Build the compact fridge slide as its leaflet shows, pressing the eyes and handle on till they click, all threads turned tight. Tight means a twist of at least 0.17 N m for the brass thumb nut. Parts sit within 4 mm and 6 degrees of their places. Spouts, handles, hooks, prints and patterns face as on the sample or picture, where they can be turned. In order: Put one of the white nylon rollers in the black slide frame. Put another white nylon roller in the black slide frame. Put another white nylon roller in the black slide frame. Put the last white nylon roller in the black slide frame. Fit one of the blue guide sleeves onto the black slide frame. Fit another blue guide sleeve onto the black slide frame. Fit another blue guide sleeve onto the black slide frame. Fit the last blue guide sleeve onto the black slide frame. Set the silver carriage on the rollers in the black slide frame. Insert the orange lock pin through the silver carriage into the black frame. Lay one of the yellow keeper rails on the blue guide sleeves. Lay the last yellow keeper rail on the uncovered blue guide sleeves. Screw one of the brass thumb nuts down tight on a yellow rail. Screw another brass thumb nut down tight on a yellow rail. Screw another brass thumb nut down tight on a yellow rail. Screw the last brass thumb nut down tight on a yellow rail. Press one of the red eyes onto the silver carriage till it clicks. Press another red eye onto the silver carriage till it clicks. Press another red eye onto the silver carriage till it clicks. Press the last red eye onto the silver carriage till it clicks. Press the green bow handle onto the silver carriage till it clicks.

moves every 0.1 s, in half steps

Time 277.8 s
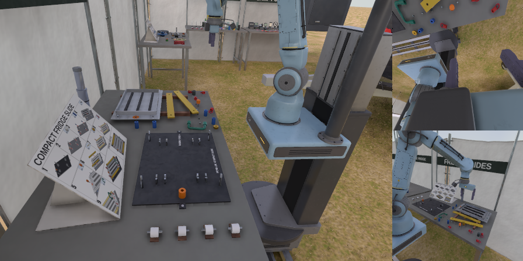C531 R522551544500600499491501600072e579470495

hold
R502500496500498494500
R503500490501494486500
R506500480504488474500
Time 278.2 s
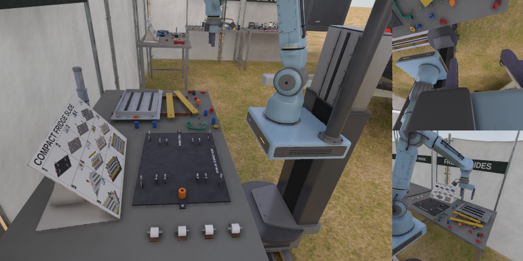C531 R522551543507600500488501599072e578470495

R508500473507484464500
R510498471507482460500
R508498475507482462500
R508498479506486468500
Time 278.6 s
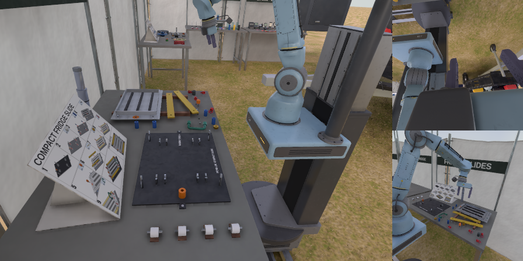C531 R524551537534594509475500597072e572472495

R505498484506490478500
R503500490505494486500
R502500496503496492500
R500500498500498496500
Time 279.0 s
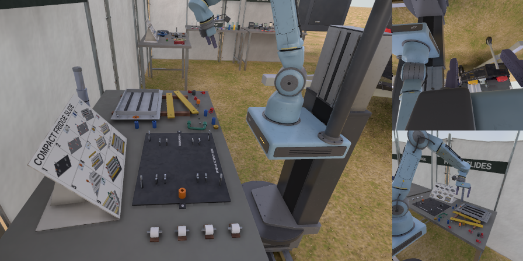C531 R525551535542590513471500596072e570472494

hold
hold
hold
B500501500
B500508500
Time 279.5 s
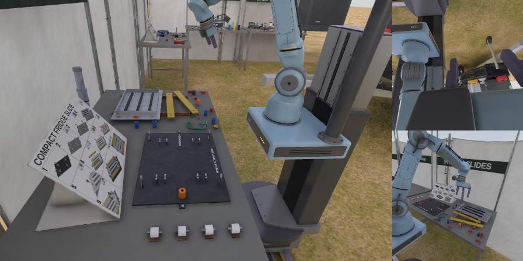C531 R525551535542590513471500596072e569472494

B500521500
B500535500
B500547500
B500554500
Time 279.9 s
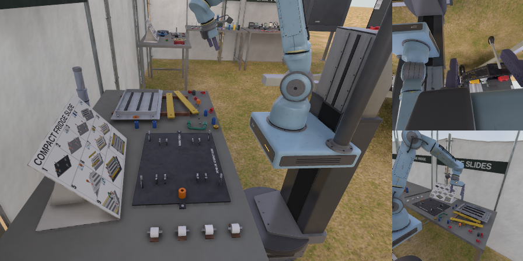C531 R526551519542590513471500596072e571472481

B500558500
B500559500
B500556500
B500548499
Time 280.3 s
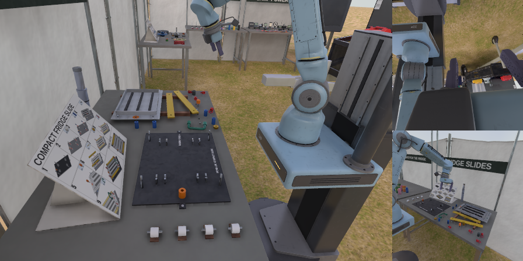C531 R528551496542590513471500596072e573472455

B500537499
B500526500
B500511501
hold
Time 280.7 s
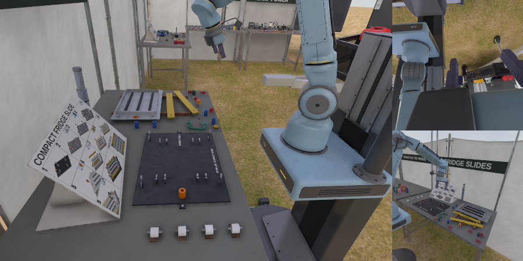C531 R529551484542590513471500596072e574472443

hold
hold
R500500498
hold
hold
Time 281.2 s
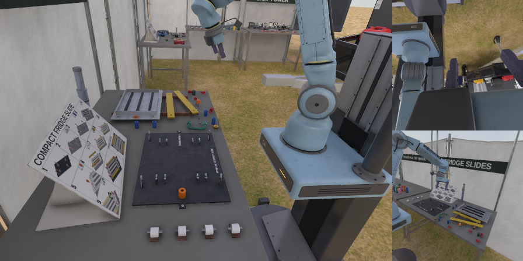C531 R529551485542590513471500596072e574472444

R502502478
R504502452
R506502424
R507506404
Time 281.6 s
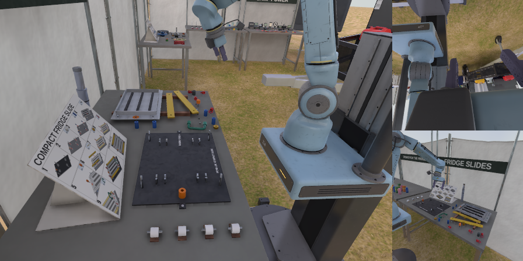C531 R530551473542590513471500596072e577471441

R508506394
R508506394
R508506394
R508504394
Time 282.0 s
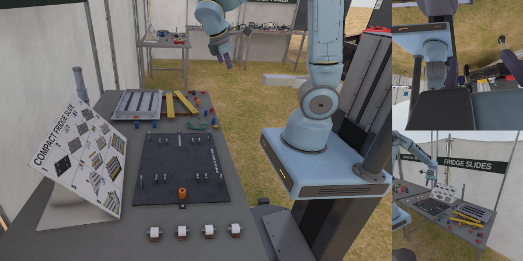C531 R532553450542590513471499596072e582469434

R508506392
R508506392
R508506394
R508506392498500498500
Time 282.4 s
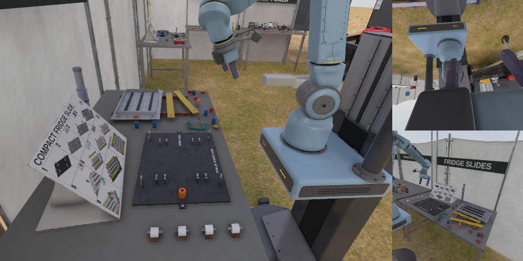C531 R535554427542590514471499596072e584469429

R508506394
R506506394
R508506396500500500500
R507506402
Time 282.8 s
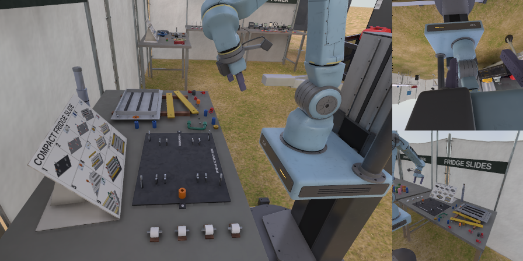C531 R536555404543589514471499596072e580469425

R506504420
R504502442
R501502460
R500502474
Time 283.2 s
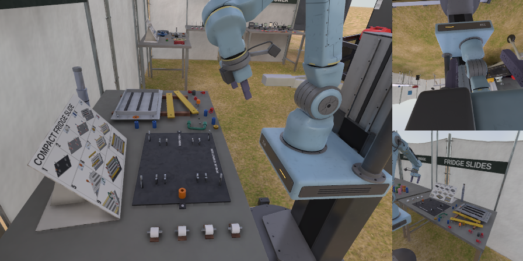C531 R537556392543589514471500596072e577471421

R501500488
hold
hold
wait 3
R500500502
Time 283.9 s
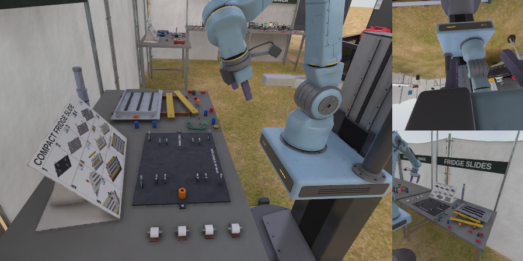C531 R537556391543589513471500596072e576471421

hold
hold
hold
R500504500
R500512500e496512502
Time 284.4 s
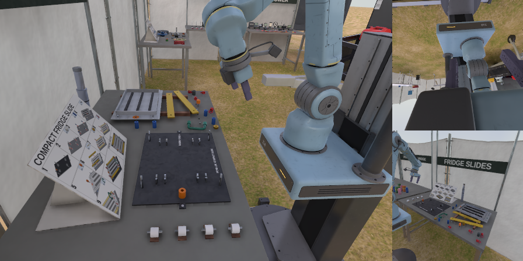C531 R537556391543589513471500596072e576471421

R498522500e498524502
R500534500e500536502
R500544500e498542500
R500552500e494544500
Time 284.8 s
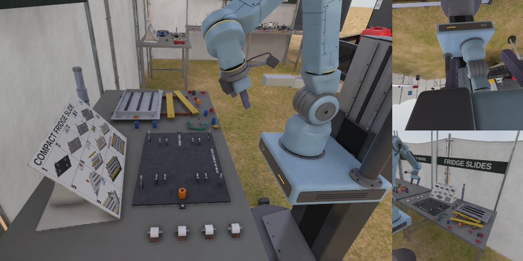C531 R537563391543589513471500596072e576478421

R500550500e496542498
R500544500e498540500
R500536500e502538500
R500538500e500540500
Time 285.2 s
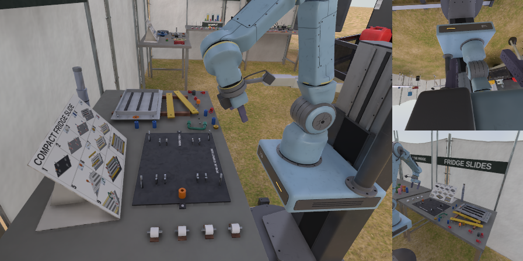C531 R537573391543589513471500596072e575487421

R500536500e502540500
R500540500e500542500
R500542500e500542500
R500542500e500542500
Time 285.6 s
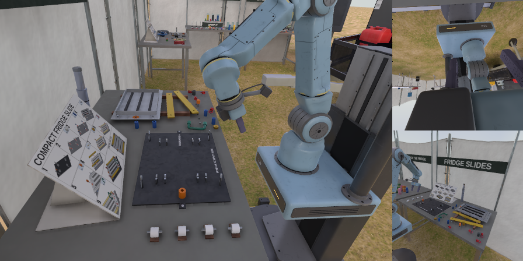C531 R537582391543589513471500596072e575496421

R500540500e500542500
R500542500e500542500
R500542500e500542500
R500540500e500542500
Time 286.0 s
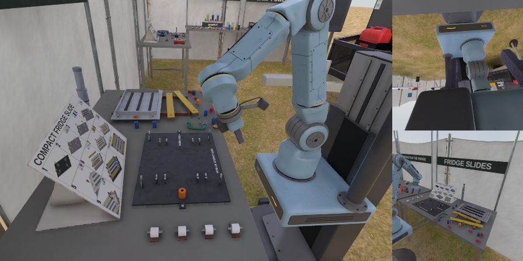C531 R537591391543589513471500596072e575505421

R500540500e500542500
R500540500e502540500
R500536500e504540500
R500522500e506534500
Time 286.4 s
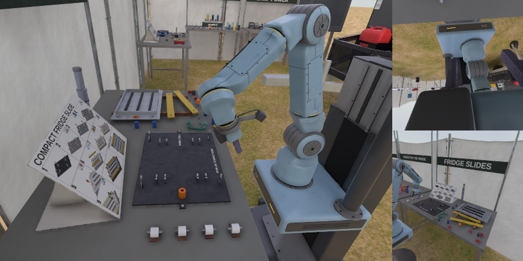C531 R537599391543589513471500596072e575514421

R500510500e504518500
hold
hold
R499494484500502502464
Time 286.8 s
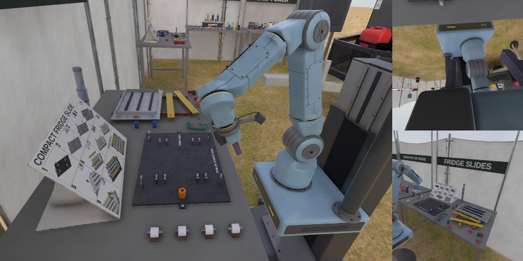C531 R537601391543589513471500596072e576516421

R497488464497504508500
R495492435495506516500
R493502413494510520500
R490510401494510522500
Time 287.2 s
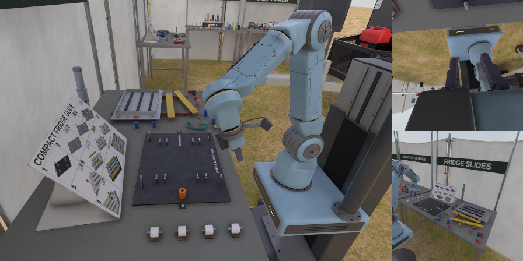C531 R536599378535593509475500597036e576516419

R490516401494510524500
R489522403494512526500
R489530403494512526500
R491540407496510524500
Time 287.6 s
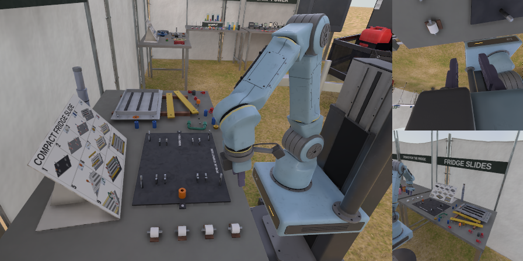C531 R534603360520598504482499598036e573518411

R491548413496510524500
R491558433496510522500
R493562455497508518500
R496554478497506512500
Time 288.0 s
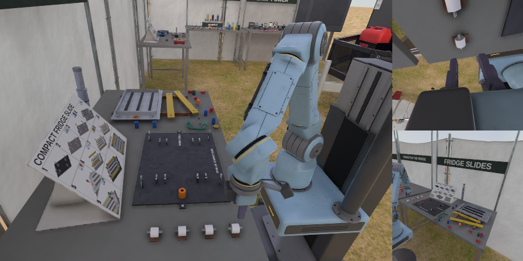C531 R532615343503600501490499599036e568522402

R499540492
R500526500
R500516502
hold
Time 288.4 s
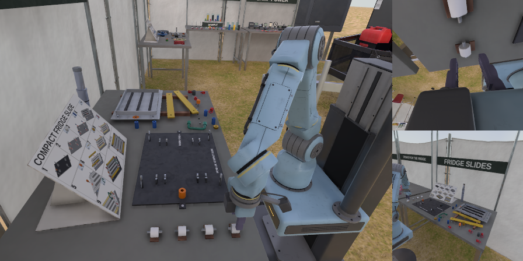C531 R532622342501600500491500600036e566524399

R500502500
hold
hold
R500516500
R498530502502500500500
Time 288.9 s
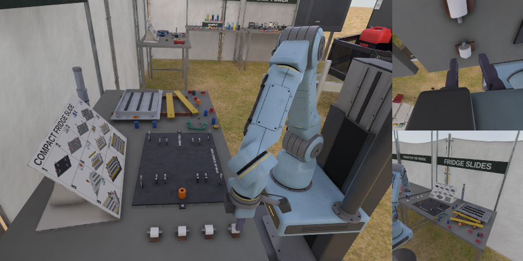C531 R532622342500600500491500600036e565524399

R498536502
R500532502
R500522504
R500512506
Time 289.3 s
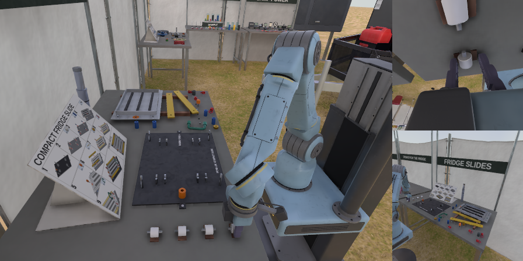C531 R532630342501600501491499600036e563526396

hold
hold
R500500500
hold
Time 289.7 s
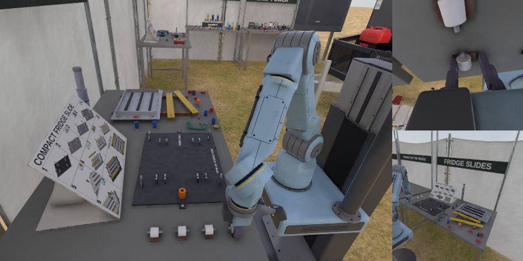C531 R532630343501600501491499600036e562527396

hold
R500500500500500500464
hold
hold
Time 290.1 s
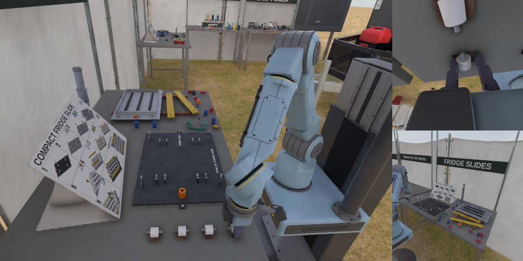C531 R532630343501600501491499600025e562527396

hold
hold
hold
hold
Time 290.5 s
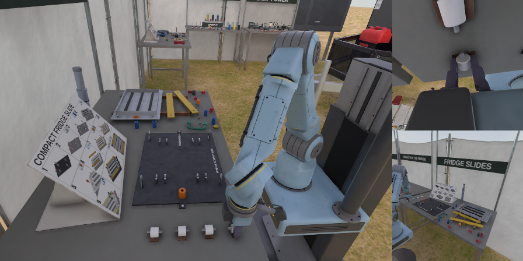C531 R532630343501600501491499600022e562527396

hold
R500484500
R498466504
R488452527
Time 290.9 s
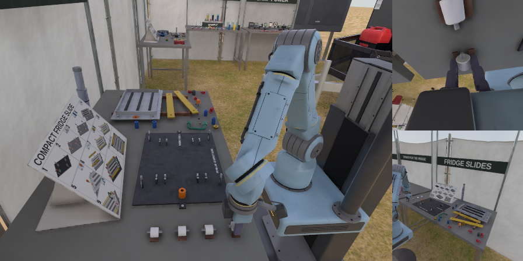C531 R532627343500600501491499600022e564525398

R476450554
R466458578
R459470587
R455478595
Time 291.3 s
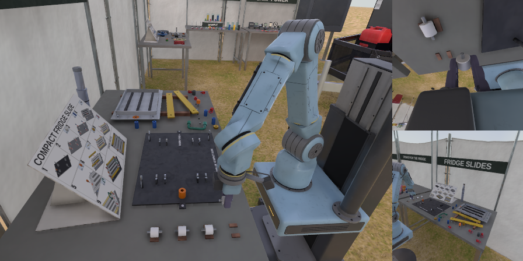C531 R525618358501600501491499600022e568520408

R456486597
R456492599
R457498595
R462506583
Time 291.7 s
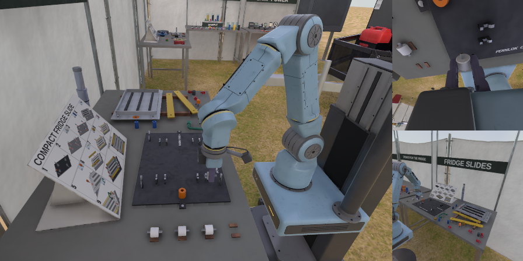C531 R515616379501600500491500600022e570518417

R469516568
R483528539
R495534512
R500528502
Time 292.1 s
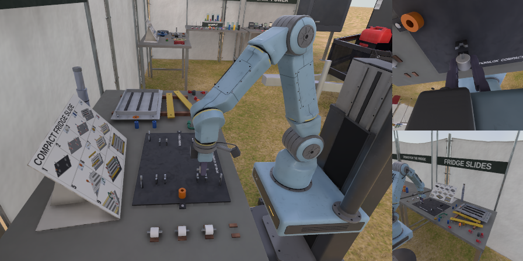C531 R511621388501600501491500600022e566519419

R500516500
R500508500
hold
R500500500
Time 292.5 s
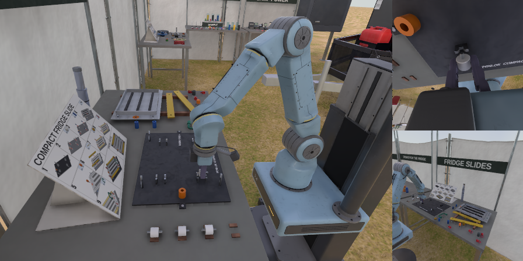C531 R511624388501600501491499600022e565520419

hold
hold
R500506500
R500514500
R500516500
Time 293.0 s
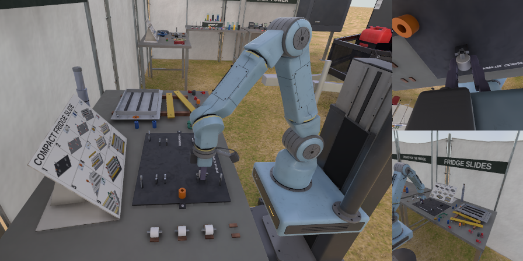C531 R511625388501600501491499600022e564520419

R500514500
R500514500498502500500
R500512500
R500506500500500500500
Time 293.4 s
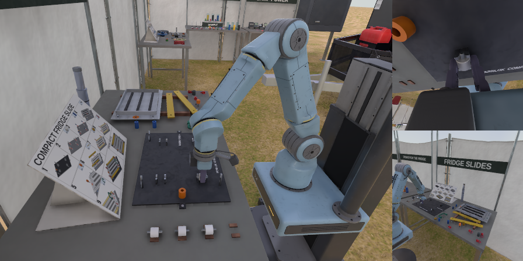C531 R511628388501600500492500600022e562521418

hold
R500502500
hold
R500500500500500500515
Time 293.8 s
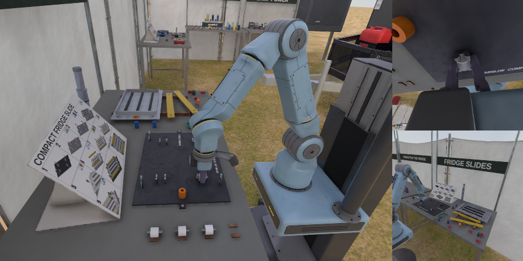C531 R511628388501600500492500600022e562522418

hold
hold
hold
hold
hold
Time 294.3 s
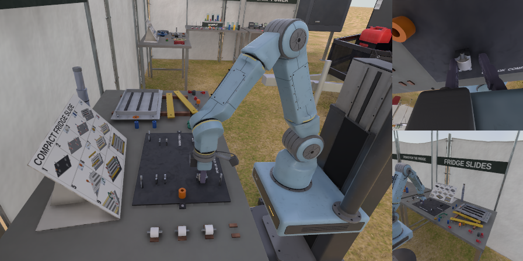C531 R511628388501600500492500600037e562521418

R500480498
R500460494
R502448476
R504452454
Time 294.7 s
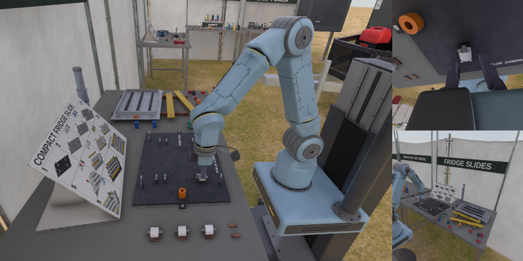C531 R511621386501600500492500600037e566520419

R504460426
R505472406
R508484396500498500500e479514466
R508490394
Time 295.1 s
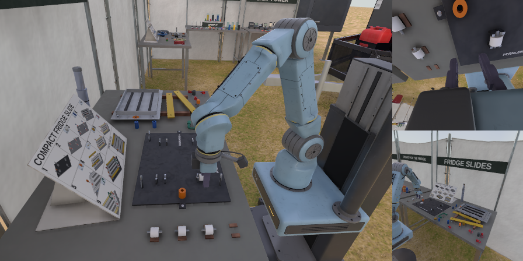C531 R513614367501600500491500600037e565521412

R506496394
R508502392
R507512408
R506520426500498500500
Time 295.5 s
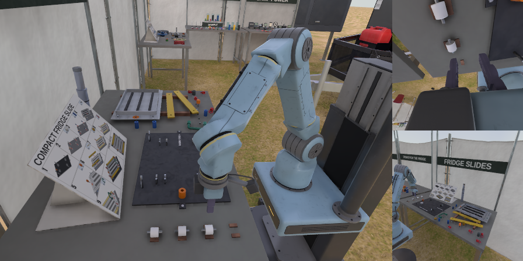C531 R514615346501600501491499600037e559526401

R503528456
R501534484
R500528500
R500518500
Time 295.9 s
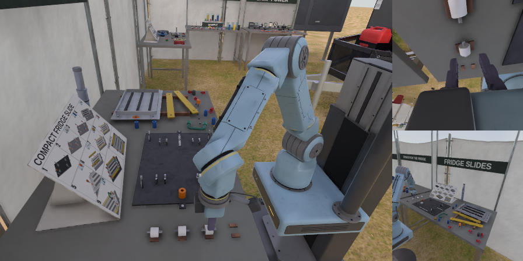C531 R515621340501600501490499600037e556530397

R500508500
hold
hold
hold
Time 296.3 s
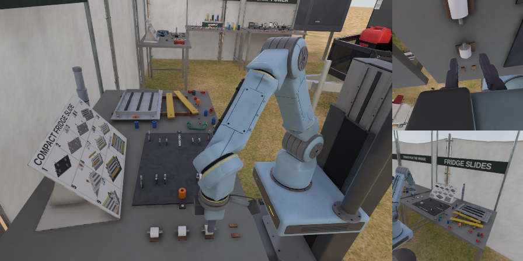C531 R515622340501600501490499600037e556530396

hold
hold
hold
hold
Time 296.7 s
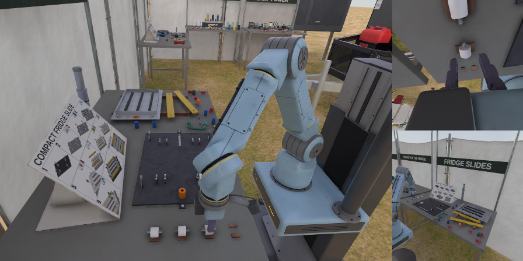C531 R515622340501600501490499600037e556530396

R500514500500502500500
R500530502
R500536502
R500530502
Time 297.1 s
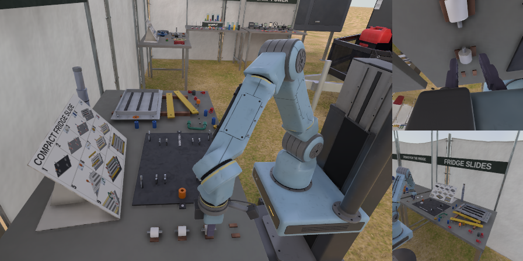C531 R515627340501600501491499600037e554532395

R500520504
R500512506
hold
R500502500
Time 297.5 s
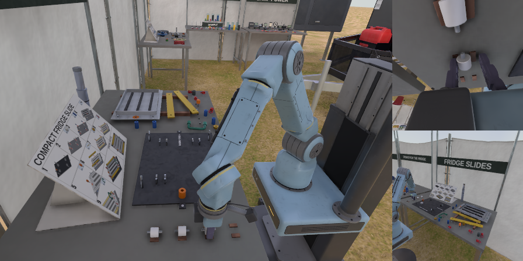C531 R515630341501600501491499600037e553532395

R500500500
hold
R500500500498500500463
hold
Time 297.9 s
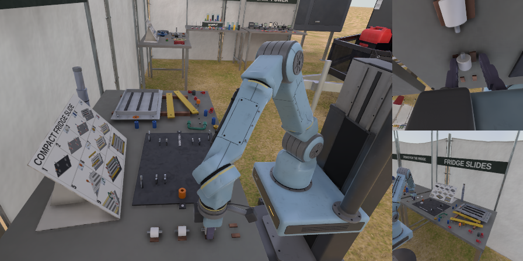C531 R515630341501600500491500600034e553532395

R500500500500500500500
hold
hold
hold
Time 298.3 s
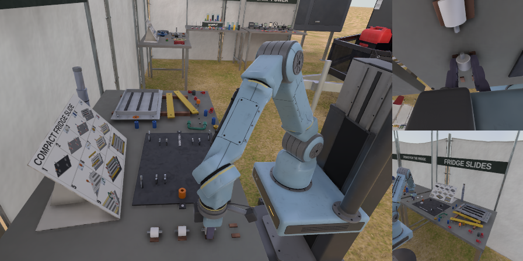C531 R515630341501600500491500600022e553532395

hold
hold
R500482500
R500466506
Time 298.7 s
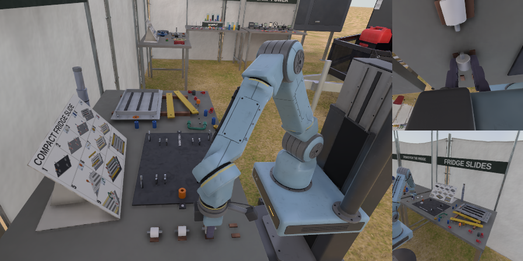C531 R515628341501600500491500600022e554532395

R497454536
R493454568
R491458594
R492470604
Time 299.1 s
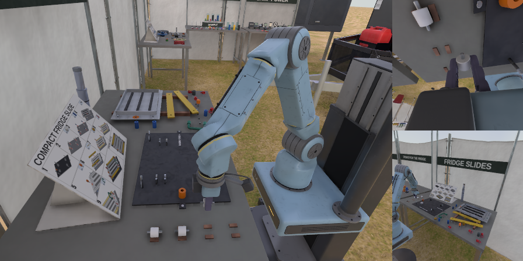C531 R513620354501600500491500600022e559525405

R492478608
R492482610
R492486610
R492488610
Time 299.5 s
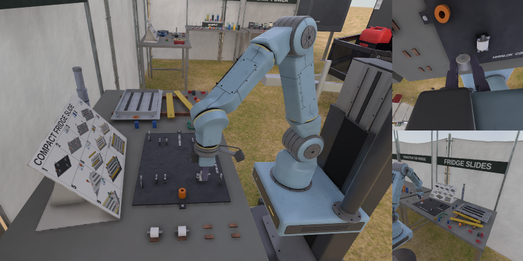C531 R511615380501600500491500600022e567520417

R492492608
R492494608
R492494608
R492496610
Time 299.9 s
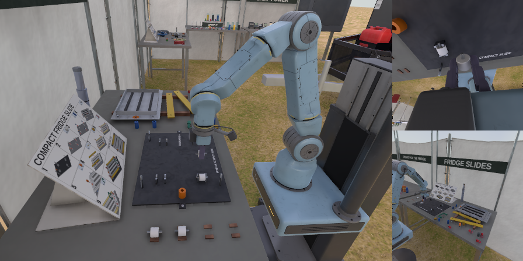C531 R509614404501600500491500600022e572517425

R489498612
R489502612500502500500
R492506608
R492508608
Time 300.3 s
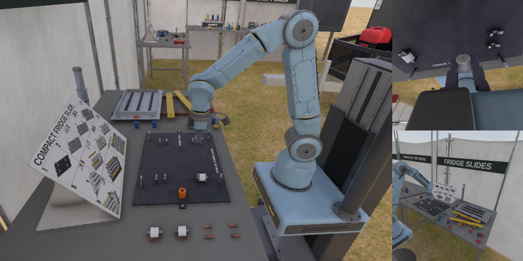C531 R507615428501600499492501600022e573516432

R493514596
R494522580
R496532550
R498536520
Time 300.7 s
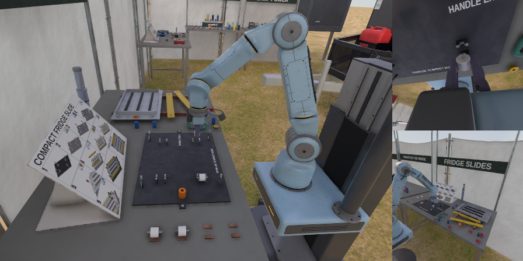C531 R506620442501600499492501600022e570518437

R500530502
R500518498
hold
R500502500
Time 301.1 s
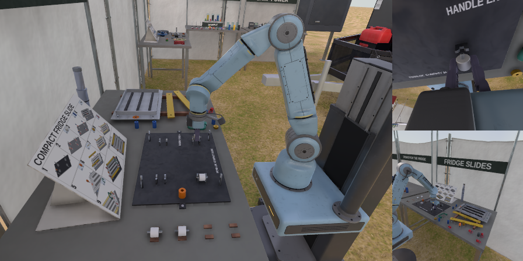C531 R506623442501600499492501600022e567519438

hold
hold
R500506500
R500514500
R500516500
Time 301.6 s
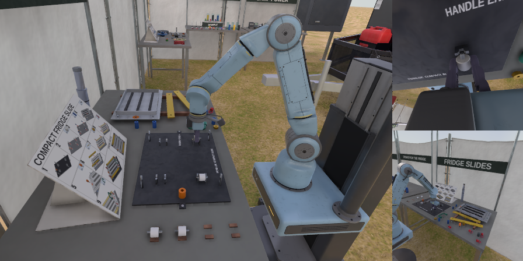C531 R506625442501600499492501600022e566519438

R500514500
R500514500
R500514500
hold
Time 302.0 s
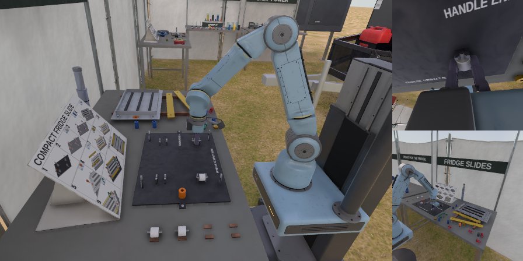C531 R506628442501600499492501600022e564520438

hold
R500500500
hold
R500500500502500500515
hold
R500500500500500500500
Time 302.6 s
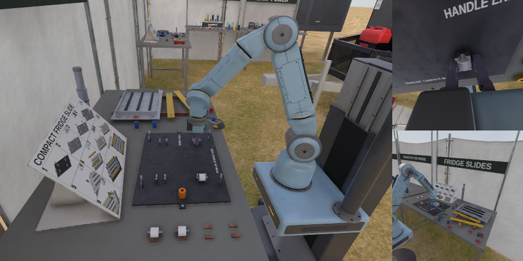C531 R506628442501600500492500600032e564520438

hold
hold
hold
R500480498
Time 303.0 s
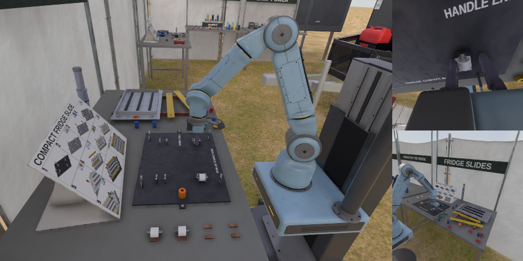C531 R506628442501600500492500600037e564520438

R500460494
R498450478
R495454456
R493462429
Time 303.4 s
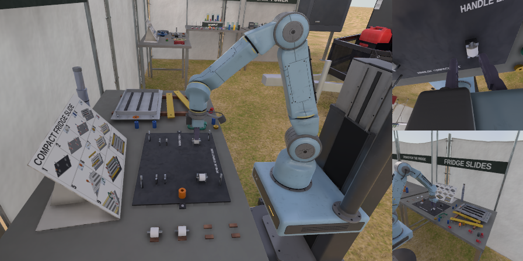C531 R506618435501600500492500600037e569518435

R491470409
R490480397
R492484397
R492490397
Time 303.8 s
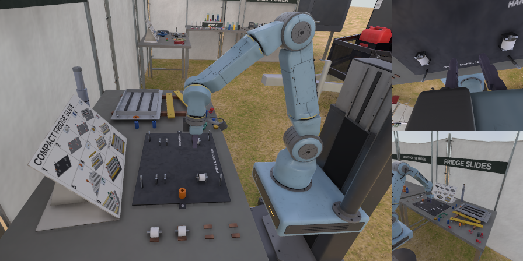C531 R504614416501600500492500600037e570517429

R490492395e482508477
R490494393
R490494395500498500500
R492496397
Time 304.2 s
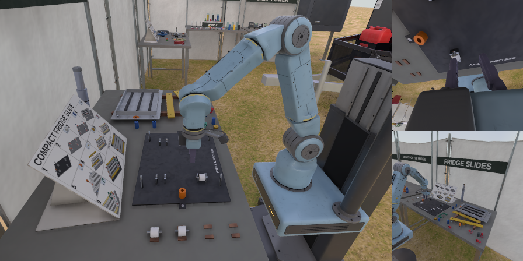C531 R502612391501600501491499600037e565520422

R492498397
R490498393
R490500397
R490504397
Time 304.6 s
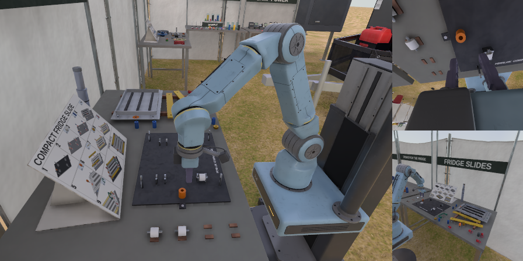C531 R500612368501600501491499600037e559524413

R490506393
R492508397
R492512397
R493520411
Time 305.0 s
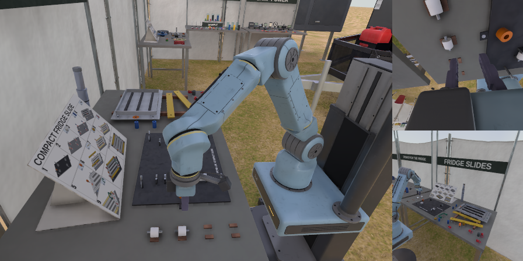C531 R498614345501600501491499600037e551531400

R493526429
R495530460
R499534486
R500526500
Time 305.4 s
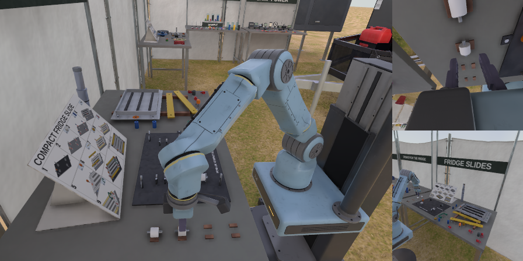C531 R497621338501600501491499600037e547537393

R500518500
hold
hold
hold
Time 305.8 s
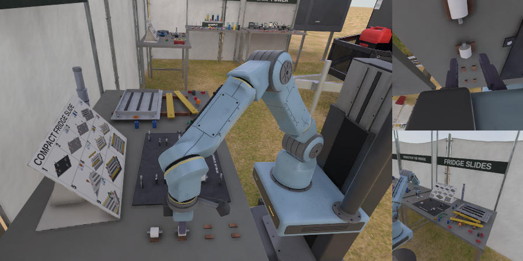C531 R497622338501600501491499600037e547538393

hold
R500516502
R500530502
R500534502
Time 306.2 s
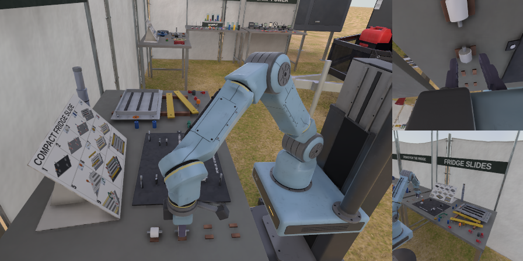C531 R497626338501600501491499600037e546539392

R502530502498500500500
R500520504
R500512506
hold
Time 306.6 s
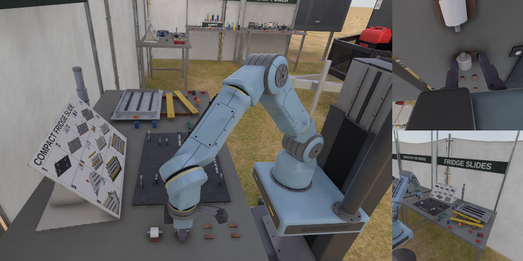C531 R497630339501600500491500600037e544540392

R500502502
hold
hold
hold
R500500500500500500463
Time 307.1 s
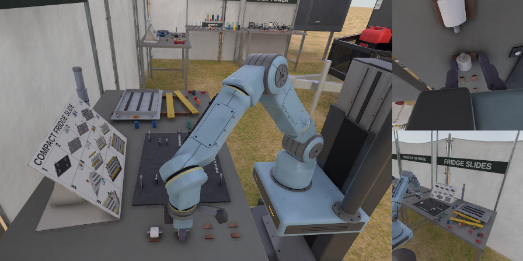C531 R497630339501600500491500600037e544540393

hold
hold
hold
hold
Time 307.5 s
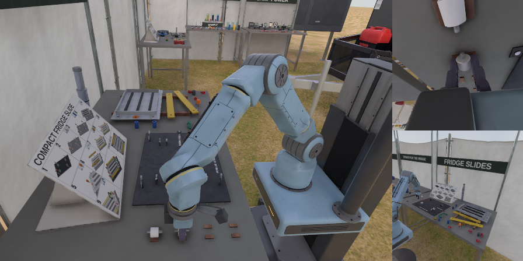C531 R497630339501600500491500600022e544540393

hold
hold
hold
R500484500
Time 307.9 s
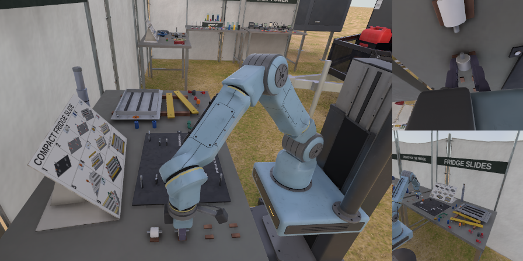C531 R497630340501600500491500600022e544540393

R498466504
R488454529
R476450556
R466456578
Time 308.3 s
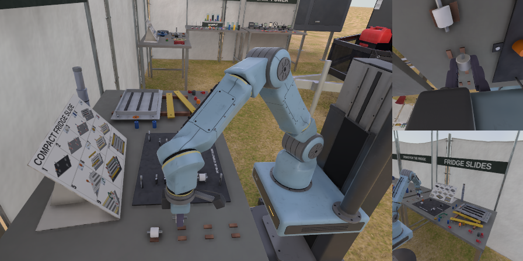C531 R495622346501600500491500600022e547536398

R463470587e496482556
R461480593
R458486597
R459492595
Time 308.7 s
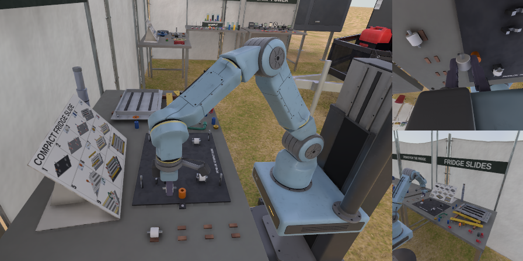C531 R486616365501600499491501600022e546532409

R459498595502502500500
R466508584
R473518566
R483528541
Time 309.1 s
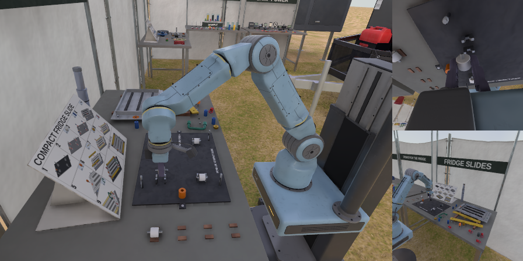C531 R479617382501600500492500600022e544533417

R493534514
R500528500500500500500
R500516500
R500506500
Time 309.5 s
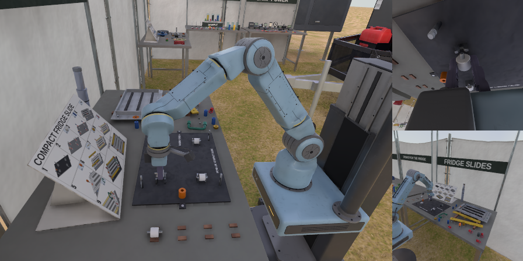C531 R478623385501600500492500600022e541534417

hold
hold
R500508500
R500514500
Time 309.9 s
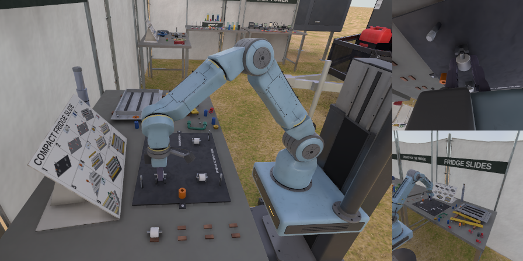C531 R477625385501600500492500600022e541535417

R502516500
R502514500
R500514500
R500512500
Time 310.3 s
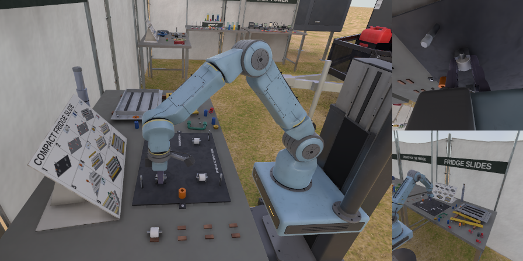C531 R478628385501600500492500600022e540535417

R500508500
hold
hold
R500502500500500500515
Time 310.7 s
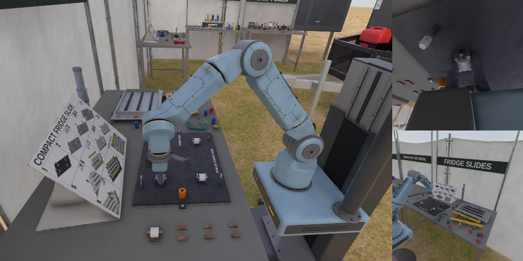C531 R478628385501600500492500600022e540536417

hold
hold
hold
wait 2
R500480498
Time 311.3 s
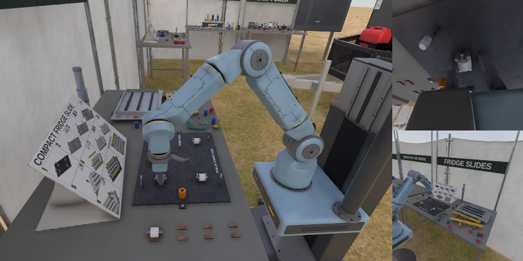C531 R478629385501600500492500600037e540536417

R498458494
R500448476
R502450454
R504460426
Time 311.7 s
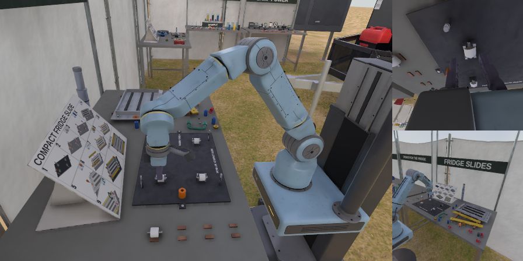C531 R478619380501600500492500600037e543534415

R505472406
R504484396
R504488392
R504496394
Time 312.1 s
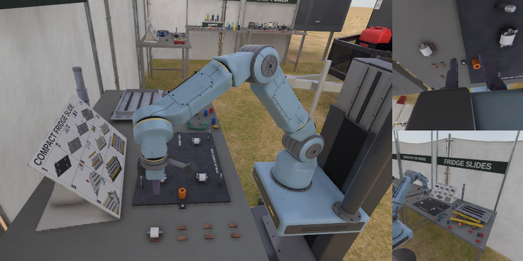C531 R479614358501600500492500600037e541538404

R504502396
R505510406
R504520424
R501528456
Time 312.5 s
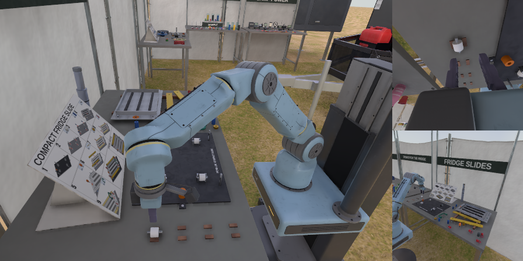C531 R480616339501600500492500600037e538546391

R501534482
R500526498
R500518502
R500508502500502500500
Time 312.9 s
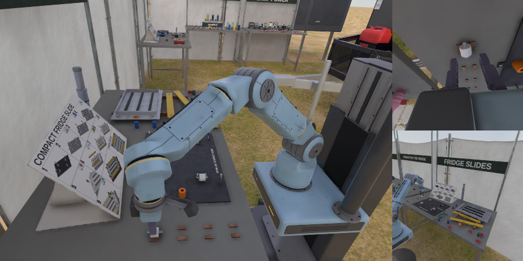C531 R480622336501600500492500600037e537548389

hold
hold
R500500500
R500502500
R500516500500498500500e491506507
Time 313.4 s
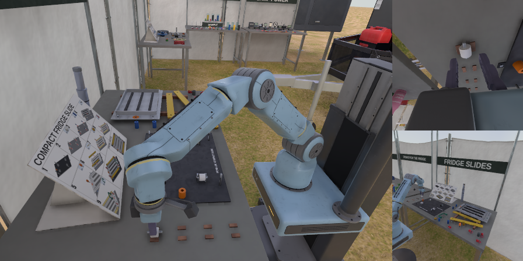C531 R480622336501600500493500600037e537548389

R500530502e487510507
R500536502e490510501
R500530502e494508500
R500522504e496504502
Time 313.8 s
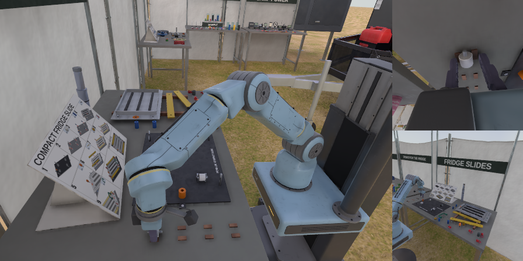C531 R480629337501600500492500600037e535550390

R500512506e498502502
hold
hold
hold
hold
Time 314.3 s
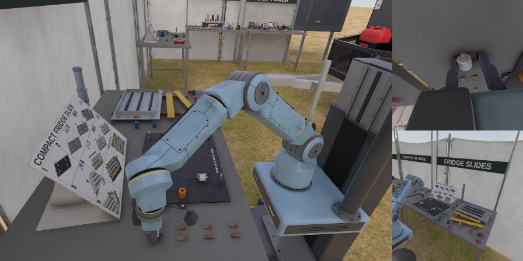C531 R480630338501600500492500600037e535550390

R500500500500500500463
hold
hold
hold
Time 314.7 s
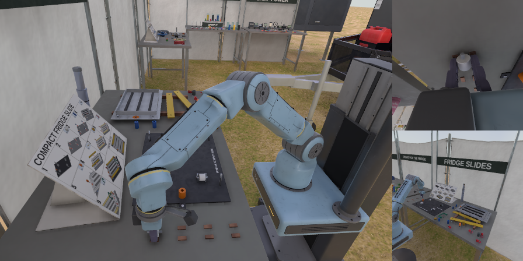C531 R480630338501600500492500600023e535550390

hold
hold
hold
hold
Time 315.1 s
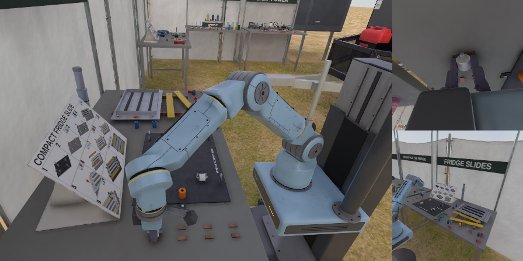C531 R480630338501600501492500600022e535550390

R500484498
R500466502
R498450524
R496446550
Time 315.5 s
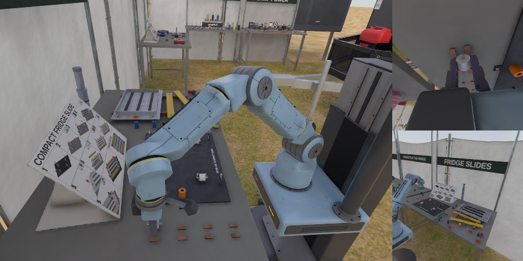C531 R480622341501600500492500600022e536548392

R496452578
R495468596
R492484602
R492492606
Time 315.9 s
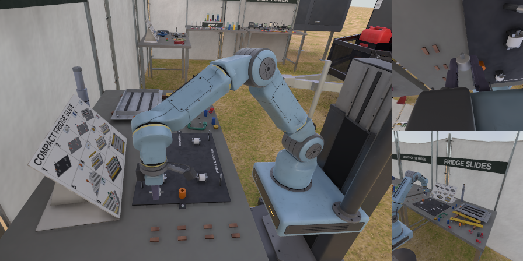C531 R478616362501600500492500600022e540539404

R494500606
R494504606
R494504606500500500500
R494506606
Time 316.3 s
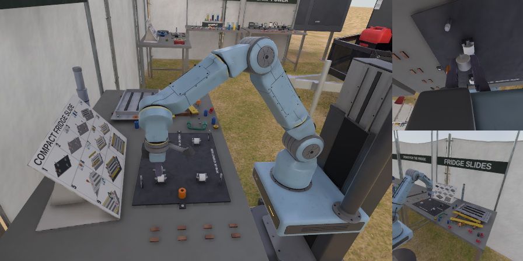C531 R477617385501600500492500600022e543533416

R495508598
R493508592
R495504570
R496504548
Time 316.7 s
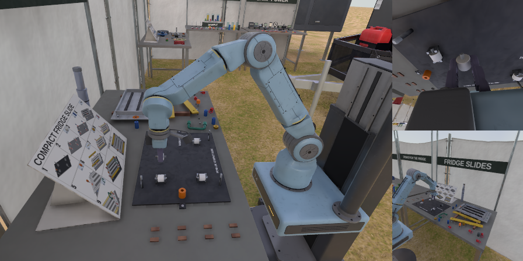C531 R476618402501600500492500600022e544531425

R498502526
R499500516
hold
R500500502
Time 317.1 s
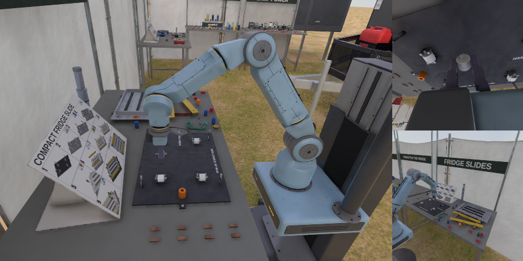C531 R475619405501600500492500600022e545531427

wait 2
B500495500
B500483500
B500468500
B500458500
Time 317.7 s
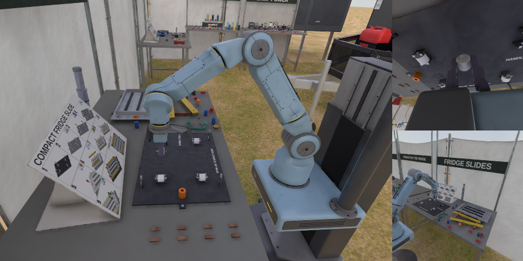C531 R475619411501600500492500600022e544531433

B500456500
B500462501
B500475501
hold
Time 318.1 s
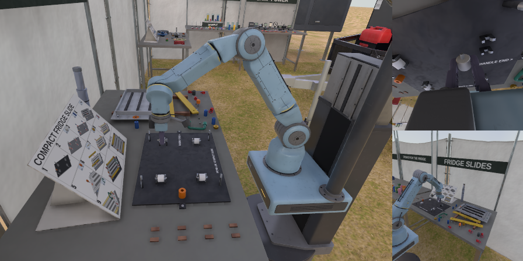C531 R473619428501600500492500600022e543531449

hold
hold
hold
hold
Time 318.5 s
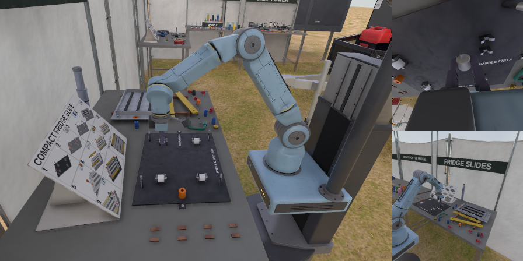C531 R473619427501600500492500600022e543531449

hold
R498498520
R497496540
R498498554
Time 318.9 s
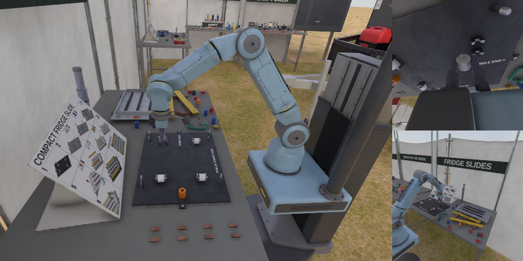C531 R473618431501600500492500600022e543531451

R498502556
R499516538
R499526512
R500524500
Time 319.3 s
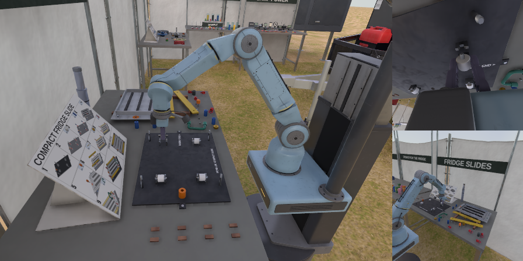C531 R473622439501600500492500600022e542531454

R500516500
R500508500
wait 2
R500500500
hold
R500500498
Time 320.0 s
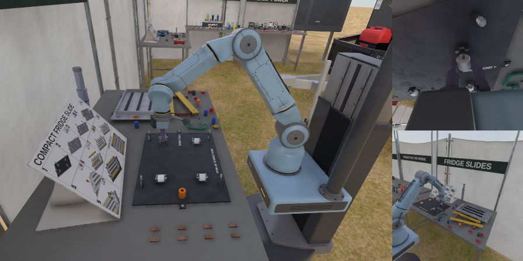C531 R473623439501600500492500600022e541532454

hold
R500500498
hold
hold
R500506500
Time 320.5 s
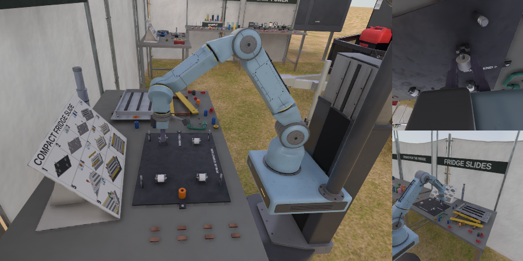C531 R473623439501600500492500600022e541532454

R500514502
R500516502
R500514500
R500514500
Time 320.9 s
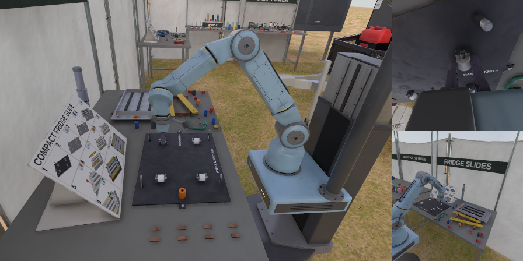C531 R473627439501600500492500600022e540533454

R500512500
R500508500
hold
hold
hold
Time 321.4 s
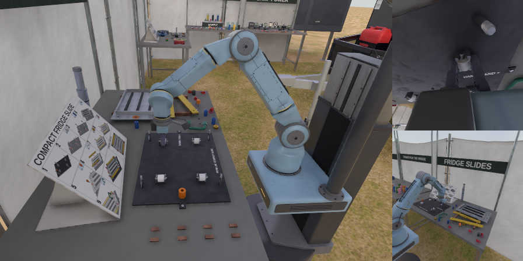C531 R473628439501600500492500600022e539534454

R500500498500500500515
hold
hold
hold
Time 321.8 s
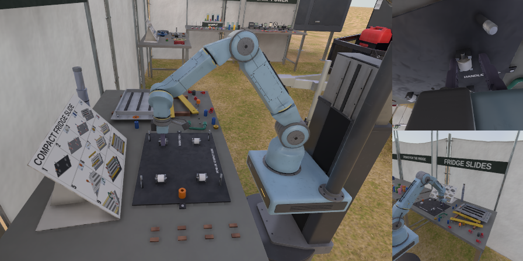C531 R473628439501600500492500600037e539534454

hold
hold
hold
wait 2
R500480498
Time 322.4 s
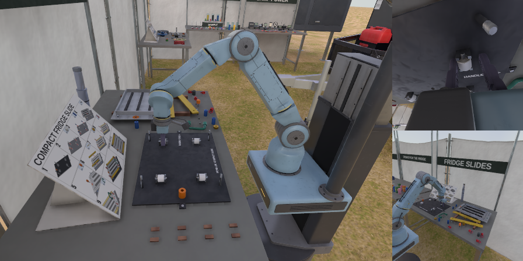C531 R473628439501600500492500600037e539534454

R502458500
R513444517
R525444540
R541452563
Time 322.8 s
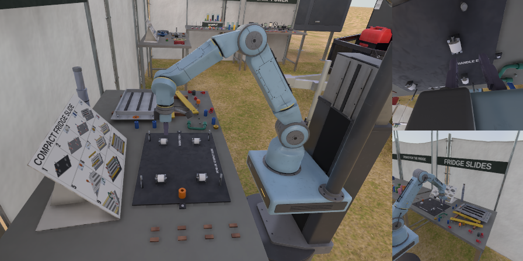C531 R477617444501600500492500600037e546529455

R552464580
R556476586
R555482588
R559486591
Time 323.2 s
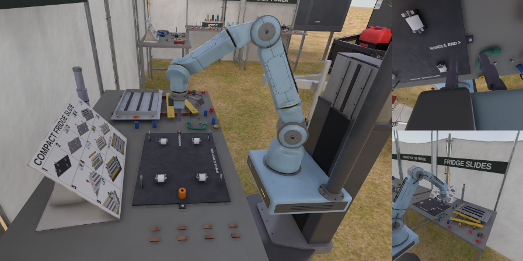C531 R488611463501600500492500600037e558522461

R559488593
R559492591
R559494593
R557498589
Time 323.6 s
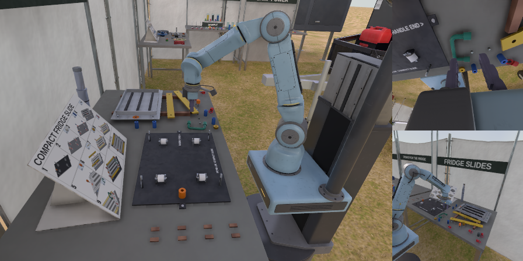C531 R500610480501600500492501600037e568518466

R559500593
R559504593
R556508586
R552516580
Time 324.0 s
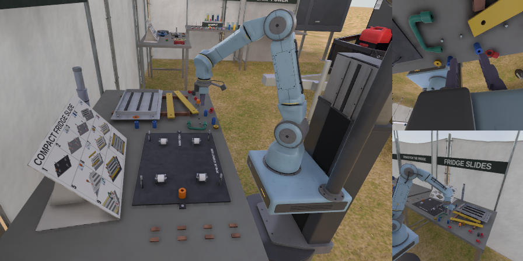C531 R514611502501600499492501600037e574517470

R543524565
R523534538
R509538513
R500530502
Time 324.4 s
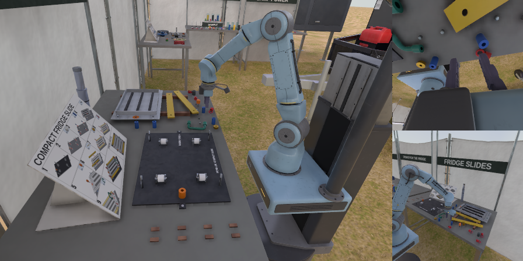C531 R518618509501600499492501600037e573518474

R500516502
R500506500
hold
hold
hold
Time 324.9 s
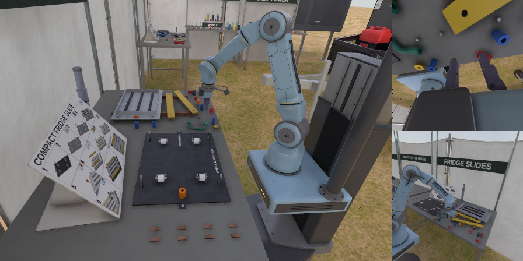C531 R518620509501600500492500600037e572519475

R497488510500500500494
R494476522
R487474545
R481480563
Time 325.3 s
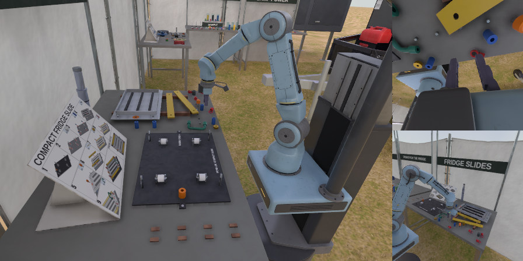C531 R517616514501600500492500600031e572519476

R483494561
R489508543
R494518522
R498524506
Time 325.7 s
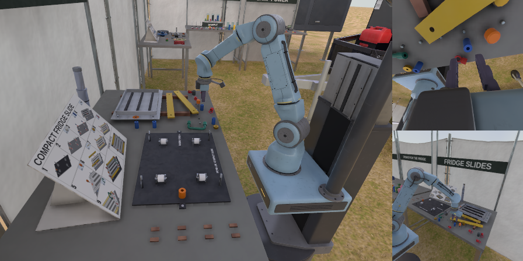C531 R514617524501600499492501600031e568523482

R500520500
R500514500
hold
hold
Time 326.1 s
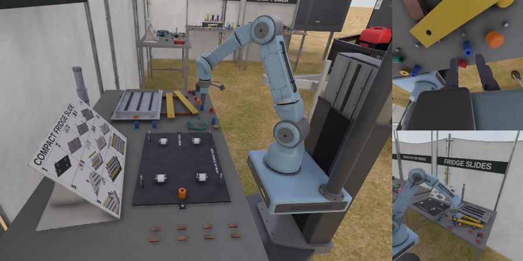C531 R514620524501600499492501600031e567523483

hold
R498488502500514500500
R496478504500528500500
R493478508500534500500
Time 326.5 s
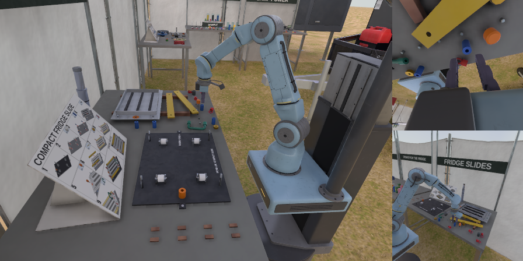C531 R513617524501600499502501600031e567523482

R493488510500532500500
R496506506500520500500e497504510
R498520502
R500522502
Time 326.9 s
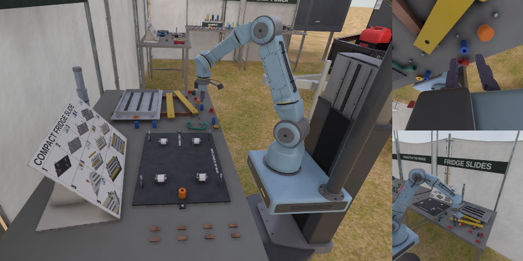C531 R512617526500600500517500598031e567524484

R500514500500500500500
R500506500
hold
hold
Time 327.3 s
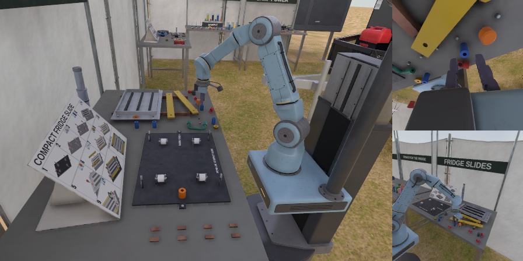C531 R512620526501600499518501598031e566524484

hold
R500516500
R502530502
R500534502
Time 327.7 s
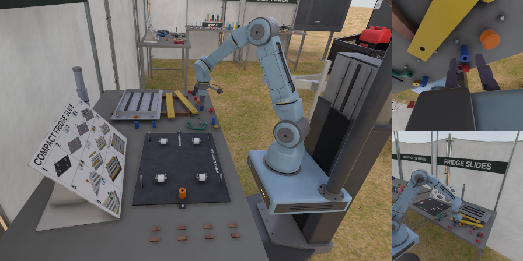C531 R513624526501600499517500598031e565525485

R500530502
R500522502
R502512504
R502506504
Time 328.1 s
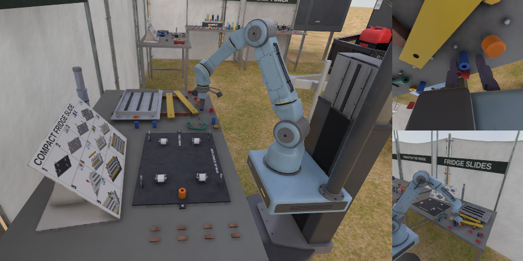C531 R513628527501600499517501598031e563527487

hold
hold
R500498500
R500498500500500500469
hold
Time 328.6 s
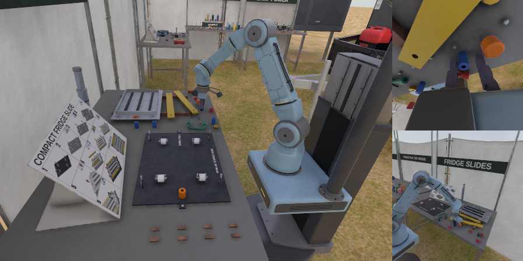C531 R513628527501600499518500598030e563527487

hold
hold
hold
hold
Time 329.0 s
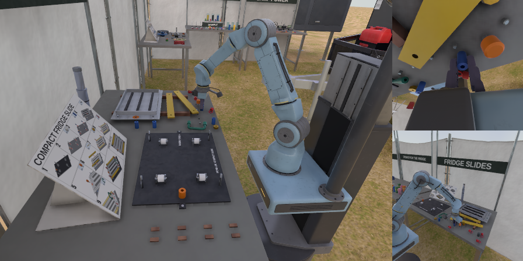C531 R513628527501600499517500598017e563527487

hold
hold
R500486500
R500468496
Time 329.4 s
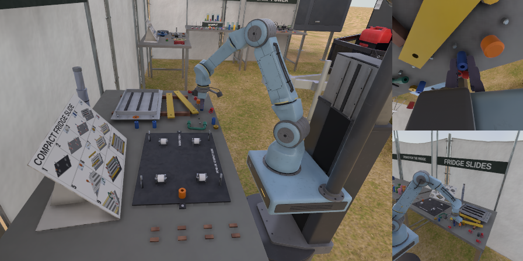C531 R513627527501600499518501598016e563526487

R502448478
R503438458
R505440434
R506450418
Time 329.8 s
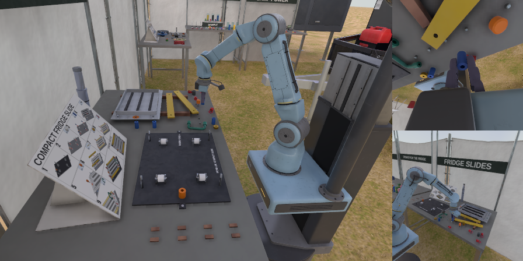C531 R513616520500600500518500598016e570521478

R505460406
R507466402
R508472400
R508478400
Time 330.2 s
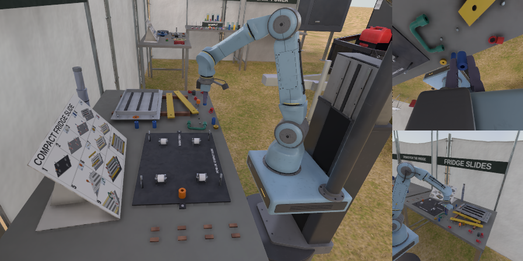C531 R515607498500600500518500598016e578516466

R508482398
R508486398
R508488398
R508492398
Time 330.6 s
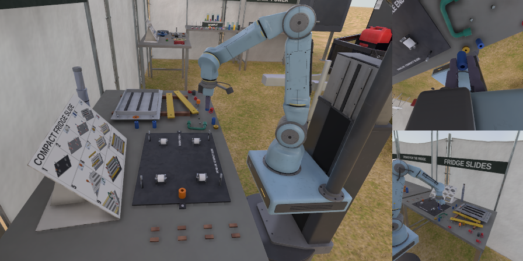C531 R517604475501600500518500598016e585513458

R508498400
R505504402
R507514414
R505524434
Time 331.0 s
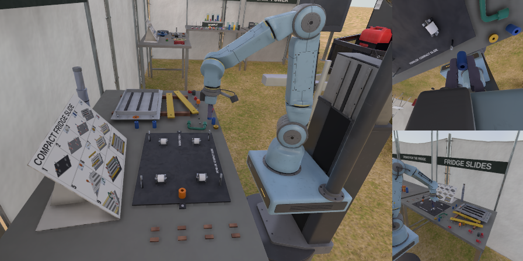C531 R519605455501600500518500598016e588512453

R503532464
R501532488
R500524500
R500516500
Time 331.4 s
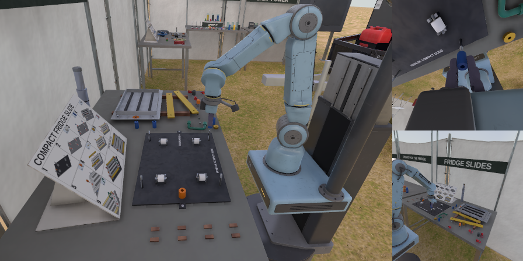C531 R519611450501600500517500598016e585513453

hold
R500502502
hold
hold
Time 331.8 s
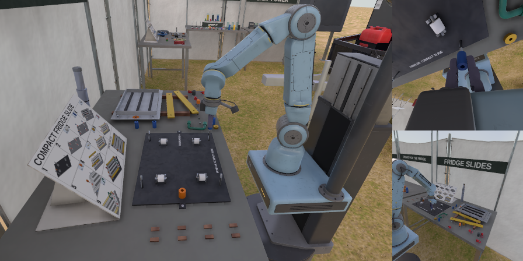C531 R519612450501600500517500598016e584513454

R500506500
R500512500
R500514500
R500512500
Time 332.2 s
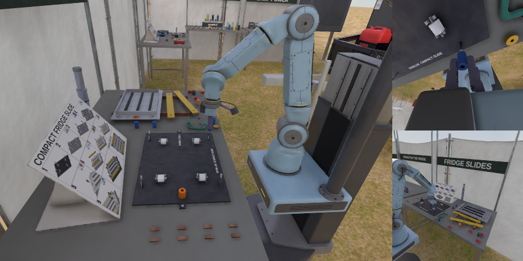C531 R519614450501600500517500598016e583513454

R500512500498502500500
R498510500
R498506500500500500500
R500502500
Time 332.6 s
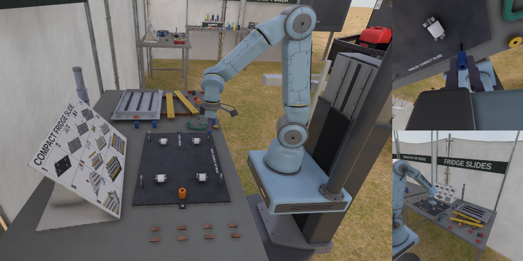C531 R519616450501600499518501598016e581514454

hold
hold
R500518500
R500538500
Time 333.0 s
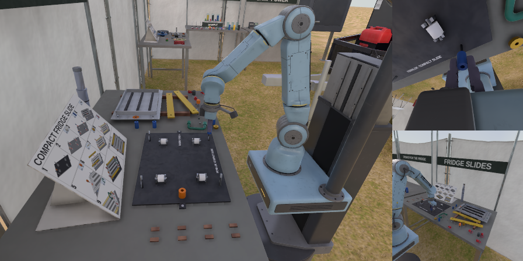C531 R519618450501600499518501598016e580514454

R500544500
R500538500
R500528500
R500516500
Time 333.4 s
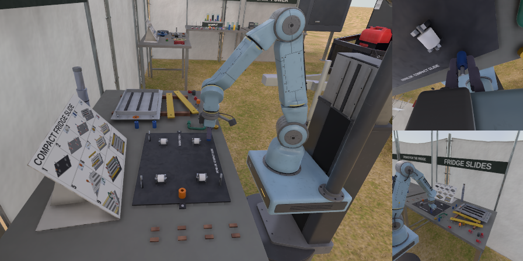C531 R519626451501600499518501598016e574516456

R500506500
hold
hold
R500500498500500500514
hold
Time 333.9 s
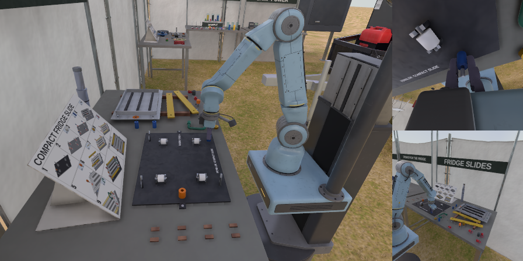C531 R519627450501600499518501598016e573516456

R500500500
hold
hold
hold
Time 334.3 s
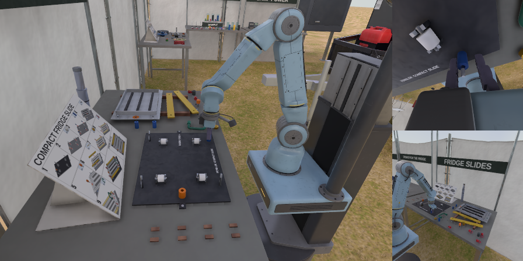C531 R519627450501600499518501598030e573516456

R500482498
R500460498
R500444500
R501440510
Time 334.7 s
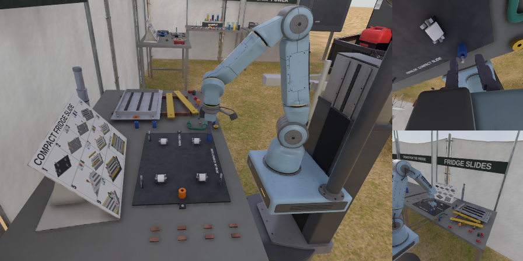C531 R519618450501600499518501598030e579514455

R507454539
R513470569
R515484587
R519492596
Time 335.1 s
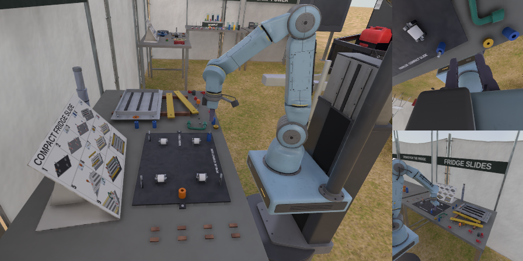C531 R522612466501600499518501598030e586513455

R520500600
R521506598
R517514588
R513520567502500500500
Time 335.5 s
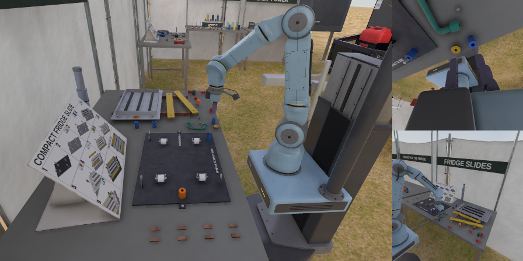C531 R526614485501600499518501598030e585513460

R507528539
R501532510
R500526500
R500516500
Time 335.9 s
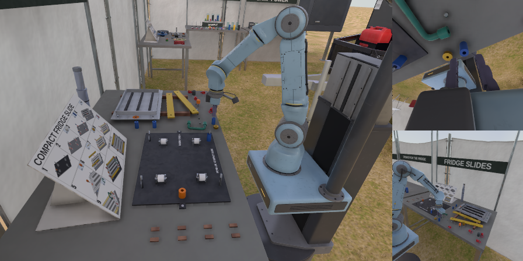C531 R526619488501600499518501598030e581514463

R500508500
hold
hold
R500514500
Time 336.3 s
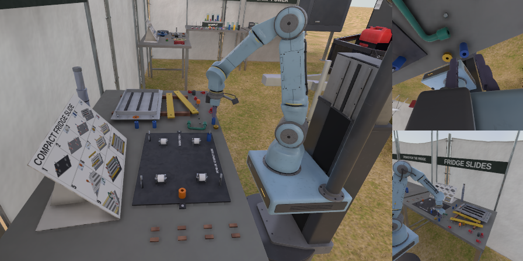C531 R526620489501600500518500598030e581514463

R500530500
R500536500
R500530502
R502520504e491506515
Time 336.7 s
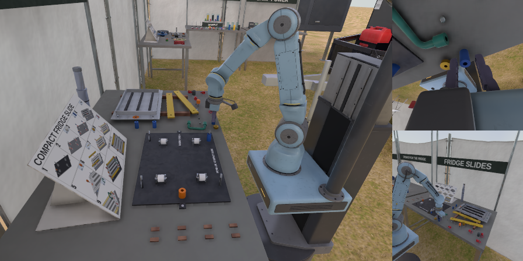C531 R526627489501600499518500598030e576516466

R502512506
hold
hold
R500500500
hold
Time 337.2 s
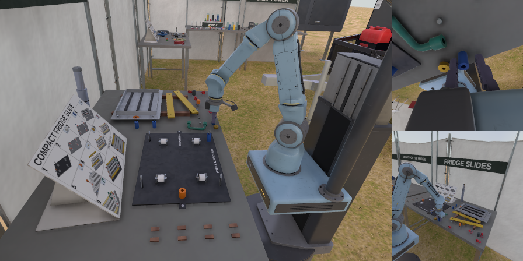C531 R526628489501600500518500598030e576516467

R500500500500500500470
hold
hold
hold
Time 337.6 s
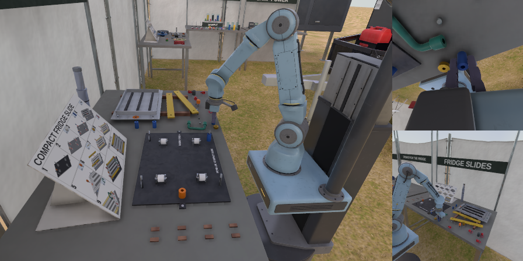C531 R526628489501600500518500598017e576516467

hold
hold
hold
hold
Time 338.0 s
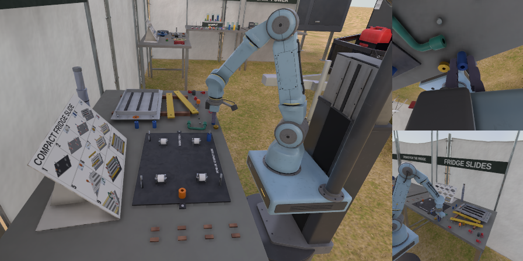C531 R526628489501600500518500598016e576516467

R500484498
R500466494
R500450474
R498442448
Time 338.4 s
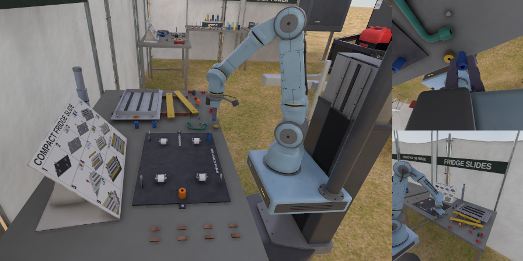C531 R526620486501600500518500598016e581515464

R498446424
R499456408
R498466400
R498470398
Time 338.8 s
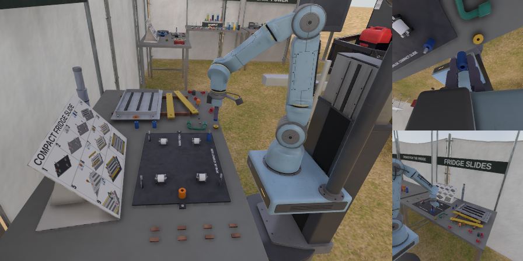C531 R526611465501600500518500598016e590512455

R498476398
R498478396
R498482394
R498484398
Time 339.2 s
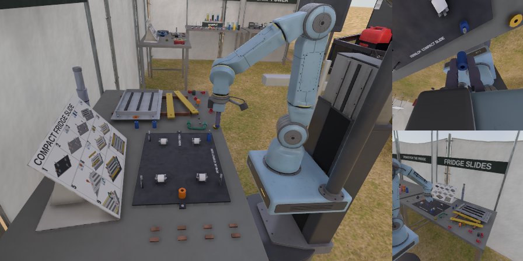C531 R526606446501600500518500598016e594512451

R496488395
R496490391
R498492394
R498492394
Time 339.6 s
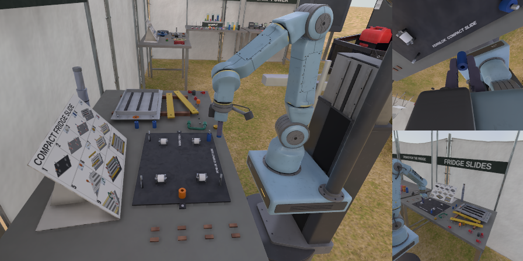C531 R525604420501600501518499598016e591512448

R498494396
R498498394
R498502396
R498506398
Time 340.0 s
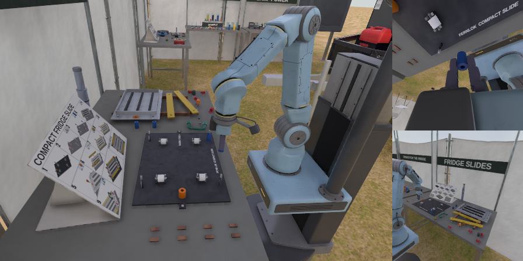C531 R525603397501600501518499598016e581514445

R497512409
R498520426e446518476
R499528458
R499534486
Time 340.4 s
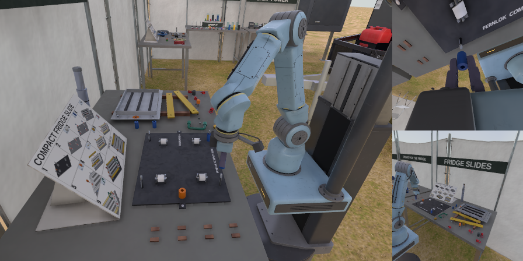C531 R525608384501600500518499598016e570518440

R500526500
R500518502
hold
hold
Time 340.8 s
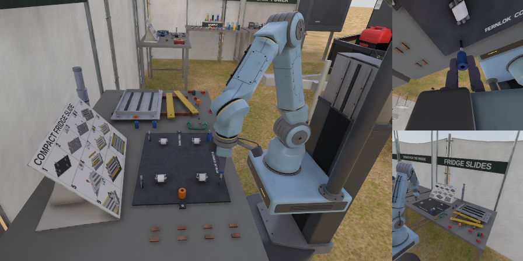C531 R525612384501600500518500598016e568519439

R500500500
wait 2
R500506500
R500512500
R500514500
R500514500
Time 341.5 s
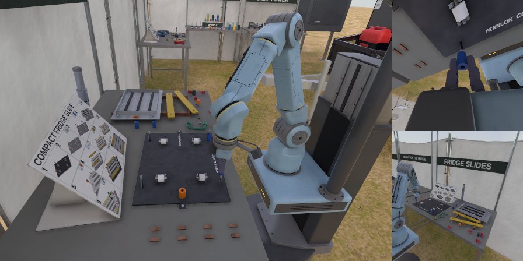C531 R525613384501600500518500598016e567519438

R500512500
R500510500
R500506500
hold
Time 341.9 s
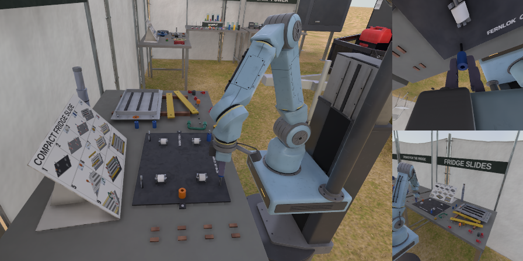C531 R525616384501600500518500598016e566519438

hold
R500520500
R500538500
R500544500
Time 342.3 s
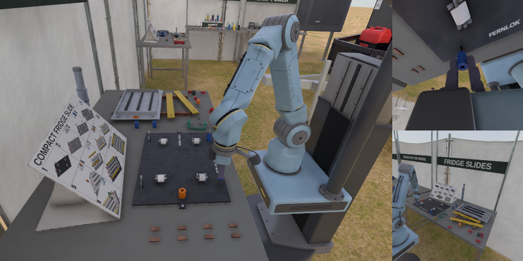C531 R525620384501600500518500598016e563521437

R500538500
R500528500
R500516500
hold
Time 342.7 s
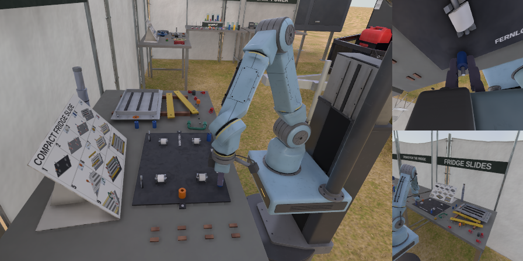C531 R525626384500600500518500598016e560522435

hold
R500500500
hold
R500500500500502500514
hold
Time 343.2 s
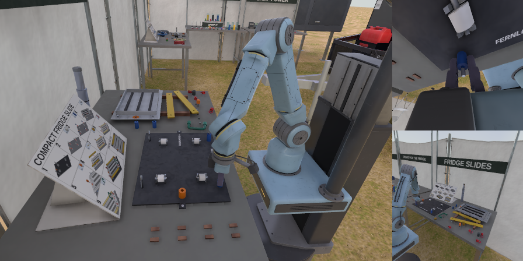C531 R525626384500600500518500598019e560522435

hold
hold
hold
hold
R500480500
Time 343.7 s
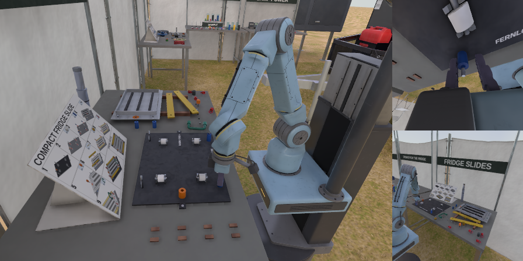C531 R525626384500600500519500598031e560522435

R498458498
R496442500
R491438509
R473450536
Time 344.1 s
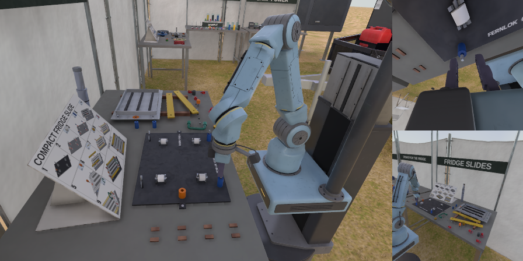C531 R524615385500600500519500598031e566519438

R453466563
R442482580
R439486584
R437490585e485502535
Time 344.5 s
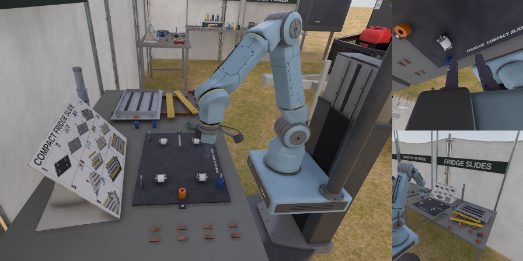C531 R512610400501600500519500598031e567518445

R437492585
R437494585
R435496587
R435498587
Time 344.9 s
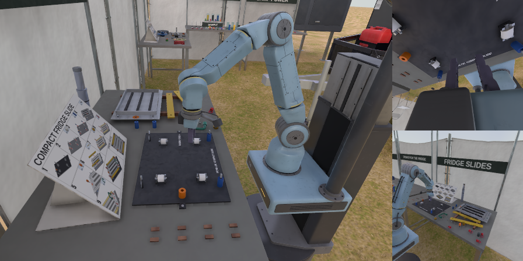C531 R499608419501600500519500598031e562520452

R435500587
R435500587
R435500587
R437502587
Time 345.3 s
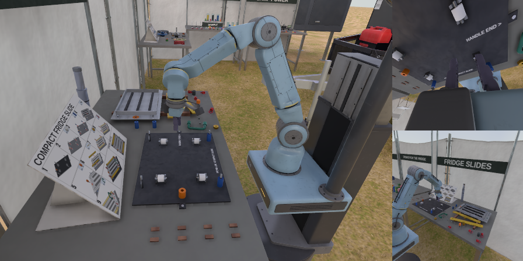C531 R484608438501600500519500598031e555523459

R437504585
R435506587e457534543
R435508587
R437510587
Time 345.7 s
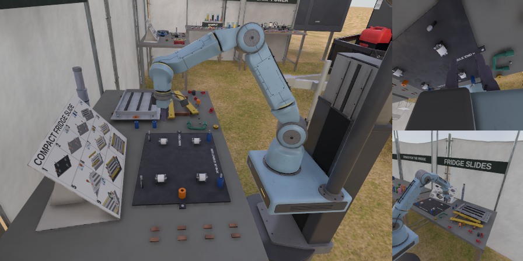C531 R470609457501600500519500598031e546530467

R439514584
R444520576
R453526561
R473532538
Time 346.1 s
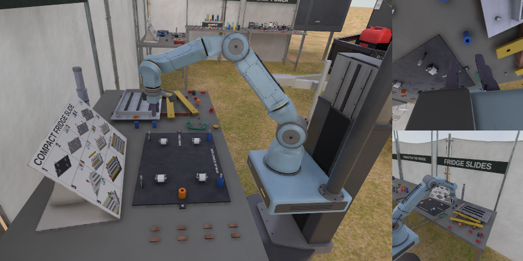C531 R458613473501600499519500598031e536540474

R491536513
R498526500
R500516498
R500508498500498500500
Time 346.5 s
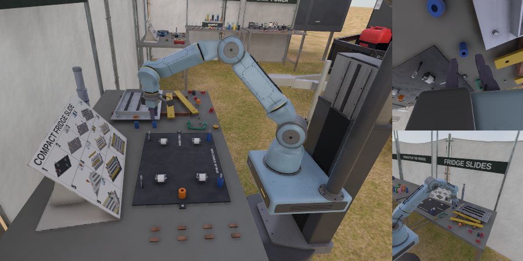C531 R457619474501600500519500598031e534542475

R500504500
hold
hold
R500514500
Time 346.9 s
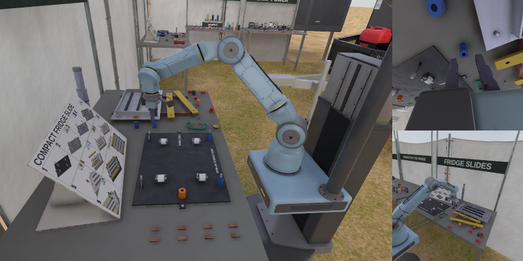C531 R457620475501600499518500598031e534542475

R500530500
R500536500
R500528502
R502520504
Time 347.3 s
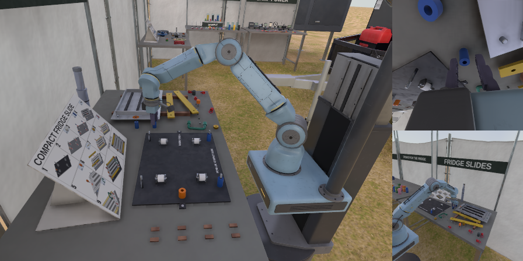C531 R457626475501600500518500598031e532544476

R502514506
hold
hold
hold
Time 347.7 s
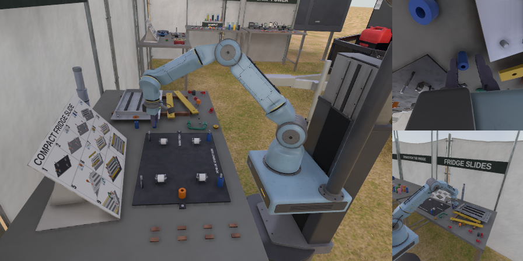C531 R457628475501600499518500598031e532545477

R500500500500500500470
hold
hold
hold
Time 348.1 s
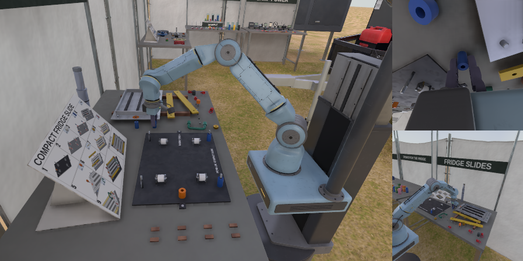C531 R457628475501600500518500598018e532545477

hold
hold
hold
hold
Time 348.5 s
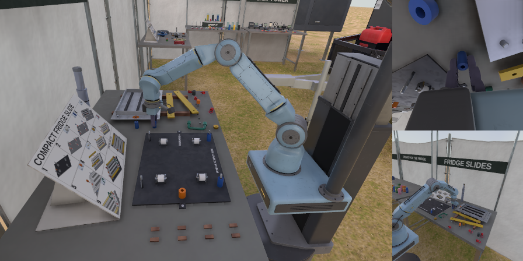C531 R457628475501600500518500598017e532545477

R500482500
R500464494
R502448470
R502440444
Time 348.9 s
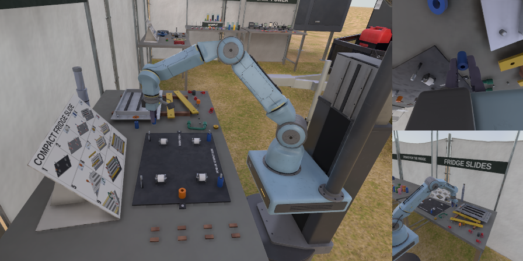C531 R457619471501600499518500598017e534542475

R504440420e513476463
R505454408e509480461
R506464396e505486454
R506470394e502490452
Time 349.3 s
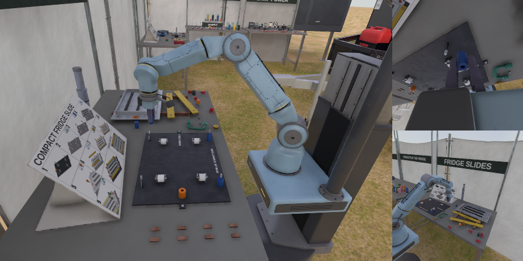C531 R459610451501600500518500598017e536538466

R506476394
R506480394
R506482394
R504484390
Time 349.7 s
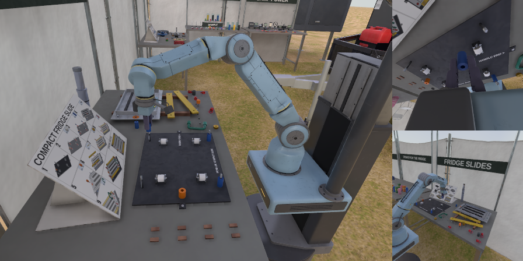C531 R460605428501600500518500598017e536537454

R506488392
R506492390
R506494390
R504496392
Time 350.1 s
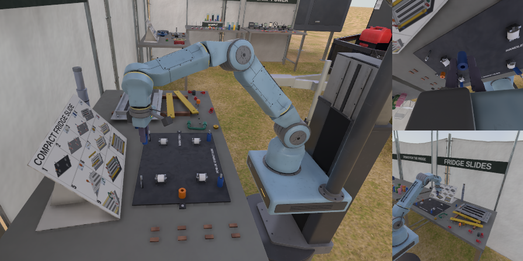C531 R462604407501600500518500598017e533539442

R506498394
R506504392e480532442
R505512402
R504520420
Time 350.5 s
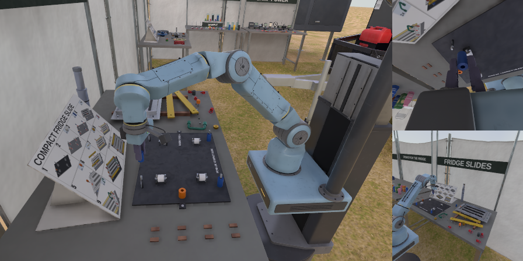C531 R463604384501600500518500598017e530546430

R504530452
R499536482
R498530498
R500518502
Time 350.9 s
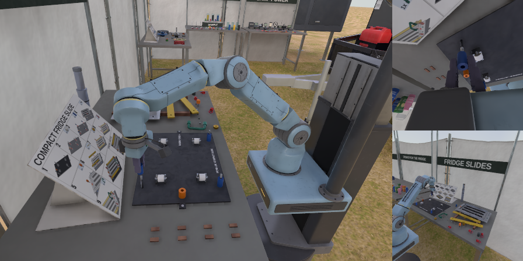C531 R463611378501600500518500598017e528549426

hold
hold
hold
R500506500
R500512500
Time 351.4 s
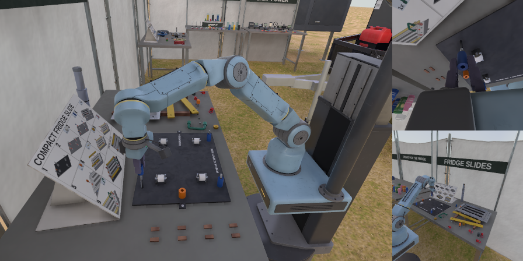C531 R463612378501600500518500598017e528549426

R500516500
R500514500
R500512500
R500510500
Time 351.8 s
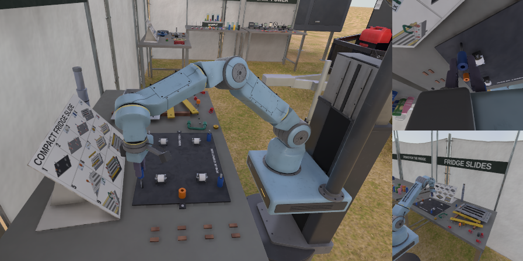C531 R463615378501600500518500598017e527550426

R500506500
hold
hold
hold
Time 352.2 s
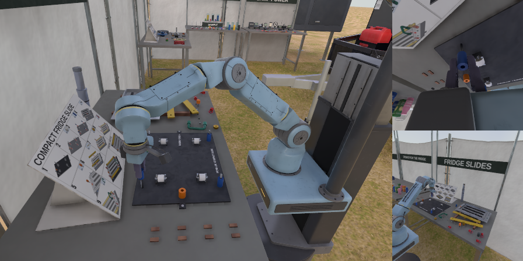C531 R463616378501600500518500598017e527550426

R500518500
R500538500
R500546500
R500540500
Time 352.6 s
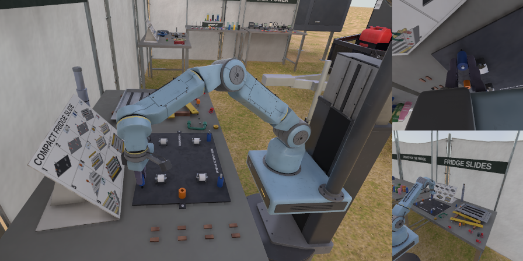C531 R463623378501600500518500598017e526551426

R500528500
R500516500
R500506500
hold
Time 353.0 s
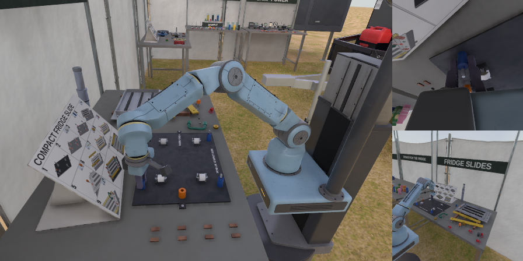C531 R463627378501600500518500598017e525553426

R500500500
hold
R500500500500500500514
hold
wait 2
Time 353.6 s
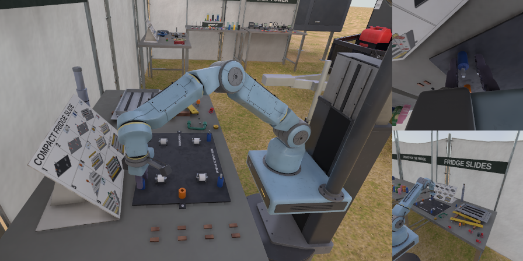C531 R463627378501600500518500598031e525553426

hold
hold
R500482498
R500462496
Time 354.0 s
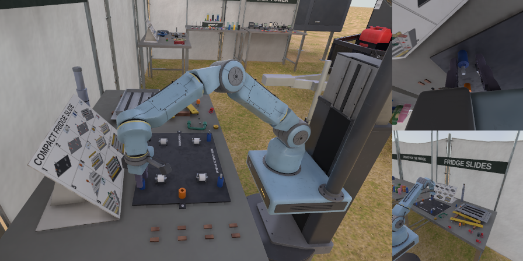C531 R463624378501600500518500598031e525552426

R498442498
R495436508
R487448533
R479466561
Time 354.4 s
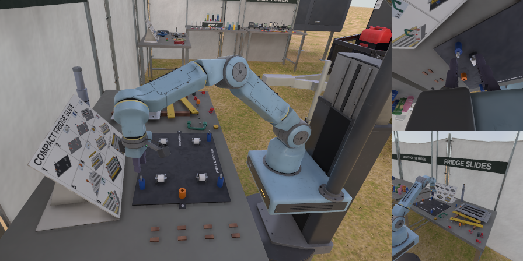C531 R462613381501600500518500598031e528549427

R472482580e492492548
R469488588
R469496588
R474500576
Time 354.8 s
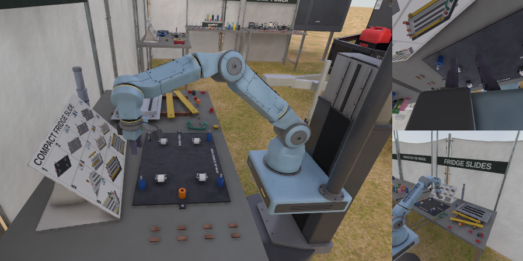C531 R455610401501600500518500598031e526548437

R479502559
R485502539
R490500523
R495500514
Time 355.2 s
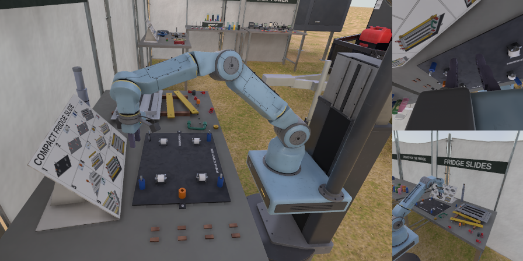C531 R452610409501600500518500598031e525548442

R498500506
hold
hold
hold
B500496500
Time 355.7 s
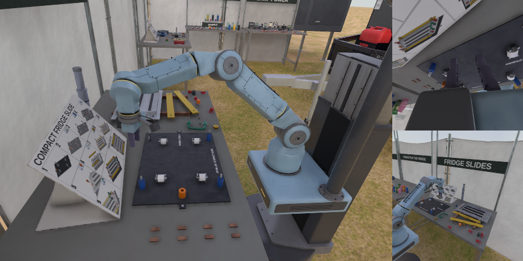C531 R452610409501600500518500598031e525548442

B500485500
B500469500
B500456500
B500449500
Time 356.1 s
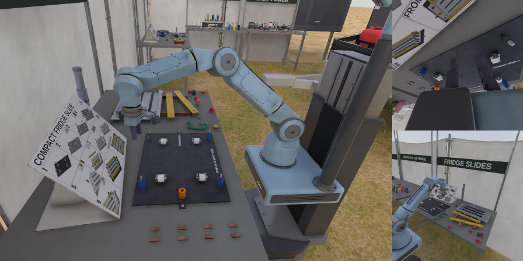C531 R450610423501600500518500598031e524548453

B500449500
B500456500
B500470500
B500486500
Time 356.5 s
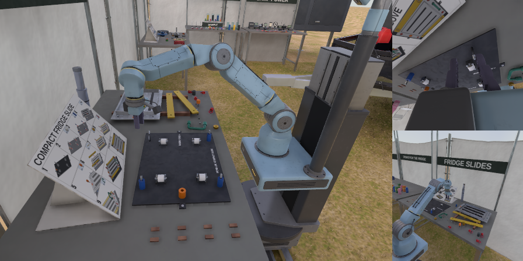C531 R449610440501600499518500598031e522548472

hold
hold
hold
hold
hold
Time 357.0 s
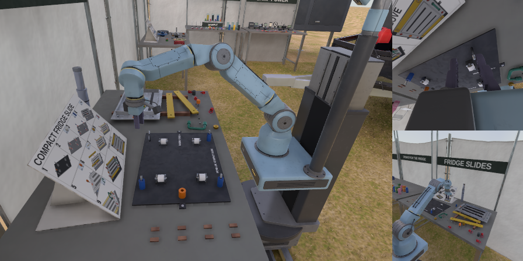C531 R449610440501600500518500598031e522548472

R494498520
R487498541
R477498568
R470500584
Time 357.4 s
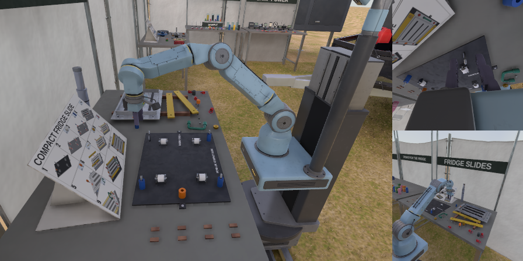C531 R446610448501600500518500598031e522549476

R467504596
R469508594
R472518582
R477530558
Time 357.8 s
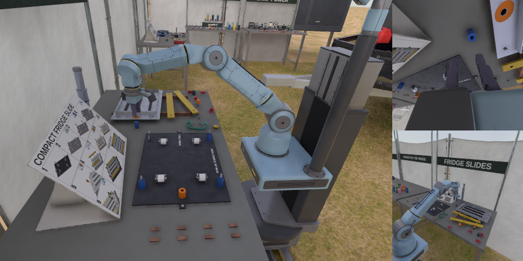C531 R439612468501600499518500598031e518553485

R488536531
R495534512
R500526500
R500516500
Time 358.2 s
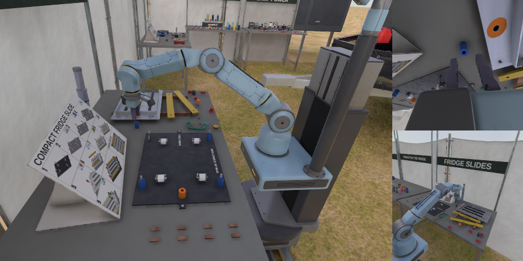C531 R438619472501600499518500598031e516556487

R500506500
hold
hold
hold
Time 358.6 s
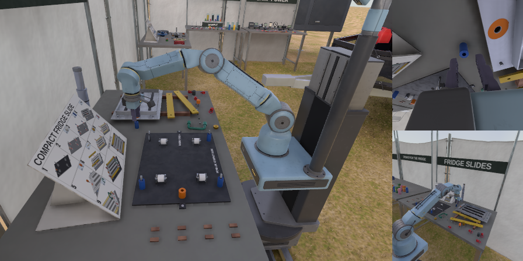C531 R438620472501600499518500598031e516556487

R500514500
R500530500
R500536502
R502530502
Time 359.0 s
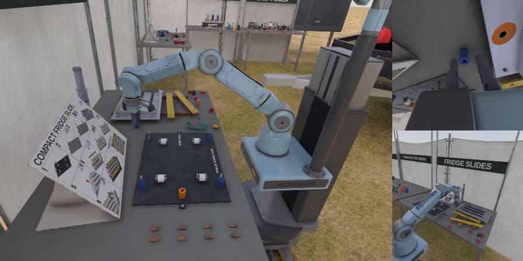C531 R437626472501600500518500598031e515557488

R502522504
R502512504
hold
R500502502
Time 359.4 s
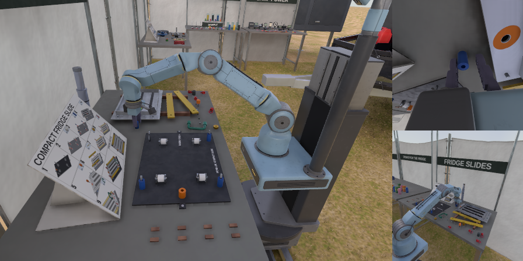C531 R438628473501600499518500598031e515557488

hold
R500500500
R500498500500500500469
hold
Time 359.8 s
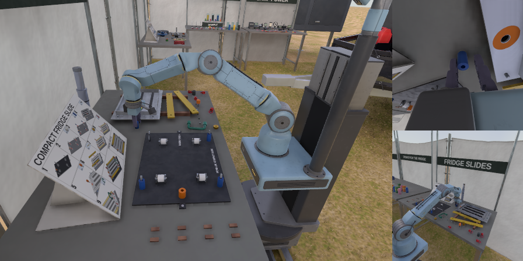C531 R438628473501600499518500598024e515558488

R500500500
hold
hold
hold
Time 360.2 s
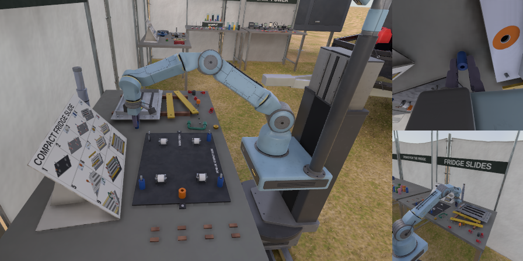C531 R438628473501600499518500598016e515558488

hold
hold
R500484500
R502466496e508490503
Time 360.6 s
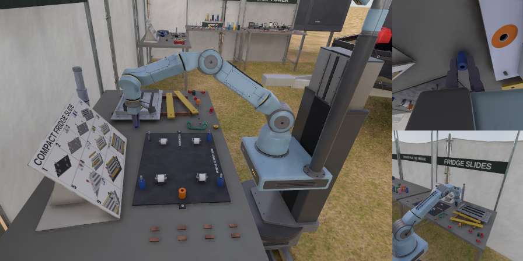C531 R438626473501600500518500598016e515557488

R513444483
R525432468
R538430445
R547444431
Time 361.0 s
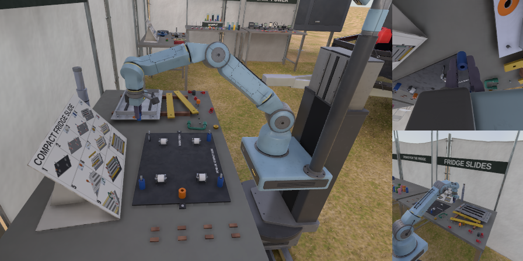C531 R444612464501600500518500598016e521549485

R554458424
R556466418
R550484426
R541498441
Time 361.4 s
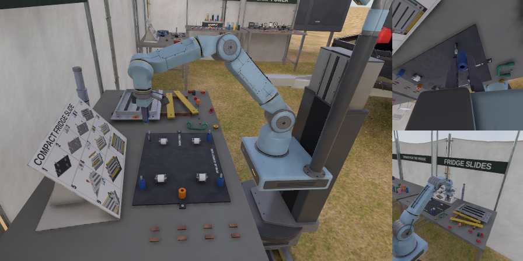C531 R456606448501600500518500598016e529541478

R523516468
R509528489
R500528498
R500518500
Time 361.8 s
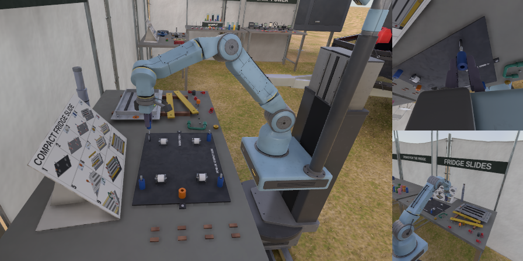C531 R458611445501600500518500598016e529540477

hold
R500502500
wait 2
R498506500
R498512500
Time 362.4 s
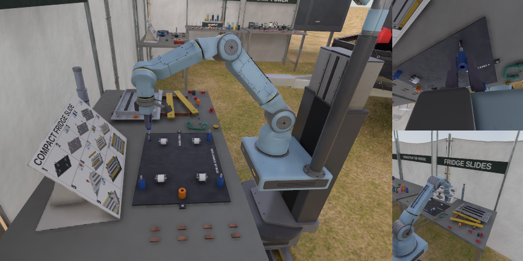C531 R457612445501600500518500598016e529540477

R500516500
R502512500
R500512502
R500510502e493504508
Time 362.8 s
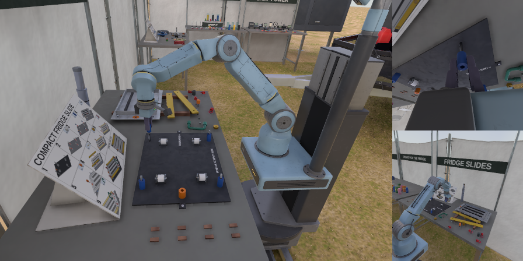C531 R457615445501600500518500598016e528541477

R500506500
hold
hold
R500520500
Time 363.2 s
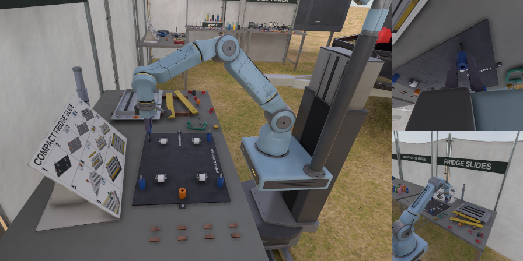C531 R457616445501600500518500598016e528541478

R500538500
R500546500
R500538500
R500528500
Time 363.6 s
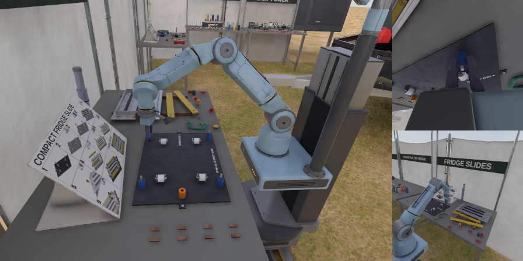C531 R457624445501600500518500598016e526544478

R500516500
R500508500
hold
hold
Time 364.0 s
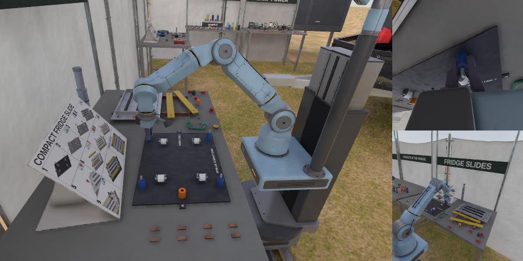C531 R457627445501600500518500598016e525545478

R500500500500500500514
hold
hold
hold
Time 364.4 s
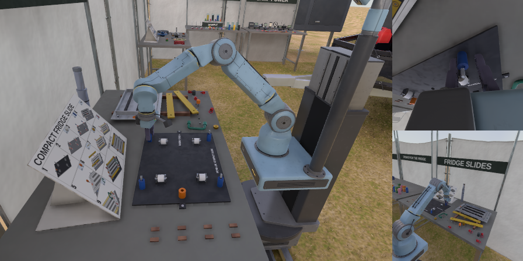C531 R457627445501600500518500598030e525545478

hold
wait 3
R500480498
R500456498
R498440504500498500500
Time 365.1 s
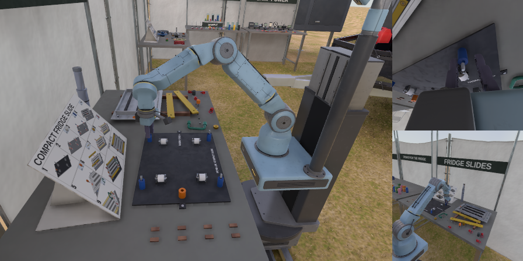C531 R457622445501600500518500598030e526543477

R495438516500492500500
R486448547500474500500
R478464579500454500500
R472480600500442500500
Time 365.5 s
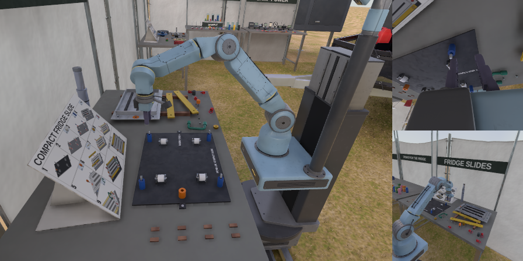C531 R454611454501600500499500600030e528541482

R472486604500438500500
R470490606500436500500e489520563
R470494608500434500500
R472496606500436500500
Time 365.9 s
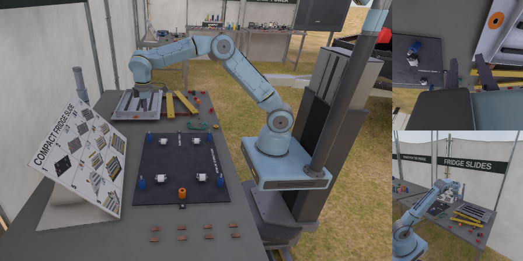C531 R449609474501600500459501591030e526545496

R472498606500438500500
R472500608500436500500
R470502606500436500500
R470504604500436500500
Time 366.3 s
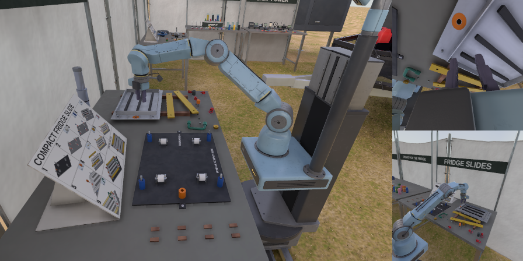C531 R443608497501600500422501562030e522552506

R470508604500438500500
R475510596500442502500e475556540
R475510588500444502500e471562534
R478514583502450504500
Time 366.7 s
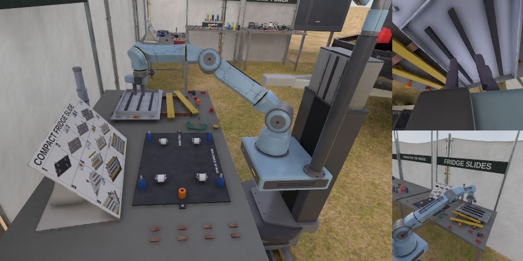C531 R436610522501600499401501517030e516565514

R476522578503454508500
R481530563504464506500
R490538531502482502500
R497536508500496498500
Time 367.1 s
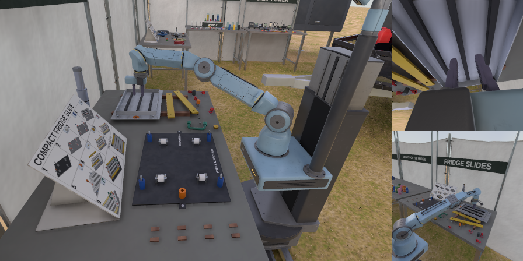C531 R432616534497600500400497492030e513574518

R500524502
R498512498500500498500
hold
R500502500
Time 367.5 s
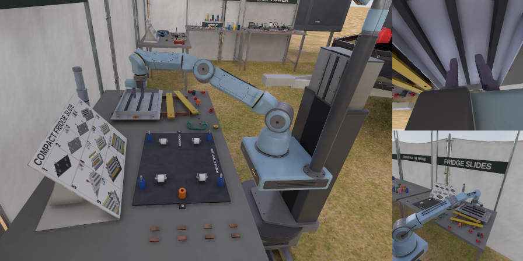C531 R432620534498600501400498492030e512576518

hold
hold
R498516498498500498497
R498532500498500496500
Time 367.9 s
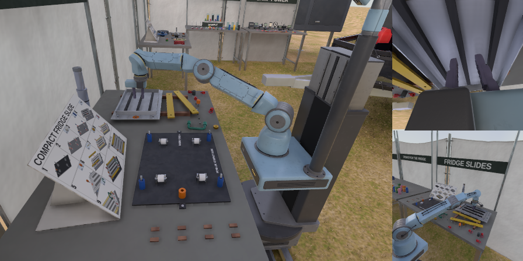C531 R432621534499600500400499492030e512576518

R496534500498500496500
R494518500
R496510500
hold
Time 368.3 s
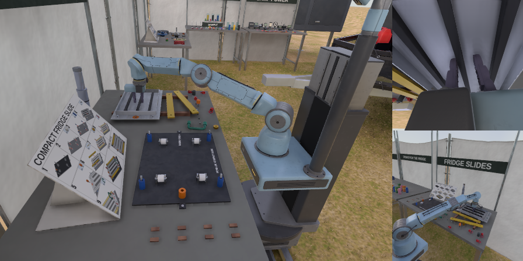C531 R431626534501600499400500492027e510581517

hold
hold
R500500500500500500473
hold
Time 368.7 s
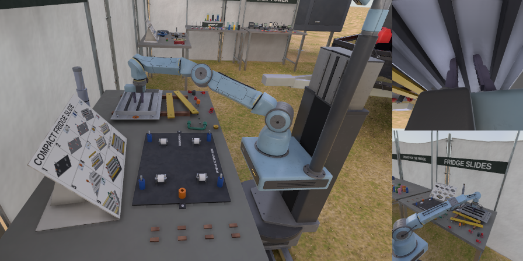C531 R431626534501600499400500492027e510581517

hold
hold
hold
hold
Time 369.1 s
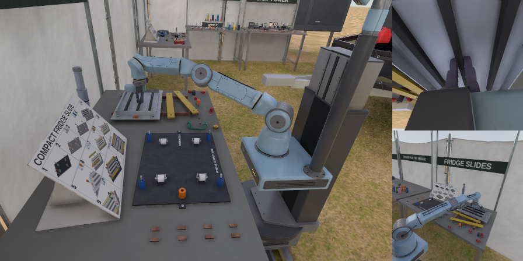C531 R431626534500600499400500492012e510581517

hold
hold
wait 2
R502484500
R506468496
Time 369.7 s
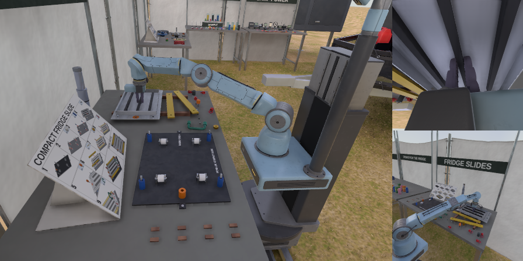C531 R431626534501600499400501492011e510581517

R519456485
R532454472
R539450465
R544452447
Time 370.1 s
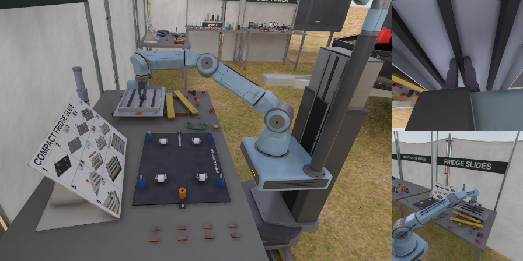C531 R437618529501600500400501492011e517567519

R551458432e554420504
R557464416e554424498
R557466412e549430486
R555470406e544436477
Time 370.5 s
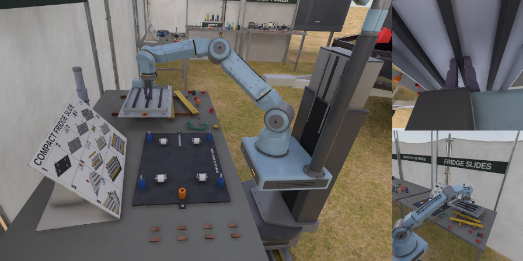C531 R448611512501600500400501492011e529550518

R553474408e538444473
R551476408
R551478406
R550480401
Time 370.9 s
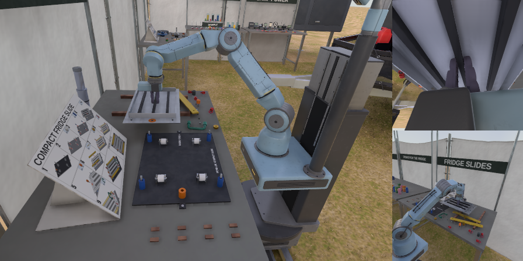C531 R460608492501600500400501492011e537539512

R547482405
R547484405
R549484405
R548484401
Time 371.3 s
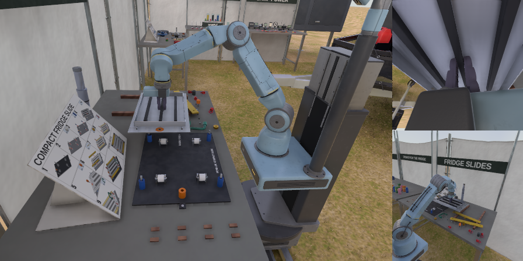C531 R470606471501600500400501492011e542532503

R548486401
R546488403e509488467
R545490405e505492466
R546492401e503492460
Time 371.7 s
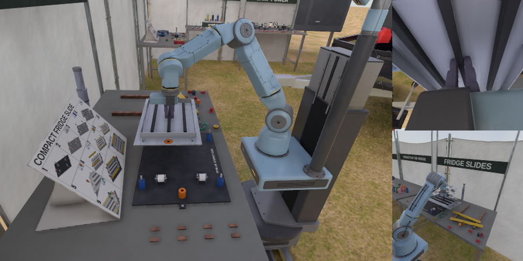C531 R481605450501600500400501492011e544529495

R544492403e501494456
R544496401e498498452
R540498401e494502451
R533504408e486506453
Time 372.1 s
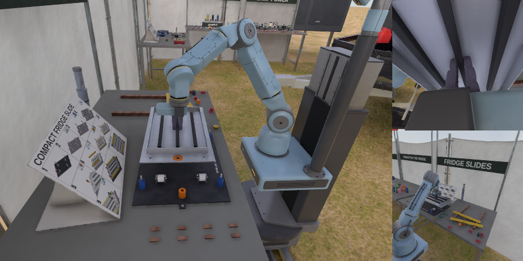C531 R490605429501600500400501492011e543529485

R524510420e481512456
R514520449e482514471
R504528478e483514487
R498522498e488508497
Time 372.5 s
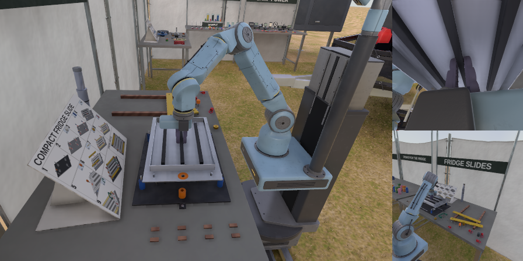C531 R493611417501600500400501492011e539532478

R498514502e494504500
R502502502e498500500
R502496502e502498500
Re502498500
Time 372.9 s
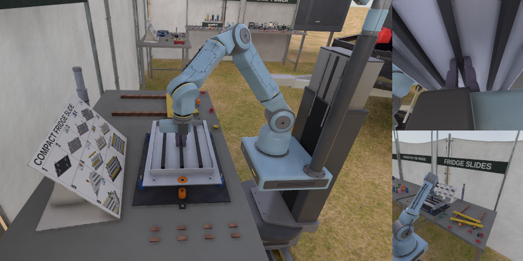C531 R493614417501600500400501492011e538533478

hold
hold
hold
R500510500
R500526500
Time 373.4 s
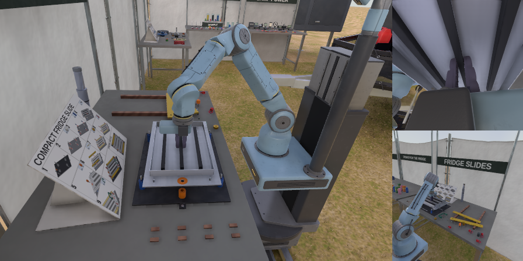C531 R493616417501600500400501492011e537533478

R500530500
R500522500
R500516500
R502508500
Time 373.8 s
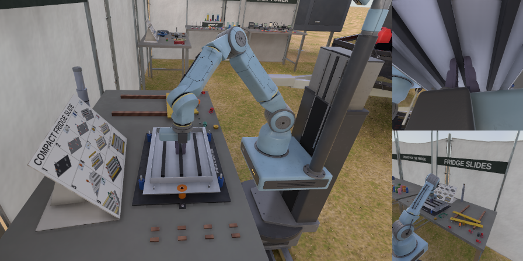C531 R493622417501600500400501492011e534536477

R502500500
hold
hold
R500500500500500500518
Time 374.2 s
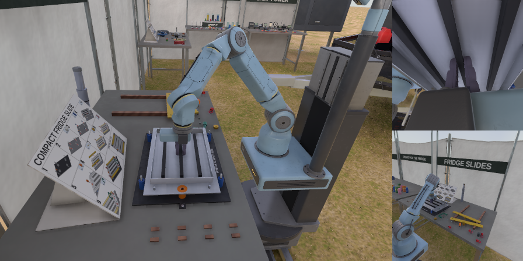C531 R493623417500600500400500492011e534536477

hold
hold
hold
hold
hold
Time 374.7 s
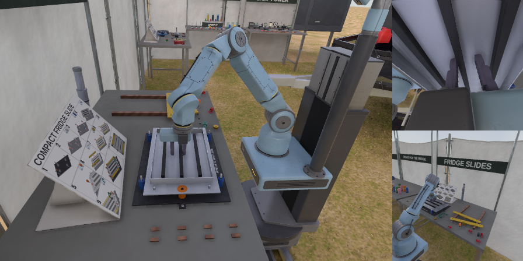C531 R493623417500600500400500492030e534536477

R502480502500500500505
R504460504
R505448512
R506450527
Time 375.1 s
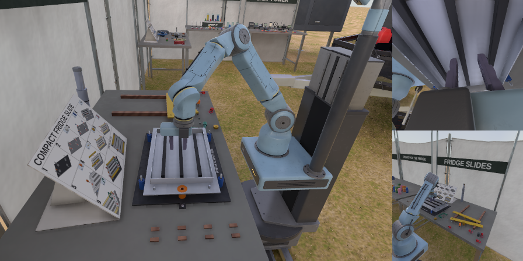C531 R494617417500600500400500492035e538533478

R510460559
R514472585
R514480599
R516486604
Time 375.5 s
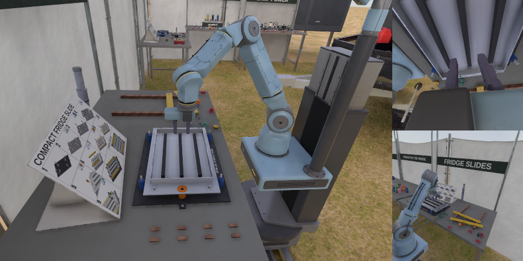C531 R496609434500600500400500492035e549526488

R516490606
R516492604
R516492606
R516494602e552484532
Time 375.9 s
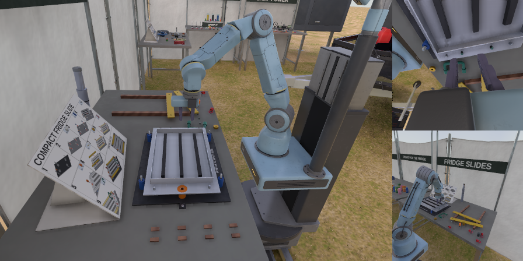C531 R500607457500600500400500492035e562520496

R516496606
R516498606
R516498604
R516498606
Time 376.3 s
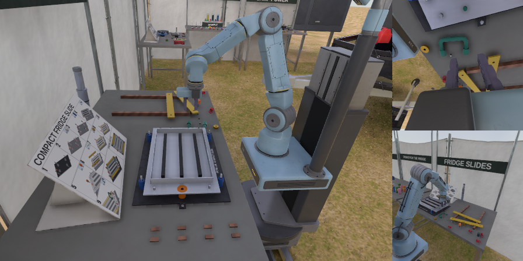C531 R503607480501600500400501492035e572517501

R516498606
R516502604
R516502602
R516504606
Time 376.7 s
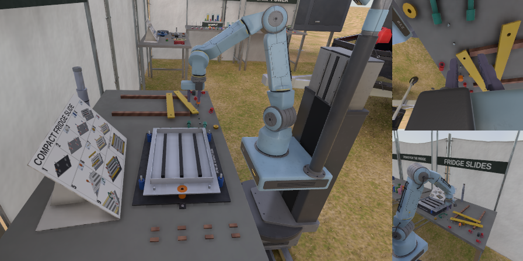C531 R506607499501600499400501492035e578516505

R516504606e513506537
R514506603e511510543
R516510604e509512545
R514514601
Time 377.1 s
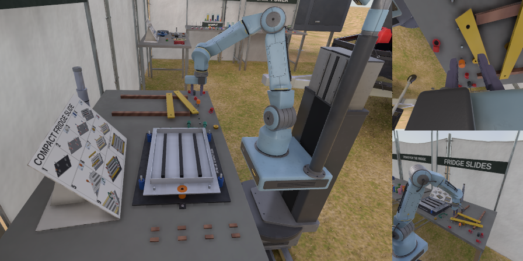C531 R510608525501600499400501492035e580518513

R513518589
R511524571
R507530541
R503534514
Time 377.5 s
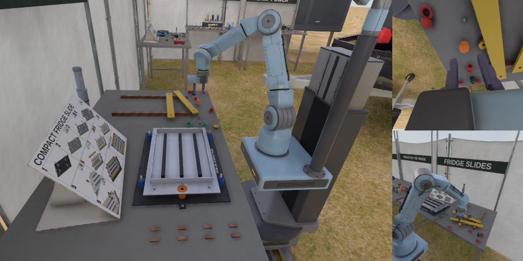C531 R512613540501600499400501492035e580522522

R500526500
R500518500
hold
R500502500
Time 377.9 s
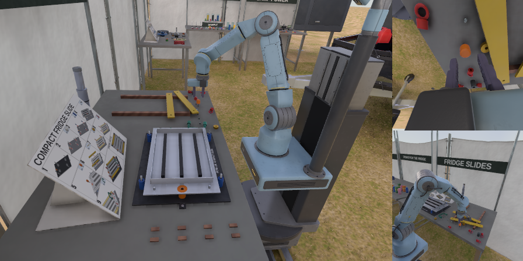C531 R512617541501600499400501492035e579523524

hold
hold
R498514500
R498530500
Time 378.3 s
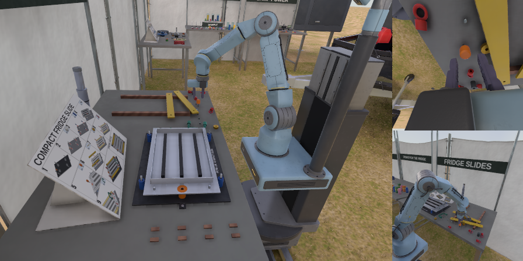C531 R512619541501600500400501492035e578523524

R498534500
R498530498
R496522500
R494512500
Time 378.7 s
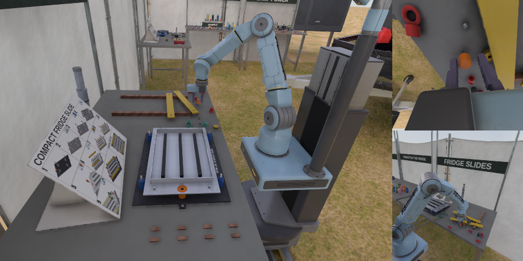C531 R511625541501600500400501492035e575525527

R496504500
hold
hold
R500500500500500500466
hold
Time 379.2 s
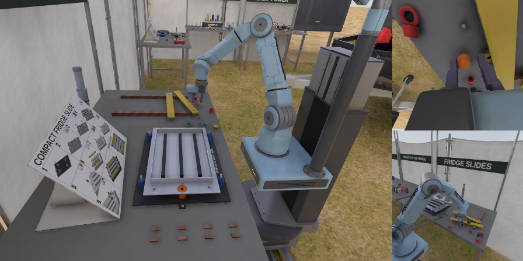C531 R511626541501600500400501492032e575526528

hold
hold
hold
hold
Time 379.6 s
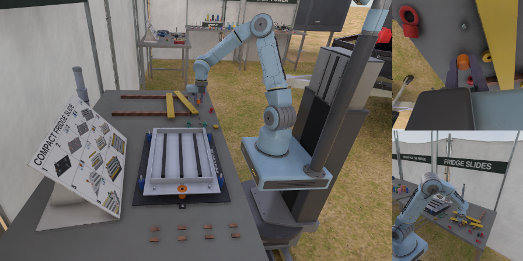C531 R511626541501600500400501492020e575526528

hold
hold
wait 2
R500482498
R500462494
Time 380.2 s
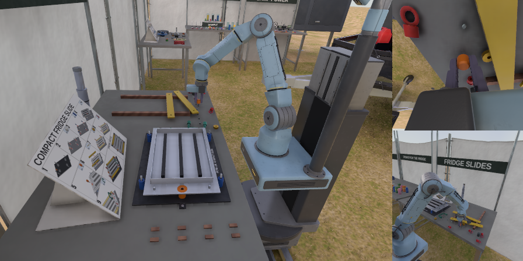C531 R511624540501600500400501492020e575525527

R498446468
R495442437
R493448413
R492458401
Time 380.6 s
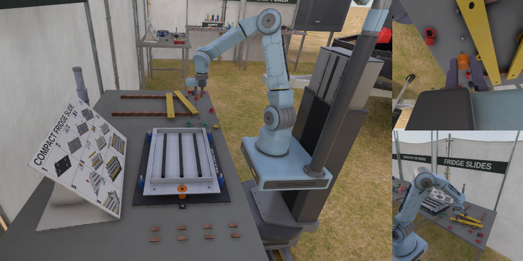C531 R510614531500600500400500492020e579520516

R492466395e506482446
R490472393
R490478393
R490480391
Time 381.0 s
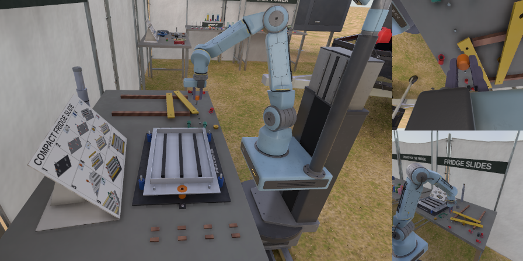C531 R508606505501600500400501492020e579516504

R492482391
R490484389
R490486391
R490486391
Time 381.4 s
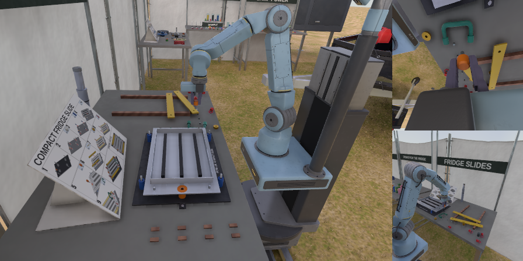C531 R506603482501600500400501492020e577515497

R491488387
R490490391e460510493
R490492389
R490492391
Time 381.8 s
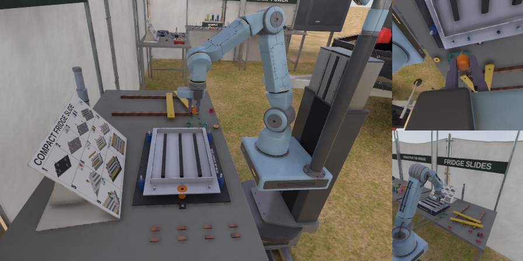C531 R505601460501600500400501492020e569517494

R490494389
R490496389
R490496391
R490496391
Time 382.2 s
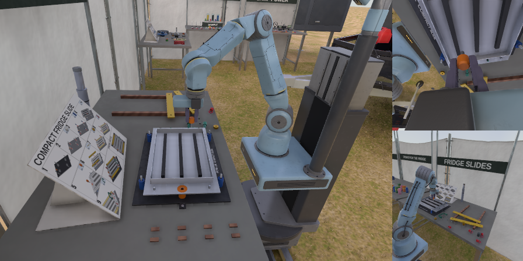C531 R503599433501600500400501492020e557521488

R490498389
R491500387e438534443
R490502389e443538435
R490504389e449542426
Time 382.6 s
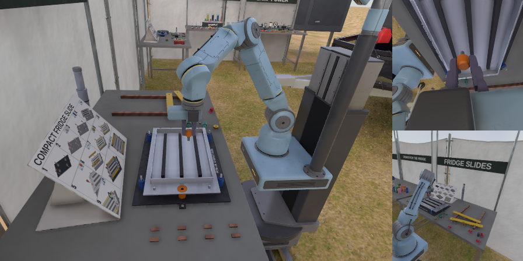C531 R501599409501600500400501492020e544528475

R493506387e456544418
R490510391e462546417
R490516393e467550413
R492522397e472554414
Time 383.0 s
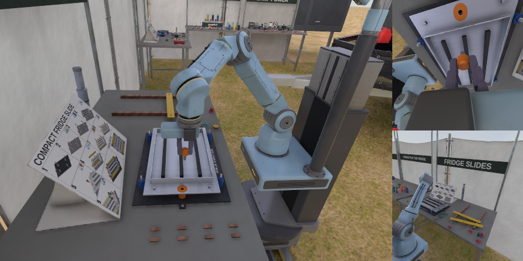C531 R499601385501600500400501492020e535539456

R496532427
R497544458
R497548482
R498544494
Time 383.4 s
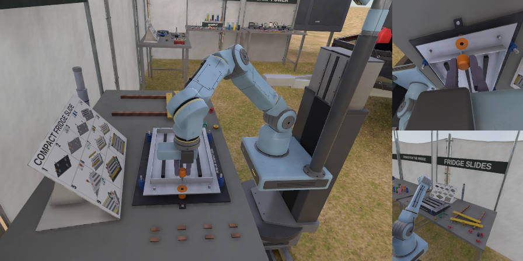C531 R498610374501600500400501492020e532547447

R500530500
R500518502
hold
hold
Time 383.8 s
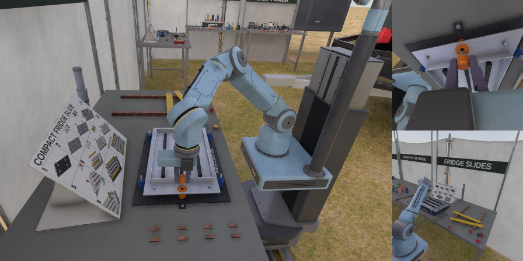C531 R498614374501600500400501492020e530548447

hold
R500506502
R500512502502500500500
R500514502
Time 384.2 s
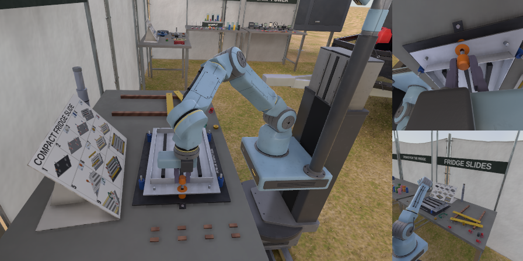C531 R498616374501600501400501492020e530548447

R500512500
R500512500
R500512500
R500510500
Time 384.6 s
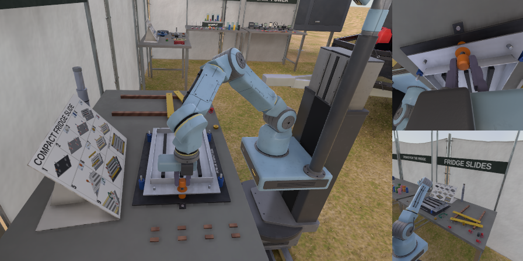C531 R498618374500600501400501492020e530549446

R500510500
hold
R500502502
hold
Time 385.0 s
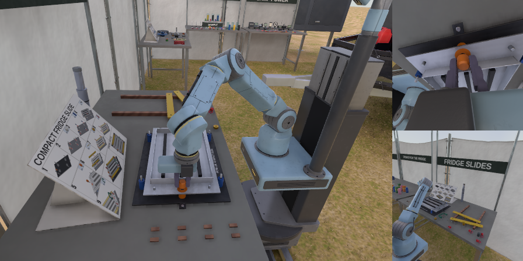C531 R498620374500600501400500492020e529550446

R500500500
R500502500
R500506500
R500510500
R500512500
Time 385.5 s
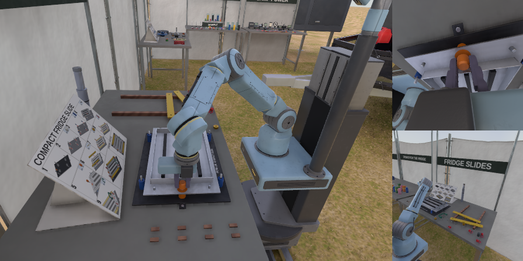C531 R498621374500600501400501492020e529550446

R500508500
R500504500
hold
hold
hold
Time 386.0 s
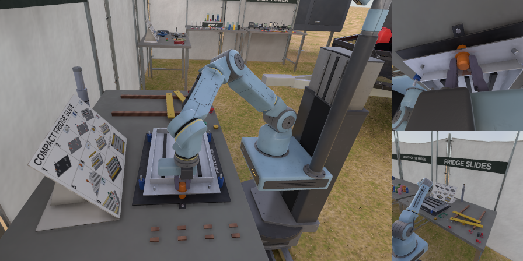C531 R498622374500600501400501492020e529550446

R500500500500500500515
hold
hold
hold
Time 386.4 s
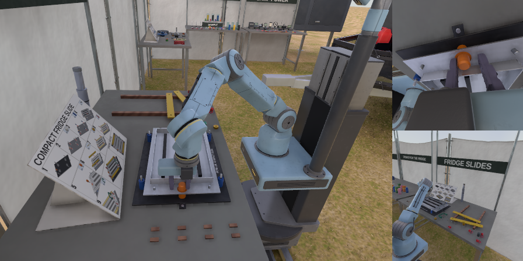C531 R498622374500600501400501492035e529550446

hold
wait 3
R502478500500500500510
R504458504
R500452520e510476525
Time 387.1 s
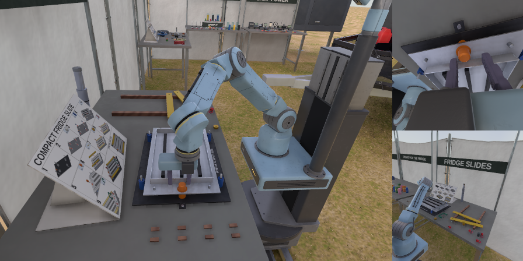C531 R499616375500600501400500492045e530548447

R497460544e507472543
R494470574
R495478598
R492484610
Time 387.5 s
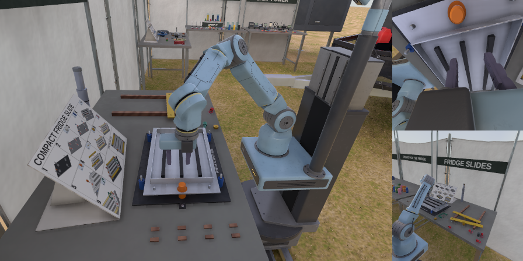C531 R497610392500600501400500492045e533540459

R491488614500498500500
R492492610
R492494610e526470578
R491494612
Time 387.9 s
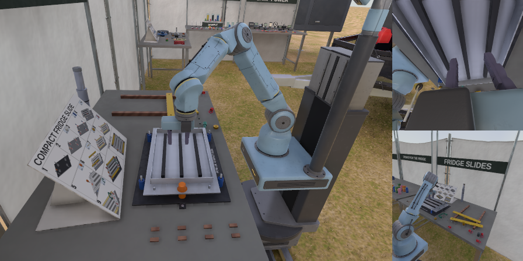C531 R495609416500600501400500491045e539532477

R491494612
R491496612500498500500
R489498612
R492498610
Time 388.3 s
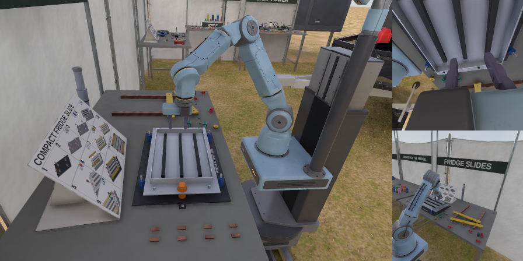C531 R493608441500600500401500490045e547527491

R491498612e534490555
R491498612500498500500
R489500612
R491500612
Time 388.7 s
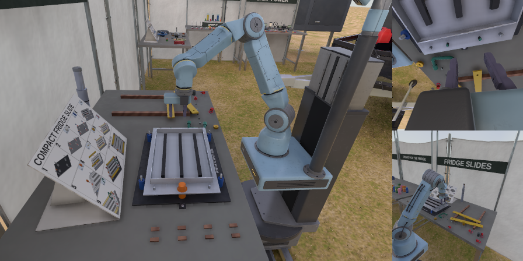C531 R491608465500600500401500489045e554525502

R489502614
R490502610
R489502612500498500500
R489504614e514510549
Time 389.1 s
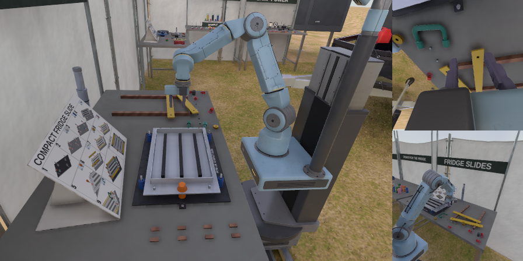C531 R489608486500600500401500489045e560525511

R489504612e510512549
R489506612e508514547
R490506610e505516544
R490510610502498500500e502520546
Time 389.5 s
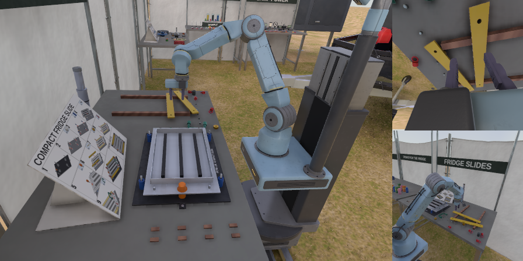C531 R486609513500600500401500488045e561528522

R488510609
R486516601
R486520583
R484528551
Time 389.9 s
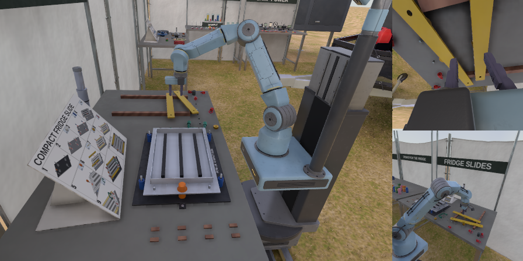C531 R483613533500600500401500488045e560533531

R485532519
R486526501
R490516499500500500500
hold
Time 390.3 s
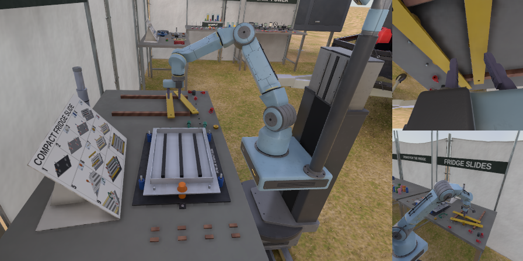C531 R481618534500600500401500487045e557537534

hold
hold
hold
R488516497
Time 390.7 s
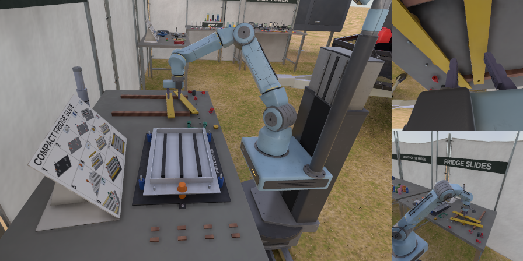C531 R481618534500600500401500487045e556537534

R476532496
R472540496
R478536496500498500500
R484526497
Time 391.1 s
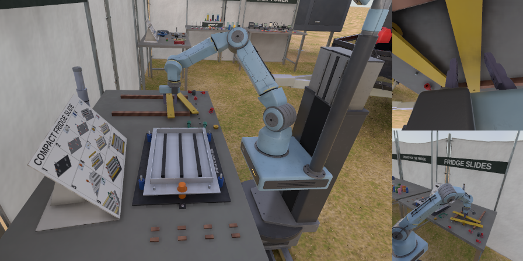C531 R475626533501600500401501487045e550542535

R490514499
R496506500
hold
hold
hold
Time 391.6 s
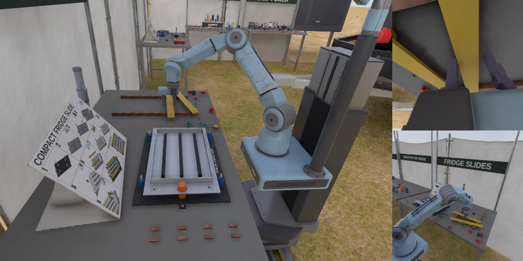C531 R474627533500600500401500487045e549543536

R500500500500500500460
R500500500500500500460
R500500500500500500460
R500500500500500500461
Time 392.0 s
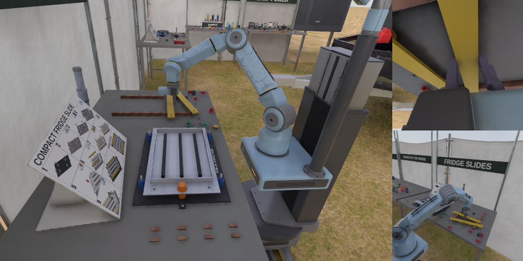C531 R474627533500600500401500487035e549543535

hold
hold
hold
hold
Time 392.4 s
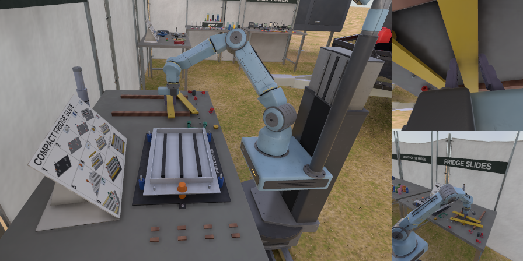C531 R474627533500600500401500487035e549543536

R500484500
R500466494
R496452468e508482481
R493446439e504476470
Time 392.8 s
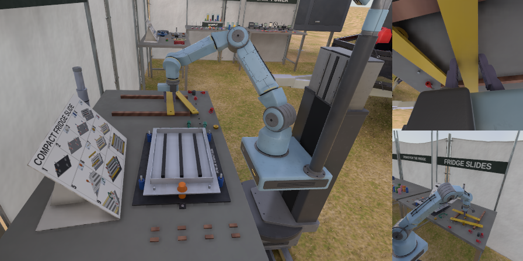C531 R474620528501600500401501487034e550541533

R492452415500502500500e497474458
R491462403e492478453
R492472399e487484455
R492474395
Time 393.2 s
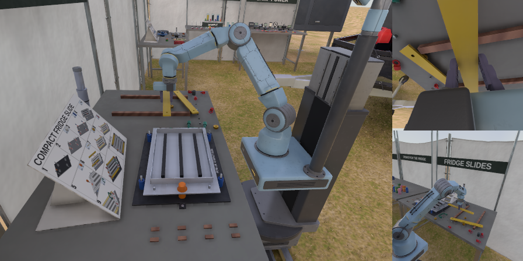C531 R472613510501600500401501488034e548536524

R490480393
R488484395500502500500
R490484395
R492484395
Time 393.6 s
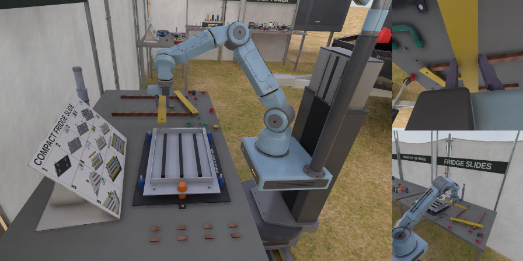C531 R470609485501600500401501489034e544534513

R490488393
R490490393500502502500e469508456
R490492395
R490492397
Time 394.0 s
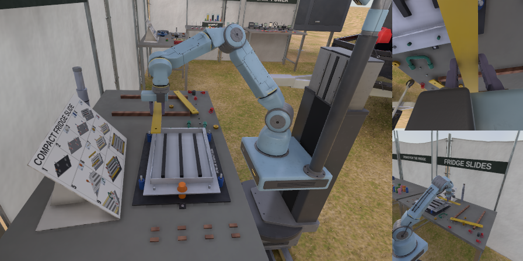C531 R468607461500600500401500490034e537536503

R490496395
R490496395
R492496397500502500500
R492500395
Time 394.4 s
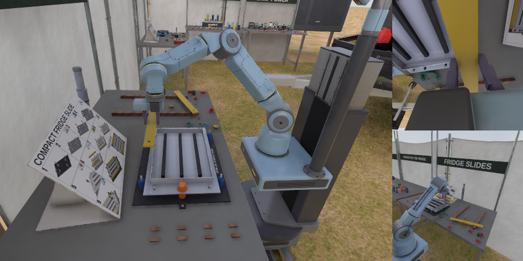C531 R466606439501600501400501491034e530539489

R490504393
R490506397e467536433
R491512409
R494520423
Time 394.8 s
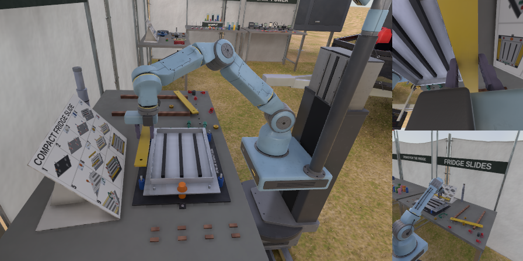C531 R464609417501600501400501491034e524547474

R497528458
R499532488
R500526500
R500516500
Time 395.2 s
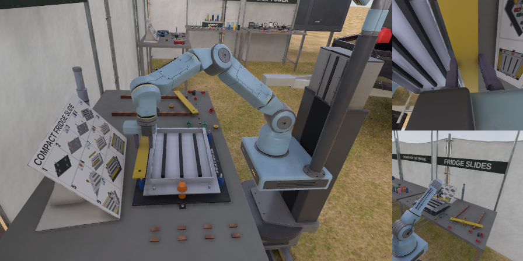C531 R464615414500600500400500491034e521550471

R500506500500502500500
hold
hold
hold
R500504502
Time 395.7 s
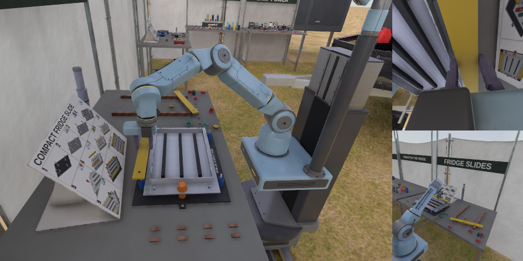C531 R464616414501600500400501492034e521551471

R500508502
R500510500
R500506500
R502504500
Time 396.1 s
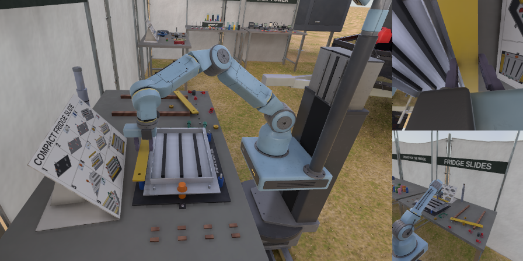C531 R464618414501600500400501492034e520551471

R504500500
R506498500
R504500500
R502504500
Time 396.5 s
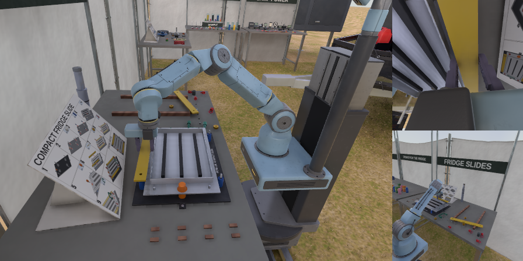C531 R465618414500600500400500492034e521551471

R500506500
R500506500
R500506500
hold
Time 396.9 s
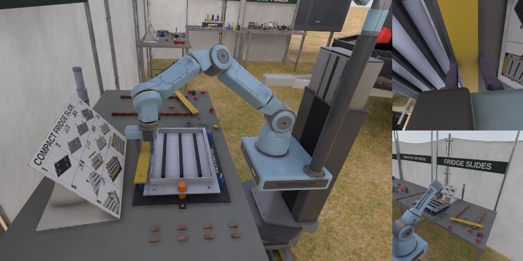C531 R465620414501600500400501492034e520551471

hold
hold
R500504500500500498500
R500510500500500494500
R500512500500500494500
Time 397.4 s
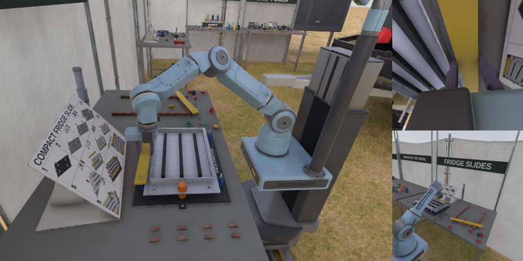C531 R465621414503600501400503492034e519552471

R502506500500500496500
R502502500500500498500
hold
hold
hold
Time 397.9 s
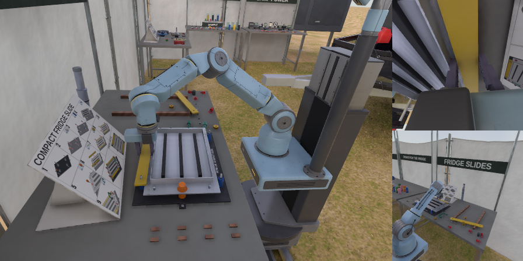C531 R465622414505600501400505492034e519553471

R500500500500500500512
hold
hold
hold
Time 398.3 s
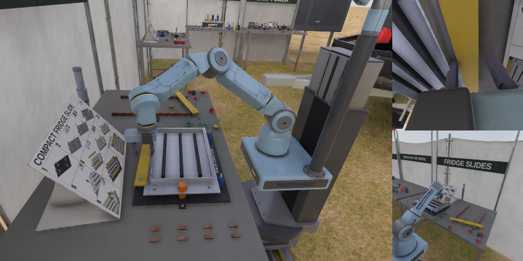C531 R465622414505600501400505492047e518554471

hold
hold
R500480500
R498458502
R499450512500504500500
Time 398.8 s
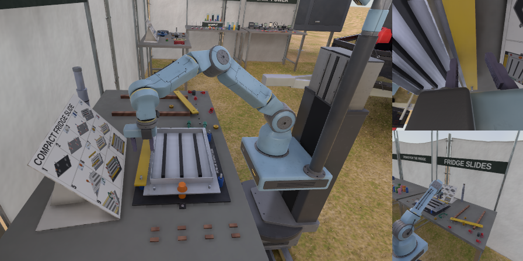C531 R465616414505600501400505492047e520552470

R502456530500512498500
R503464560500534500500e521468546
R507476587500556502500
R508484601500566502500
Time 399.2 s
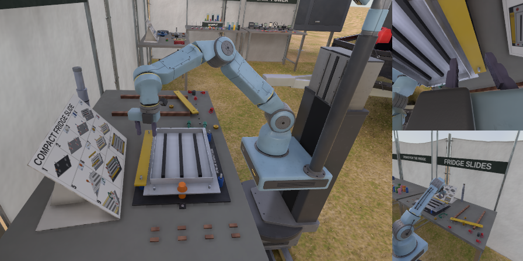C531 R466610429504600499403504522047e525545479

R510488605500570500500
R508492605500570500500
R508494605500570500500
R510496603502568500500
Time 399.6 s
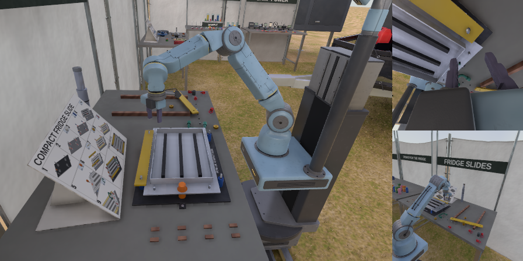C531 R468608452503600497427504569047e534536491

R510496605502570500500e539474543
R510496605502570500500
R508498605502570500500
R510500603500568500500
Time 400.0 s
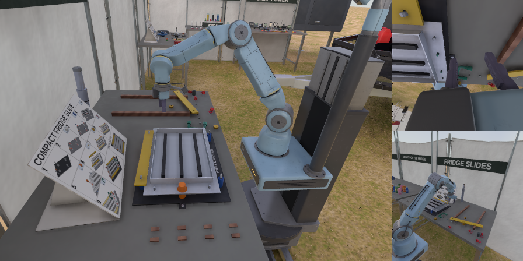C531 R470607474501600498472503596047e542531499

R510500607500570500500
R510502605502570500500
R510502605502570500500
R510504603502568498500
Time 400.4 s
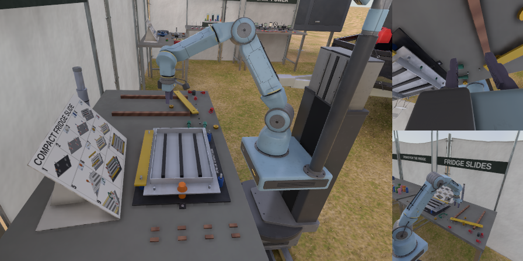C531 R472608498500600498524502597047e548528503

R510504605502568498500e512502527
R510504605502570500500
R512506605500570500500
R512510603500570498500
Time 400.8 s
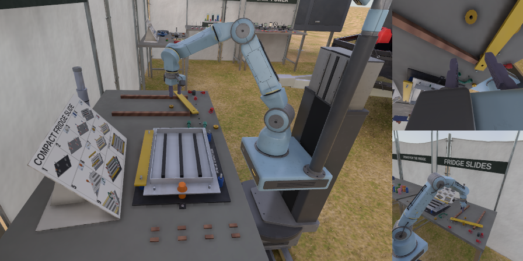C531 R474609518500600499566501575047e550529509

R512514601502566498500
R513518593502558498500
R514522577500544500500
R516530551500524500500
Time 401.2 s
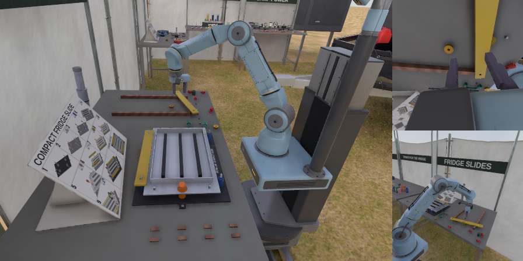C531 R477613537500600499591500541047e549532514

R516532523
R512524505
R508514503
hold
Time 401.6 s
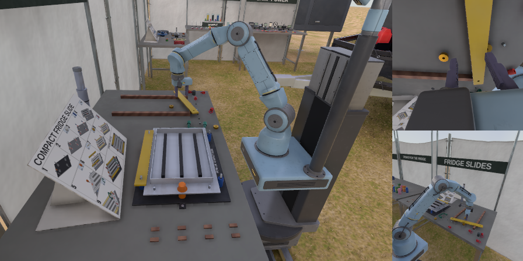C531 R479618541500600499592500538047e549532516

R500502500
R500500500
hold
R502502500
R512514505
R521528510500502500500e509500513
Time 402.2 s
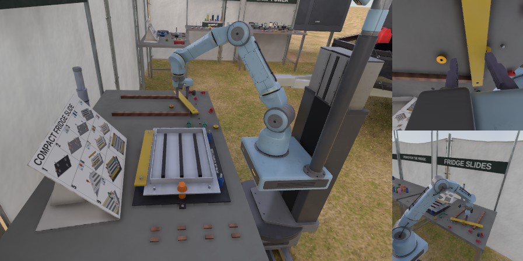C531 R480619541500600499592500538047e549532517

R525536510
R519536508
R514528505
R508516505
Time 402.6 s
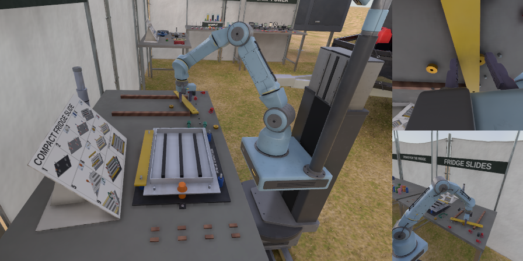C531 R485627543500600499593500538047e550533519

R504506502
R502502500
hold
hold
R500500500500500500460
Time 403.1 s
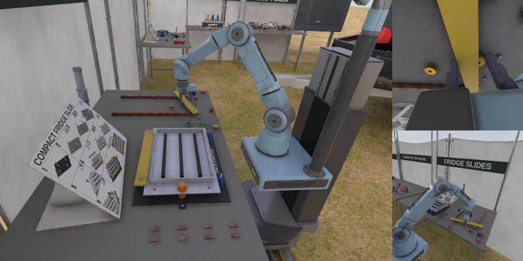C531 R485627543500600499593500538047e550533519

R500500500500500500460
R500500500500500500460
R500500500500500500461
hold
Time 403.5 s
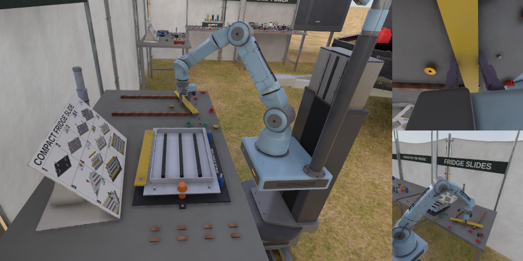C531 R485627543500600499593500538035e550533519

hold
hold
hold
R500484500
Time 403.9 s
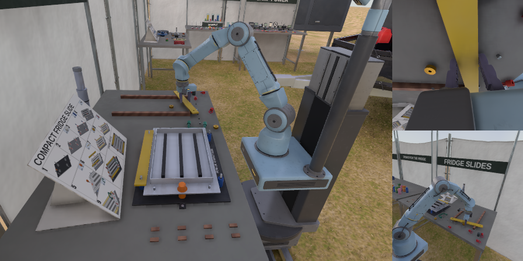C531 R485627543500600499593500538035e550533519

R500464494
R508446475500504500500
R516440449500506500500
R526448424500508500500
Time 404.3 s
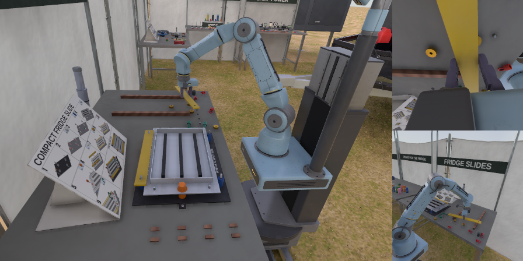C531 R488616536500600499594500535035e555528514

R531462408500510500500
R534476400500510498500
R534484402500508498500
R533488404500508500500
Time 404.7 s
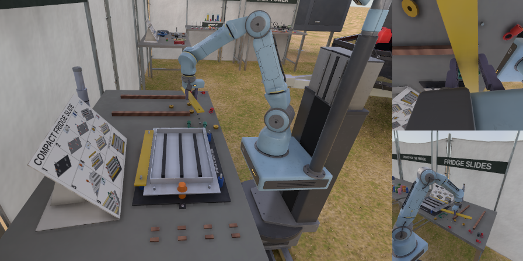C531 R495612515500600500596500528034e563520501

R531492412500508500500
R525496430500506500500
R516498453498504500500
R510498473
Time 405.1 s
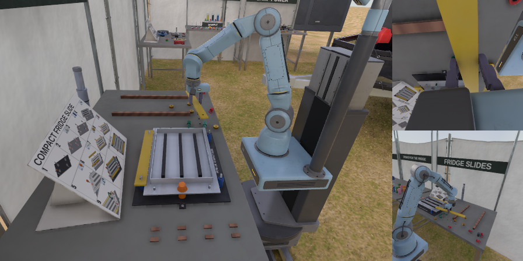C531 R500611501500600499597500523034e569517494

R505498482
R503500492500500498500
hold
hold
B500501500
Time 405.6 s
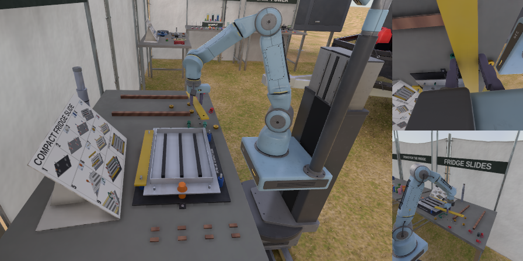C531 R501611500501600499597499523034e569517493

B500509500
R500498500 B500522500
B500537500
B500549500
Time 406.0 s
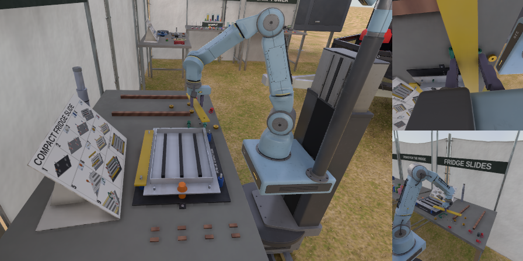C531 R501611491501600499597500523034e570517485

B500554500
B500554500
B500548501
B500539500
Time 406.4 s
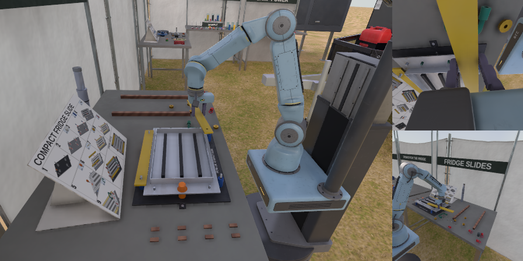C531 R503611468501600500597499524034e572517462

B500525500
hold
hold
hold
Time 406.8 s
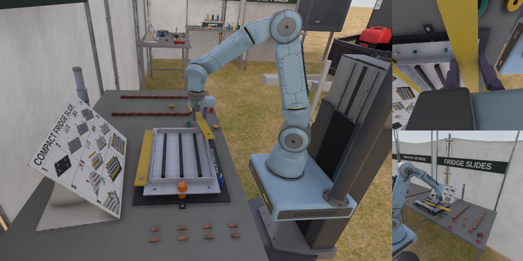C531 R504611462501600500597499524034e572517456

hold
hold
R500498496
R508496481500502500500
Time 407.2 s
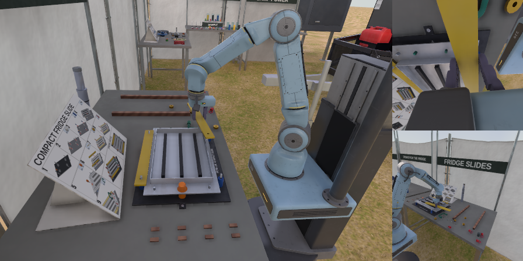C531 R504611462501600499597500524034e572517456

R515494459500504500500
R523490434500506500500
R529490414500508500500
R533490404500510500500
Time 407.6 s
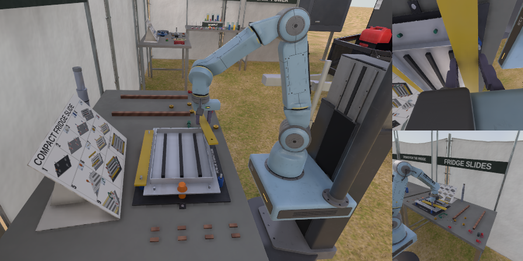C531 R509610449500600500598500519034e577515451

R534490402500510500500
R534494400500510500500
R533498404500510498500
R528506420498508498500
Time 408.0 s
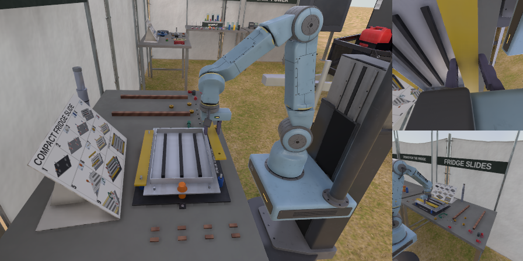C531 R516609428500600500599500511034e582514445

R521514435498506500500
R511526463
R505532486
R500524500
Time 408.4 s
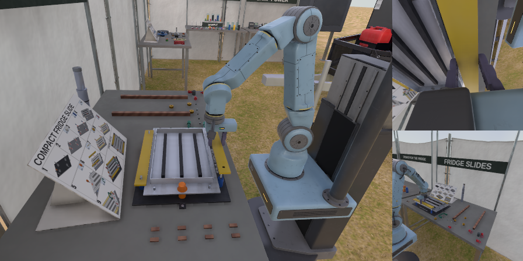C531 R519614419500600500600500508034e580514443

R500514502
R500506502
hold
hold
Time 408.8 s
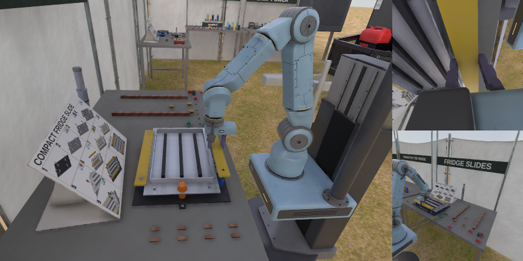C531 R519616419500600500600500508034e578515443

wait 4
R500498502
hold
hold
hold
R500504500
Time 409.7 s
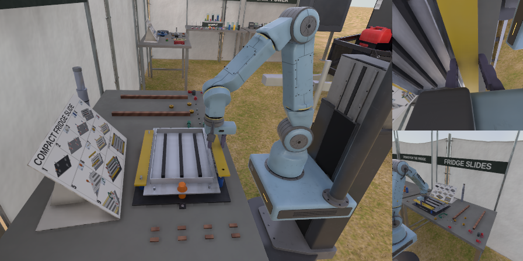C531 R519616419500600500600500508034e578515443

R500508500
R500508500
R500506498
R498504498
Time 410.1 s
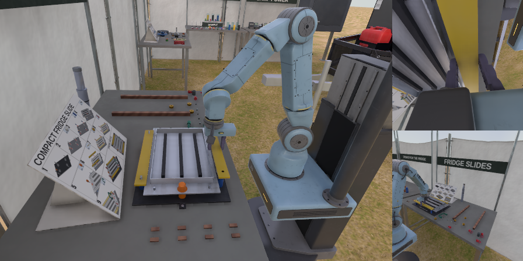C531 R519618419500600500600500508034e577515443

R496502500
R496500502
R496500500
R498502500
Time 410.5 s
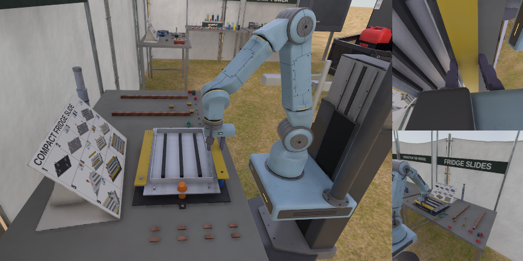C531 R518618419500600500600500508034e576515443

R498506500
R500508500
R500506500
hold
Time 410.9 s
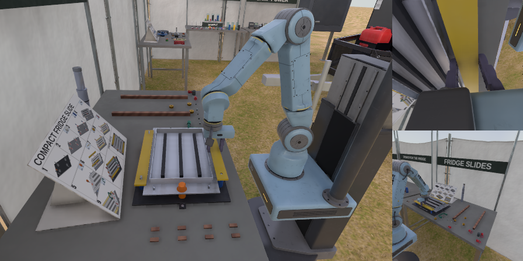C531 R518620419500600500600500508034e575516443

R500500500
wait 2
R500504500500500504500
R500510500500500506500
R502510500500502506500
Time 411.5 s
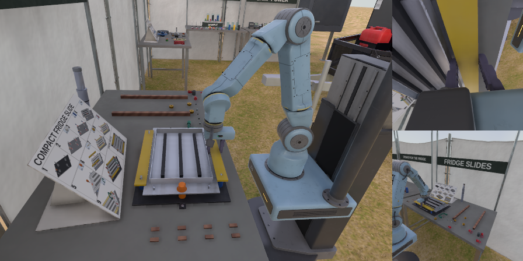C531 R518621419498600499600502508034e575516443

R500508500500502504500
R500502500500500502500
hold
hold
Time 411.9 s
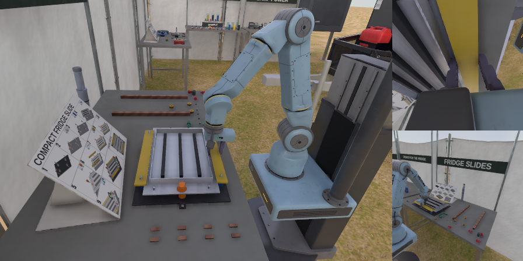C531 R518622419496600499600504508034e575516443

R500500500500500500512
hold
hold
hold
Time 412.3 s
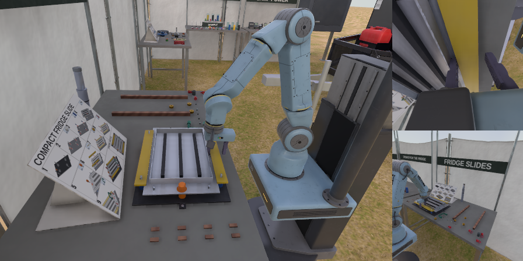C531 R518622419496600499600504508047e575516443

hold
hold
R502478500
R502456502500498500500
R501446516500492500500
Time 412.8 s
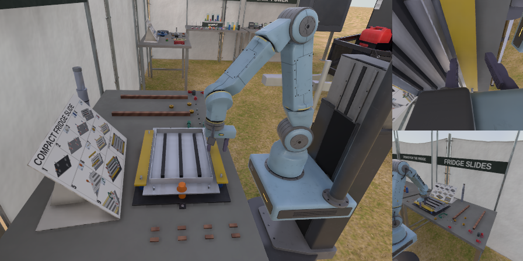C531 R518619419496600499600504508047e579515443

R495454536500482500500
R492470558500464500500
R488482575500448500500
R487488585502440498500
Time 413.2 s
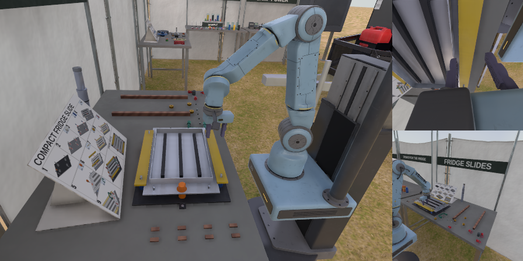C531 R517611430496600498594504533047e584513445

R487492587502436498500
R485496589502436498500
R485498593502436500500
R487498595502432500500
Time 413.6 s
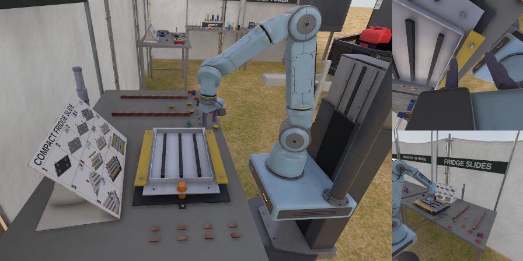C531 R514609450498600497569503572047e583514449

R487500597502430498500
R484502601502430498500e477510542
R484504601502430500500e476512548
R484504605502426500500
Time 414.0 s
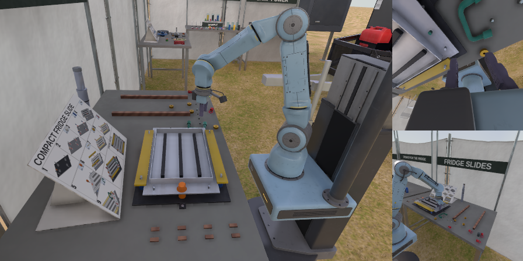C531 R511609468500600497531503595047e578516458

R484508605502424500500
R484510607502424500500
R483512611502422502500
R484516609502422502500
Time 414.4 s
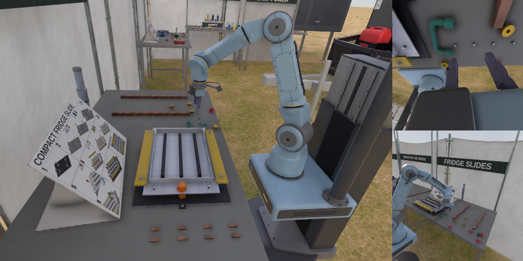C531 R507611494501600498468502595047e572520470

R484524607502424502500
R485532593502432502500
R488538573502446502500
R493542538502472500500
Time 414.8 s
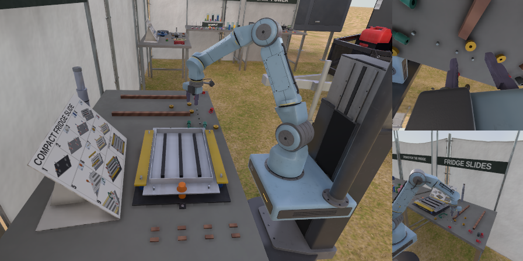C531 R503618515500600499427501568047e568527485

R497540514
R498530500
R500514500
R500504500
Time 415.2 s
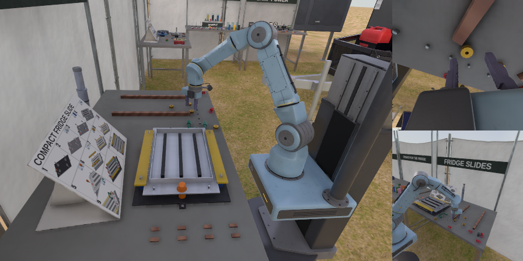C531 R503624517501600500424501565047e565529488

R500502500
hold
hold
R498518500500500500488
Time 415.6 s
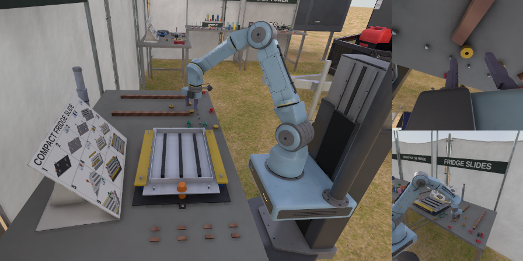C531 R503624517501600500424501565047e565529488

R496534502
R496534504
R496518504
hold
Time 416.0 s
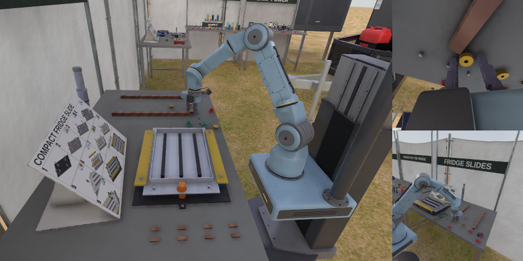C531 R502630517501600500424501565035e562532490

R498504502
R500500500
hold
R500498500500498500465
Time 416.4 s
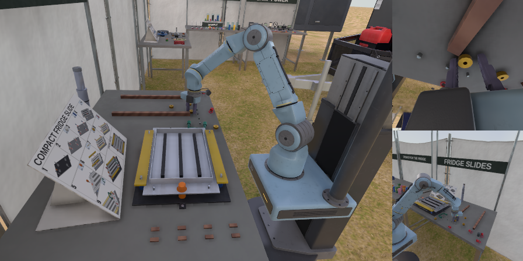C531 R502631517501600500424501565035e562532490

R500500500
hold
hold
hold
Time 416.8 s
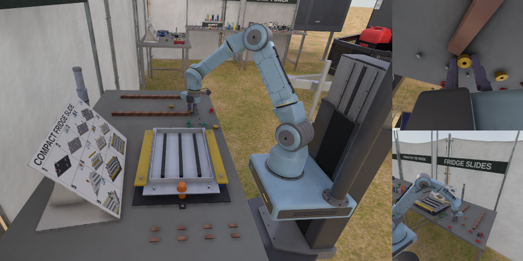C531 R502631517501600500423501564023e562532490

hold
hold
hold
R500482500
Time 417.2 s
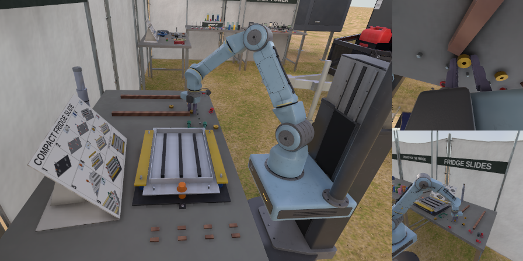C531 R502631517501600500423501564023e562532490

R498464494500498500500
R491448465500488500500
R481444436500478500500e517476467
R474450414500470500500
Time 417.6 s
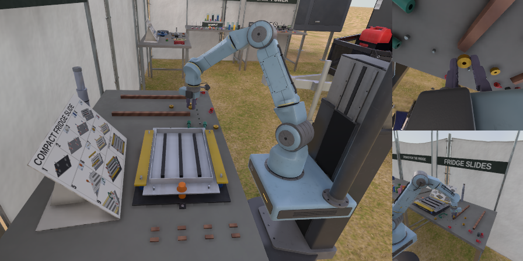C531 R500621510500600500418500558023e565528485

R473460402500464500500
R472470394500462500500
R470472393500462500500
R470478395498462500500
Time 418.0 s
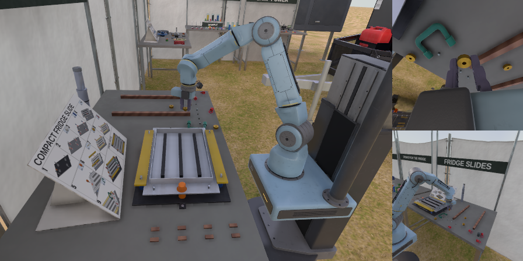C531 R494613488500600500406500533023e565525476

R470480393498462500500
R470482391500462500500
R470484393500462500500
R470488393500464500500
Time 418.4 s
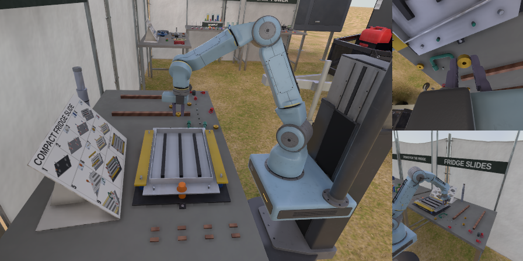C531 R488609465501600500400501505023e561524470

R470490393500464500500
R472490394500464500500
R470490393500462500500
R470492391500462500500
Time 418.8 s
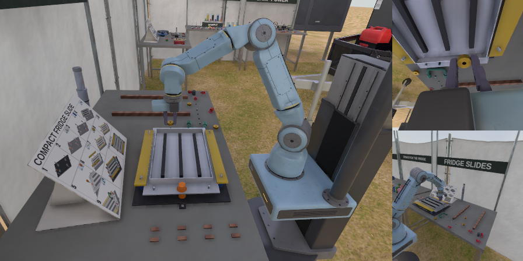C531 R482607442501600501403501477023e554526463

R470494391500462500500
R470494393500464502500e452526470
R470494393500464502500
R470498393498462500500
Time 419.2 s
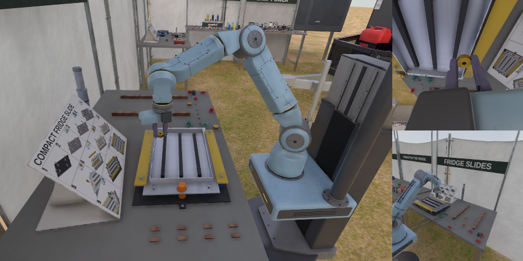C531 R475606418500600501413500451023e543532456

R470500389500462500500
R468502389500462500500
R472504394500464500500
R473512406500470500500
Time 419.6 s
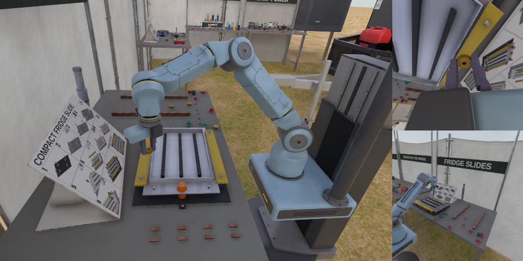C531 R469606395500600501430501428023e532541443

R476518416500476502500
R486528451500486502500
R496534480
R498530498
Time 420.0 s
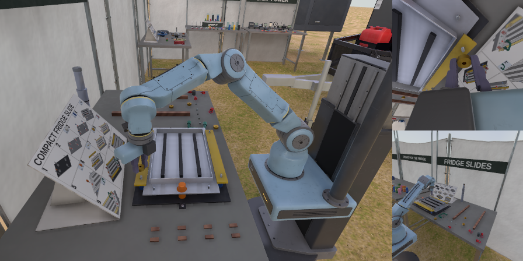C531 R465612383500600501439501420023e526547435

R500518500
hold
hold
hold
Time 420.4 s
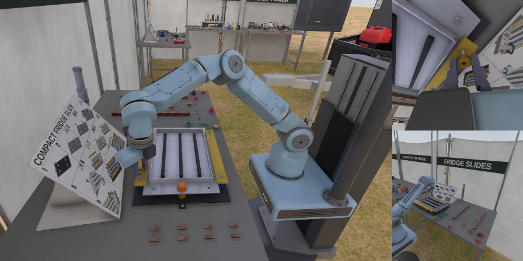C531 R465614382499600501439500421023e526548435

R500508500
R500514500
R500516502
R500512502
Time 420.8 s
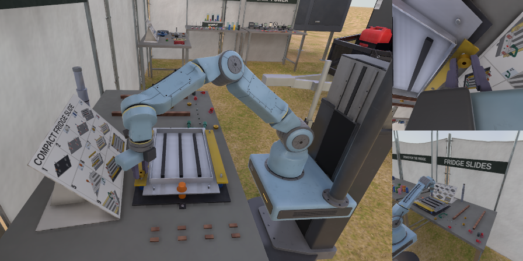C531 R465617383499600501439501421023e525549435

R500512500
R500510500
R500506500
hold
hold
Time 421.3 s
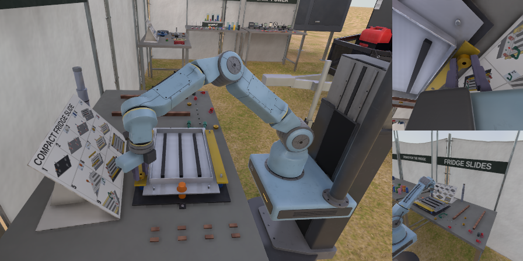C531 R465619383499600501439500421023e525549435

R502502498498522498500
R502502496498548498500
R504502494498572498500e502498494
R505502492498590500500
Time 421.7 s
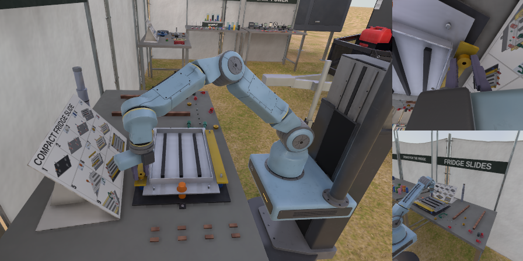C531 R466619382500600501422500437023e525549434

R503502490498600500500
R501502490500604500500
R499502490500606500500
R497502492500604500500
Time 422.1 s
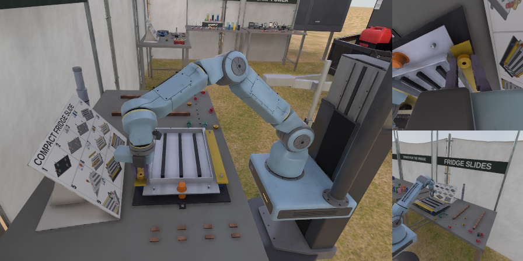C531 R467619380501600500402501518023e528547429

R495502492500604500500
R493502491500610500500
R492502493500612500500e504502478
R490502495500610500500
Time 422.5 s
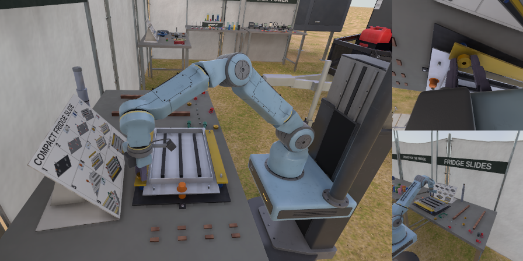C531 R466619378501600500436500577023e529547424

R490502497500610500500
R488502499500612500500
R490502501500612500500
R490502505500610500500
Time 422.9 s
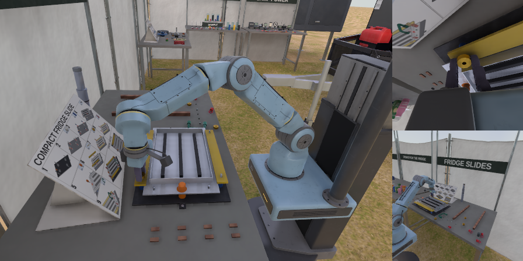C531 R463619377500600500524500597023e530548419

R491502507500608500500
R491502507500610500500
R493502510500612500500
R495502512500612500500e505500486
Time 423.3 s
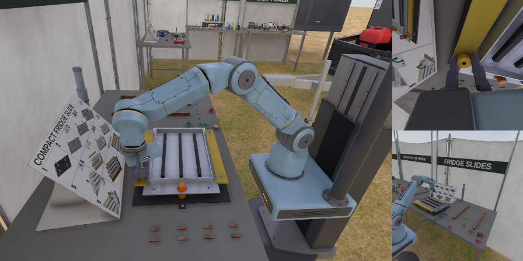C531 R461619379500600500587500549023e532548414

R497502512500610500500e507498488
R499502512500610500500
R501502512500612500500
R503502510500608500500
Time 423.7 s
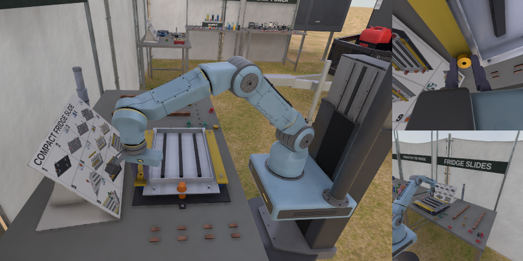C531 R461619381501600500598499479023e534547410

R505502510500610500500
R507502509500612500500
R510502507500608500500
R510500505500598500500
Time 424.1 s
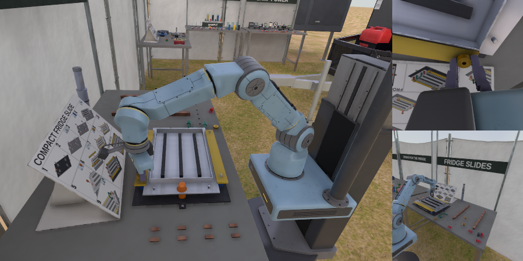C531 R462619383500600500541499409023e538547405

R508500503500576500500
R504500502500550500500
R502500502500522500500
hold
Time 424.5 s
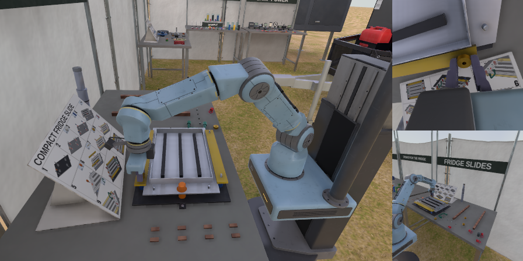C531 R464619383500600500503500400023e540547402

R500500502500500500500
hold
R500500502500500500510
R500500502500500500507e500502494
R500500500e501504490
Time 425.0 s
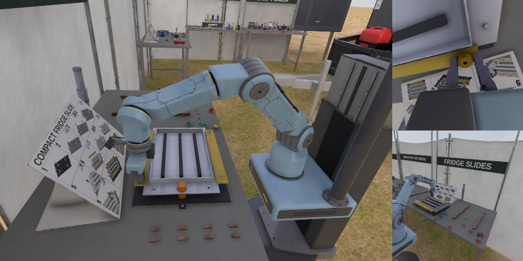C531 R463619384500600500502500400030e540547401

hold
R498500502500488500500
R496500504500468500500e496502504
R492500503500444500500
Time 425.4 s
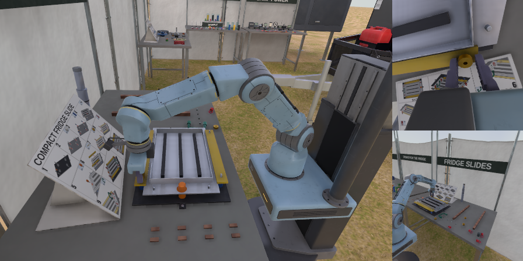C531 R463619384501600500509500400030e540547401

R490500499500414500500
R488500495500396500500
R489500491500388500500
R491500489500386500500
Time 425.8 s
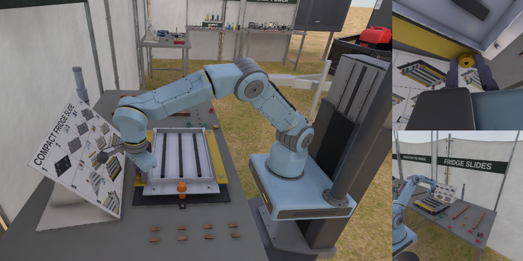C531 R461619383500600500576500435030e536548406

R493500487500388500500
R497498486500388500500
R499500486500388498500
R503498486500390500500
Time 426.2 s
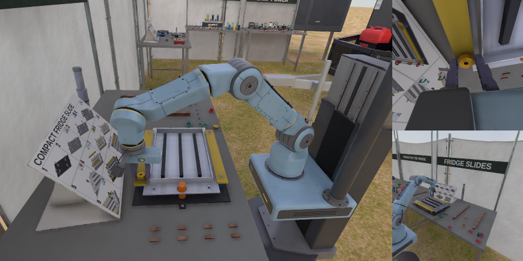C531 R460619380501600500599499513030e533549410

R505502486500388500500
R509500489500388500500
R511500491500388500500
R513498493500388500500
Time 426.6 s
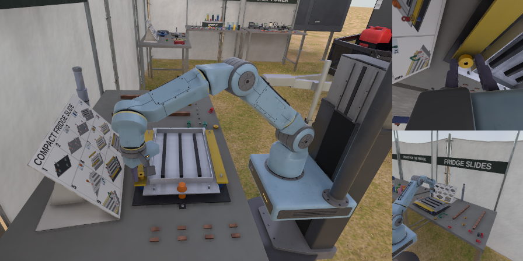C531 R462619377501600500555500583030e532548414

R512500495500390500500
R514502499500390500500
R514500501500388500500e494494530
R514498503500386500500e493494534
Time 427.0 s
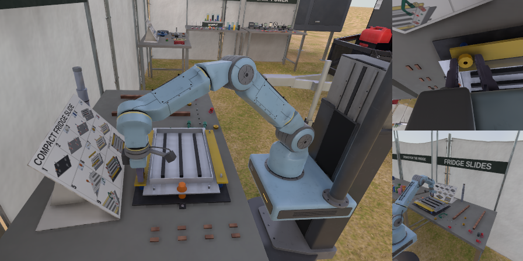C531 R465619377501600500476500597030e531547419

R514500507500386500500
R511500509500388500500
R507500513500392500500
R505500512500392500500
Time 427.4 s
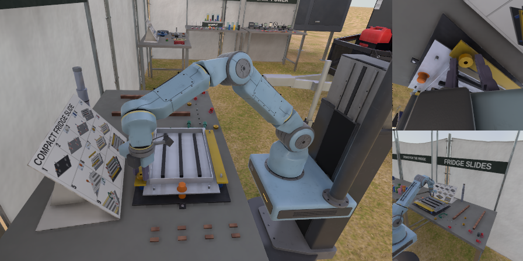C531 R467619379501600500412501547030e530546426

R505500512500392500500
R501500512500396500500
R497500514500398500500
R495500514498396500500
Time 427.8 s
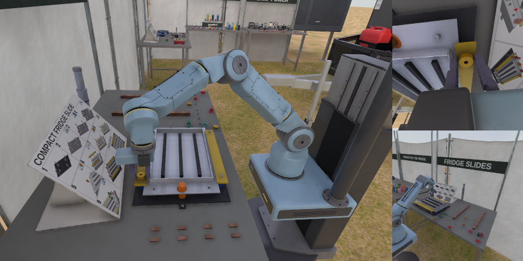C531 R467618381501600500402501479030e528546431

R493500512498396500500
R491500511500398500500
R489500507500400500500
R490500505500402500500e480522525
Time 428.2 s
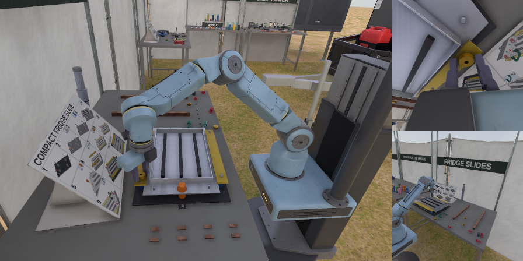C531 R465618384501600500452500412030e525549435

R490500501500412500500e476528528
R490500497500434500500e483522515
R494500496500456500500
hold
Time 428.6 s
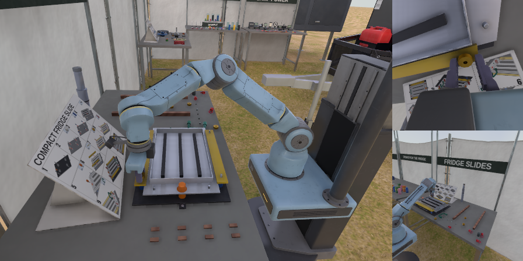C531 R464618384500600500503500400030e521553439

R500500498500496500500
hold
R500500500
R500500500500500500470
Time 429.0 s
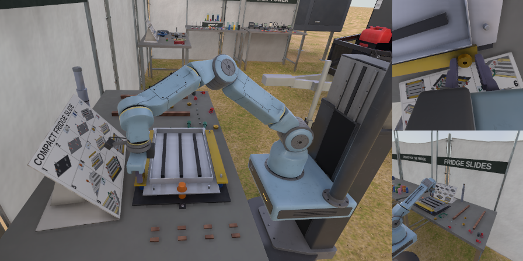C531 R464618384501600500505500400030e521553439

hold
R500500500
hold
hold
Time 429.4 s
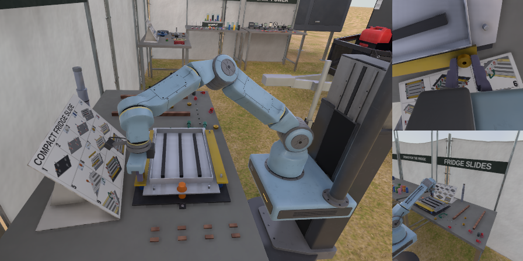C531 R464618383500600500505500400023e521553439

hold
R500500502500512500500
R502500500500532500500
R506500500500558500500e513484487
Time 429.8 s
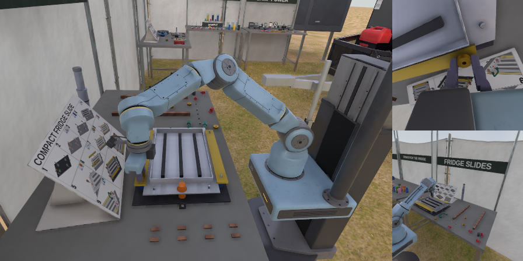C531 R464618383501600500489500401023e522553438

R508500499500582500500e526470470
R508500499500598500500e527472466
R506500496500602500500
R506500494500600500500
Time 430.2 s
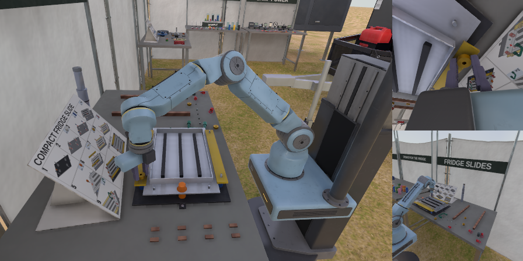C531 R466619382501600500427501432023e527548432

R504500494500604500500
R503500492500606500500
R501500492500604500500
R499500492500608500500
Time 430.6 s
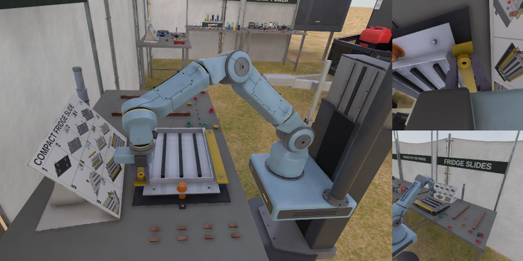C531 R467619380501600500400501494023e529546427

R497500492502608500500
R496500494502610500500
R494500494500610500500
R492500495502610500500
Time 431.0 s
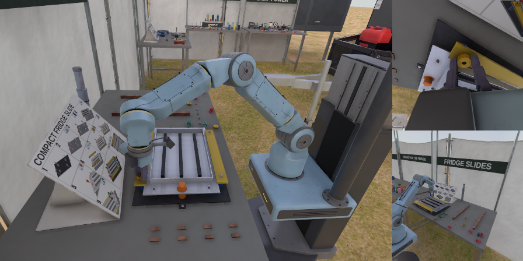C531 R466619378501600499426501568023e531545421

R490500497502614500500
R490500499500612500500
R490500501500610498500
R490500503500610498500
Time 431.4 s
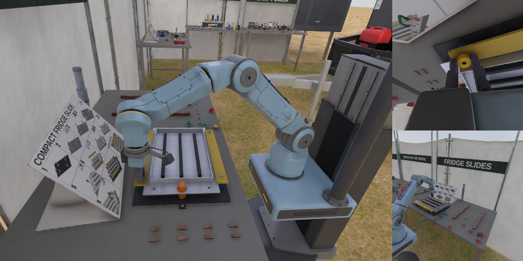C531 R463619377500600500512500599023e533547415

R492500505500610498500e501506482
R491500507500610498500e501506484
R493500510500610498500e503504482
R495500512500610498500e506504480
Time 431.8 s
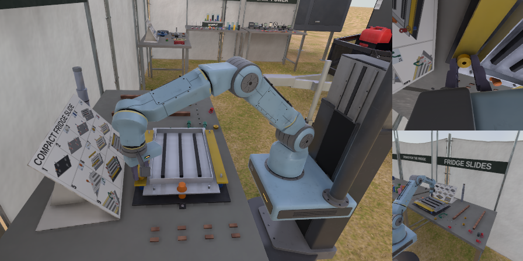C531 R461619378500600500575500566023e533548411

R497500512500612500500e508502481
R497500512500614500500
R501500512500610498500
R503500512500612500500
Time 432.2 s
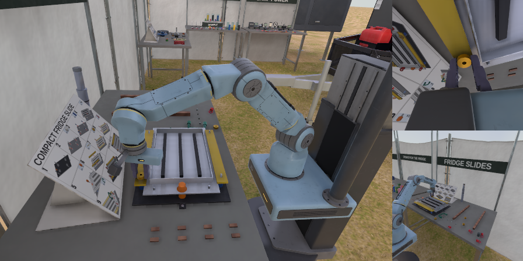C531 R461619381501600500599499489023e535548406

R505500512500610500500
R505500510500610498500
R507500509500610500500
R510500507500610500500
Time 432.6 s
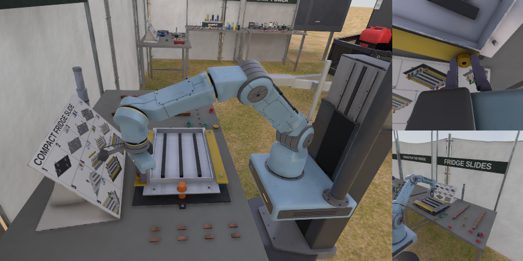C531 R462619383500600500559499419023e539548401

R508498505500588500500
R506498504500564500500
R502498502500534500500
hold
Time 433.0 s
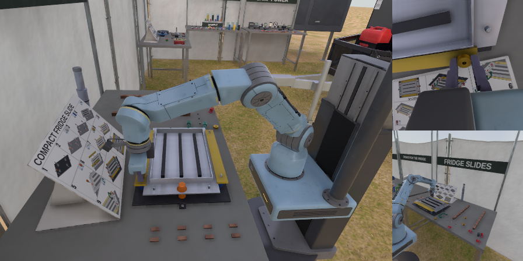C531 R463619383501600500513500401023e541549397

R500498502
hold
R500498502500500500510
R500498502500498500507
hold
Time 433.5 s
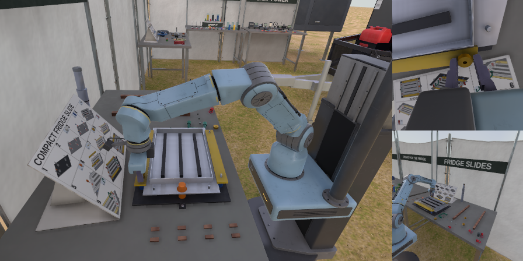C531 R463619383500600500512500401033e541549397

hold
R500502500500498500500
R496502502500482500500
R494500504500458500500
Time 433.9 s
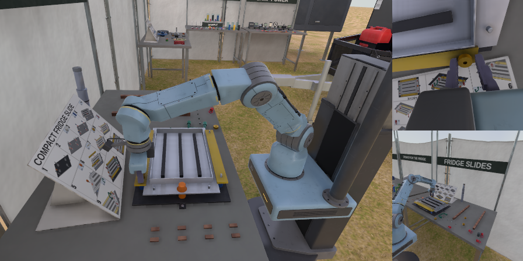C531 R463619383500600500518500402030e541549397

R490500501500428500500
R490500495500402500500
R488500493500392498500
R491498489500388500500
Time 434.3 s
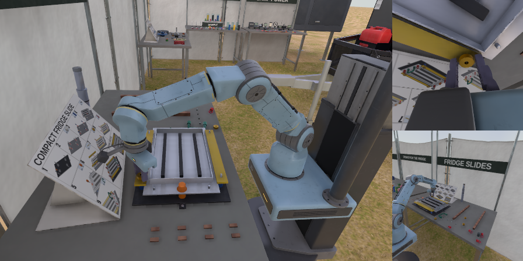C531 R461619383501600500575499433030e537549402

R493500487500390500500
R497500486500390500500
R499502488500390500500
R501500486500388500500
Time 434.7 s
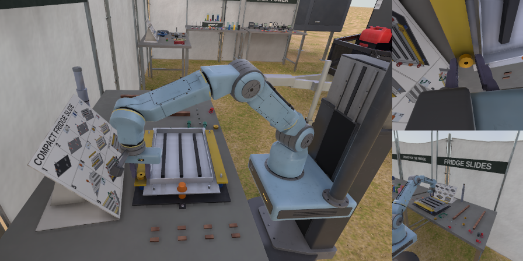C531 R460619380501600500599500510030e534549407

R505498486500390500500
R509500489500392500500
R511500491500388500500
R511500491500388500500
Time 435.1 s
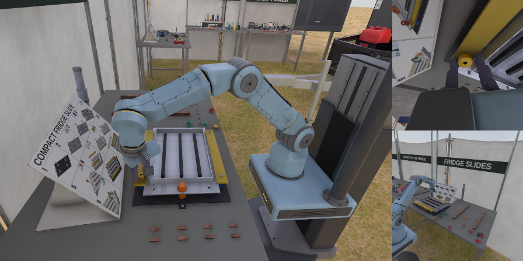C531 R462619378501600500559500580030e533548411

R513500493500390500500
R514500497500390500500
R514500501500388500500
R514500503500392500500e494492532
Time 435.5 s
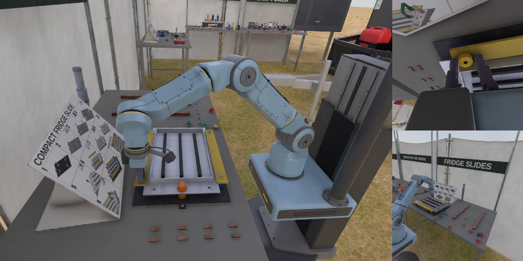C531 R464619377501600500480500598030e532546416

R514500507500392500500
R511500511500390500500
R509500511500390500500
R507500513500388500500
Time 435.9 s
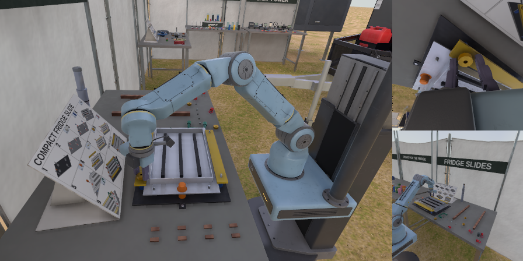C531 R467619379501600500415501552030e531545423

R505500512500390500500
R501500512498392500500
R497500514498394500500
R495500514500396500500
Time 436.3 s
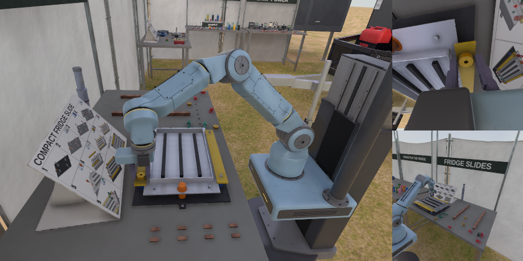C531 R467619382501600500403501474030e529545429

R495500512500396500500
R493502510500400500500
R489502509500396500500e475524536
R487502507498392500500e462540553
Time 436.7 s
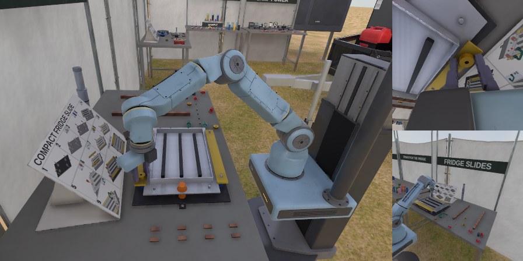C531 R466619384501600500440501420030e526548435

R488500505498402500500e462542547
R490498497500428500500e479528518
R494500494500456500500
R498502496500480500500
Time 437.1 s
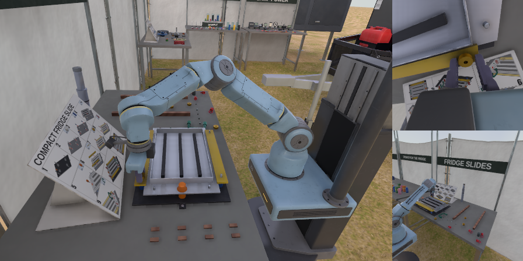C531 R464619384501600500503500400030e520555441

hold
hold
R500500500
R500500500500502500470
hold
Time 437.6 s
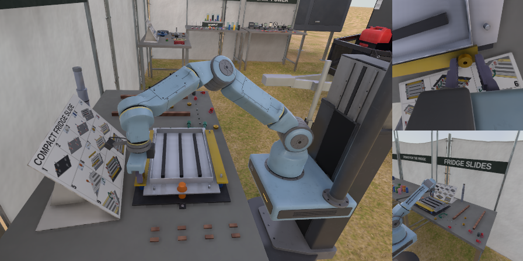C531 R464619384501600500505500400029e520555441

R500500500500500500500
hold
hold
hold
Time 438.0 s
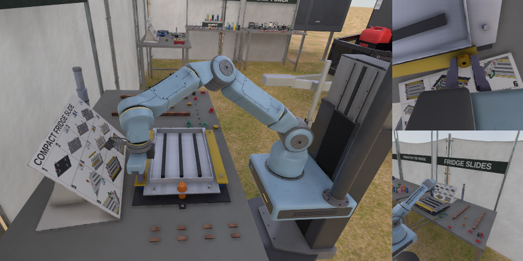C531 R464619383501600500505500400022e520555440

R500500504500512500500
R502500502500534500500
R506500502500558500500e513482487
R508500501500584500500e526468470
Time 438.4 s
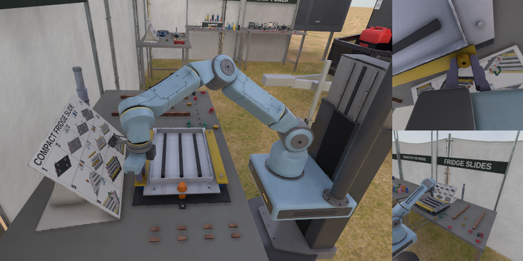C531 R464619383501600500482500402022e522553439

R508500501500598500500e527470468
R508500499500604500500e520478477
R506500496500604500500e513486481
R504500496500604500500
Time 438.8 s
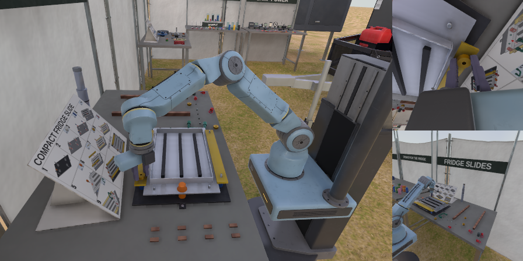C531 R466619382500600500420500440022e526548433

R504500494500604500500
R502500494500606500500
R500500494500608498500
R498500494500610498500
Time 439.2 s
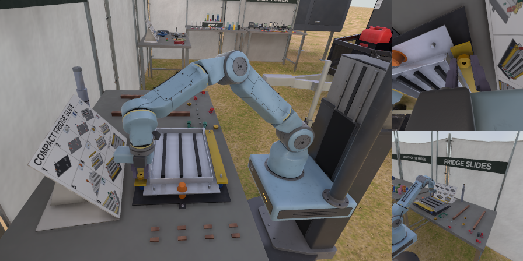C531 R466619380500600500401500513022e529546428

R496500494500608498500
R496500496500610498500
R494500498500612498500e504502478
R492500497500612498500
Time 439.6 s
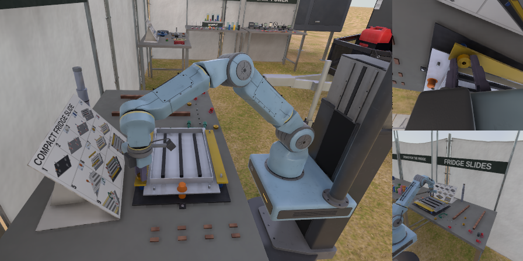C531 R465619378500600500433500574022e530546422

R492500499500612498500
R492500501500614498500
R492500503500614498500
R492500505500612498500
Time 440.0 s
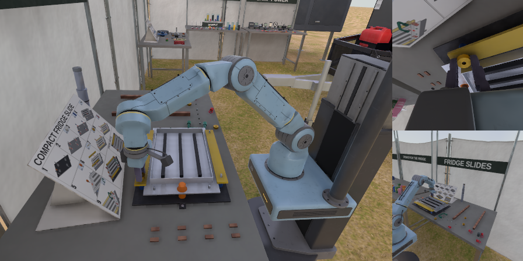C531 R463619378500600500520500598022e531547417

R491500507500614498500
R493500510500612498500
R495500512498614500500e505500488
R497500512498612500500e505498488
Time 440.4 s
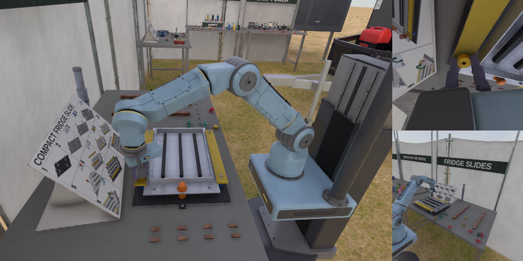C531 R461619379500600500586500551022e533548412

R499500512500612500500e507498485
R501500512500612500500e511498483
R503500512500614500500e514496479
R505500512500614500500
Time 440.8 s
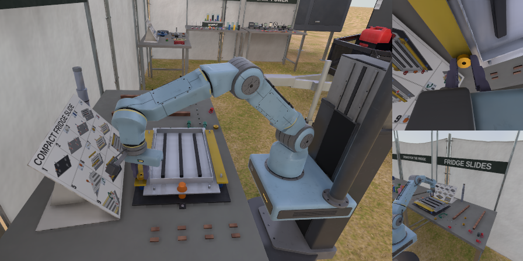C531 R461619381501600500596499470022e535548408

R505500510500614500500
R507500511500612500500
R507500509500600500500
R506500506500578500500
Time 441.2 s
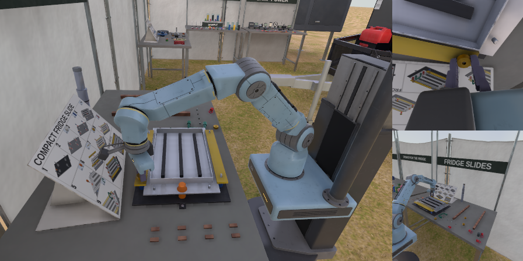C531 R463619383501600500544499410022e538547403

R504500504500550500500
R502500504500524500500
hold
hold
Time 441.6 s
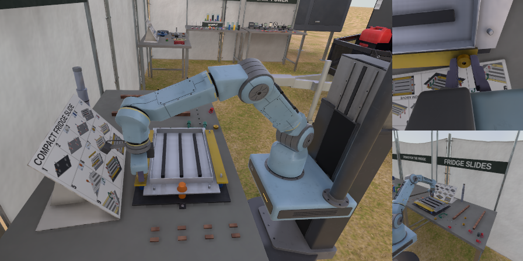C531 R463619383501600500522499403022e539547401

R500500502500498500510
R500500502500498500508
hold
hold
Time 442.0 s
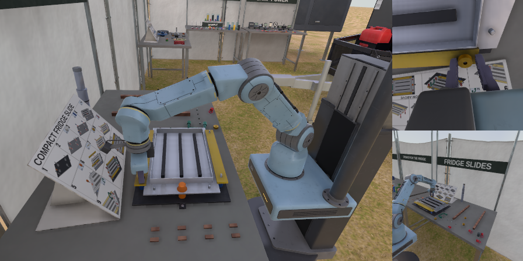C531 R463619383501600500523499403030e539547401

R500498500500498500500
R496498502500480500500
R492500503500456500500
R490502501500428500500
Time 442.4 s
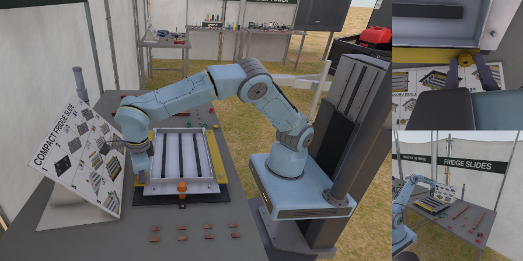C531 R463619383501600500533499406030e538547403

R490502495500404500500
R491500491500390500500
R491500489500390500500
R495500486498388500500
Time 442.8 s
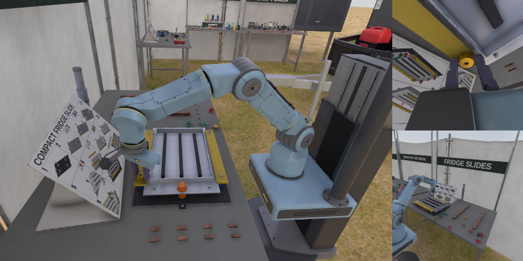C531 R461619382501600500587499451030e535548407

R499500486498390500500
R501500486500388500500
R503500486500388500500
R505500486500388500500
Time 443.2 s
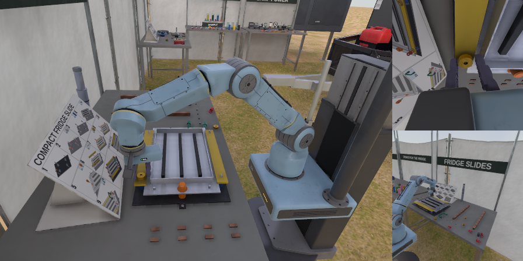C531 R460619379501600499591499542030e532548411

R509500491500390500500
R511500491500390500500e494496526
R513500493500390500500e494496528
R514500497500390500500
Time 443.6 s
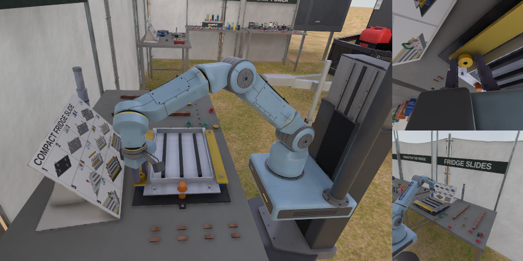C531 R462619377501600500540500592030e531548416

R516500499500388500500
R514500501500388500500
R512500505500390500500
R512500507498390500500
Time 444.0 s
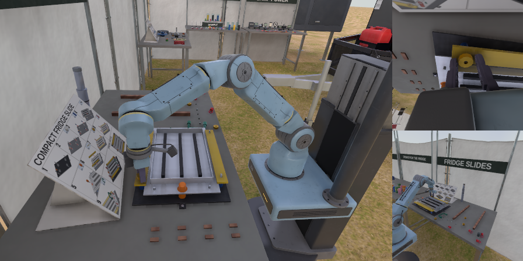C531 R466619377501600500449500586030e530546422

R511500511498394500500
R509500511500394500500
R505500512500392502500
R501500512500392502500
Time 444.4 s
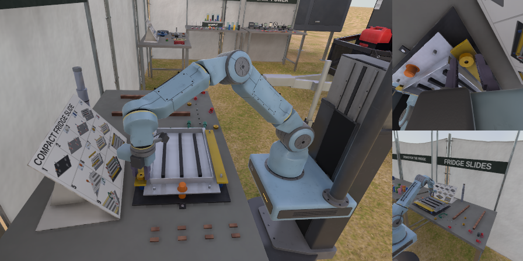C531 R467619380501600500403501523030e529546428

R499500514500396500500
R499502514500396500500e486510531
R495502514500398500500
R493500512500398500500
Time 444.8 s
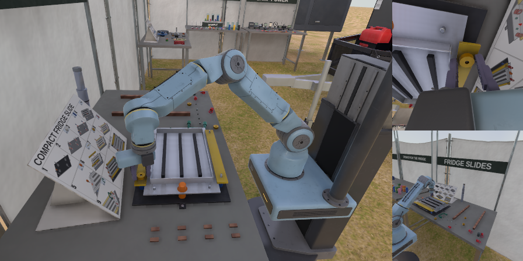C531 R467619383500600500415500448030e527547434

R491498507500400500500
R489500507500400500500
R488502505500400500500e471530532
R490500501500416500500e467538536
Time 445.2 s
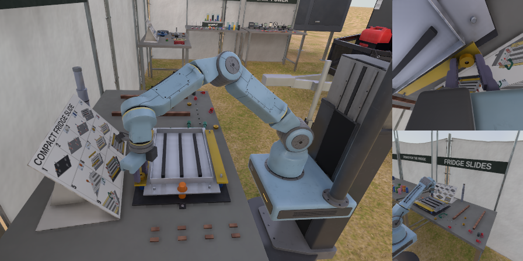C531 R465619384500600500473500404030e523551438

R490502497498434500500
R496500494500462500500
R498500498500486500500
R500500500
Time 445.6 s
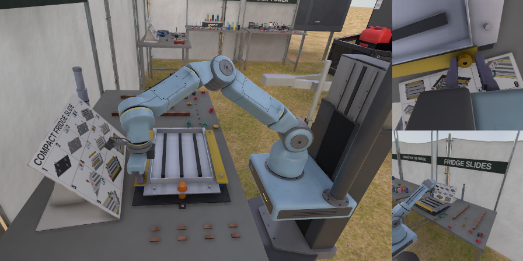C531 R464619384500600500505500400030e520555441

hold
hold
hold
R500500500500500498470
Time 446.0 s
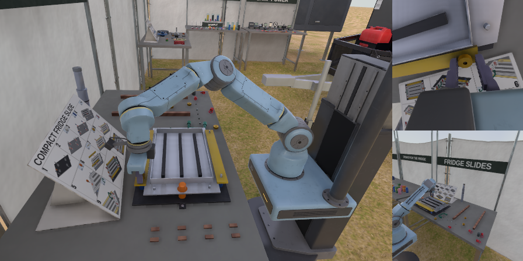C531 R464619384500600500505500400030e520555441

hold
R500502500500500500500
hold
hold
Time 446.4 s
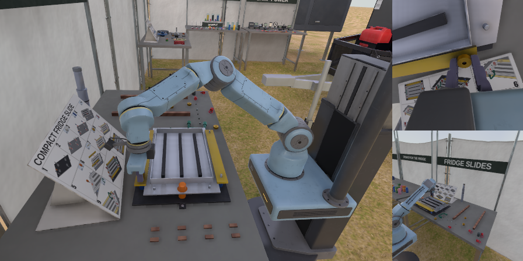C531 R464619383501600500505500400023e520555441

hold
R500500502500508500500
R502500502500530500500
R506502500500554500500
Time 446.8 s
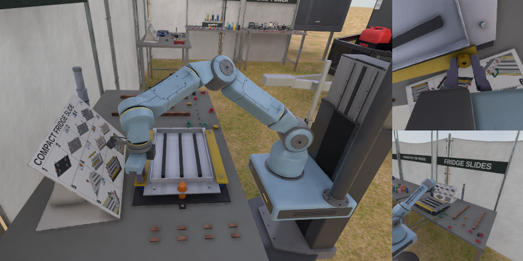C531 R464619383501600500490500400023e520554440

R508502501502578500500e524470472
R508500499500596500500e529466464
R508500497502604500500e522476474
R506500496502604500500
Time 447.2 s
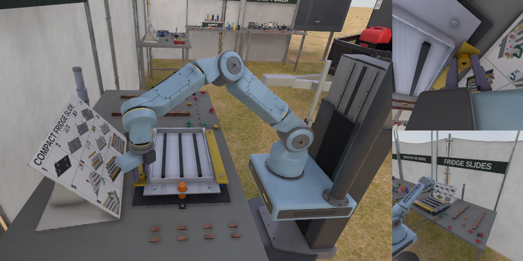C531 R466619382500600499435500424023e525549435

R504500494502602500500
R504500494502602498500
R502500494500600498500
R500500494500606498500
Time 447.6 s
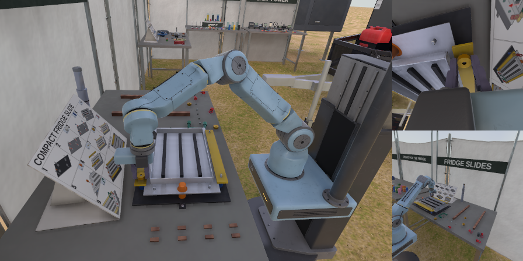C531 R467619380500600499400500499023e528547431

R498500494500608498500
R496500494500608498500
R496500494500606498500
R494500496500608498500
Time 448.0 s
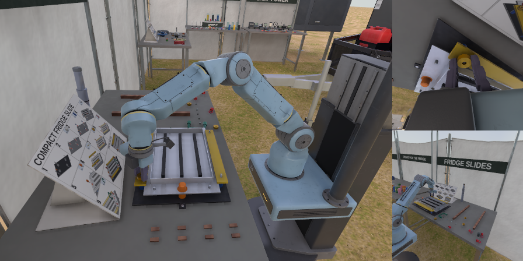C531 R466619378500600500429500571023e530546424

R492500497500610498500
R492500499500614498500
R492500501498614498500e499506482
R492500503498612498500
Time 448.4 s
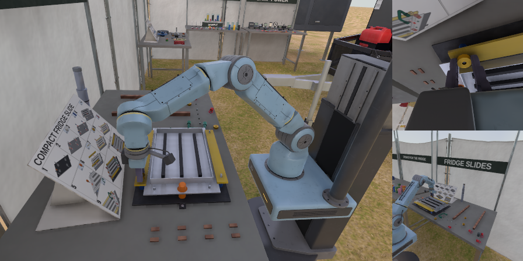C531 R463619377500600500506500600023e531547419

R492502505498610498500
R493502508498614498500
R493502510498614500500
R495502510498612500500
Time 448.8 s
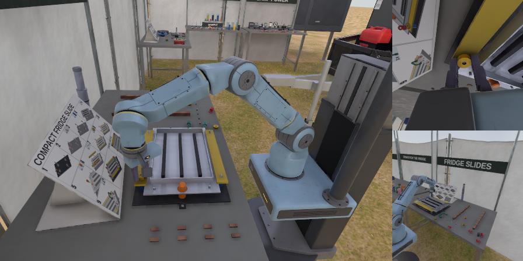C531 R461619379501600500578499563023e532548414

R497502512498610500500
R499502512498612500500
R501502512500612500500
R503502512500612500500
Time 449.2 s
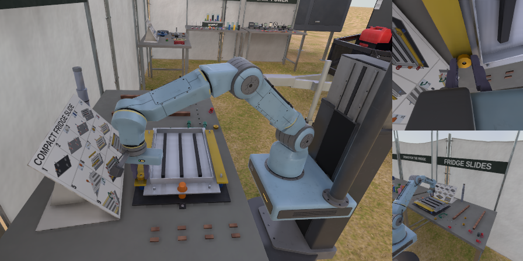C531 R461619381501600500599499485023e534548409

R505502512500614500500
R507502511500612500500e513496483
R509502509500610500500
R510500507500604500500
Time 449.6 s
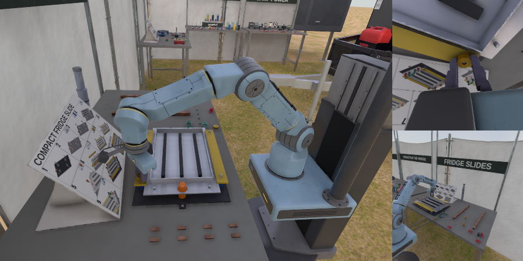C531 R462619383501600500555499416023e537547405

R508500505500582500500
R506500504500556500500
R504500502500528500500
hold
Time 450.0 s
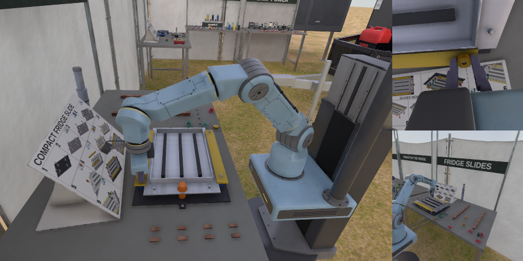C531 R463619383501600500523499403023e539547402

hold
R500500502500500500510
R500500502500500500507
hold
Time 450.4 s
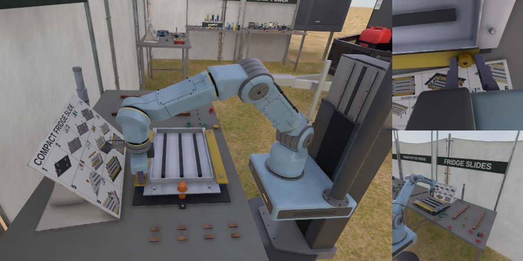C531 R463619383501600500522500402030e539547402

hold
R500500500500492500500
R496500502500474500500
R492500503500450500500
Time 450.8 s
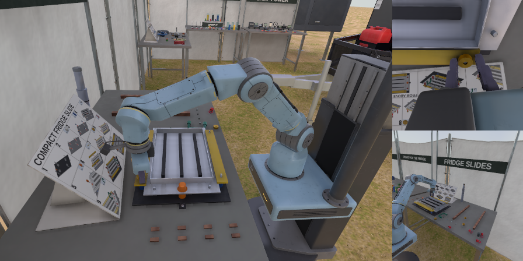C531 R463619384500600500535499406030e539547402

R490502499500422500500
R490502493500402500500
R491500489500392500500
R493498487500392500500
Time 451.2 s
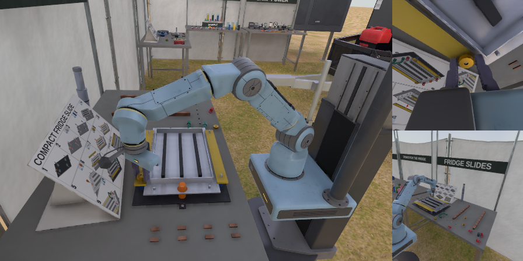C531 R461620382500600500589499454030e535548407

R495500488500390500500
R497500486500390500500
R501500486500392500500
R503500486500392500500
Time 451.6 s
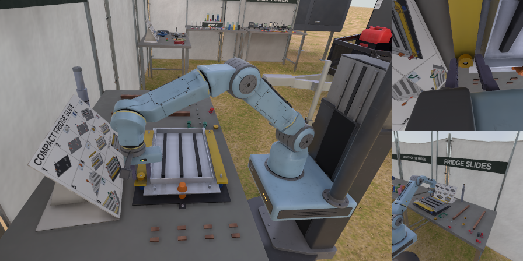C531 R460619379501600499594500534030e533549411

R507500488500392500500
R509500491500392500500
R511500491500390500500e492496525
R513500493500390500500
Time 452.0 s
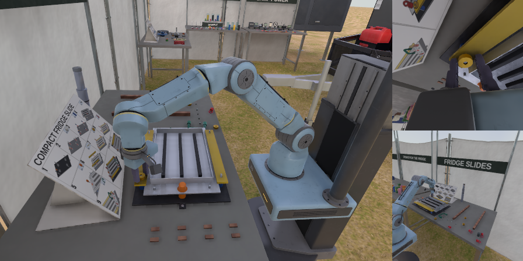C531 R462620377501600500540500592030e531548415

R514500497500390500500
R514500499500390500500
R514500501500390500500
R514500503500392500500
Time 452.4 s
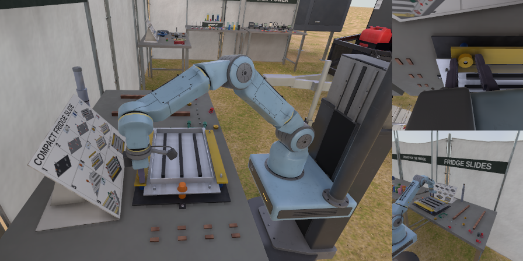C531 R465619377501600500460500592030e530547420

R512500507500392500500
R509500511500392500500
R507500513498392500500
R505500512498400500500
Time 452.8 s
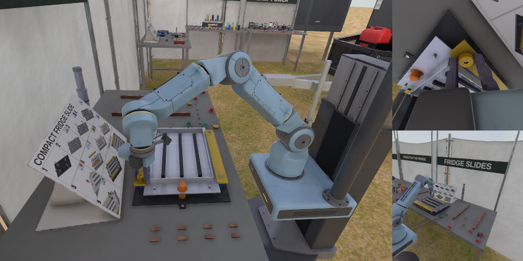C531 R467619379501600500406501535030e529546426

R499500510500420500500
R498500506500446500500
R498502504500474500500
hold
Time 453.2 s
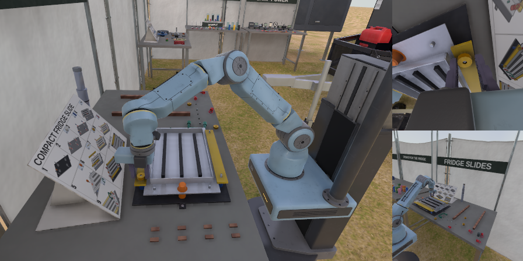C531 R467619381501600500400501502030e528546429

hold
R500500498500500500470
hold
R500500500
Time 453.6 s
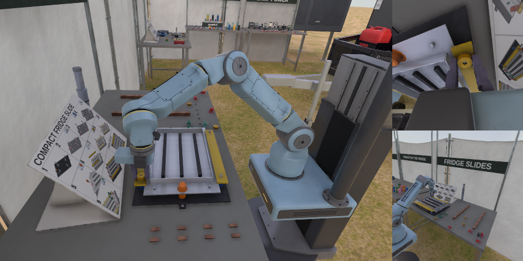C531 R467620380501600500400501501025e528547429

hold
hold
hold
hold
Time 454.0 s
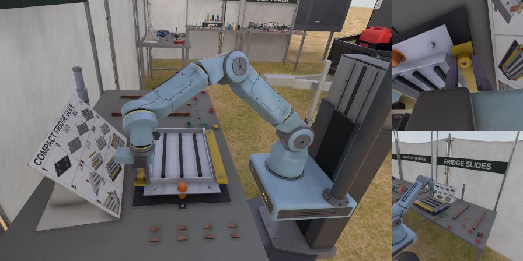C531 R467620380501600500400501501024e528547429

R500500500500516500500e498502504
R500500498500536500500
R498500494500566500500
R497500492500592500500
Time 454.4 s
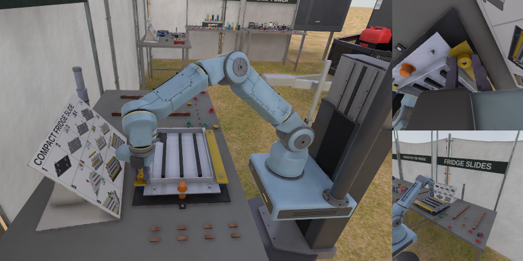C531 R467620379501600500407501536024e528547428

R495500492500606500500
R492500493500610500500
R490500495500608500500
R490498497500610500500
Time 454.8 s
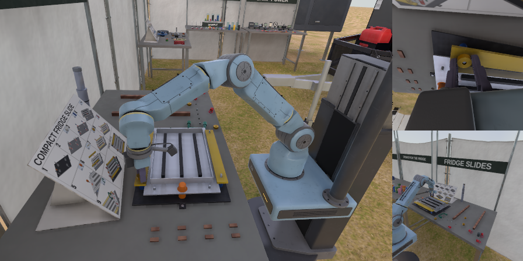C531 R465620378501600500463501593024e530546422

R490498499500610500500
R490498503500610498500
R490498505500610498500
R489498507500610498500e501506484
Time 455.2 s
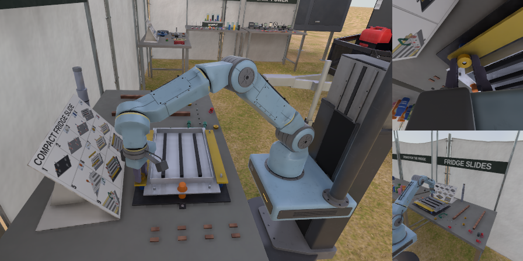C531 R463620377500600500542500591024e531547416

R491498509500610498500e503504486
R493498512500610498500e505502484
R495498512500608498500
R499498514500608498500
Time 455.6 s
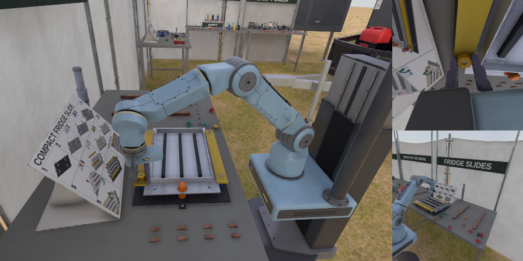C531 R461620379500600500595500530024e532548412

R501498514500606498500
R503498514500602498500
R503498512500588498500
R505498510500572498500
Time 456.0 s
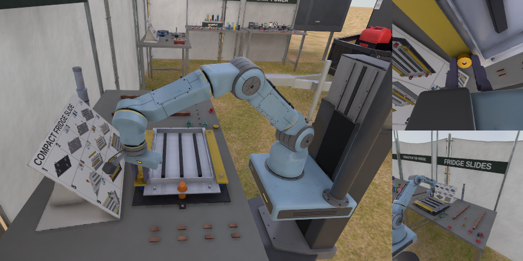C531 R461620381500600500592500462024e535548408

R505498508500552498500
R504498506500534498500
R504498504500518498500
hold
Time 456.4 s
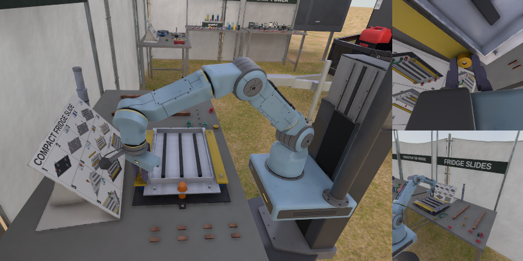C531 R461620382500600500583500444024e536547406

hold
R504498502500504498510
R504498502500504498507
hold
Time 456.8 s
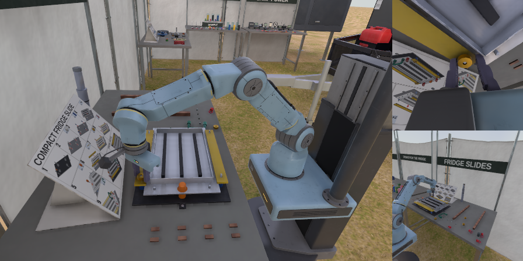C531 R461620382500600500582500443031e536547406

hold
R502500500
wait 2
R500478500500498500504
R500458504
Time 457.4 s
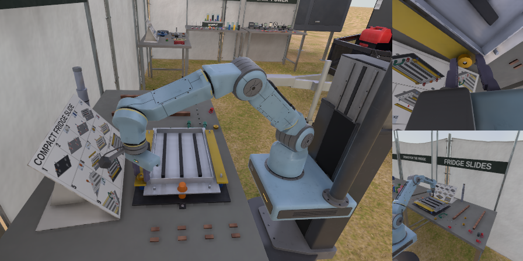C531 R461618382501600500582499443033e536547407

R500452522500496500500
R501464544500490500500
R504472575500476500500
R509482597500462500500
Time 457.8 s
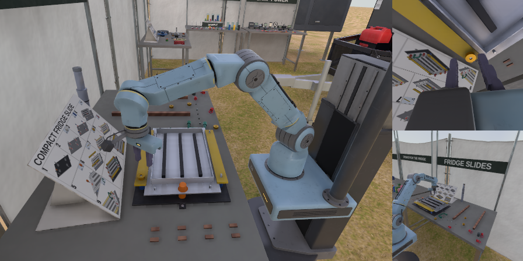C531 R462610391500600500587499451035e538542413

R508490609500456500500
R508492611500454500500
R508494609500456500500
R508496609500456500500
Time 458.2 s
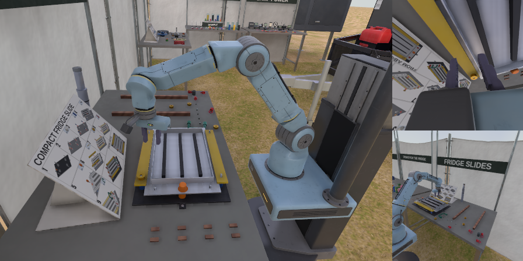C531 R463608415500600499598500482035e541535426

R508498611500456498500e505484567
R508500609500456498500
R508502611500456500500
R510502611500454500500
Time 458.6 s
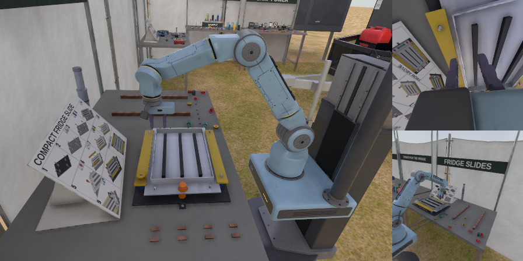C531 R465608439501600499599500515035e542532440

R508502611500456500500
R508504609500456500500
R508504611502456500500
R510506611502454500500
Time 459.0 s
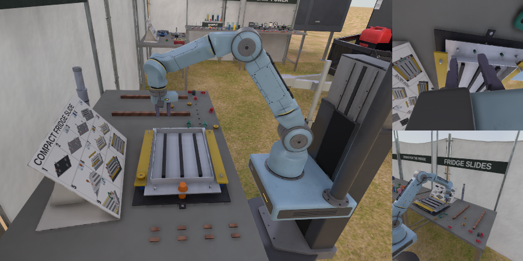C531 R467608463501600499588500547035e543532452

R508508611500454500500
R508508611500456500500
R508508611500456500500
R508510607500456500500
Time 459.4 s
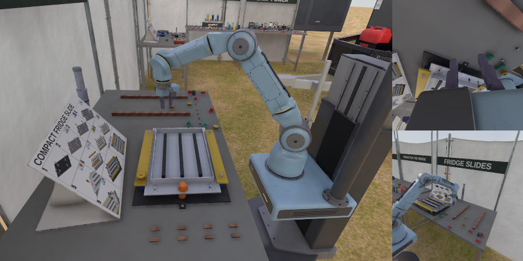C531 R468610484501600499571500571035e542534465

R508514611500454500500
R510514609500456502500
R510516609500456502500
R508520607500456500500
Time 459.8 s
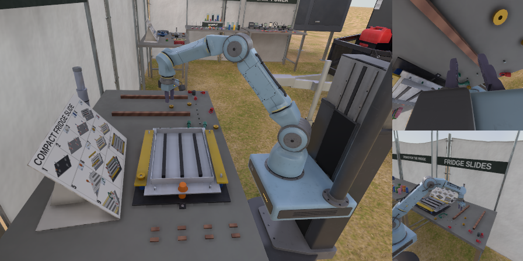C531 R470613511500600499539501592035e541540479

R505528595500462500500
R506536581502470500500
R504540546502484500500
R501538516
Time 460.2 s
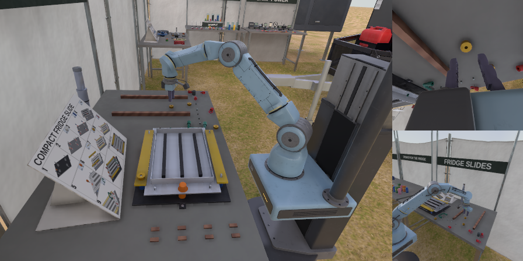C531 R471620528501600499518501598035e539548489

R500530502
R500518500
R500508500
hold
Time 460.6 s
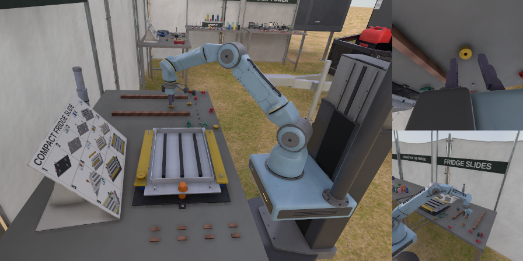C531 R471625528501600499518500598035e538549490

hold
hold
R500518500
R500534502
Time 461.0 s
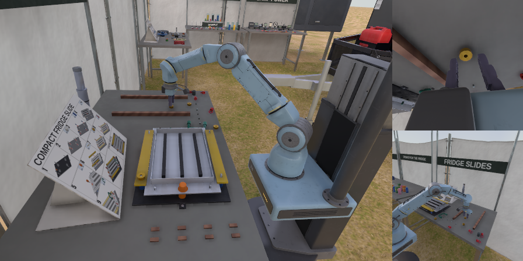C531 R471627528501600499518500598035e538550490

R502532504
R502518506500500502500
hold
R500504502
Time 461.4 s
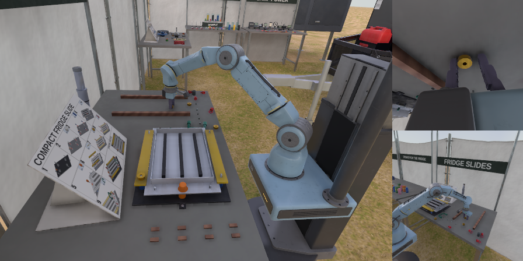C531 R471631529500600499518501598035e537551492

hold
hold
R500500498500500500465
hold
hold
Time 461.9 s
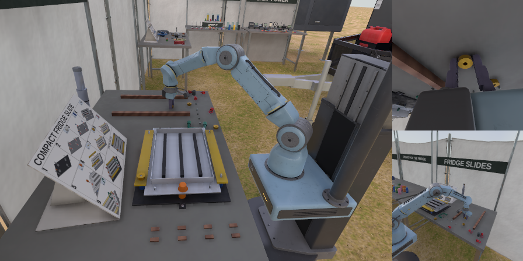C531 R471631529500600499518501598024e537551492

hold
hold
hold
hold
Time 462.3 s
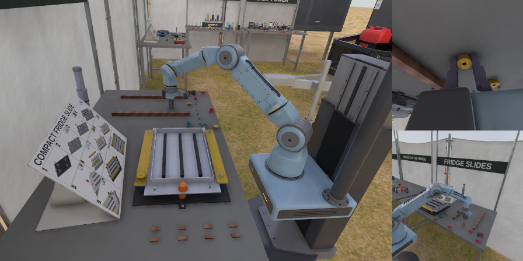C531 R471631529500600499518501598023e537551492

hold
R500482500500498500500
R498462496500492500500
R496444476500466500500e517478493
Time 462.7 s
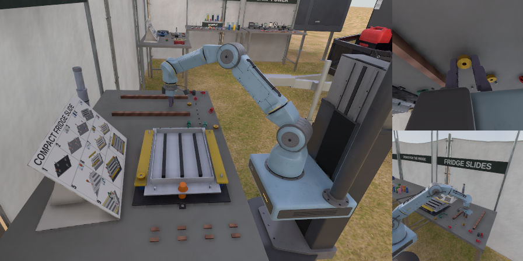C531 R471626528500600499513501599023e538550491

R492438451500438500500
R489442429500420500500
R486452415500414500500
R487462407500410500500
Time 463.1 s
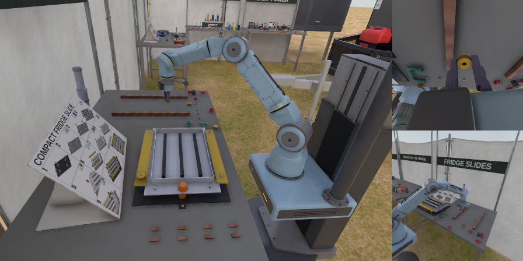C531 R468614512500600499453501589023e542543486

R487470405500410500500
R485476403500408500500
R484478398500406500500
R484482398500408500500
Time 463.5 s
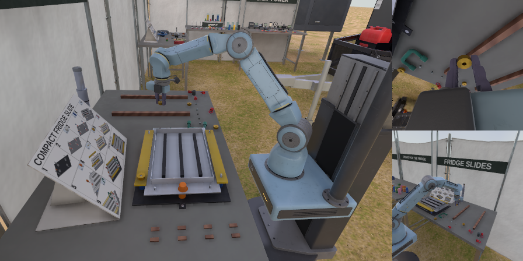C531 R465609490501600500407501537023e544539480

R486484401500410500500
R486488401498410500500
R484492398498410500500
R484498400500410500500
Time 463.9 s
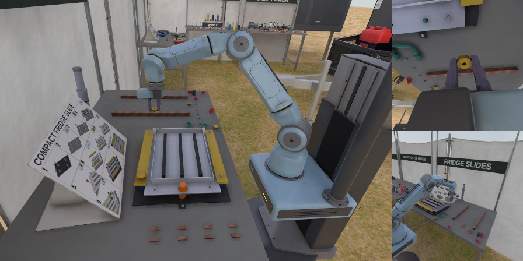C531 R462607468501600500404501470023e542538474

R485502403500410500500e481510483
R487510411500420500500e479514486
R488518425500434500500
R492530451498460500500
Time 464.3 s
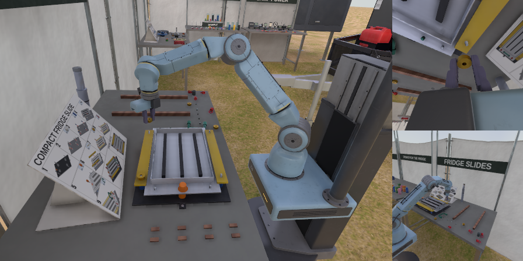C531 R460609450501600500434501424023e537540470

R497536482498486500500
R500530498
R500518500
hold
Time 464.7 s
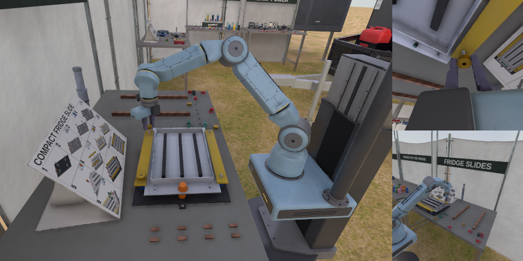C531 R460615449501600500436500423023e535542470

hold
R500500500
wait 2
R500506500
R500512500
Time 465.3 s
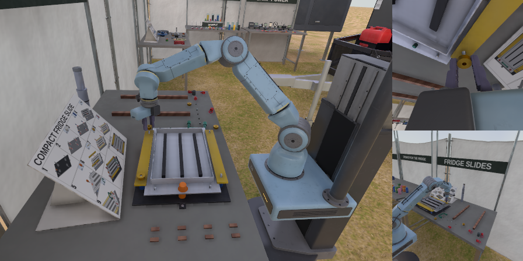C531 R459616449501600500436500423023e535543470

R500516500
R500514500
R500512500
R500512500
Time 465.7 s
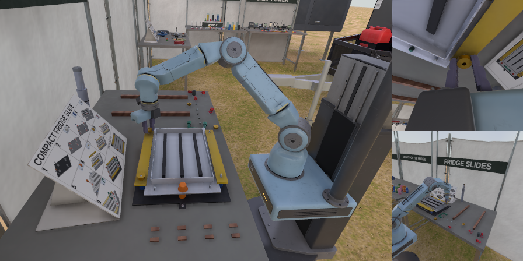C531 R459619449501600500436500423023e534543471

R500506500502500500500
hold
hold
R504502498500522500500
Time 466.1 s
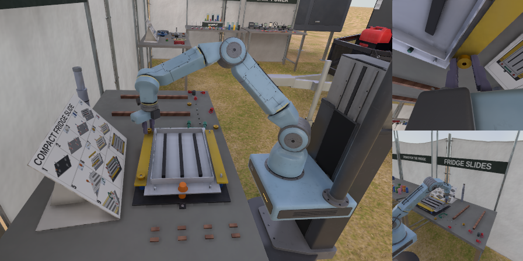C531 R459619449501600500434500424023e534544471

R504502496500546500500
R506502494500572500500
R507504492500592500500
R505504490500600500500
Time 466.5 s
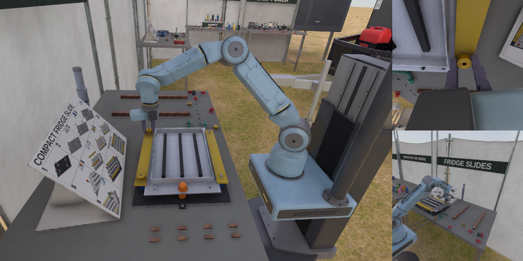C531 R460619448501600500404500472023e535541467

R503504488500606500500
R501504488500608500500
R499504490500608500500
R497504490500606500500
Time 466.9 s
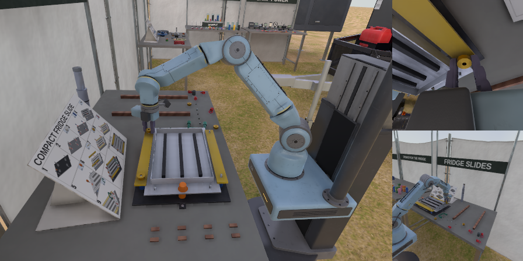C531 R460619445500600500413500549023e535539460

R493504491500610500500e496500474
R492504493500612500500e494502475
R490504495500612500500
R490504497500612500500
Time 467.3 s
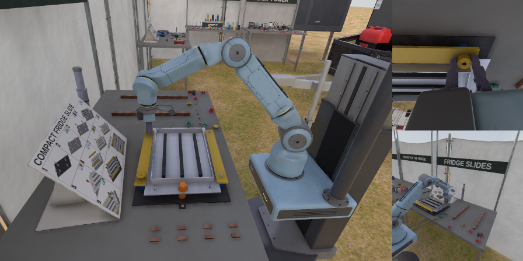C531 R459619444500600500468500595023e534539454

R490504499500610500500
R490504503500614500500
R490504505500614500500
R491504507500616500500
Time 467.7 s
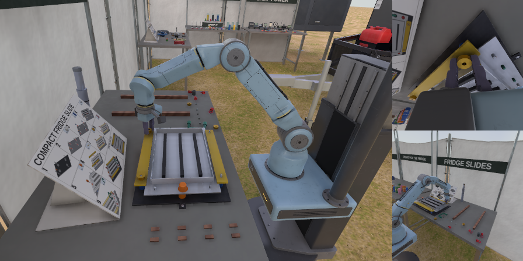C531 R456619444500600500557500582023e533540447

R493504510498618500500
R495504512498620500500
R497504514498620500500
R501504514500620500500
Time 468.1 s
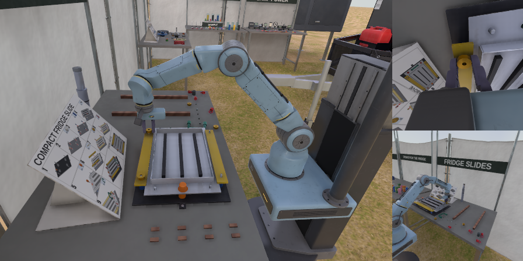C531 R455619446500600500600500507023e531541441

R503504512500618500500
R505504512498618500500
R509504513498618500500e500502478
R511504511500618500500e502502476
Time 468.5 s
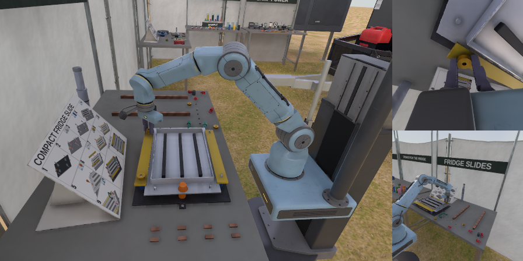C531 R455619449500600499570500429023e531542435

R514504507500620498500
R514504505498620498500
R514504503500618500500
R514504499498614500500
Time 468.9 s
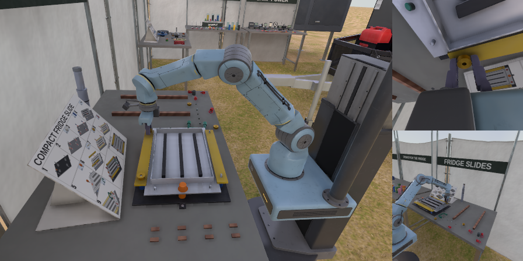C531 R457619450500600500500500400023e532543428

R512502499498590500500
R508502499498564500500
R506502498498534500500
hold
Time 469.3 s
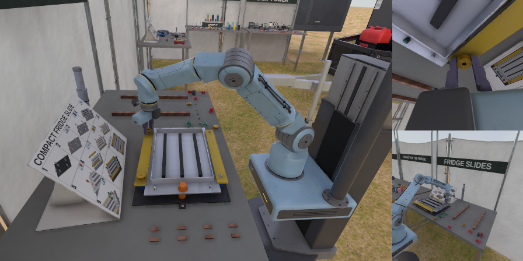C531 R459620449500600500451500413023e532545422

hold
R502502500498500500510
R502502500498500500507
hold
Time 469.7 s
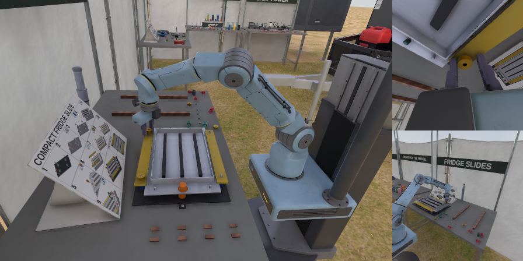C531 R459620449500600499451499413030e532545422

hold
R500500500500496500500
R500500504500478500500
R497500508500454500500
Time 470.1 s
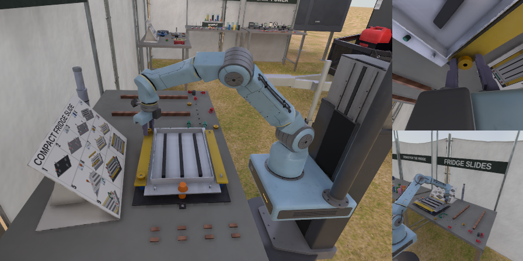C531 R459620450500600499462499408030e532545423

R493500508500422500500
R488500501500396500500
R484498499500388500500
R484500497500384500500
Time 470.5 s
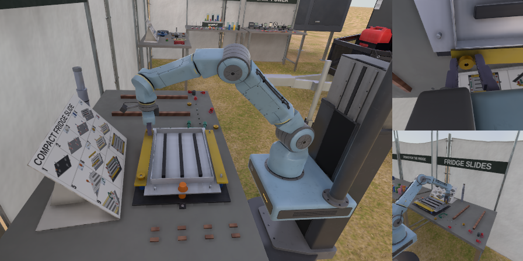C531 R457620450501600499525499403030e531543430

R486500493500382500500
R489498489500386500500
R493498487500386500500
R495500488500384500500
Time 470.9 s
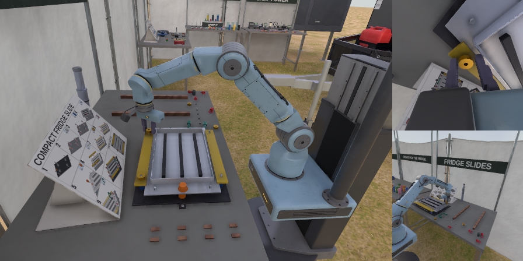C531 R454619448500600499595499468030e531543437

R497500486500386500500
R499500486500384500500
R503500484500382500500
R507500486500384500500
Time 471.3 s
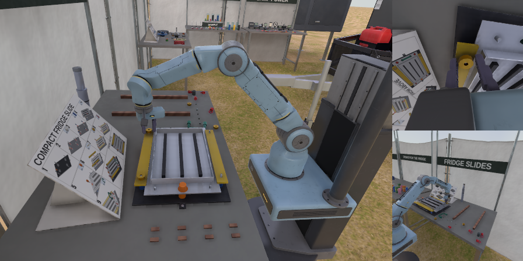C531 R454619445500600500586500551030e531542443

R511500489500384500500
R513500491500382500500
R513500493500386500500
R514500497500384500500
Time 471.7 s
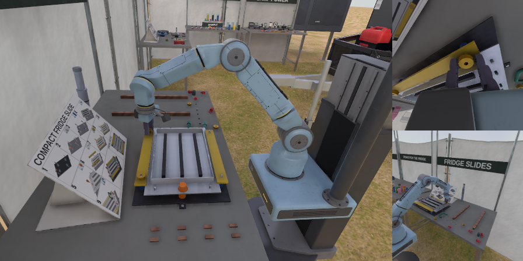C531 R457619443501600500526500597030e533540448

R514498501500388500500
R514498503500388500500
R514500505500388500500
R513500509500390500500
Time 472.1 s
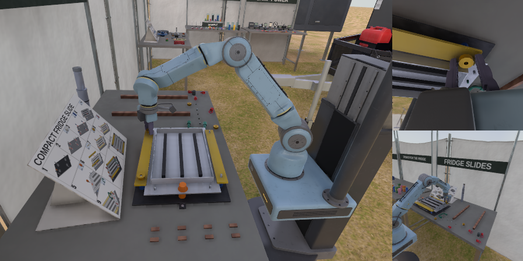C531 R460619444501600500437501578030e535539454

R509500511500390500500
R507498511500392500500
R505500512500392500500
R503500514500394500500e501506540
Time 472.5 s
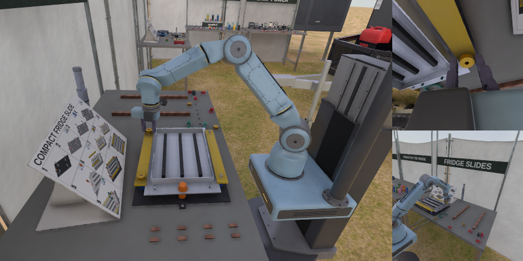C531 R462619447501600500400501508030e536539461

R499500514498396500500
R495500514498394500500
R493500512500394500500
R493500510500396500500
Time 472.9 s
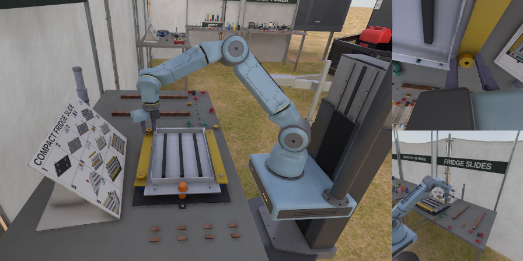C531 R461619449501600500424500435030e535542469

R491500509500400500500
R490500505500418500500
R490500499500436500500
R494500496500466500500
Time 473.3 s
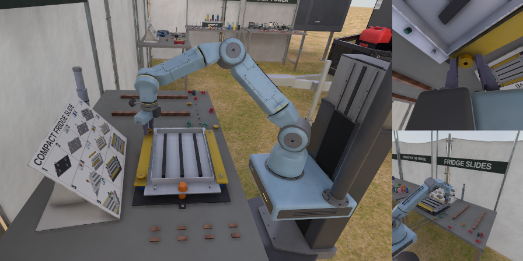C531 R459619450501600500466500406030e533544472

R498500498
hold
R500500502500500500500
hold
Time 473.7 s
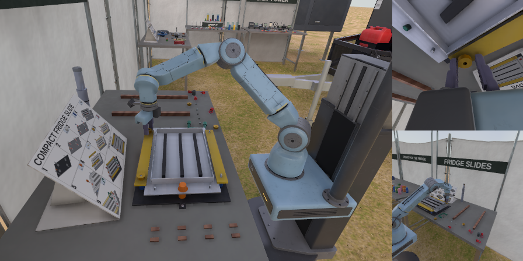C531 R459619450500600500472500404030e533545472

R500500500
R500500500500500500470
hold
R500500500
hold
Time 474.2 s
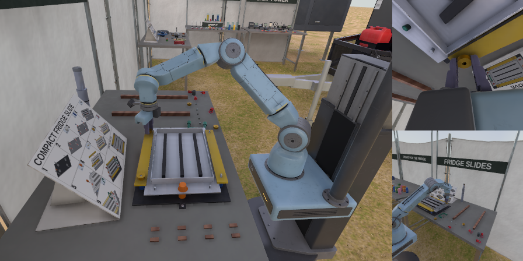C531 R458619450500600500472500404023e533545472

hold
hold
R502500502500504500500
R502500502500520500500
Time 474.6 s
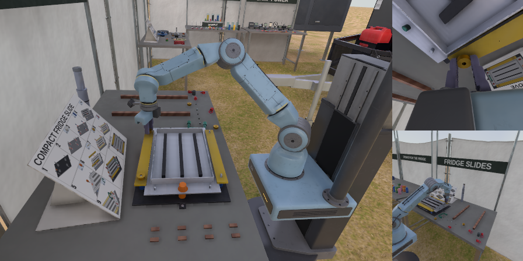C531 R458619449500600500471500404022e533545472

R504500500500540500500
R506500498500566500500
R508500497500590500500
R508500495500602500500
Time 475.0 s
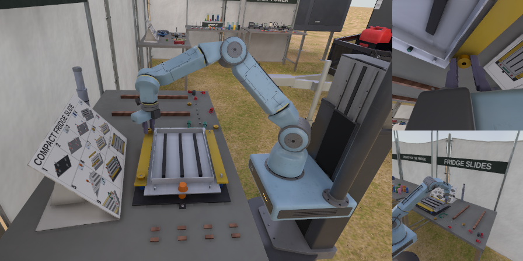C531 R460619449500600500431500428022e534542469

R507500492500604500500e506490480
R505500492500604500500
R503500492500606500500
R501500492500610500500
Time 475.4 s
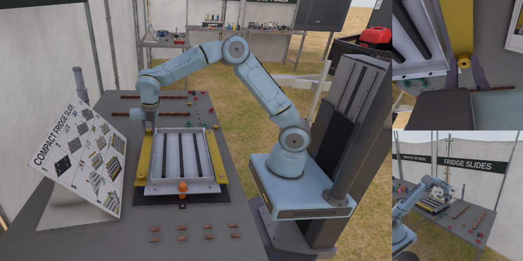C531 R460619447500600500400500496022e535540464

R501500492500608500500
R499500492500608500500
R496500494500610500500
R494500496500612500500
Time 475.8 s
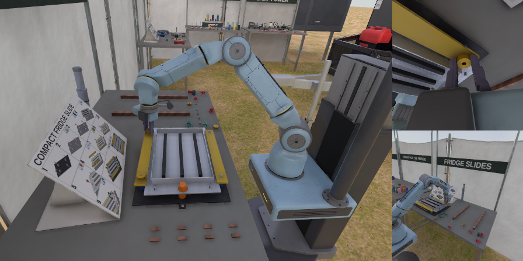C531 R459619445500600500428501569022e535539457

R494500496500612500500
R492500497500614500500
R492500499500612500500
R492500501500614500500
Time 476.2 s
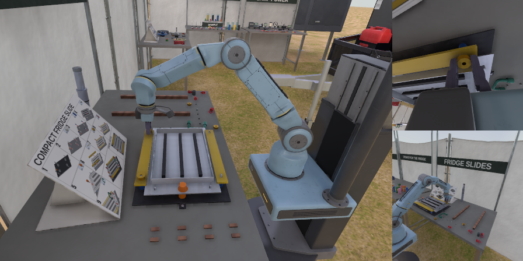C531 R457619444500600500503500600022e533540450

R494500504500612500500
R494500506500612500500
R495500508500614500500
R495500510500612500500e495504482
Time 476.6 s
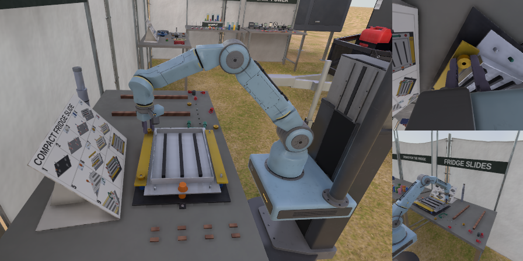C531 R455619445500600500576500565022e532541444

R497500510500612500500
R499500510498612500500
R501500510498612500500
R503500510500612500500
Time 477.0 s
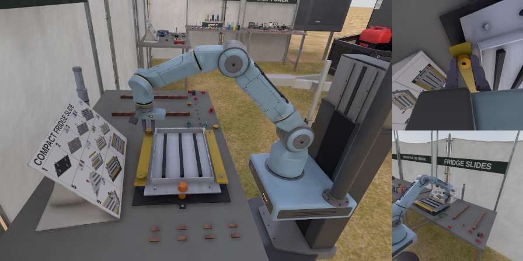C531 R455619447500600500599500488022e531542439

R505500510500610500500
R507500509498612500500
R510500507500610500500
R510500507500610500500
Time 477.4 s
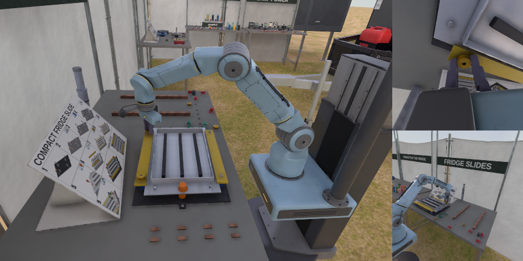C531 R456619449500600499566499425022e531542432

R512500505498610500500
R512500503500610500500
R512500501500610500500
R510500499500600500500
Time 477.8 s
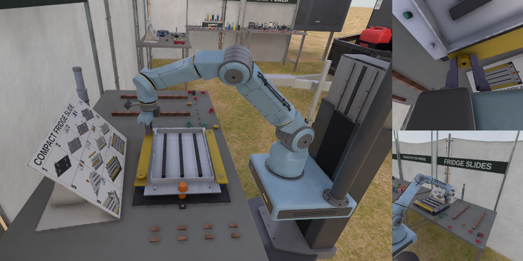C531 R458619449500600499479499402022e532544424

R508500499500578500500
R504500500500548500500e496514472
R502500500500522500500
hold
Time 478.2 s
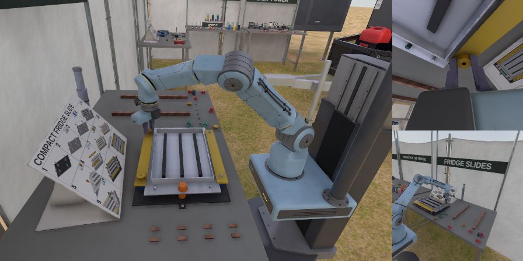C531 R459619449500600499443500418022e531547419

hold
R502500502500498500510
R502500502500498500508
Re497506492
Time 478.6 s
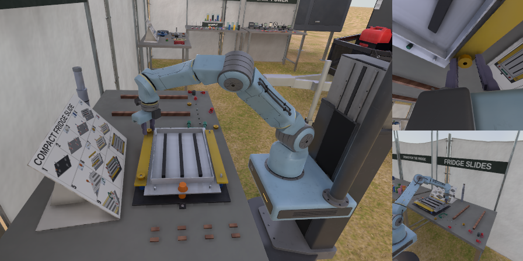C531 R459619449500600499443500418030e531546419

hold
R498500500500498500500
R500500504500480500500e498502502
R500502506500456500500
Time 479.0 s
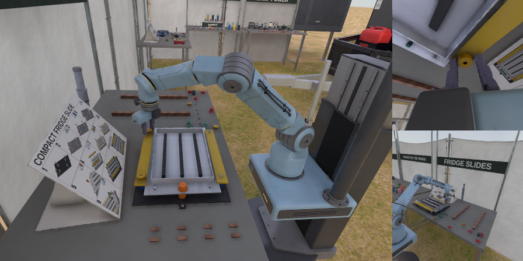C531 R459619450500600499448500415030e531547418

R494502506500426500500
R488500505500400500500
R486498501500388500500
R486498499500386500500
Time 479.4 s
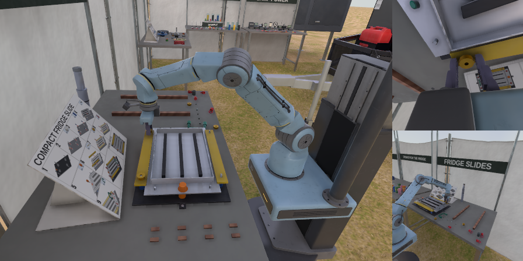C531 R457619450500600500514499401030e531545425

R486500495500384500500
R487500491500382500500
R489500487500384500500
R491500487500382500500
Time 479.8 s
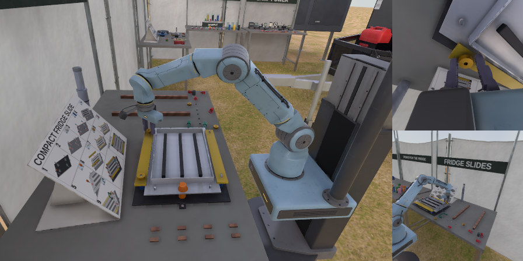C531 R455619449500600500585500447030e530544433

R497500488500386500500
R499500486500384500500
R501500484500382500500
R505500486500386500500
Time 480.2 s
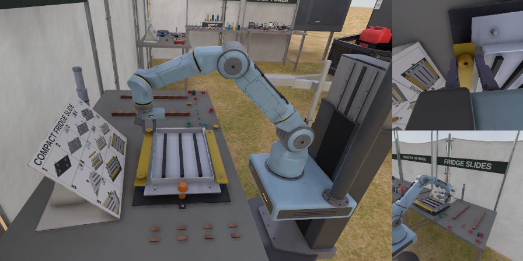C531 R454619446500600499595500530030e531542439

R509500487500384500500
R511500489500382500500
R513500493502384500500
R514500495502386500500
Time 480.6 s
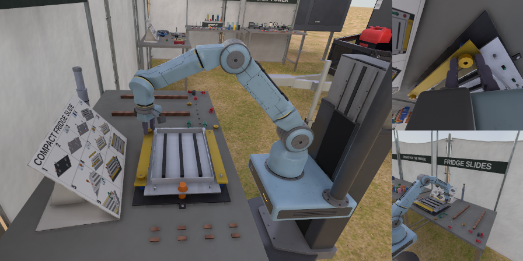C531 R456619444500600500537500593030e533540444

R514500497500388500500
R514500501500386500500
R514500505500392500500
R512500507500390500500
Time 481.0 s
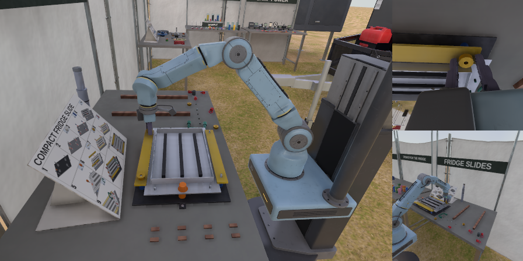C531 R459619443500600500465500594030e535538451

R511500509500388500500
R509500511500388500500
R507500513500390500500
R503500514500394500500
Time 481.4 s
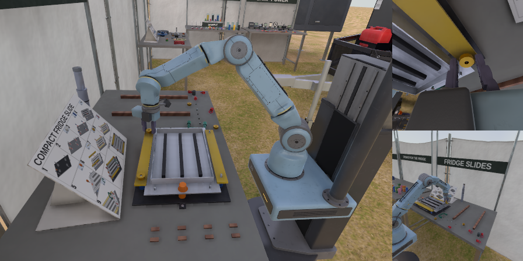C531 R461619446500600500404500528030e536538458

R501500514500394500500
R497500514500396500500
R495500512500396500500
R493500512500396500500
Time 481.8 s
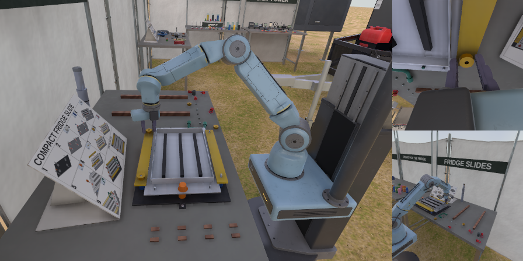C531 R461619449500600500408500460030e536540465

R491500509500402500500e491518535
R492500503498418500500e491520535
R492500499498440500500e490516521
R494500498500464500500
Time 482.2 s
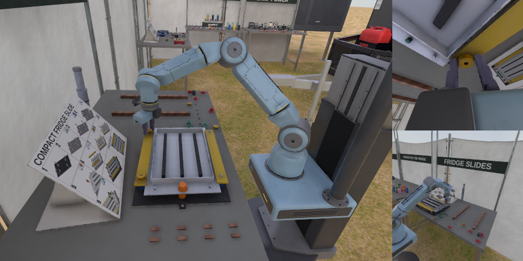C531 R459619450500600499457500410030e534543471

hold
hold
hold
R500500500500500500470
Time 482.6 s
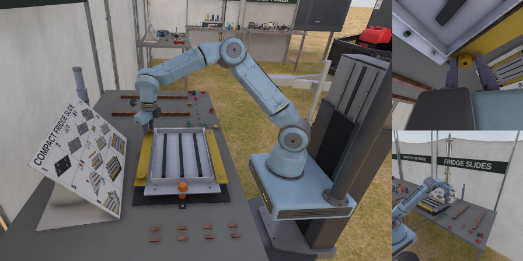C531 R459619450500600500462500407030e534544471

hold
hold
hold
hold
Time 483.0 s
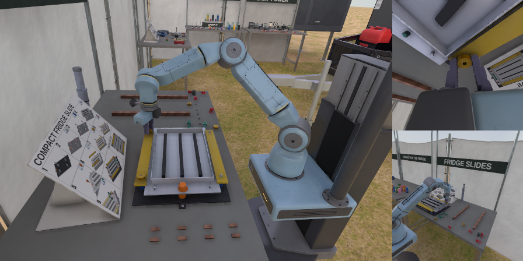C531 R459619450500600500462500407024e534544471

hold
R502500500500512500500
R504500500500532500500
R504500498500556500500
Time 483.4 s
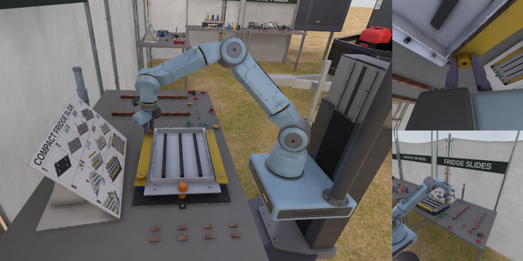C531 R459619449500600500448500415023e534543470

R506500496500582500500
R506500494500600500500
R505500492500606500500
R503500492500606500500
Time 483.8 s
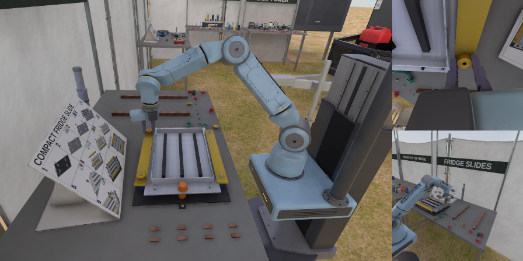C531 R460619447500600500404500472023e535541465

R501500492500606500500
R501500492500604500500
R499500492500608500500
R496500494500608500500
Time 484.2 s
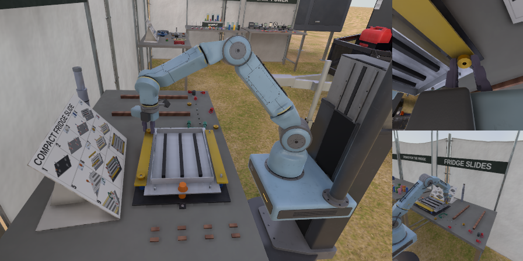C531 R460619445500600500408500539023e535539458

R494500494500614500500
R492500495500612500500
R492500497500610500500e494504477
R492500499500612500500
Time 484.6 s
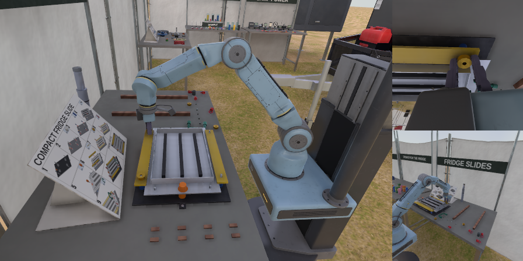C531 R458619444500600500478500597023e534539451

R492500501498614500500
R492500503498614500500
R492500505498618500500
R493500508498618500500
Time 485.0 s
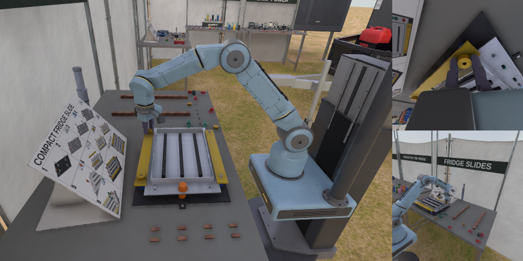C531 R456619444500600500559500580023e533540445

R495500510498616500500
R497500512498616500500
R499500512498616500500
R501500512498616500500
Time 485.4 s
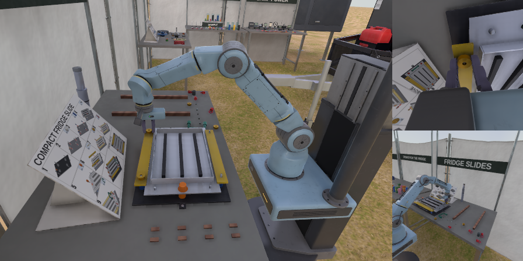C531 R455619446500600500598500518023e531542439

R505500512498616500500
R507500511498616500500
R507500511500616500500
R509500509500616500500
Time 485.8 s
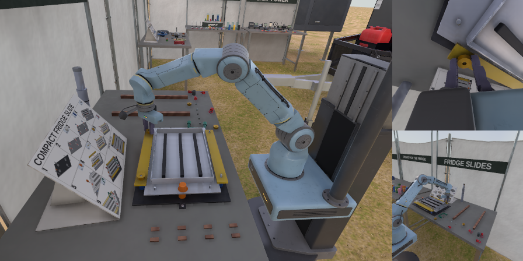C531 R455619449501600499577499436023e531543432

R512500507500618500500
R512500505500616500500
R512500501500616500500
R512500499500614500500e503508464
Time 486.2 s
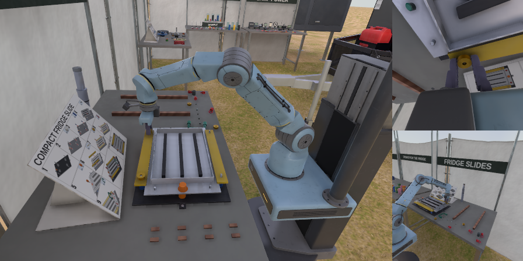C531 R458620450500600499489499401023e531545424

R510500499500602500500
R508500499500576500500
R504500498500548500500e498512474
R502500500500520500500
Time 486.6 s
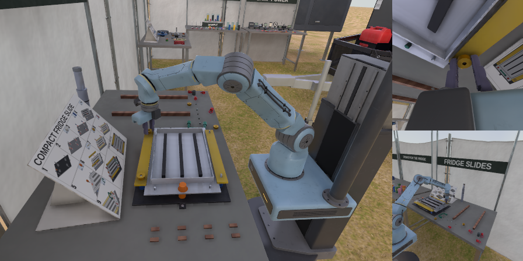C531 R459620449500600499445499417023e531547418

hold
R500500502500500500500
hold
R500500502500500500510
R500500502500500500507e499506492
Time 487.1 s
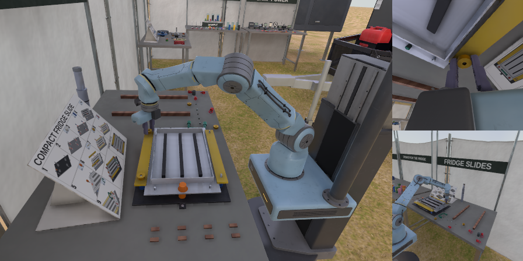C531 R459620449500600499443500418026e531548417

Re497506490
hold
R500500502500488500500
R500500506500466500500e499498508
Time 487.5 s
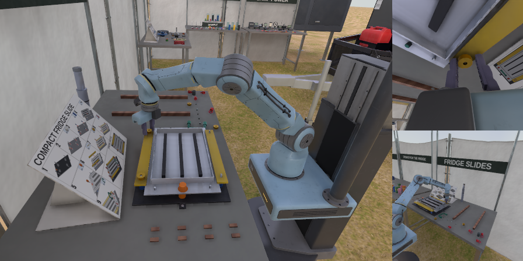C531 R459620450500600499448499414031e530548416

R495500508500438500500
R490500505500408500500
R486500503500390500500
R486500499500386500500
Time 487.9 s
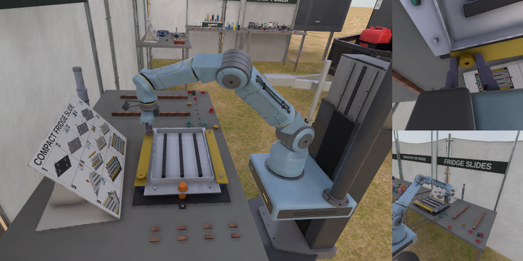C531 R457620450500600499517499401031e530546423

R486500495500386500500
R486500493500386500500
R489500489500384500500
R493500487500384500500
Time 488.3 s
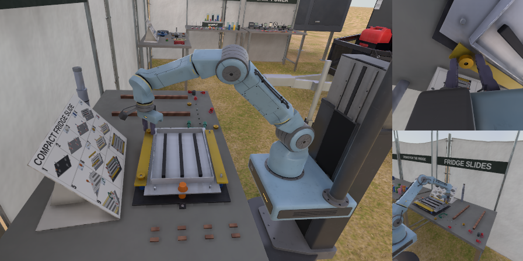C531 R455620449500600500586500449031e530544431

R495500488500384500500
R497500486500386500500
R501500484500386500500
R503500484500386500500
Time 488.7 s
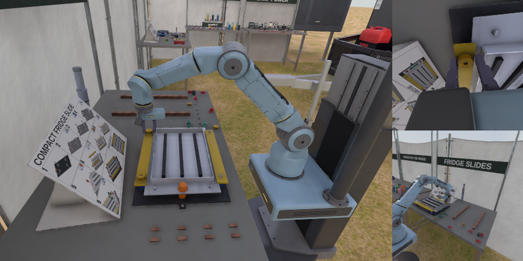C531 R454620446500600499595500533031e531542437

R507500488500384500500
R511500491500384500500
R513498491500386500500
R513500493500382500500
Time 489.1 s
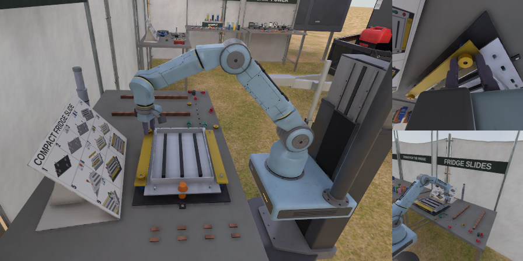C531 R457619443500600499536501593031e532540443

R514500497500386500500
R514500499500388500500
R514500503500388500500
R512500507500390502500
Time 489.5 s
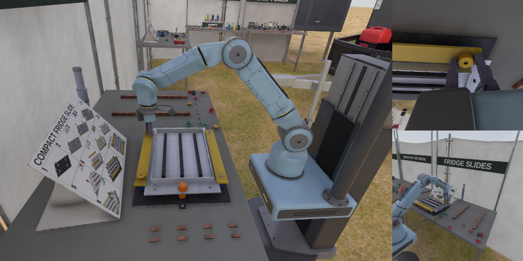C531 R459620444501600499453501588031e534539449

R511500509500388502500
R511500509500390500500
R507502511500392500500
R505500514500392500500
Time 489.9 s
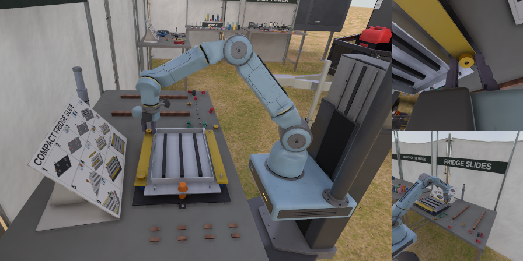C531 R461620446500600499403501526031e536538457

R501500514500394500500
R499500514500394500500
R497500512500396500500
R495500512500396500500
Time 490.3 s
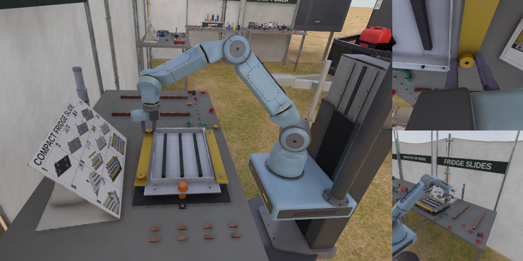C531 R461619449501600500414501449031e536540463

R491500511500396500500
R489500507500408500500e491520535
R490500499500430500500
R494502500498458500500
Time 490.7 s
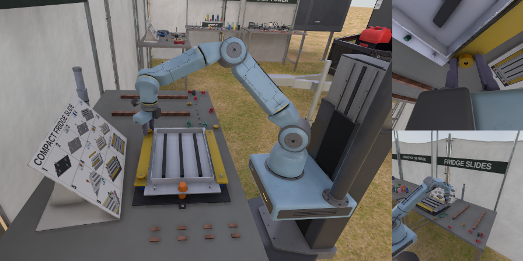C531 R459619450500600500455500411031e534543470

R498500498
hold
hold
R500500500500500500470
hold
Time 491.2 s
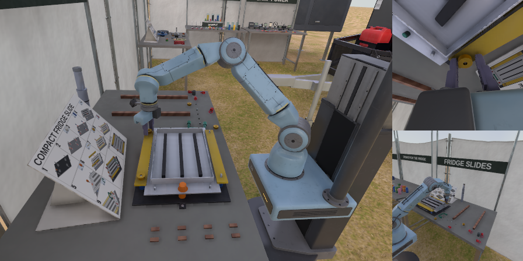C531 R459619450501600499462500408030e534544470

hold
hold
hold
hold
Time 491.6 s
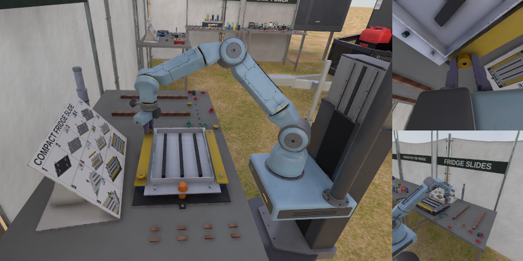C531 R459619450501600499462500407024e534544470

hold
R502500500502514500500
R504500500502536500500
R506500498500562500500
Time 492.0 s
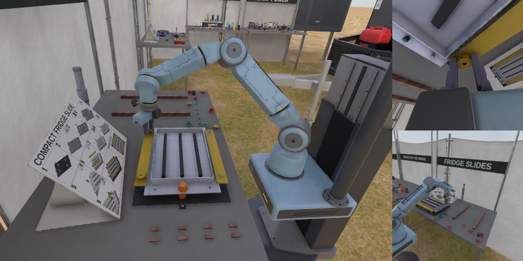C531 R459619449500600499451500413024e534543469

R506500494500588500500
R507500492500604500500
R505500492500604500500
R503500492500604500500
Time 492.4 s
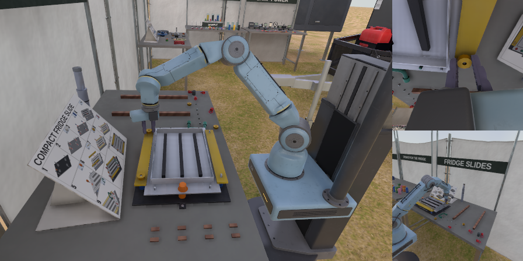C531 R460619448500600499406500465024e535540464

R501500492500608498500
R499500492500606498500
R497500492500606498500
R496500494500608498500
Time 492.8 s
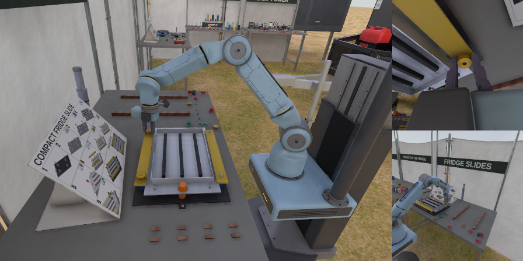C531 R460620445500600499410500544024e535539457

R494500496500610498500
R492500495500614498500
R492500497498612498500e492506477
R492500499498612498500
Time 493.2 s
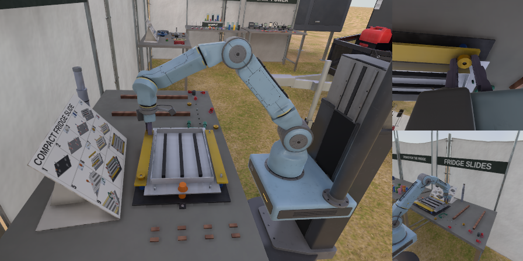C531 R458620444500600500471500596024e534539450

R492500503498612498500
R492500505498614500500
R493500508498616500500
R493500510498618500500
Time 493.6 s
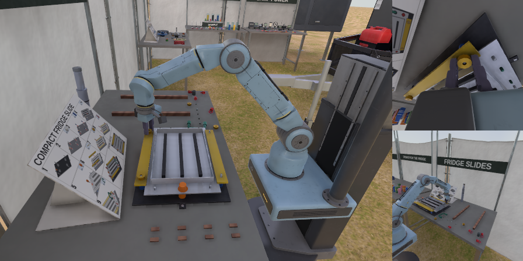C531 R456620444500600500553500585024e532540443

R495500510498616500500
R497500512498618500500
R501500512498618500500
R503500512498618502500
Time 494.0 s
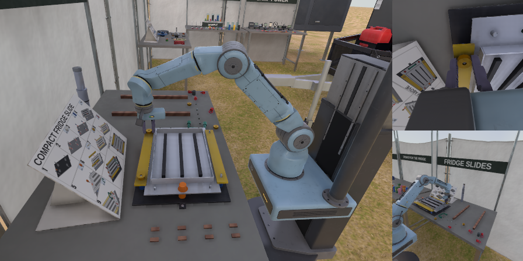C531 R455620446501600500599499513024e531542437

R505500512498616502500
R507500513498616502500
R509500511500614500500
R511500509500616500500
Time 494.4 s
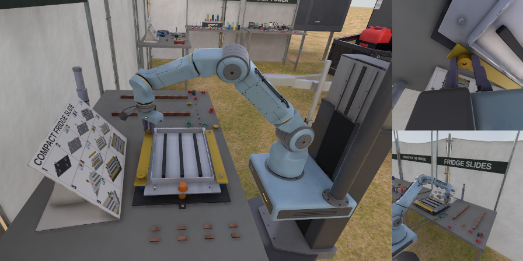C531 R455620448501600499581499441024e530544431

R512500507500616500500
R512500505500616500500
R512500501500616500500
R512500499500616500500e501510462
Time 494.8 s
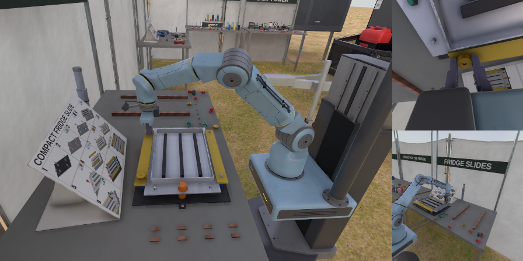C531 R457620450500600499507499400024e531546423

R510500499500596500500
R506500498500570500500
R504500498500542500500e498514476
R502500500500514500500
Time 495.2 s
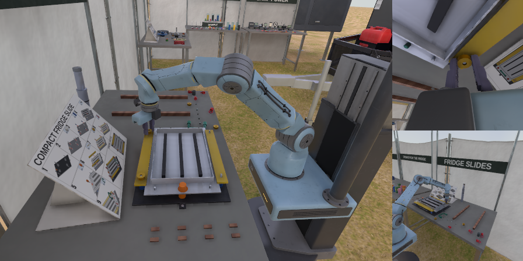C531 R459620449500600499444499417024e530548416

hold
R500500502500500500500
R500500502500500500510
R500500502500500500507
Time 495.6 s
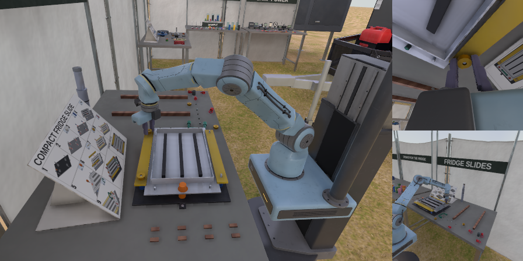C531 R459620449500600499443499418027e530549416

hold
hold
hold
R500500502500484500500
R500500506500462500500
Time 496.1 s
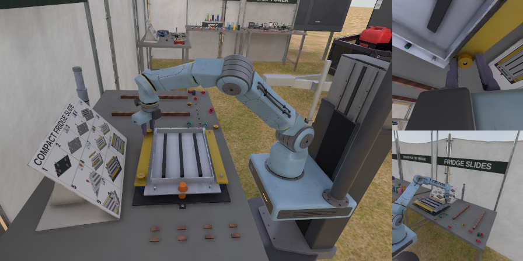C531 R459620449500600499446499416031e530548417

R495500508500434500500
R490500505500408500500
R486500501500392500500
R486500499500386500500
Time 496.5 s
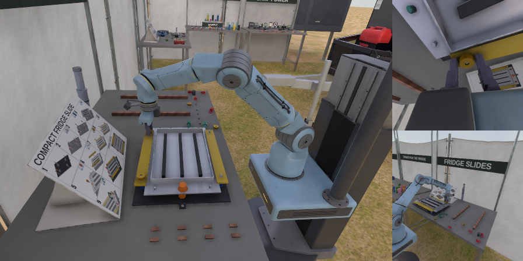C531 R457620451500600499506499400031e530546424

R486500495500386500500
R486500493500388500500
R489498489500388500500
R493500489500388500500
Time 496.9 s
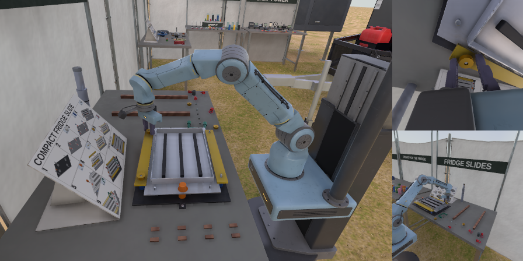C531 R455620449500600499580499439031e530544432

R495500488500388500500
R497500486500390500500
R501500488500408500500
R507500492500430500500
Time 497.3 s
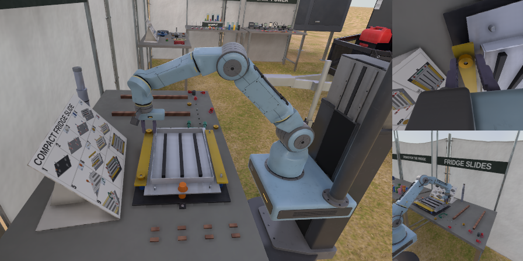C531 R454620446500600499599500514031e531543437

R506500496500460500500
hold
hold
R504500500500502500469
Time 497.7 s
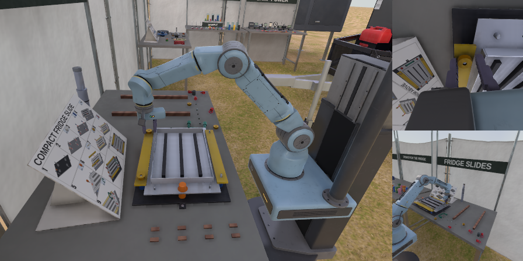C531 R455620446500600499595500532031e531542438

hold
hold
R502500500500502498500
hold
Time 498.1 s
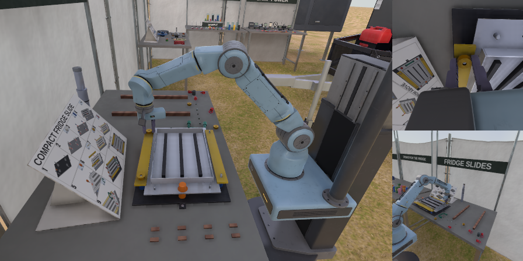C531 R455620446500600499595501532024e531542438

hold
hold
R502500502500516498500
R502500504500536498500
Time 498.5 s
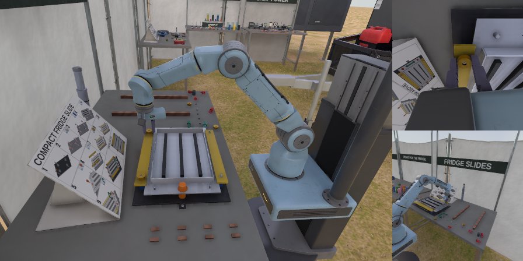C531 R455620446500600499596501527023e531542438

R504500506500566498500
R503500508500594498500
R505500510498606498500
R507500511498614498500
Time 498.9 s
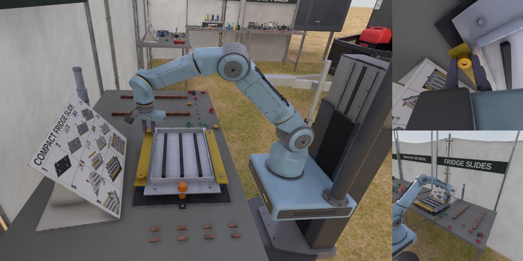C531 R455620448500600500594500466023e531543433

R507500509498610498500
R510500507498608498500
R508500505498592498500
R508500503498572500500
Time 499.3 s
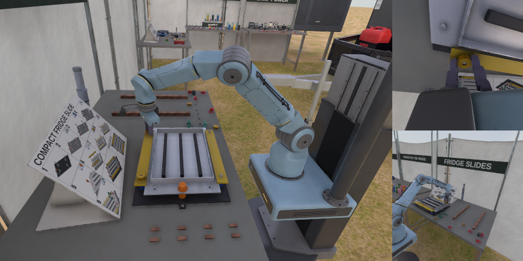C531 R456620449500600500544500410023e531545426

R506500502498550500500
R504500500498530500500
R502500500498516500500
R500500500498508500500
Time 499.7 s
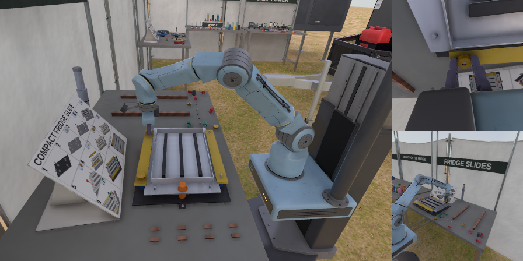C531 R457620450500600500520500402023e531545424

hold
R500500500
hold
R502500500498510500500
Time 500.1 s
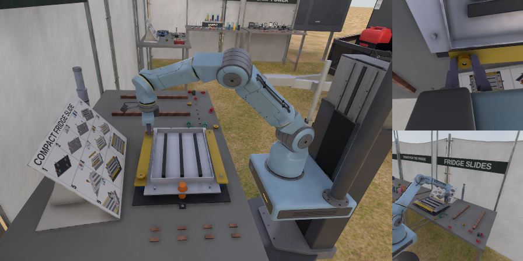C531 R457620450500600500518500402023e531545424

R502500500498522500500
R504500500498532500500
R504500500498536500500
R504500500498532500500
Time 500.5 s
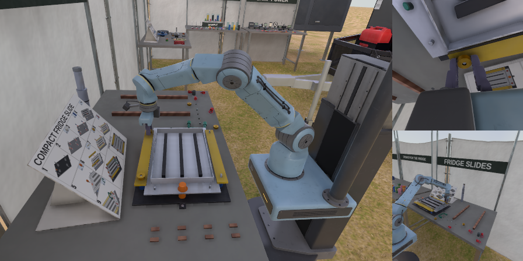C531 R458620450501600500500500400023e530546422

R502500500498522502500
R502500500498514502500
hold
hold
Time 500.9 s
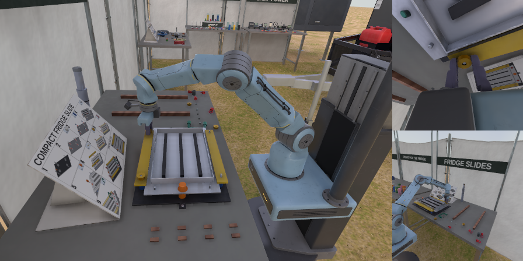C531 R458620450500600500490500401023e531546421

R500500500498502500510
R500500502498502500507
hold
hold
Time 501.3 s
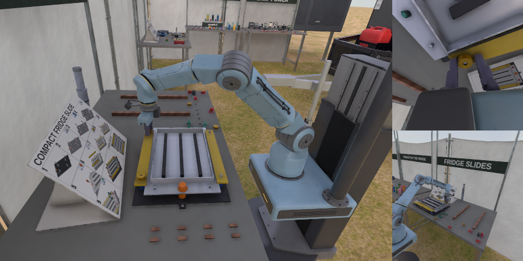C531 R458620450501600499489499401031e530547421

hold
hold
R500478500500500500504
R502458506500498500500
R509452519500488502500
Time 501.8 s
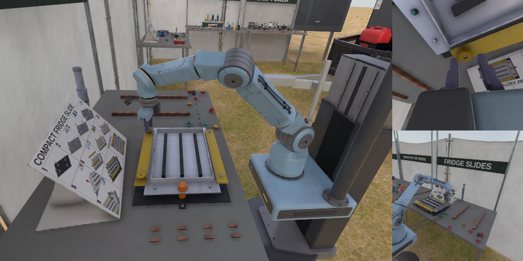C531 R458614451500600499491499400035e531545422

R515460537500474500500
R524470558500448500500
R532482579500422500500
R537490587500412500500
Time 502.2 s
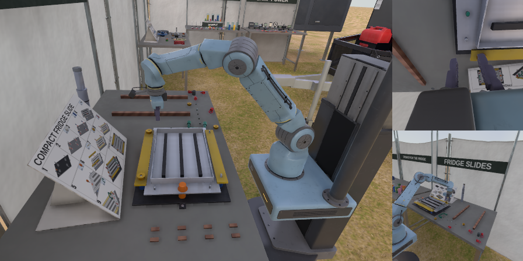C531 R464608465500600499534499406035e536538432

R537494589500410500500
R537496591500408500500
R537498591500410500500
R537502589502410500500
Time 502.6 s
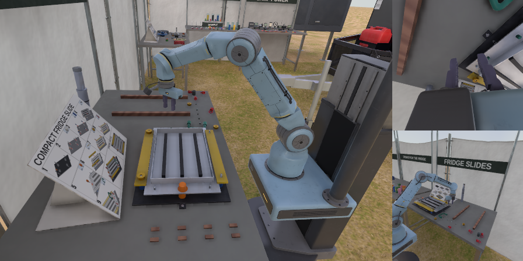C531 R472608484500600499586499449035e540534447

R537502589502410500500
R537504589500410500500
R537506589500412500500
R537508587500412500500
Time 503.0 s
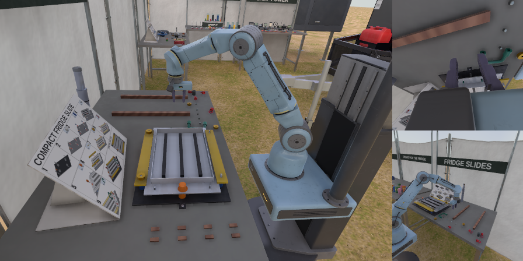C531 R480609504500600499599500513035e545532461

R537510587500410500500
R537512591502408500500
R537516591502408500500
R537520587500408500500
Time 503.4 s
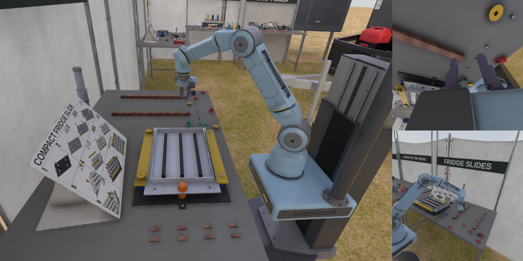C531 R488612523500600499568501573035e548533475

R536522583500412500500
R532530577500420500500
R527538562500436502500
R517544537502460502500
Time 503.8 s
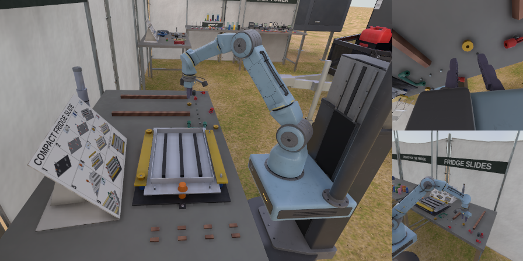C531 R494618537500600499524501597035e551537488

R505540512502486500500
R498532500
R500520500
hold
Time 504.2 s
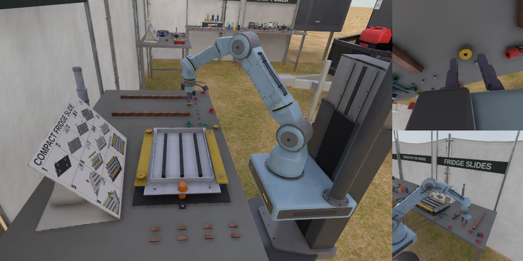C531 R495625539500600499518501598035e550540490

hold
hold
R500518500
R500534502
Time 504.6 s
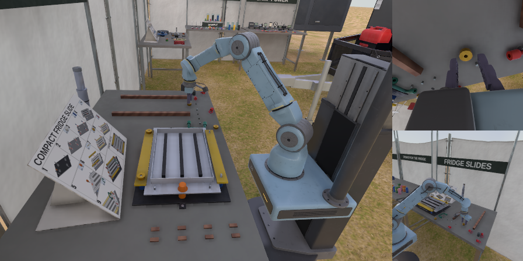C531 R495627539500600499518501598035e550540490

R502532504
R502518504
R500508504
hold
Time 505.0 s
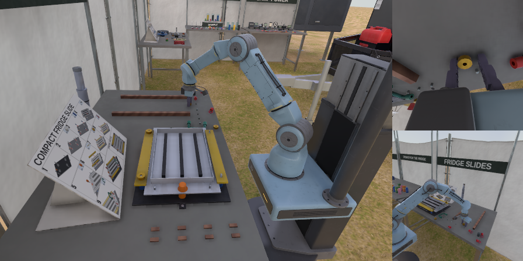C531 R495631540500600499518501598035e548542492

hold
hold
R502500500500500500466
hold
R500500500
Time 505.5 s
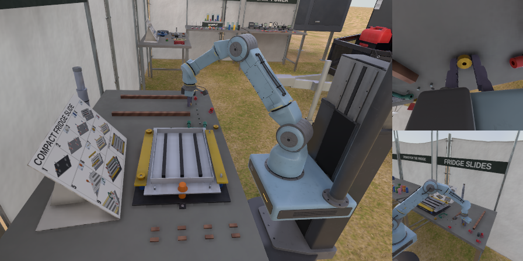C531 R495631540500600499518501598025e548542492

hold
hold
hold
hold
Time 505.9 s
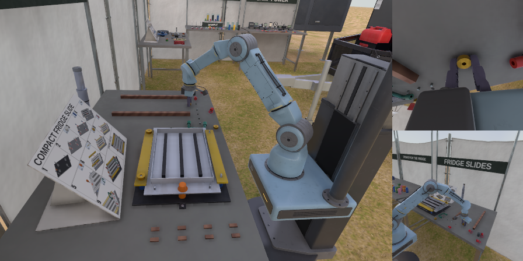C531 R495631540500600499518501598022e548542492

hold
R500484500
R500466496500494500500
R508448479500474500500
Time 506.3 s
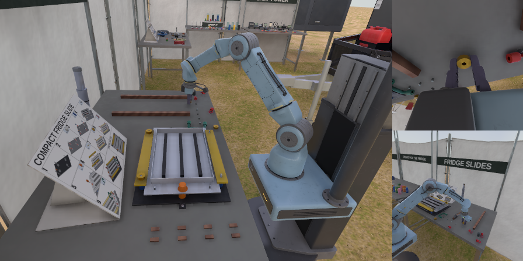C531 R495626539500600499514501599022e549540491

R513442457500450500500
R519442433500430500500
R524452418500420500500
R527464410500418500500
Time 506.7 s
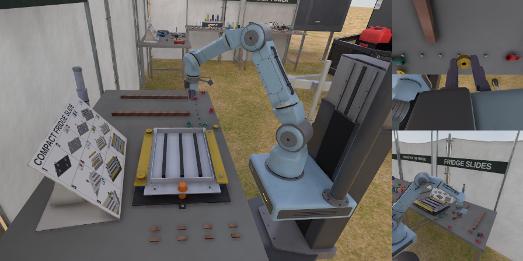C531 R500615524500600500461500592022e559530483

R529468408500416500500
R527474406500416498500
R530478402500414498500
R528482402498414500500
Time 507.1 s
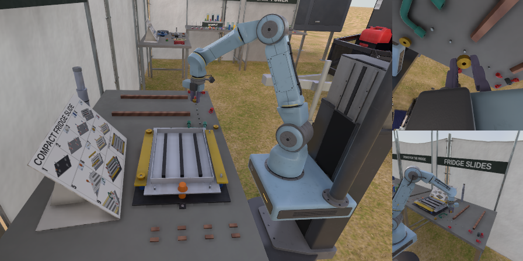C531 R506610503501600500414501550022e570522473

R530484402498414500500
R529486404500418500500
R530488400500416500500
R528492402500416500500
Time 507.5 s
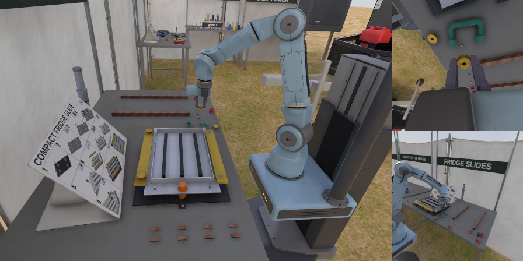C531 R513607482500600501401500489022e579516463

R528496402500416500500
R528500402498416500500
R527504406498418500500
R524514420500432500500
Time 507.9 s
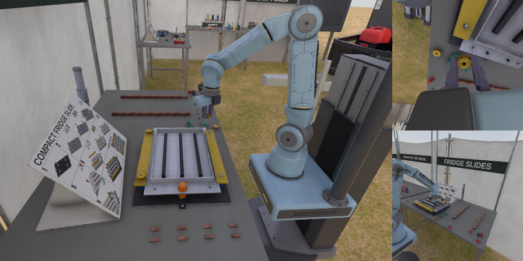C531 R519608461500600501425500433022e587513453

R519522437500452500500
R509530465498474500500
R503532488
R500526500
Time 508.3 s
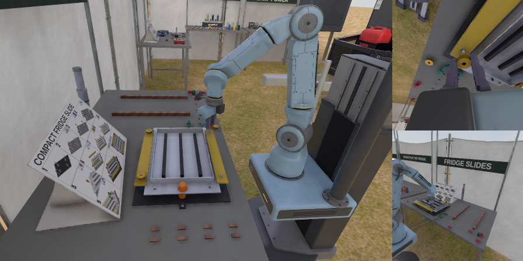C531 R521613455500600500438500422022e586513452

R500514500
R500506500
R500502500
hold
hold
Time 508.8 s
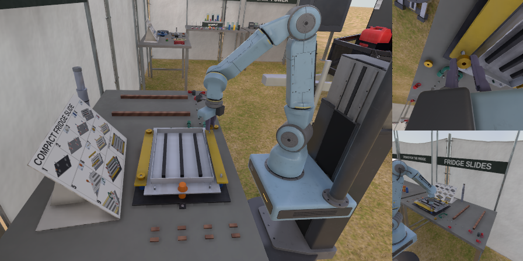C531 R521615455500600500437500422022e585514453

R500506500
R500514500
R500516500
R500512500
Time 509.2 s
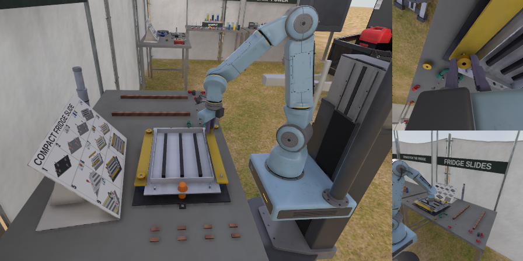C531 R521618455500600500437500422022e583514454

R500512500
R500512500
hold
hold
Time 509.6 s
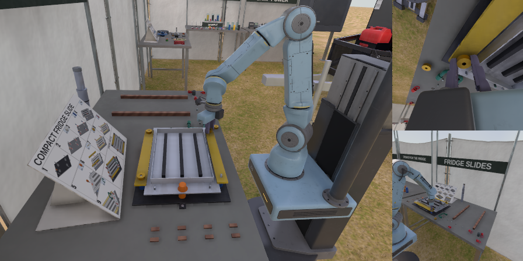C531 R521619455500600500437500422022e582514455

R504504498500520500500
R504504496500544498500
R506504494498570498500
R507504492500590500500
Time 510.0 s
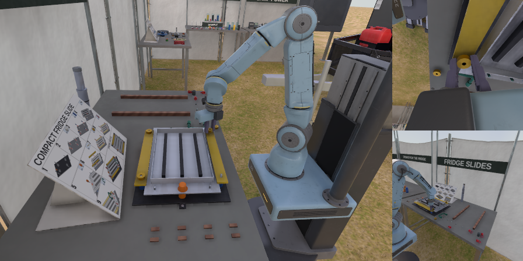C531 R522619454500600500412500452022e582514454

R505504490500598498500
R503504490498598498500
R501504490498602500500
R499504490498602500500
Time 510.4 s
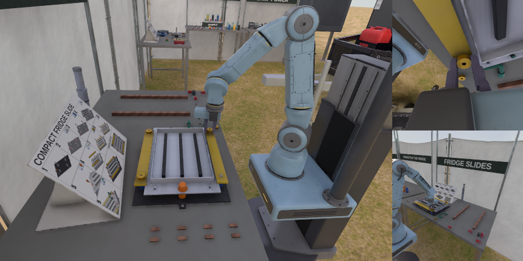C531 R522619452500600500403500524022e583514452

R497504490498600500500
R495504492498600500500
R494504494498600500500
R492504493498600500500
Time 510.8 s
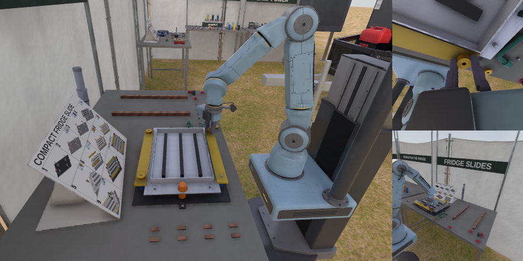C531 R521619450501600500437500577022e582514450

R490504495500602500500
R490504497500602500500e490502505
R490504499498600500500
R490504501500600500500
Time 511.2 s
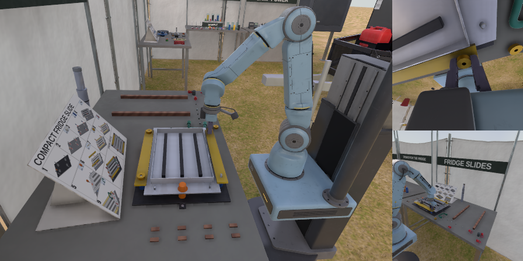C531 R519619450501600500516500599022e580514450

R490504503500604500500
R492504505500606500500
R491504507500606500500
R493504510500604500500
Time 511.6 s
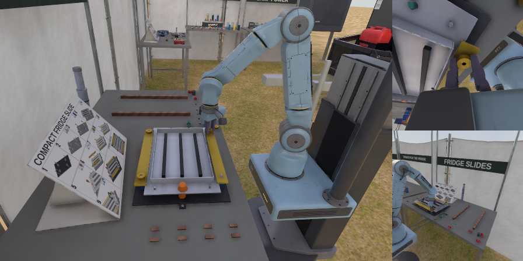C531 R517619451501600500581499559022e578515450

R495504512500606500500
R497504512500604500500
R499504512500606500500
R501504512500606500500
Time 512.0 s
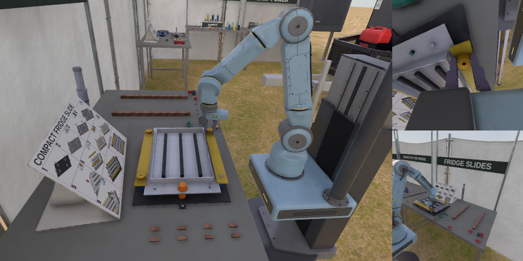C531 R516619452501600499600499495022e578515448

R505504512500604500500
R505504512500606500500
R507504511500606500500
R509504509500604500500
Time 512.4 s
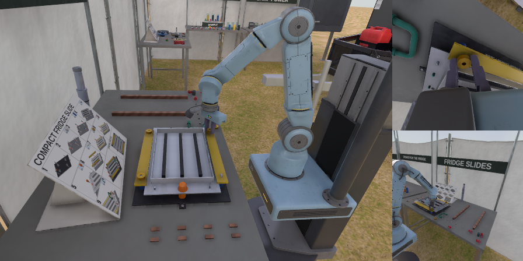C531 R517619454500600499560499420022e578515447

R512504507500606500500
R512504505500602500500
R510504503500582500500
R508504503500556500500
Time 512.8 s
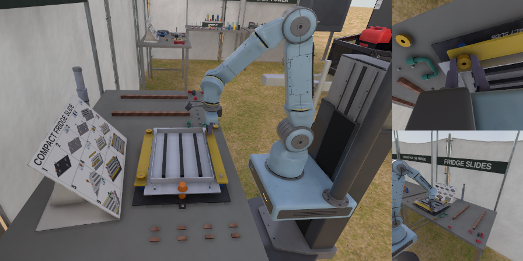C531 R519619455500600499499499400022e579515446

R506504502500528500500
hold
hold
R502504502500500498510
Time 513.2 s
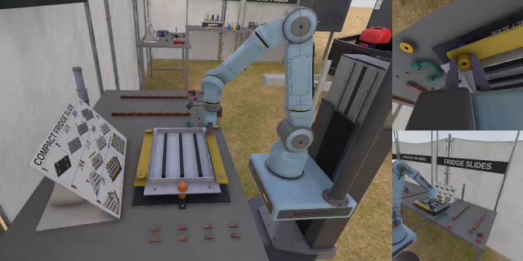C531 R519619455500600499491499400023e580514446

R502504502500500498508
hold
hold
R500498500500496502500
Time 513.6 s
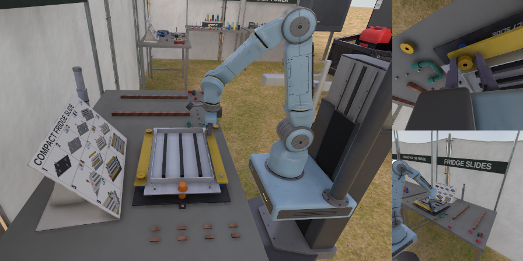C531 R520620455501600499491499400030e579515446

R498500504500478502500
R496500506500454500500
R490500503500426500500
R488498497500406500500
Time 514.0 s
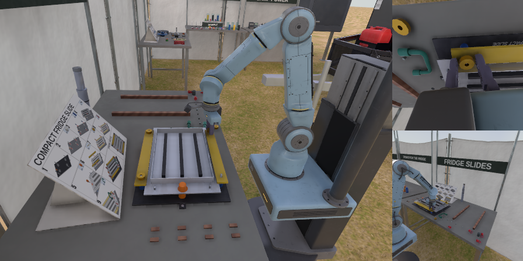C531 R518620456500600499525499403030e578515447

R488500493502398500500
R489500491500394500500e493502512
R491500489500394500500
R493500489500392500500
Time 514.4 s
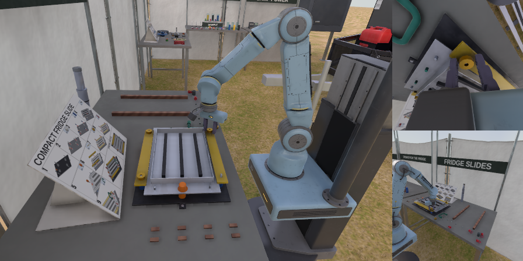C531 R516620454500600500591499458030e577515448

R497500486500392500500
R499500488500394500500
R501500486500392500500
R503498486500394500500
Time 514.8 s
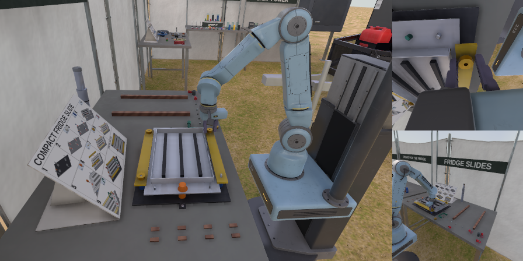C531 R516620451501600500593500536030e577515449

R507498488500394500500
R509500489500394500500
R511500491500398500500
R510500495500400500500
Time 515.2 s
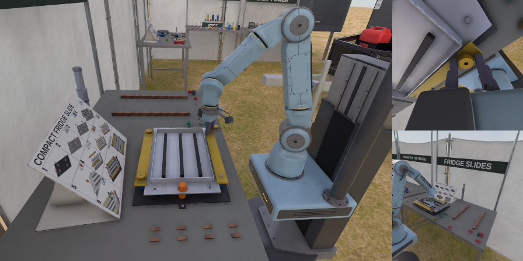C531 R518619449501600500540500592030e579515450

R512500497500400502500
R512500499500400502500
R514498501500400500500
R512498505500404500500
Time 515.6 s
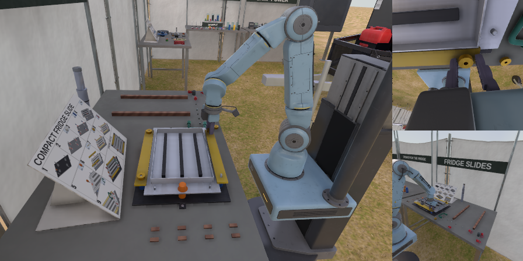C531 R521619449501600500467501594030e581514450

R512500505500402500500
R510500507500402500500
R509500509500404500500
R507498511500404500500
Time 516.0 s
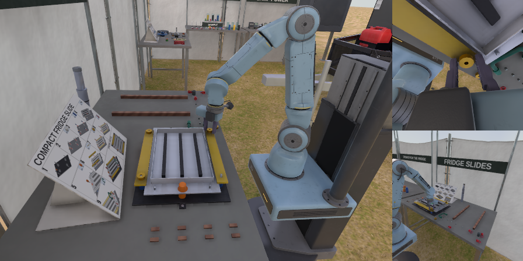C531 R523619451501600500413501549030e583514451

R505500512500406500500
R503500512500406500500
R499500512500402502500
R497498512500402502500
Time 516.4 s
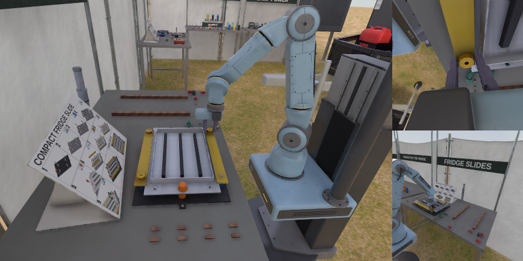C531 R523619453500600500402500479030e584514452

R495498512500402500500e499502516
R493500512500402500500
R491500511500404500500
R492500503500422500500
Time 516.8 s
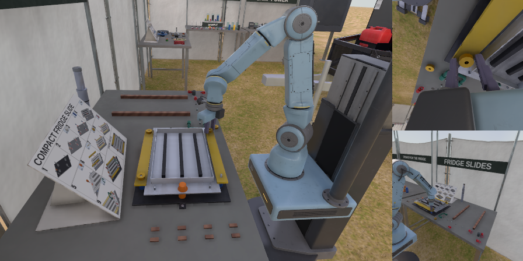C531 R522619456500600500439500421030e583514455

R492500499500446500500
R496500498500472500500
hold
R500500500
hold
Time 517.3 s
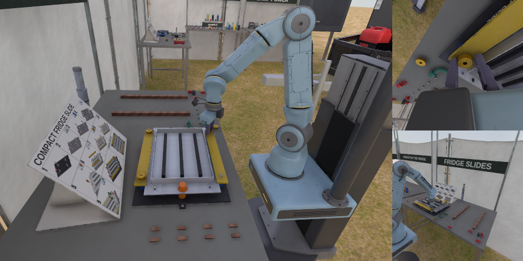C531 R521619455501600500454500411030e582514456

R500500500500500500470
hold
hold
hold
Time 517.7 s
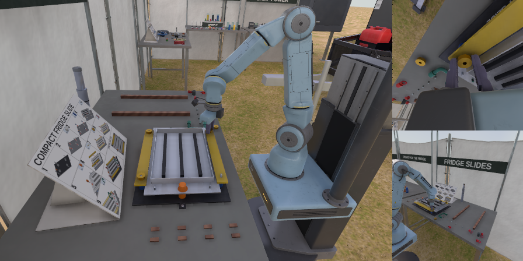C531 R521619455500600500454500411024e582514456

hold
hold
R500500502500506500500
R502500500500524500500
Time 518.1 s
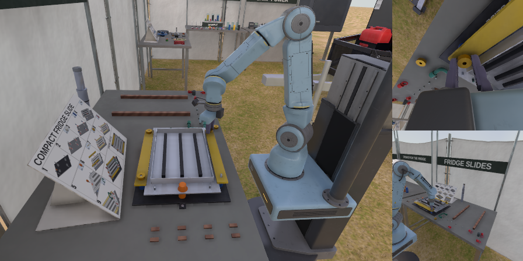C531 R521619455501600500451500413024e582515456

R504500498500546500500
R504500496500574500500
R506500494500592500500
R505500492500602500500
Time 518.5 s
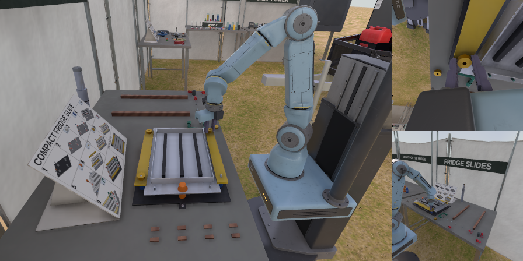C531 R522619454501600500412500453024e583514454

R503500492500602500500
R501500492500600500500
R499500492500600500500
R499500492500600500500
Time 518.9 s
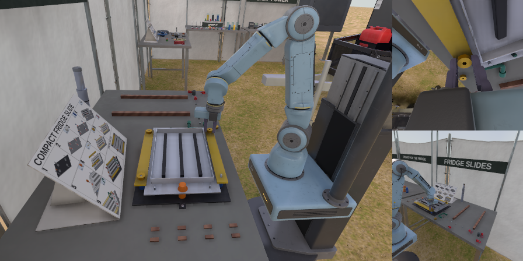C531 R522619452501600500403501525024e583514452

R496500494500598500500
R494500494500600500500
R494500496500600500500
R492500497500600500500
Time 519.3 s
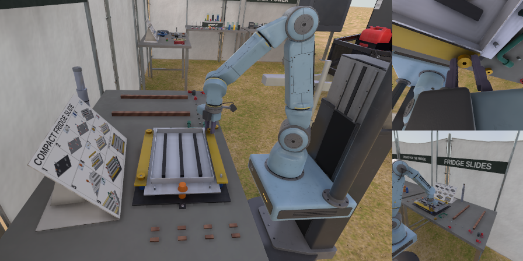C531 R521619450500600500445500584024e582514450

R492500499500602500500
R492500499500598500500
R492500501500600500500
R492500503500602500500
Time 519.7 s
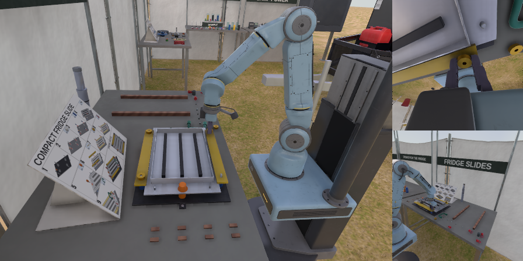C531 R519619450500600500516500599024e580514450

R492500505500604500500
R493500508500604500500
R495500508500602500500
R495500510500604500500
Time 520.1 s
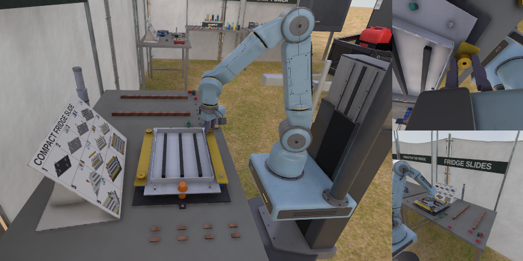C531 R517619451500600500581500558024e579515449

R497500510500606500500
R499500512500606500500
R501500512500608500500
R503500510500610500500e500500504
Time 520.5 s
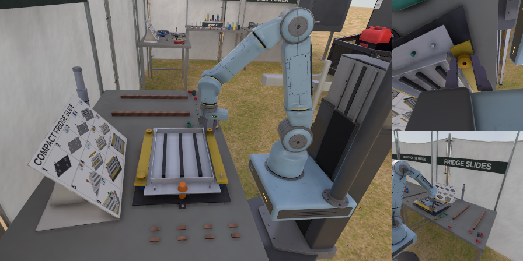C531 R516619453500600500600500493024e578515448

R505500510500610500500
R507500509500608500500
R508500507500604500500
R510500505500602500500
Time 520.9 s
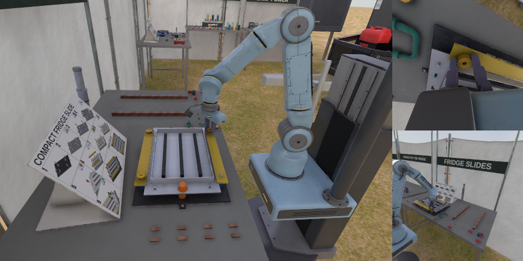C531 R518619455501600500556500417024e578515448

R510500505500602500500
R510500503500594500500
R508500501500574500500
R504500500500550500500
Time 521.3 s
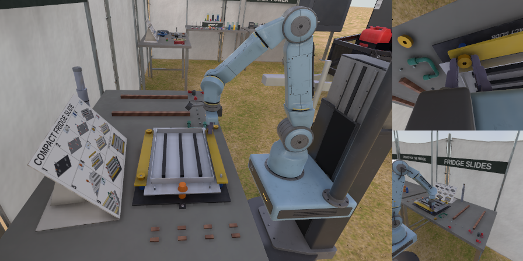C531 R519619455501600500497500400024e580514447

R502500500500526500500
hold
hold
R500500500500498500510
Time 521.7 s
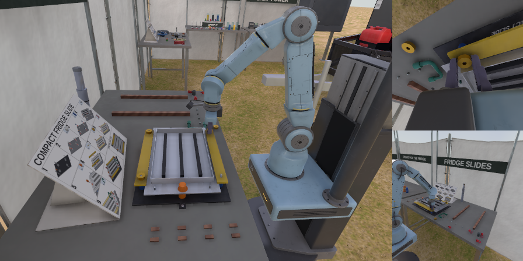C531 R520619455501600500490500400024e580514447

R500500500500498500507
hold
hold
hold
R498500502500484500500
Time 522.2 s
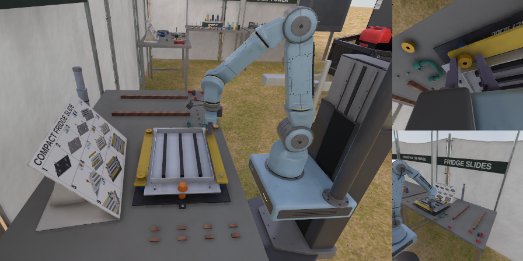C531 R520619455501600500491500400031e580514447

R496500506500460500500
R492500503500434500500
R488500499500410500500
R488500495500398500500
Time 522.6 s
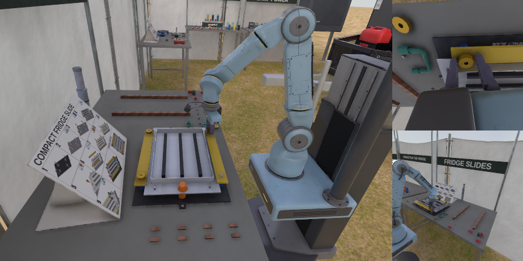C531 R518619456501600500536500407031e579515447

R488500493500394500500
R491500491500396500500
R493500487500392500500
R495500488500392500500
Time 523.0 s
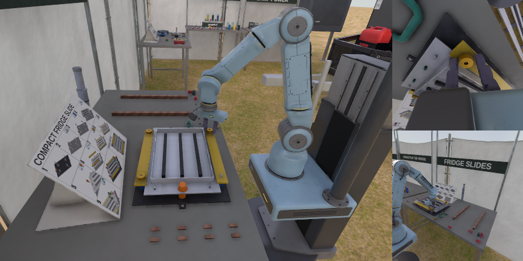C531 R516619454500600500592500462031e577515448

R497500488500394500500
R501500486500392500500
R503500486500392500500
R505500488500392500500
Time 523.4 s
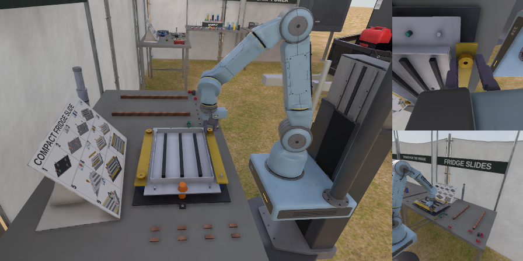C531 R516619451500600500592500540031e578515449

R509500489500396500500
R511500491500396500500
R511500493500398500500
R512500495500398500500
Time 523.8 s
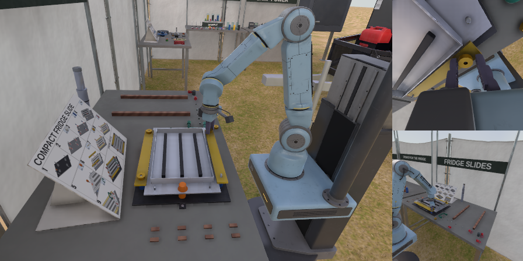C531 R518619449501600499537500593031e579515449

R514500499500398500500
R512500501500402500500
R512500503500402500500
R512500505500402502500
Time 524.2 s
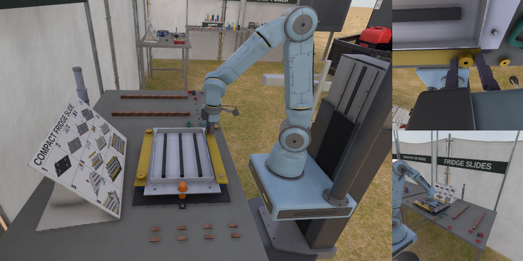C531 R520619449501600500473501596031e581514450

R512500507500402502500
R509500509500404500500
R507500509500406500500
R505500510500404500500e505500512
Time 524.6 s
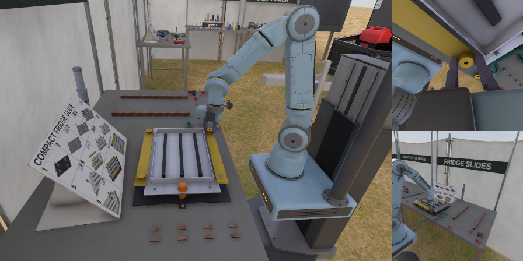C531 R523619451501600500411501546031e583514450

R503500512500406500500
R501500514500404500500
R497500512500404500500
R495500512500402500500
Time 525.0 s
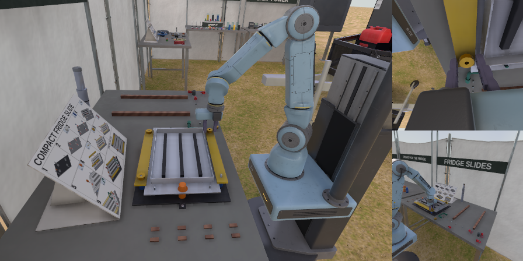C531 R523619454501600500403501476031e583514453

R493500512500404500500
R493500510500402502500
R492500505498418500500
R492500499500440500500
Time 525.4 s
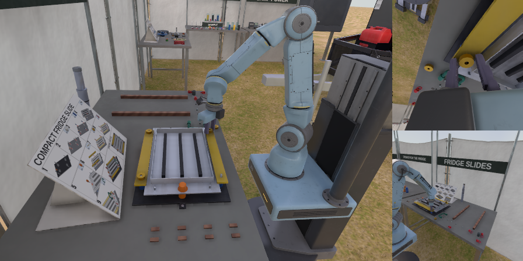C531 R522619455501600500440500420031e582514455

R494500500500464500500
R498500500500486500500
hold
hold
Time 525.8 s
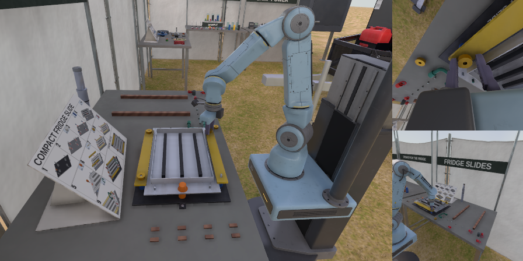C531 R521619455501600500455500411031e582515456

R500500500500502500469
hold
hold
hold
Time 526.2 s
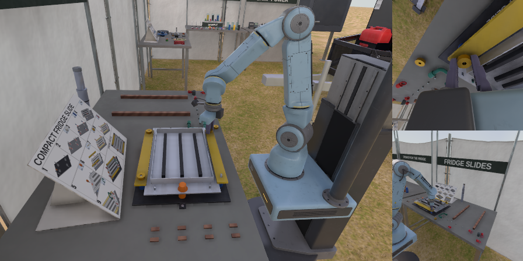C531 R521619455501600500454500411023e582515456

hold
hold
hold
R502500500500516500500
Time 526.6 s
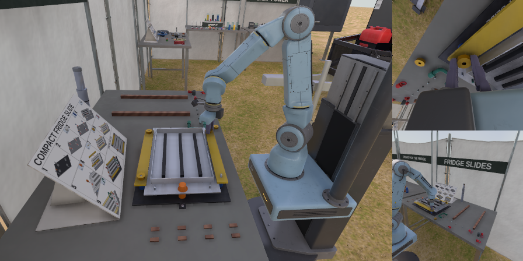C531 R521619455501600500454500411022e582515456

R504500500500540500500
R506500496500568500500
R506500494500590500500
R507500492500600500500
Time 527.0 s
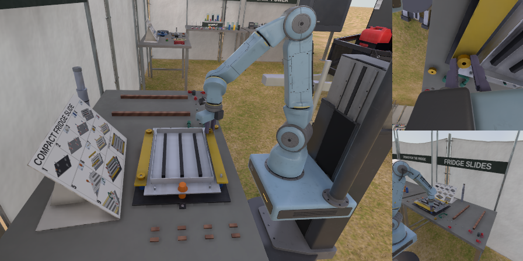C531 R521619454501600500419500441022e582514454

R505500492500600500500
R503500492500600500500
R501500492500598500500
R499500492500600500500
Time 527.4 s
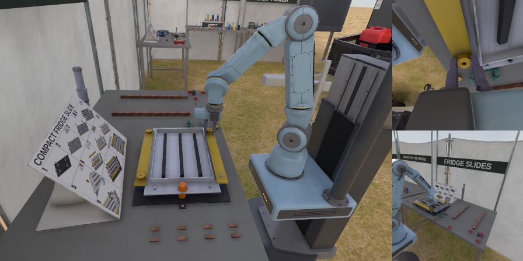C531 R522619452500600500401500512022e583514452

R499500492500598500500
R496500494500598500500
R494500494500596500500
R494500496500598500500
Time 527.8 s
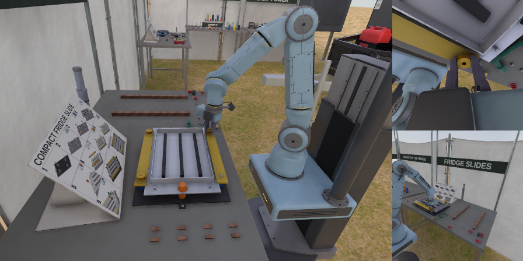C531 R521619451500600500427500569022e582514451

R492500497500600500500
R492500497500598500500
R492500499500600500500
R492500501500600500500
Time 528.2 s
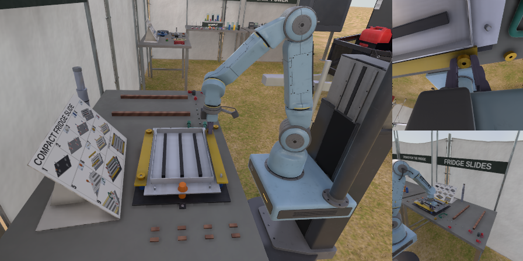C531 R519619450500600500501500600022e580514450

R492500503500604500500
R492500505500604500500
R493500508500602500500
R493500508500604500500
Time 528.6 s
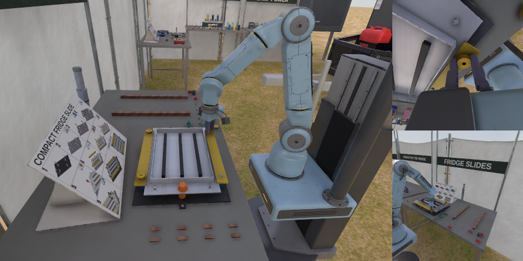C531 R517619450500600500571500570022e579515449

R495500510500606500500e496502504
R497500510498606500500
R499500512498608500500
R501500512498606500500
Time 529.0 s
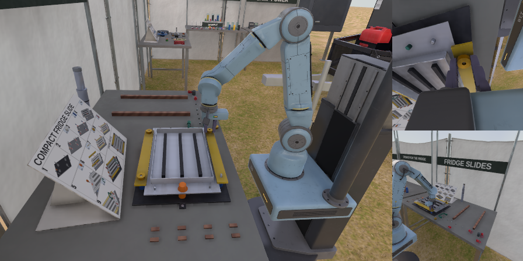C531 R516619452500600500600500498022e578515449

R503500510500608500500
R505500510500608500500
R507500509500606500500
R507500509500602500500
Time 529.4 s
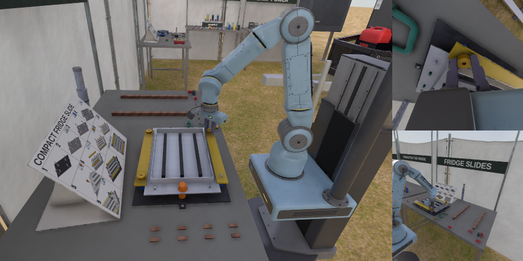C531 R517620454501600500569500427022e578515448

R510500507500602500500
R510500505500600500500
R508500503500582500500
R506500502500560500500
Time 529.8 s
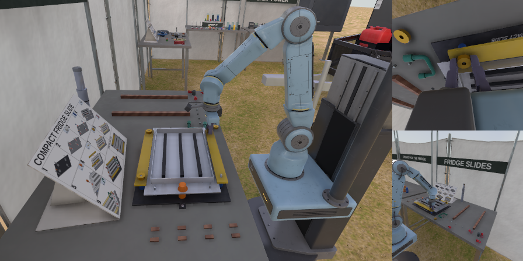C531 R519620455501600500505500400022e579515446

R504500502500532500500
hold
hold
R500500502500500500510
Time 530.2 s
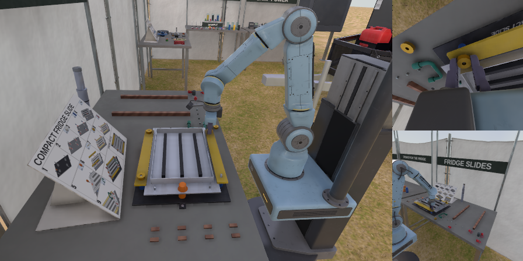C531 R520620455501600500490500400022e579515446

R500500502500500500508
hold
hold
R500500500500494500500
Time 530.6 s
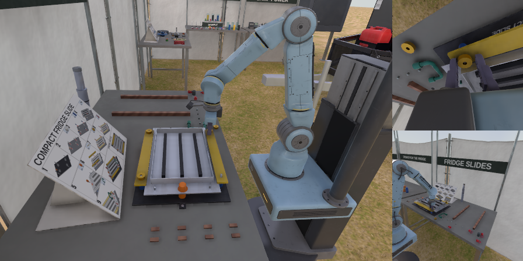C531 R519620455501600500490500400030e579515446

R498500502500478500500
R496500506500456500500
R492500503500428500500
R488500499500408500500
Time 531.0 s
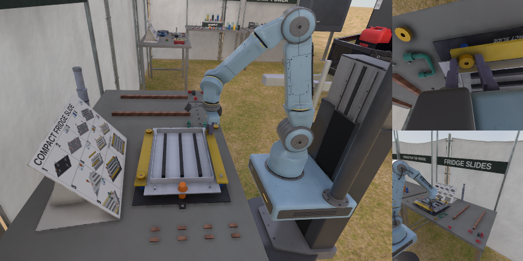C531 R519620456501600500523500403030e579515447

R486500495500398500500
R489500491500392500500
R493500489500394500500
R493500487500394500500
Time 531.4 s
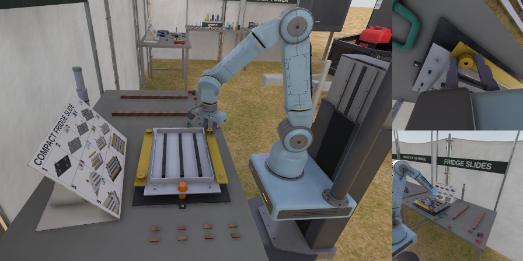C531 R516620454500600500585500447030e577515448

R495500488500394500500
R499500486500392500500
R501500486500392500500e501498512
R503500486500392500500
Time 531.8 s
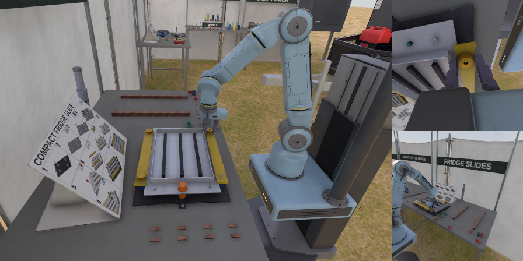C531 R516619451500600500597500524030e577515449

R507500488500392500500
R509500489500394500500
R511500493500396500500
R510500495500398500500
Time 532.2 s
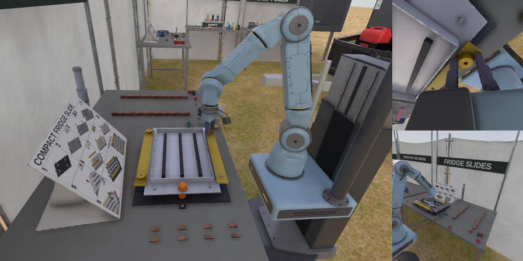C531 R517620450501600500559500581030e578515450

R512498495500398500500
R512498497500400500500
R514500501500402500500
R514500505500402500500
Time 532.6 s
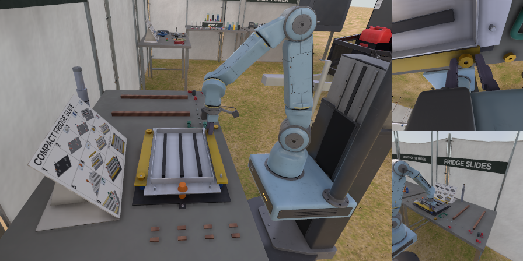C531 R520619449501600500477500597030e581514451

R512500505500402500500
R510500507500400500500
R507500509500406500500
R507500511500406502500
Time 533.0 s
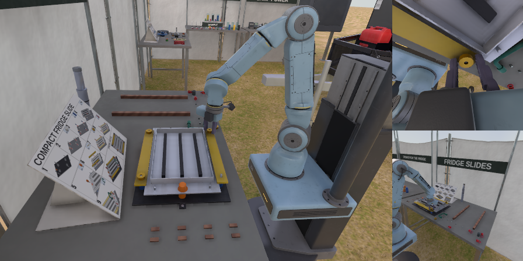C531 R522619450501600500419501558030e582514451

R505500512500404502500
R503500512500406500500
R499500512500406500500
R497500512500402500500
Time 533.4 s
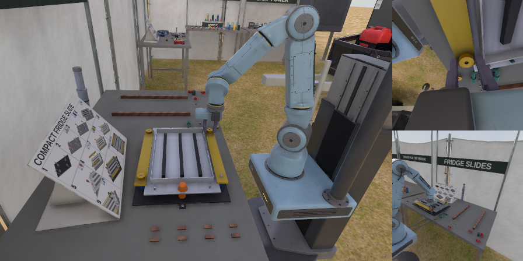C531 R523619453501600500400501500030e583514452

R497500512500402500500
R495500512500402500500
R493500510500404500500
R492500505500420500500
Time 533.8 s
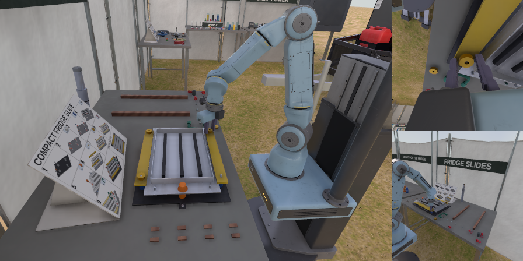C531 R522619455500600500432500427030e582514454

R492500501500442500500
R494500498500468500500
hold
hold
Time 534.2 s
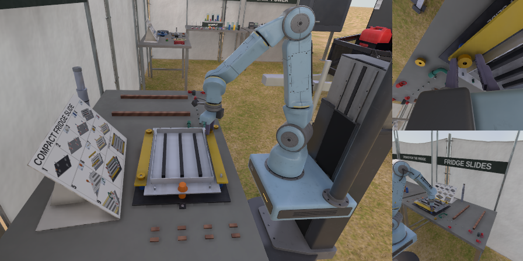C531 R521619455500600500454500411030e582514455

hold
R500500500498500500470
hold
R500500500500500500500
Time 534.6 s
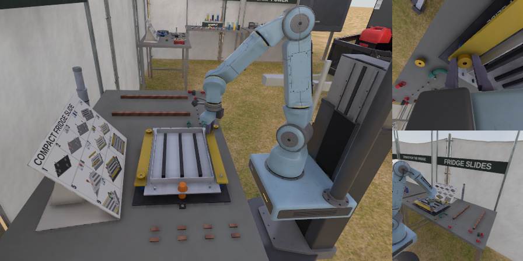C531 R521619455500600499454500411025e582514456

hold
hold
hold
R500500500500512500500
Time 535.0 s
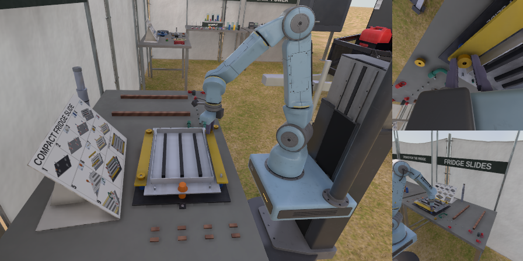C531 R521619455500600499454500411024e582514455

R502500498500532500500
R504500496500558500500
R504500494500584500500
R505500492500596500500
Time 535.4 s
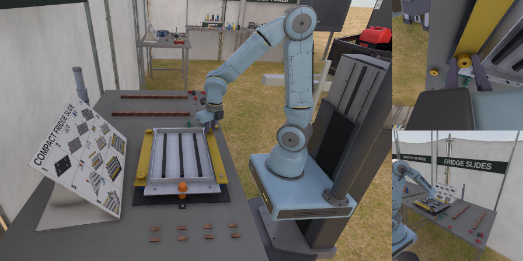C531 R522619454500600500417500444024e582514454

R503500492500598498500
R503500492500600498500
R501500492500600498500
R499500492500596498500
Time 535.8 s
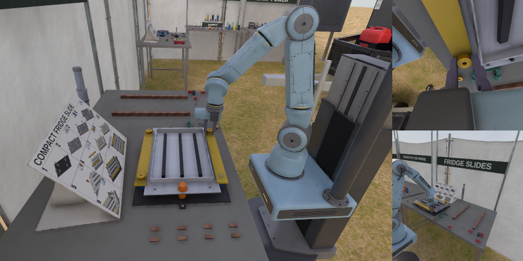C531 R522619452500600500401500515024e583514452

R497500492500598498500
R494500494500598498500
R494500494498600498500
R492500495498598498500
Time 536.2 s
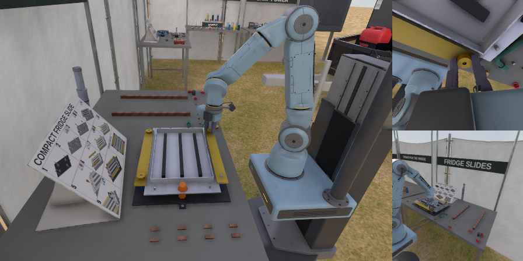C531 R521620450500600500437500578024e582514450

R492500497498600498500
R492500499498598500500e492502505
R492500501498598500500e492504505
R492500503498600500500
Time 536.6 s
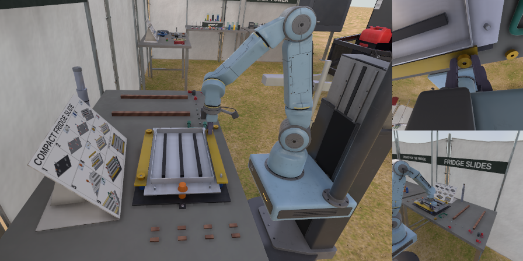C531 R519620449500600500505500600024e580514450

R492500503498602500500
R492500505498604500500
R493500508498604500500
R495500510498606500500
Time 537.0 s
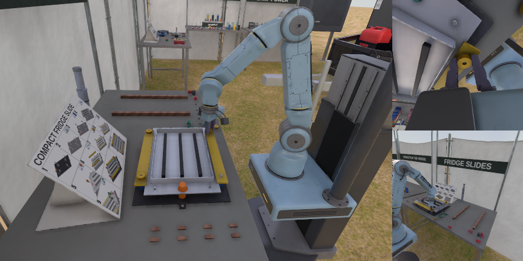C531 R517620450501600500567499574024e578515449

R495500510498604500500
R497500512498608500500
R499500512498608500500
R501500510498606502500
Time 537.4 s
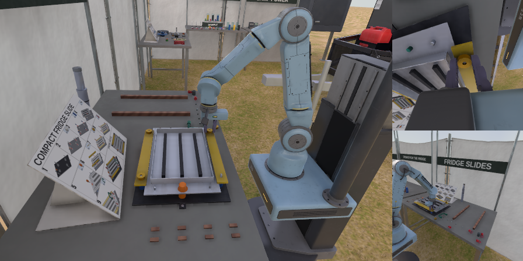C531 R516620453501600500600499495024e577515448

R503500510500610502500
R505500510500610500500
R507500509500606500500
R508500507500602502500
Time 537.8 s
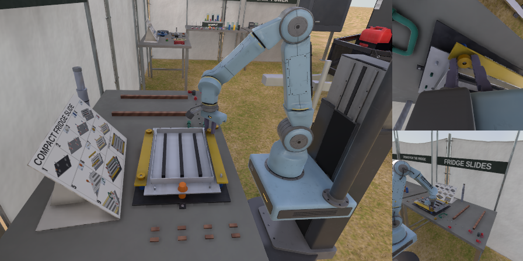C531 R517620455501600500566499425024e577515447

R510500505500602500500
R510500503500602500500
R508500503500590500500
R506500500500568500500
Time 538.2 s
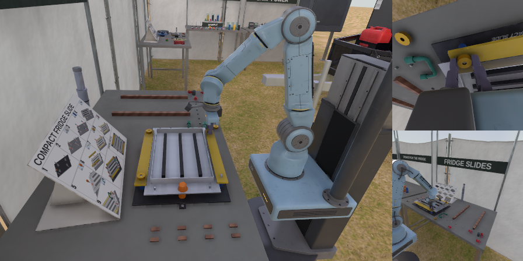C531 R519620455501600499508499400024e579515446

R504500500500538500500
hold
hold
R500500500500500500510
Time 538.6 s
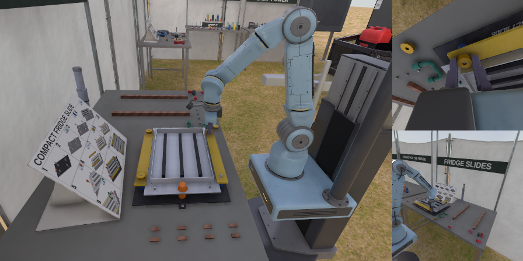C531 R520620455501600499491499400024e579514446

R500500500500500500507
hold
R498500502500484500500
R496500506500464500500
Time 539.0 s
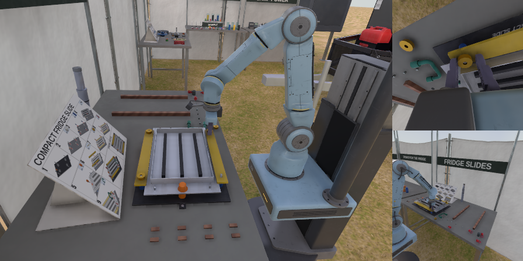C531 R519620456501600499495499400031e579514446

R492500503500438500500
R490500499500414500500
R488500497500400500500e493502514
R488500493500396502500
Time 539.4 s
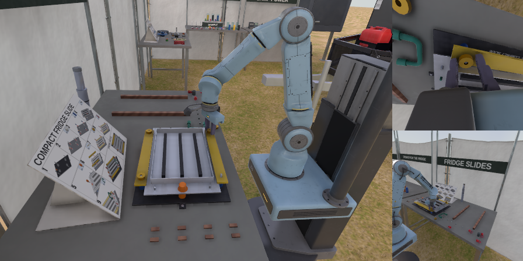C531 R517620456501600500559499420031e578515447

R489500491500394502500
R491500487500392500500
R495500488500392500500
R499500488500392500500
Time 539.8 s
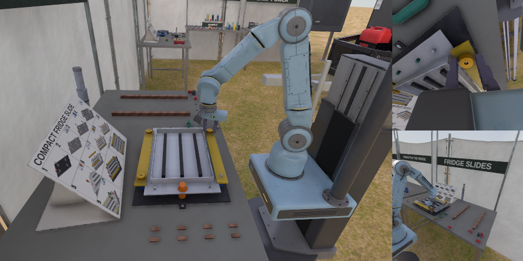C531 R516620453500600499599500488031e577515449

R501500486500392500500
R503500486500396500500
R505500486500394500500
R507500488500392500500
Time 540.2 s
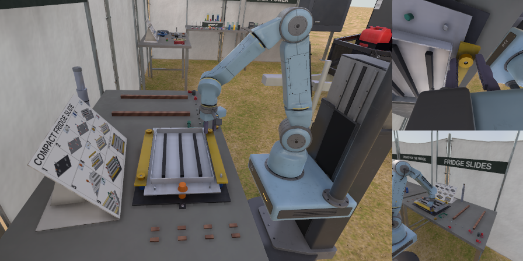C531 R516620450501600499578500562031e577515449

R511500491500392500500
R513500493500396502500
R512500495500398502500
R512500499500398500500
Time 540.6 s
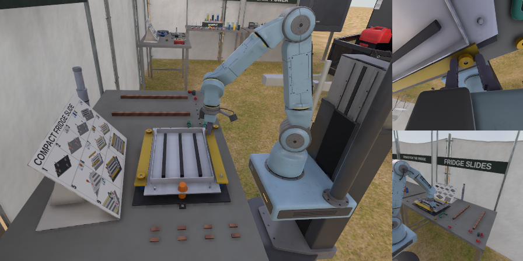C531 R519620449500600499512501599031e579515450

R512500501502402500500
R512500503500402500500
R512500503500402500500
R512500507500402500500
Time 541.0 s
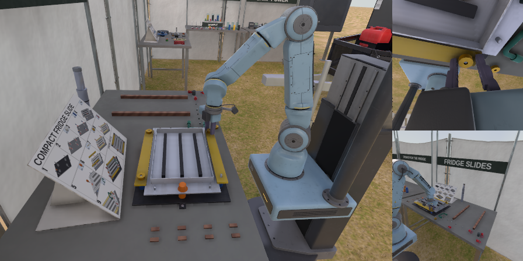C531 R521620449501600500442501581031e581514451

R509500509500404502500
R507500511500404500500
R505500510500404500500
R503500512500400500500
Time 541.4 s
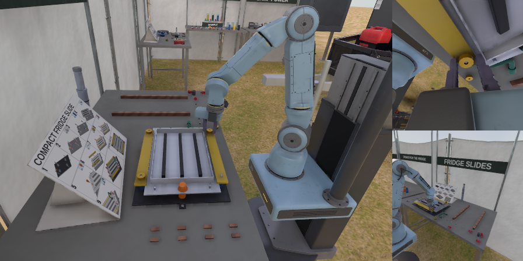C531 R523620452501600500403501522031e583514451

R499500512500414500500
R495500508500434500500
R494500504500458502500
hold
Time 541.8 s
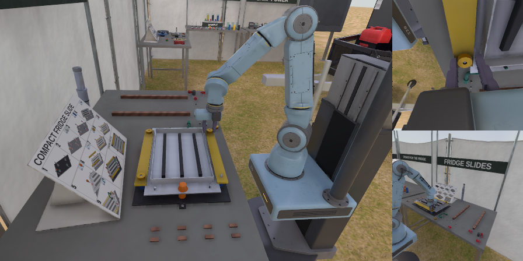C531 R522620453500600500402500481031e582514452

hold
R500500500500500500470
hold
hold
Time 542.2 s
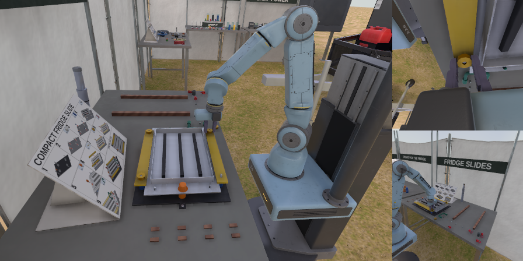C531 R522620453500600500402500480024e582514452

hold
hold
hold
hold
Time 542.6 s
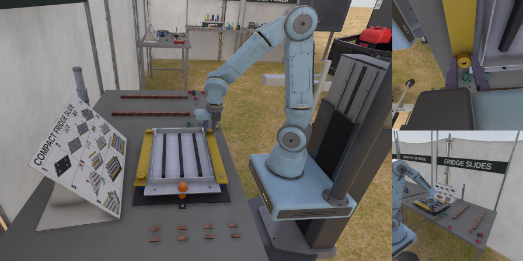C531 R522620453500600500402500480022e582514453

R502500498498514500500
R502500496498534500500
R500500494500558498500
R501500492500582498500
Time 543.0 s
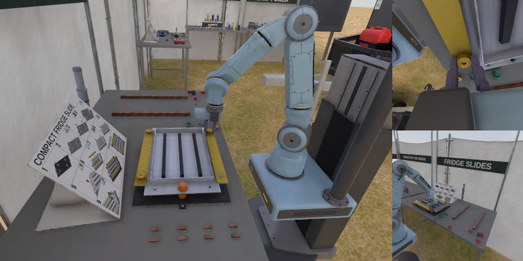C531 R522620452500600500401500512022e582514452

R499500490500594500500
R497500492498596500500
R495500492498598498500
R492500493498598500500
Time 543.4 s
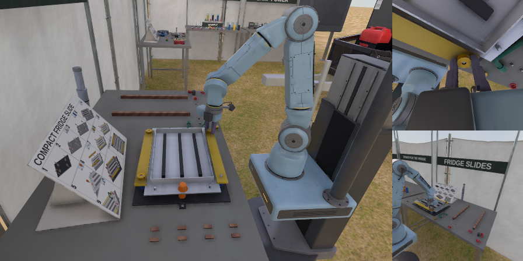C531 R521620451500600500433500574022e582514451

R490500493498598500500
R490500495498600500500e492502505
R488500497498600500500
R488500501498602500500
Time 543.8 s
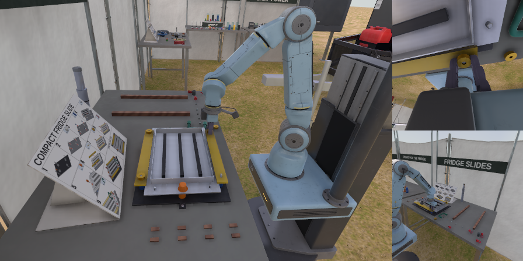C531 R520620450500600500492500600022e580514451

R488500503498602500500
R490500505498604500500
R489500507498602500500
R491500507498602500500
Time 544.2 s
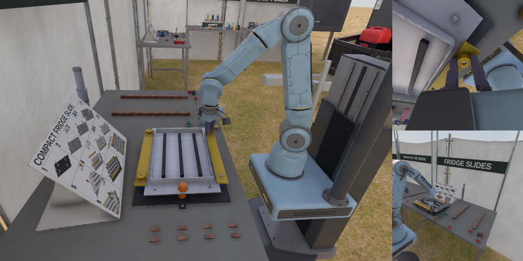C531 R517620450501600500570499571022e578515450

R491500509498608500500
R495498512500608500500
R497498514500608500500
R499498514500606500500
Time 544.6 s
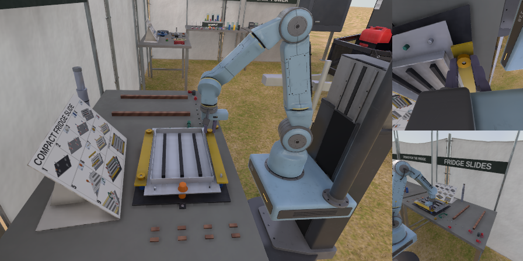C531 R516620452501600500600499509022e577515449

R501498512500604500500
R503498512500590500500
R503498508500570500500
R504498506500550500500
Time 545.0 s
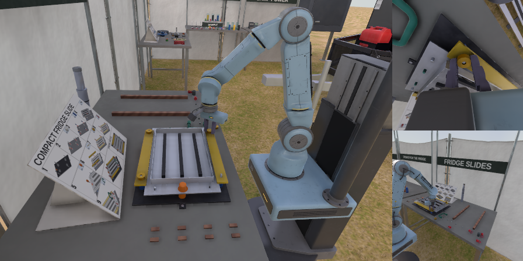C531 R517620454501600500582499442022e577515448

R502498506500534500500
R502498504500518500500
hold
hold
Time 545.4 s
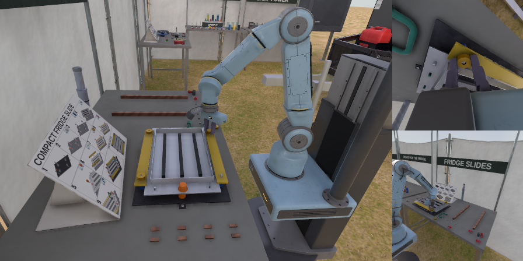C531 R517620454501600499574499433022e577515447

R502498504500512500500
R502498504500526500500
R504498504500532500500
R504498504500532500500
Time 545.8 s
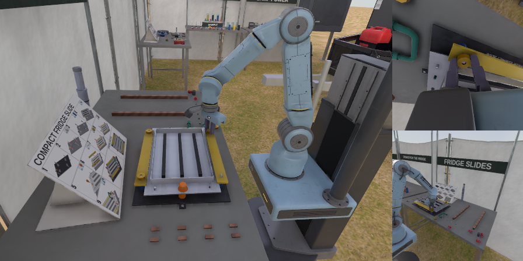C531 R517620454500600499560499420022e578515447

R504498504500526500500
R502498504500518500500
R502498502
hold
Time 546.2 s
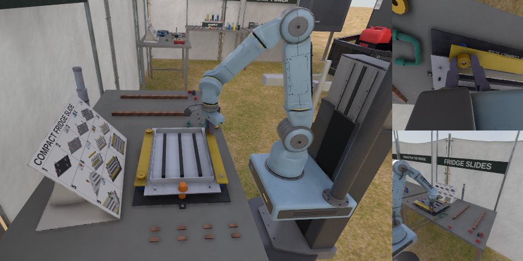C531 R518620455500600499551499414022e578515447

hold
R502498502500514500500
R504498504500526500500
R504498504500534500500
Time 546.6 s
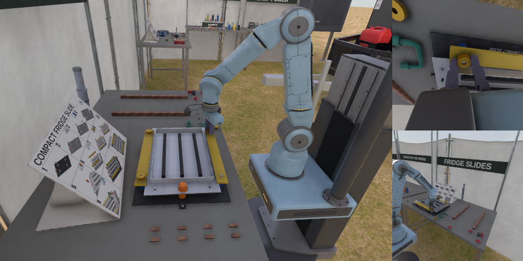C531 R518620455500600499541499409022e578515447

R504498502500536500500
R504498502500528500500
R504498502500520500500
hold
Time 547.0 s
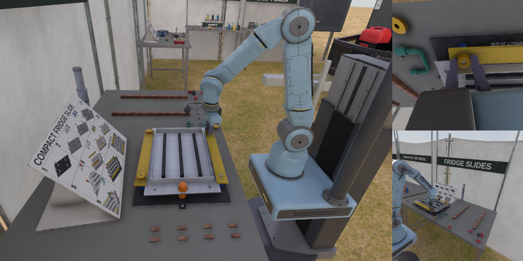C531 R518620455500600499525499403022e578515446

hold
R502498502500504500510
R502498502500504500507
hold
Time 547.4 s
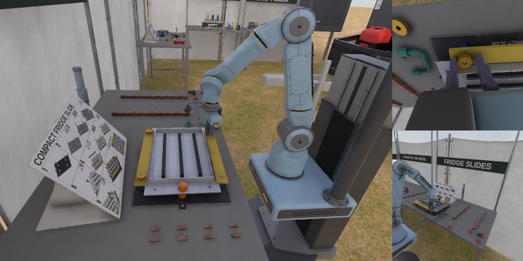C531 R518620455500600499524499403033e579515446

hold
hold
hold
hold
hold
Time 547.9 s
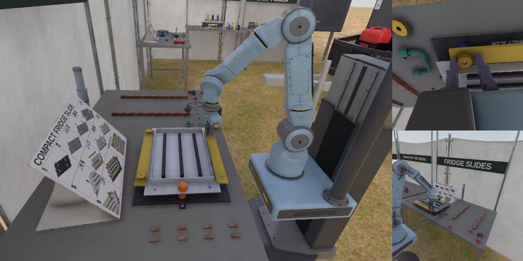C531 R519620455500600499523499403030e579515446

R500480502500500498505
R500460504500496500500
R501460510500480500500
R505472516500460500500
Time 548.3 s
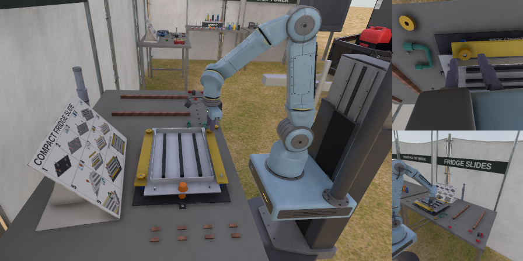C531 R519613456500600499529499404035e583514447

R506486523500438500500
R510496529500424500500
R512502533500416500500
R512504533500412500500
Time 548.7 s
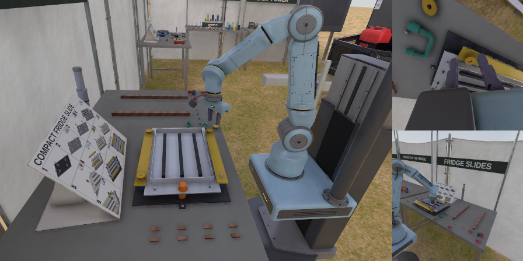C531 R521612462500600499574499432035e585513448

R512504533500412500500
R512506533500414500500
R512508531500412500500
R510512531502412500500
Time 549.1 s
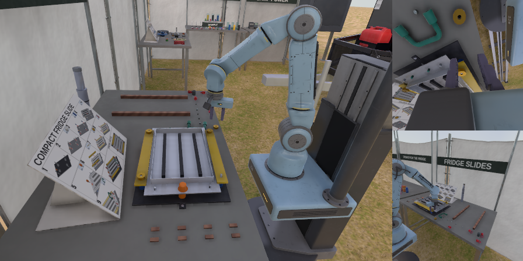C531 R523613468500600499599499483035e585513450

R512514531502410500500
R512516531500410500500
R508518527500412500500
R506522521500420500500
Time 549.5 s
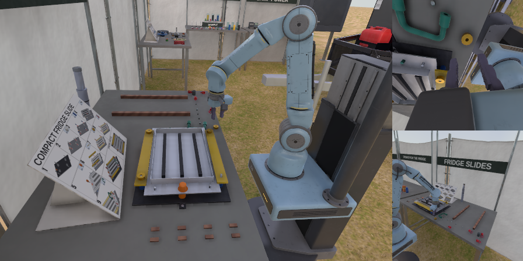C531 R525617476501600499583500555035e583514452

R505528512500442500500
R504534506500472500500
R500532500500490500500
R500522500
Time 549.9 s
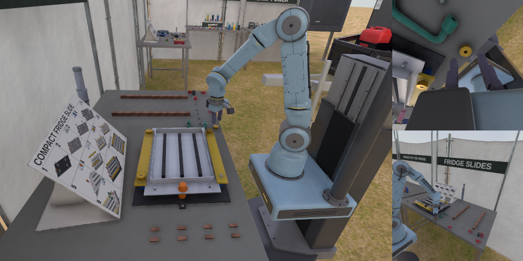C531 R526623477501600499564501577035e578515454

R500510500
hold
hold
R502518500e493504512
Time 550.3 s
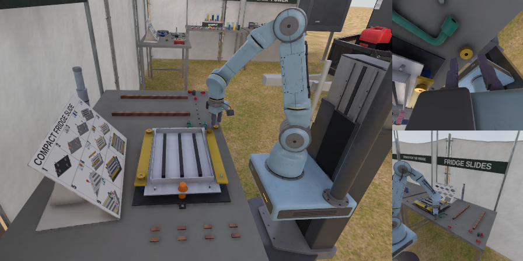C531 R526625477501600499564500576035e577515455

R502534502502500500500
R502530504
R504518502
R504508504
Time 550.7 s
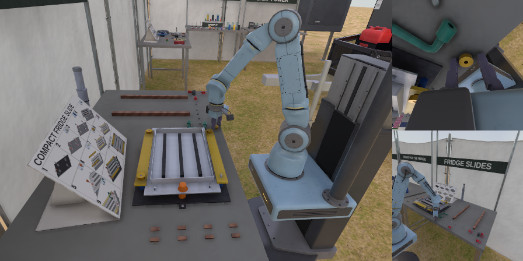C531 R526630478501600500564500577035e574517457

R502504502
hold
hold
R500498500500500500466
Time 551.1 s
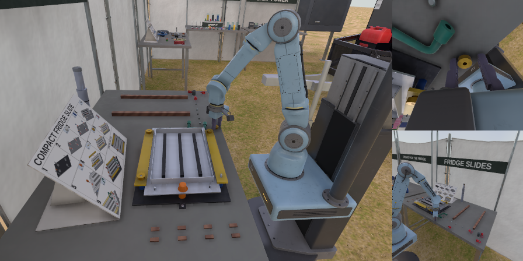C531 R527631478501600500564500576035e574517458

hold
hold
hold
hold
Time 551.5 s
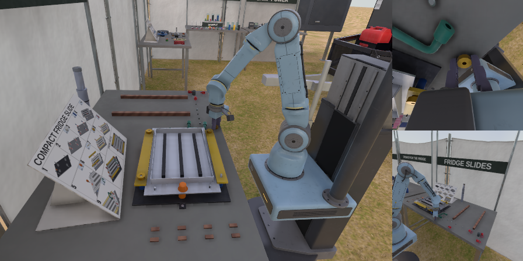C531 R527631478501600500564500576023e574517458

hold
hold
hold
R498484500
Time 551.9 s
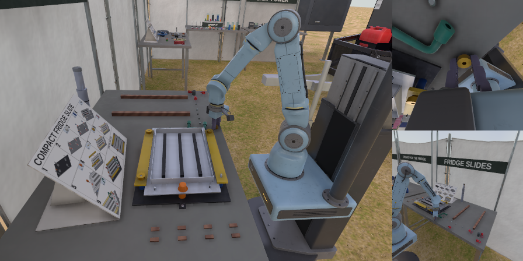C531 R527630478501600500564500576023e574517458

R498466494500494500500
R500448474500470500500
R502440450500442500500
R501442428500424500500
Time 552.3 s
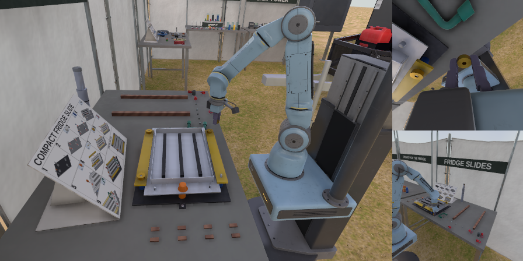C531 R527619471500600500539500592023e583514453

R501454412498414500500
R499464406498412500500
R501470402500410500500
R502476400500410500500
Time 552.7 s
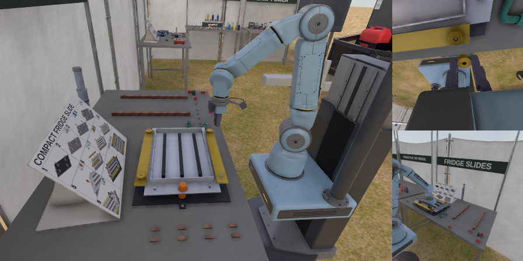C531 R527612453501600500482500598023e592512446

R500480400500410500500
R500482400500412500500
R502484400500412500500
R502486398498412500500
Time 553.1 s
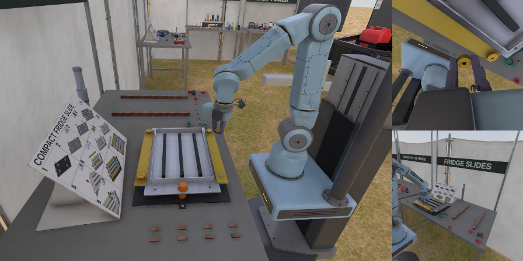C531 R527608428500600501419500558023e594512443

R500490398498410500500
R500494398500412500500
R500496396500410500500
R500498398500412500500
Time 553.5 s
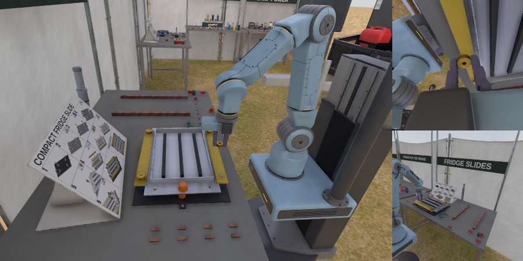C531 R528606406500600501400500495023e589513440

R499504404500416500500
R499512412500424500500
R500520428498442500500
R499530458498468500500
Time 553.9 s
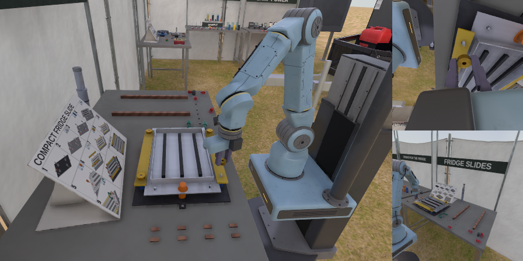C531 R528609388500600501415500447023e579515436

R499536484500490500500
R500528498500498500500
R500518500
R500508502
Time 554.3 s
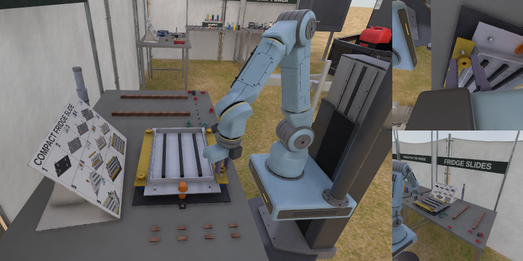C531 R528615387500600501417501445023e574517435

hold
hold
R500506500
R500512500
R500514500
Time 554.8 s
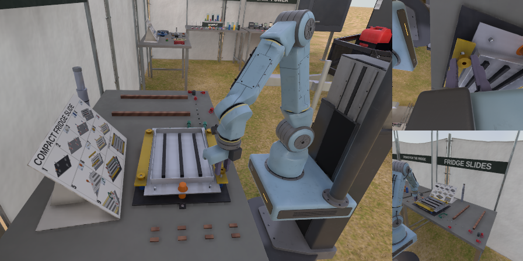C531 R528616387500600501417501445023e573517435

R500514500
R500512500
R500512500
hold
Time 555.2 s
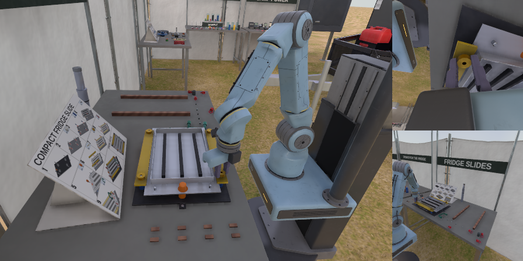C531 R528619388500600501417500445023e571517434

hold
R500504498498522500500
R500504496498548500500
R500504494498572500500
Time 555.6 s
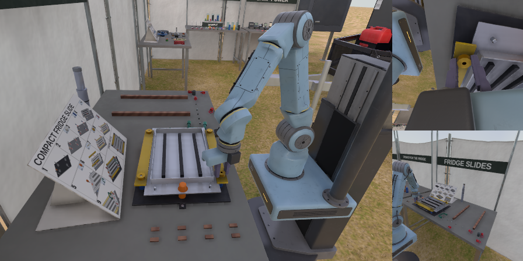C531 R528619387500600501411501455023e572517434

R501504492498592500500
R499504490498600500500
R497504490500602500500
R495504492500604500500
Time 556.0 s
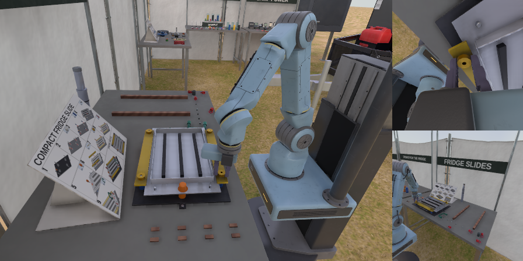C531 R528619385501600501404500529023e573517431

R493504491500608500500
R492504493500608500500
R490504495500610502500
R488504497500610500500
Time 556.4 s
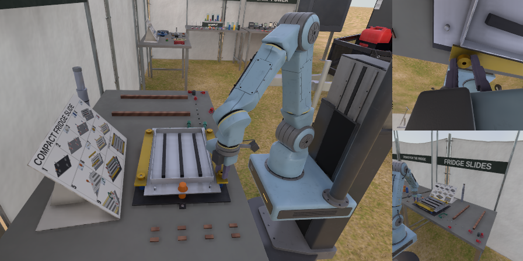C531 R527619384501600500454500589023e573518427

R488504499500608500500
R488504501500606500500
R490504503500610500500
R490504505500612500500
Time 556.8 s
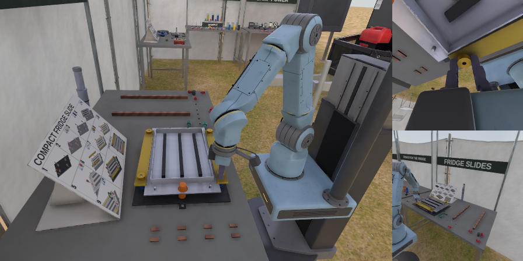C531 R524619383501600500532500595023e574518425

R491504507500612500500
R491504509500612500500
R493504510500614500500
R495504512500614500500
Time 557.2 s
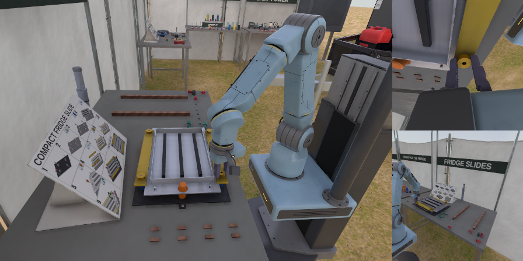C531 R523619385501600500592500540023e575518422

R497504512500612500500
R499504512500612500500
R501504510500608500500
R503504508500608500500
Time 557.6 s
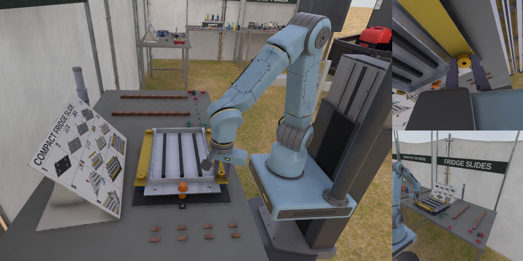C531 R523619387500600500592500460023e578518421

R505504508500602500500
R506504506500584500500
R504504504500558500500
R502504502500532500500
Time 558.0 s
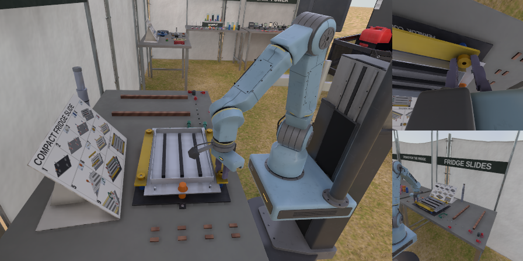C531 R524619388500600500552500415023e580518419

hold
R500504500500502500500
hold
R500504500500500500510
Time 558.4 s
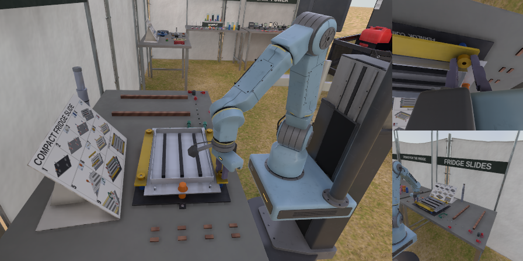C531 R524619389500600500548500412023e580518419

R498504500500500500507
hold
R500500500
R500500500500496500500
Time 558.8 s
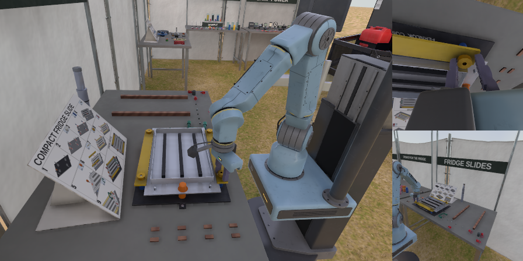C531 R524619389500600500548500412030e580518419

R496500502500478500500
R492500501500454500500
R492500497500426500500
R493500491500404500500
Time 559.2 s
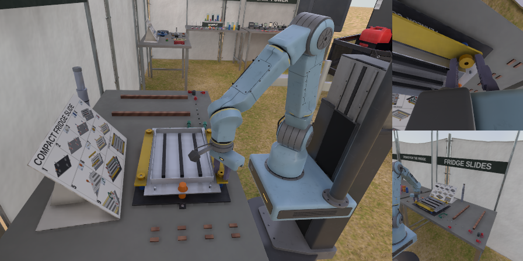C531 R523619388500600500574500433030e578518420

R493500489500394500500
R495500488500392500500
R499500486500390500500
R501500486500390500500
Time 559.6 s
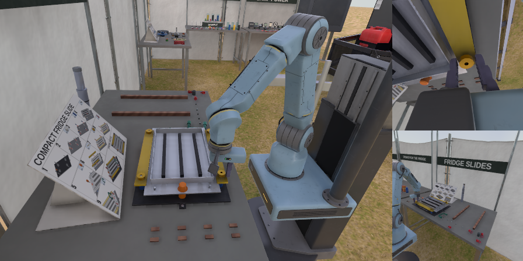C531 R522619386500600500600500507030e575518421

R505498486500388500500
R507498486502388500500
R509500489500388500500
R511500493500390500500
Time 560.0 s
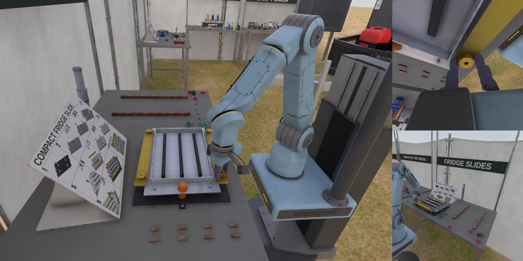C531 R523619383501600500562500579030e574519423

R512500495500390500500
R514500497500392500500
R514500501500392500500
R514500503500394500500
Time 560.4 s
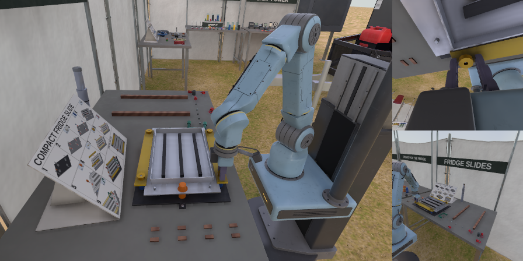C531 R526619383501600500485500599030e573518426

R512500505500392500500
R512500507500392500500
R509500509500396502500
R507500511500396500500
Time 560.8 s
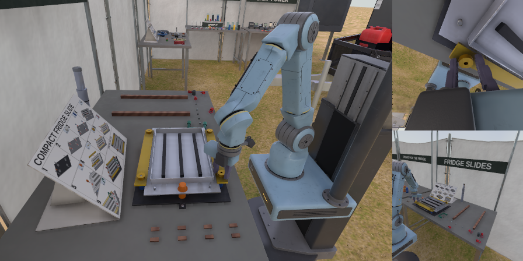C531 R528619384500600500418500557030e573518429

R505498512500398500500
R503498514500396500500
R501500512500398500500e492498521
R497502512500398500500
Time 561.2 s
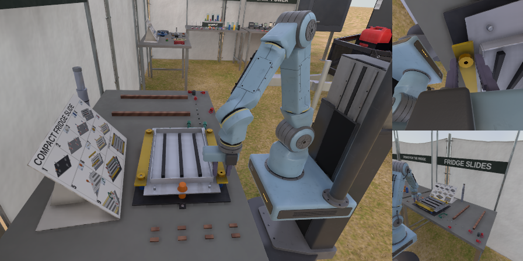C531 R529619386500600500400500494030e572517433

R495500514500400500500
R493498512500398500500
R491500509500400500500
R489500507500396500500
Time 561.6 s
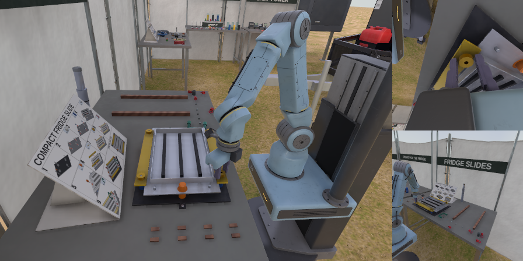C531 R528619389500600501432501427030e570517437

R488500505500398500500
R486500503500394500500
R488500501500398500500
R490500497500416500500
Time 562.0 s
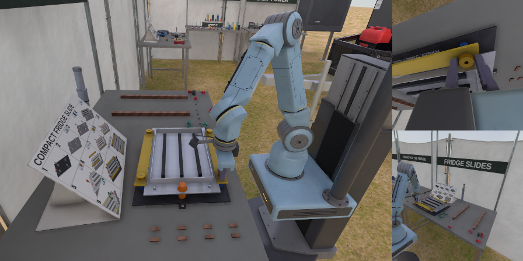C531 R525619390500600501512501401030e566519440

R494500494500440498500
R498500494500468498500
R500500498500490500500
hold
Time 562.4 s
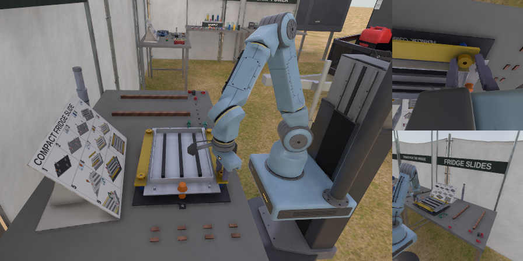C531 R524619389500600501540500408030e563520442

R500500500
R500500500500500500470
hold
R500500500
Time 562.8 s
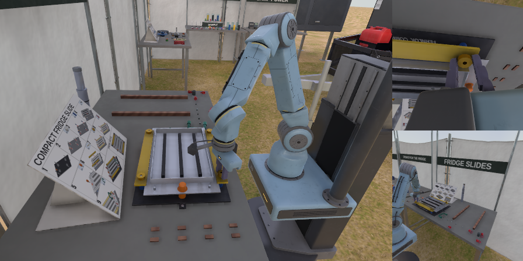C531 R524619389500600501540500409023e563520442

hold
hold
hold
R498500502500504500500
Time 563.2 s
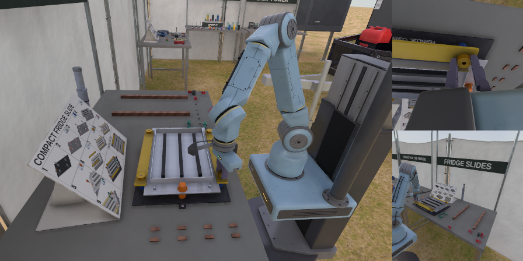C531 R524619389500600501541500409022e563520442

R500500502500520500500
R502500502500542500500
R506500502500570500500
R508500501500596500500
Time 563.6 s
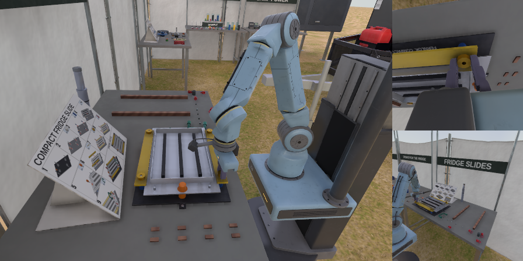C531 R525619389500600501512501401022e565519440

R508500499500610500500
R508500499500606500500
R508500497500608500500
R506500494500606500500
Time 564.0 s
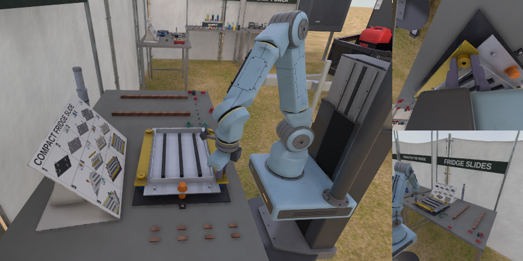C531 R527619388500600501437501422022e570518436

R505500492500606500500
R503500492500602500500
R501500492500600500500
R501500492500600500500
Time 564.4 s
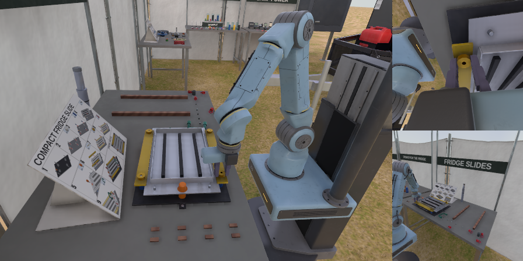C531 R528619386501600500401501489022e572517433

R499500492500602500500
R497500492500604500500
R494500494500604500500
R492500493500606500500
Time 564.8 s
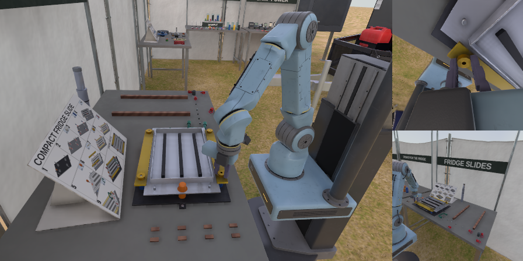C531 R528619385501600500415501553022e573517429

R492500495500608500500
R490500497500606500500
R490500499500604500500
R490500501500608500500
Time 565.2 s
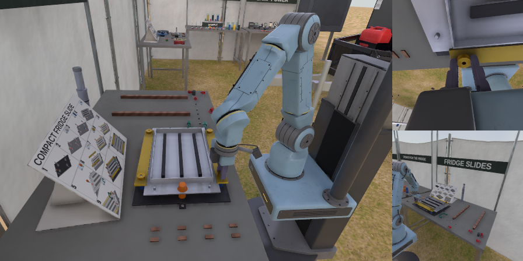C531 R526619383501600500488500599022e573518426

R490500503500612500500
R490500505500610500500
R491500507500612500500
R491500507500610500500
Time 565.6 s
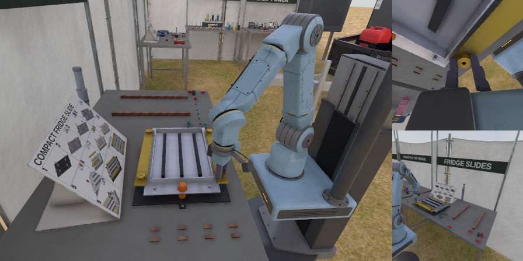C531 R524619384500600500566500575022e574518424

R493500510500610500500
R495500510500610500500
R497500512500608500500
R499500512500612500500
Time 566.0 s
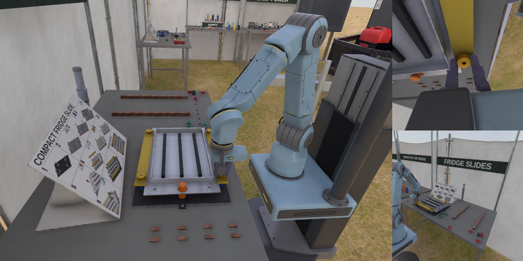C531 R523619386500600500600500504022e576518422

R501500512500612500500
R503500510500610500500
R505500508500604500500
R506500506500586500500
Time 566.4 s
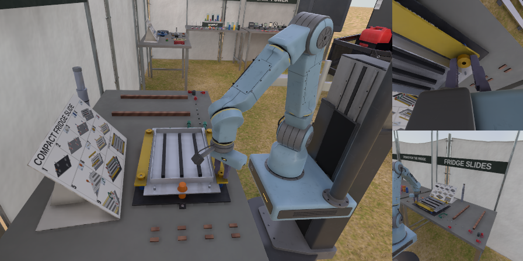C531 R523619388500600500578500437022e579518420

R504500504500564500500
R502500502500534500500
R500500502500512500500
hold
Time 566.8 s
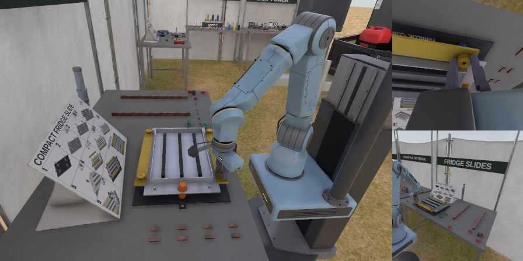C531 R524619388500600500547500412022e580518420

hold
R498500502500498500510
R498500502500498500508
hold
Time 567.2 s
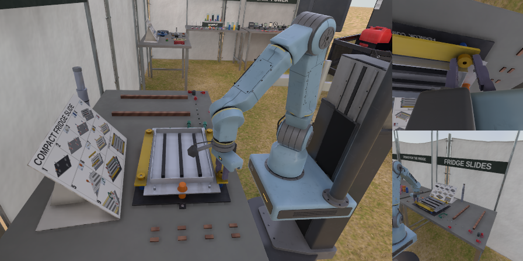C531 R524619389500600500548500412027e580518420

hold
R500500500500490500500
R496500502500472500500
R492500499500446500500
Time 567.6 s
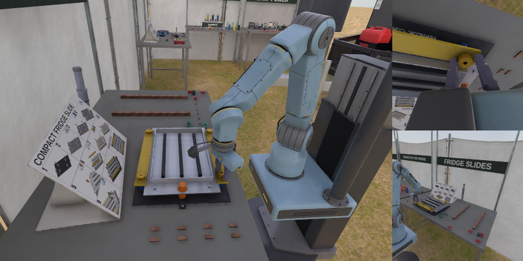C531 R523619389500600500556500417030e579518420

R490500493500418500500
R491500491500400500500
R493500489500392500500
R497500486500390500500
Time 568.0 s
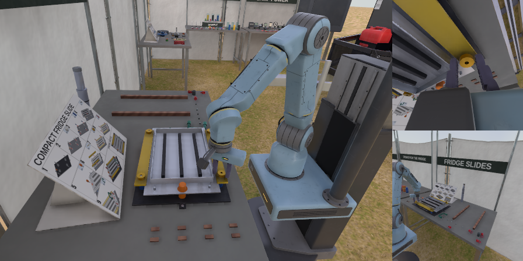C531 R522619387500600500596500473030e576518421

R501502486500390500500
R503502486500388500500
R505500486500390500500
R507498488502390500500
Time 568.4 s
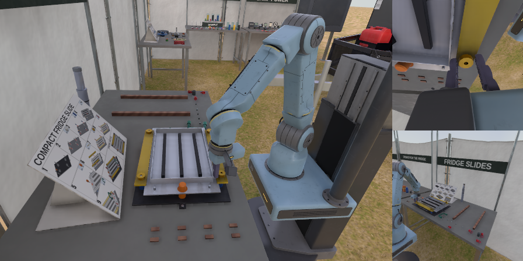C531 R522619384500600500585500553030e574518423

R509500491502390500500
R513500493500390500500
R514500495500390500500
R514500497500392500500
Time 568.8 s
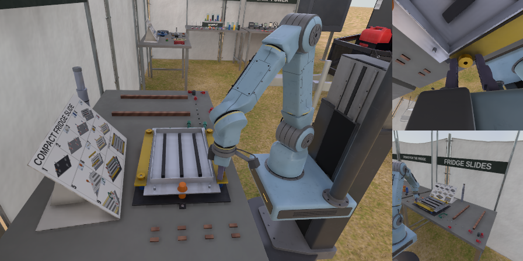C531 R525619383500600500519500598030e573518425

R514500501500390500500
R514500505500392500500
R512500505500392500500
R510500507500394500500
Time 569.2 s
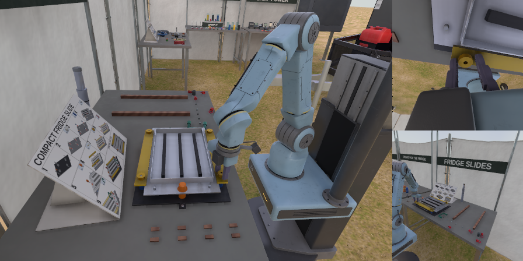C531 R527619383500600500442500582030e573518428

R509500511500394500500
R507500513500396500500
R503500512500396500500
R503498512500398500500
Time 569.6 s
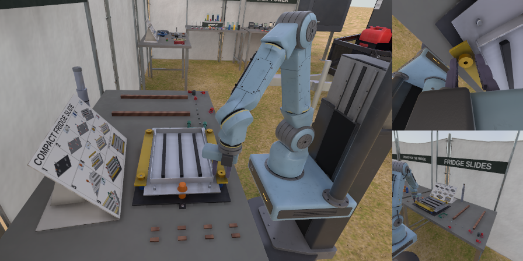C531 R529619386501600500401501517030e573517431

R499500512500400500500
R497500514500400500500
R495500514500398500500
R493500512500398500500
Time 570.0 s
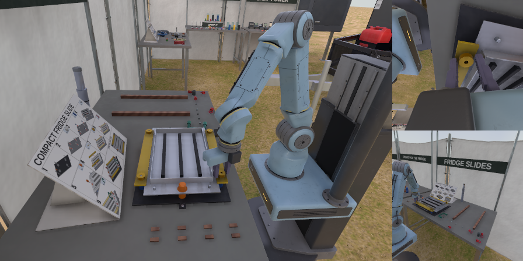C531 R528619388500600501417501444030e572517435

R489500507500400500500
R487500507498396500500
R488500505500394500500
R486500503500394500500e472508524
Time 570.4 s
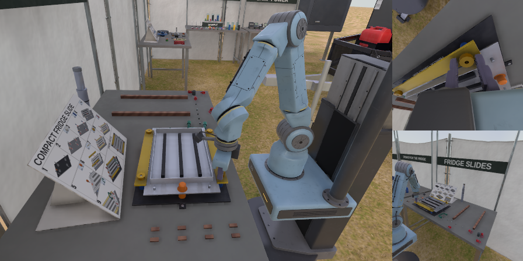C531 R526619390500600500470500405030e568518438

R488500499500404500500
R492500497500424500500
R497500492500446500500
R498500496500474500500
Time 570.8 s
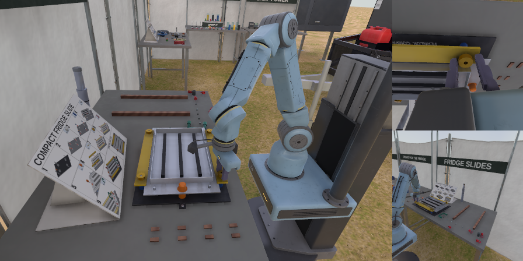C531 R524619389500600501537501407030e564520442

hold
R500500500
hold
R500500500500502500470
hold
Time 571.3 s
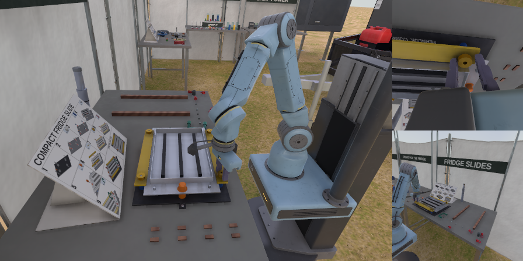C531 R524619389500600501540501408030e563520442

hold
hold
hold
hold
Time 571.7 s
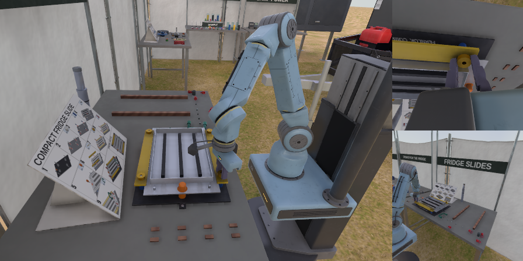C531 R524619389500600500540500408023e563520442

R500500502500506500500
R502500502500524500500
R504500502500550500500
R508500503500580500500
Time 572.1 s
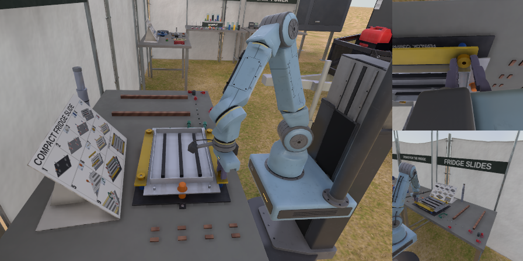C531 R525619389500600500522500402022e565519441

R510500501500600500500
R510500499500608500500
R508500499500608500500
R508500497500606500500
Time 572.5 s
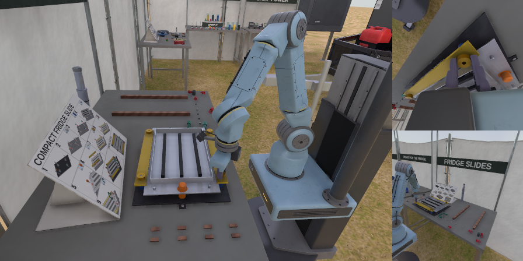C531 R527619389500600501457501410022e569518437

R506500494500606500500
R504500494500606500500
R503500492500604500500
R501500492500602500500
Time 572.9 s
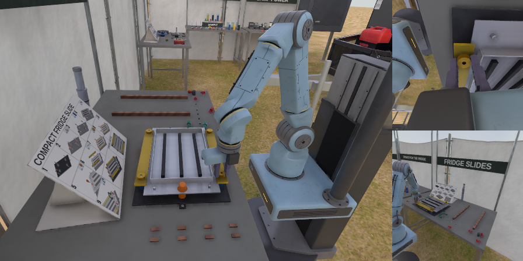C531 R528619387500600501403501476022e571517433

R501500492500602500500
R499500492500600500500
R496500494500604500500
R494500494500606500500
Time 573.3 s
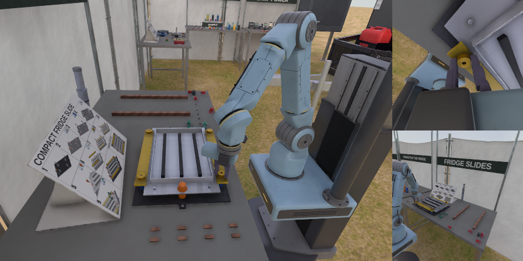C531 R528619385500600500413500550022e573517430

R492500495500606500500
R492500495500606500500
R490500497500606500500
R490500499500606500500
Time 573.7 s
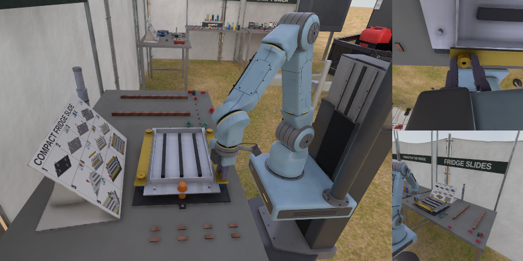C531 R526619383501600500474500597022e573518427

R490500501500610500500
R490500503500610500500
R490500505500610500500
R491500507500610500500
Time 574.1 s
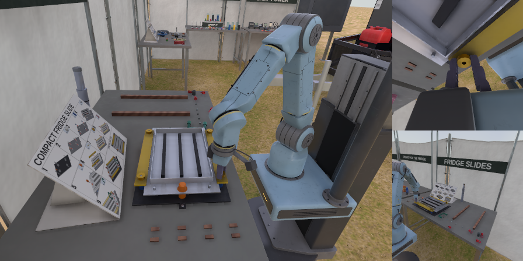C531 R524619384501600500554499584022e574518424

R493500510500610500500
R495500512500610500500
R497500512500610500500
R499500512500612500500
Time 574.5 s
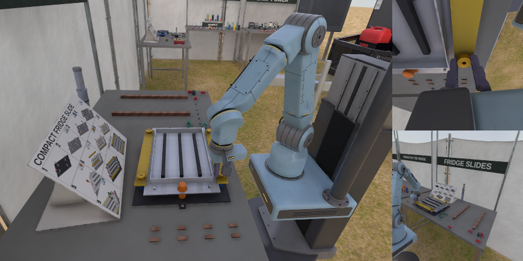C531 R523619386501600500598499518022e575518422

R501500512500612500500
R503500512500612500500
R505500510500608500500
R505500508500600500500
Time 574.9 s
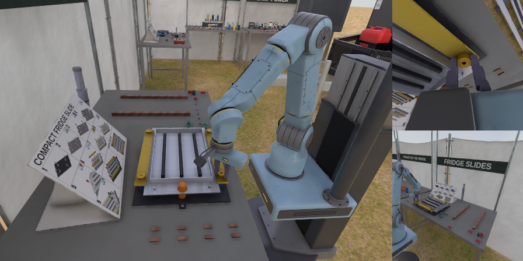C531 R523619388500600500579500439022e578518420

R506500506500578500500
R504500504500554500500
R502500502500526500500
R500500502
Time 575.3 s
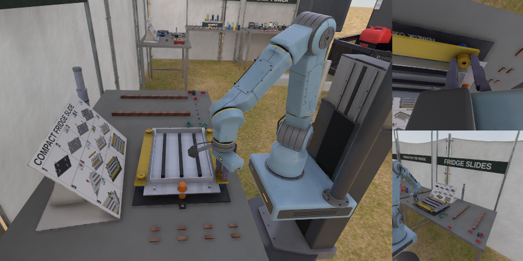C531 R524619388500600500548500412022e580518419

hold
hold
R500500502500498500510
R500500502500498500508
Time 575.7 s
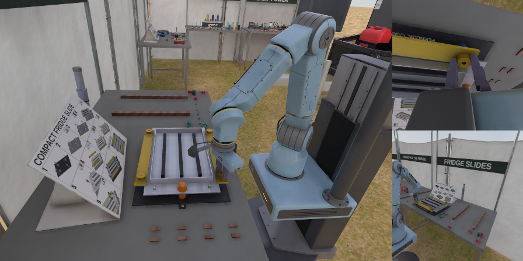C531 R524619389500600500547500412025e580518419

hold
hold
R498500500500494500500
R494500502500476500500
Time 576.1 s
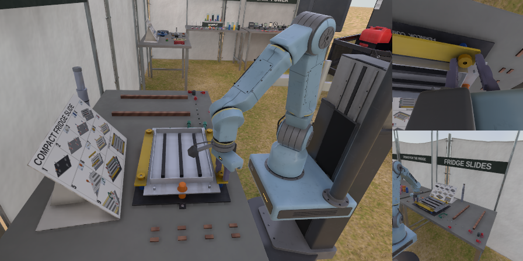C531 R524619389500600500551500414031e580518420

R492500501500450500500
R492500495500422500500
R493502491500404500500
R493502487500394500500
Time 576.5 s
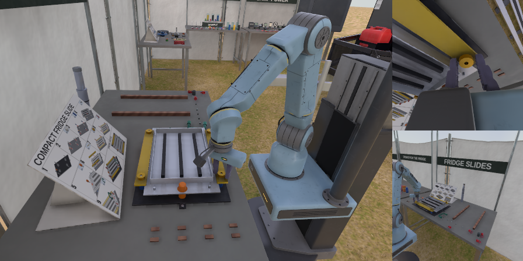C531 R522619388500600500586500449031e577518421

R495500486500390500500
R499500486500390500500
R501500486500390500500
R505500486500390500500
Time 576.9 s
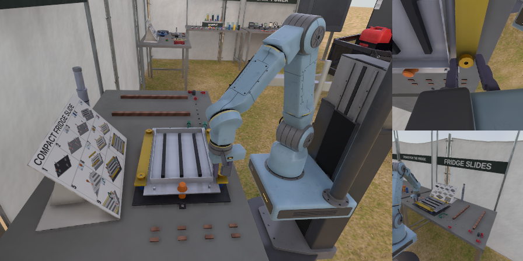C531 R522619385501600500592500539031e574518422

R507500488500390500500
R509500491500390500500
R511500493500388500500
R514500495500388500500
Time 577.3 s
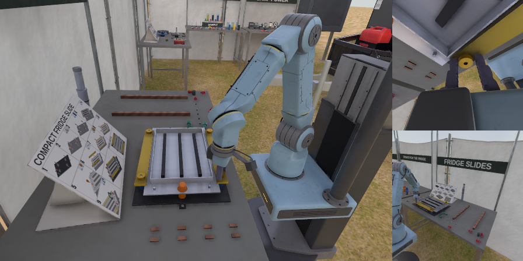C531 R524619383501600500533500595031e573518424

R514500497500390500500
R514500499500392500500
R514500503500392502500
R514498505500394502500
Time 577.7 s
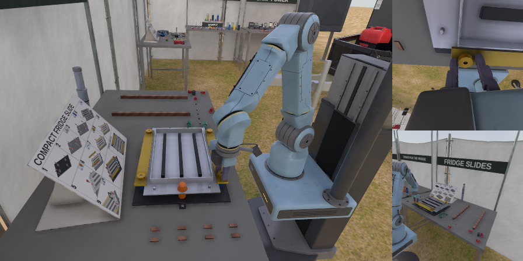C531 R527619383500600500454500589031e573518427

R512500507500394500500
R509500511500396500500
R507500513500396500500
R505498512500398500500
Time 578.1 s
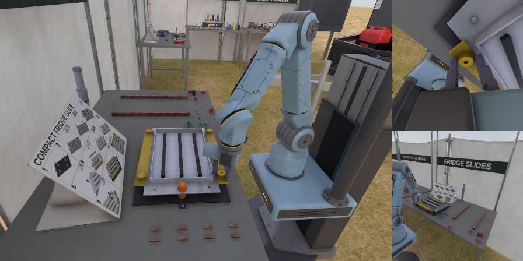C531 R529619385500600500404500529031e573517430

R501500512500400500500
R499500514500400500500
R497500514500398500500
R495500512500398500500
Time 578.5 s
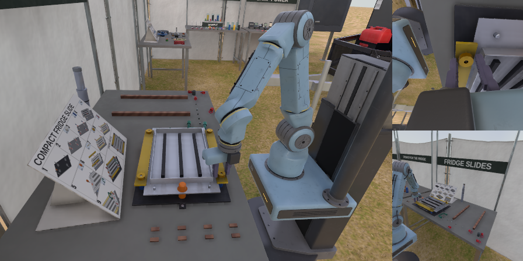C531 R529619388501600500410501455031e572517434

R493500510500398500500
R491500509500400500500
R489500507500398500500
R488500505500396500500
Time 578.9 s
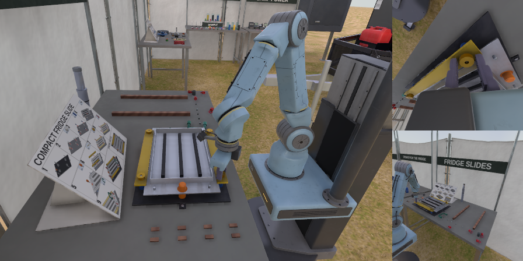C531 R527619390500600501465501406031e569518437

R486500503500396500500
R486500501498396500500
R490502497500416500500
R494500494500442500500
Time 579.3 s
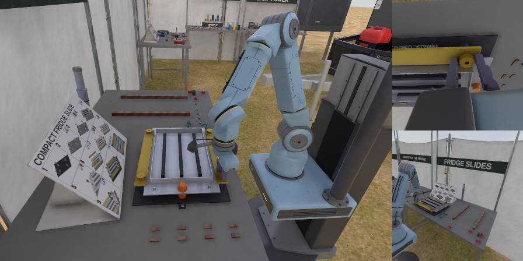C531 R524619390500600501532501405031e565519441

R498500494500468500500
hold
hold
hold
R500500500500502500470
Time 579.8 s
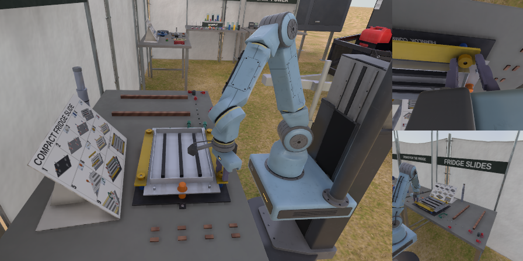C531 R524619389500600500541500409031e564520441

hold
hold
hold
hold
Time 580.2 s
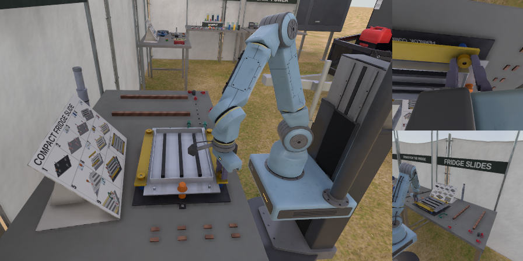C531 R524619389500600500540500408023e564520441

hold
R500500502500512500500
R502500502500532500500
R506500502500558500500
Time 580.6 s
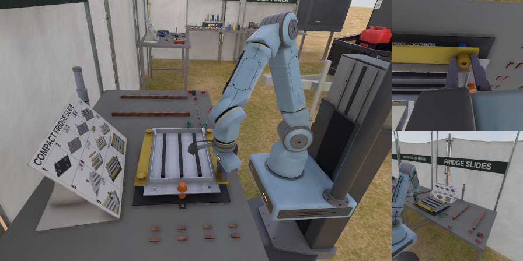C531 R525619389500600500530500405023e564519441

R508500503500586500500
R510500501500604500500
R510500499500608500500
R508500497500608500500
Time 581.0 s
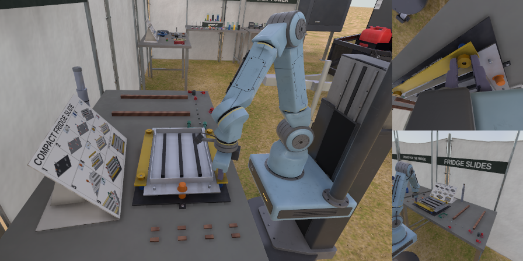C531 R527619389500600500461500408023e568518437

R508500497500608500500
R506500494500606500500
R504500494500604500500
R502500494500604500500
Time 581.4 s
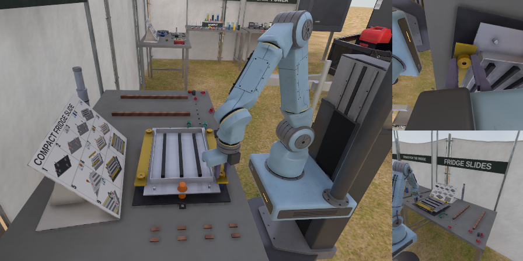C531 R528619387500600500407500463023e571517433

R500500494500604500500
R498500494500604500500
R496500494500606500500
R496500494500606500500
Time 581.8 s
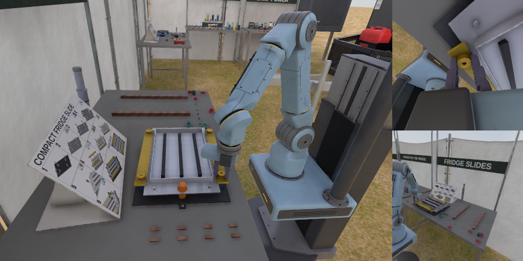C531 R528619385500600500408500540023e573517430

R494500496500604500500
R492500497500604500500
R492500499500606500500
R492500499500606500500
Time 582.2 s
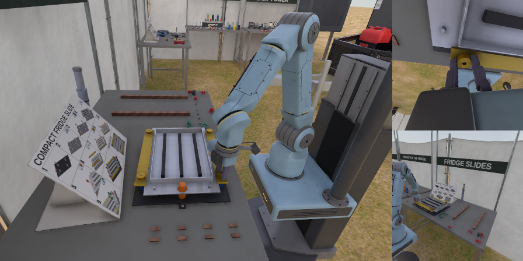C531 R526619383500600500463500593023e573518427

R490500501500608500500
R492500503500608500500
R491500507500612500500
R491500507500610500500
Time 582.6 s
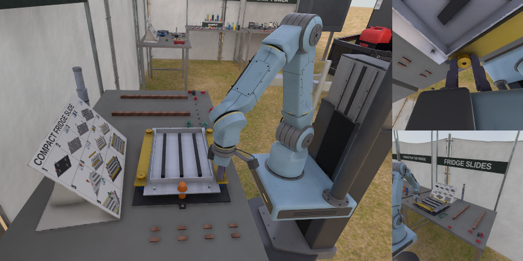C531 R524619383501600500543500590023e574518424

R493500510500610500500
R495500512500612500500
R497500512500610500500
R499500512500608500500
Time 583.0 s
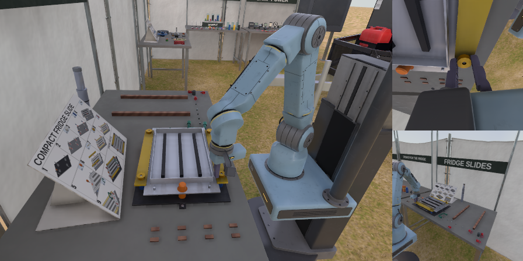C531 R523619385501600500592499539023e575518422

R501500512500610500500
R503500512500610500500
R505500510500608500500
R505500510500606500500
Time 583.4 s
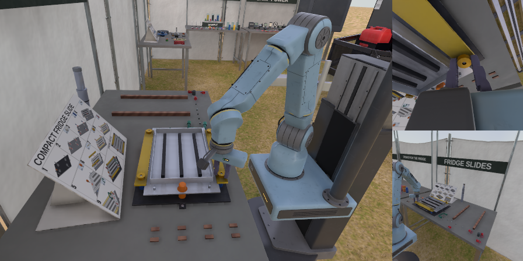C531 R523620388501600500586499450023e578518420

R505500508500592500500
R506500506500568500500
R504500504500542500500
R502500502500516500500
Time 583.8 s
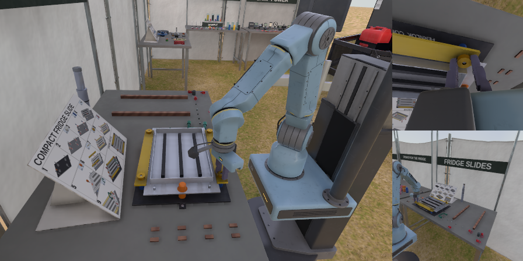C531 R524620389501600500549500413023e580518419

hold
hold
R500500502500500500510
R500500502500500500507
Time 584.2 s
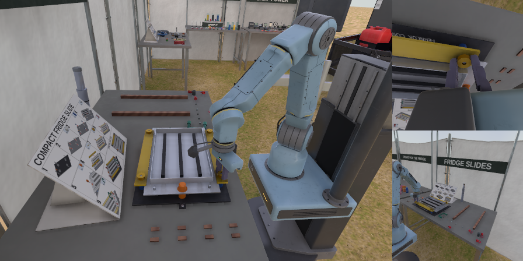C531 R524620389501600500547500412023e580518419

R500500502500498500500
hold
R498500500500494500500
R496500500500476500500
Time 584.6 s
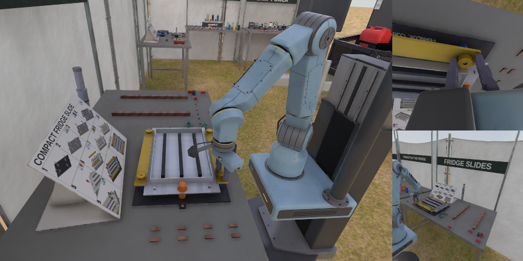C531 R524620389501600500548500412030e580518419

R492500501500452500500
R490500497500422500500
R491500491500400500500
R495500488500394500500
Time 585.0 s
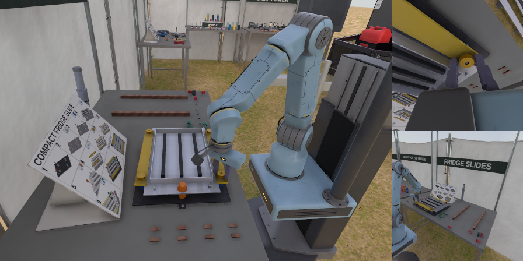C531 R522620388500600500581500441030e577518420

R497500486500392500500
R499500486500390500500
R501500486500390500500
R503500488500394500500
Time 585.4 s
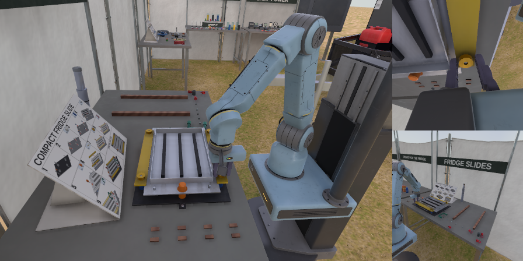C531 R522619385501600500596500529030e575518422

R507500488500392500500
R509500489500392500500
R511500491500390500500
R512500495500392500500
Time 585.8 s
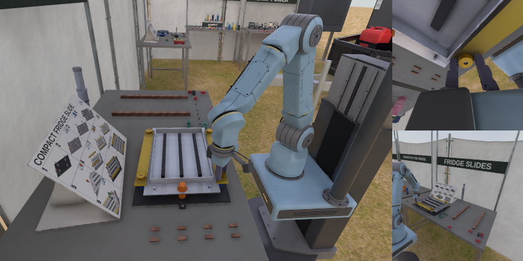C531 R523619383501600500554500584030e573518423

R514500497500390500500
R514500499500390500500
R514500503500390500500
R514500507500392502500
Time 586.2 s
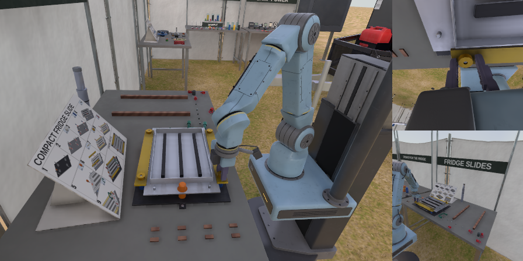C531 R527619383501600500465500594030e573518427

R512500507500394502500
R509500509500394500500
R507500511500396500500
R505500512500396500500
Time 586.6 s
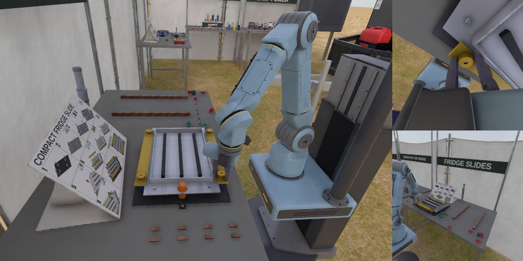C531 R529620385500600500409500542030e573517430

R503500514500396500500
R501500514500398500500
R497500510500414500500
R494500506500436500500
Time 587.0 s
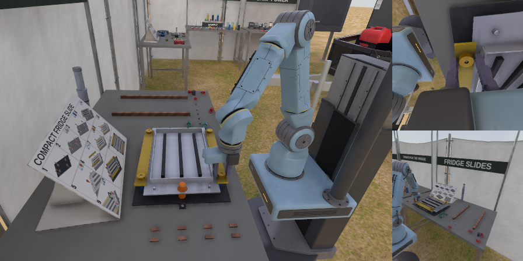C531 R529620387500600500403500477030e572517433

R494500504500460500500
hold
R498500500500498500500
hold
hold
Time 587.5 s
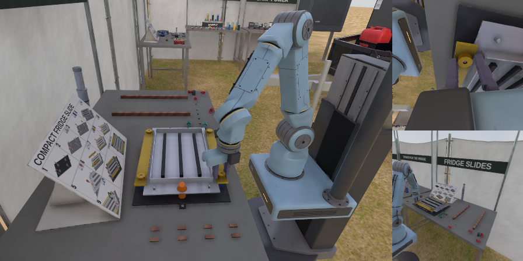C531 R528620388500600500411501454030e571517434

R500500500500500500470
hold
hold
hold
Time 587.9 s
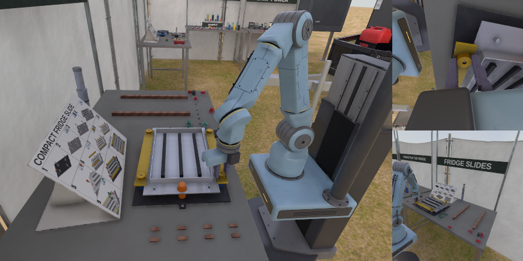C531 R528620388500600500411500454024e571517434

hold
R502500500
hold
R502500498500516500500
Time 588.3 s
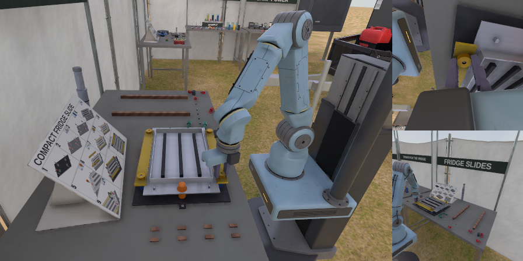C531 R528620388500600500411500454023e571517434

R502500496500536500500
R502500494500564500500
R503500492500588500500
R501500490500600500500
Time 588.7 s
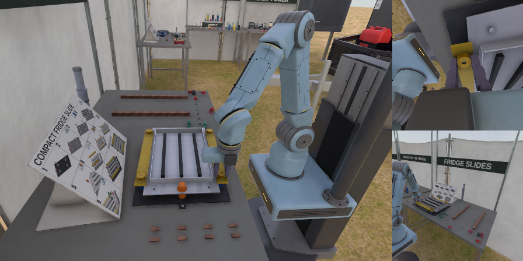C531 R528620387500600500400500498023e572517432

R497500490500604500500
R495500492500604500500
R493500491500604500500
R490500493500606500500
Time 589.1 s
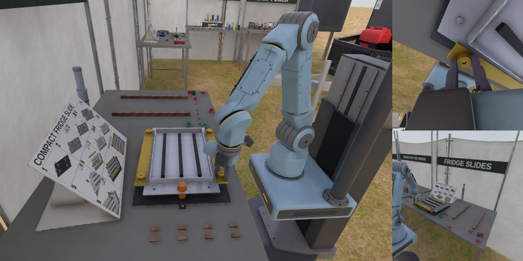C531 R528620384500600500428500569023e573517428

R490500495500604500500
R488500497500606500500
R488500501500606500500
R488500503500608500500
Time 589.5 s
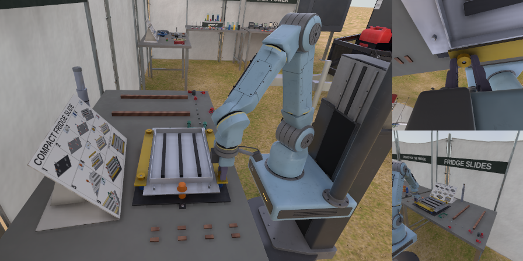C531 R526620383500600500489500599023e574518425

R488500505500610500500
R487500509500608500500
R489500511500610500500
R491500513500610500500
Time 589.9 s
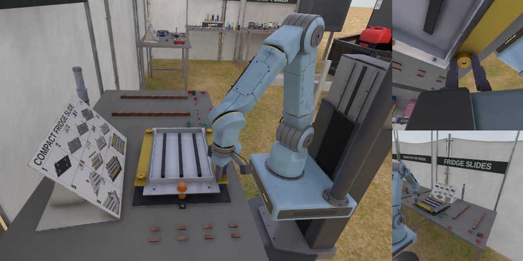C531 R524620384501600500565499576023e574518423

R493500514500608500500e504500500
R497500514500596500500
R499498514500580500500
R499498512500558500500
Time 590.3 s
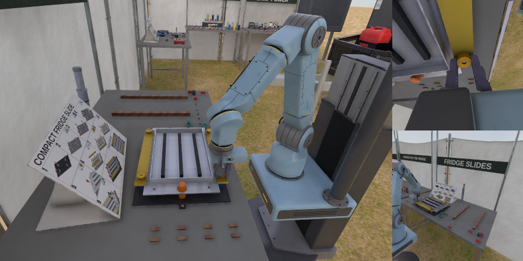C531 R523620386501600500600499505023e575518422

R501498510500536500500
R501498508500522500500
hold
hold
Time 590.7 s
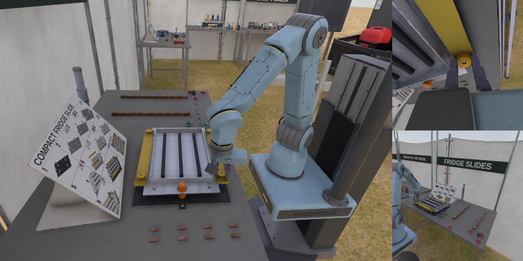C531 R522620386501600500599499485023e576518421

R502498506500512500500
R501498508500526500500
R501498508500532500500
R501498508500532500500
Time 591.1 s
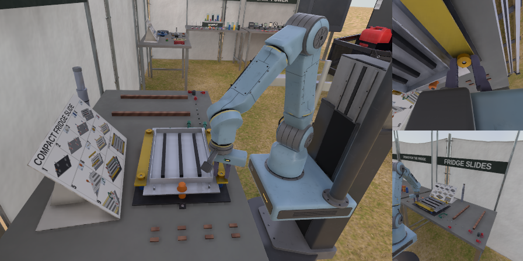C531 R523620387501600500595499470023e576518421

R501498508500526500500
R502498506500518500500
R502498506
hold
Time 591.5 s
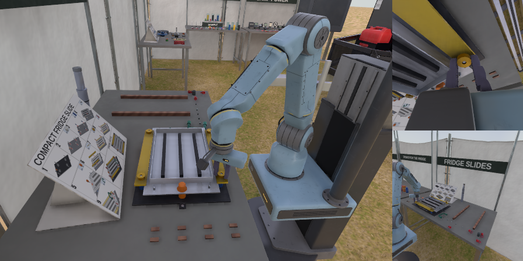C531 R523620387500600500591500458023e577518421

hold
R502498506502514500500
R503498508502528498500
R503498508502536498500
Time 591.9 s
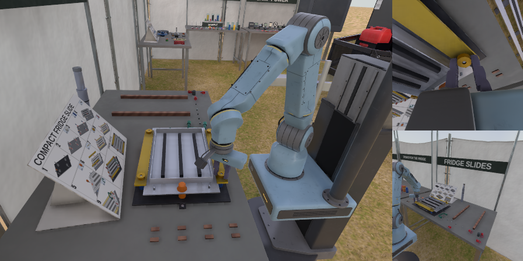C531 R523620387500600500586500449023e577518421

R503498508500536498500
R504498506500528498500
R504498506500518498500
R504498506500510498500
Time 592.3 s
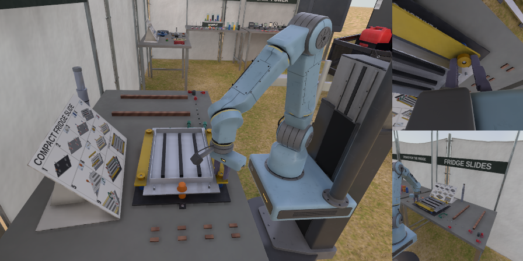C531 R523620388500600500575500434023e578518420

hold
hold
R502498504500504498510
R502498504500504498507
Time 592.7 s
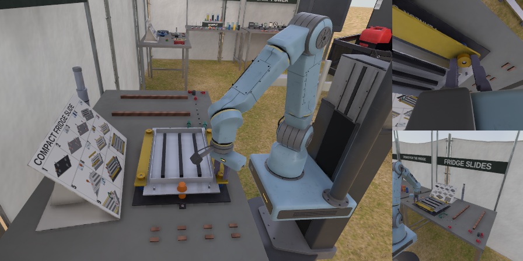C531 R523620388500600499574500433024e578518420

hold
R502500500502500500500
hold
R500502500
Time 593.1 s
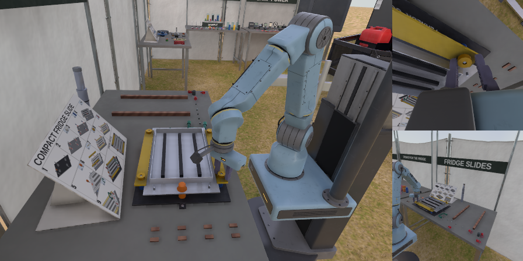C531 R523619388500600500573500432030e578518421

hold
R500500500
hold
R500488500
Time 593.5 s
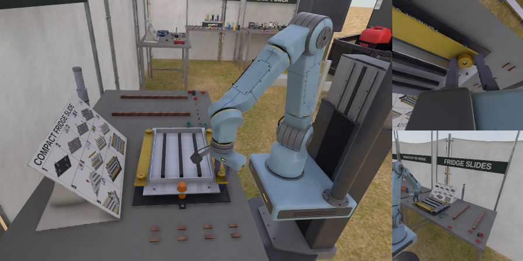C531 R523619388501600500573500432030e578518420

R498468502
R497456514498496500500
R500456530496488502500
R502466548494474506500
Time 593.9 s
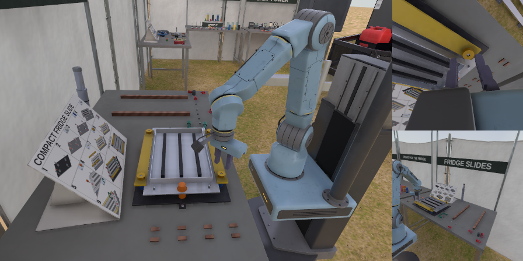C531 R523611393500600498578499437030e582516426

R503478562489456507500
R501488570485444507500
R501492568485444507500
R503494562486448505500
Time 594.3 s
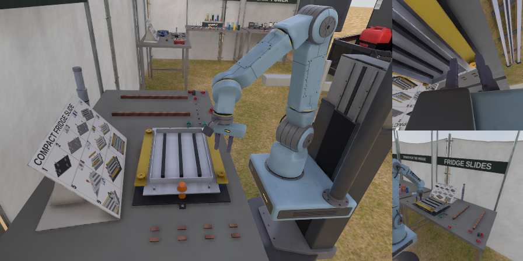C531 R524608407497599487596499472030e588513437

R504494558486448503500
R504496558486450503500
R504498558486452501500
R505498561486452499500
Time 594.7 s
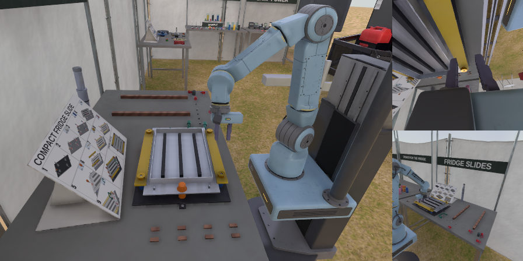C531 R524607418502597476600499504030e590513441

R505498561486450497500
R507498563486448497500
R505500565486446495500
R507498569486444493500
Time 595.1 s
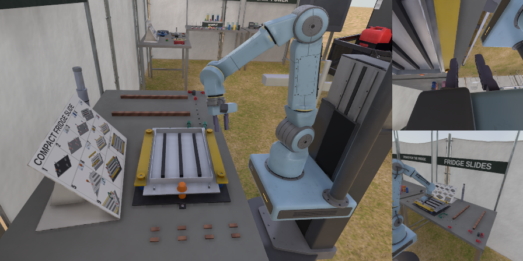C531 R526607434517593468589499546030e585513442

R508500577487440491500
R510500581485436489500
R509500587485432487500
R509502589489432485500
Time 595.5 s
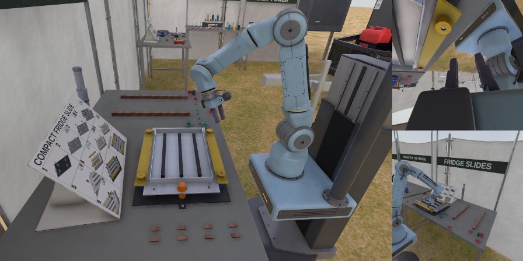C531 R528606452540587471558500582030e573516444

R511502591491430483500
R509502589493432481500
R509502589495434482500
R507504591498434480500
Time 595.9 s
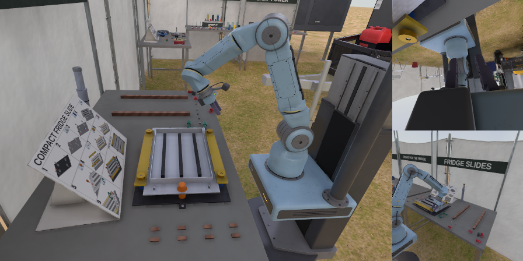C531 R530607472561579492512501599030e562521447

R507504591502434480500
R505502587503436482500
R503502587505436484500
R501504586507436485500
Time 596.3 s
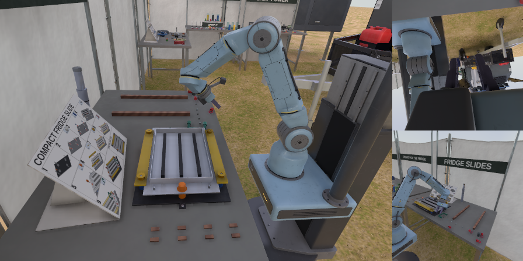C531 R531607491567571524466500594030e556523449

R500506584509438485500
R498508582511438485500
R498508580511440487500
R496508578513440489500
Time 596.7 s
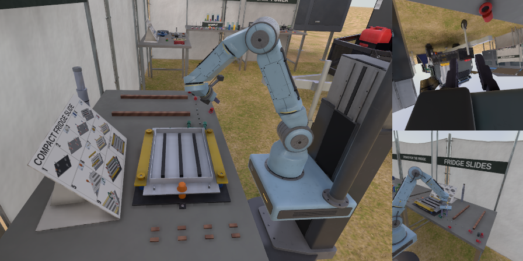C531 R531609509557560556429500571030e555524450

R494510576513440491500
R494514574515444493500
R495520570512452495500
R494530558510460497500
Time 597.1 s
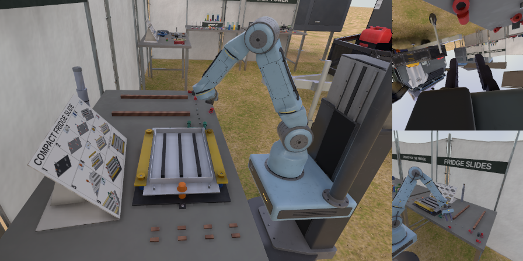C531 R530612525534551579408500540030e555524452

R496538530504478500500
R497540508
R498528500e476514496
R498516500500498500500
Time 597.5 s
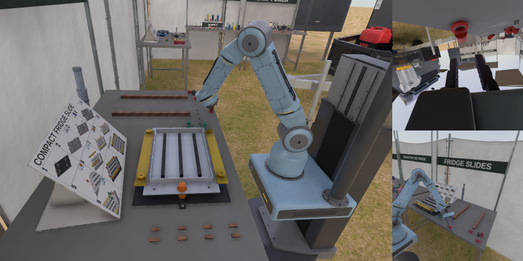C531 R530619527529550581406500534030e550527453

hold
hold
hold
R498518498
R498536498
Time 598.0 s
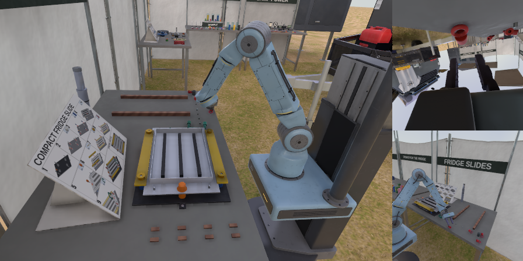C531 R530621527529550582406499533030e548528453

R496542500
R498536500
R496526502
R496516502
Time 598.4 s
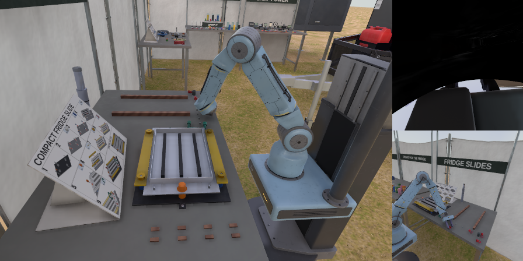C531 R529628527529550582406500533030e541533454

hold
R498502500
hold
hold
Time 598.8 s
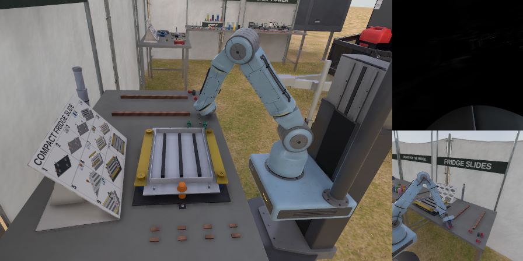C531 R529629527529550582406500533030e541534454

hold
R500500500500500500483
hold
hold
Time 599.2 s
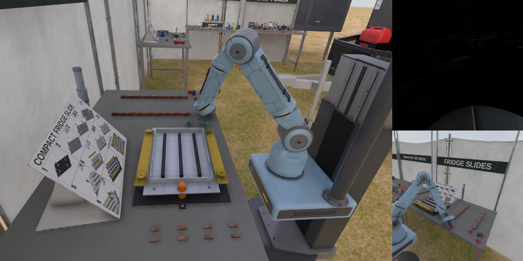C531 R529629527529550582406500533022e541534454

hold
hold
hold
R500500500500500500494
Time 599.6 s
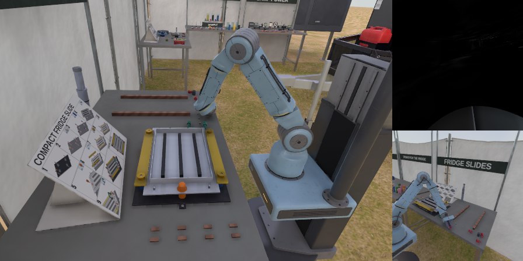C531 R529629527529550582406500533018e541534454

hold
hold
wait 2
R500484500
R494470496498500502500
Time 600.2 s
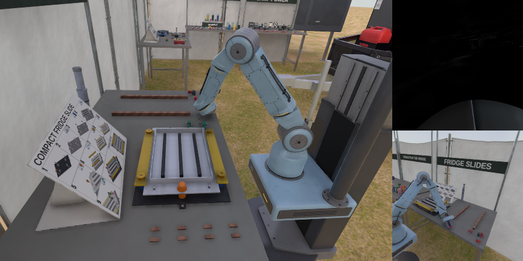C531 R528628527529550582406500533017e542533454

R473466482487504507500
R450470466475506510500
R433478453463508513500
R424486446457510517500
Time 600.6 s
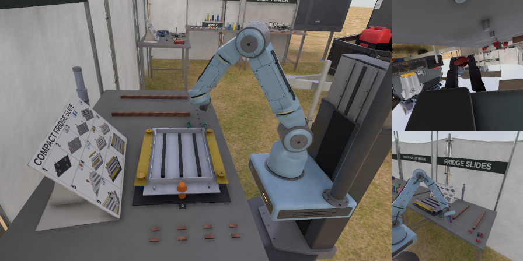C531 R521622522528561574407499536017e549528454

R420492444454510519500
R420496442454510521500
R416496439454510523500
R416498441456510521500
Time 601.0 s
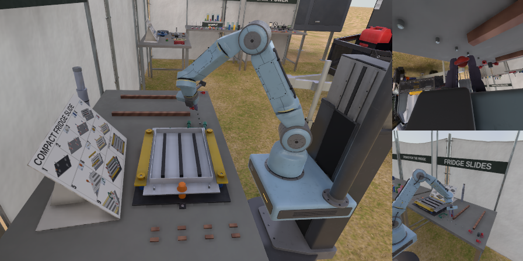C531 R504621509522586547410500543017e551527459

R416500441456510523500
R414500439456510525500
R416500441456510525500
R412502441456510525500
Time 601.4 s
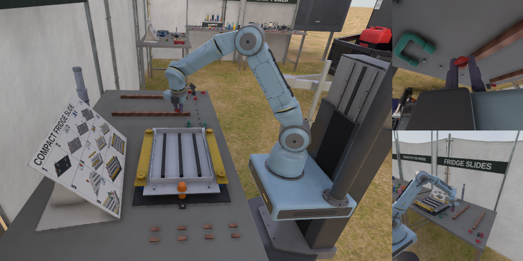C531 R484620495507599512413500550017e548531466

R412504441456512525500
R414502441458512525500
R414502441458512527500
R414506441460510529500
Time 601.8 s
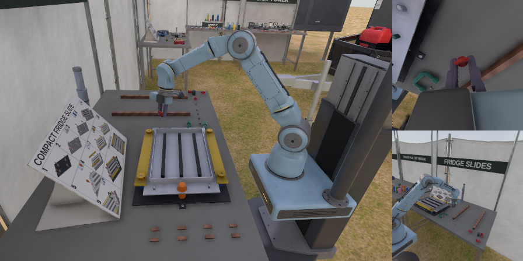C531 R467620483490598484417501556017e543537473

R414508443460510531500
R414508443460512529500
R420512448462512527500
R427518452468510526500
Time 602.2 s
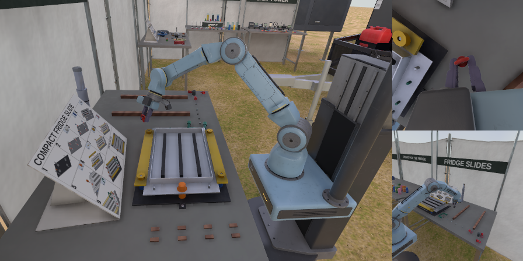C531 R447621469466583455421501562017e538545482

R454526470481506517500
R477532484491504507500
R490528495496502502500
R498518500
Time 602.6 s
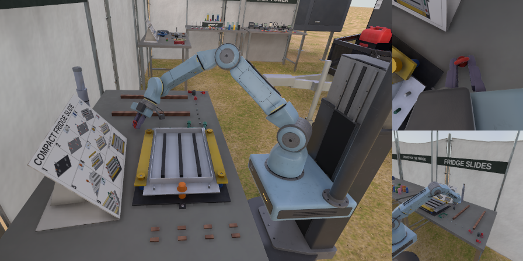C531 R440626465458575449423501564017e534551486

R502508500
hold
R500502500
hold
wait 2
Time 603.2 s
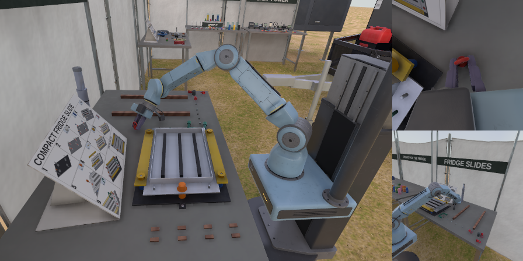C531 R440627465458575449423501564017e534552486

R500510500
R500518500
R500520502
R500514502
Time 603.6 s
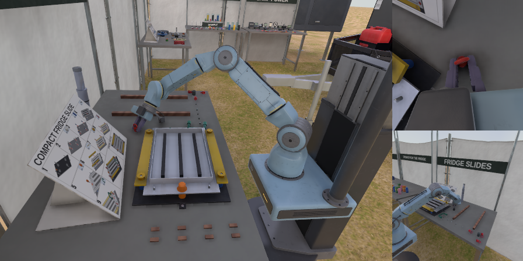C531 R440630465458575449423501564017e533553487

R500508500
hold
hold
R500508500500500498512
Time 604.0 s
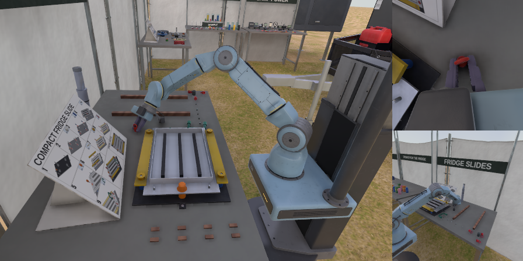C531 R440630465458575449423501564018e533553487

hold
hold
hold
hold
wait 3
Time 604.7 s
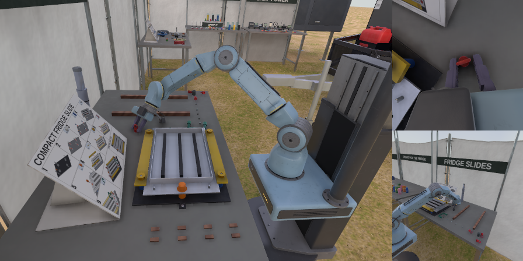C531 R441630464459575448423501564027e533553487

R499496508
R507480511
R511460511502504498500
R509450509504512496500
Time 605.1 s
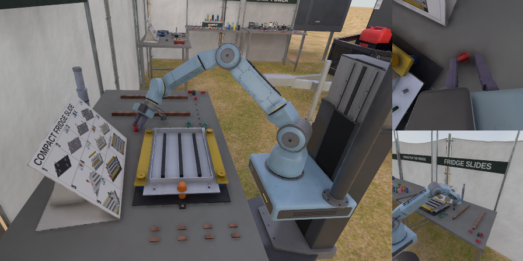C531 R442626467458576450424501565030e536550486

R503462508511528489500
R500476506515544483500
R496484502518554477500
R494484504516558475500
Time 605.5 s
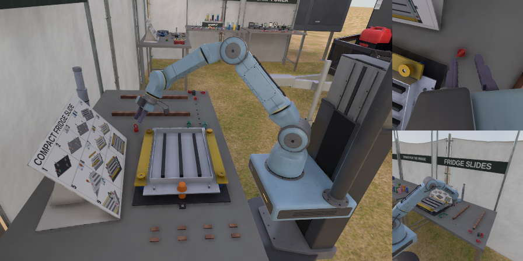C531 R442620468456585470446502584030e537541472

R492482499514560473500
R492484501510562471500
R492486497506564468500
R492488495505564466500
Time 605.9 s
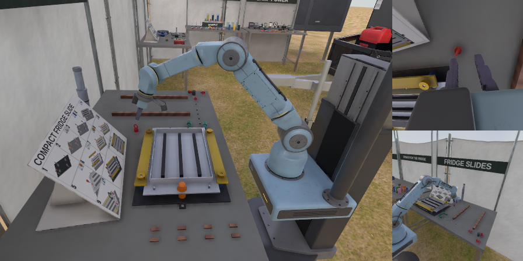C531 R441616468468595495490502599030e532541452

R490490493501564464500
R491490491497566466500
R493494491492562469500
R493498489490554473500
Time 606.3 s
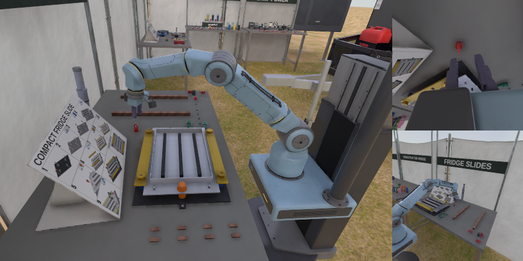C531 R439614466492600502537501593030e521553445

R494514494493534483500
R498528498497514492500
R500526500
R498520500
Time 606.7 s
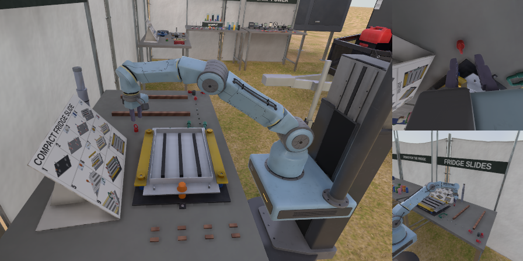C531 R438618466501600500552500585030e517560446

R500508500
hold
hold
hold
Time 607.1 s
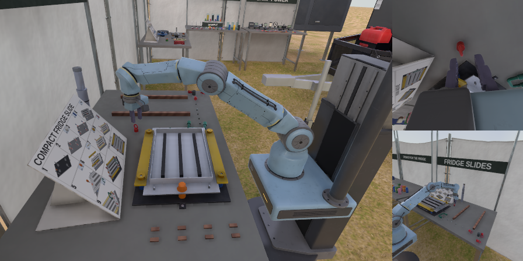C531 R438619466501600500552500586030e517560446

R502516500500494500492
R502534500500490500500
R500540500500492500500
R502536502
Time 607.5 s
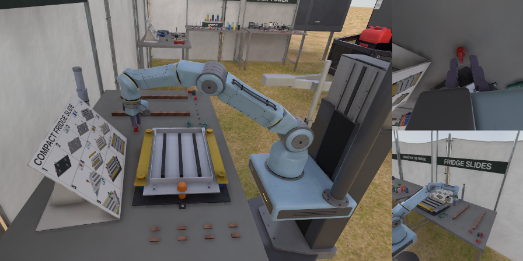C531 R438625466501600500547500588022e516561446

R502524504
R502512504
R502506504
hold
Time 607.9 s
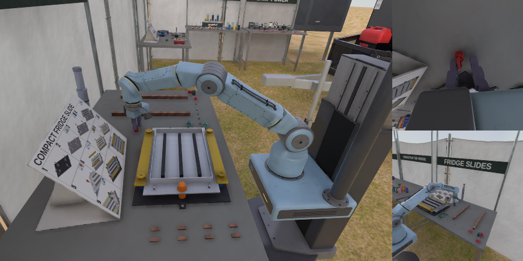C531 R439628467500600500547500588022e516561446

hold
hold
R500500500500500500479
hold
hold
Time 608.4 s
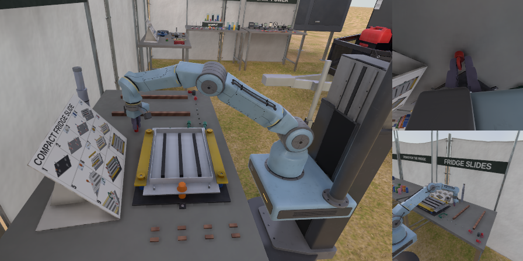C531 R439628467500600500547500588007e516561446

hold
hold
hold
hold
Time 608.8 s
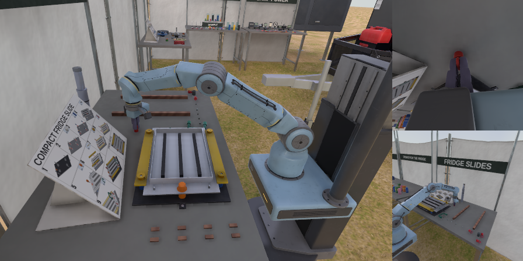C531 R439628467501600500547500588004e516561446

hold
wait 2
R500484498
R503464492500502500500
R510446469500512500500
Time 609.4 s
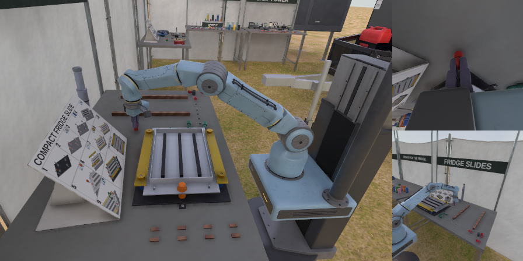C531 R439624466500600500548500588004e517560446

R521442441500520500500
R530448418500526500500
R535460408500530500500
R538468401500532498500
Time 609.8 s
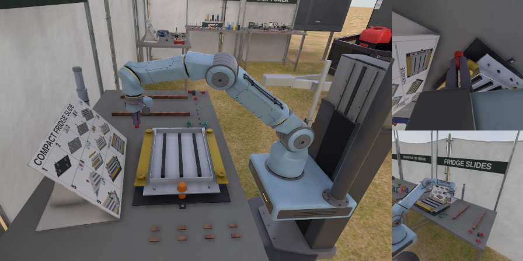C531 R444614453500600500561500579004e524550435

R538474399498530498500
R536480398498530500500
R536482398500530500500
R538484395500530498500
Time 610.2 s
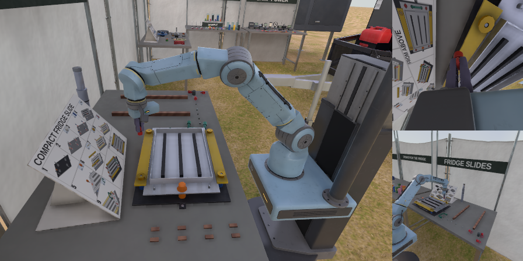C531 R453608427500600499579500561004e533543422

R538488399500530498500e537488437
R538490397500530500500
R538492395500530500500
R538494397500530500500
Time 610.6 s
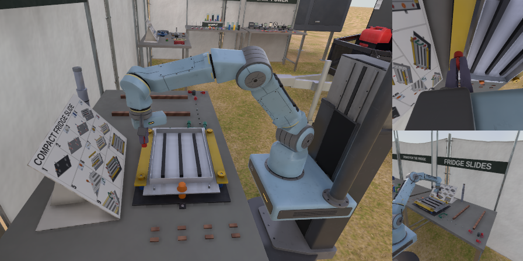C531 R462606405501600499591500541004e541541409

R538498395500532500500
R538500395500532500500
R538504397498530500500
R533512404498526500500
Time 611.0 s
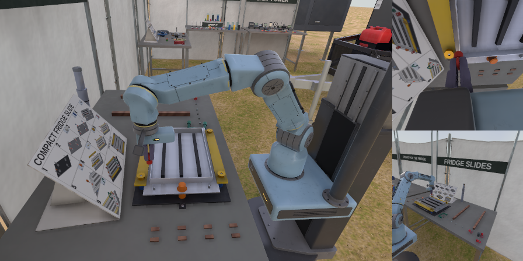C531 R469606385501600499598499521004e549542398

R528520420500522500500
R516530453500512500500
R507536483
R500532498
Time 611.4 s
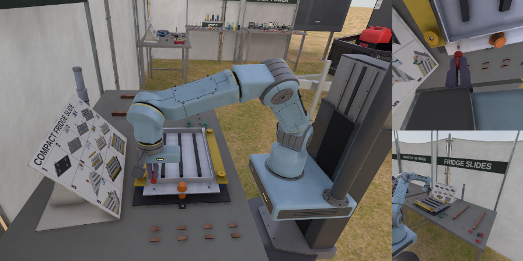C531 R474612371501600499600499508004e551545391

R500518500
hold
hold
hold
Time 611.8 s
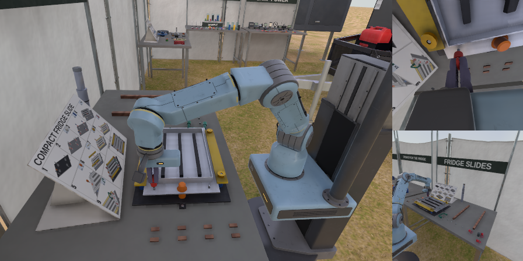C531 R474615371501600499600499509004e551545390

R500506500
R500512500
R500514500
R500512500
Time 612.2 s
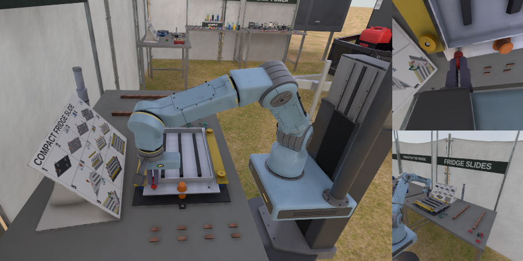C531 R474617371501600499600499509004e551546390

R500512500
R500512500
hold
hold
hold
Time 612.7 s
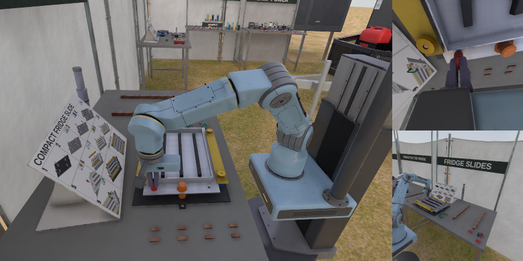C531 R474619371501600499600499509004e550546390

R502510500
R502522498
R502530498500502498500
R502542500
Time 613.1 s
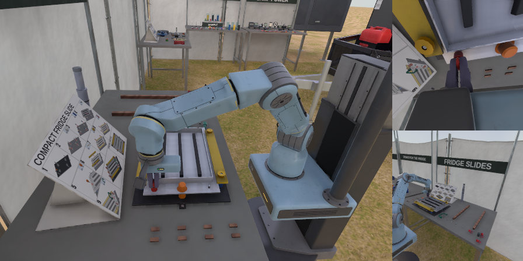C531 R474619371501600499600499509004e550547389

R502548500
R502552500
R502554498
hold
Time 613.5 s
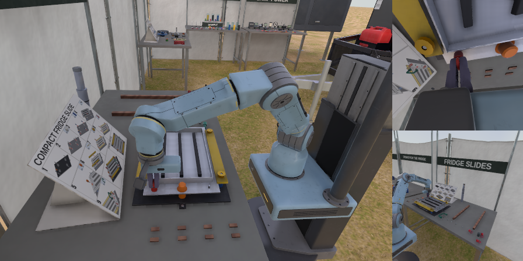C531 R474619371500600499600500509004e550547389

R496504498500500500500
hold
hold
hold
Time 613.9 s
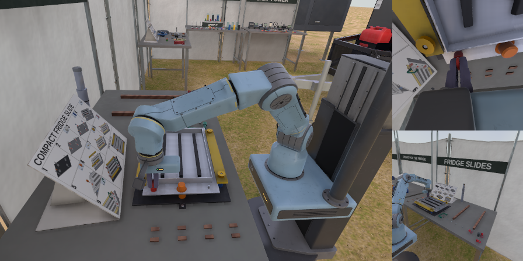C531 R474619371500600500600500508004e550547389

hold
R500502500
R502500500498500498500
R504498500
hold
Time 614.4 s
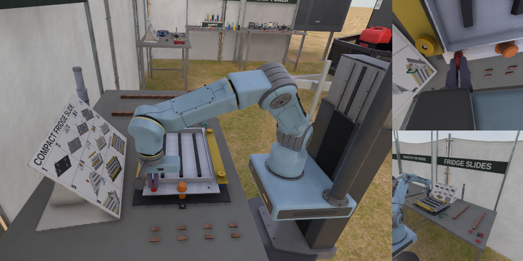C531 R474619371501600499600499509004e550547389

hold
hold
R500496500498500498511
hold
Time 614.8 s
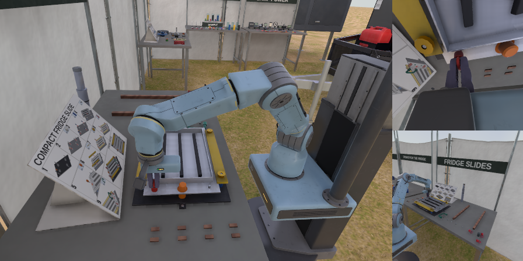C531 R474619371501600499600499509006e550546389

hold
hold
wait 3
R502502500
hold
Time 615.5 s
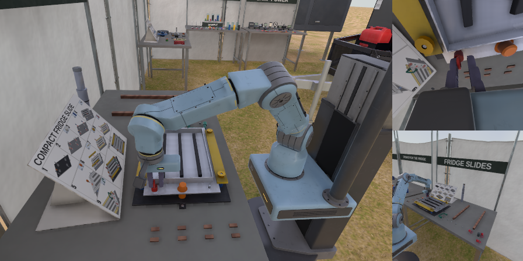C531 R475619371502600499600499509017e550546390

hold
R500502500
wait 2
R498478500500500500512
R496456502500502500500
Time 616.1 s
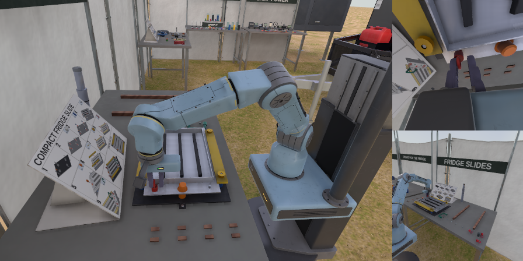C531 R475619371502600499600498509017e550546390

R501442514502510500500
R506444531504520500500
R515454563506538500500
R523472592508558499500
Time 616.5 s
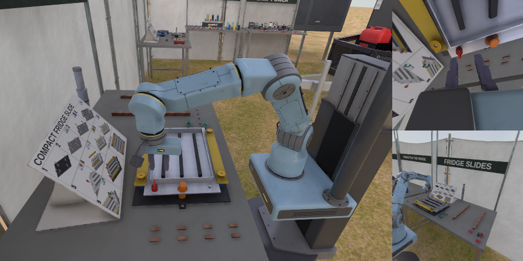C531 R476606378501600501600499492029e554541394

R526484604510566497500
R528490608512568495500
R528496608510566495500
R528500608508566495500
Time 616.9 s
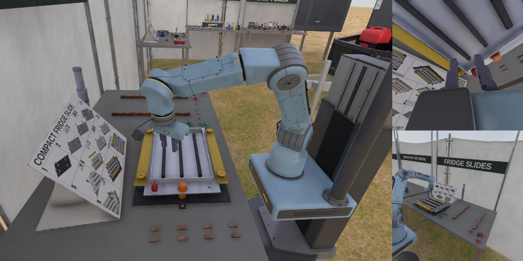C531 R481604401507600507584498445029e558536397

R530502611509566493500
R528504608509566491500
R528504606507566490500
R528504604505566490500e473508512
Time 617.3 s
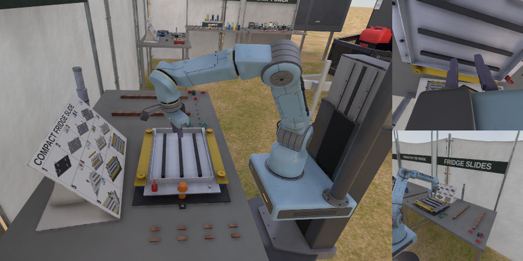C531 R488604425516598507547498412029e556535401

R528506604505566490500e467510516
R525506594503560490500
R521504572503544492500
R514502549502528494500
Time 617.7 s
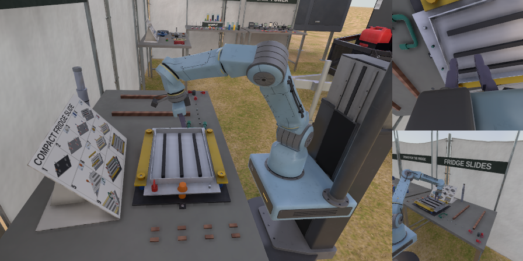C531 R493605445525597500505499400029e549537405

R508502529500514498500
R505502518
R501500508
hold
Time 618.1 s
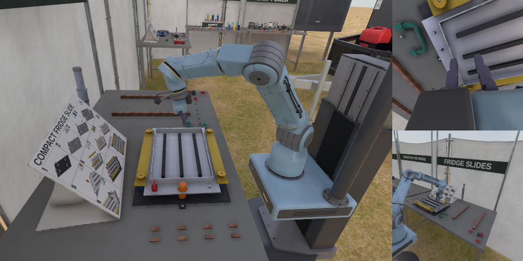C531 R494605449526597499499499400029e547537407

hold
hold
B500496500
B500485500
B500470500
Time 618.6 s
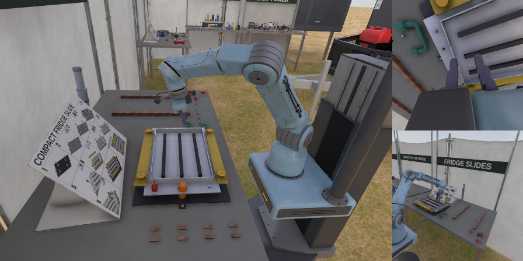C531 R494605451526597499499499400029e547537409

B500457500
B500449500
B500445500
B500447500
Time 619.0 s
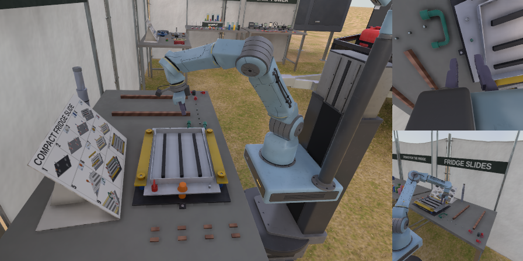C531 R492605469526597499499499400029e545537430

B500455500
B500466500
B500482499
hold
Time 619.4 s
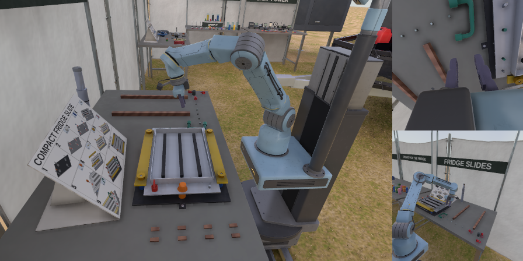C531 R490605488526597498499499400029e544537446

hold
hold
hold
hold
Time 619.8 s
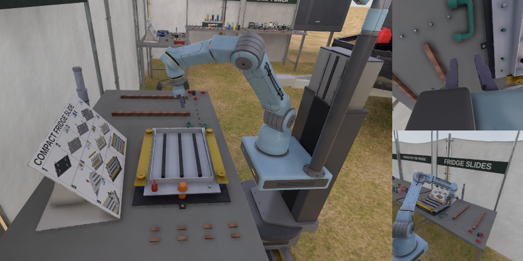C531 R491605487526597499499499400029e544537445

R504498520500508498500
R511498543500518498500
R519496572498538494500
R525496588499554492500
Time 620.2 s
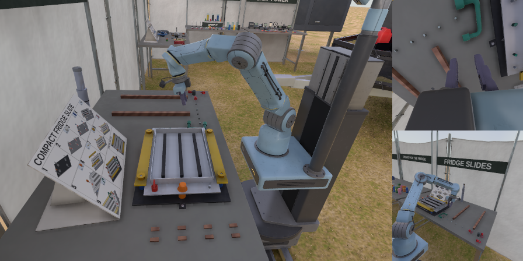C531 R492605493527596496489499401029e541537449

R525498598497560490500
R525500596497562490500
R524502600495562492500
R524502600495562492500
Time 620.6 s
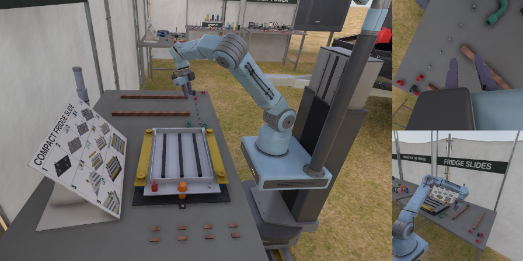C531 R498605517528593478441499419029e531541464

R525504598494562494500
R523506596494562494500
R523508598492562495500
R521514598490562495500
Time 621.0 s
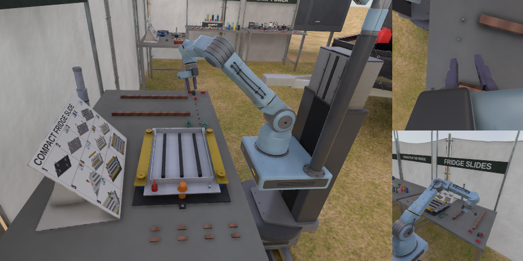C531 R503606539519591462411500455029e523546484

R521520596490562497500
R519528594490562497500
R516542581492556499500
R511552563494546500500
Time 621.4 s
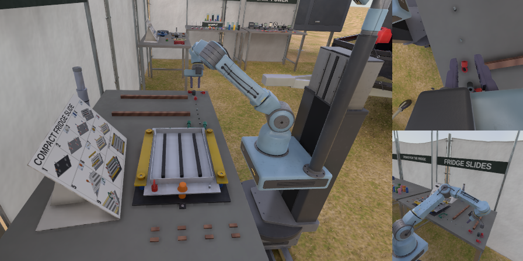C531 R507612559500587451400500499029e519555504

R505552535496526500500
R501542510
R500530500
R500518498500500500500
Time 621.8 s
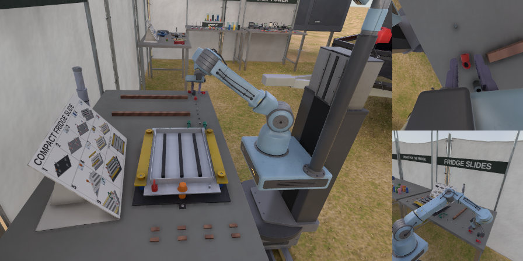C531 R507621563495586449401500511029e516562509

hold
hold
R500500500
hold
R500502500
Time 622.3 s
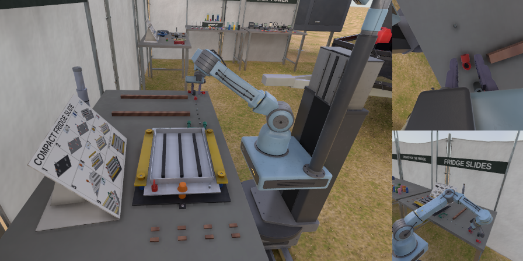C531 R507622563494586449401500511029e515563509

R500514500
R500528502
R498534502
R498532500
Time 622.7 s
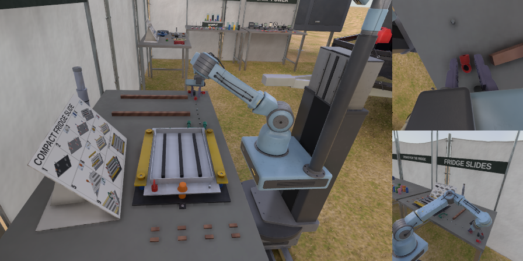C531 R507627563495586449401500511029e514566510

R496522500
R496512500
R498504500502502500500
R498502500
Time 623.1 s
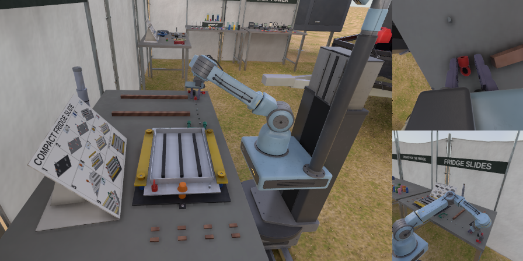C531 R506630563494586450401500512029e512569509

R498500500500500500500
hold
R500498500500500500484
R500500500
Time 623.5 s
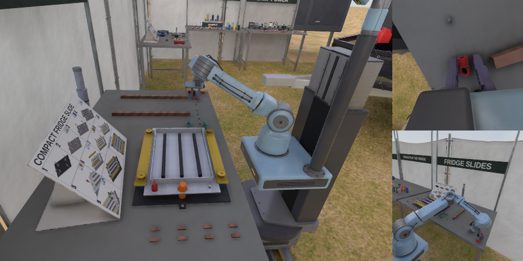C531 R506630563494586450401500512023e512569509

hold
hold
hold
R500500500500500500494
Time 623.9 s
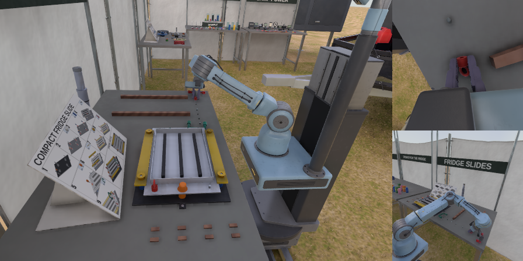C531 R506630563494586450401500512017e512569509

hold
hold
R500484500
R500468498500498500500
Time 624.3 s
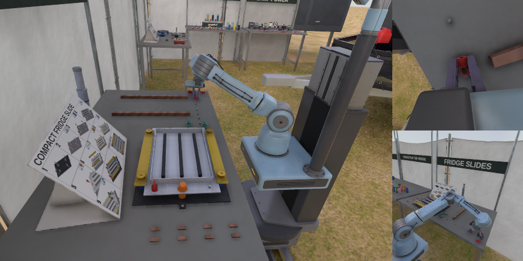C531 R506628563494586450401500511017e512568509

R493464485506490500500
R482470469516478499500
R473476454526464500500
R468484445534452503500
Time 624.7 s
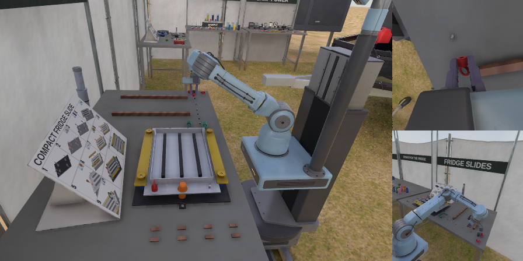C531 R502622556502593462400499491017e512564498

R464492441538446507500
R463494439537444509500
R460494441535444513500
R457494437535442519500
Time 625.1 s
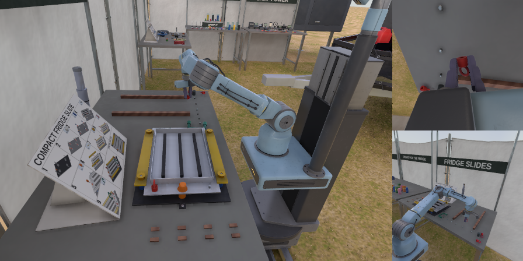C531 R494621543504600491413499450017e511565472

R455496434532444523500
R455498436530446524500
R453498434528444528500
R453498432524444532500e537502411
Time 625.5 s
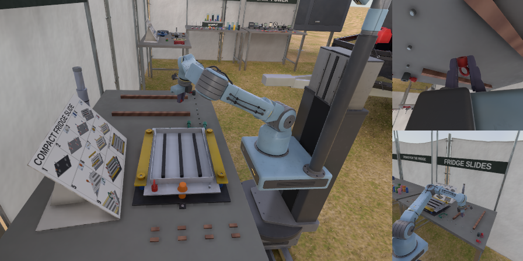C531 R484620528483598511442499419017e516567447

R453498432519446534500e538498425
R455498432518446533500e539490441
R455500434511448535500e537482457
R455500432507448537500e534478471
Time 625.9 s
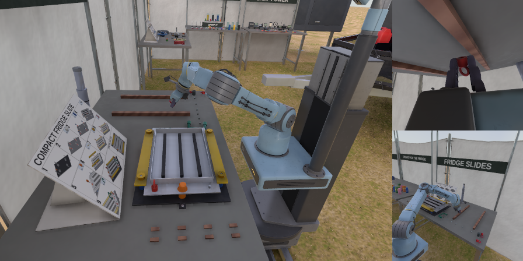C531 R475620515457590510474499404017e525565434

R455500430505448537500
R459500433501450534500
R459502431497450536500
R461502433495450536500
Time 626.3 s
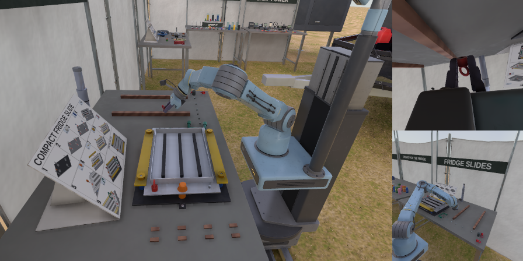C531 R465620498432572488516498401017e530559433

R463504433493450534500e495476534
R465504435490452531500e485484541
R469508437486454529500
R472512446486458525500
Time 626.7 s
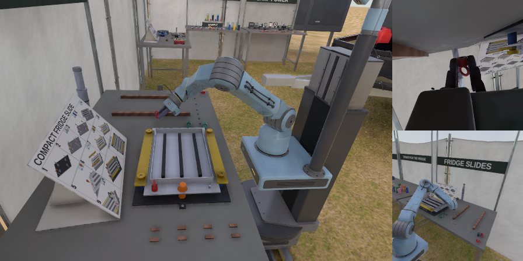C531 R458621485427554458549499413017e528555441

R481520460491472515500
R488528475495486508500
R495526488498494504500
R498518498
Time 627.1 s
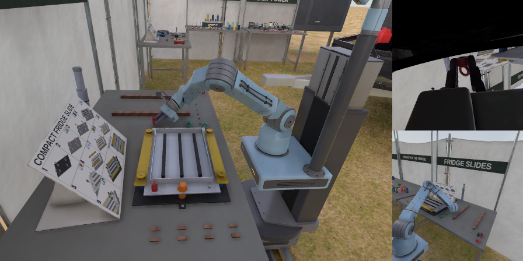C531 R456626480428548449557499418017e523557445

R500508502
R500504500
hold
hold
R500508500
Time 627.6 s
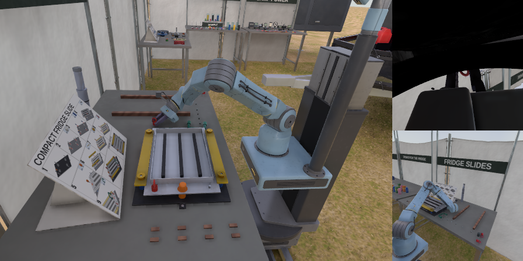C531 R456627480428547449557499418017e523558445

R500518500
R500518500500500498500
R502514500
hold
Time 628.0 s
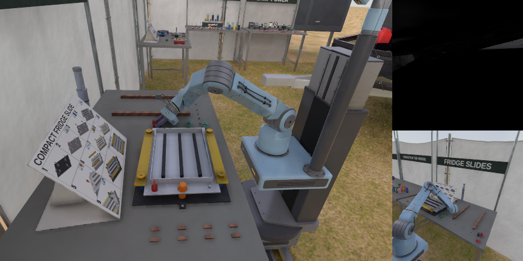C531 R456630480428548449557499418017e522560446

hold
R500508500500500498512
hold
hold
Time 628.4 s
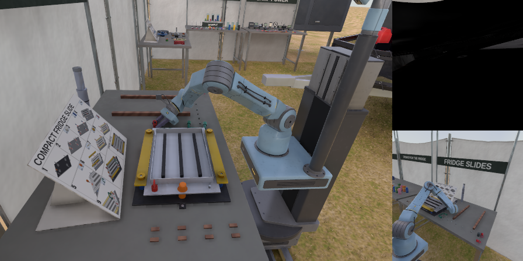C531 R456630480428547449557499418029e521560446

hold
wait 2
R507496509
R513484517502498496500e507484511
R517472517504490494500e508476521
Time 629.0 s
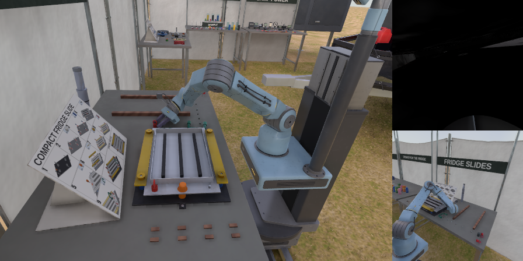C531 R457629481429548449558499418029e522558447

R515472507507478490500e510470529
R512478501511464487500e505472537
R508484497515454485500
R506486494519448483500
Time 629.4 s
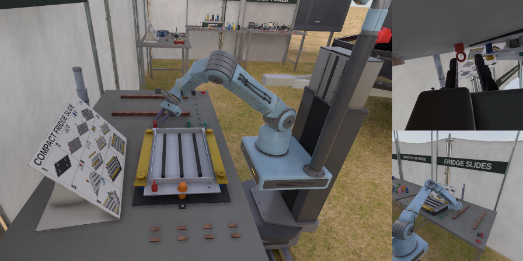C531 R459624482444556440573499431029e523552454

R506486494523446484500
R504488494525446488500
R504488494525444490500
R504488494527442492500
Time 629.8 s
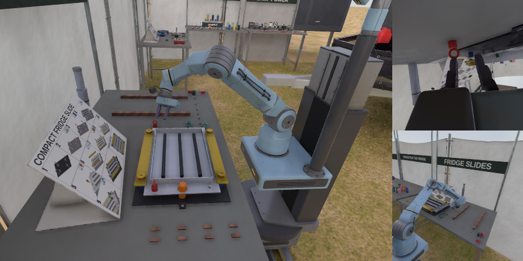C531 R461621481476572435594500466029e523550461

R504488496529444494500e495502508
R502486494530442498500e496504500
R500488494530440500500e498502498
R498488496530440504500e502500494
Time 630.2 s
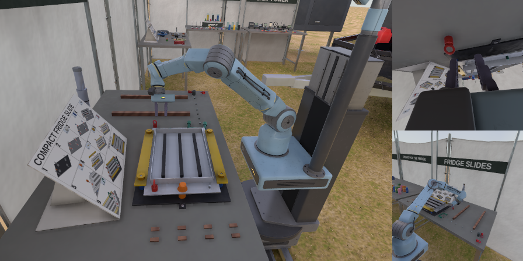C531 R461618480505585448600500509029e523550462

R496488496529436508500e505498486
R494488494529436514500
R492490493529436516500
R490490493527434520500
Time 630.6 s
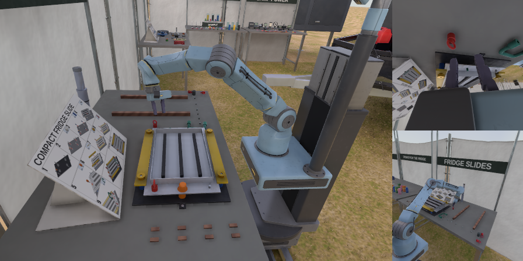C531 R460615479516596477581500559029e525549458

R488490493524432524500
R488492493520436526500
R489496491516444523500
R492512493509464517500
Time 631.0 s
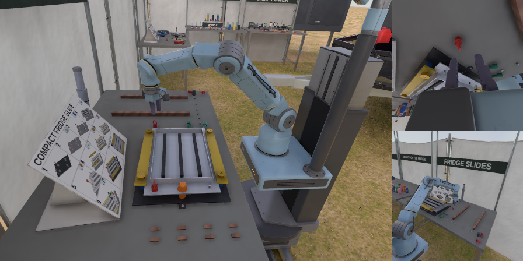C531 R458614478506600496549501587029e531544454

R496524496503484508500e503504486
R498526500
R500518500
hold
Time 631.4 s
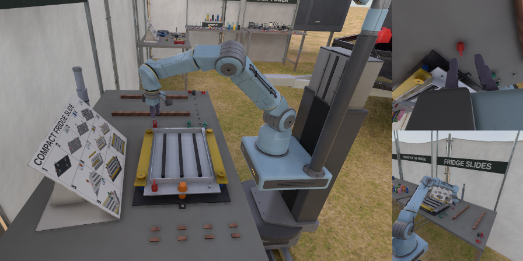C531 R457618477501600499538501593029e531545452

hold
hold
R502518500500500500492
R502534500
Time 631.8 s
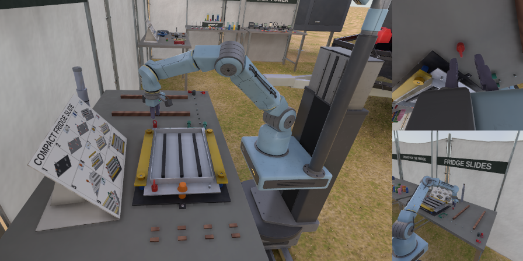C531 R457619477501600499538501593029e531545452

R500540500
R500534502
R502524504
R502514506
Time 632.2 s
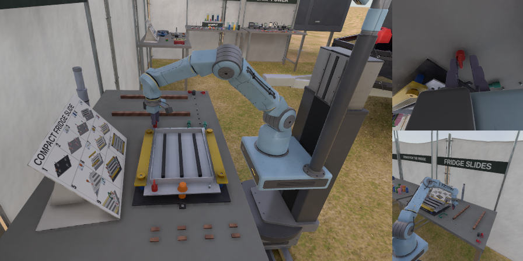C531 R458627477501600499538501593021e529548451

R502506504
hold
hold
hold
R500500500500500500479
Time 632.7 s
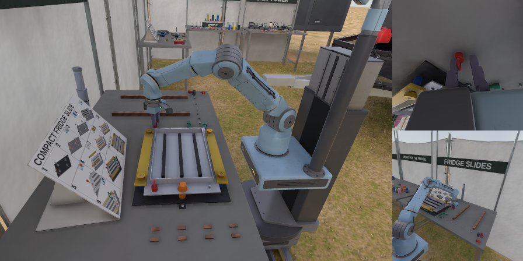C531 R458628478501600499538501593021e529548451

hold
hold
hold
hold
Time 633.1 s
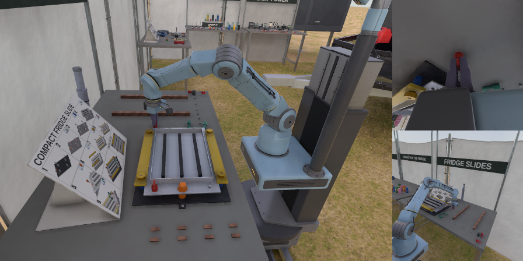C531 R458628478501600499538501593005e529548451

hold
hold
hold
R500486500
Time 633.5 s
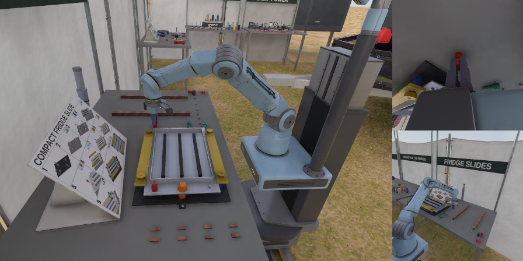C531 R458628478501600499538501593004e529548451

R500470498500506500500
R505454488500532500500
R508446477500558500500
R515444461500574500500e528496454
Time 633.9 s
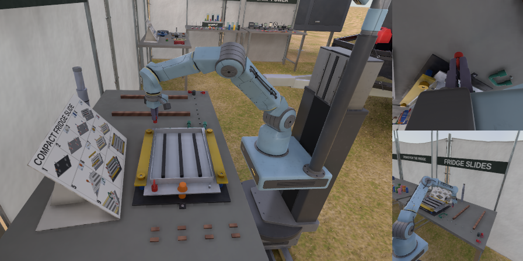C531 R459619475500600499558501581004e532545449

R520452449500580500500e530502444
R525460438500582500500e533504440
R525470438500580500500e530508442
R522484446500570498500e524512448
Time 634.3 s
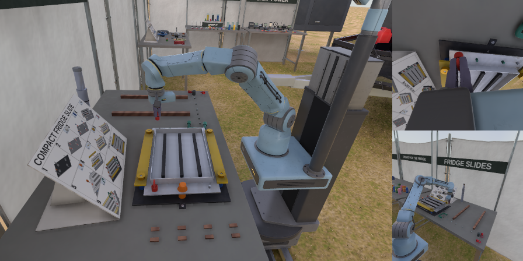C531 R463611465500600499591500541004e539546436

R517498457500554500500e517516455
R508516477498530500500
R503528492
R500526502
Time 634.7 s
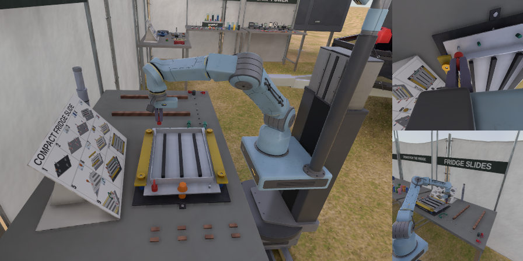C531 R466613457501600499600499509004e541549430

R500516502
R500508500
hold
hold
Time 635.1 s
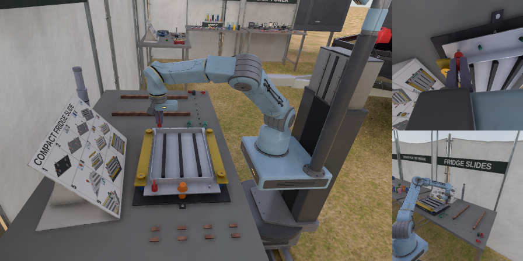C531 R466615457501600499600500509004e541550429

hold
R500506500
R500512500
R500514500
R500512500
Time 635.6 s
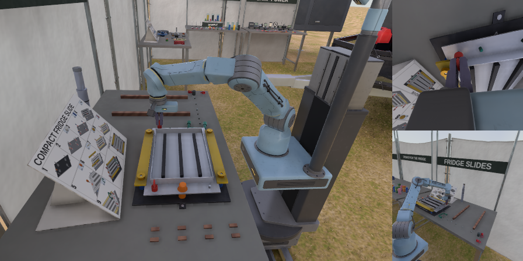C531 R466617457501600499600499509004e540551429

R500510500
R500510500
hold
hold
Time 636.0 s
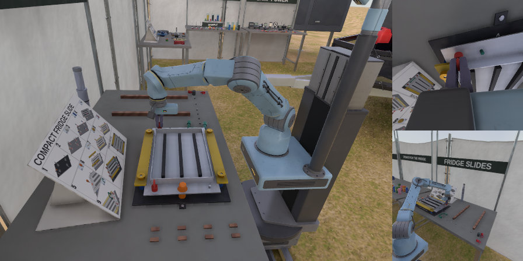C531 R466619457501600499600499509004e540551428

hold
hold
hold
R500498500
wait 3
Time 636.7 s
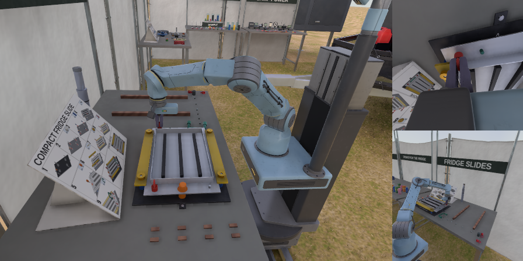C531 R466618457501600499600500509004e540551428

R502510500
R502522500
R502528500
R502540500500500500500
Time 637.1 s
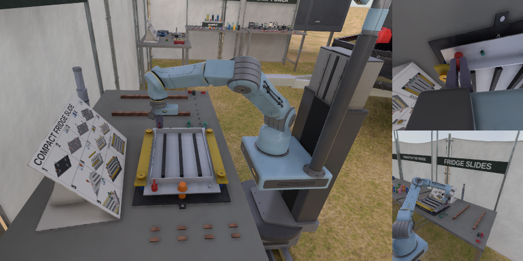C531 R466619458500600499600500509004e540552428

R502546498
R502550498502500498500
R502552498
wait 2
R496504500500500500500
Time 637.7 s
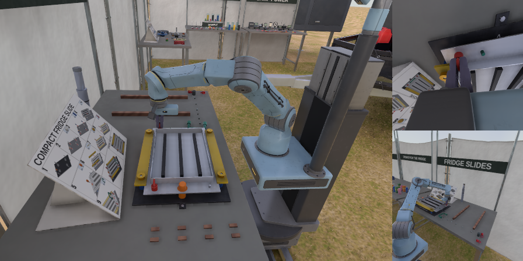C531 R466619458499600498600501509004e540552428

hold
hold
hold
hold
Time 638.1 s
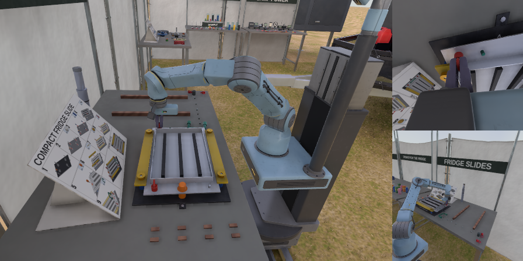C531 R466619458500600499600500509004e540551428

R502500498
R504498498
R504496498500500498500
hold
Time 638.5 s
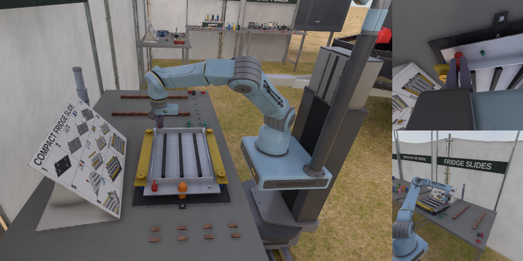C531 R466619457500600499600500509004e540551428

R500496500498500500500
hold
hold
R500498498500500500511
hold
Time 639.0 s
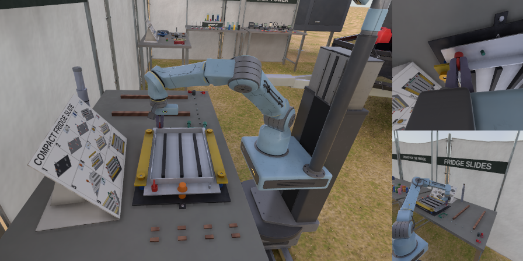C531 R466619457500600499600500509009e540551428

hold
hold
hold
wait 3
R500502502
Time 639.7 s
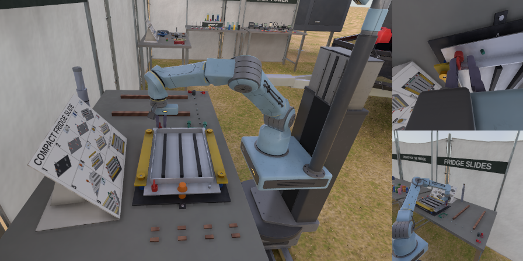C531 R467619457500600499600500509017e540551428

hold
hold
hold
R498478500500500500512
R498456502
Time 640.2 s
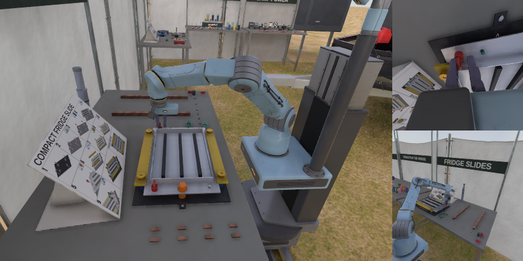C531 R466618457500600499600500509018e541550429

R503448514500504500500
R510456531502510500500
R524466560506528500500
R535480587510546499500e500498500
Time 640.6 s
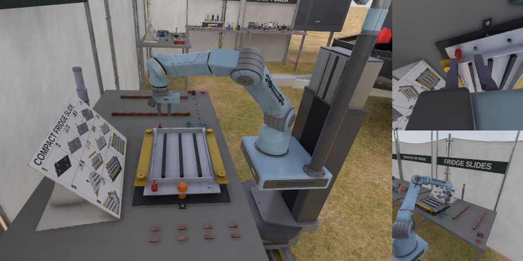C531 R469608464500600501600500499029e543546432

R540488603512558497500
R540494603514560495500
R542496606515562493500
R544498606513562493500
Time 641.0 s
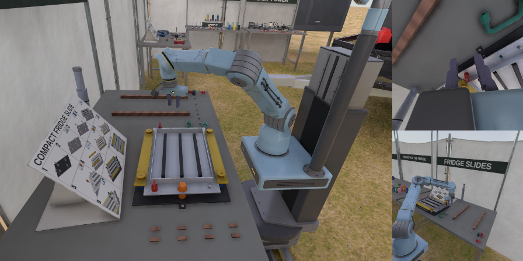C531 R477606487506599510590499455029e539548433

R544498606513560493500
R546500606511562489500e449530532
R544500604511562489500
R542502602509560489500
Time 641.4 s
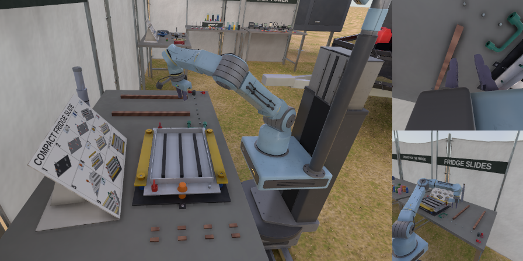C531 R487606510518598513560499420029e529553440

R544502602507560486500
R544504602505560486500
R545506600505560486500
R543506598503560486500
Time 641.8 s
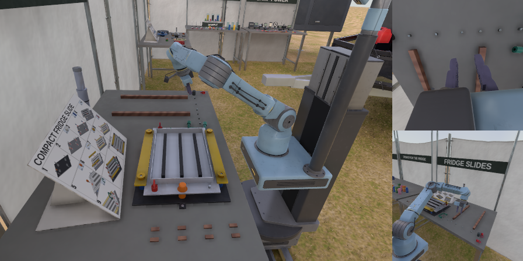C531 R496606532532595505519499402029e518558457

R543506600501562484500
R545506600499560486500
R543510598497560486500
R541510595495560486500
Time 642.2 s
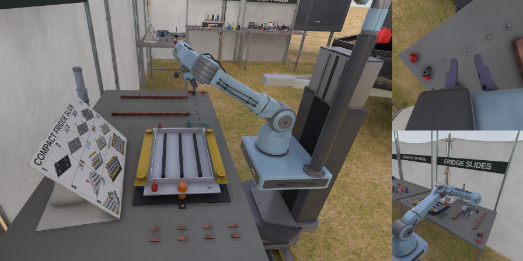C531 R506608553541590487472499404029e511563483

R539512595495560488500
R539514595493560489500
R539516595491560489500
R539520595491560489500
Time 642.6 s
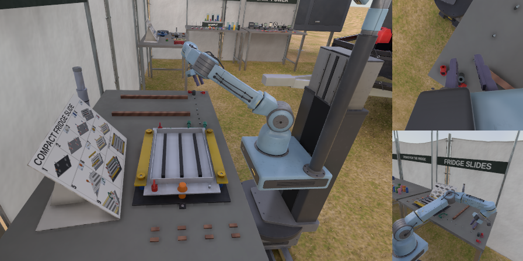C531 R514611574538585463432499426029e515567514

R534530585491552491500e556514631
R527536570492540495500e556512607
R517540541496522498500e533514563
R505540514e506514521
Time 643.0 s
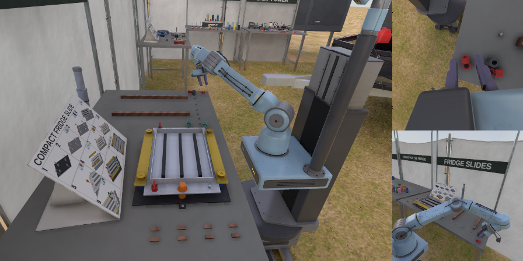C531 R520618589529580448413499450029e525570537

R498532502e496510502
R500518500e496504500
R500508500
hold
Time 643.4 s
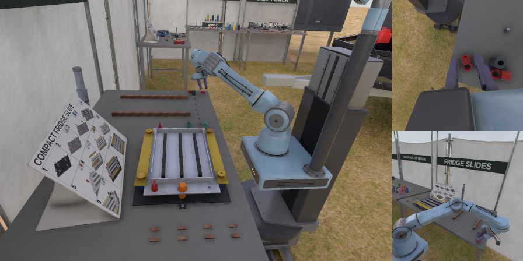C531 R520623589529581448413499450029e525572538

hold
hold
R498514498502498500500
R496528498502494500500
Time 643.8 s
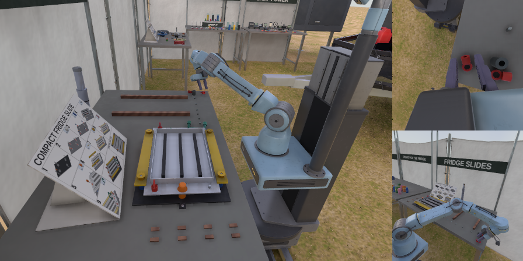C531 R519625589530581449414500449029e524573537

R496532498
R498528500
R496520498
R496512498
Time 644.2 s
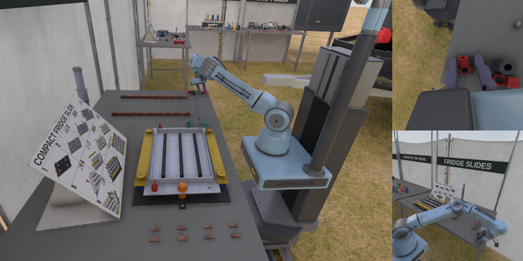C531 R519630589530581450415500448029e521577536

R498504498
hold
hold
hold
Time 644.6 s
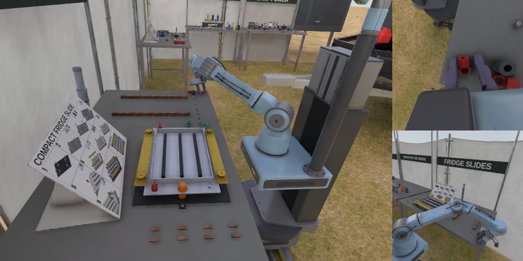C531 R519630589530581450415500448029e521577536

R500500500500500500484
hold
hold
hold
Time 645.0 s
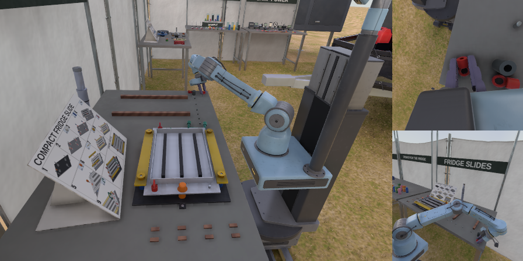C531 R519630589530581450415500448018e521577536

hold
hold
R500500500500500500494
hold
hold
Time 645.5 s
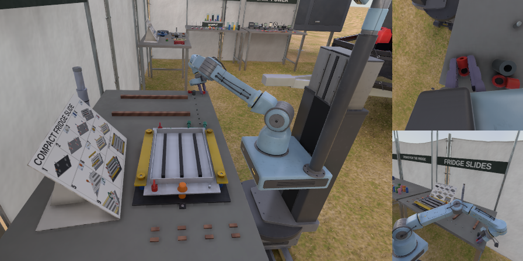C531 R519630589530581450415500448017e521577536

hold
hold
R500484500500498500500
R498468498502494502500
R495464492511480509500
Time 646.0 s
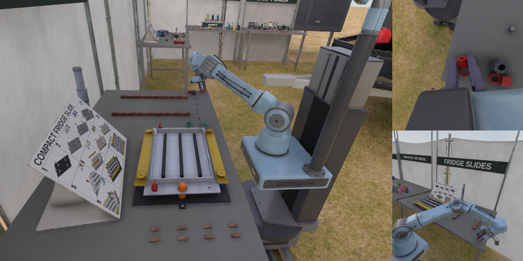C531 R518626588531582452417499445017e521575535

R489470483519462515500
R484476475523452520500
R482482471524446524500
R477486466522444528500
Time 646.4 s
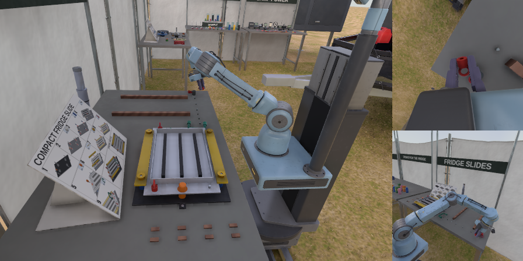C531 R516622584530592475438499422017e516567517

R475488464520442532500
R475490464516442533500
R475492462511444535500
R473494458507442537500
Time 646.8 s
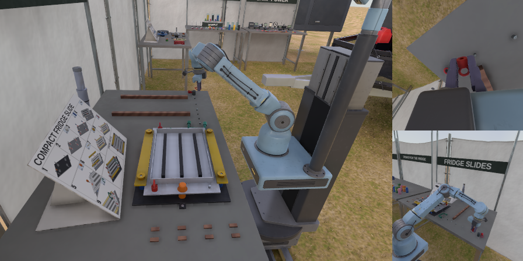C531 R509620574508600497483499401017e518555499

R471494456503442536500
R469494456499442536500
R471496454495442536500e553442494
R474496452491442535500e553450510
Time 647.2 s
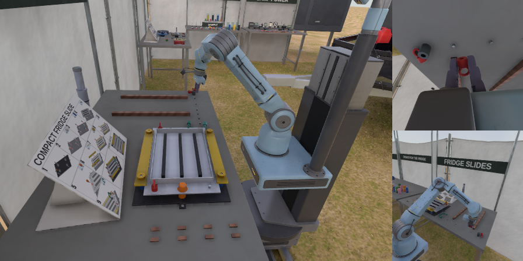C531 R503619564482598494527499404017e529541493

R474496450487442535500
R474498450483444533500
R476498450480444531500
R478500452478446526500
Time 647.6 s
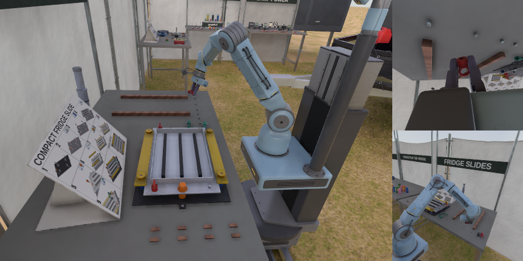C531 R498618553466589471565499424017e538534500

R480500450476446526500
R480502450472446522500
R484502453471446518500
R485504457471448516500
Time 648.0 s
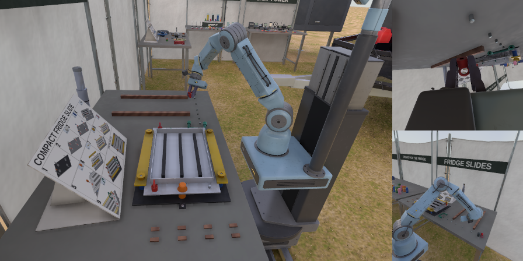C531 R494618542471575441589499455017e540535511

R487506457471450514500
R489508459471452510500
R489510461469452506500
R493514465470456504500
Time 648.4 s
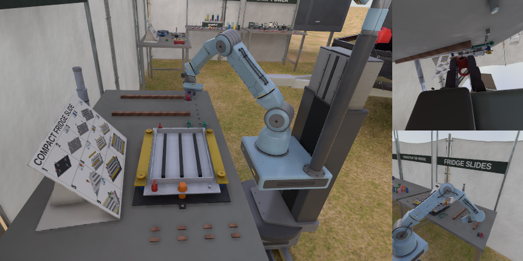C531 R491620534492558419599499490017e537543521

R494518471474460502500
R495524482482472501500
R497528490490484499500
R500524494
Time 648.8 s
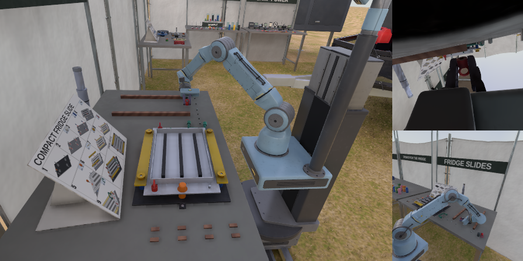C531 R491625530507548413600500508017e533551529

R500516498
R500510500500500500500
hold
hold
hold
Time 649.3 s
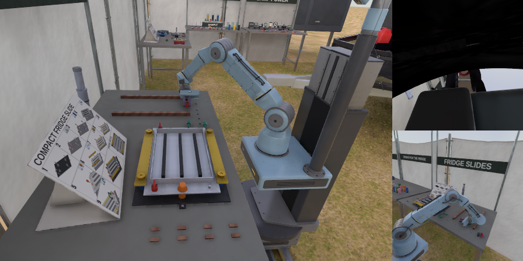C531 R491627530507548413600500508017e532553529

R500508500
R502516500
R502518500
R500514500
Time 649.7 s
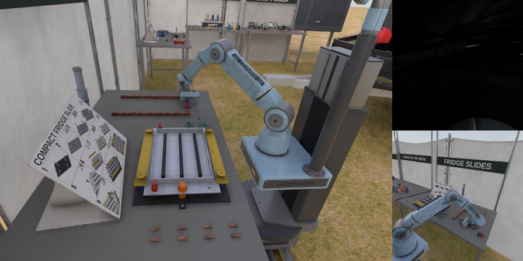C531 R491629530507548413600500508017e531554530

hold
hold
R500506500502500500512
hold
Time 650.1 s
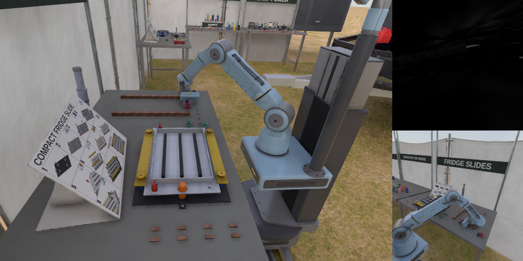C531 R491630530507548412600500508019e531554530

hold
hold
hold
hold
R495494510
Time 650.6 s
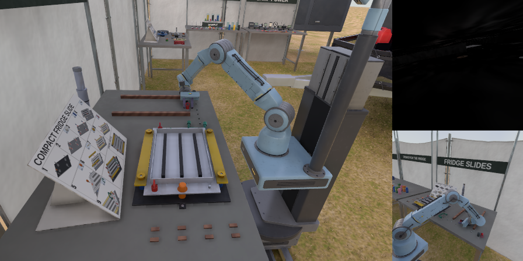C531 R491630530507548412600500508030e531554530

R492482519502498500500
R494472522506490500500
R499472518514482501500
R503476510524470504500
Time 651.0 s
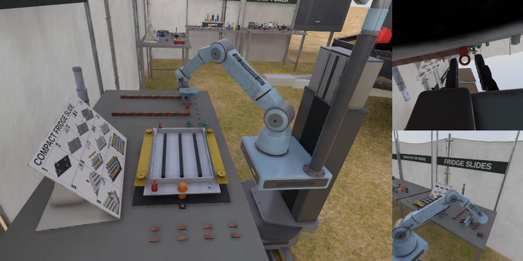C531 R490625534513552416599500515030e532553531

R508480503531460508500
R508482501533454511500
R506484500533452515500
R506484500531454516500
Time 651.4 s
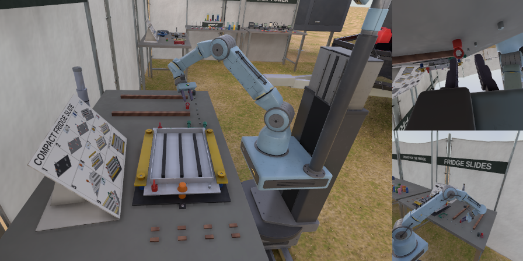C531 R491621535532572438589500546030e533547523

R506482498531452520500
R506484496530452524500
R504484494530450526500
R504484494526450528500
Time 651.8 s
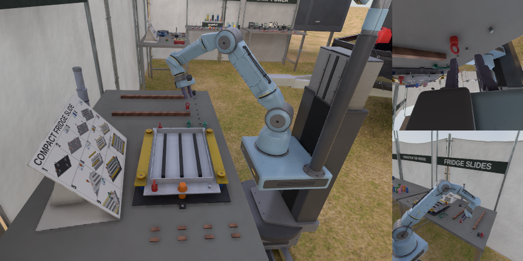C531 R493618534535588469566500575030e538538512

R503484492524448532500
R501486490519450536500
R501488488517448537500
R501488488513450537500
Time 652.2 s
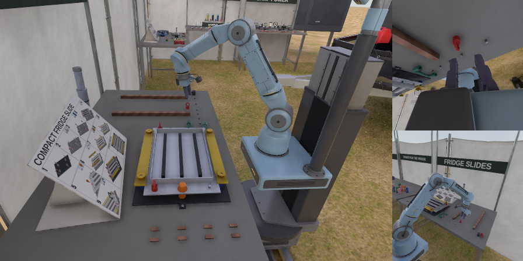C531 R493615533520598491537501593030e550527504

R499492488508456533500
R498510494504472522500
R500524496503488510500
R500526500
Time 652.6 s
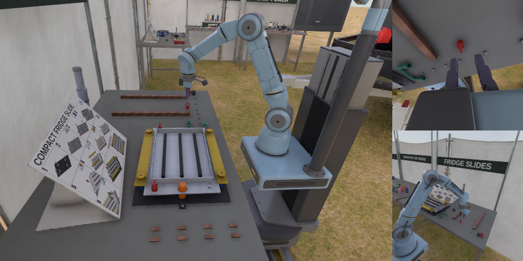C531 R493616530501600500510500599030e556523502

R500518500
hold
hold
hold
hold
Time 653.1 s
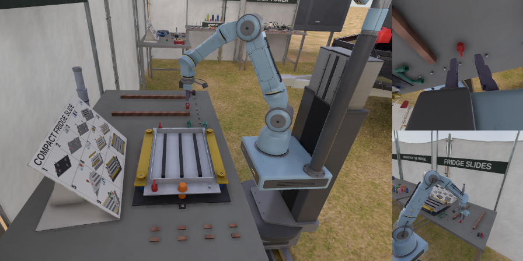C531 R493619530501600500510500599030e555523502

R500516500498500500492
R500534500
R500540502
R500534502
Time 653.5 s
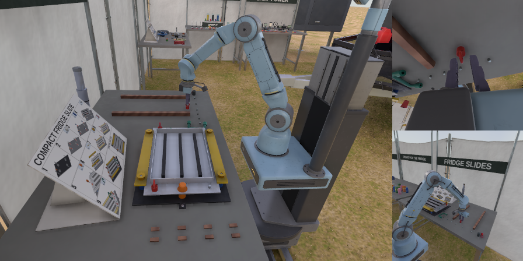C531 R493624531501600499510501599022e553525504

R500524504
R502514504
R502506504
R500502502
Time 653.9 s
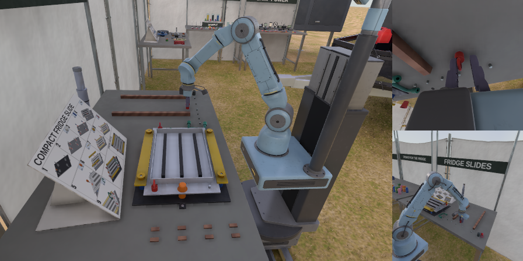C531 R494628531501600499510501599022e551526505

hold
hold
R500500500500500500479
hold
hold
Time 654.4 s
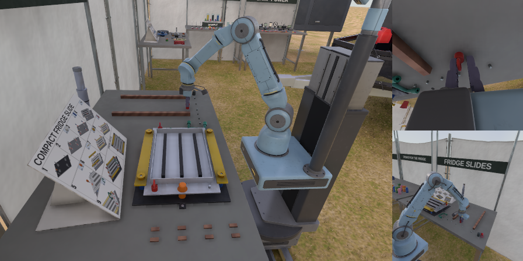C531 R493628532501600499510501599011e551526505

hold
hold
hold
hold
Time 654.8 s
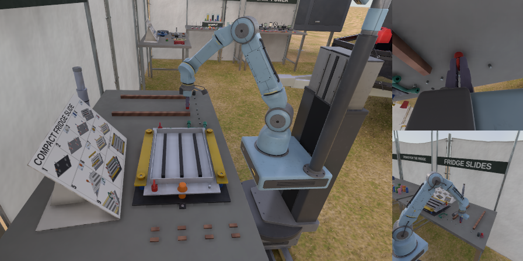C531 R494628532501600499510501599004e551526505

hold
R500484498
R500466494500504500500
R506448474500520500500
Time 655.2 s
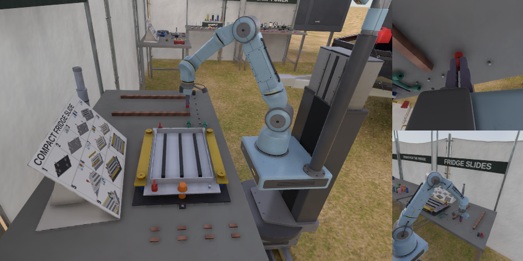C531 R494624531500600499511501599004e553525504

R510438451500538500500
R516440427500550500500
R517454411500554500500
R517464403500556498500
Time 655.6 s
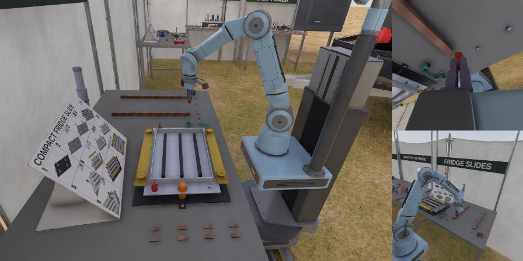C531 R497612517500600500544500590004e562519493

R520470397500556498500
R520478397498556500500
R518482397498556500500
R520486395498556500500
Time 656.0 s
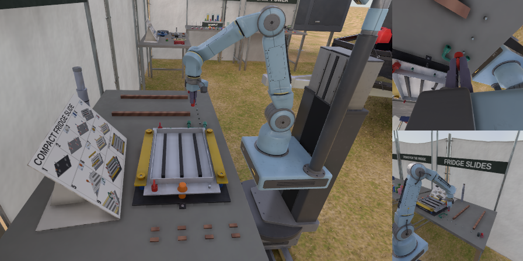C531 R501607494500600499577500564004e571515484

R520492395500556500500
R520496395500556500500
R518502399498554500500
R517512409498550500500
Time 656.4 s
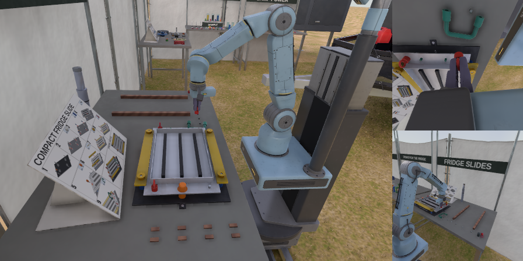C531 R505606472500600500596500527004e575514479

R514522427498540500500
R507532458498522500500
R503534486500508500500
R500528498
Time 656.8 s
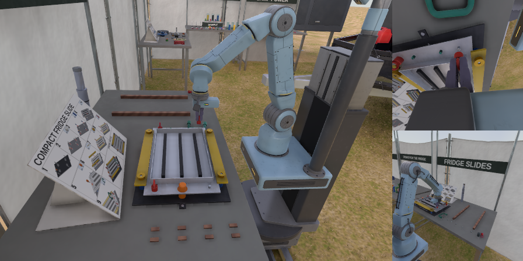C531 R507611462500600499600500509004e573515476

R500518500
hold
hold
hold
hold
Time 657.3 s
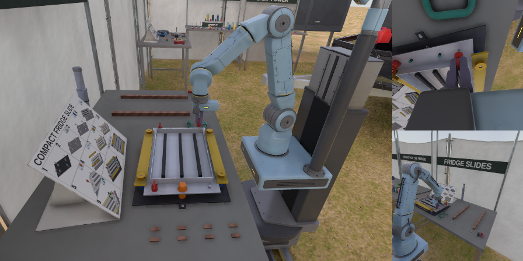C531 R507614462500600499600500508004e572515475

R500506502
R500512500
R500514500
R500514500
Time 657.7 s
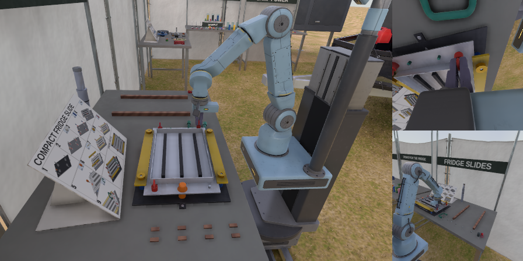C531 R507617462500600499600500508004e571516475

R500512500
R500512500
hold
hold
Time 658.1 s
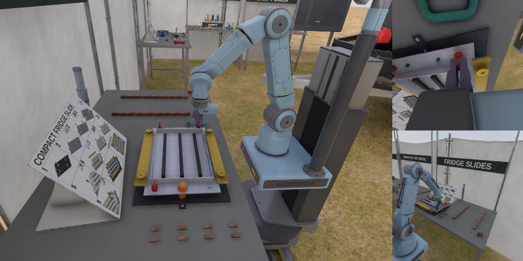C531 R507618462500600499600500508004e569516475

hold
hold
R500508500
R500518498
R500522498
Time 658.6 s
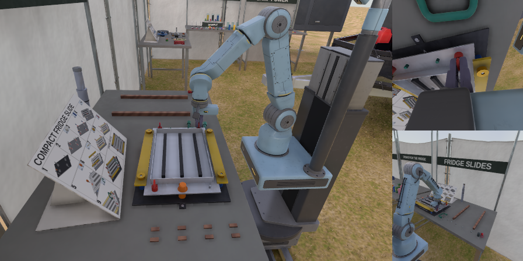C531 R507619462500600500600500508004e569516474

R500530500
R500534500
R500538498
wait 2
R500524498
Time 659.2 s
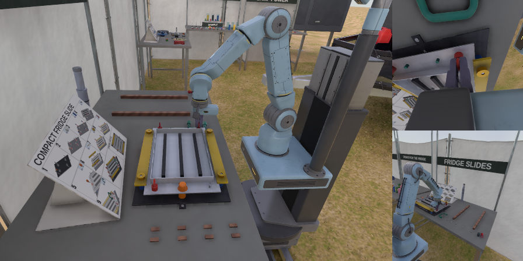C531 R507619462500600499600500508004e568516474

R500510500
R500502500
R500496500
hold
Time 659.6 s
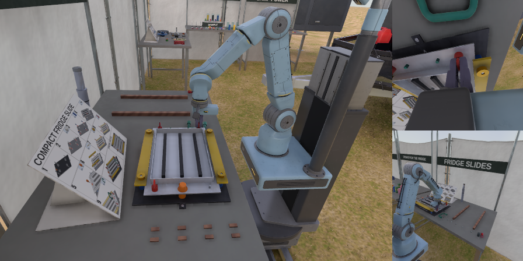C531 R507619462500600500600500508004e569516474

hold
R500496500
hold
R500496500498500500511
hold
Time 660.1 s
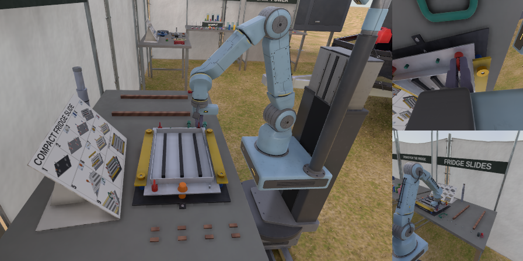C531 R507619461500600500600500508005e569516474

hold
hold
hold
hold
R498480500500500500532
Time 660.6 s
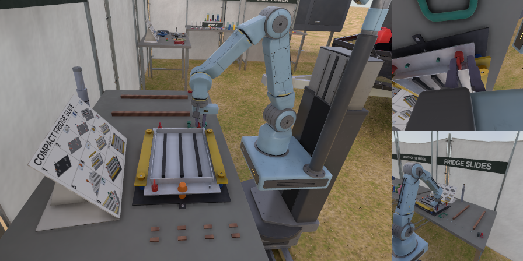C531 R507618462500600499600500508017e569516475

R496460502
R497450510
R496454526
R494464558500496500500
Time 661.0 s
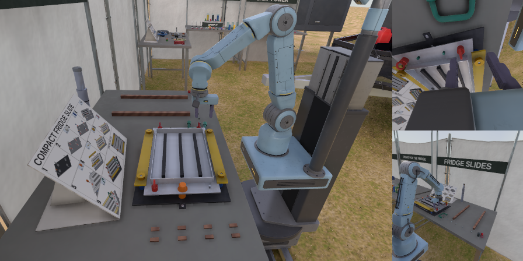C531 R507608466500600499600500509049e575514477

R489478585
R488488601500494500500
R488492603502494500500
R486496605502494500500
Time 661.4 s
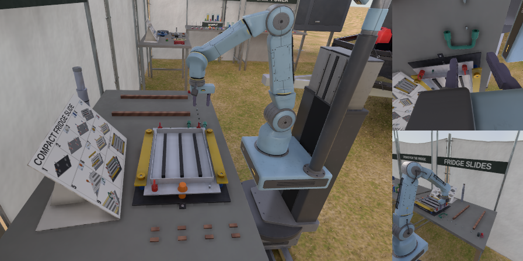C531 R504605484500600499599500513049e575514481

R486498607500494498500
R488500607500494500500
R488502607500496500500
R488502605502496500500
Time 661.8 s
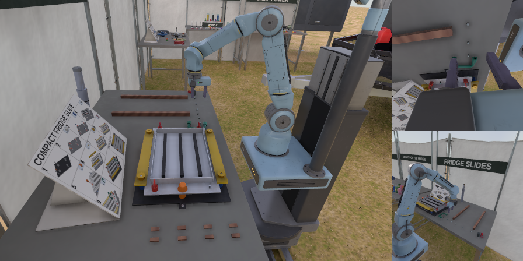C531 R501605508500600498599500517049e570516487

R486504605502494500500
R488504605500494500500
R488506607500494500500
R488506605502494500500
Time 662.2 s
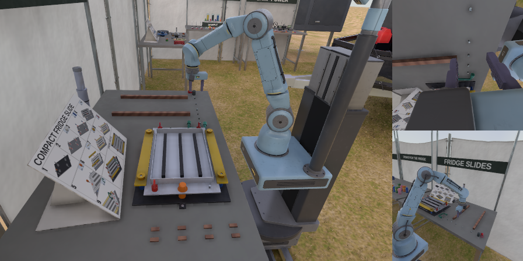C531 R498606534500600499598500522049e561519495

R488508603502494500500
R488510605
R488512605500496500500
R486512603500494500500
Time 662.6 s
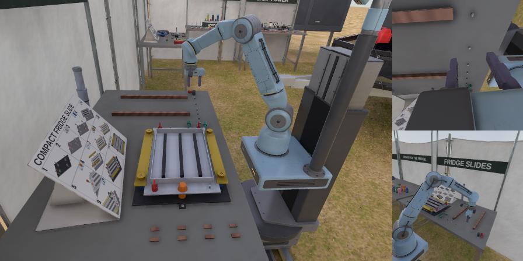C531 R495608556501600499597500526049e553526505

R486516607500494500500
R488520607502494502500
R488522599502494502500
R489532591
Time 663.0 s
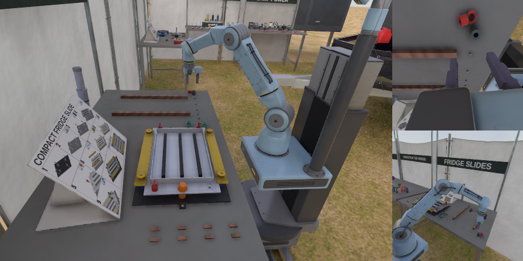C531 R492612579500600499595500530049e545536520

R490540573500496500500
R495542542
R499538514
R500528500
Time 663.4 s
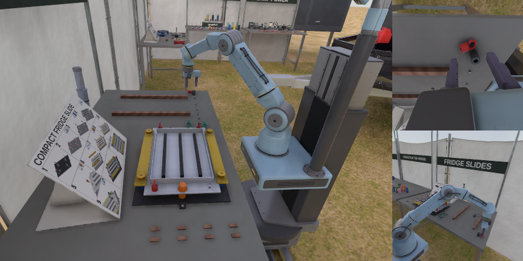C531 R491620587500600499595500532049e541543528

R500516498
R500508498
hold
R500500500
hold
R500502500
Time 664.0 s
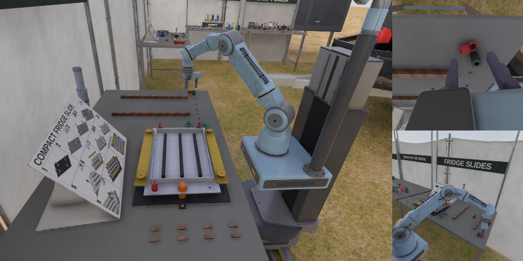C531 R491622586500600499595500532049e540544528

R500516500
R502532500
R502538500
R502534502
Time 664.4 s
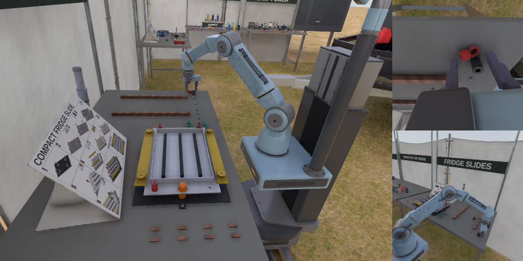C531 R491628586500600499595500532049e539545529

R504524502
R506516502
hold
hold
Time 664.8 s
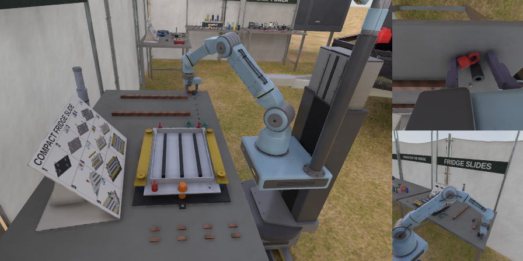C531 R492632587500600499595500531049e539546530

hold
R500500500500500500484
hold
hold
hold
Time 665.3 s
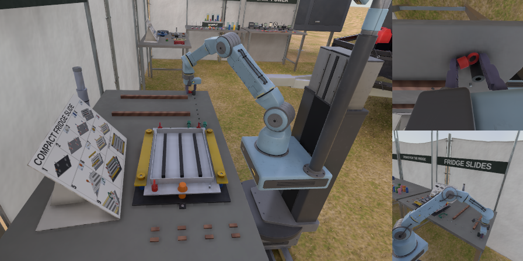C531 R492632587500600499595500531037e539546530

hold
hold
R500500500500500500495
hold
hold
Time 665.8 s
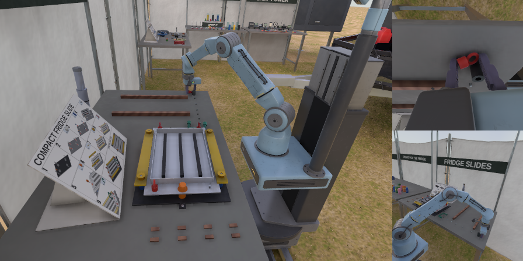C531 R492632587500600499595500531037e539546530

hold
hold
R500484500
R500466498
R497452488500504500500
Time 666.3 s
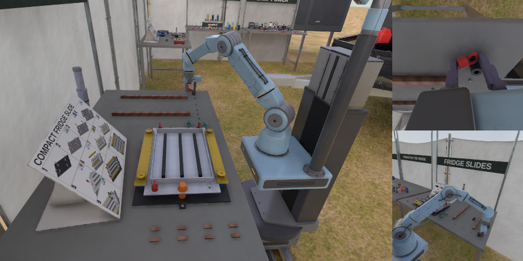C531 R492628587500600499595500531037e540545529

R494448471500508500500
R490456441500512500500
R485474413500516500500
R482490398500520500500
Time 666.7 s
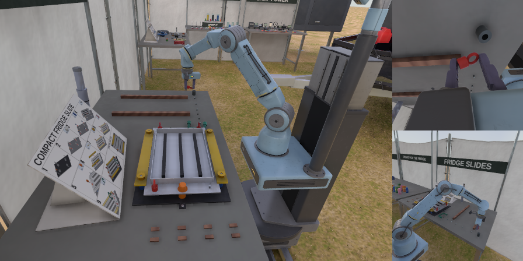C531 R490619575500600499597500523037e542538520

R482502396500520500500
R483516404500518498500
R486528415500518498500
R492536447498512500500
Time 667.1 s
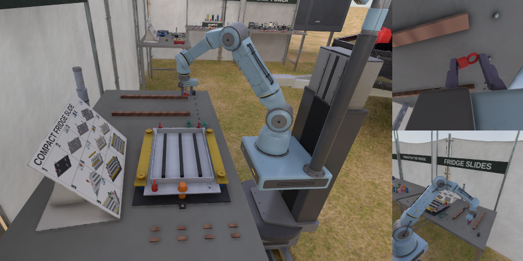C531 R487623552500600500600500507037e541533507

R496536476
R498528494500502500500
R498516498
R500508500
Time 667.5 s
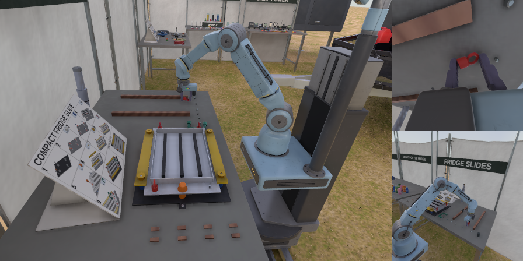C531 R486628551500600499600500506037e539535506

hold
hold
hold
R500508502
R500516502
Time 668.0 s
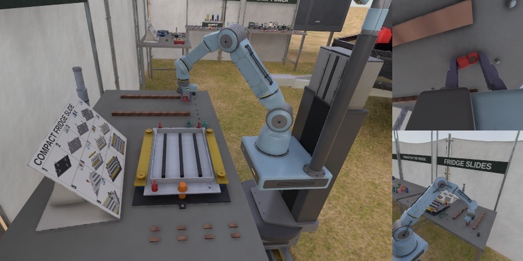C531 R486630551500600499600500506037e538535506

R500518500
R500514498
R500508500
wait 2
R500506500500500500512
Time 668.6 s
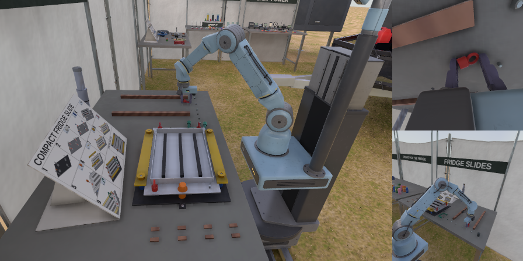C531 R486632551500600499600500506037e538536507

hold
hold
hold
hold
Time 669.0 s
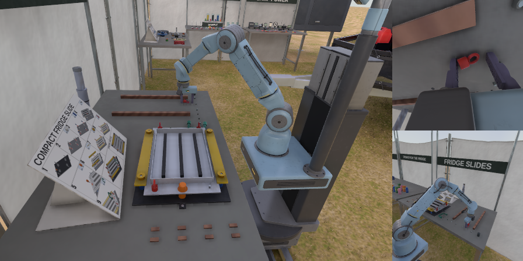C531 R486632551500600499600500506048e537536507

hold
hold
hold
hold
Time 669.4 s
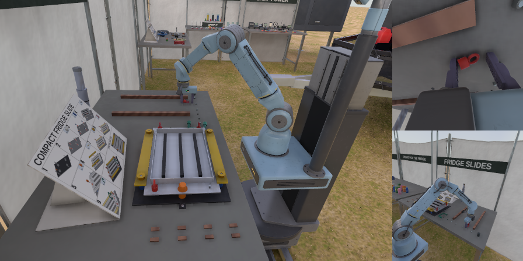C531 R486632551500600499600500506048e537536507

hold
hold
R500492500
R496476500498502500500
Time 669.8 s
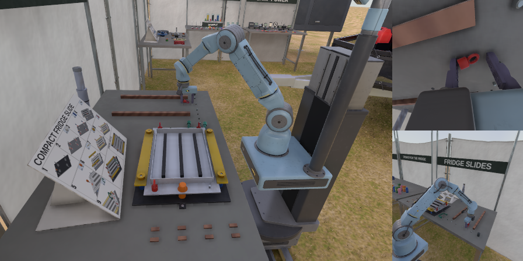C531 R486632551500600499600500506049e538536506

R496464498494510500500
R498464498486520501500
R500470498476536502500
R502480498468548504500
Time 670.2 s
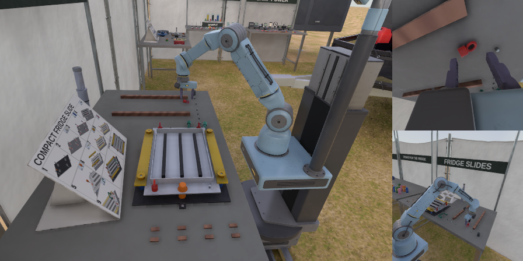C531 R486624550499599489599500490049e540535508

R502486498465554507500
R500486498465556511500
R500484500465554515500
R502486500468552520500
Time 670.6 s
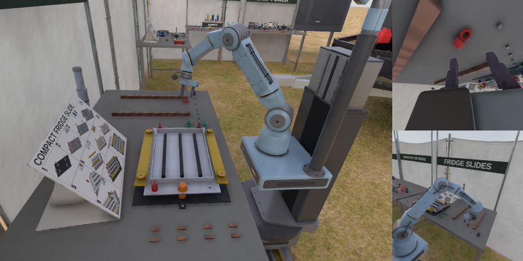C531 R486621550482593467587499451049e543534514

R504486504472552522500
R502486504474552522500
R502488506476550524500
R502488506480548527500
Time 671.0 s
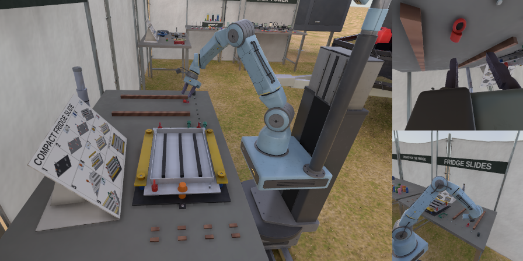C531 R486618551457582462566499425049e550531516

R503490510484548527500
R501490510486548529500
R501490510488546529500
R501490510492544529500
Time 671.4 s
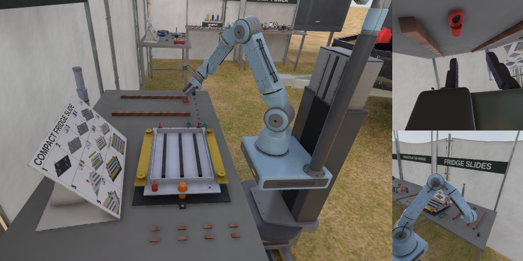C531 R486616553430566473535499406049e556527516

R503492510494542528500
R503496510496536524500
R501512508499522514500
R500526504
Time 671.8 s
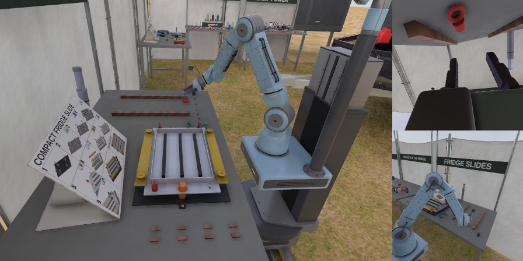C531 R487615555414550494506499400049e557526515

R500524502
R500516500
hold
hold
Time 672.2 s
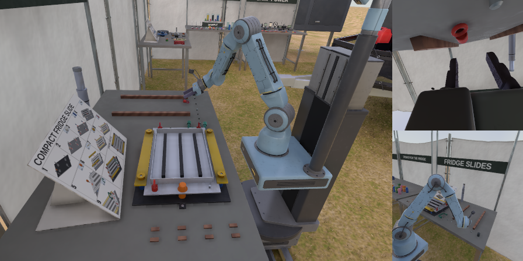C531 R487619555413550495506499400049e555528516

hold
R498514498500490502481
R498528496500482502500
R498538498500486500500
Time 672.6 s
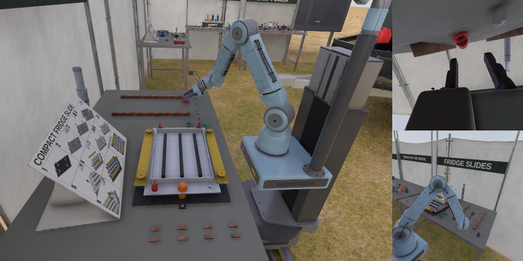C531 R487622555414549489512499401040e553530520

R500540496
R500534494
R500518494e497508512
R500508496
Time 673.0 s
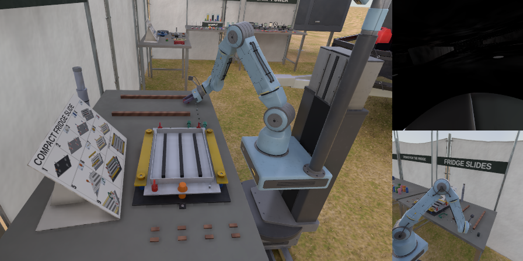C531 R487629554414549487515499401030e550534524

hold
hold
hold
R500500500500500500484
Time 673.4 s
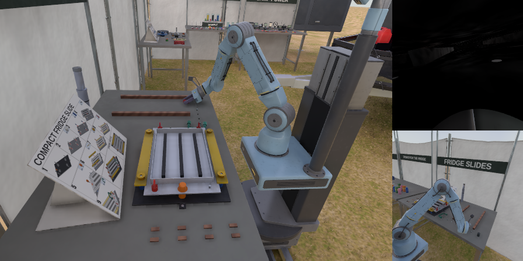C531 R487629553414549487515499401030e550534524

hold
hold
hold
hold
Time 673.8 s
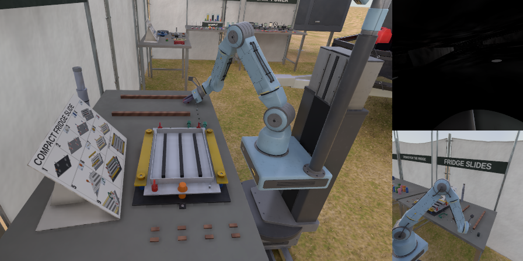C531 R487629553414549487515499401018e550534524

hold
R500500500500500500494
hold
hold
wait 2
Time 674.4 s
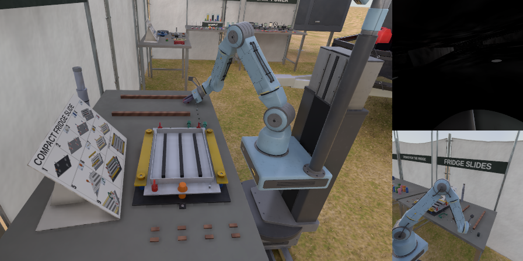C531 R487629553414549487515499401017e550534524

R500482500
R498466496500498496500
R496460480502496480500
R493464463505496462500
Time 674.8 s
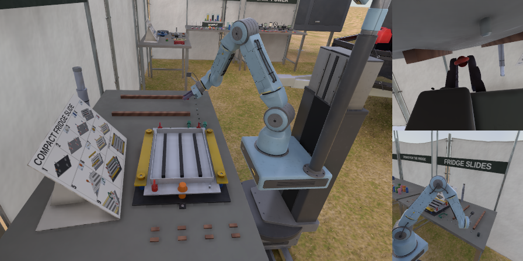C531 R486623550420558485517498401017e554530519

R492472453507496456500
R490480449509496457500
R490488447507496456500
R490490447507496458500
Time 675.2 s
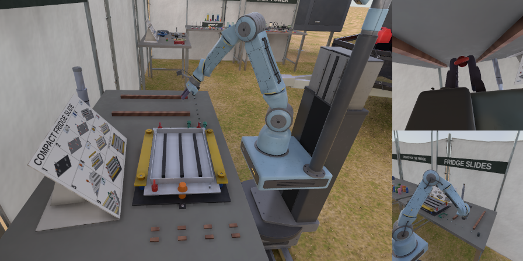C531 R484619539443581487520499402017e556523504

R490492445509496457500
R490494443509496455500
R490498441510494453500
R491500437512494451500
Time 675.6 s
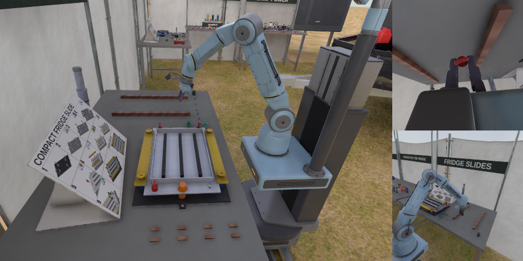C531 R482618528470595491524499403017e550524490

R491500437512496451500
R489500433514496449500
R491502435514494449500
R491504435516494449500
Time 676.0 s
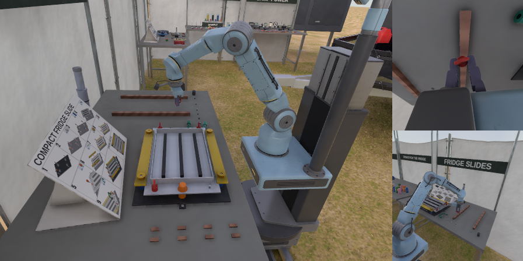C531 R480618513511599502528499404017e540531476

R491506439516494451500
R489508435516494449500
R489512439514496451500
R488518441516496451500
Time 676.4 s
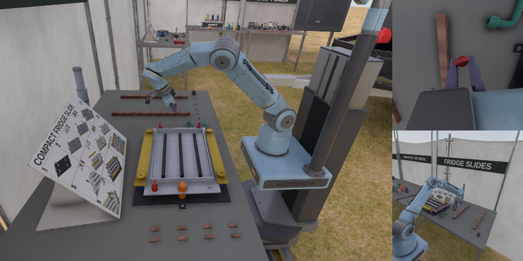C531 R478619499546588515531500405017e527544466

R492524449513494455500
R495532465510496469500
R497536482505498482500
R500528494
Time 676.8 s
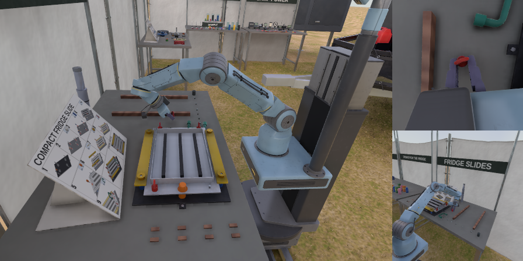C531 R477625493561576522534500406017e518557460

R500518498
R500508500
hold
hold
hold
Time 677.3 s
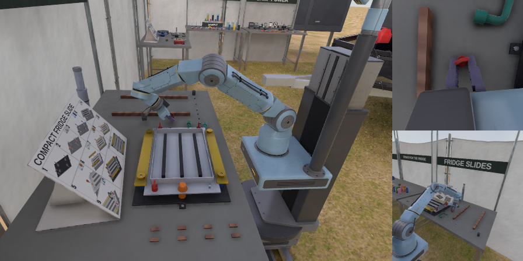C531 R477627493562576522534500406017e517558460

R502508500
R502518500
R500518500
R500514500
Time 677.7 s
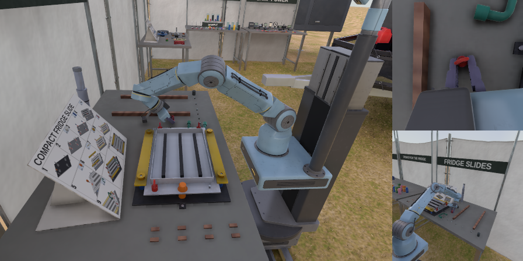C531 R477630493562576522534500406017e517559460

R500508500
hold
hold
R502506500500500500512
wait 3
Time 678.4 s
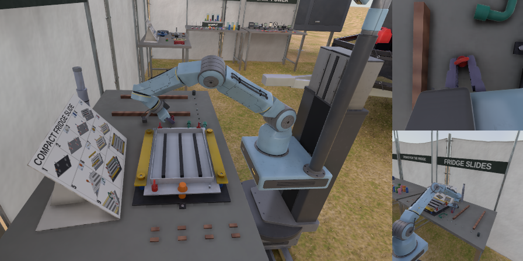C531 R477630493562576522534500406017e516559460

hold
hold
R502508494
hold
hold
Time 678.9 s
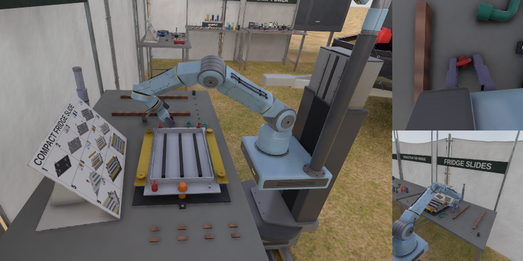C531 R477630494562576522534500406027e516559460

hold
R496494494
R488478495
R484458499500496502500
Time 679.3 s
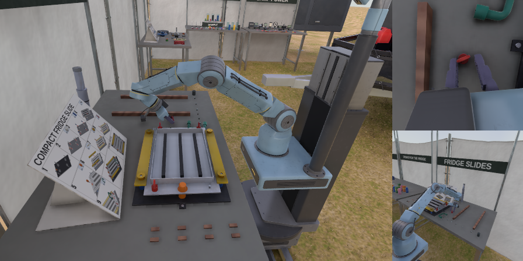C531 R475628492562575522534500406030e516559460

R486452499500490504500
R490464499495472512500
R494480504491452517500
R496486502487442519500
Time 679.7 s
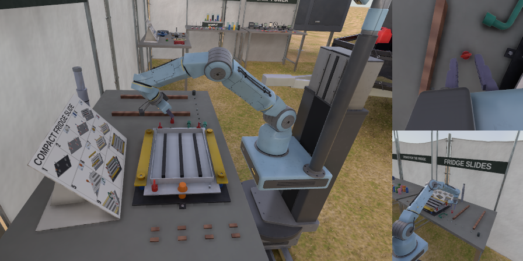C531 R473621493550581530553499415030e522552459

R496488500485440519500
R496486500481438519500
R496488498479436516500e556436528
R498488498477434514500
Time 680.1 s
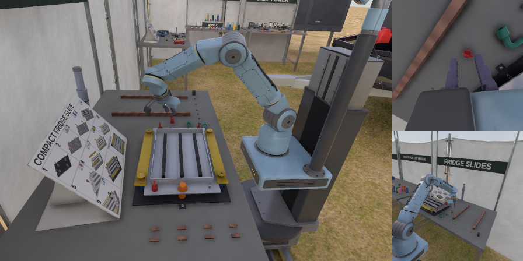C531 R472618493519592535589499454030e534538462

R502486496475434512500
R502486494473434508500
R503488492474432504500
R507488492472430500500
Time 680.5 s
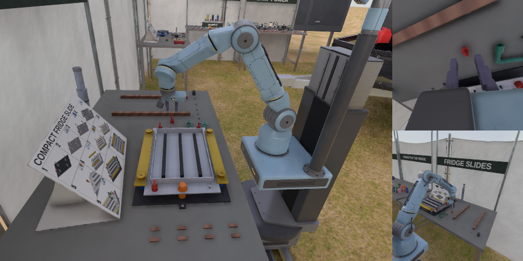C531 R473615491500598520600499503030e544528471

R509490491470430496500
R509492493472434494500
R509496493479442492500
R506512496486462495500
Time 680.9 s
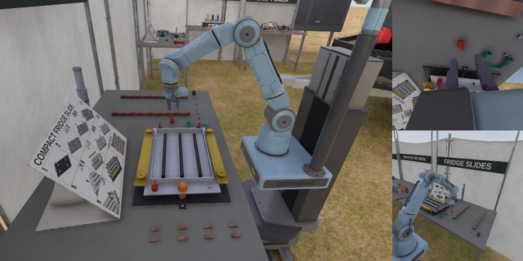C531 R475614490500600501588500547030e547525482

R502524498494484498500
R500524498498496498500
R500516500
R500510502
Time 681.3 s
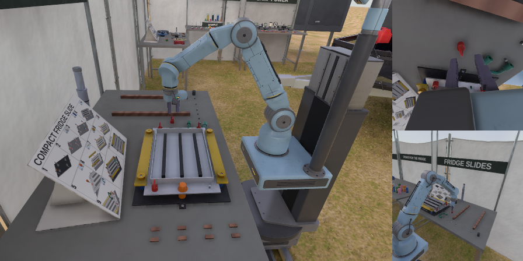C531 R475618489501600499586500551030e545527483

hold
hold
hold
R502516500500496500492
R502532500500494500500
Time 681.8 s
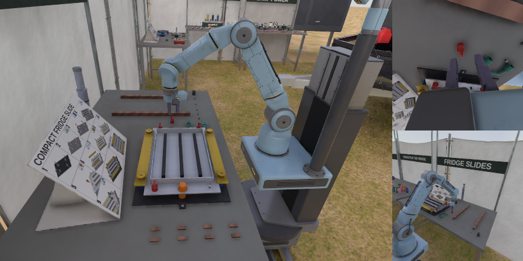C531 R476620490501600500586500551028e545527483

R500540500
R502536500
R504524502
R504512502
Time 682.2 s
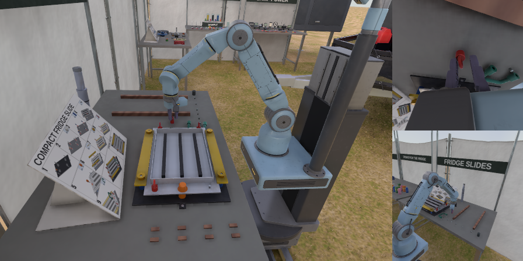C531 R476627490501600500585500553022e542529483

R504506502
hold
hold
hold
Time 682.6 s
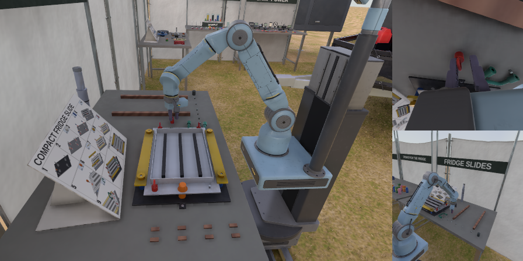C531 R476628490501600500585500553022e542529483

R500500500500500500479
hold
hold
hold
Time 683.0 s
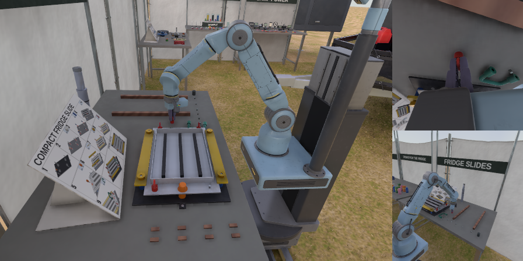C531 R476628490501600500585500553005e542529483

hold
hold
hold
hold
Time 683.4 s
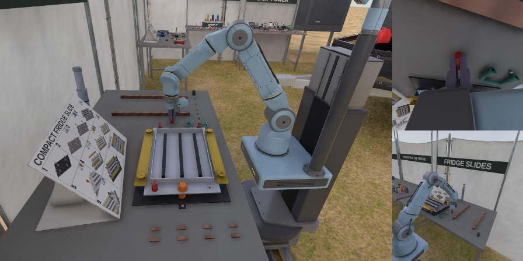C531 R476628490501600500585500553004e542529483

R500486500
R500468498
R507448488500504500500
R514438473500510500500
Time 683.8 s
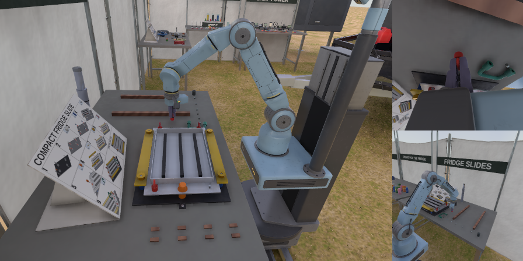C531 R477622489501600499586500552004e545527483

R526436452500514500500
R533446436500516500500
R540458425500516500500
R544466419500514500500
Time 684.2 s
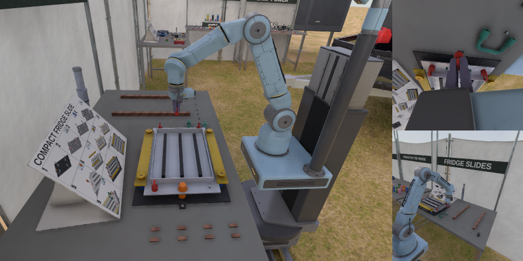C531 R484610476500600500591500541004e556521477

R542478425500514500500
R537484433500512500500
R526490448500510498500
R519496465498506498500
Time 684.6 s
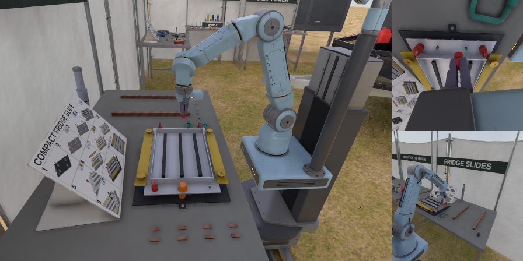C531 R492606462500600500594500533004e563518473

R512498479498504500500
R507498486
hold
hold
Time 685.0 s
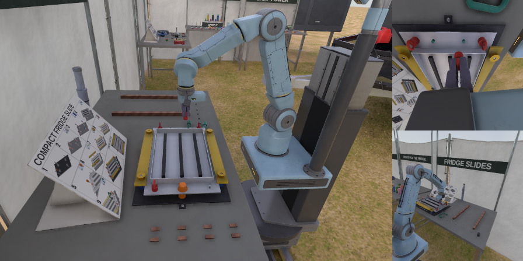C531 R493605459500600500595500531004e565518473

R500500500
hold
B500501500
B500507500
B500519500
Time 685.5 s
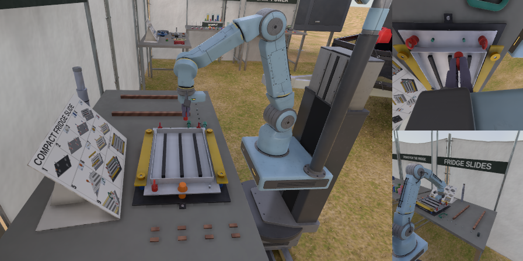C531 R494605457501600499595500531004e565518472

B500533500
B500544500
B500552500
B500558500
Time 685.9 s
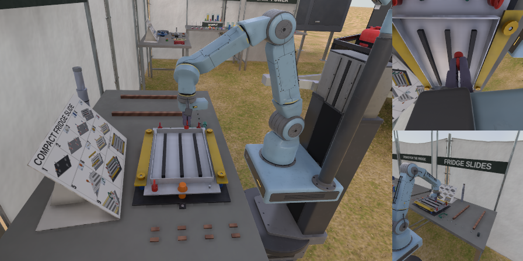C531 R495605437500600499595500531004e566518454

B500560501
B500557501
B500551500
B500543500
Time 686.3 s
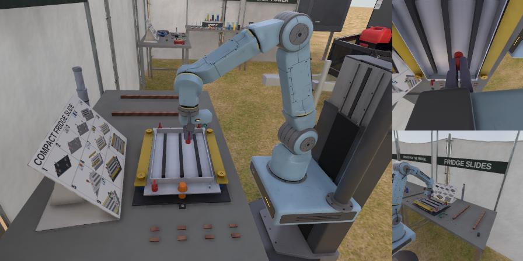C531 R498605413500600500595500531004e568518429

B500531500
B500518500
hold
hold
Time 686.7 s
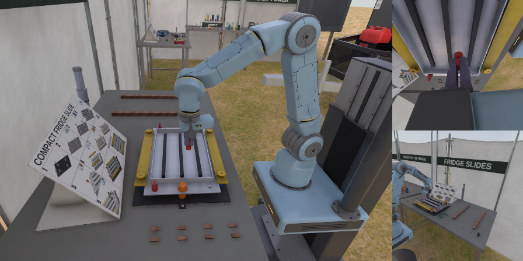C531 R498605406500600500595500531004e569518420

R509498483500504500500 B500500500
R523498460500508500500
R537496435500512500500
R544498421500516500500
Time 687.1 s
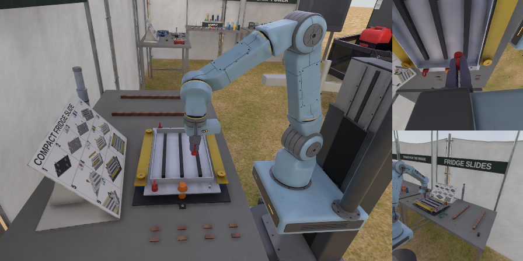C531 R504605396500600500597500524004e572517418

R549500411500518500500
R549506411500520500500
R544516421500518500500
R533526440500514500500
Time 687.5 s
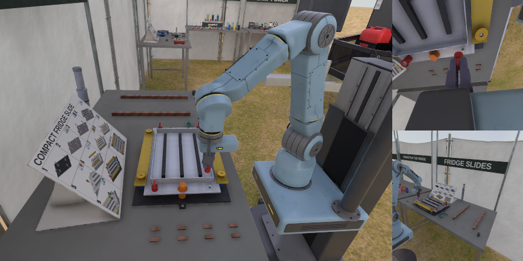C531 R513606380500600500599500512004e576516413

R519534467
R507536488
R500528500498502500500
R500518502
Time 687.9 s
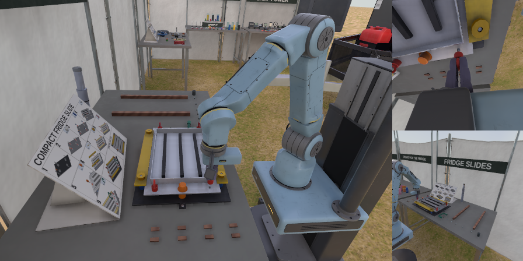C531 R516614375500600500600500508004e574518410

R500506502500500500500
hold
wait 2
R500506500
R500512500
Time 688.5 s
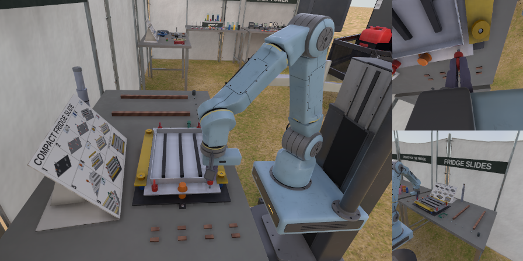C531 R516615376500600500600500508004e574518410

R500514500
R500512500
R500512500
R500510500
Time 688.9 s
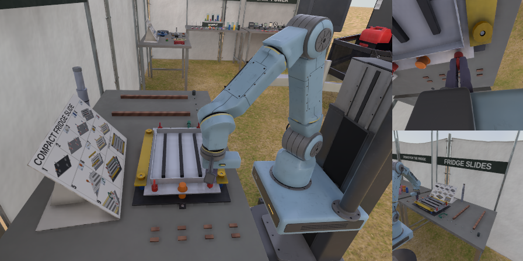C531 R516617375500600500600500508004e572518409

R500508500
hold
hold
hold
R500508500
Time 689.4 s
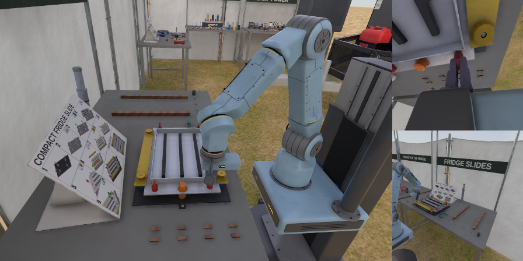C531 R516618375500600500600500508004e572519409

R498518500
R498524500
R498532500
R498536500
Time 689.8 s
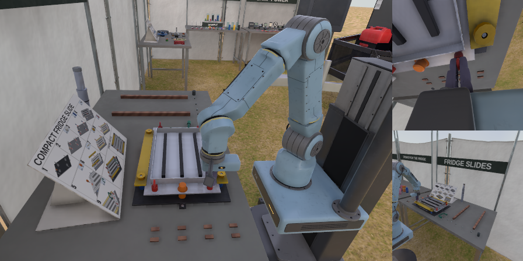C531 R516619375500600500600500508004e571519408

R498540500
hold
hold
R498524500
R498510500
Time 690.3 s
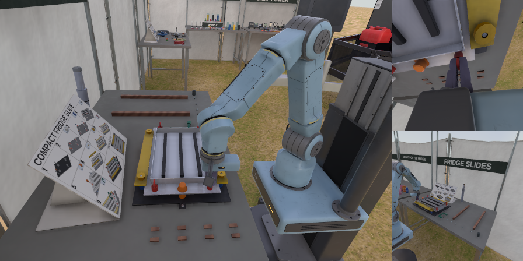C531 R515619375500600500600500508004e571519408

R500502500
R500496500
R500494500
hold
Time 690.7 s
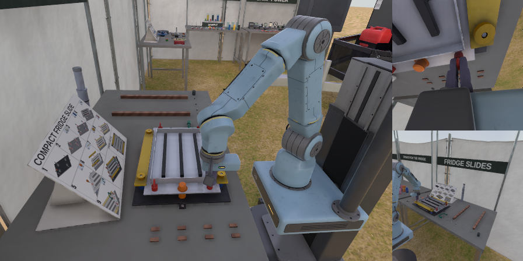C531 R515619375500600500600500508004e572519408

hold
hold
R500496500500498500511
hold
R500498500
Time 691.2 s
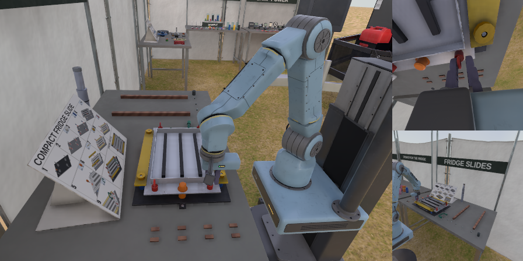C531 R515618375500600499600500509017e572519409

hold
hold
hold
R498478500500500500505
R496456502
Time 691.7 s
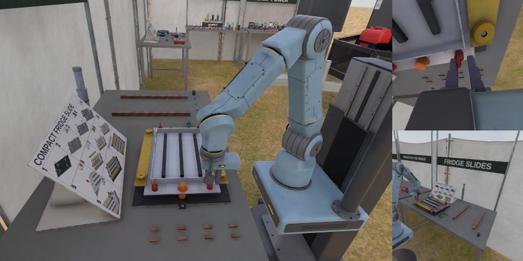C531 R515616375500600500600500509018e573518409

R495444514502502500500
R492444531
R487452565504502500500
R483468593508504501500
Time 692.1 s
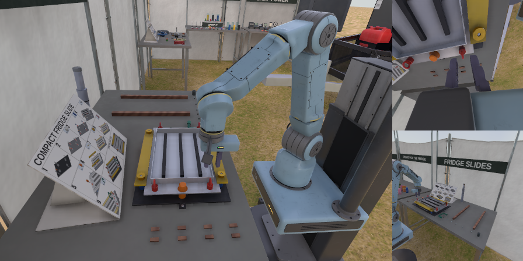C531 R513605383500600501600500508022e578516414

R480482607508504499500
R480488609508504499500
R479492613510504501500
R480496611510504501500
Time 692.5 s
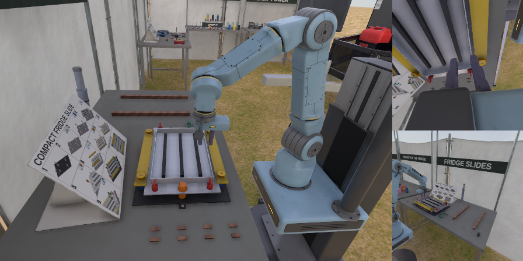C531 R509602406500600507600499505022e579515420

R479500613508504501500
R479502613508504501500
R479504613510504501500
R478508609510504501500
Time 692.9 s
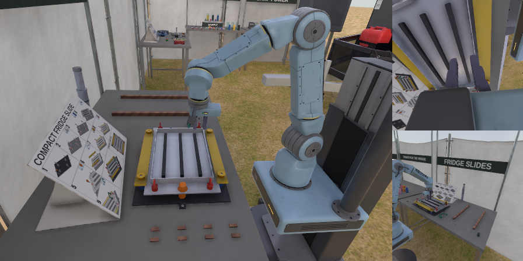C531 R505602428500599513600500502022e577515424

R480510607508504501500
R480512611508506501500
R480516609510504501500
R480520609510504499500
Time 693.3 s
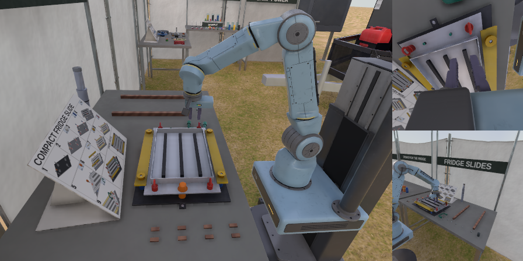C531 R500604451500598519600500499022e570517428

R480524605508504499500
R480530603508504501500
R483544595508504501500
R484554577508504501500
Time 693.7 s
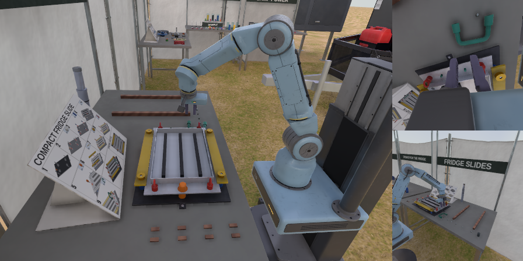C531 R495612477502597525600499496022e558522433

R491554543
R497546514
R500532500
R500518500
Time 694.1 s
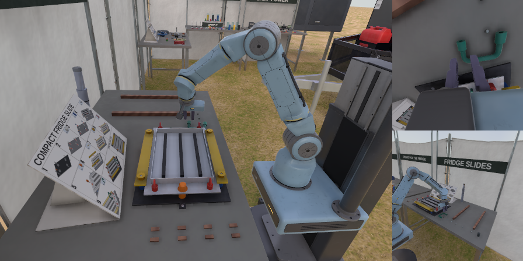C531 R494621482502596527600499495022e551526436

R500508500
hold
R500500498
hold
hold
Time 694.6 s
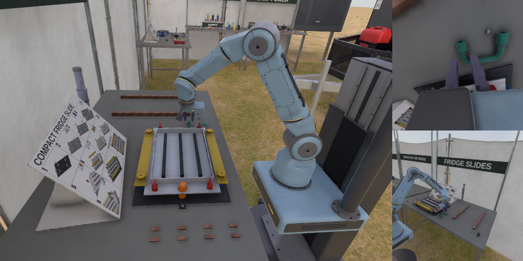C531 R494623482502596527600500495022e551526436

hold
R502516500
R502530500
R502536500
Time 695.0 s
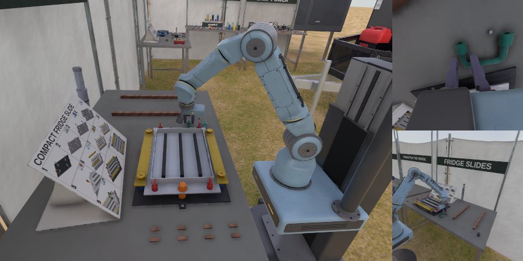C531 R494627482502596527600500495022e549527436

R502530498
R504522498
R504512498
R504506500
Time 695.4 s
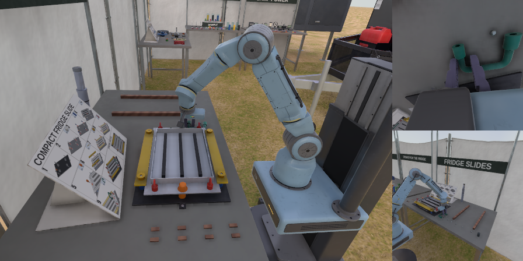C531 R495631482502596527600500495022e547529436

hold
hold
hold
R500500500502500500478
hold
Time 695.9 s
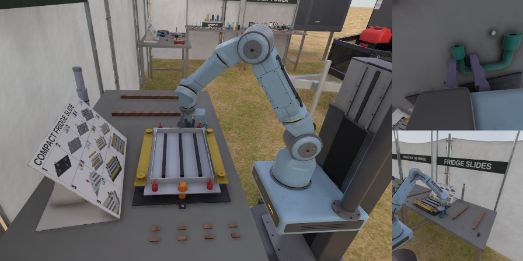C531 R495631482502596527600500494022e547529436

hold
hold
hold
hold
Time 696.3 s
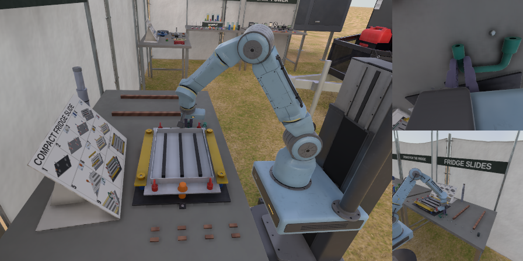C531 R495631482502596527600500494010e547529436

hold
hold
R500486500500500500500
R496470500496502500500
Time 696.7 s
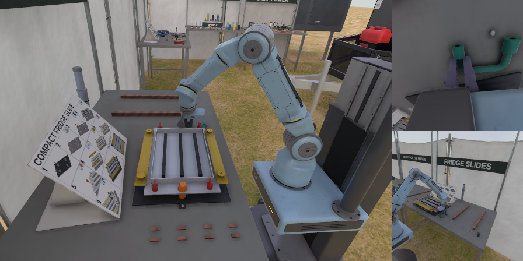C531 R495631482502596527600500494010e548528436

R486458499484514501500
R474458498472528504500
R462464499461538507500
R450472500459540511500
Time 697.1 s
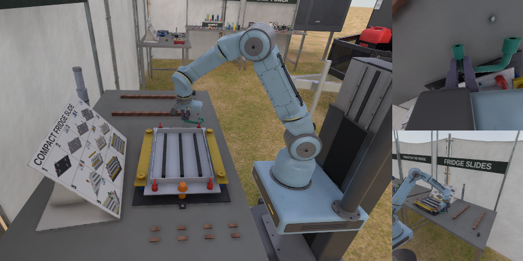C531 R490621481502600508597500476010e549528442

R442476502459540515500
R440480501459540517500
R440484501460540521500
R436486503462540523500
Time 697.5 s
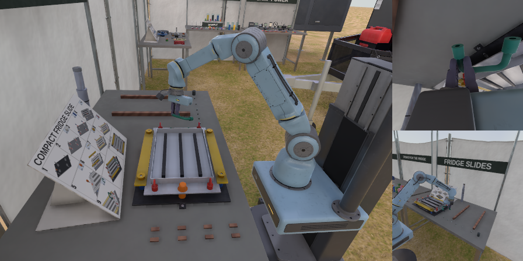C531 R477617481489597480586499449010e545533451

R435486505464540525500
R433490505466540527500
R435492507469540532500
R435494507473540532500
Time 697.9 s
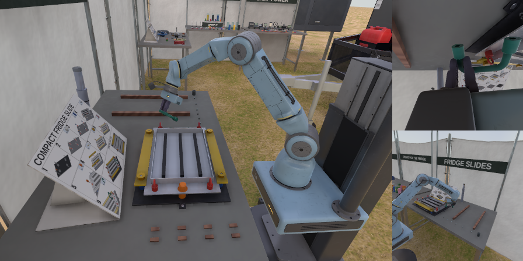C531 R463614482462585464568499426010e543537459

R437494509475540532500
R437496509477538534500
R441500512481536537500
R443500512483536537500e504510530
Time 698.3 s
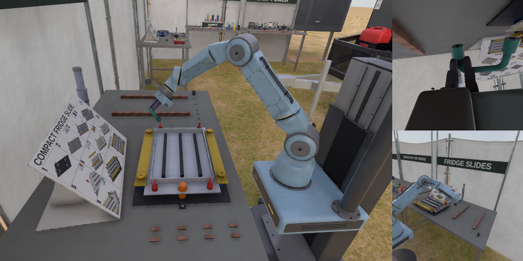C531 R450613484433566465545499411010e543539463

R449504512487534533500e505512535
R457506511490532529500
R461508509492528527500
R465512509494526526500
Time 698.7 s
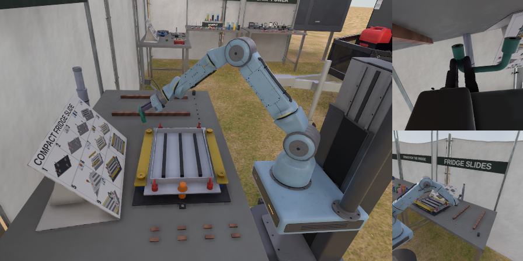C531 R440614486415547477526499403010e542542469

R471516510496524524500
R479524506497520518500e471522488
R490530505499512510500
R494526502
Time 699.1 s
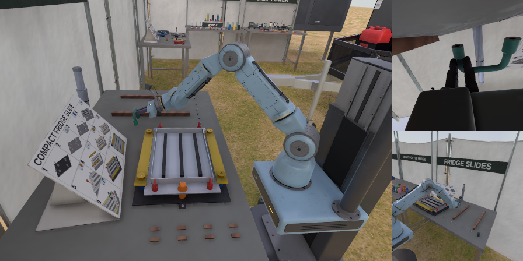C531 R434618488406533490510499400010e537546467

R498518500500502502500
R500510498
hold
hold
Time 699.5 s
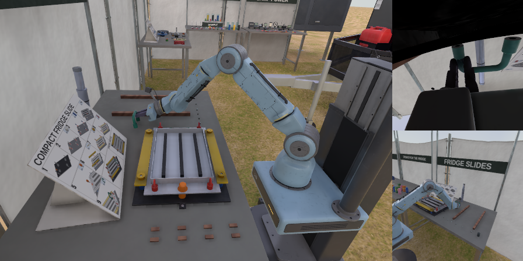C531 R434621488406532491509499400010e535548467

hold
R500508500
R500516500
R500518500
R502514500
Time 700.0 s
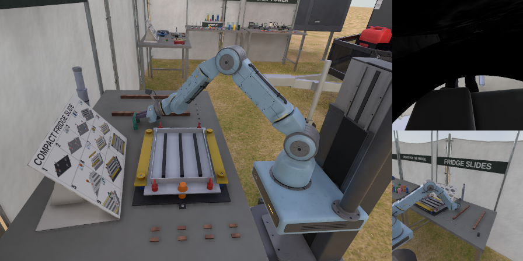C531 R434623488406532491509499400010e534549468

hold
hold
R500504500500500500512
hold
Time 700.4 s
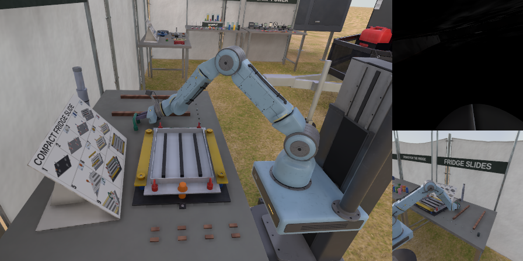C531 R434624488405531491509499400013e534550468

hold
hold
hold
hold
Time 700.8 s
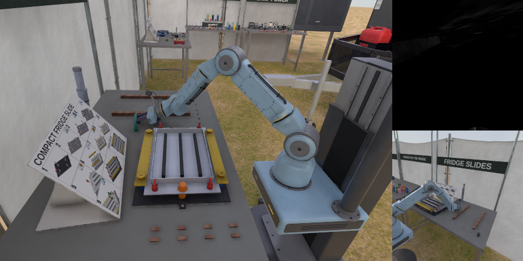C531 R434624488405531491509499400022e534550468

R512494505500500500504
R525488508500498498500
R532478506502494494500
R528472498505490490500
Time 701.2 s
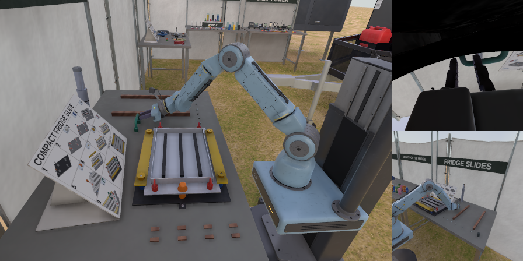C531 R439622489406534490511500401026e537547469

R517468489511482485500e533472509
R507468483518474479500e530476504
R502468480520472477500e512478479
R500468470524470476500e492480449
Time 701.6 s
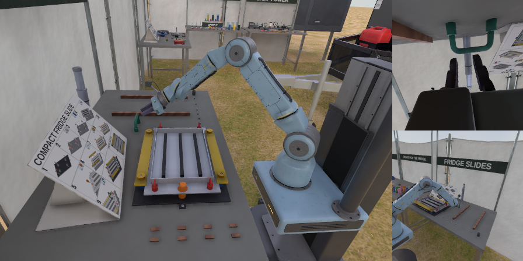C531 R441615486415547479528508404026e543541468

R501470462528466474500e481484432
R502474454534462475500e483488435
R502480450536462477500e488492445
R501486460531468482500
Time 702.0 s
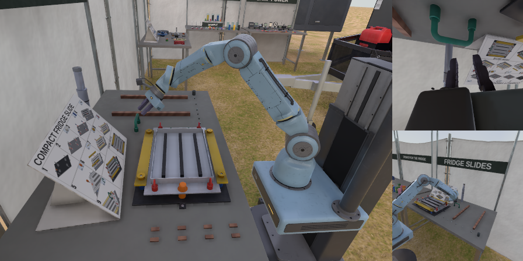C531 R442609475434570472558524422026e540538454

R500492470525476488500
R500496480517484493500
R499498484508490497500
R500500494504496498500
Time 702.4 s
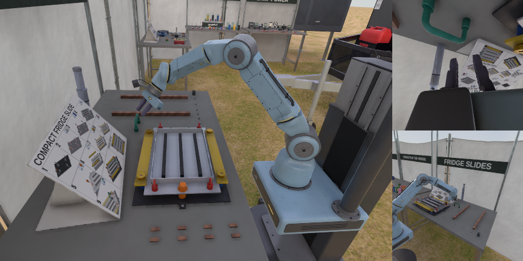C531 R442608471440575473567529432026e539538450

R500500498
hold
hold
B500498500
B500487500
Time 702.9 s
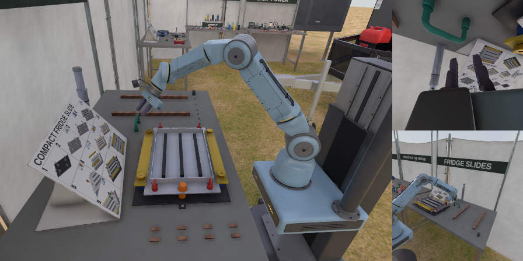C531 R442608471440576474567529432026e539538450

B500471500
B500459500
B500456500
B500460500
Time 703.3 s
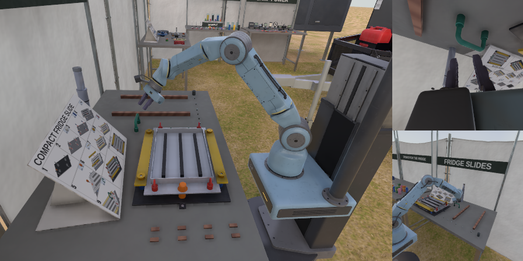C531 R440608488440576473567529432026e537538465

B500472499
hold
hold
hold
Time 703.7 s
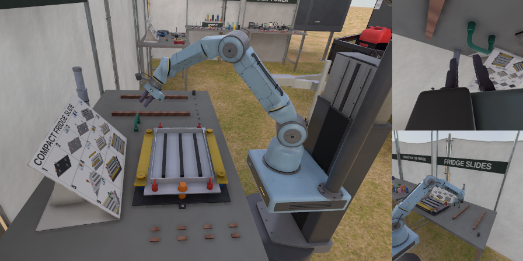C531 R440608493440576473567529432026e537538472

hold
hold
hold
R500500498502498500500
R501500490510492497500
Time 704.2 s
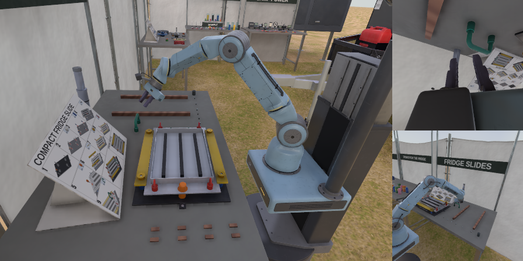C531 R440608493440576474567529432026e537538472

R504500480520482496500
R506500468535468495500
R507500458546456496500
R506500452552452502500
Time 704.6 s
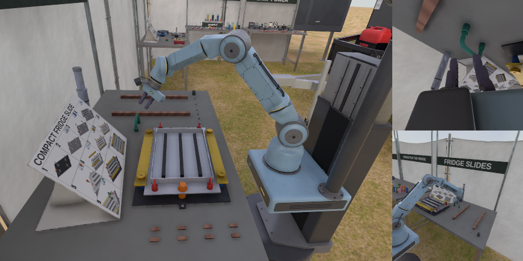C531 R441608488447582479579539452026e537536466

R506502452554450508500
R503504458549454514500
R498510468539462515500
R491518481521478510500
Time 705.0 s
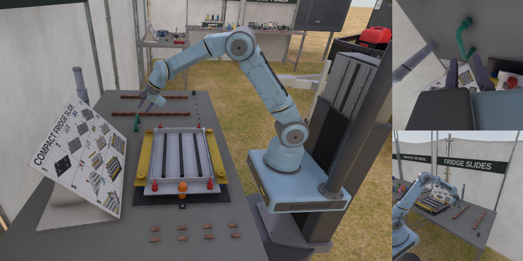C531 R442609479446583492584555499026e540533460

R483524493508492505500
R484520499
R492514499
hold
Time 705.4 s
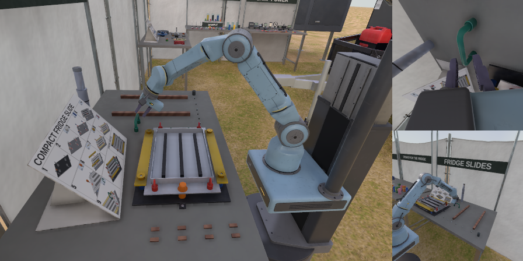C531 R439613477443582493582557508026e538535460

R498502500
hold
R500500500
hold
hold
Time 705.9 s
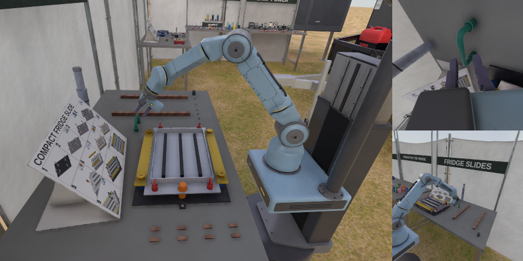C531 R439614477443582493582557508026e537535460

R492514499500502500500
R484526499
R480532496
R484526499
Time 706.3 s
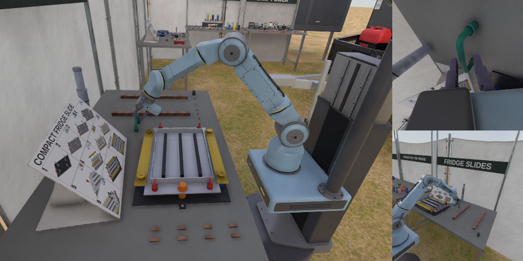C531 R436618477443582494582557507026e534538460

R490520499
R496512500
R500506500
hold
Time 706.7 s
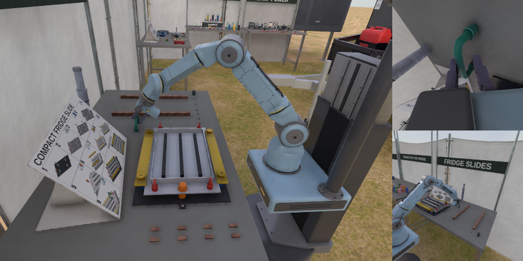C531 R435621477443582494582557507026e532540461

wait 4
R500498498
hold
hold
hold
R500500500500502500474
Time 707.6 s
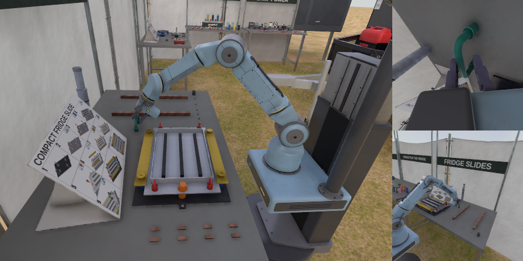C531 R435621476443582494582557507026e532540461

hold
hold
hold
hold
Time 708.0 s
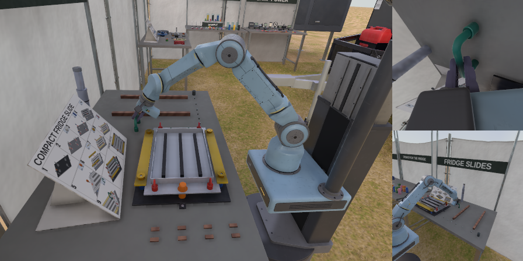C531 R435621476443582494582557506011e532540460

hold
hold
hold
hold
hold
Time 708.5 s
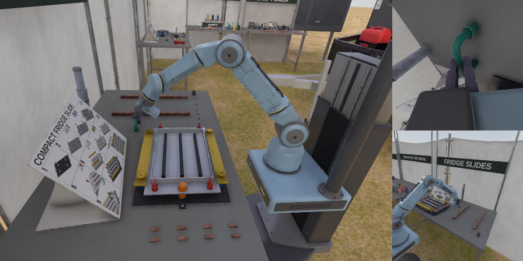C531 R435621476443582494582557506010e532540460

R500484500500498500500
R502468498500494500500
R515448493500478500500
R527440486500460500500
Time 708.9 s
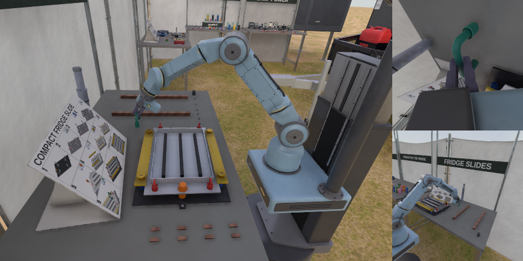C531 R437613475444582488580557516010e535537462

R548436480498444502500
R560446473498438500500
R572454471500436500500
R581462466500434500500
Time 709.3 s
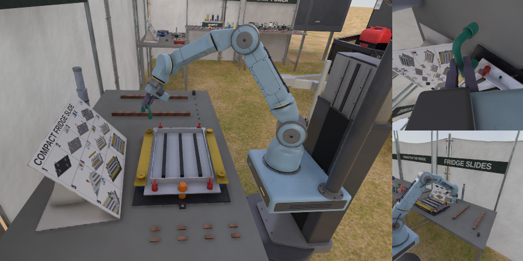C531 R450602470454582464565558549010e546530471

R585472466498432500500
R587478465498432500500
R587486467498434500500
R591490467498434500500
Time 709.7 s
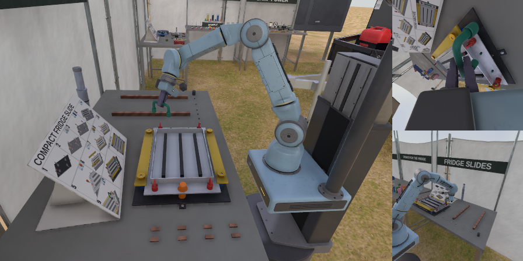C531 R466598463473581448538559571010e554526475

R591498469498434500500
R586508471498436500500
R572522475498444498500
R556532482498456498500
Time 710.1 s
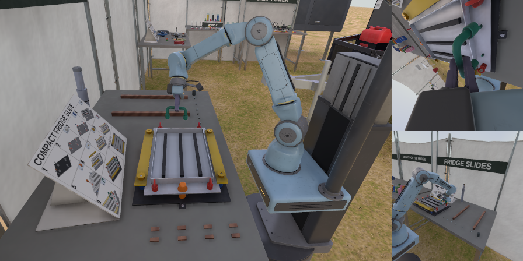C531 R484599458499580440503560580010e558524477

R531538490500474498500
R510536497
R500526500
R500514500
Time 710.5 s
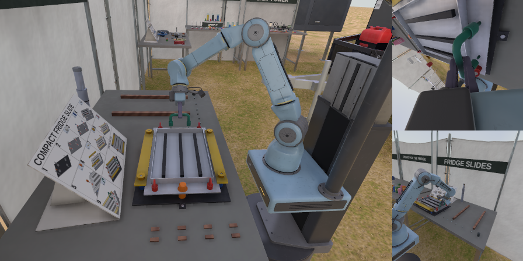C531 R488607456506580441494560580010e556526479

R502506500
R500502500
hold
hold
R500506500
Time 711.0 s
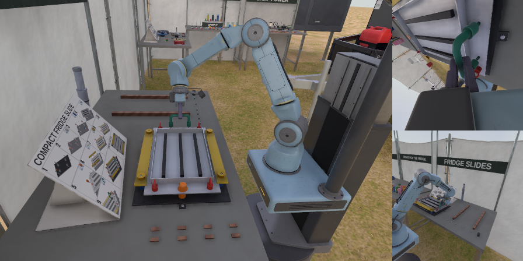C531 R488607456506580441494560580010e556526479

R500512500498500502500
R500514500
R500512500500500500500
R500512500
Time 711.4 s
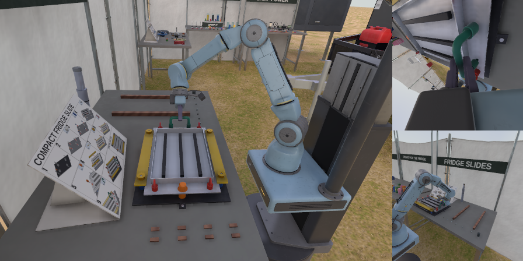C531 R488610456506580440494560580010e555527480

R500510500
hold
hold
hold
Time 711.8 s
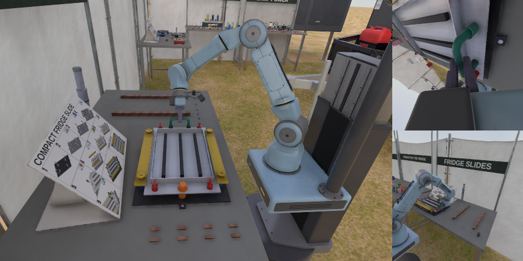C531 R488611456506580440494560580010e554528480

R500508498
R498516496
R499522492
R499530490
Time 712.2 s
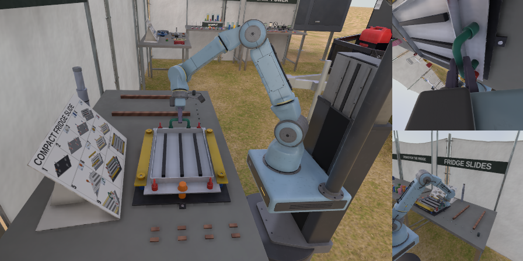C531 R488612456506580441494560580010e553528480

R499532490
R501536490
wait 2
R500520494
R500506498
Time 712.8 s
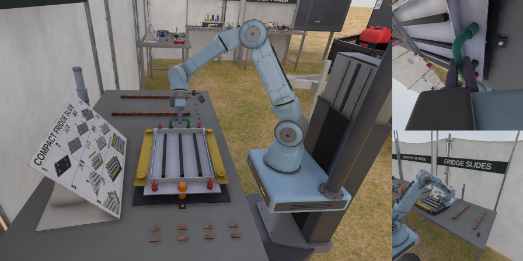C531 R488612456505580440493560580010e553528480

R500498500
R500492500
R500490500
hold
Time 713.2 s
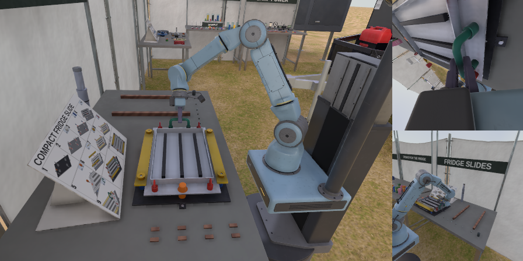C531 R488612456506580440493560580010e554528479

hold
R500494500500500498512
hold
hold
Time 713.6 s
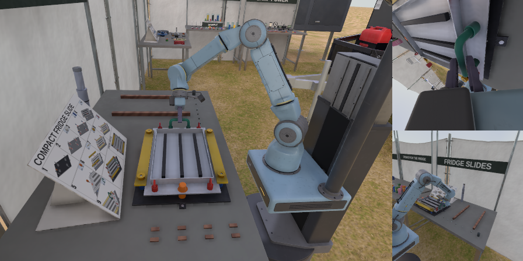C531 R488611456506580441493560580020e554527479

hold
hold
hold
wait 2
R499486510500500500540
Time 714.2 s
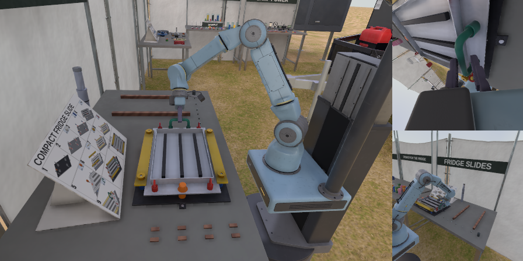C531 R488611456506580440494560580023e554527479

R498468520500500500540
R500450524504500500540
R505440518510498497540
R522432500523496494500
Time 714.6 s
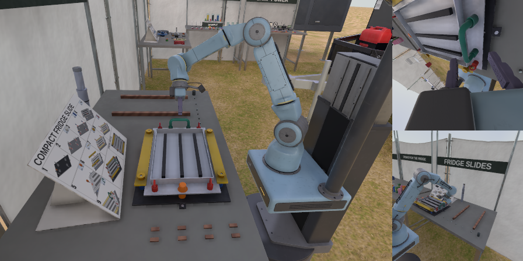C531 R489601460507582443494557582059e558525478

R536428479533496488500
R547428461537494487500
R552432456539494487500
R554434450539494487500
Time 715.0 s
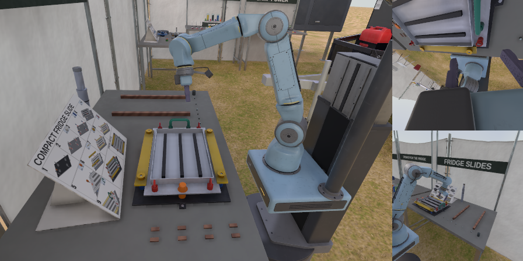C531 R498586454516593467495534594072e568518466

R554436450539494487500
R548442455537494487500
R543444459533494488500
R528456472525496492500
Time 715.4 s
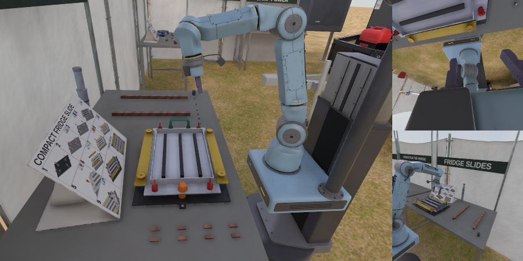C531 R508573444525597494493508599072e576515457

R517468483517498493500
R509478493
R504488496502498498500
R500494500
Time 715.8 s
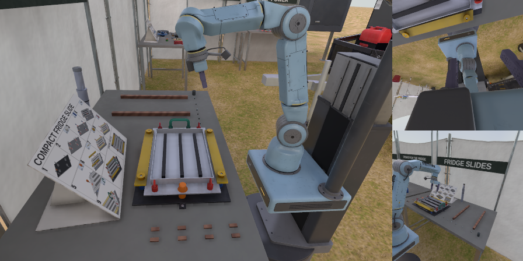C531 R511567442528596502492500600072e577514455

hold
R500500500
hold
hold
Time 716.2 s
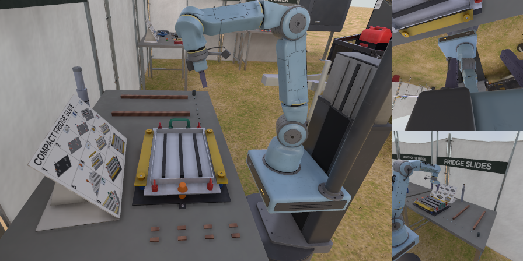C531 R511567442528596502492500600072e577514455

hold
hold
hold
hold
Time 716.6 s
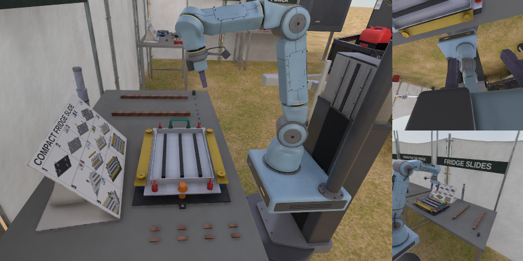C531 R511567442528596502492500600072e577514455

done
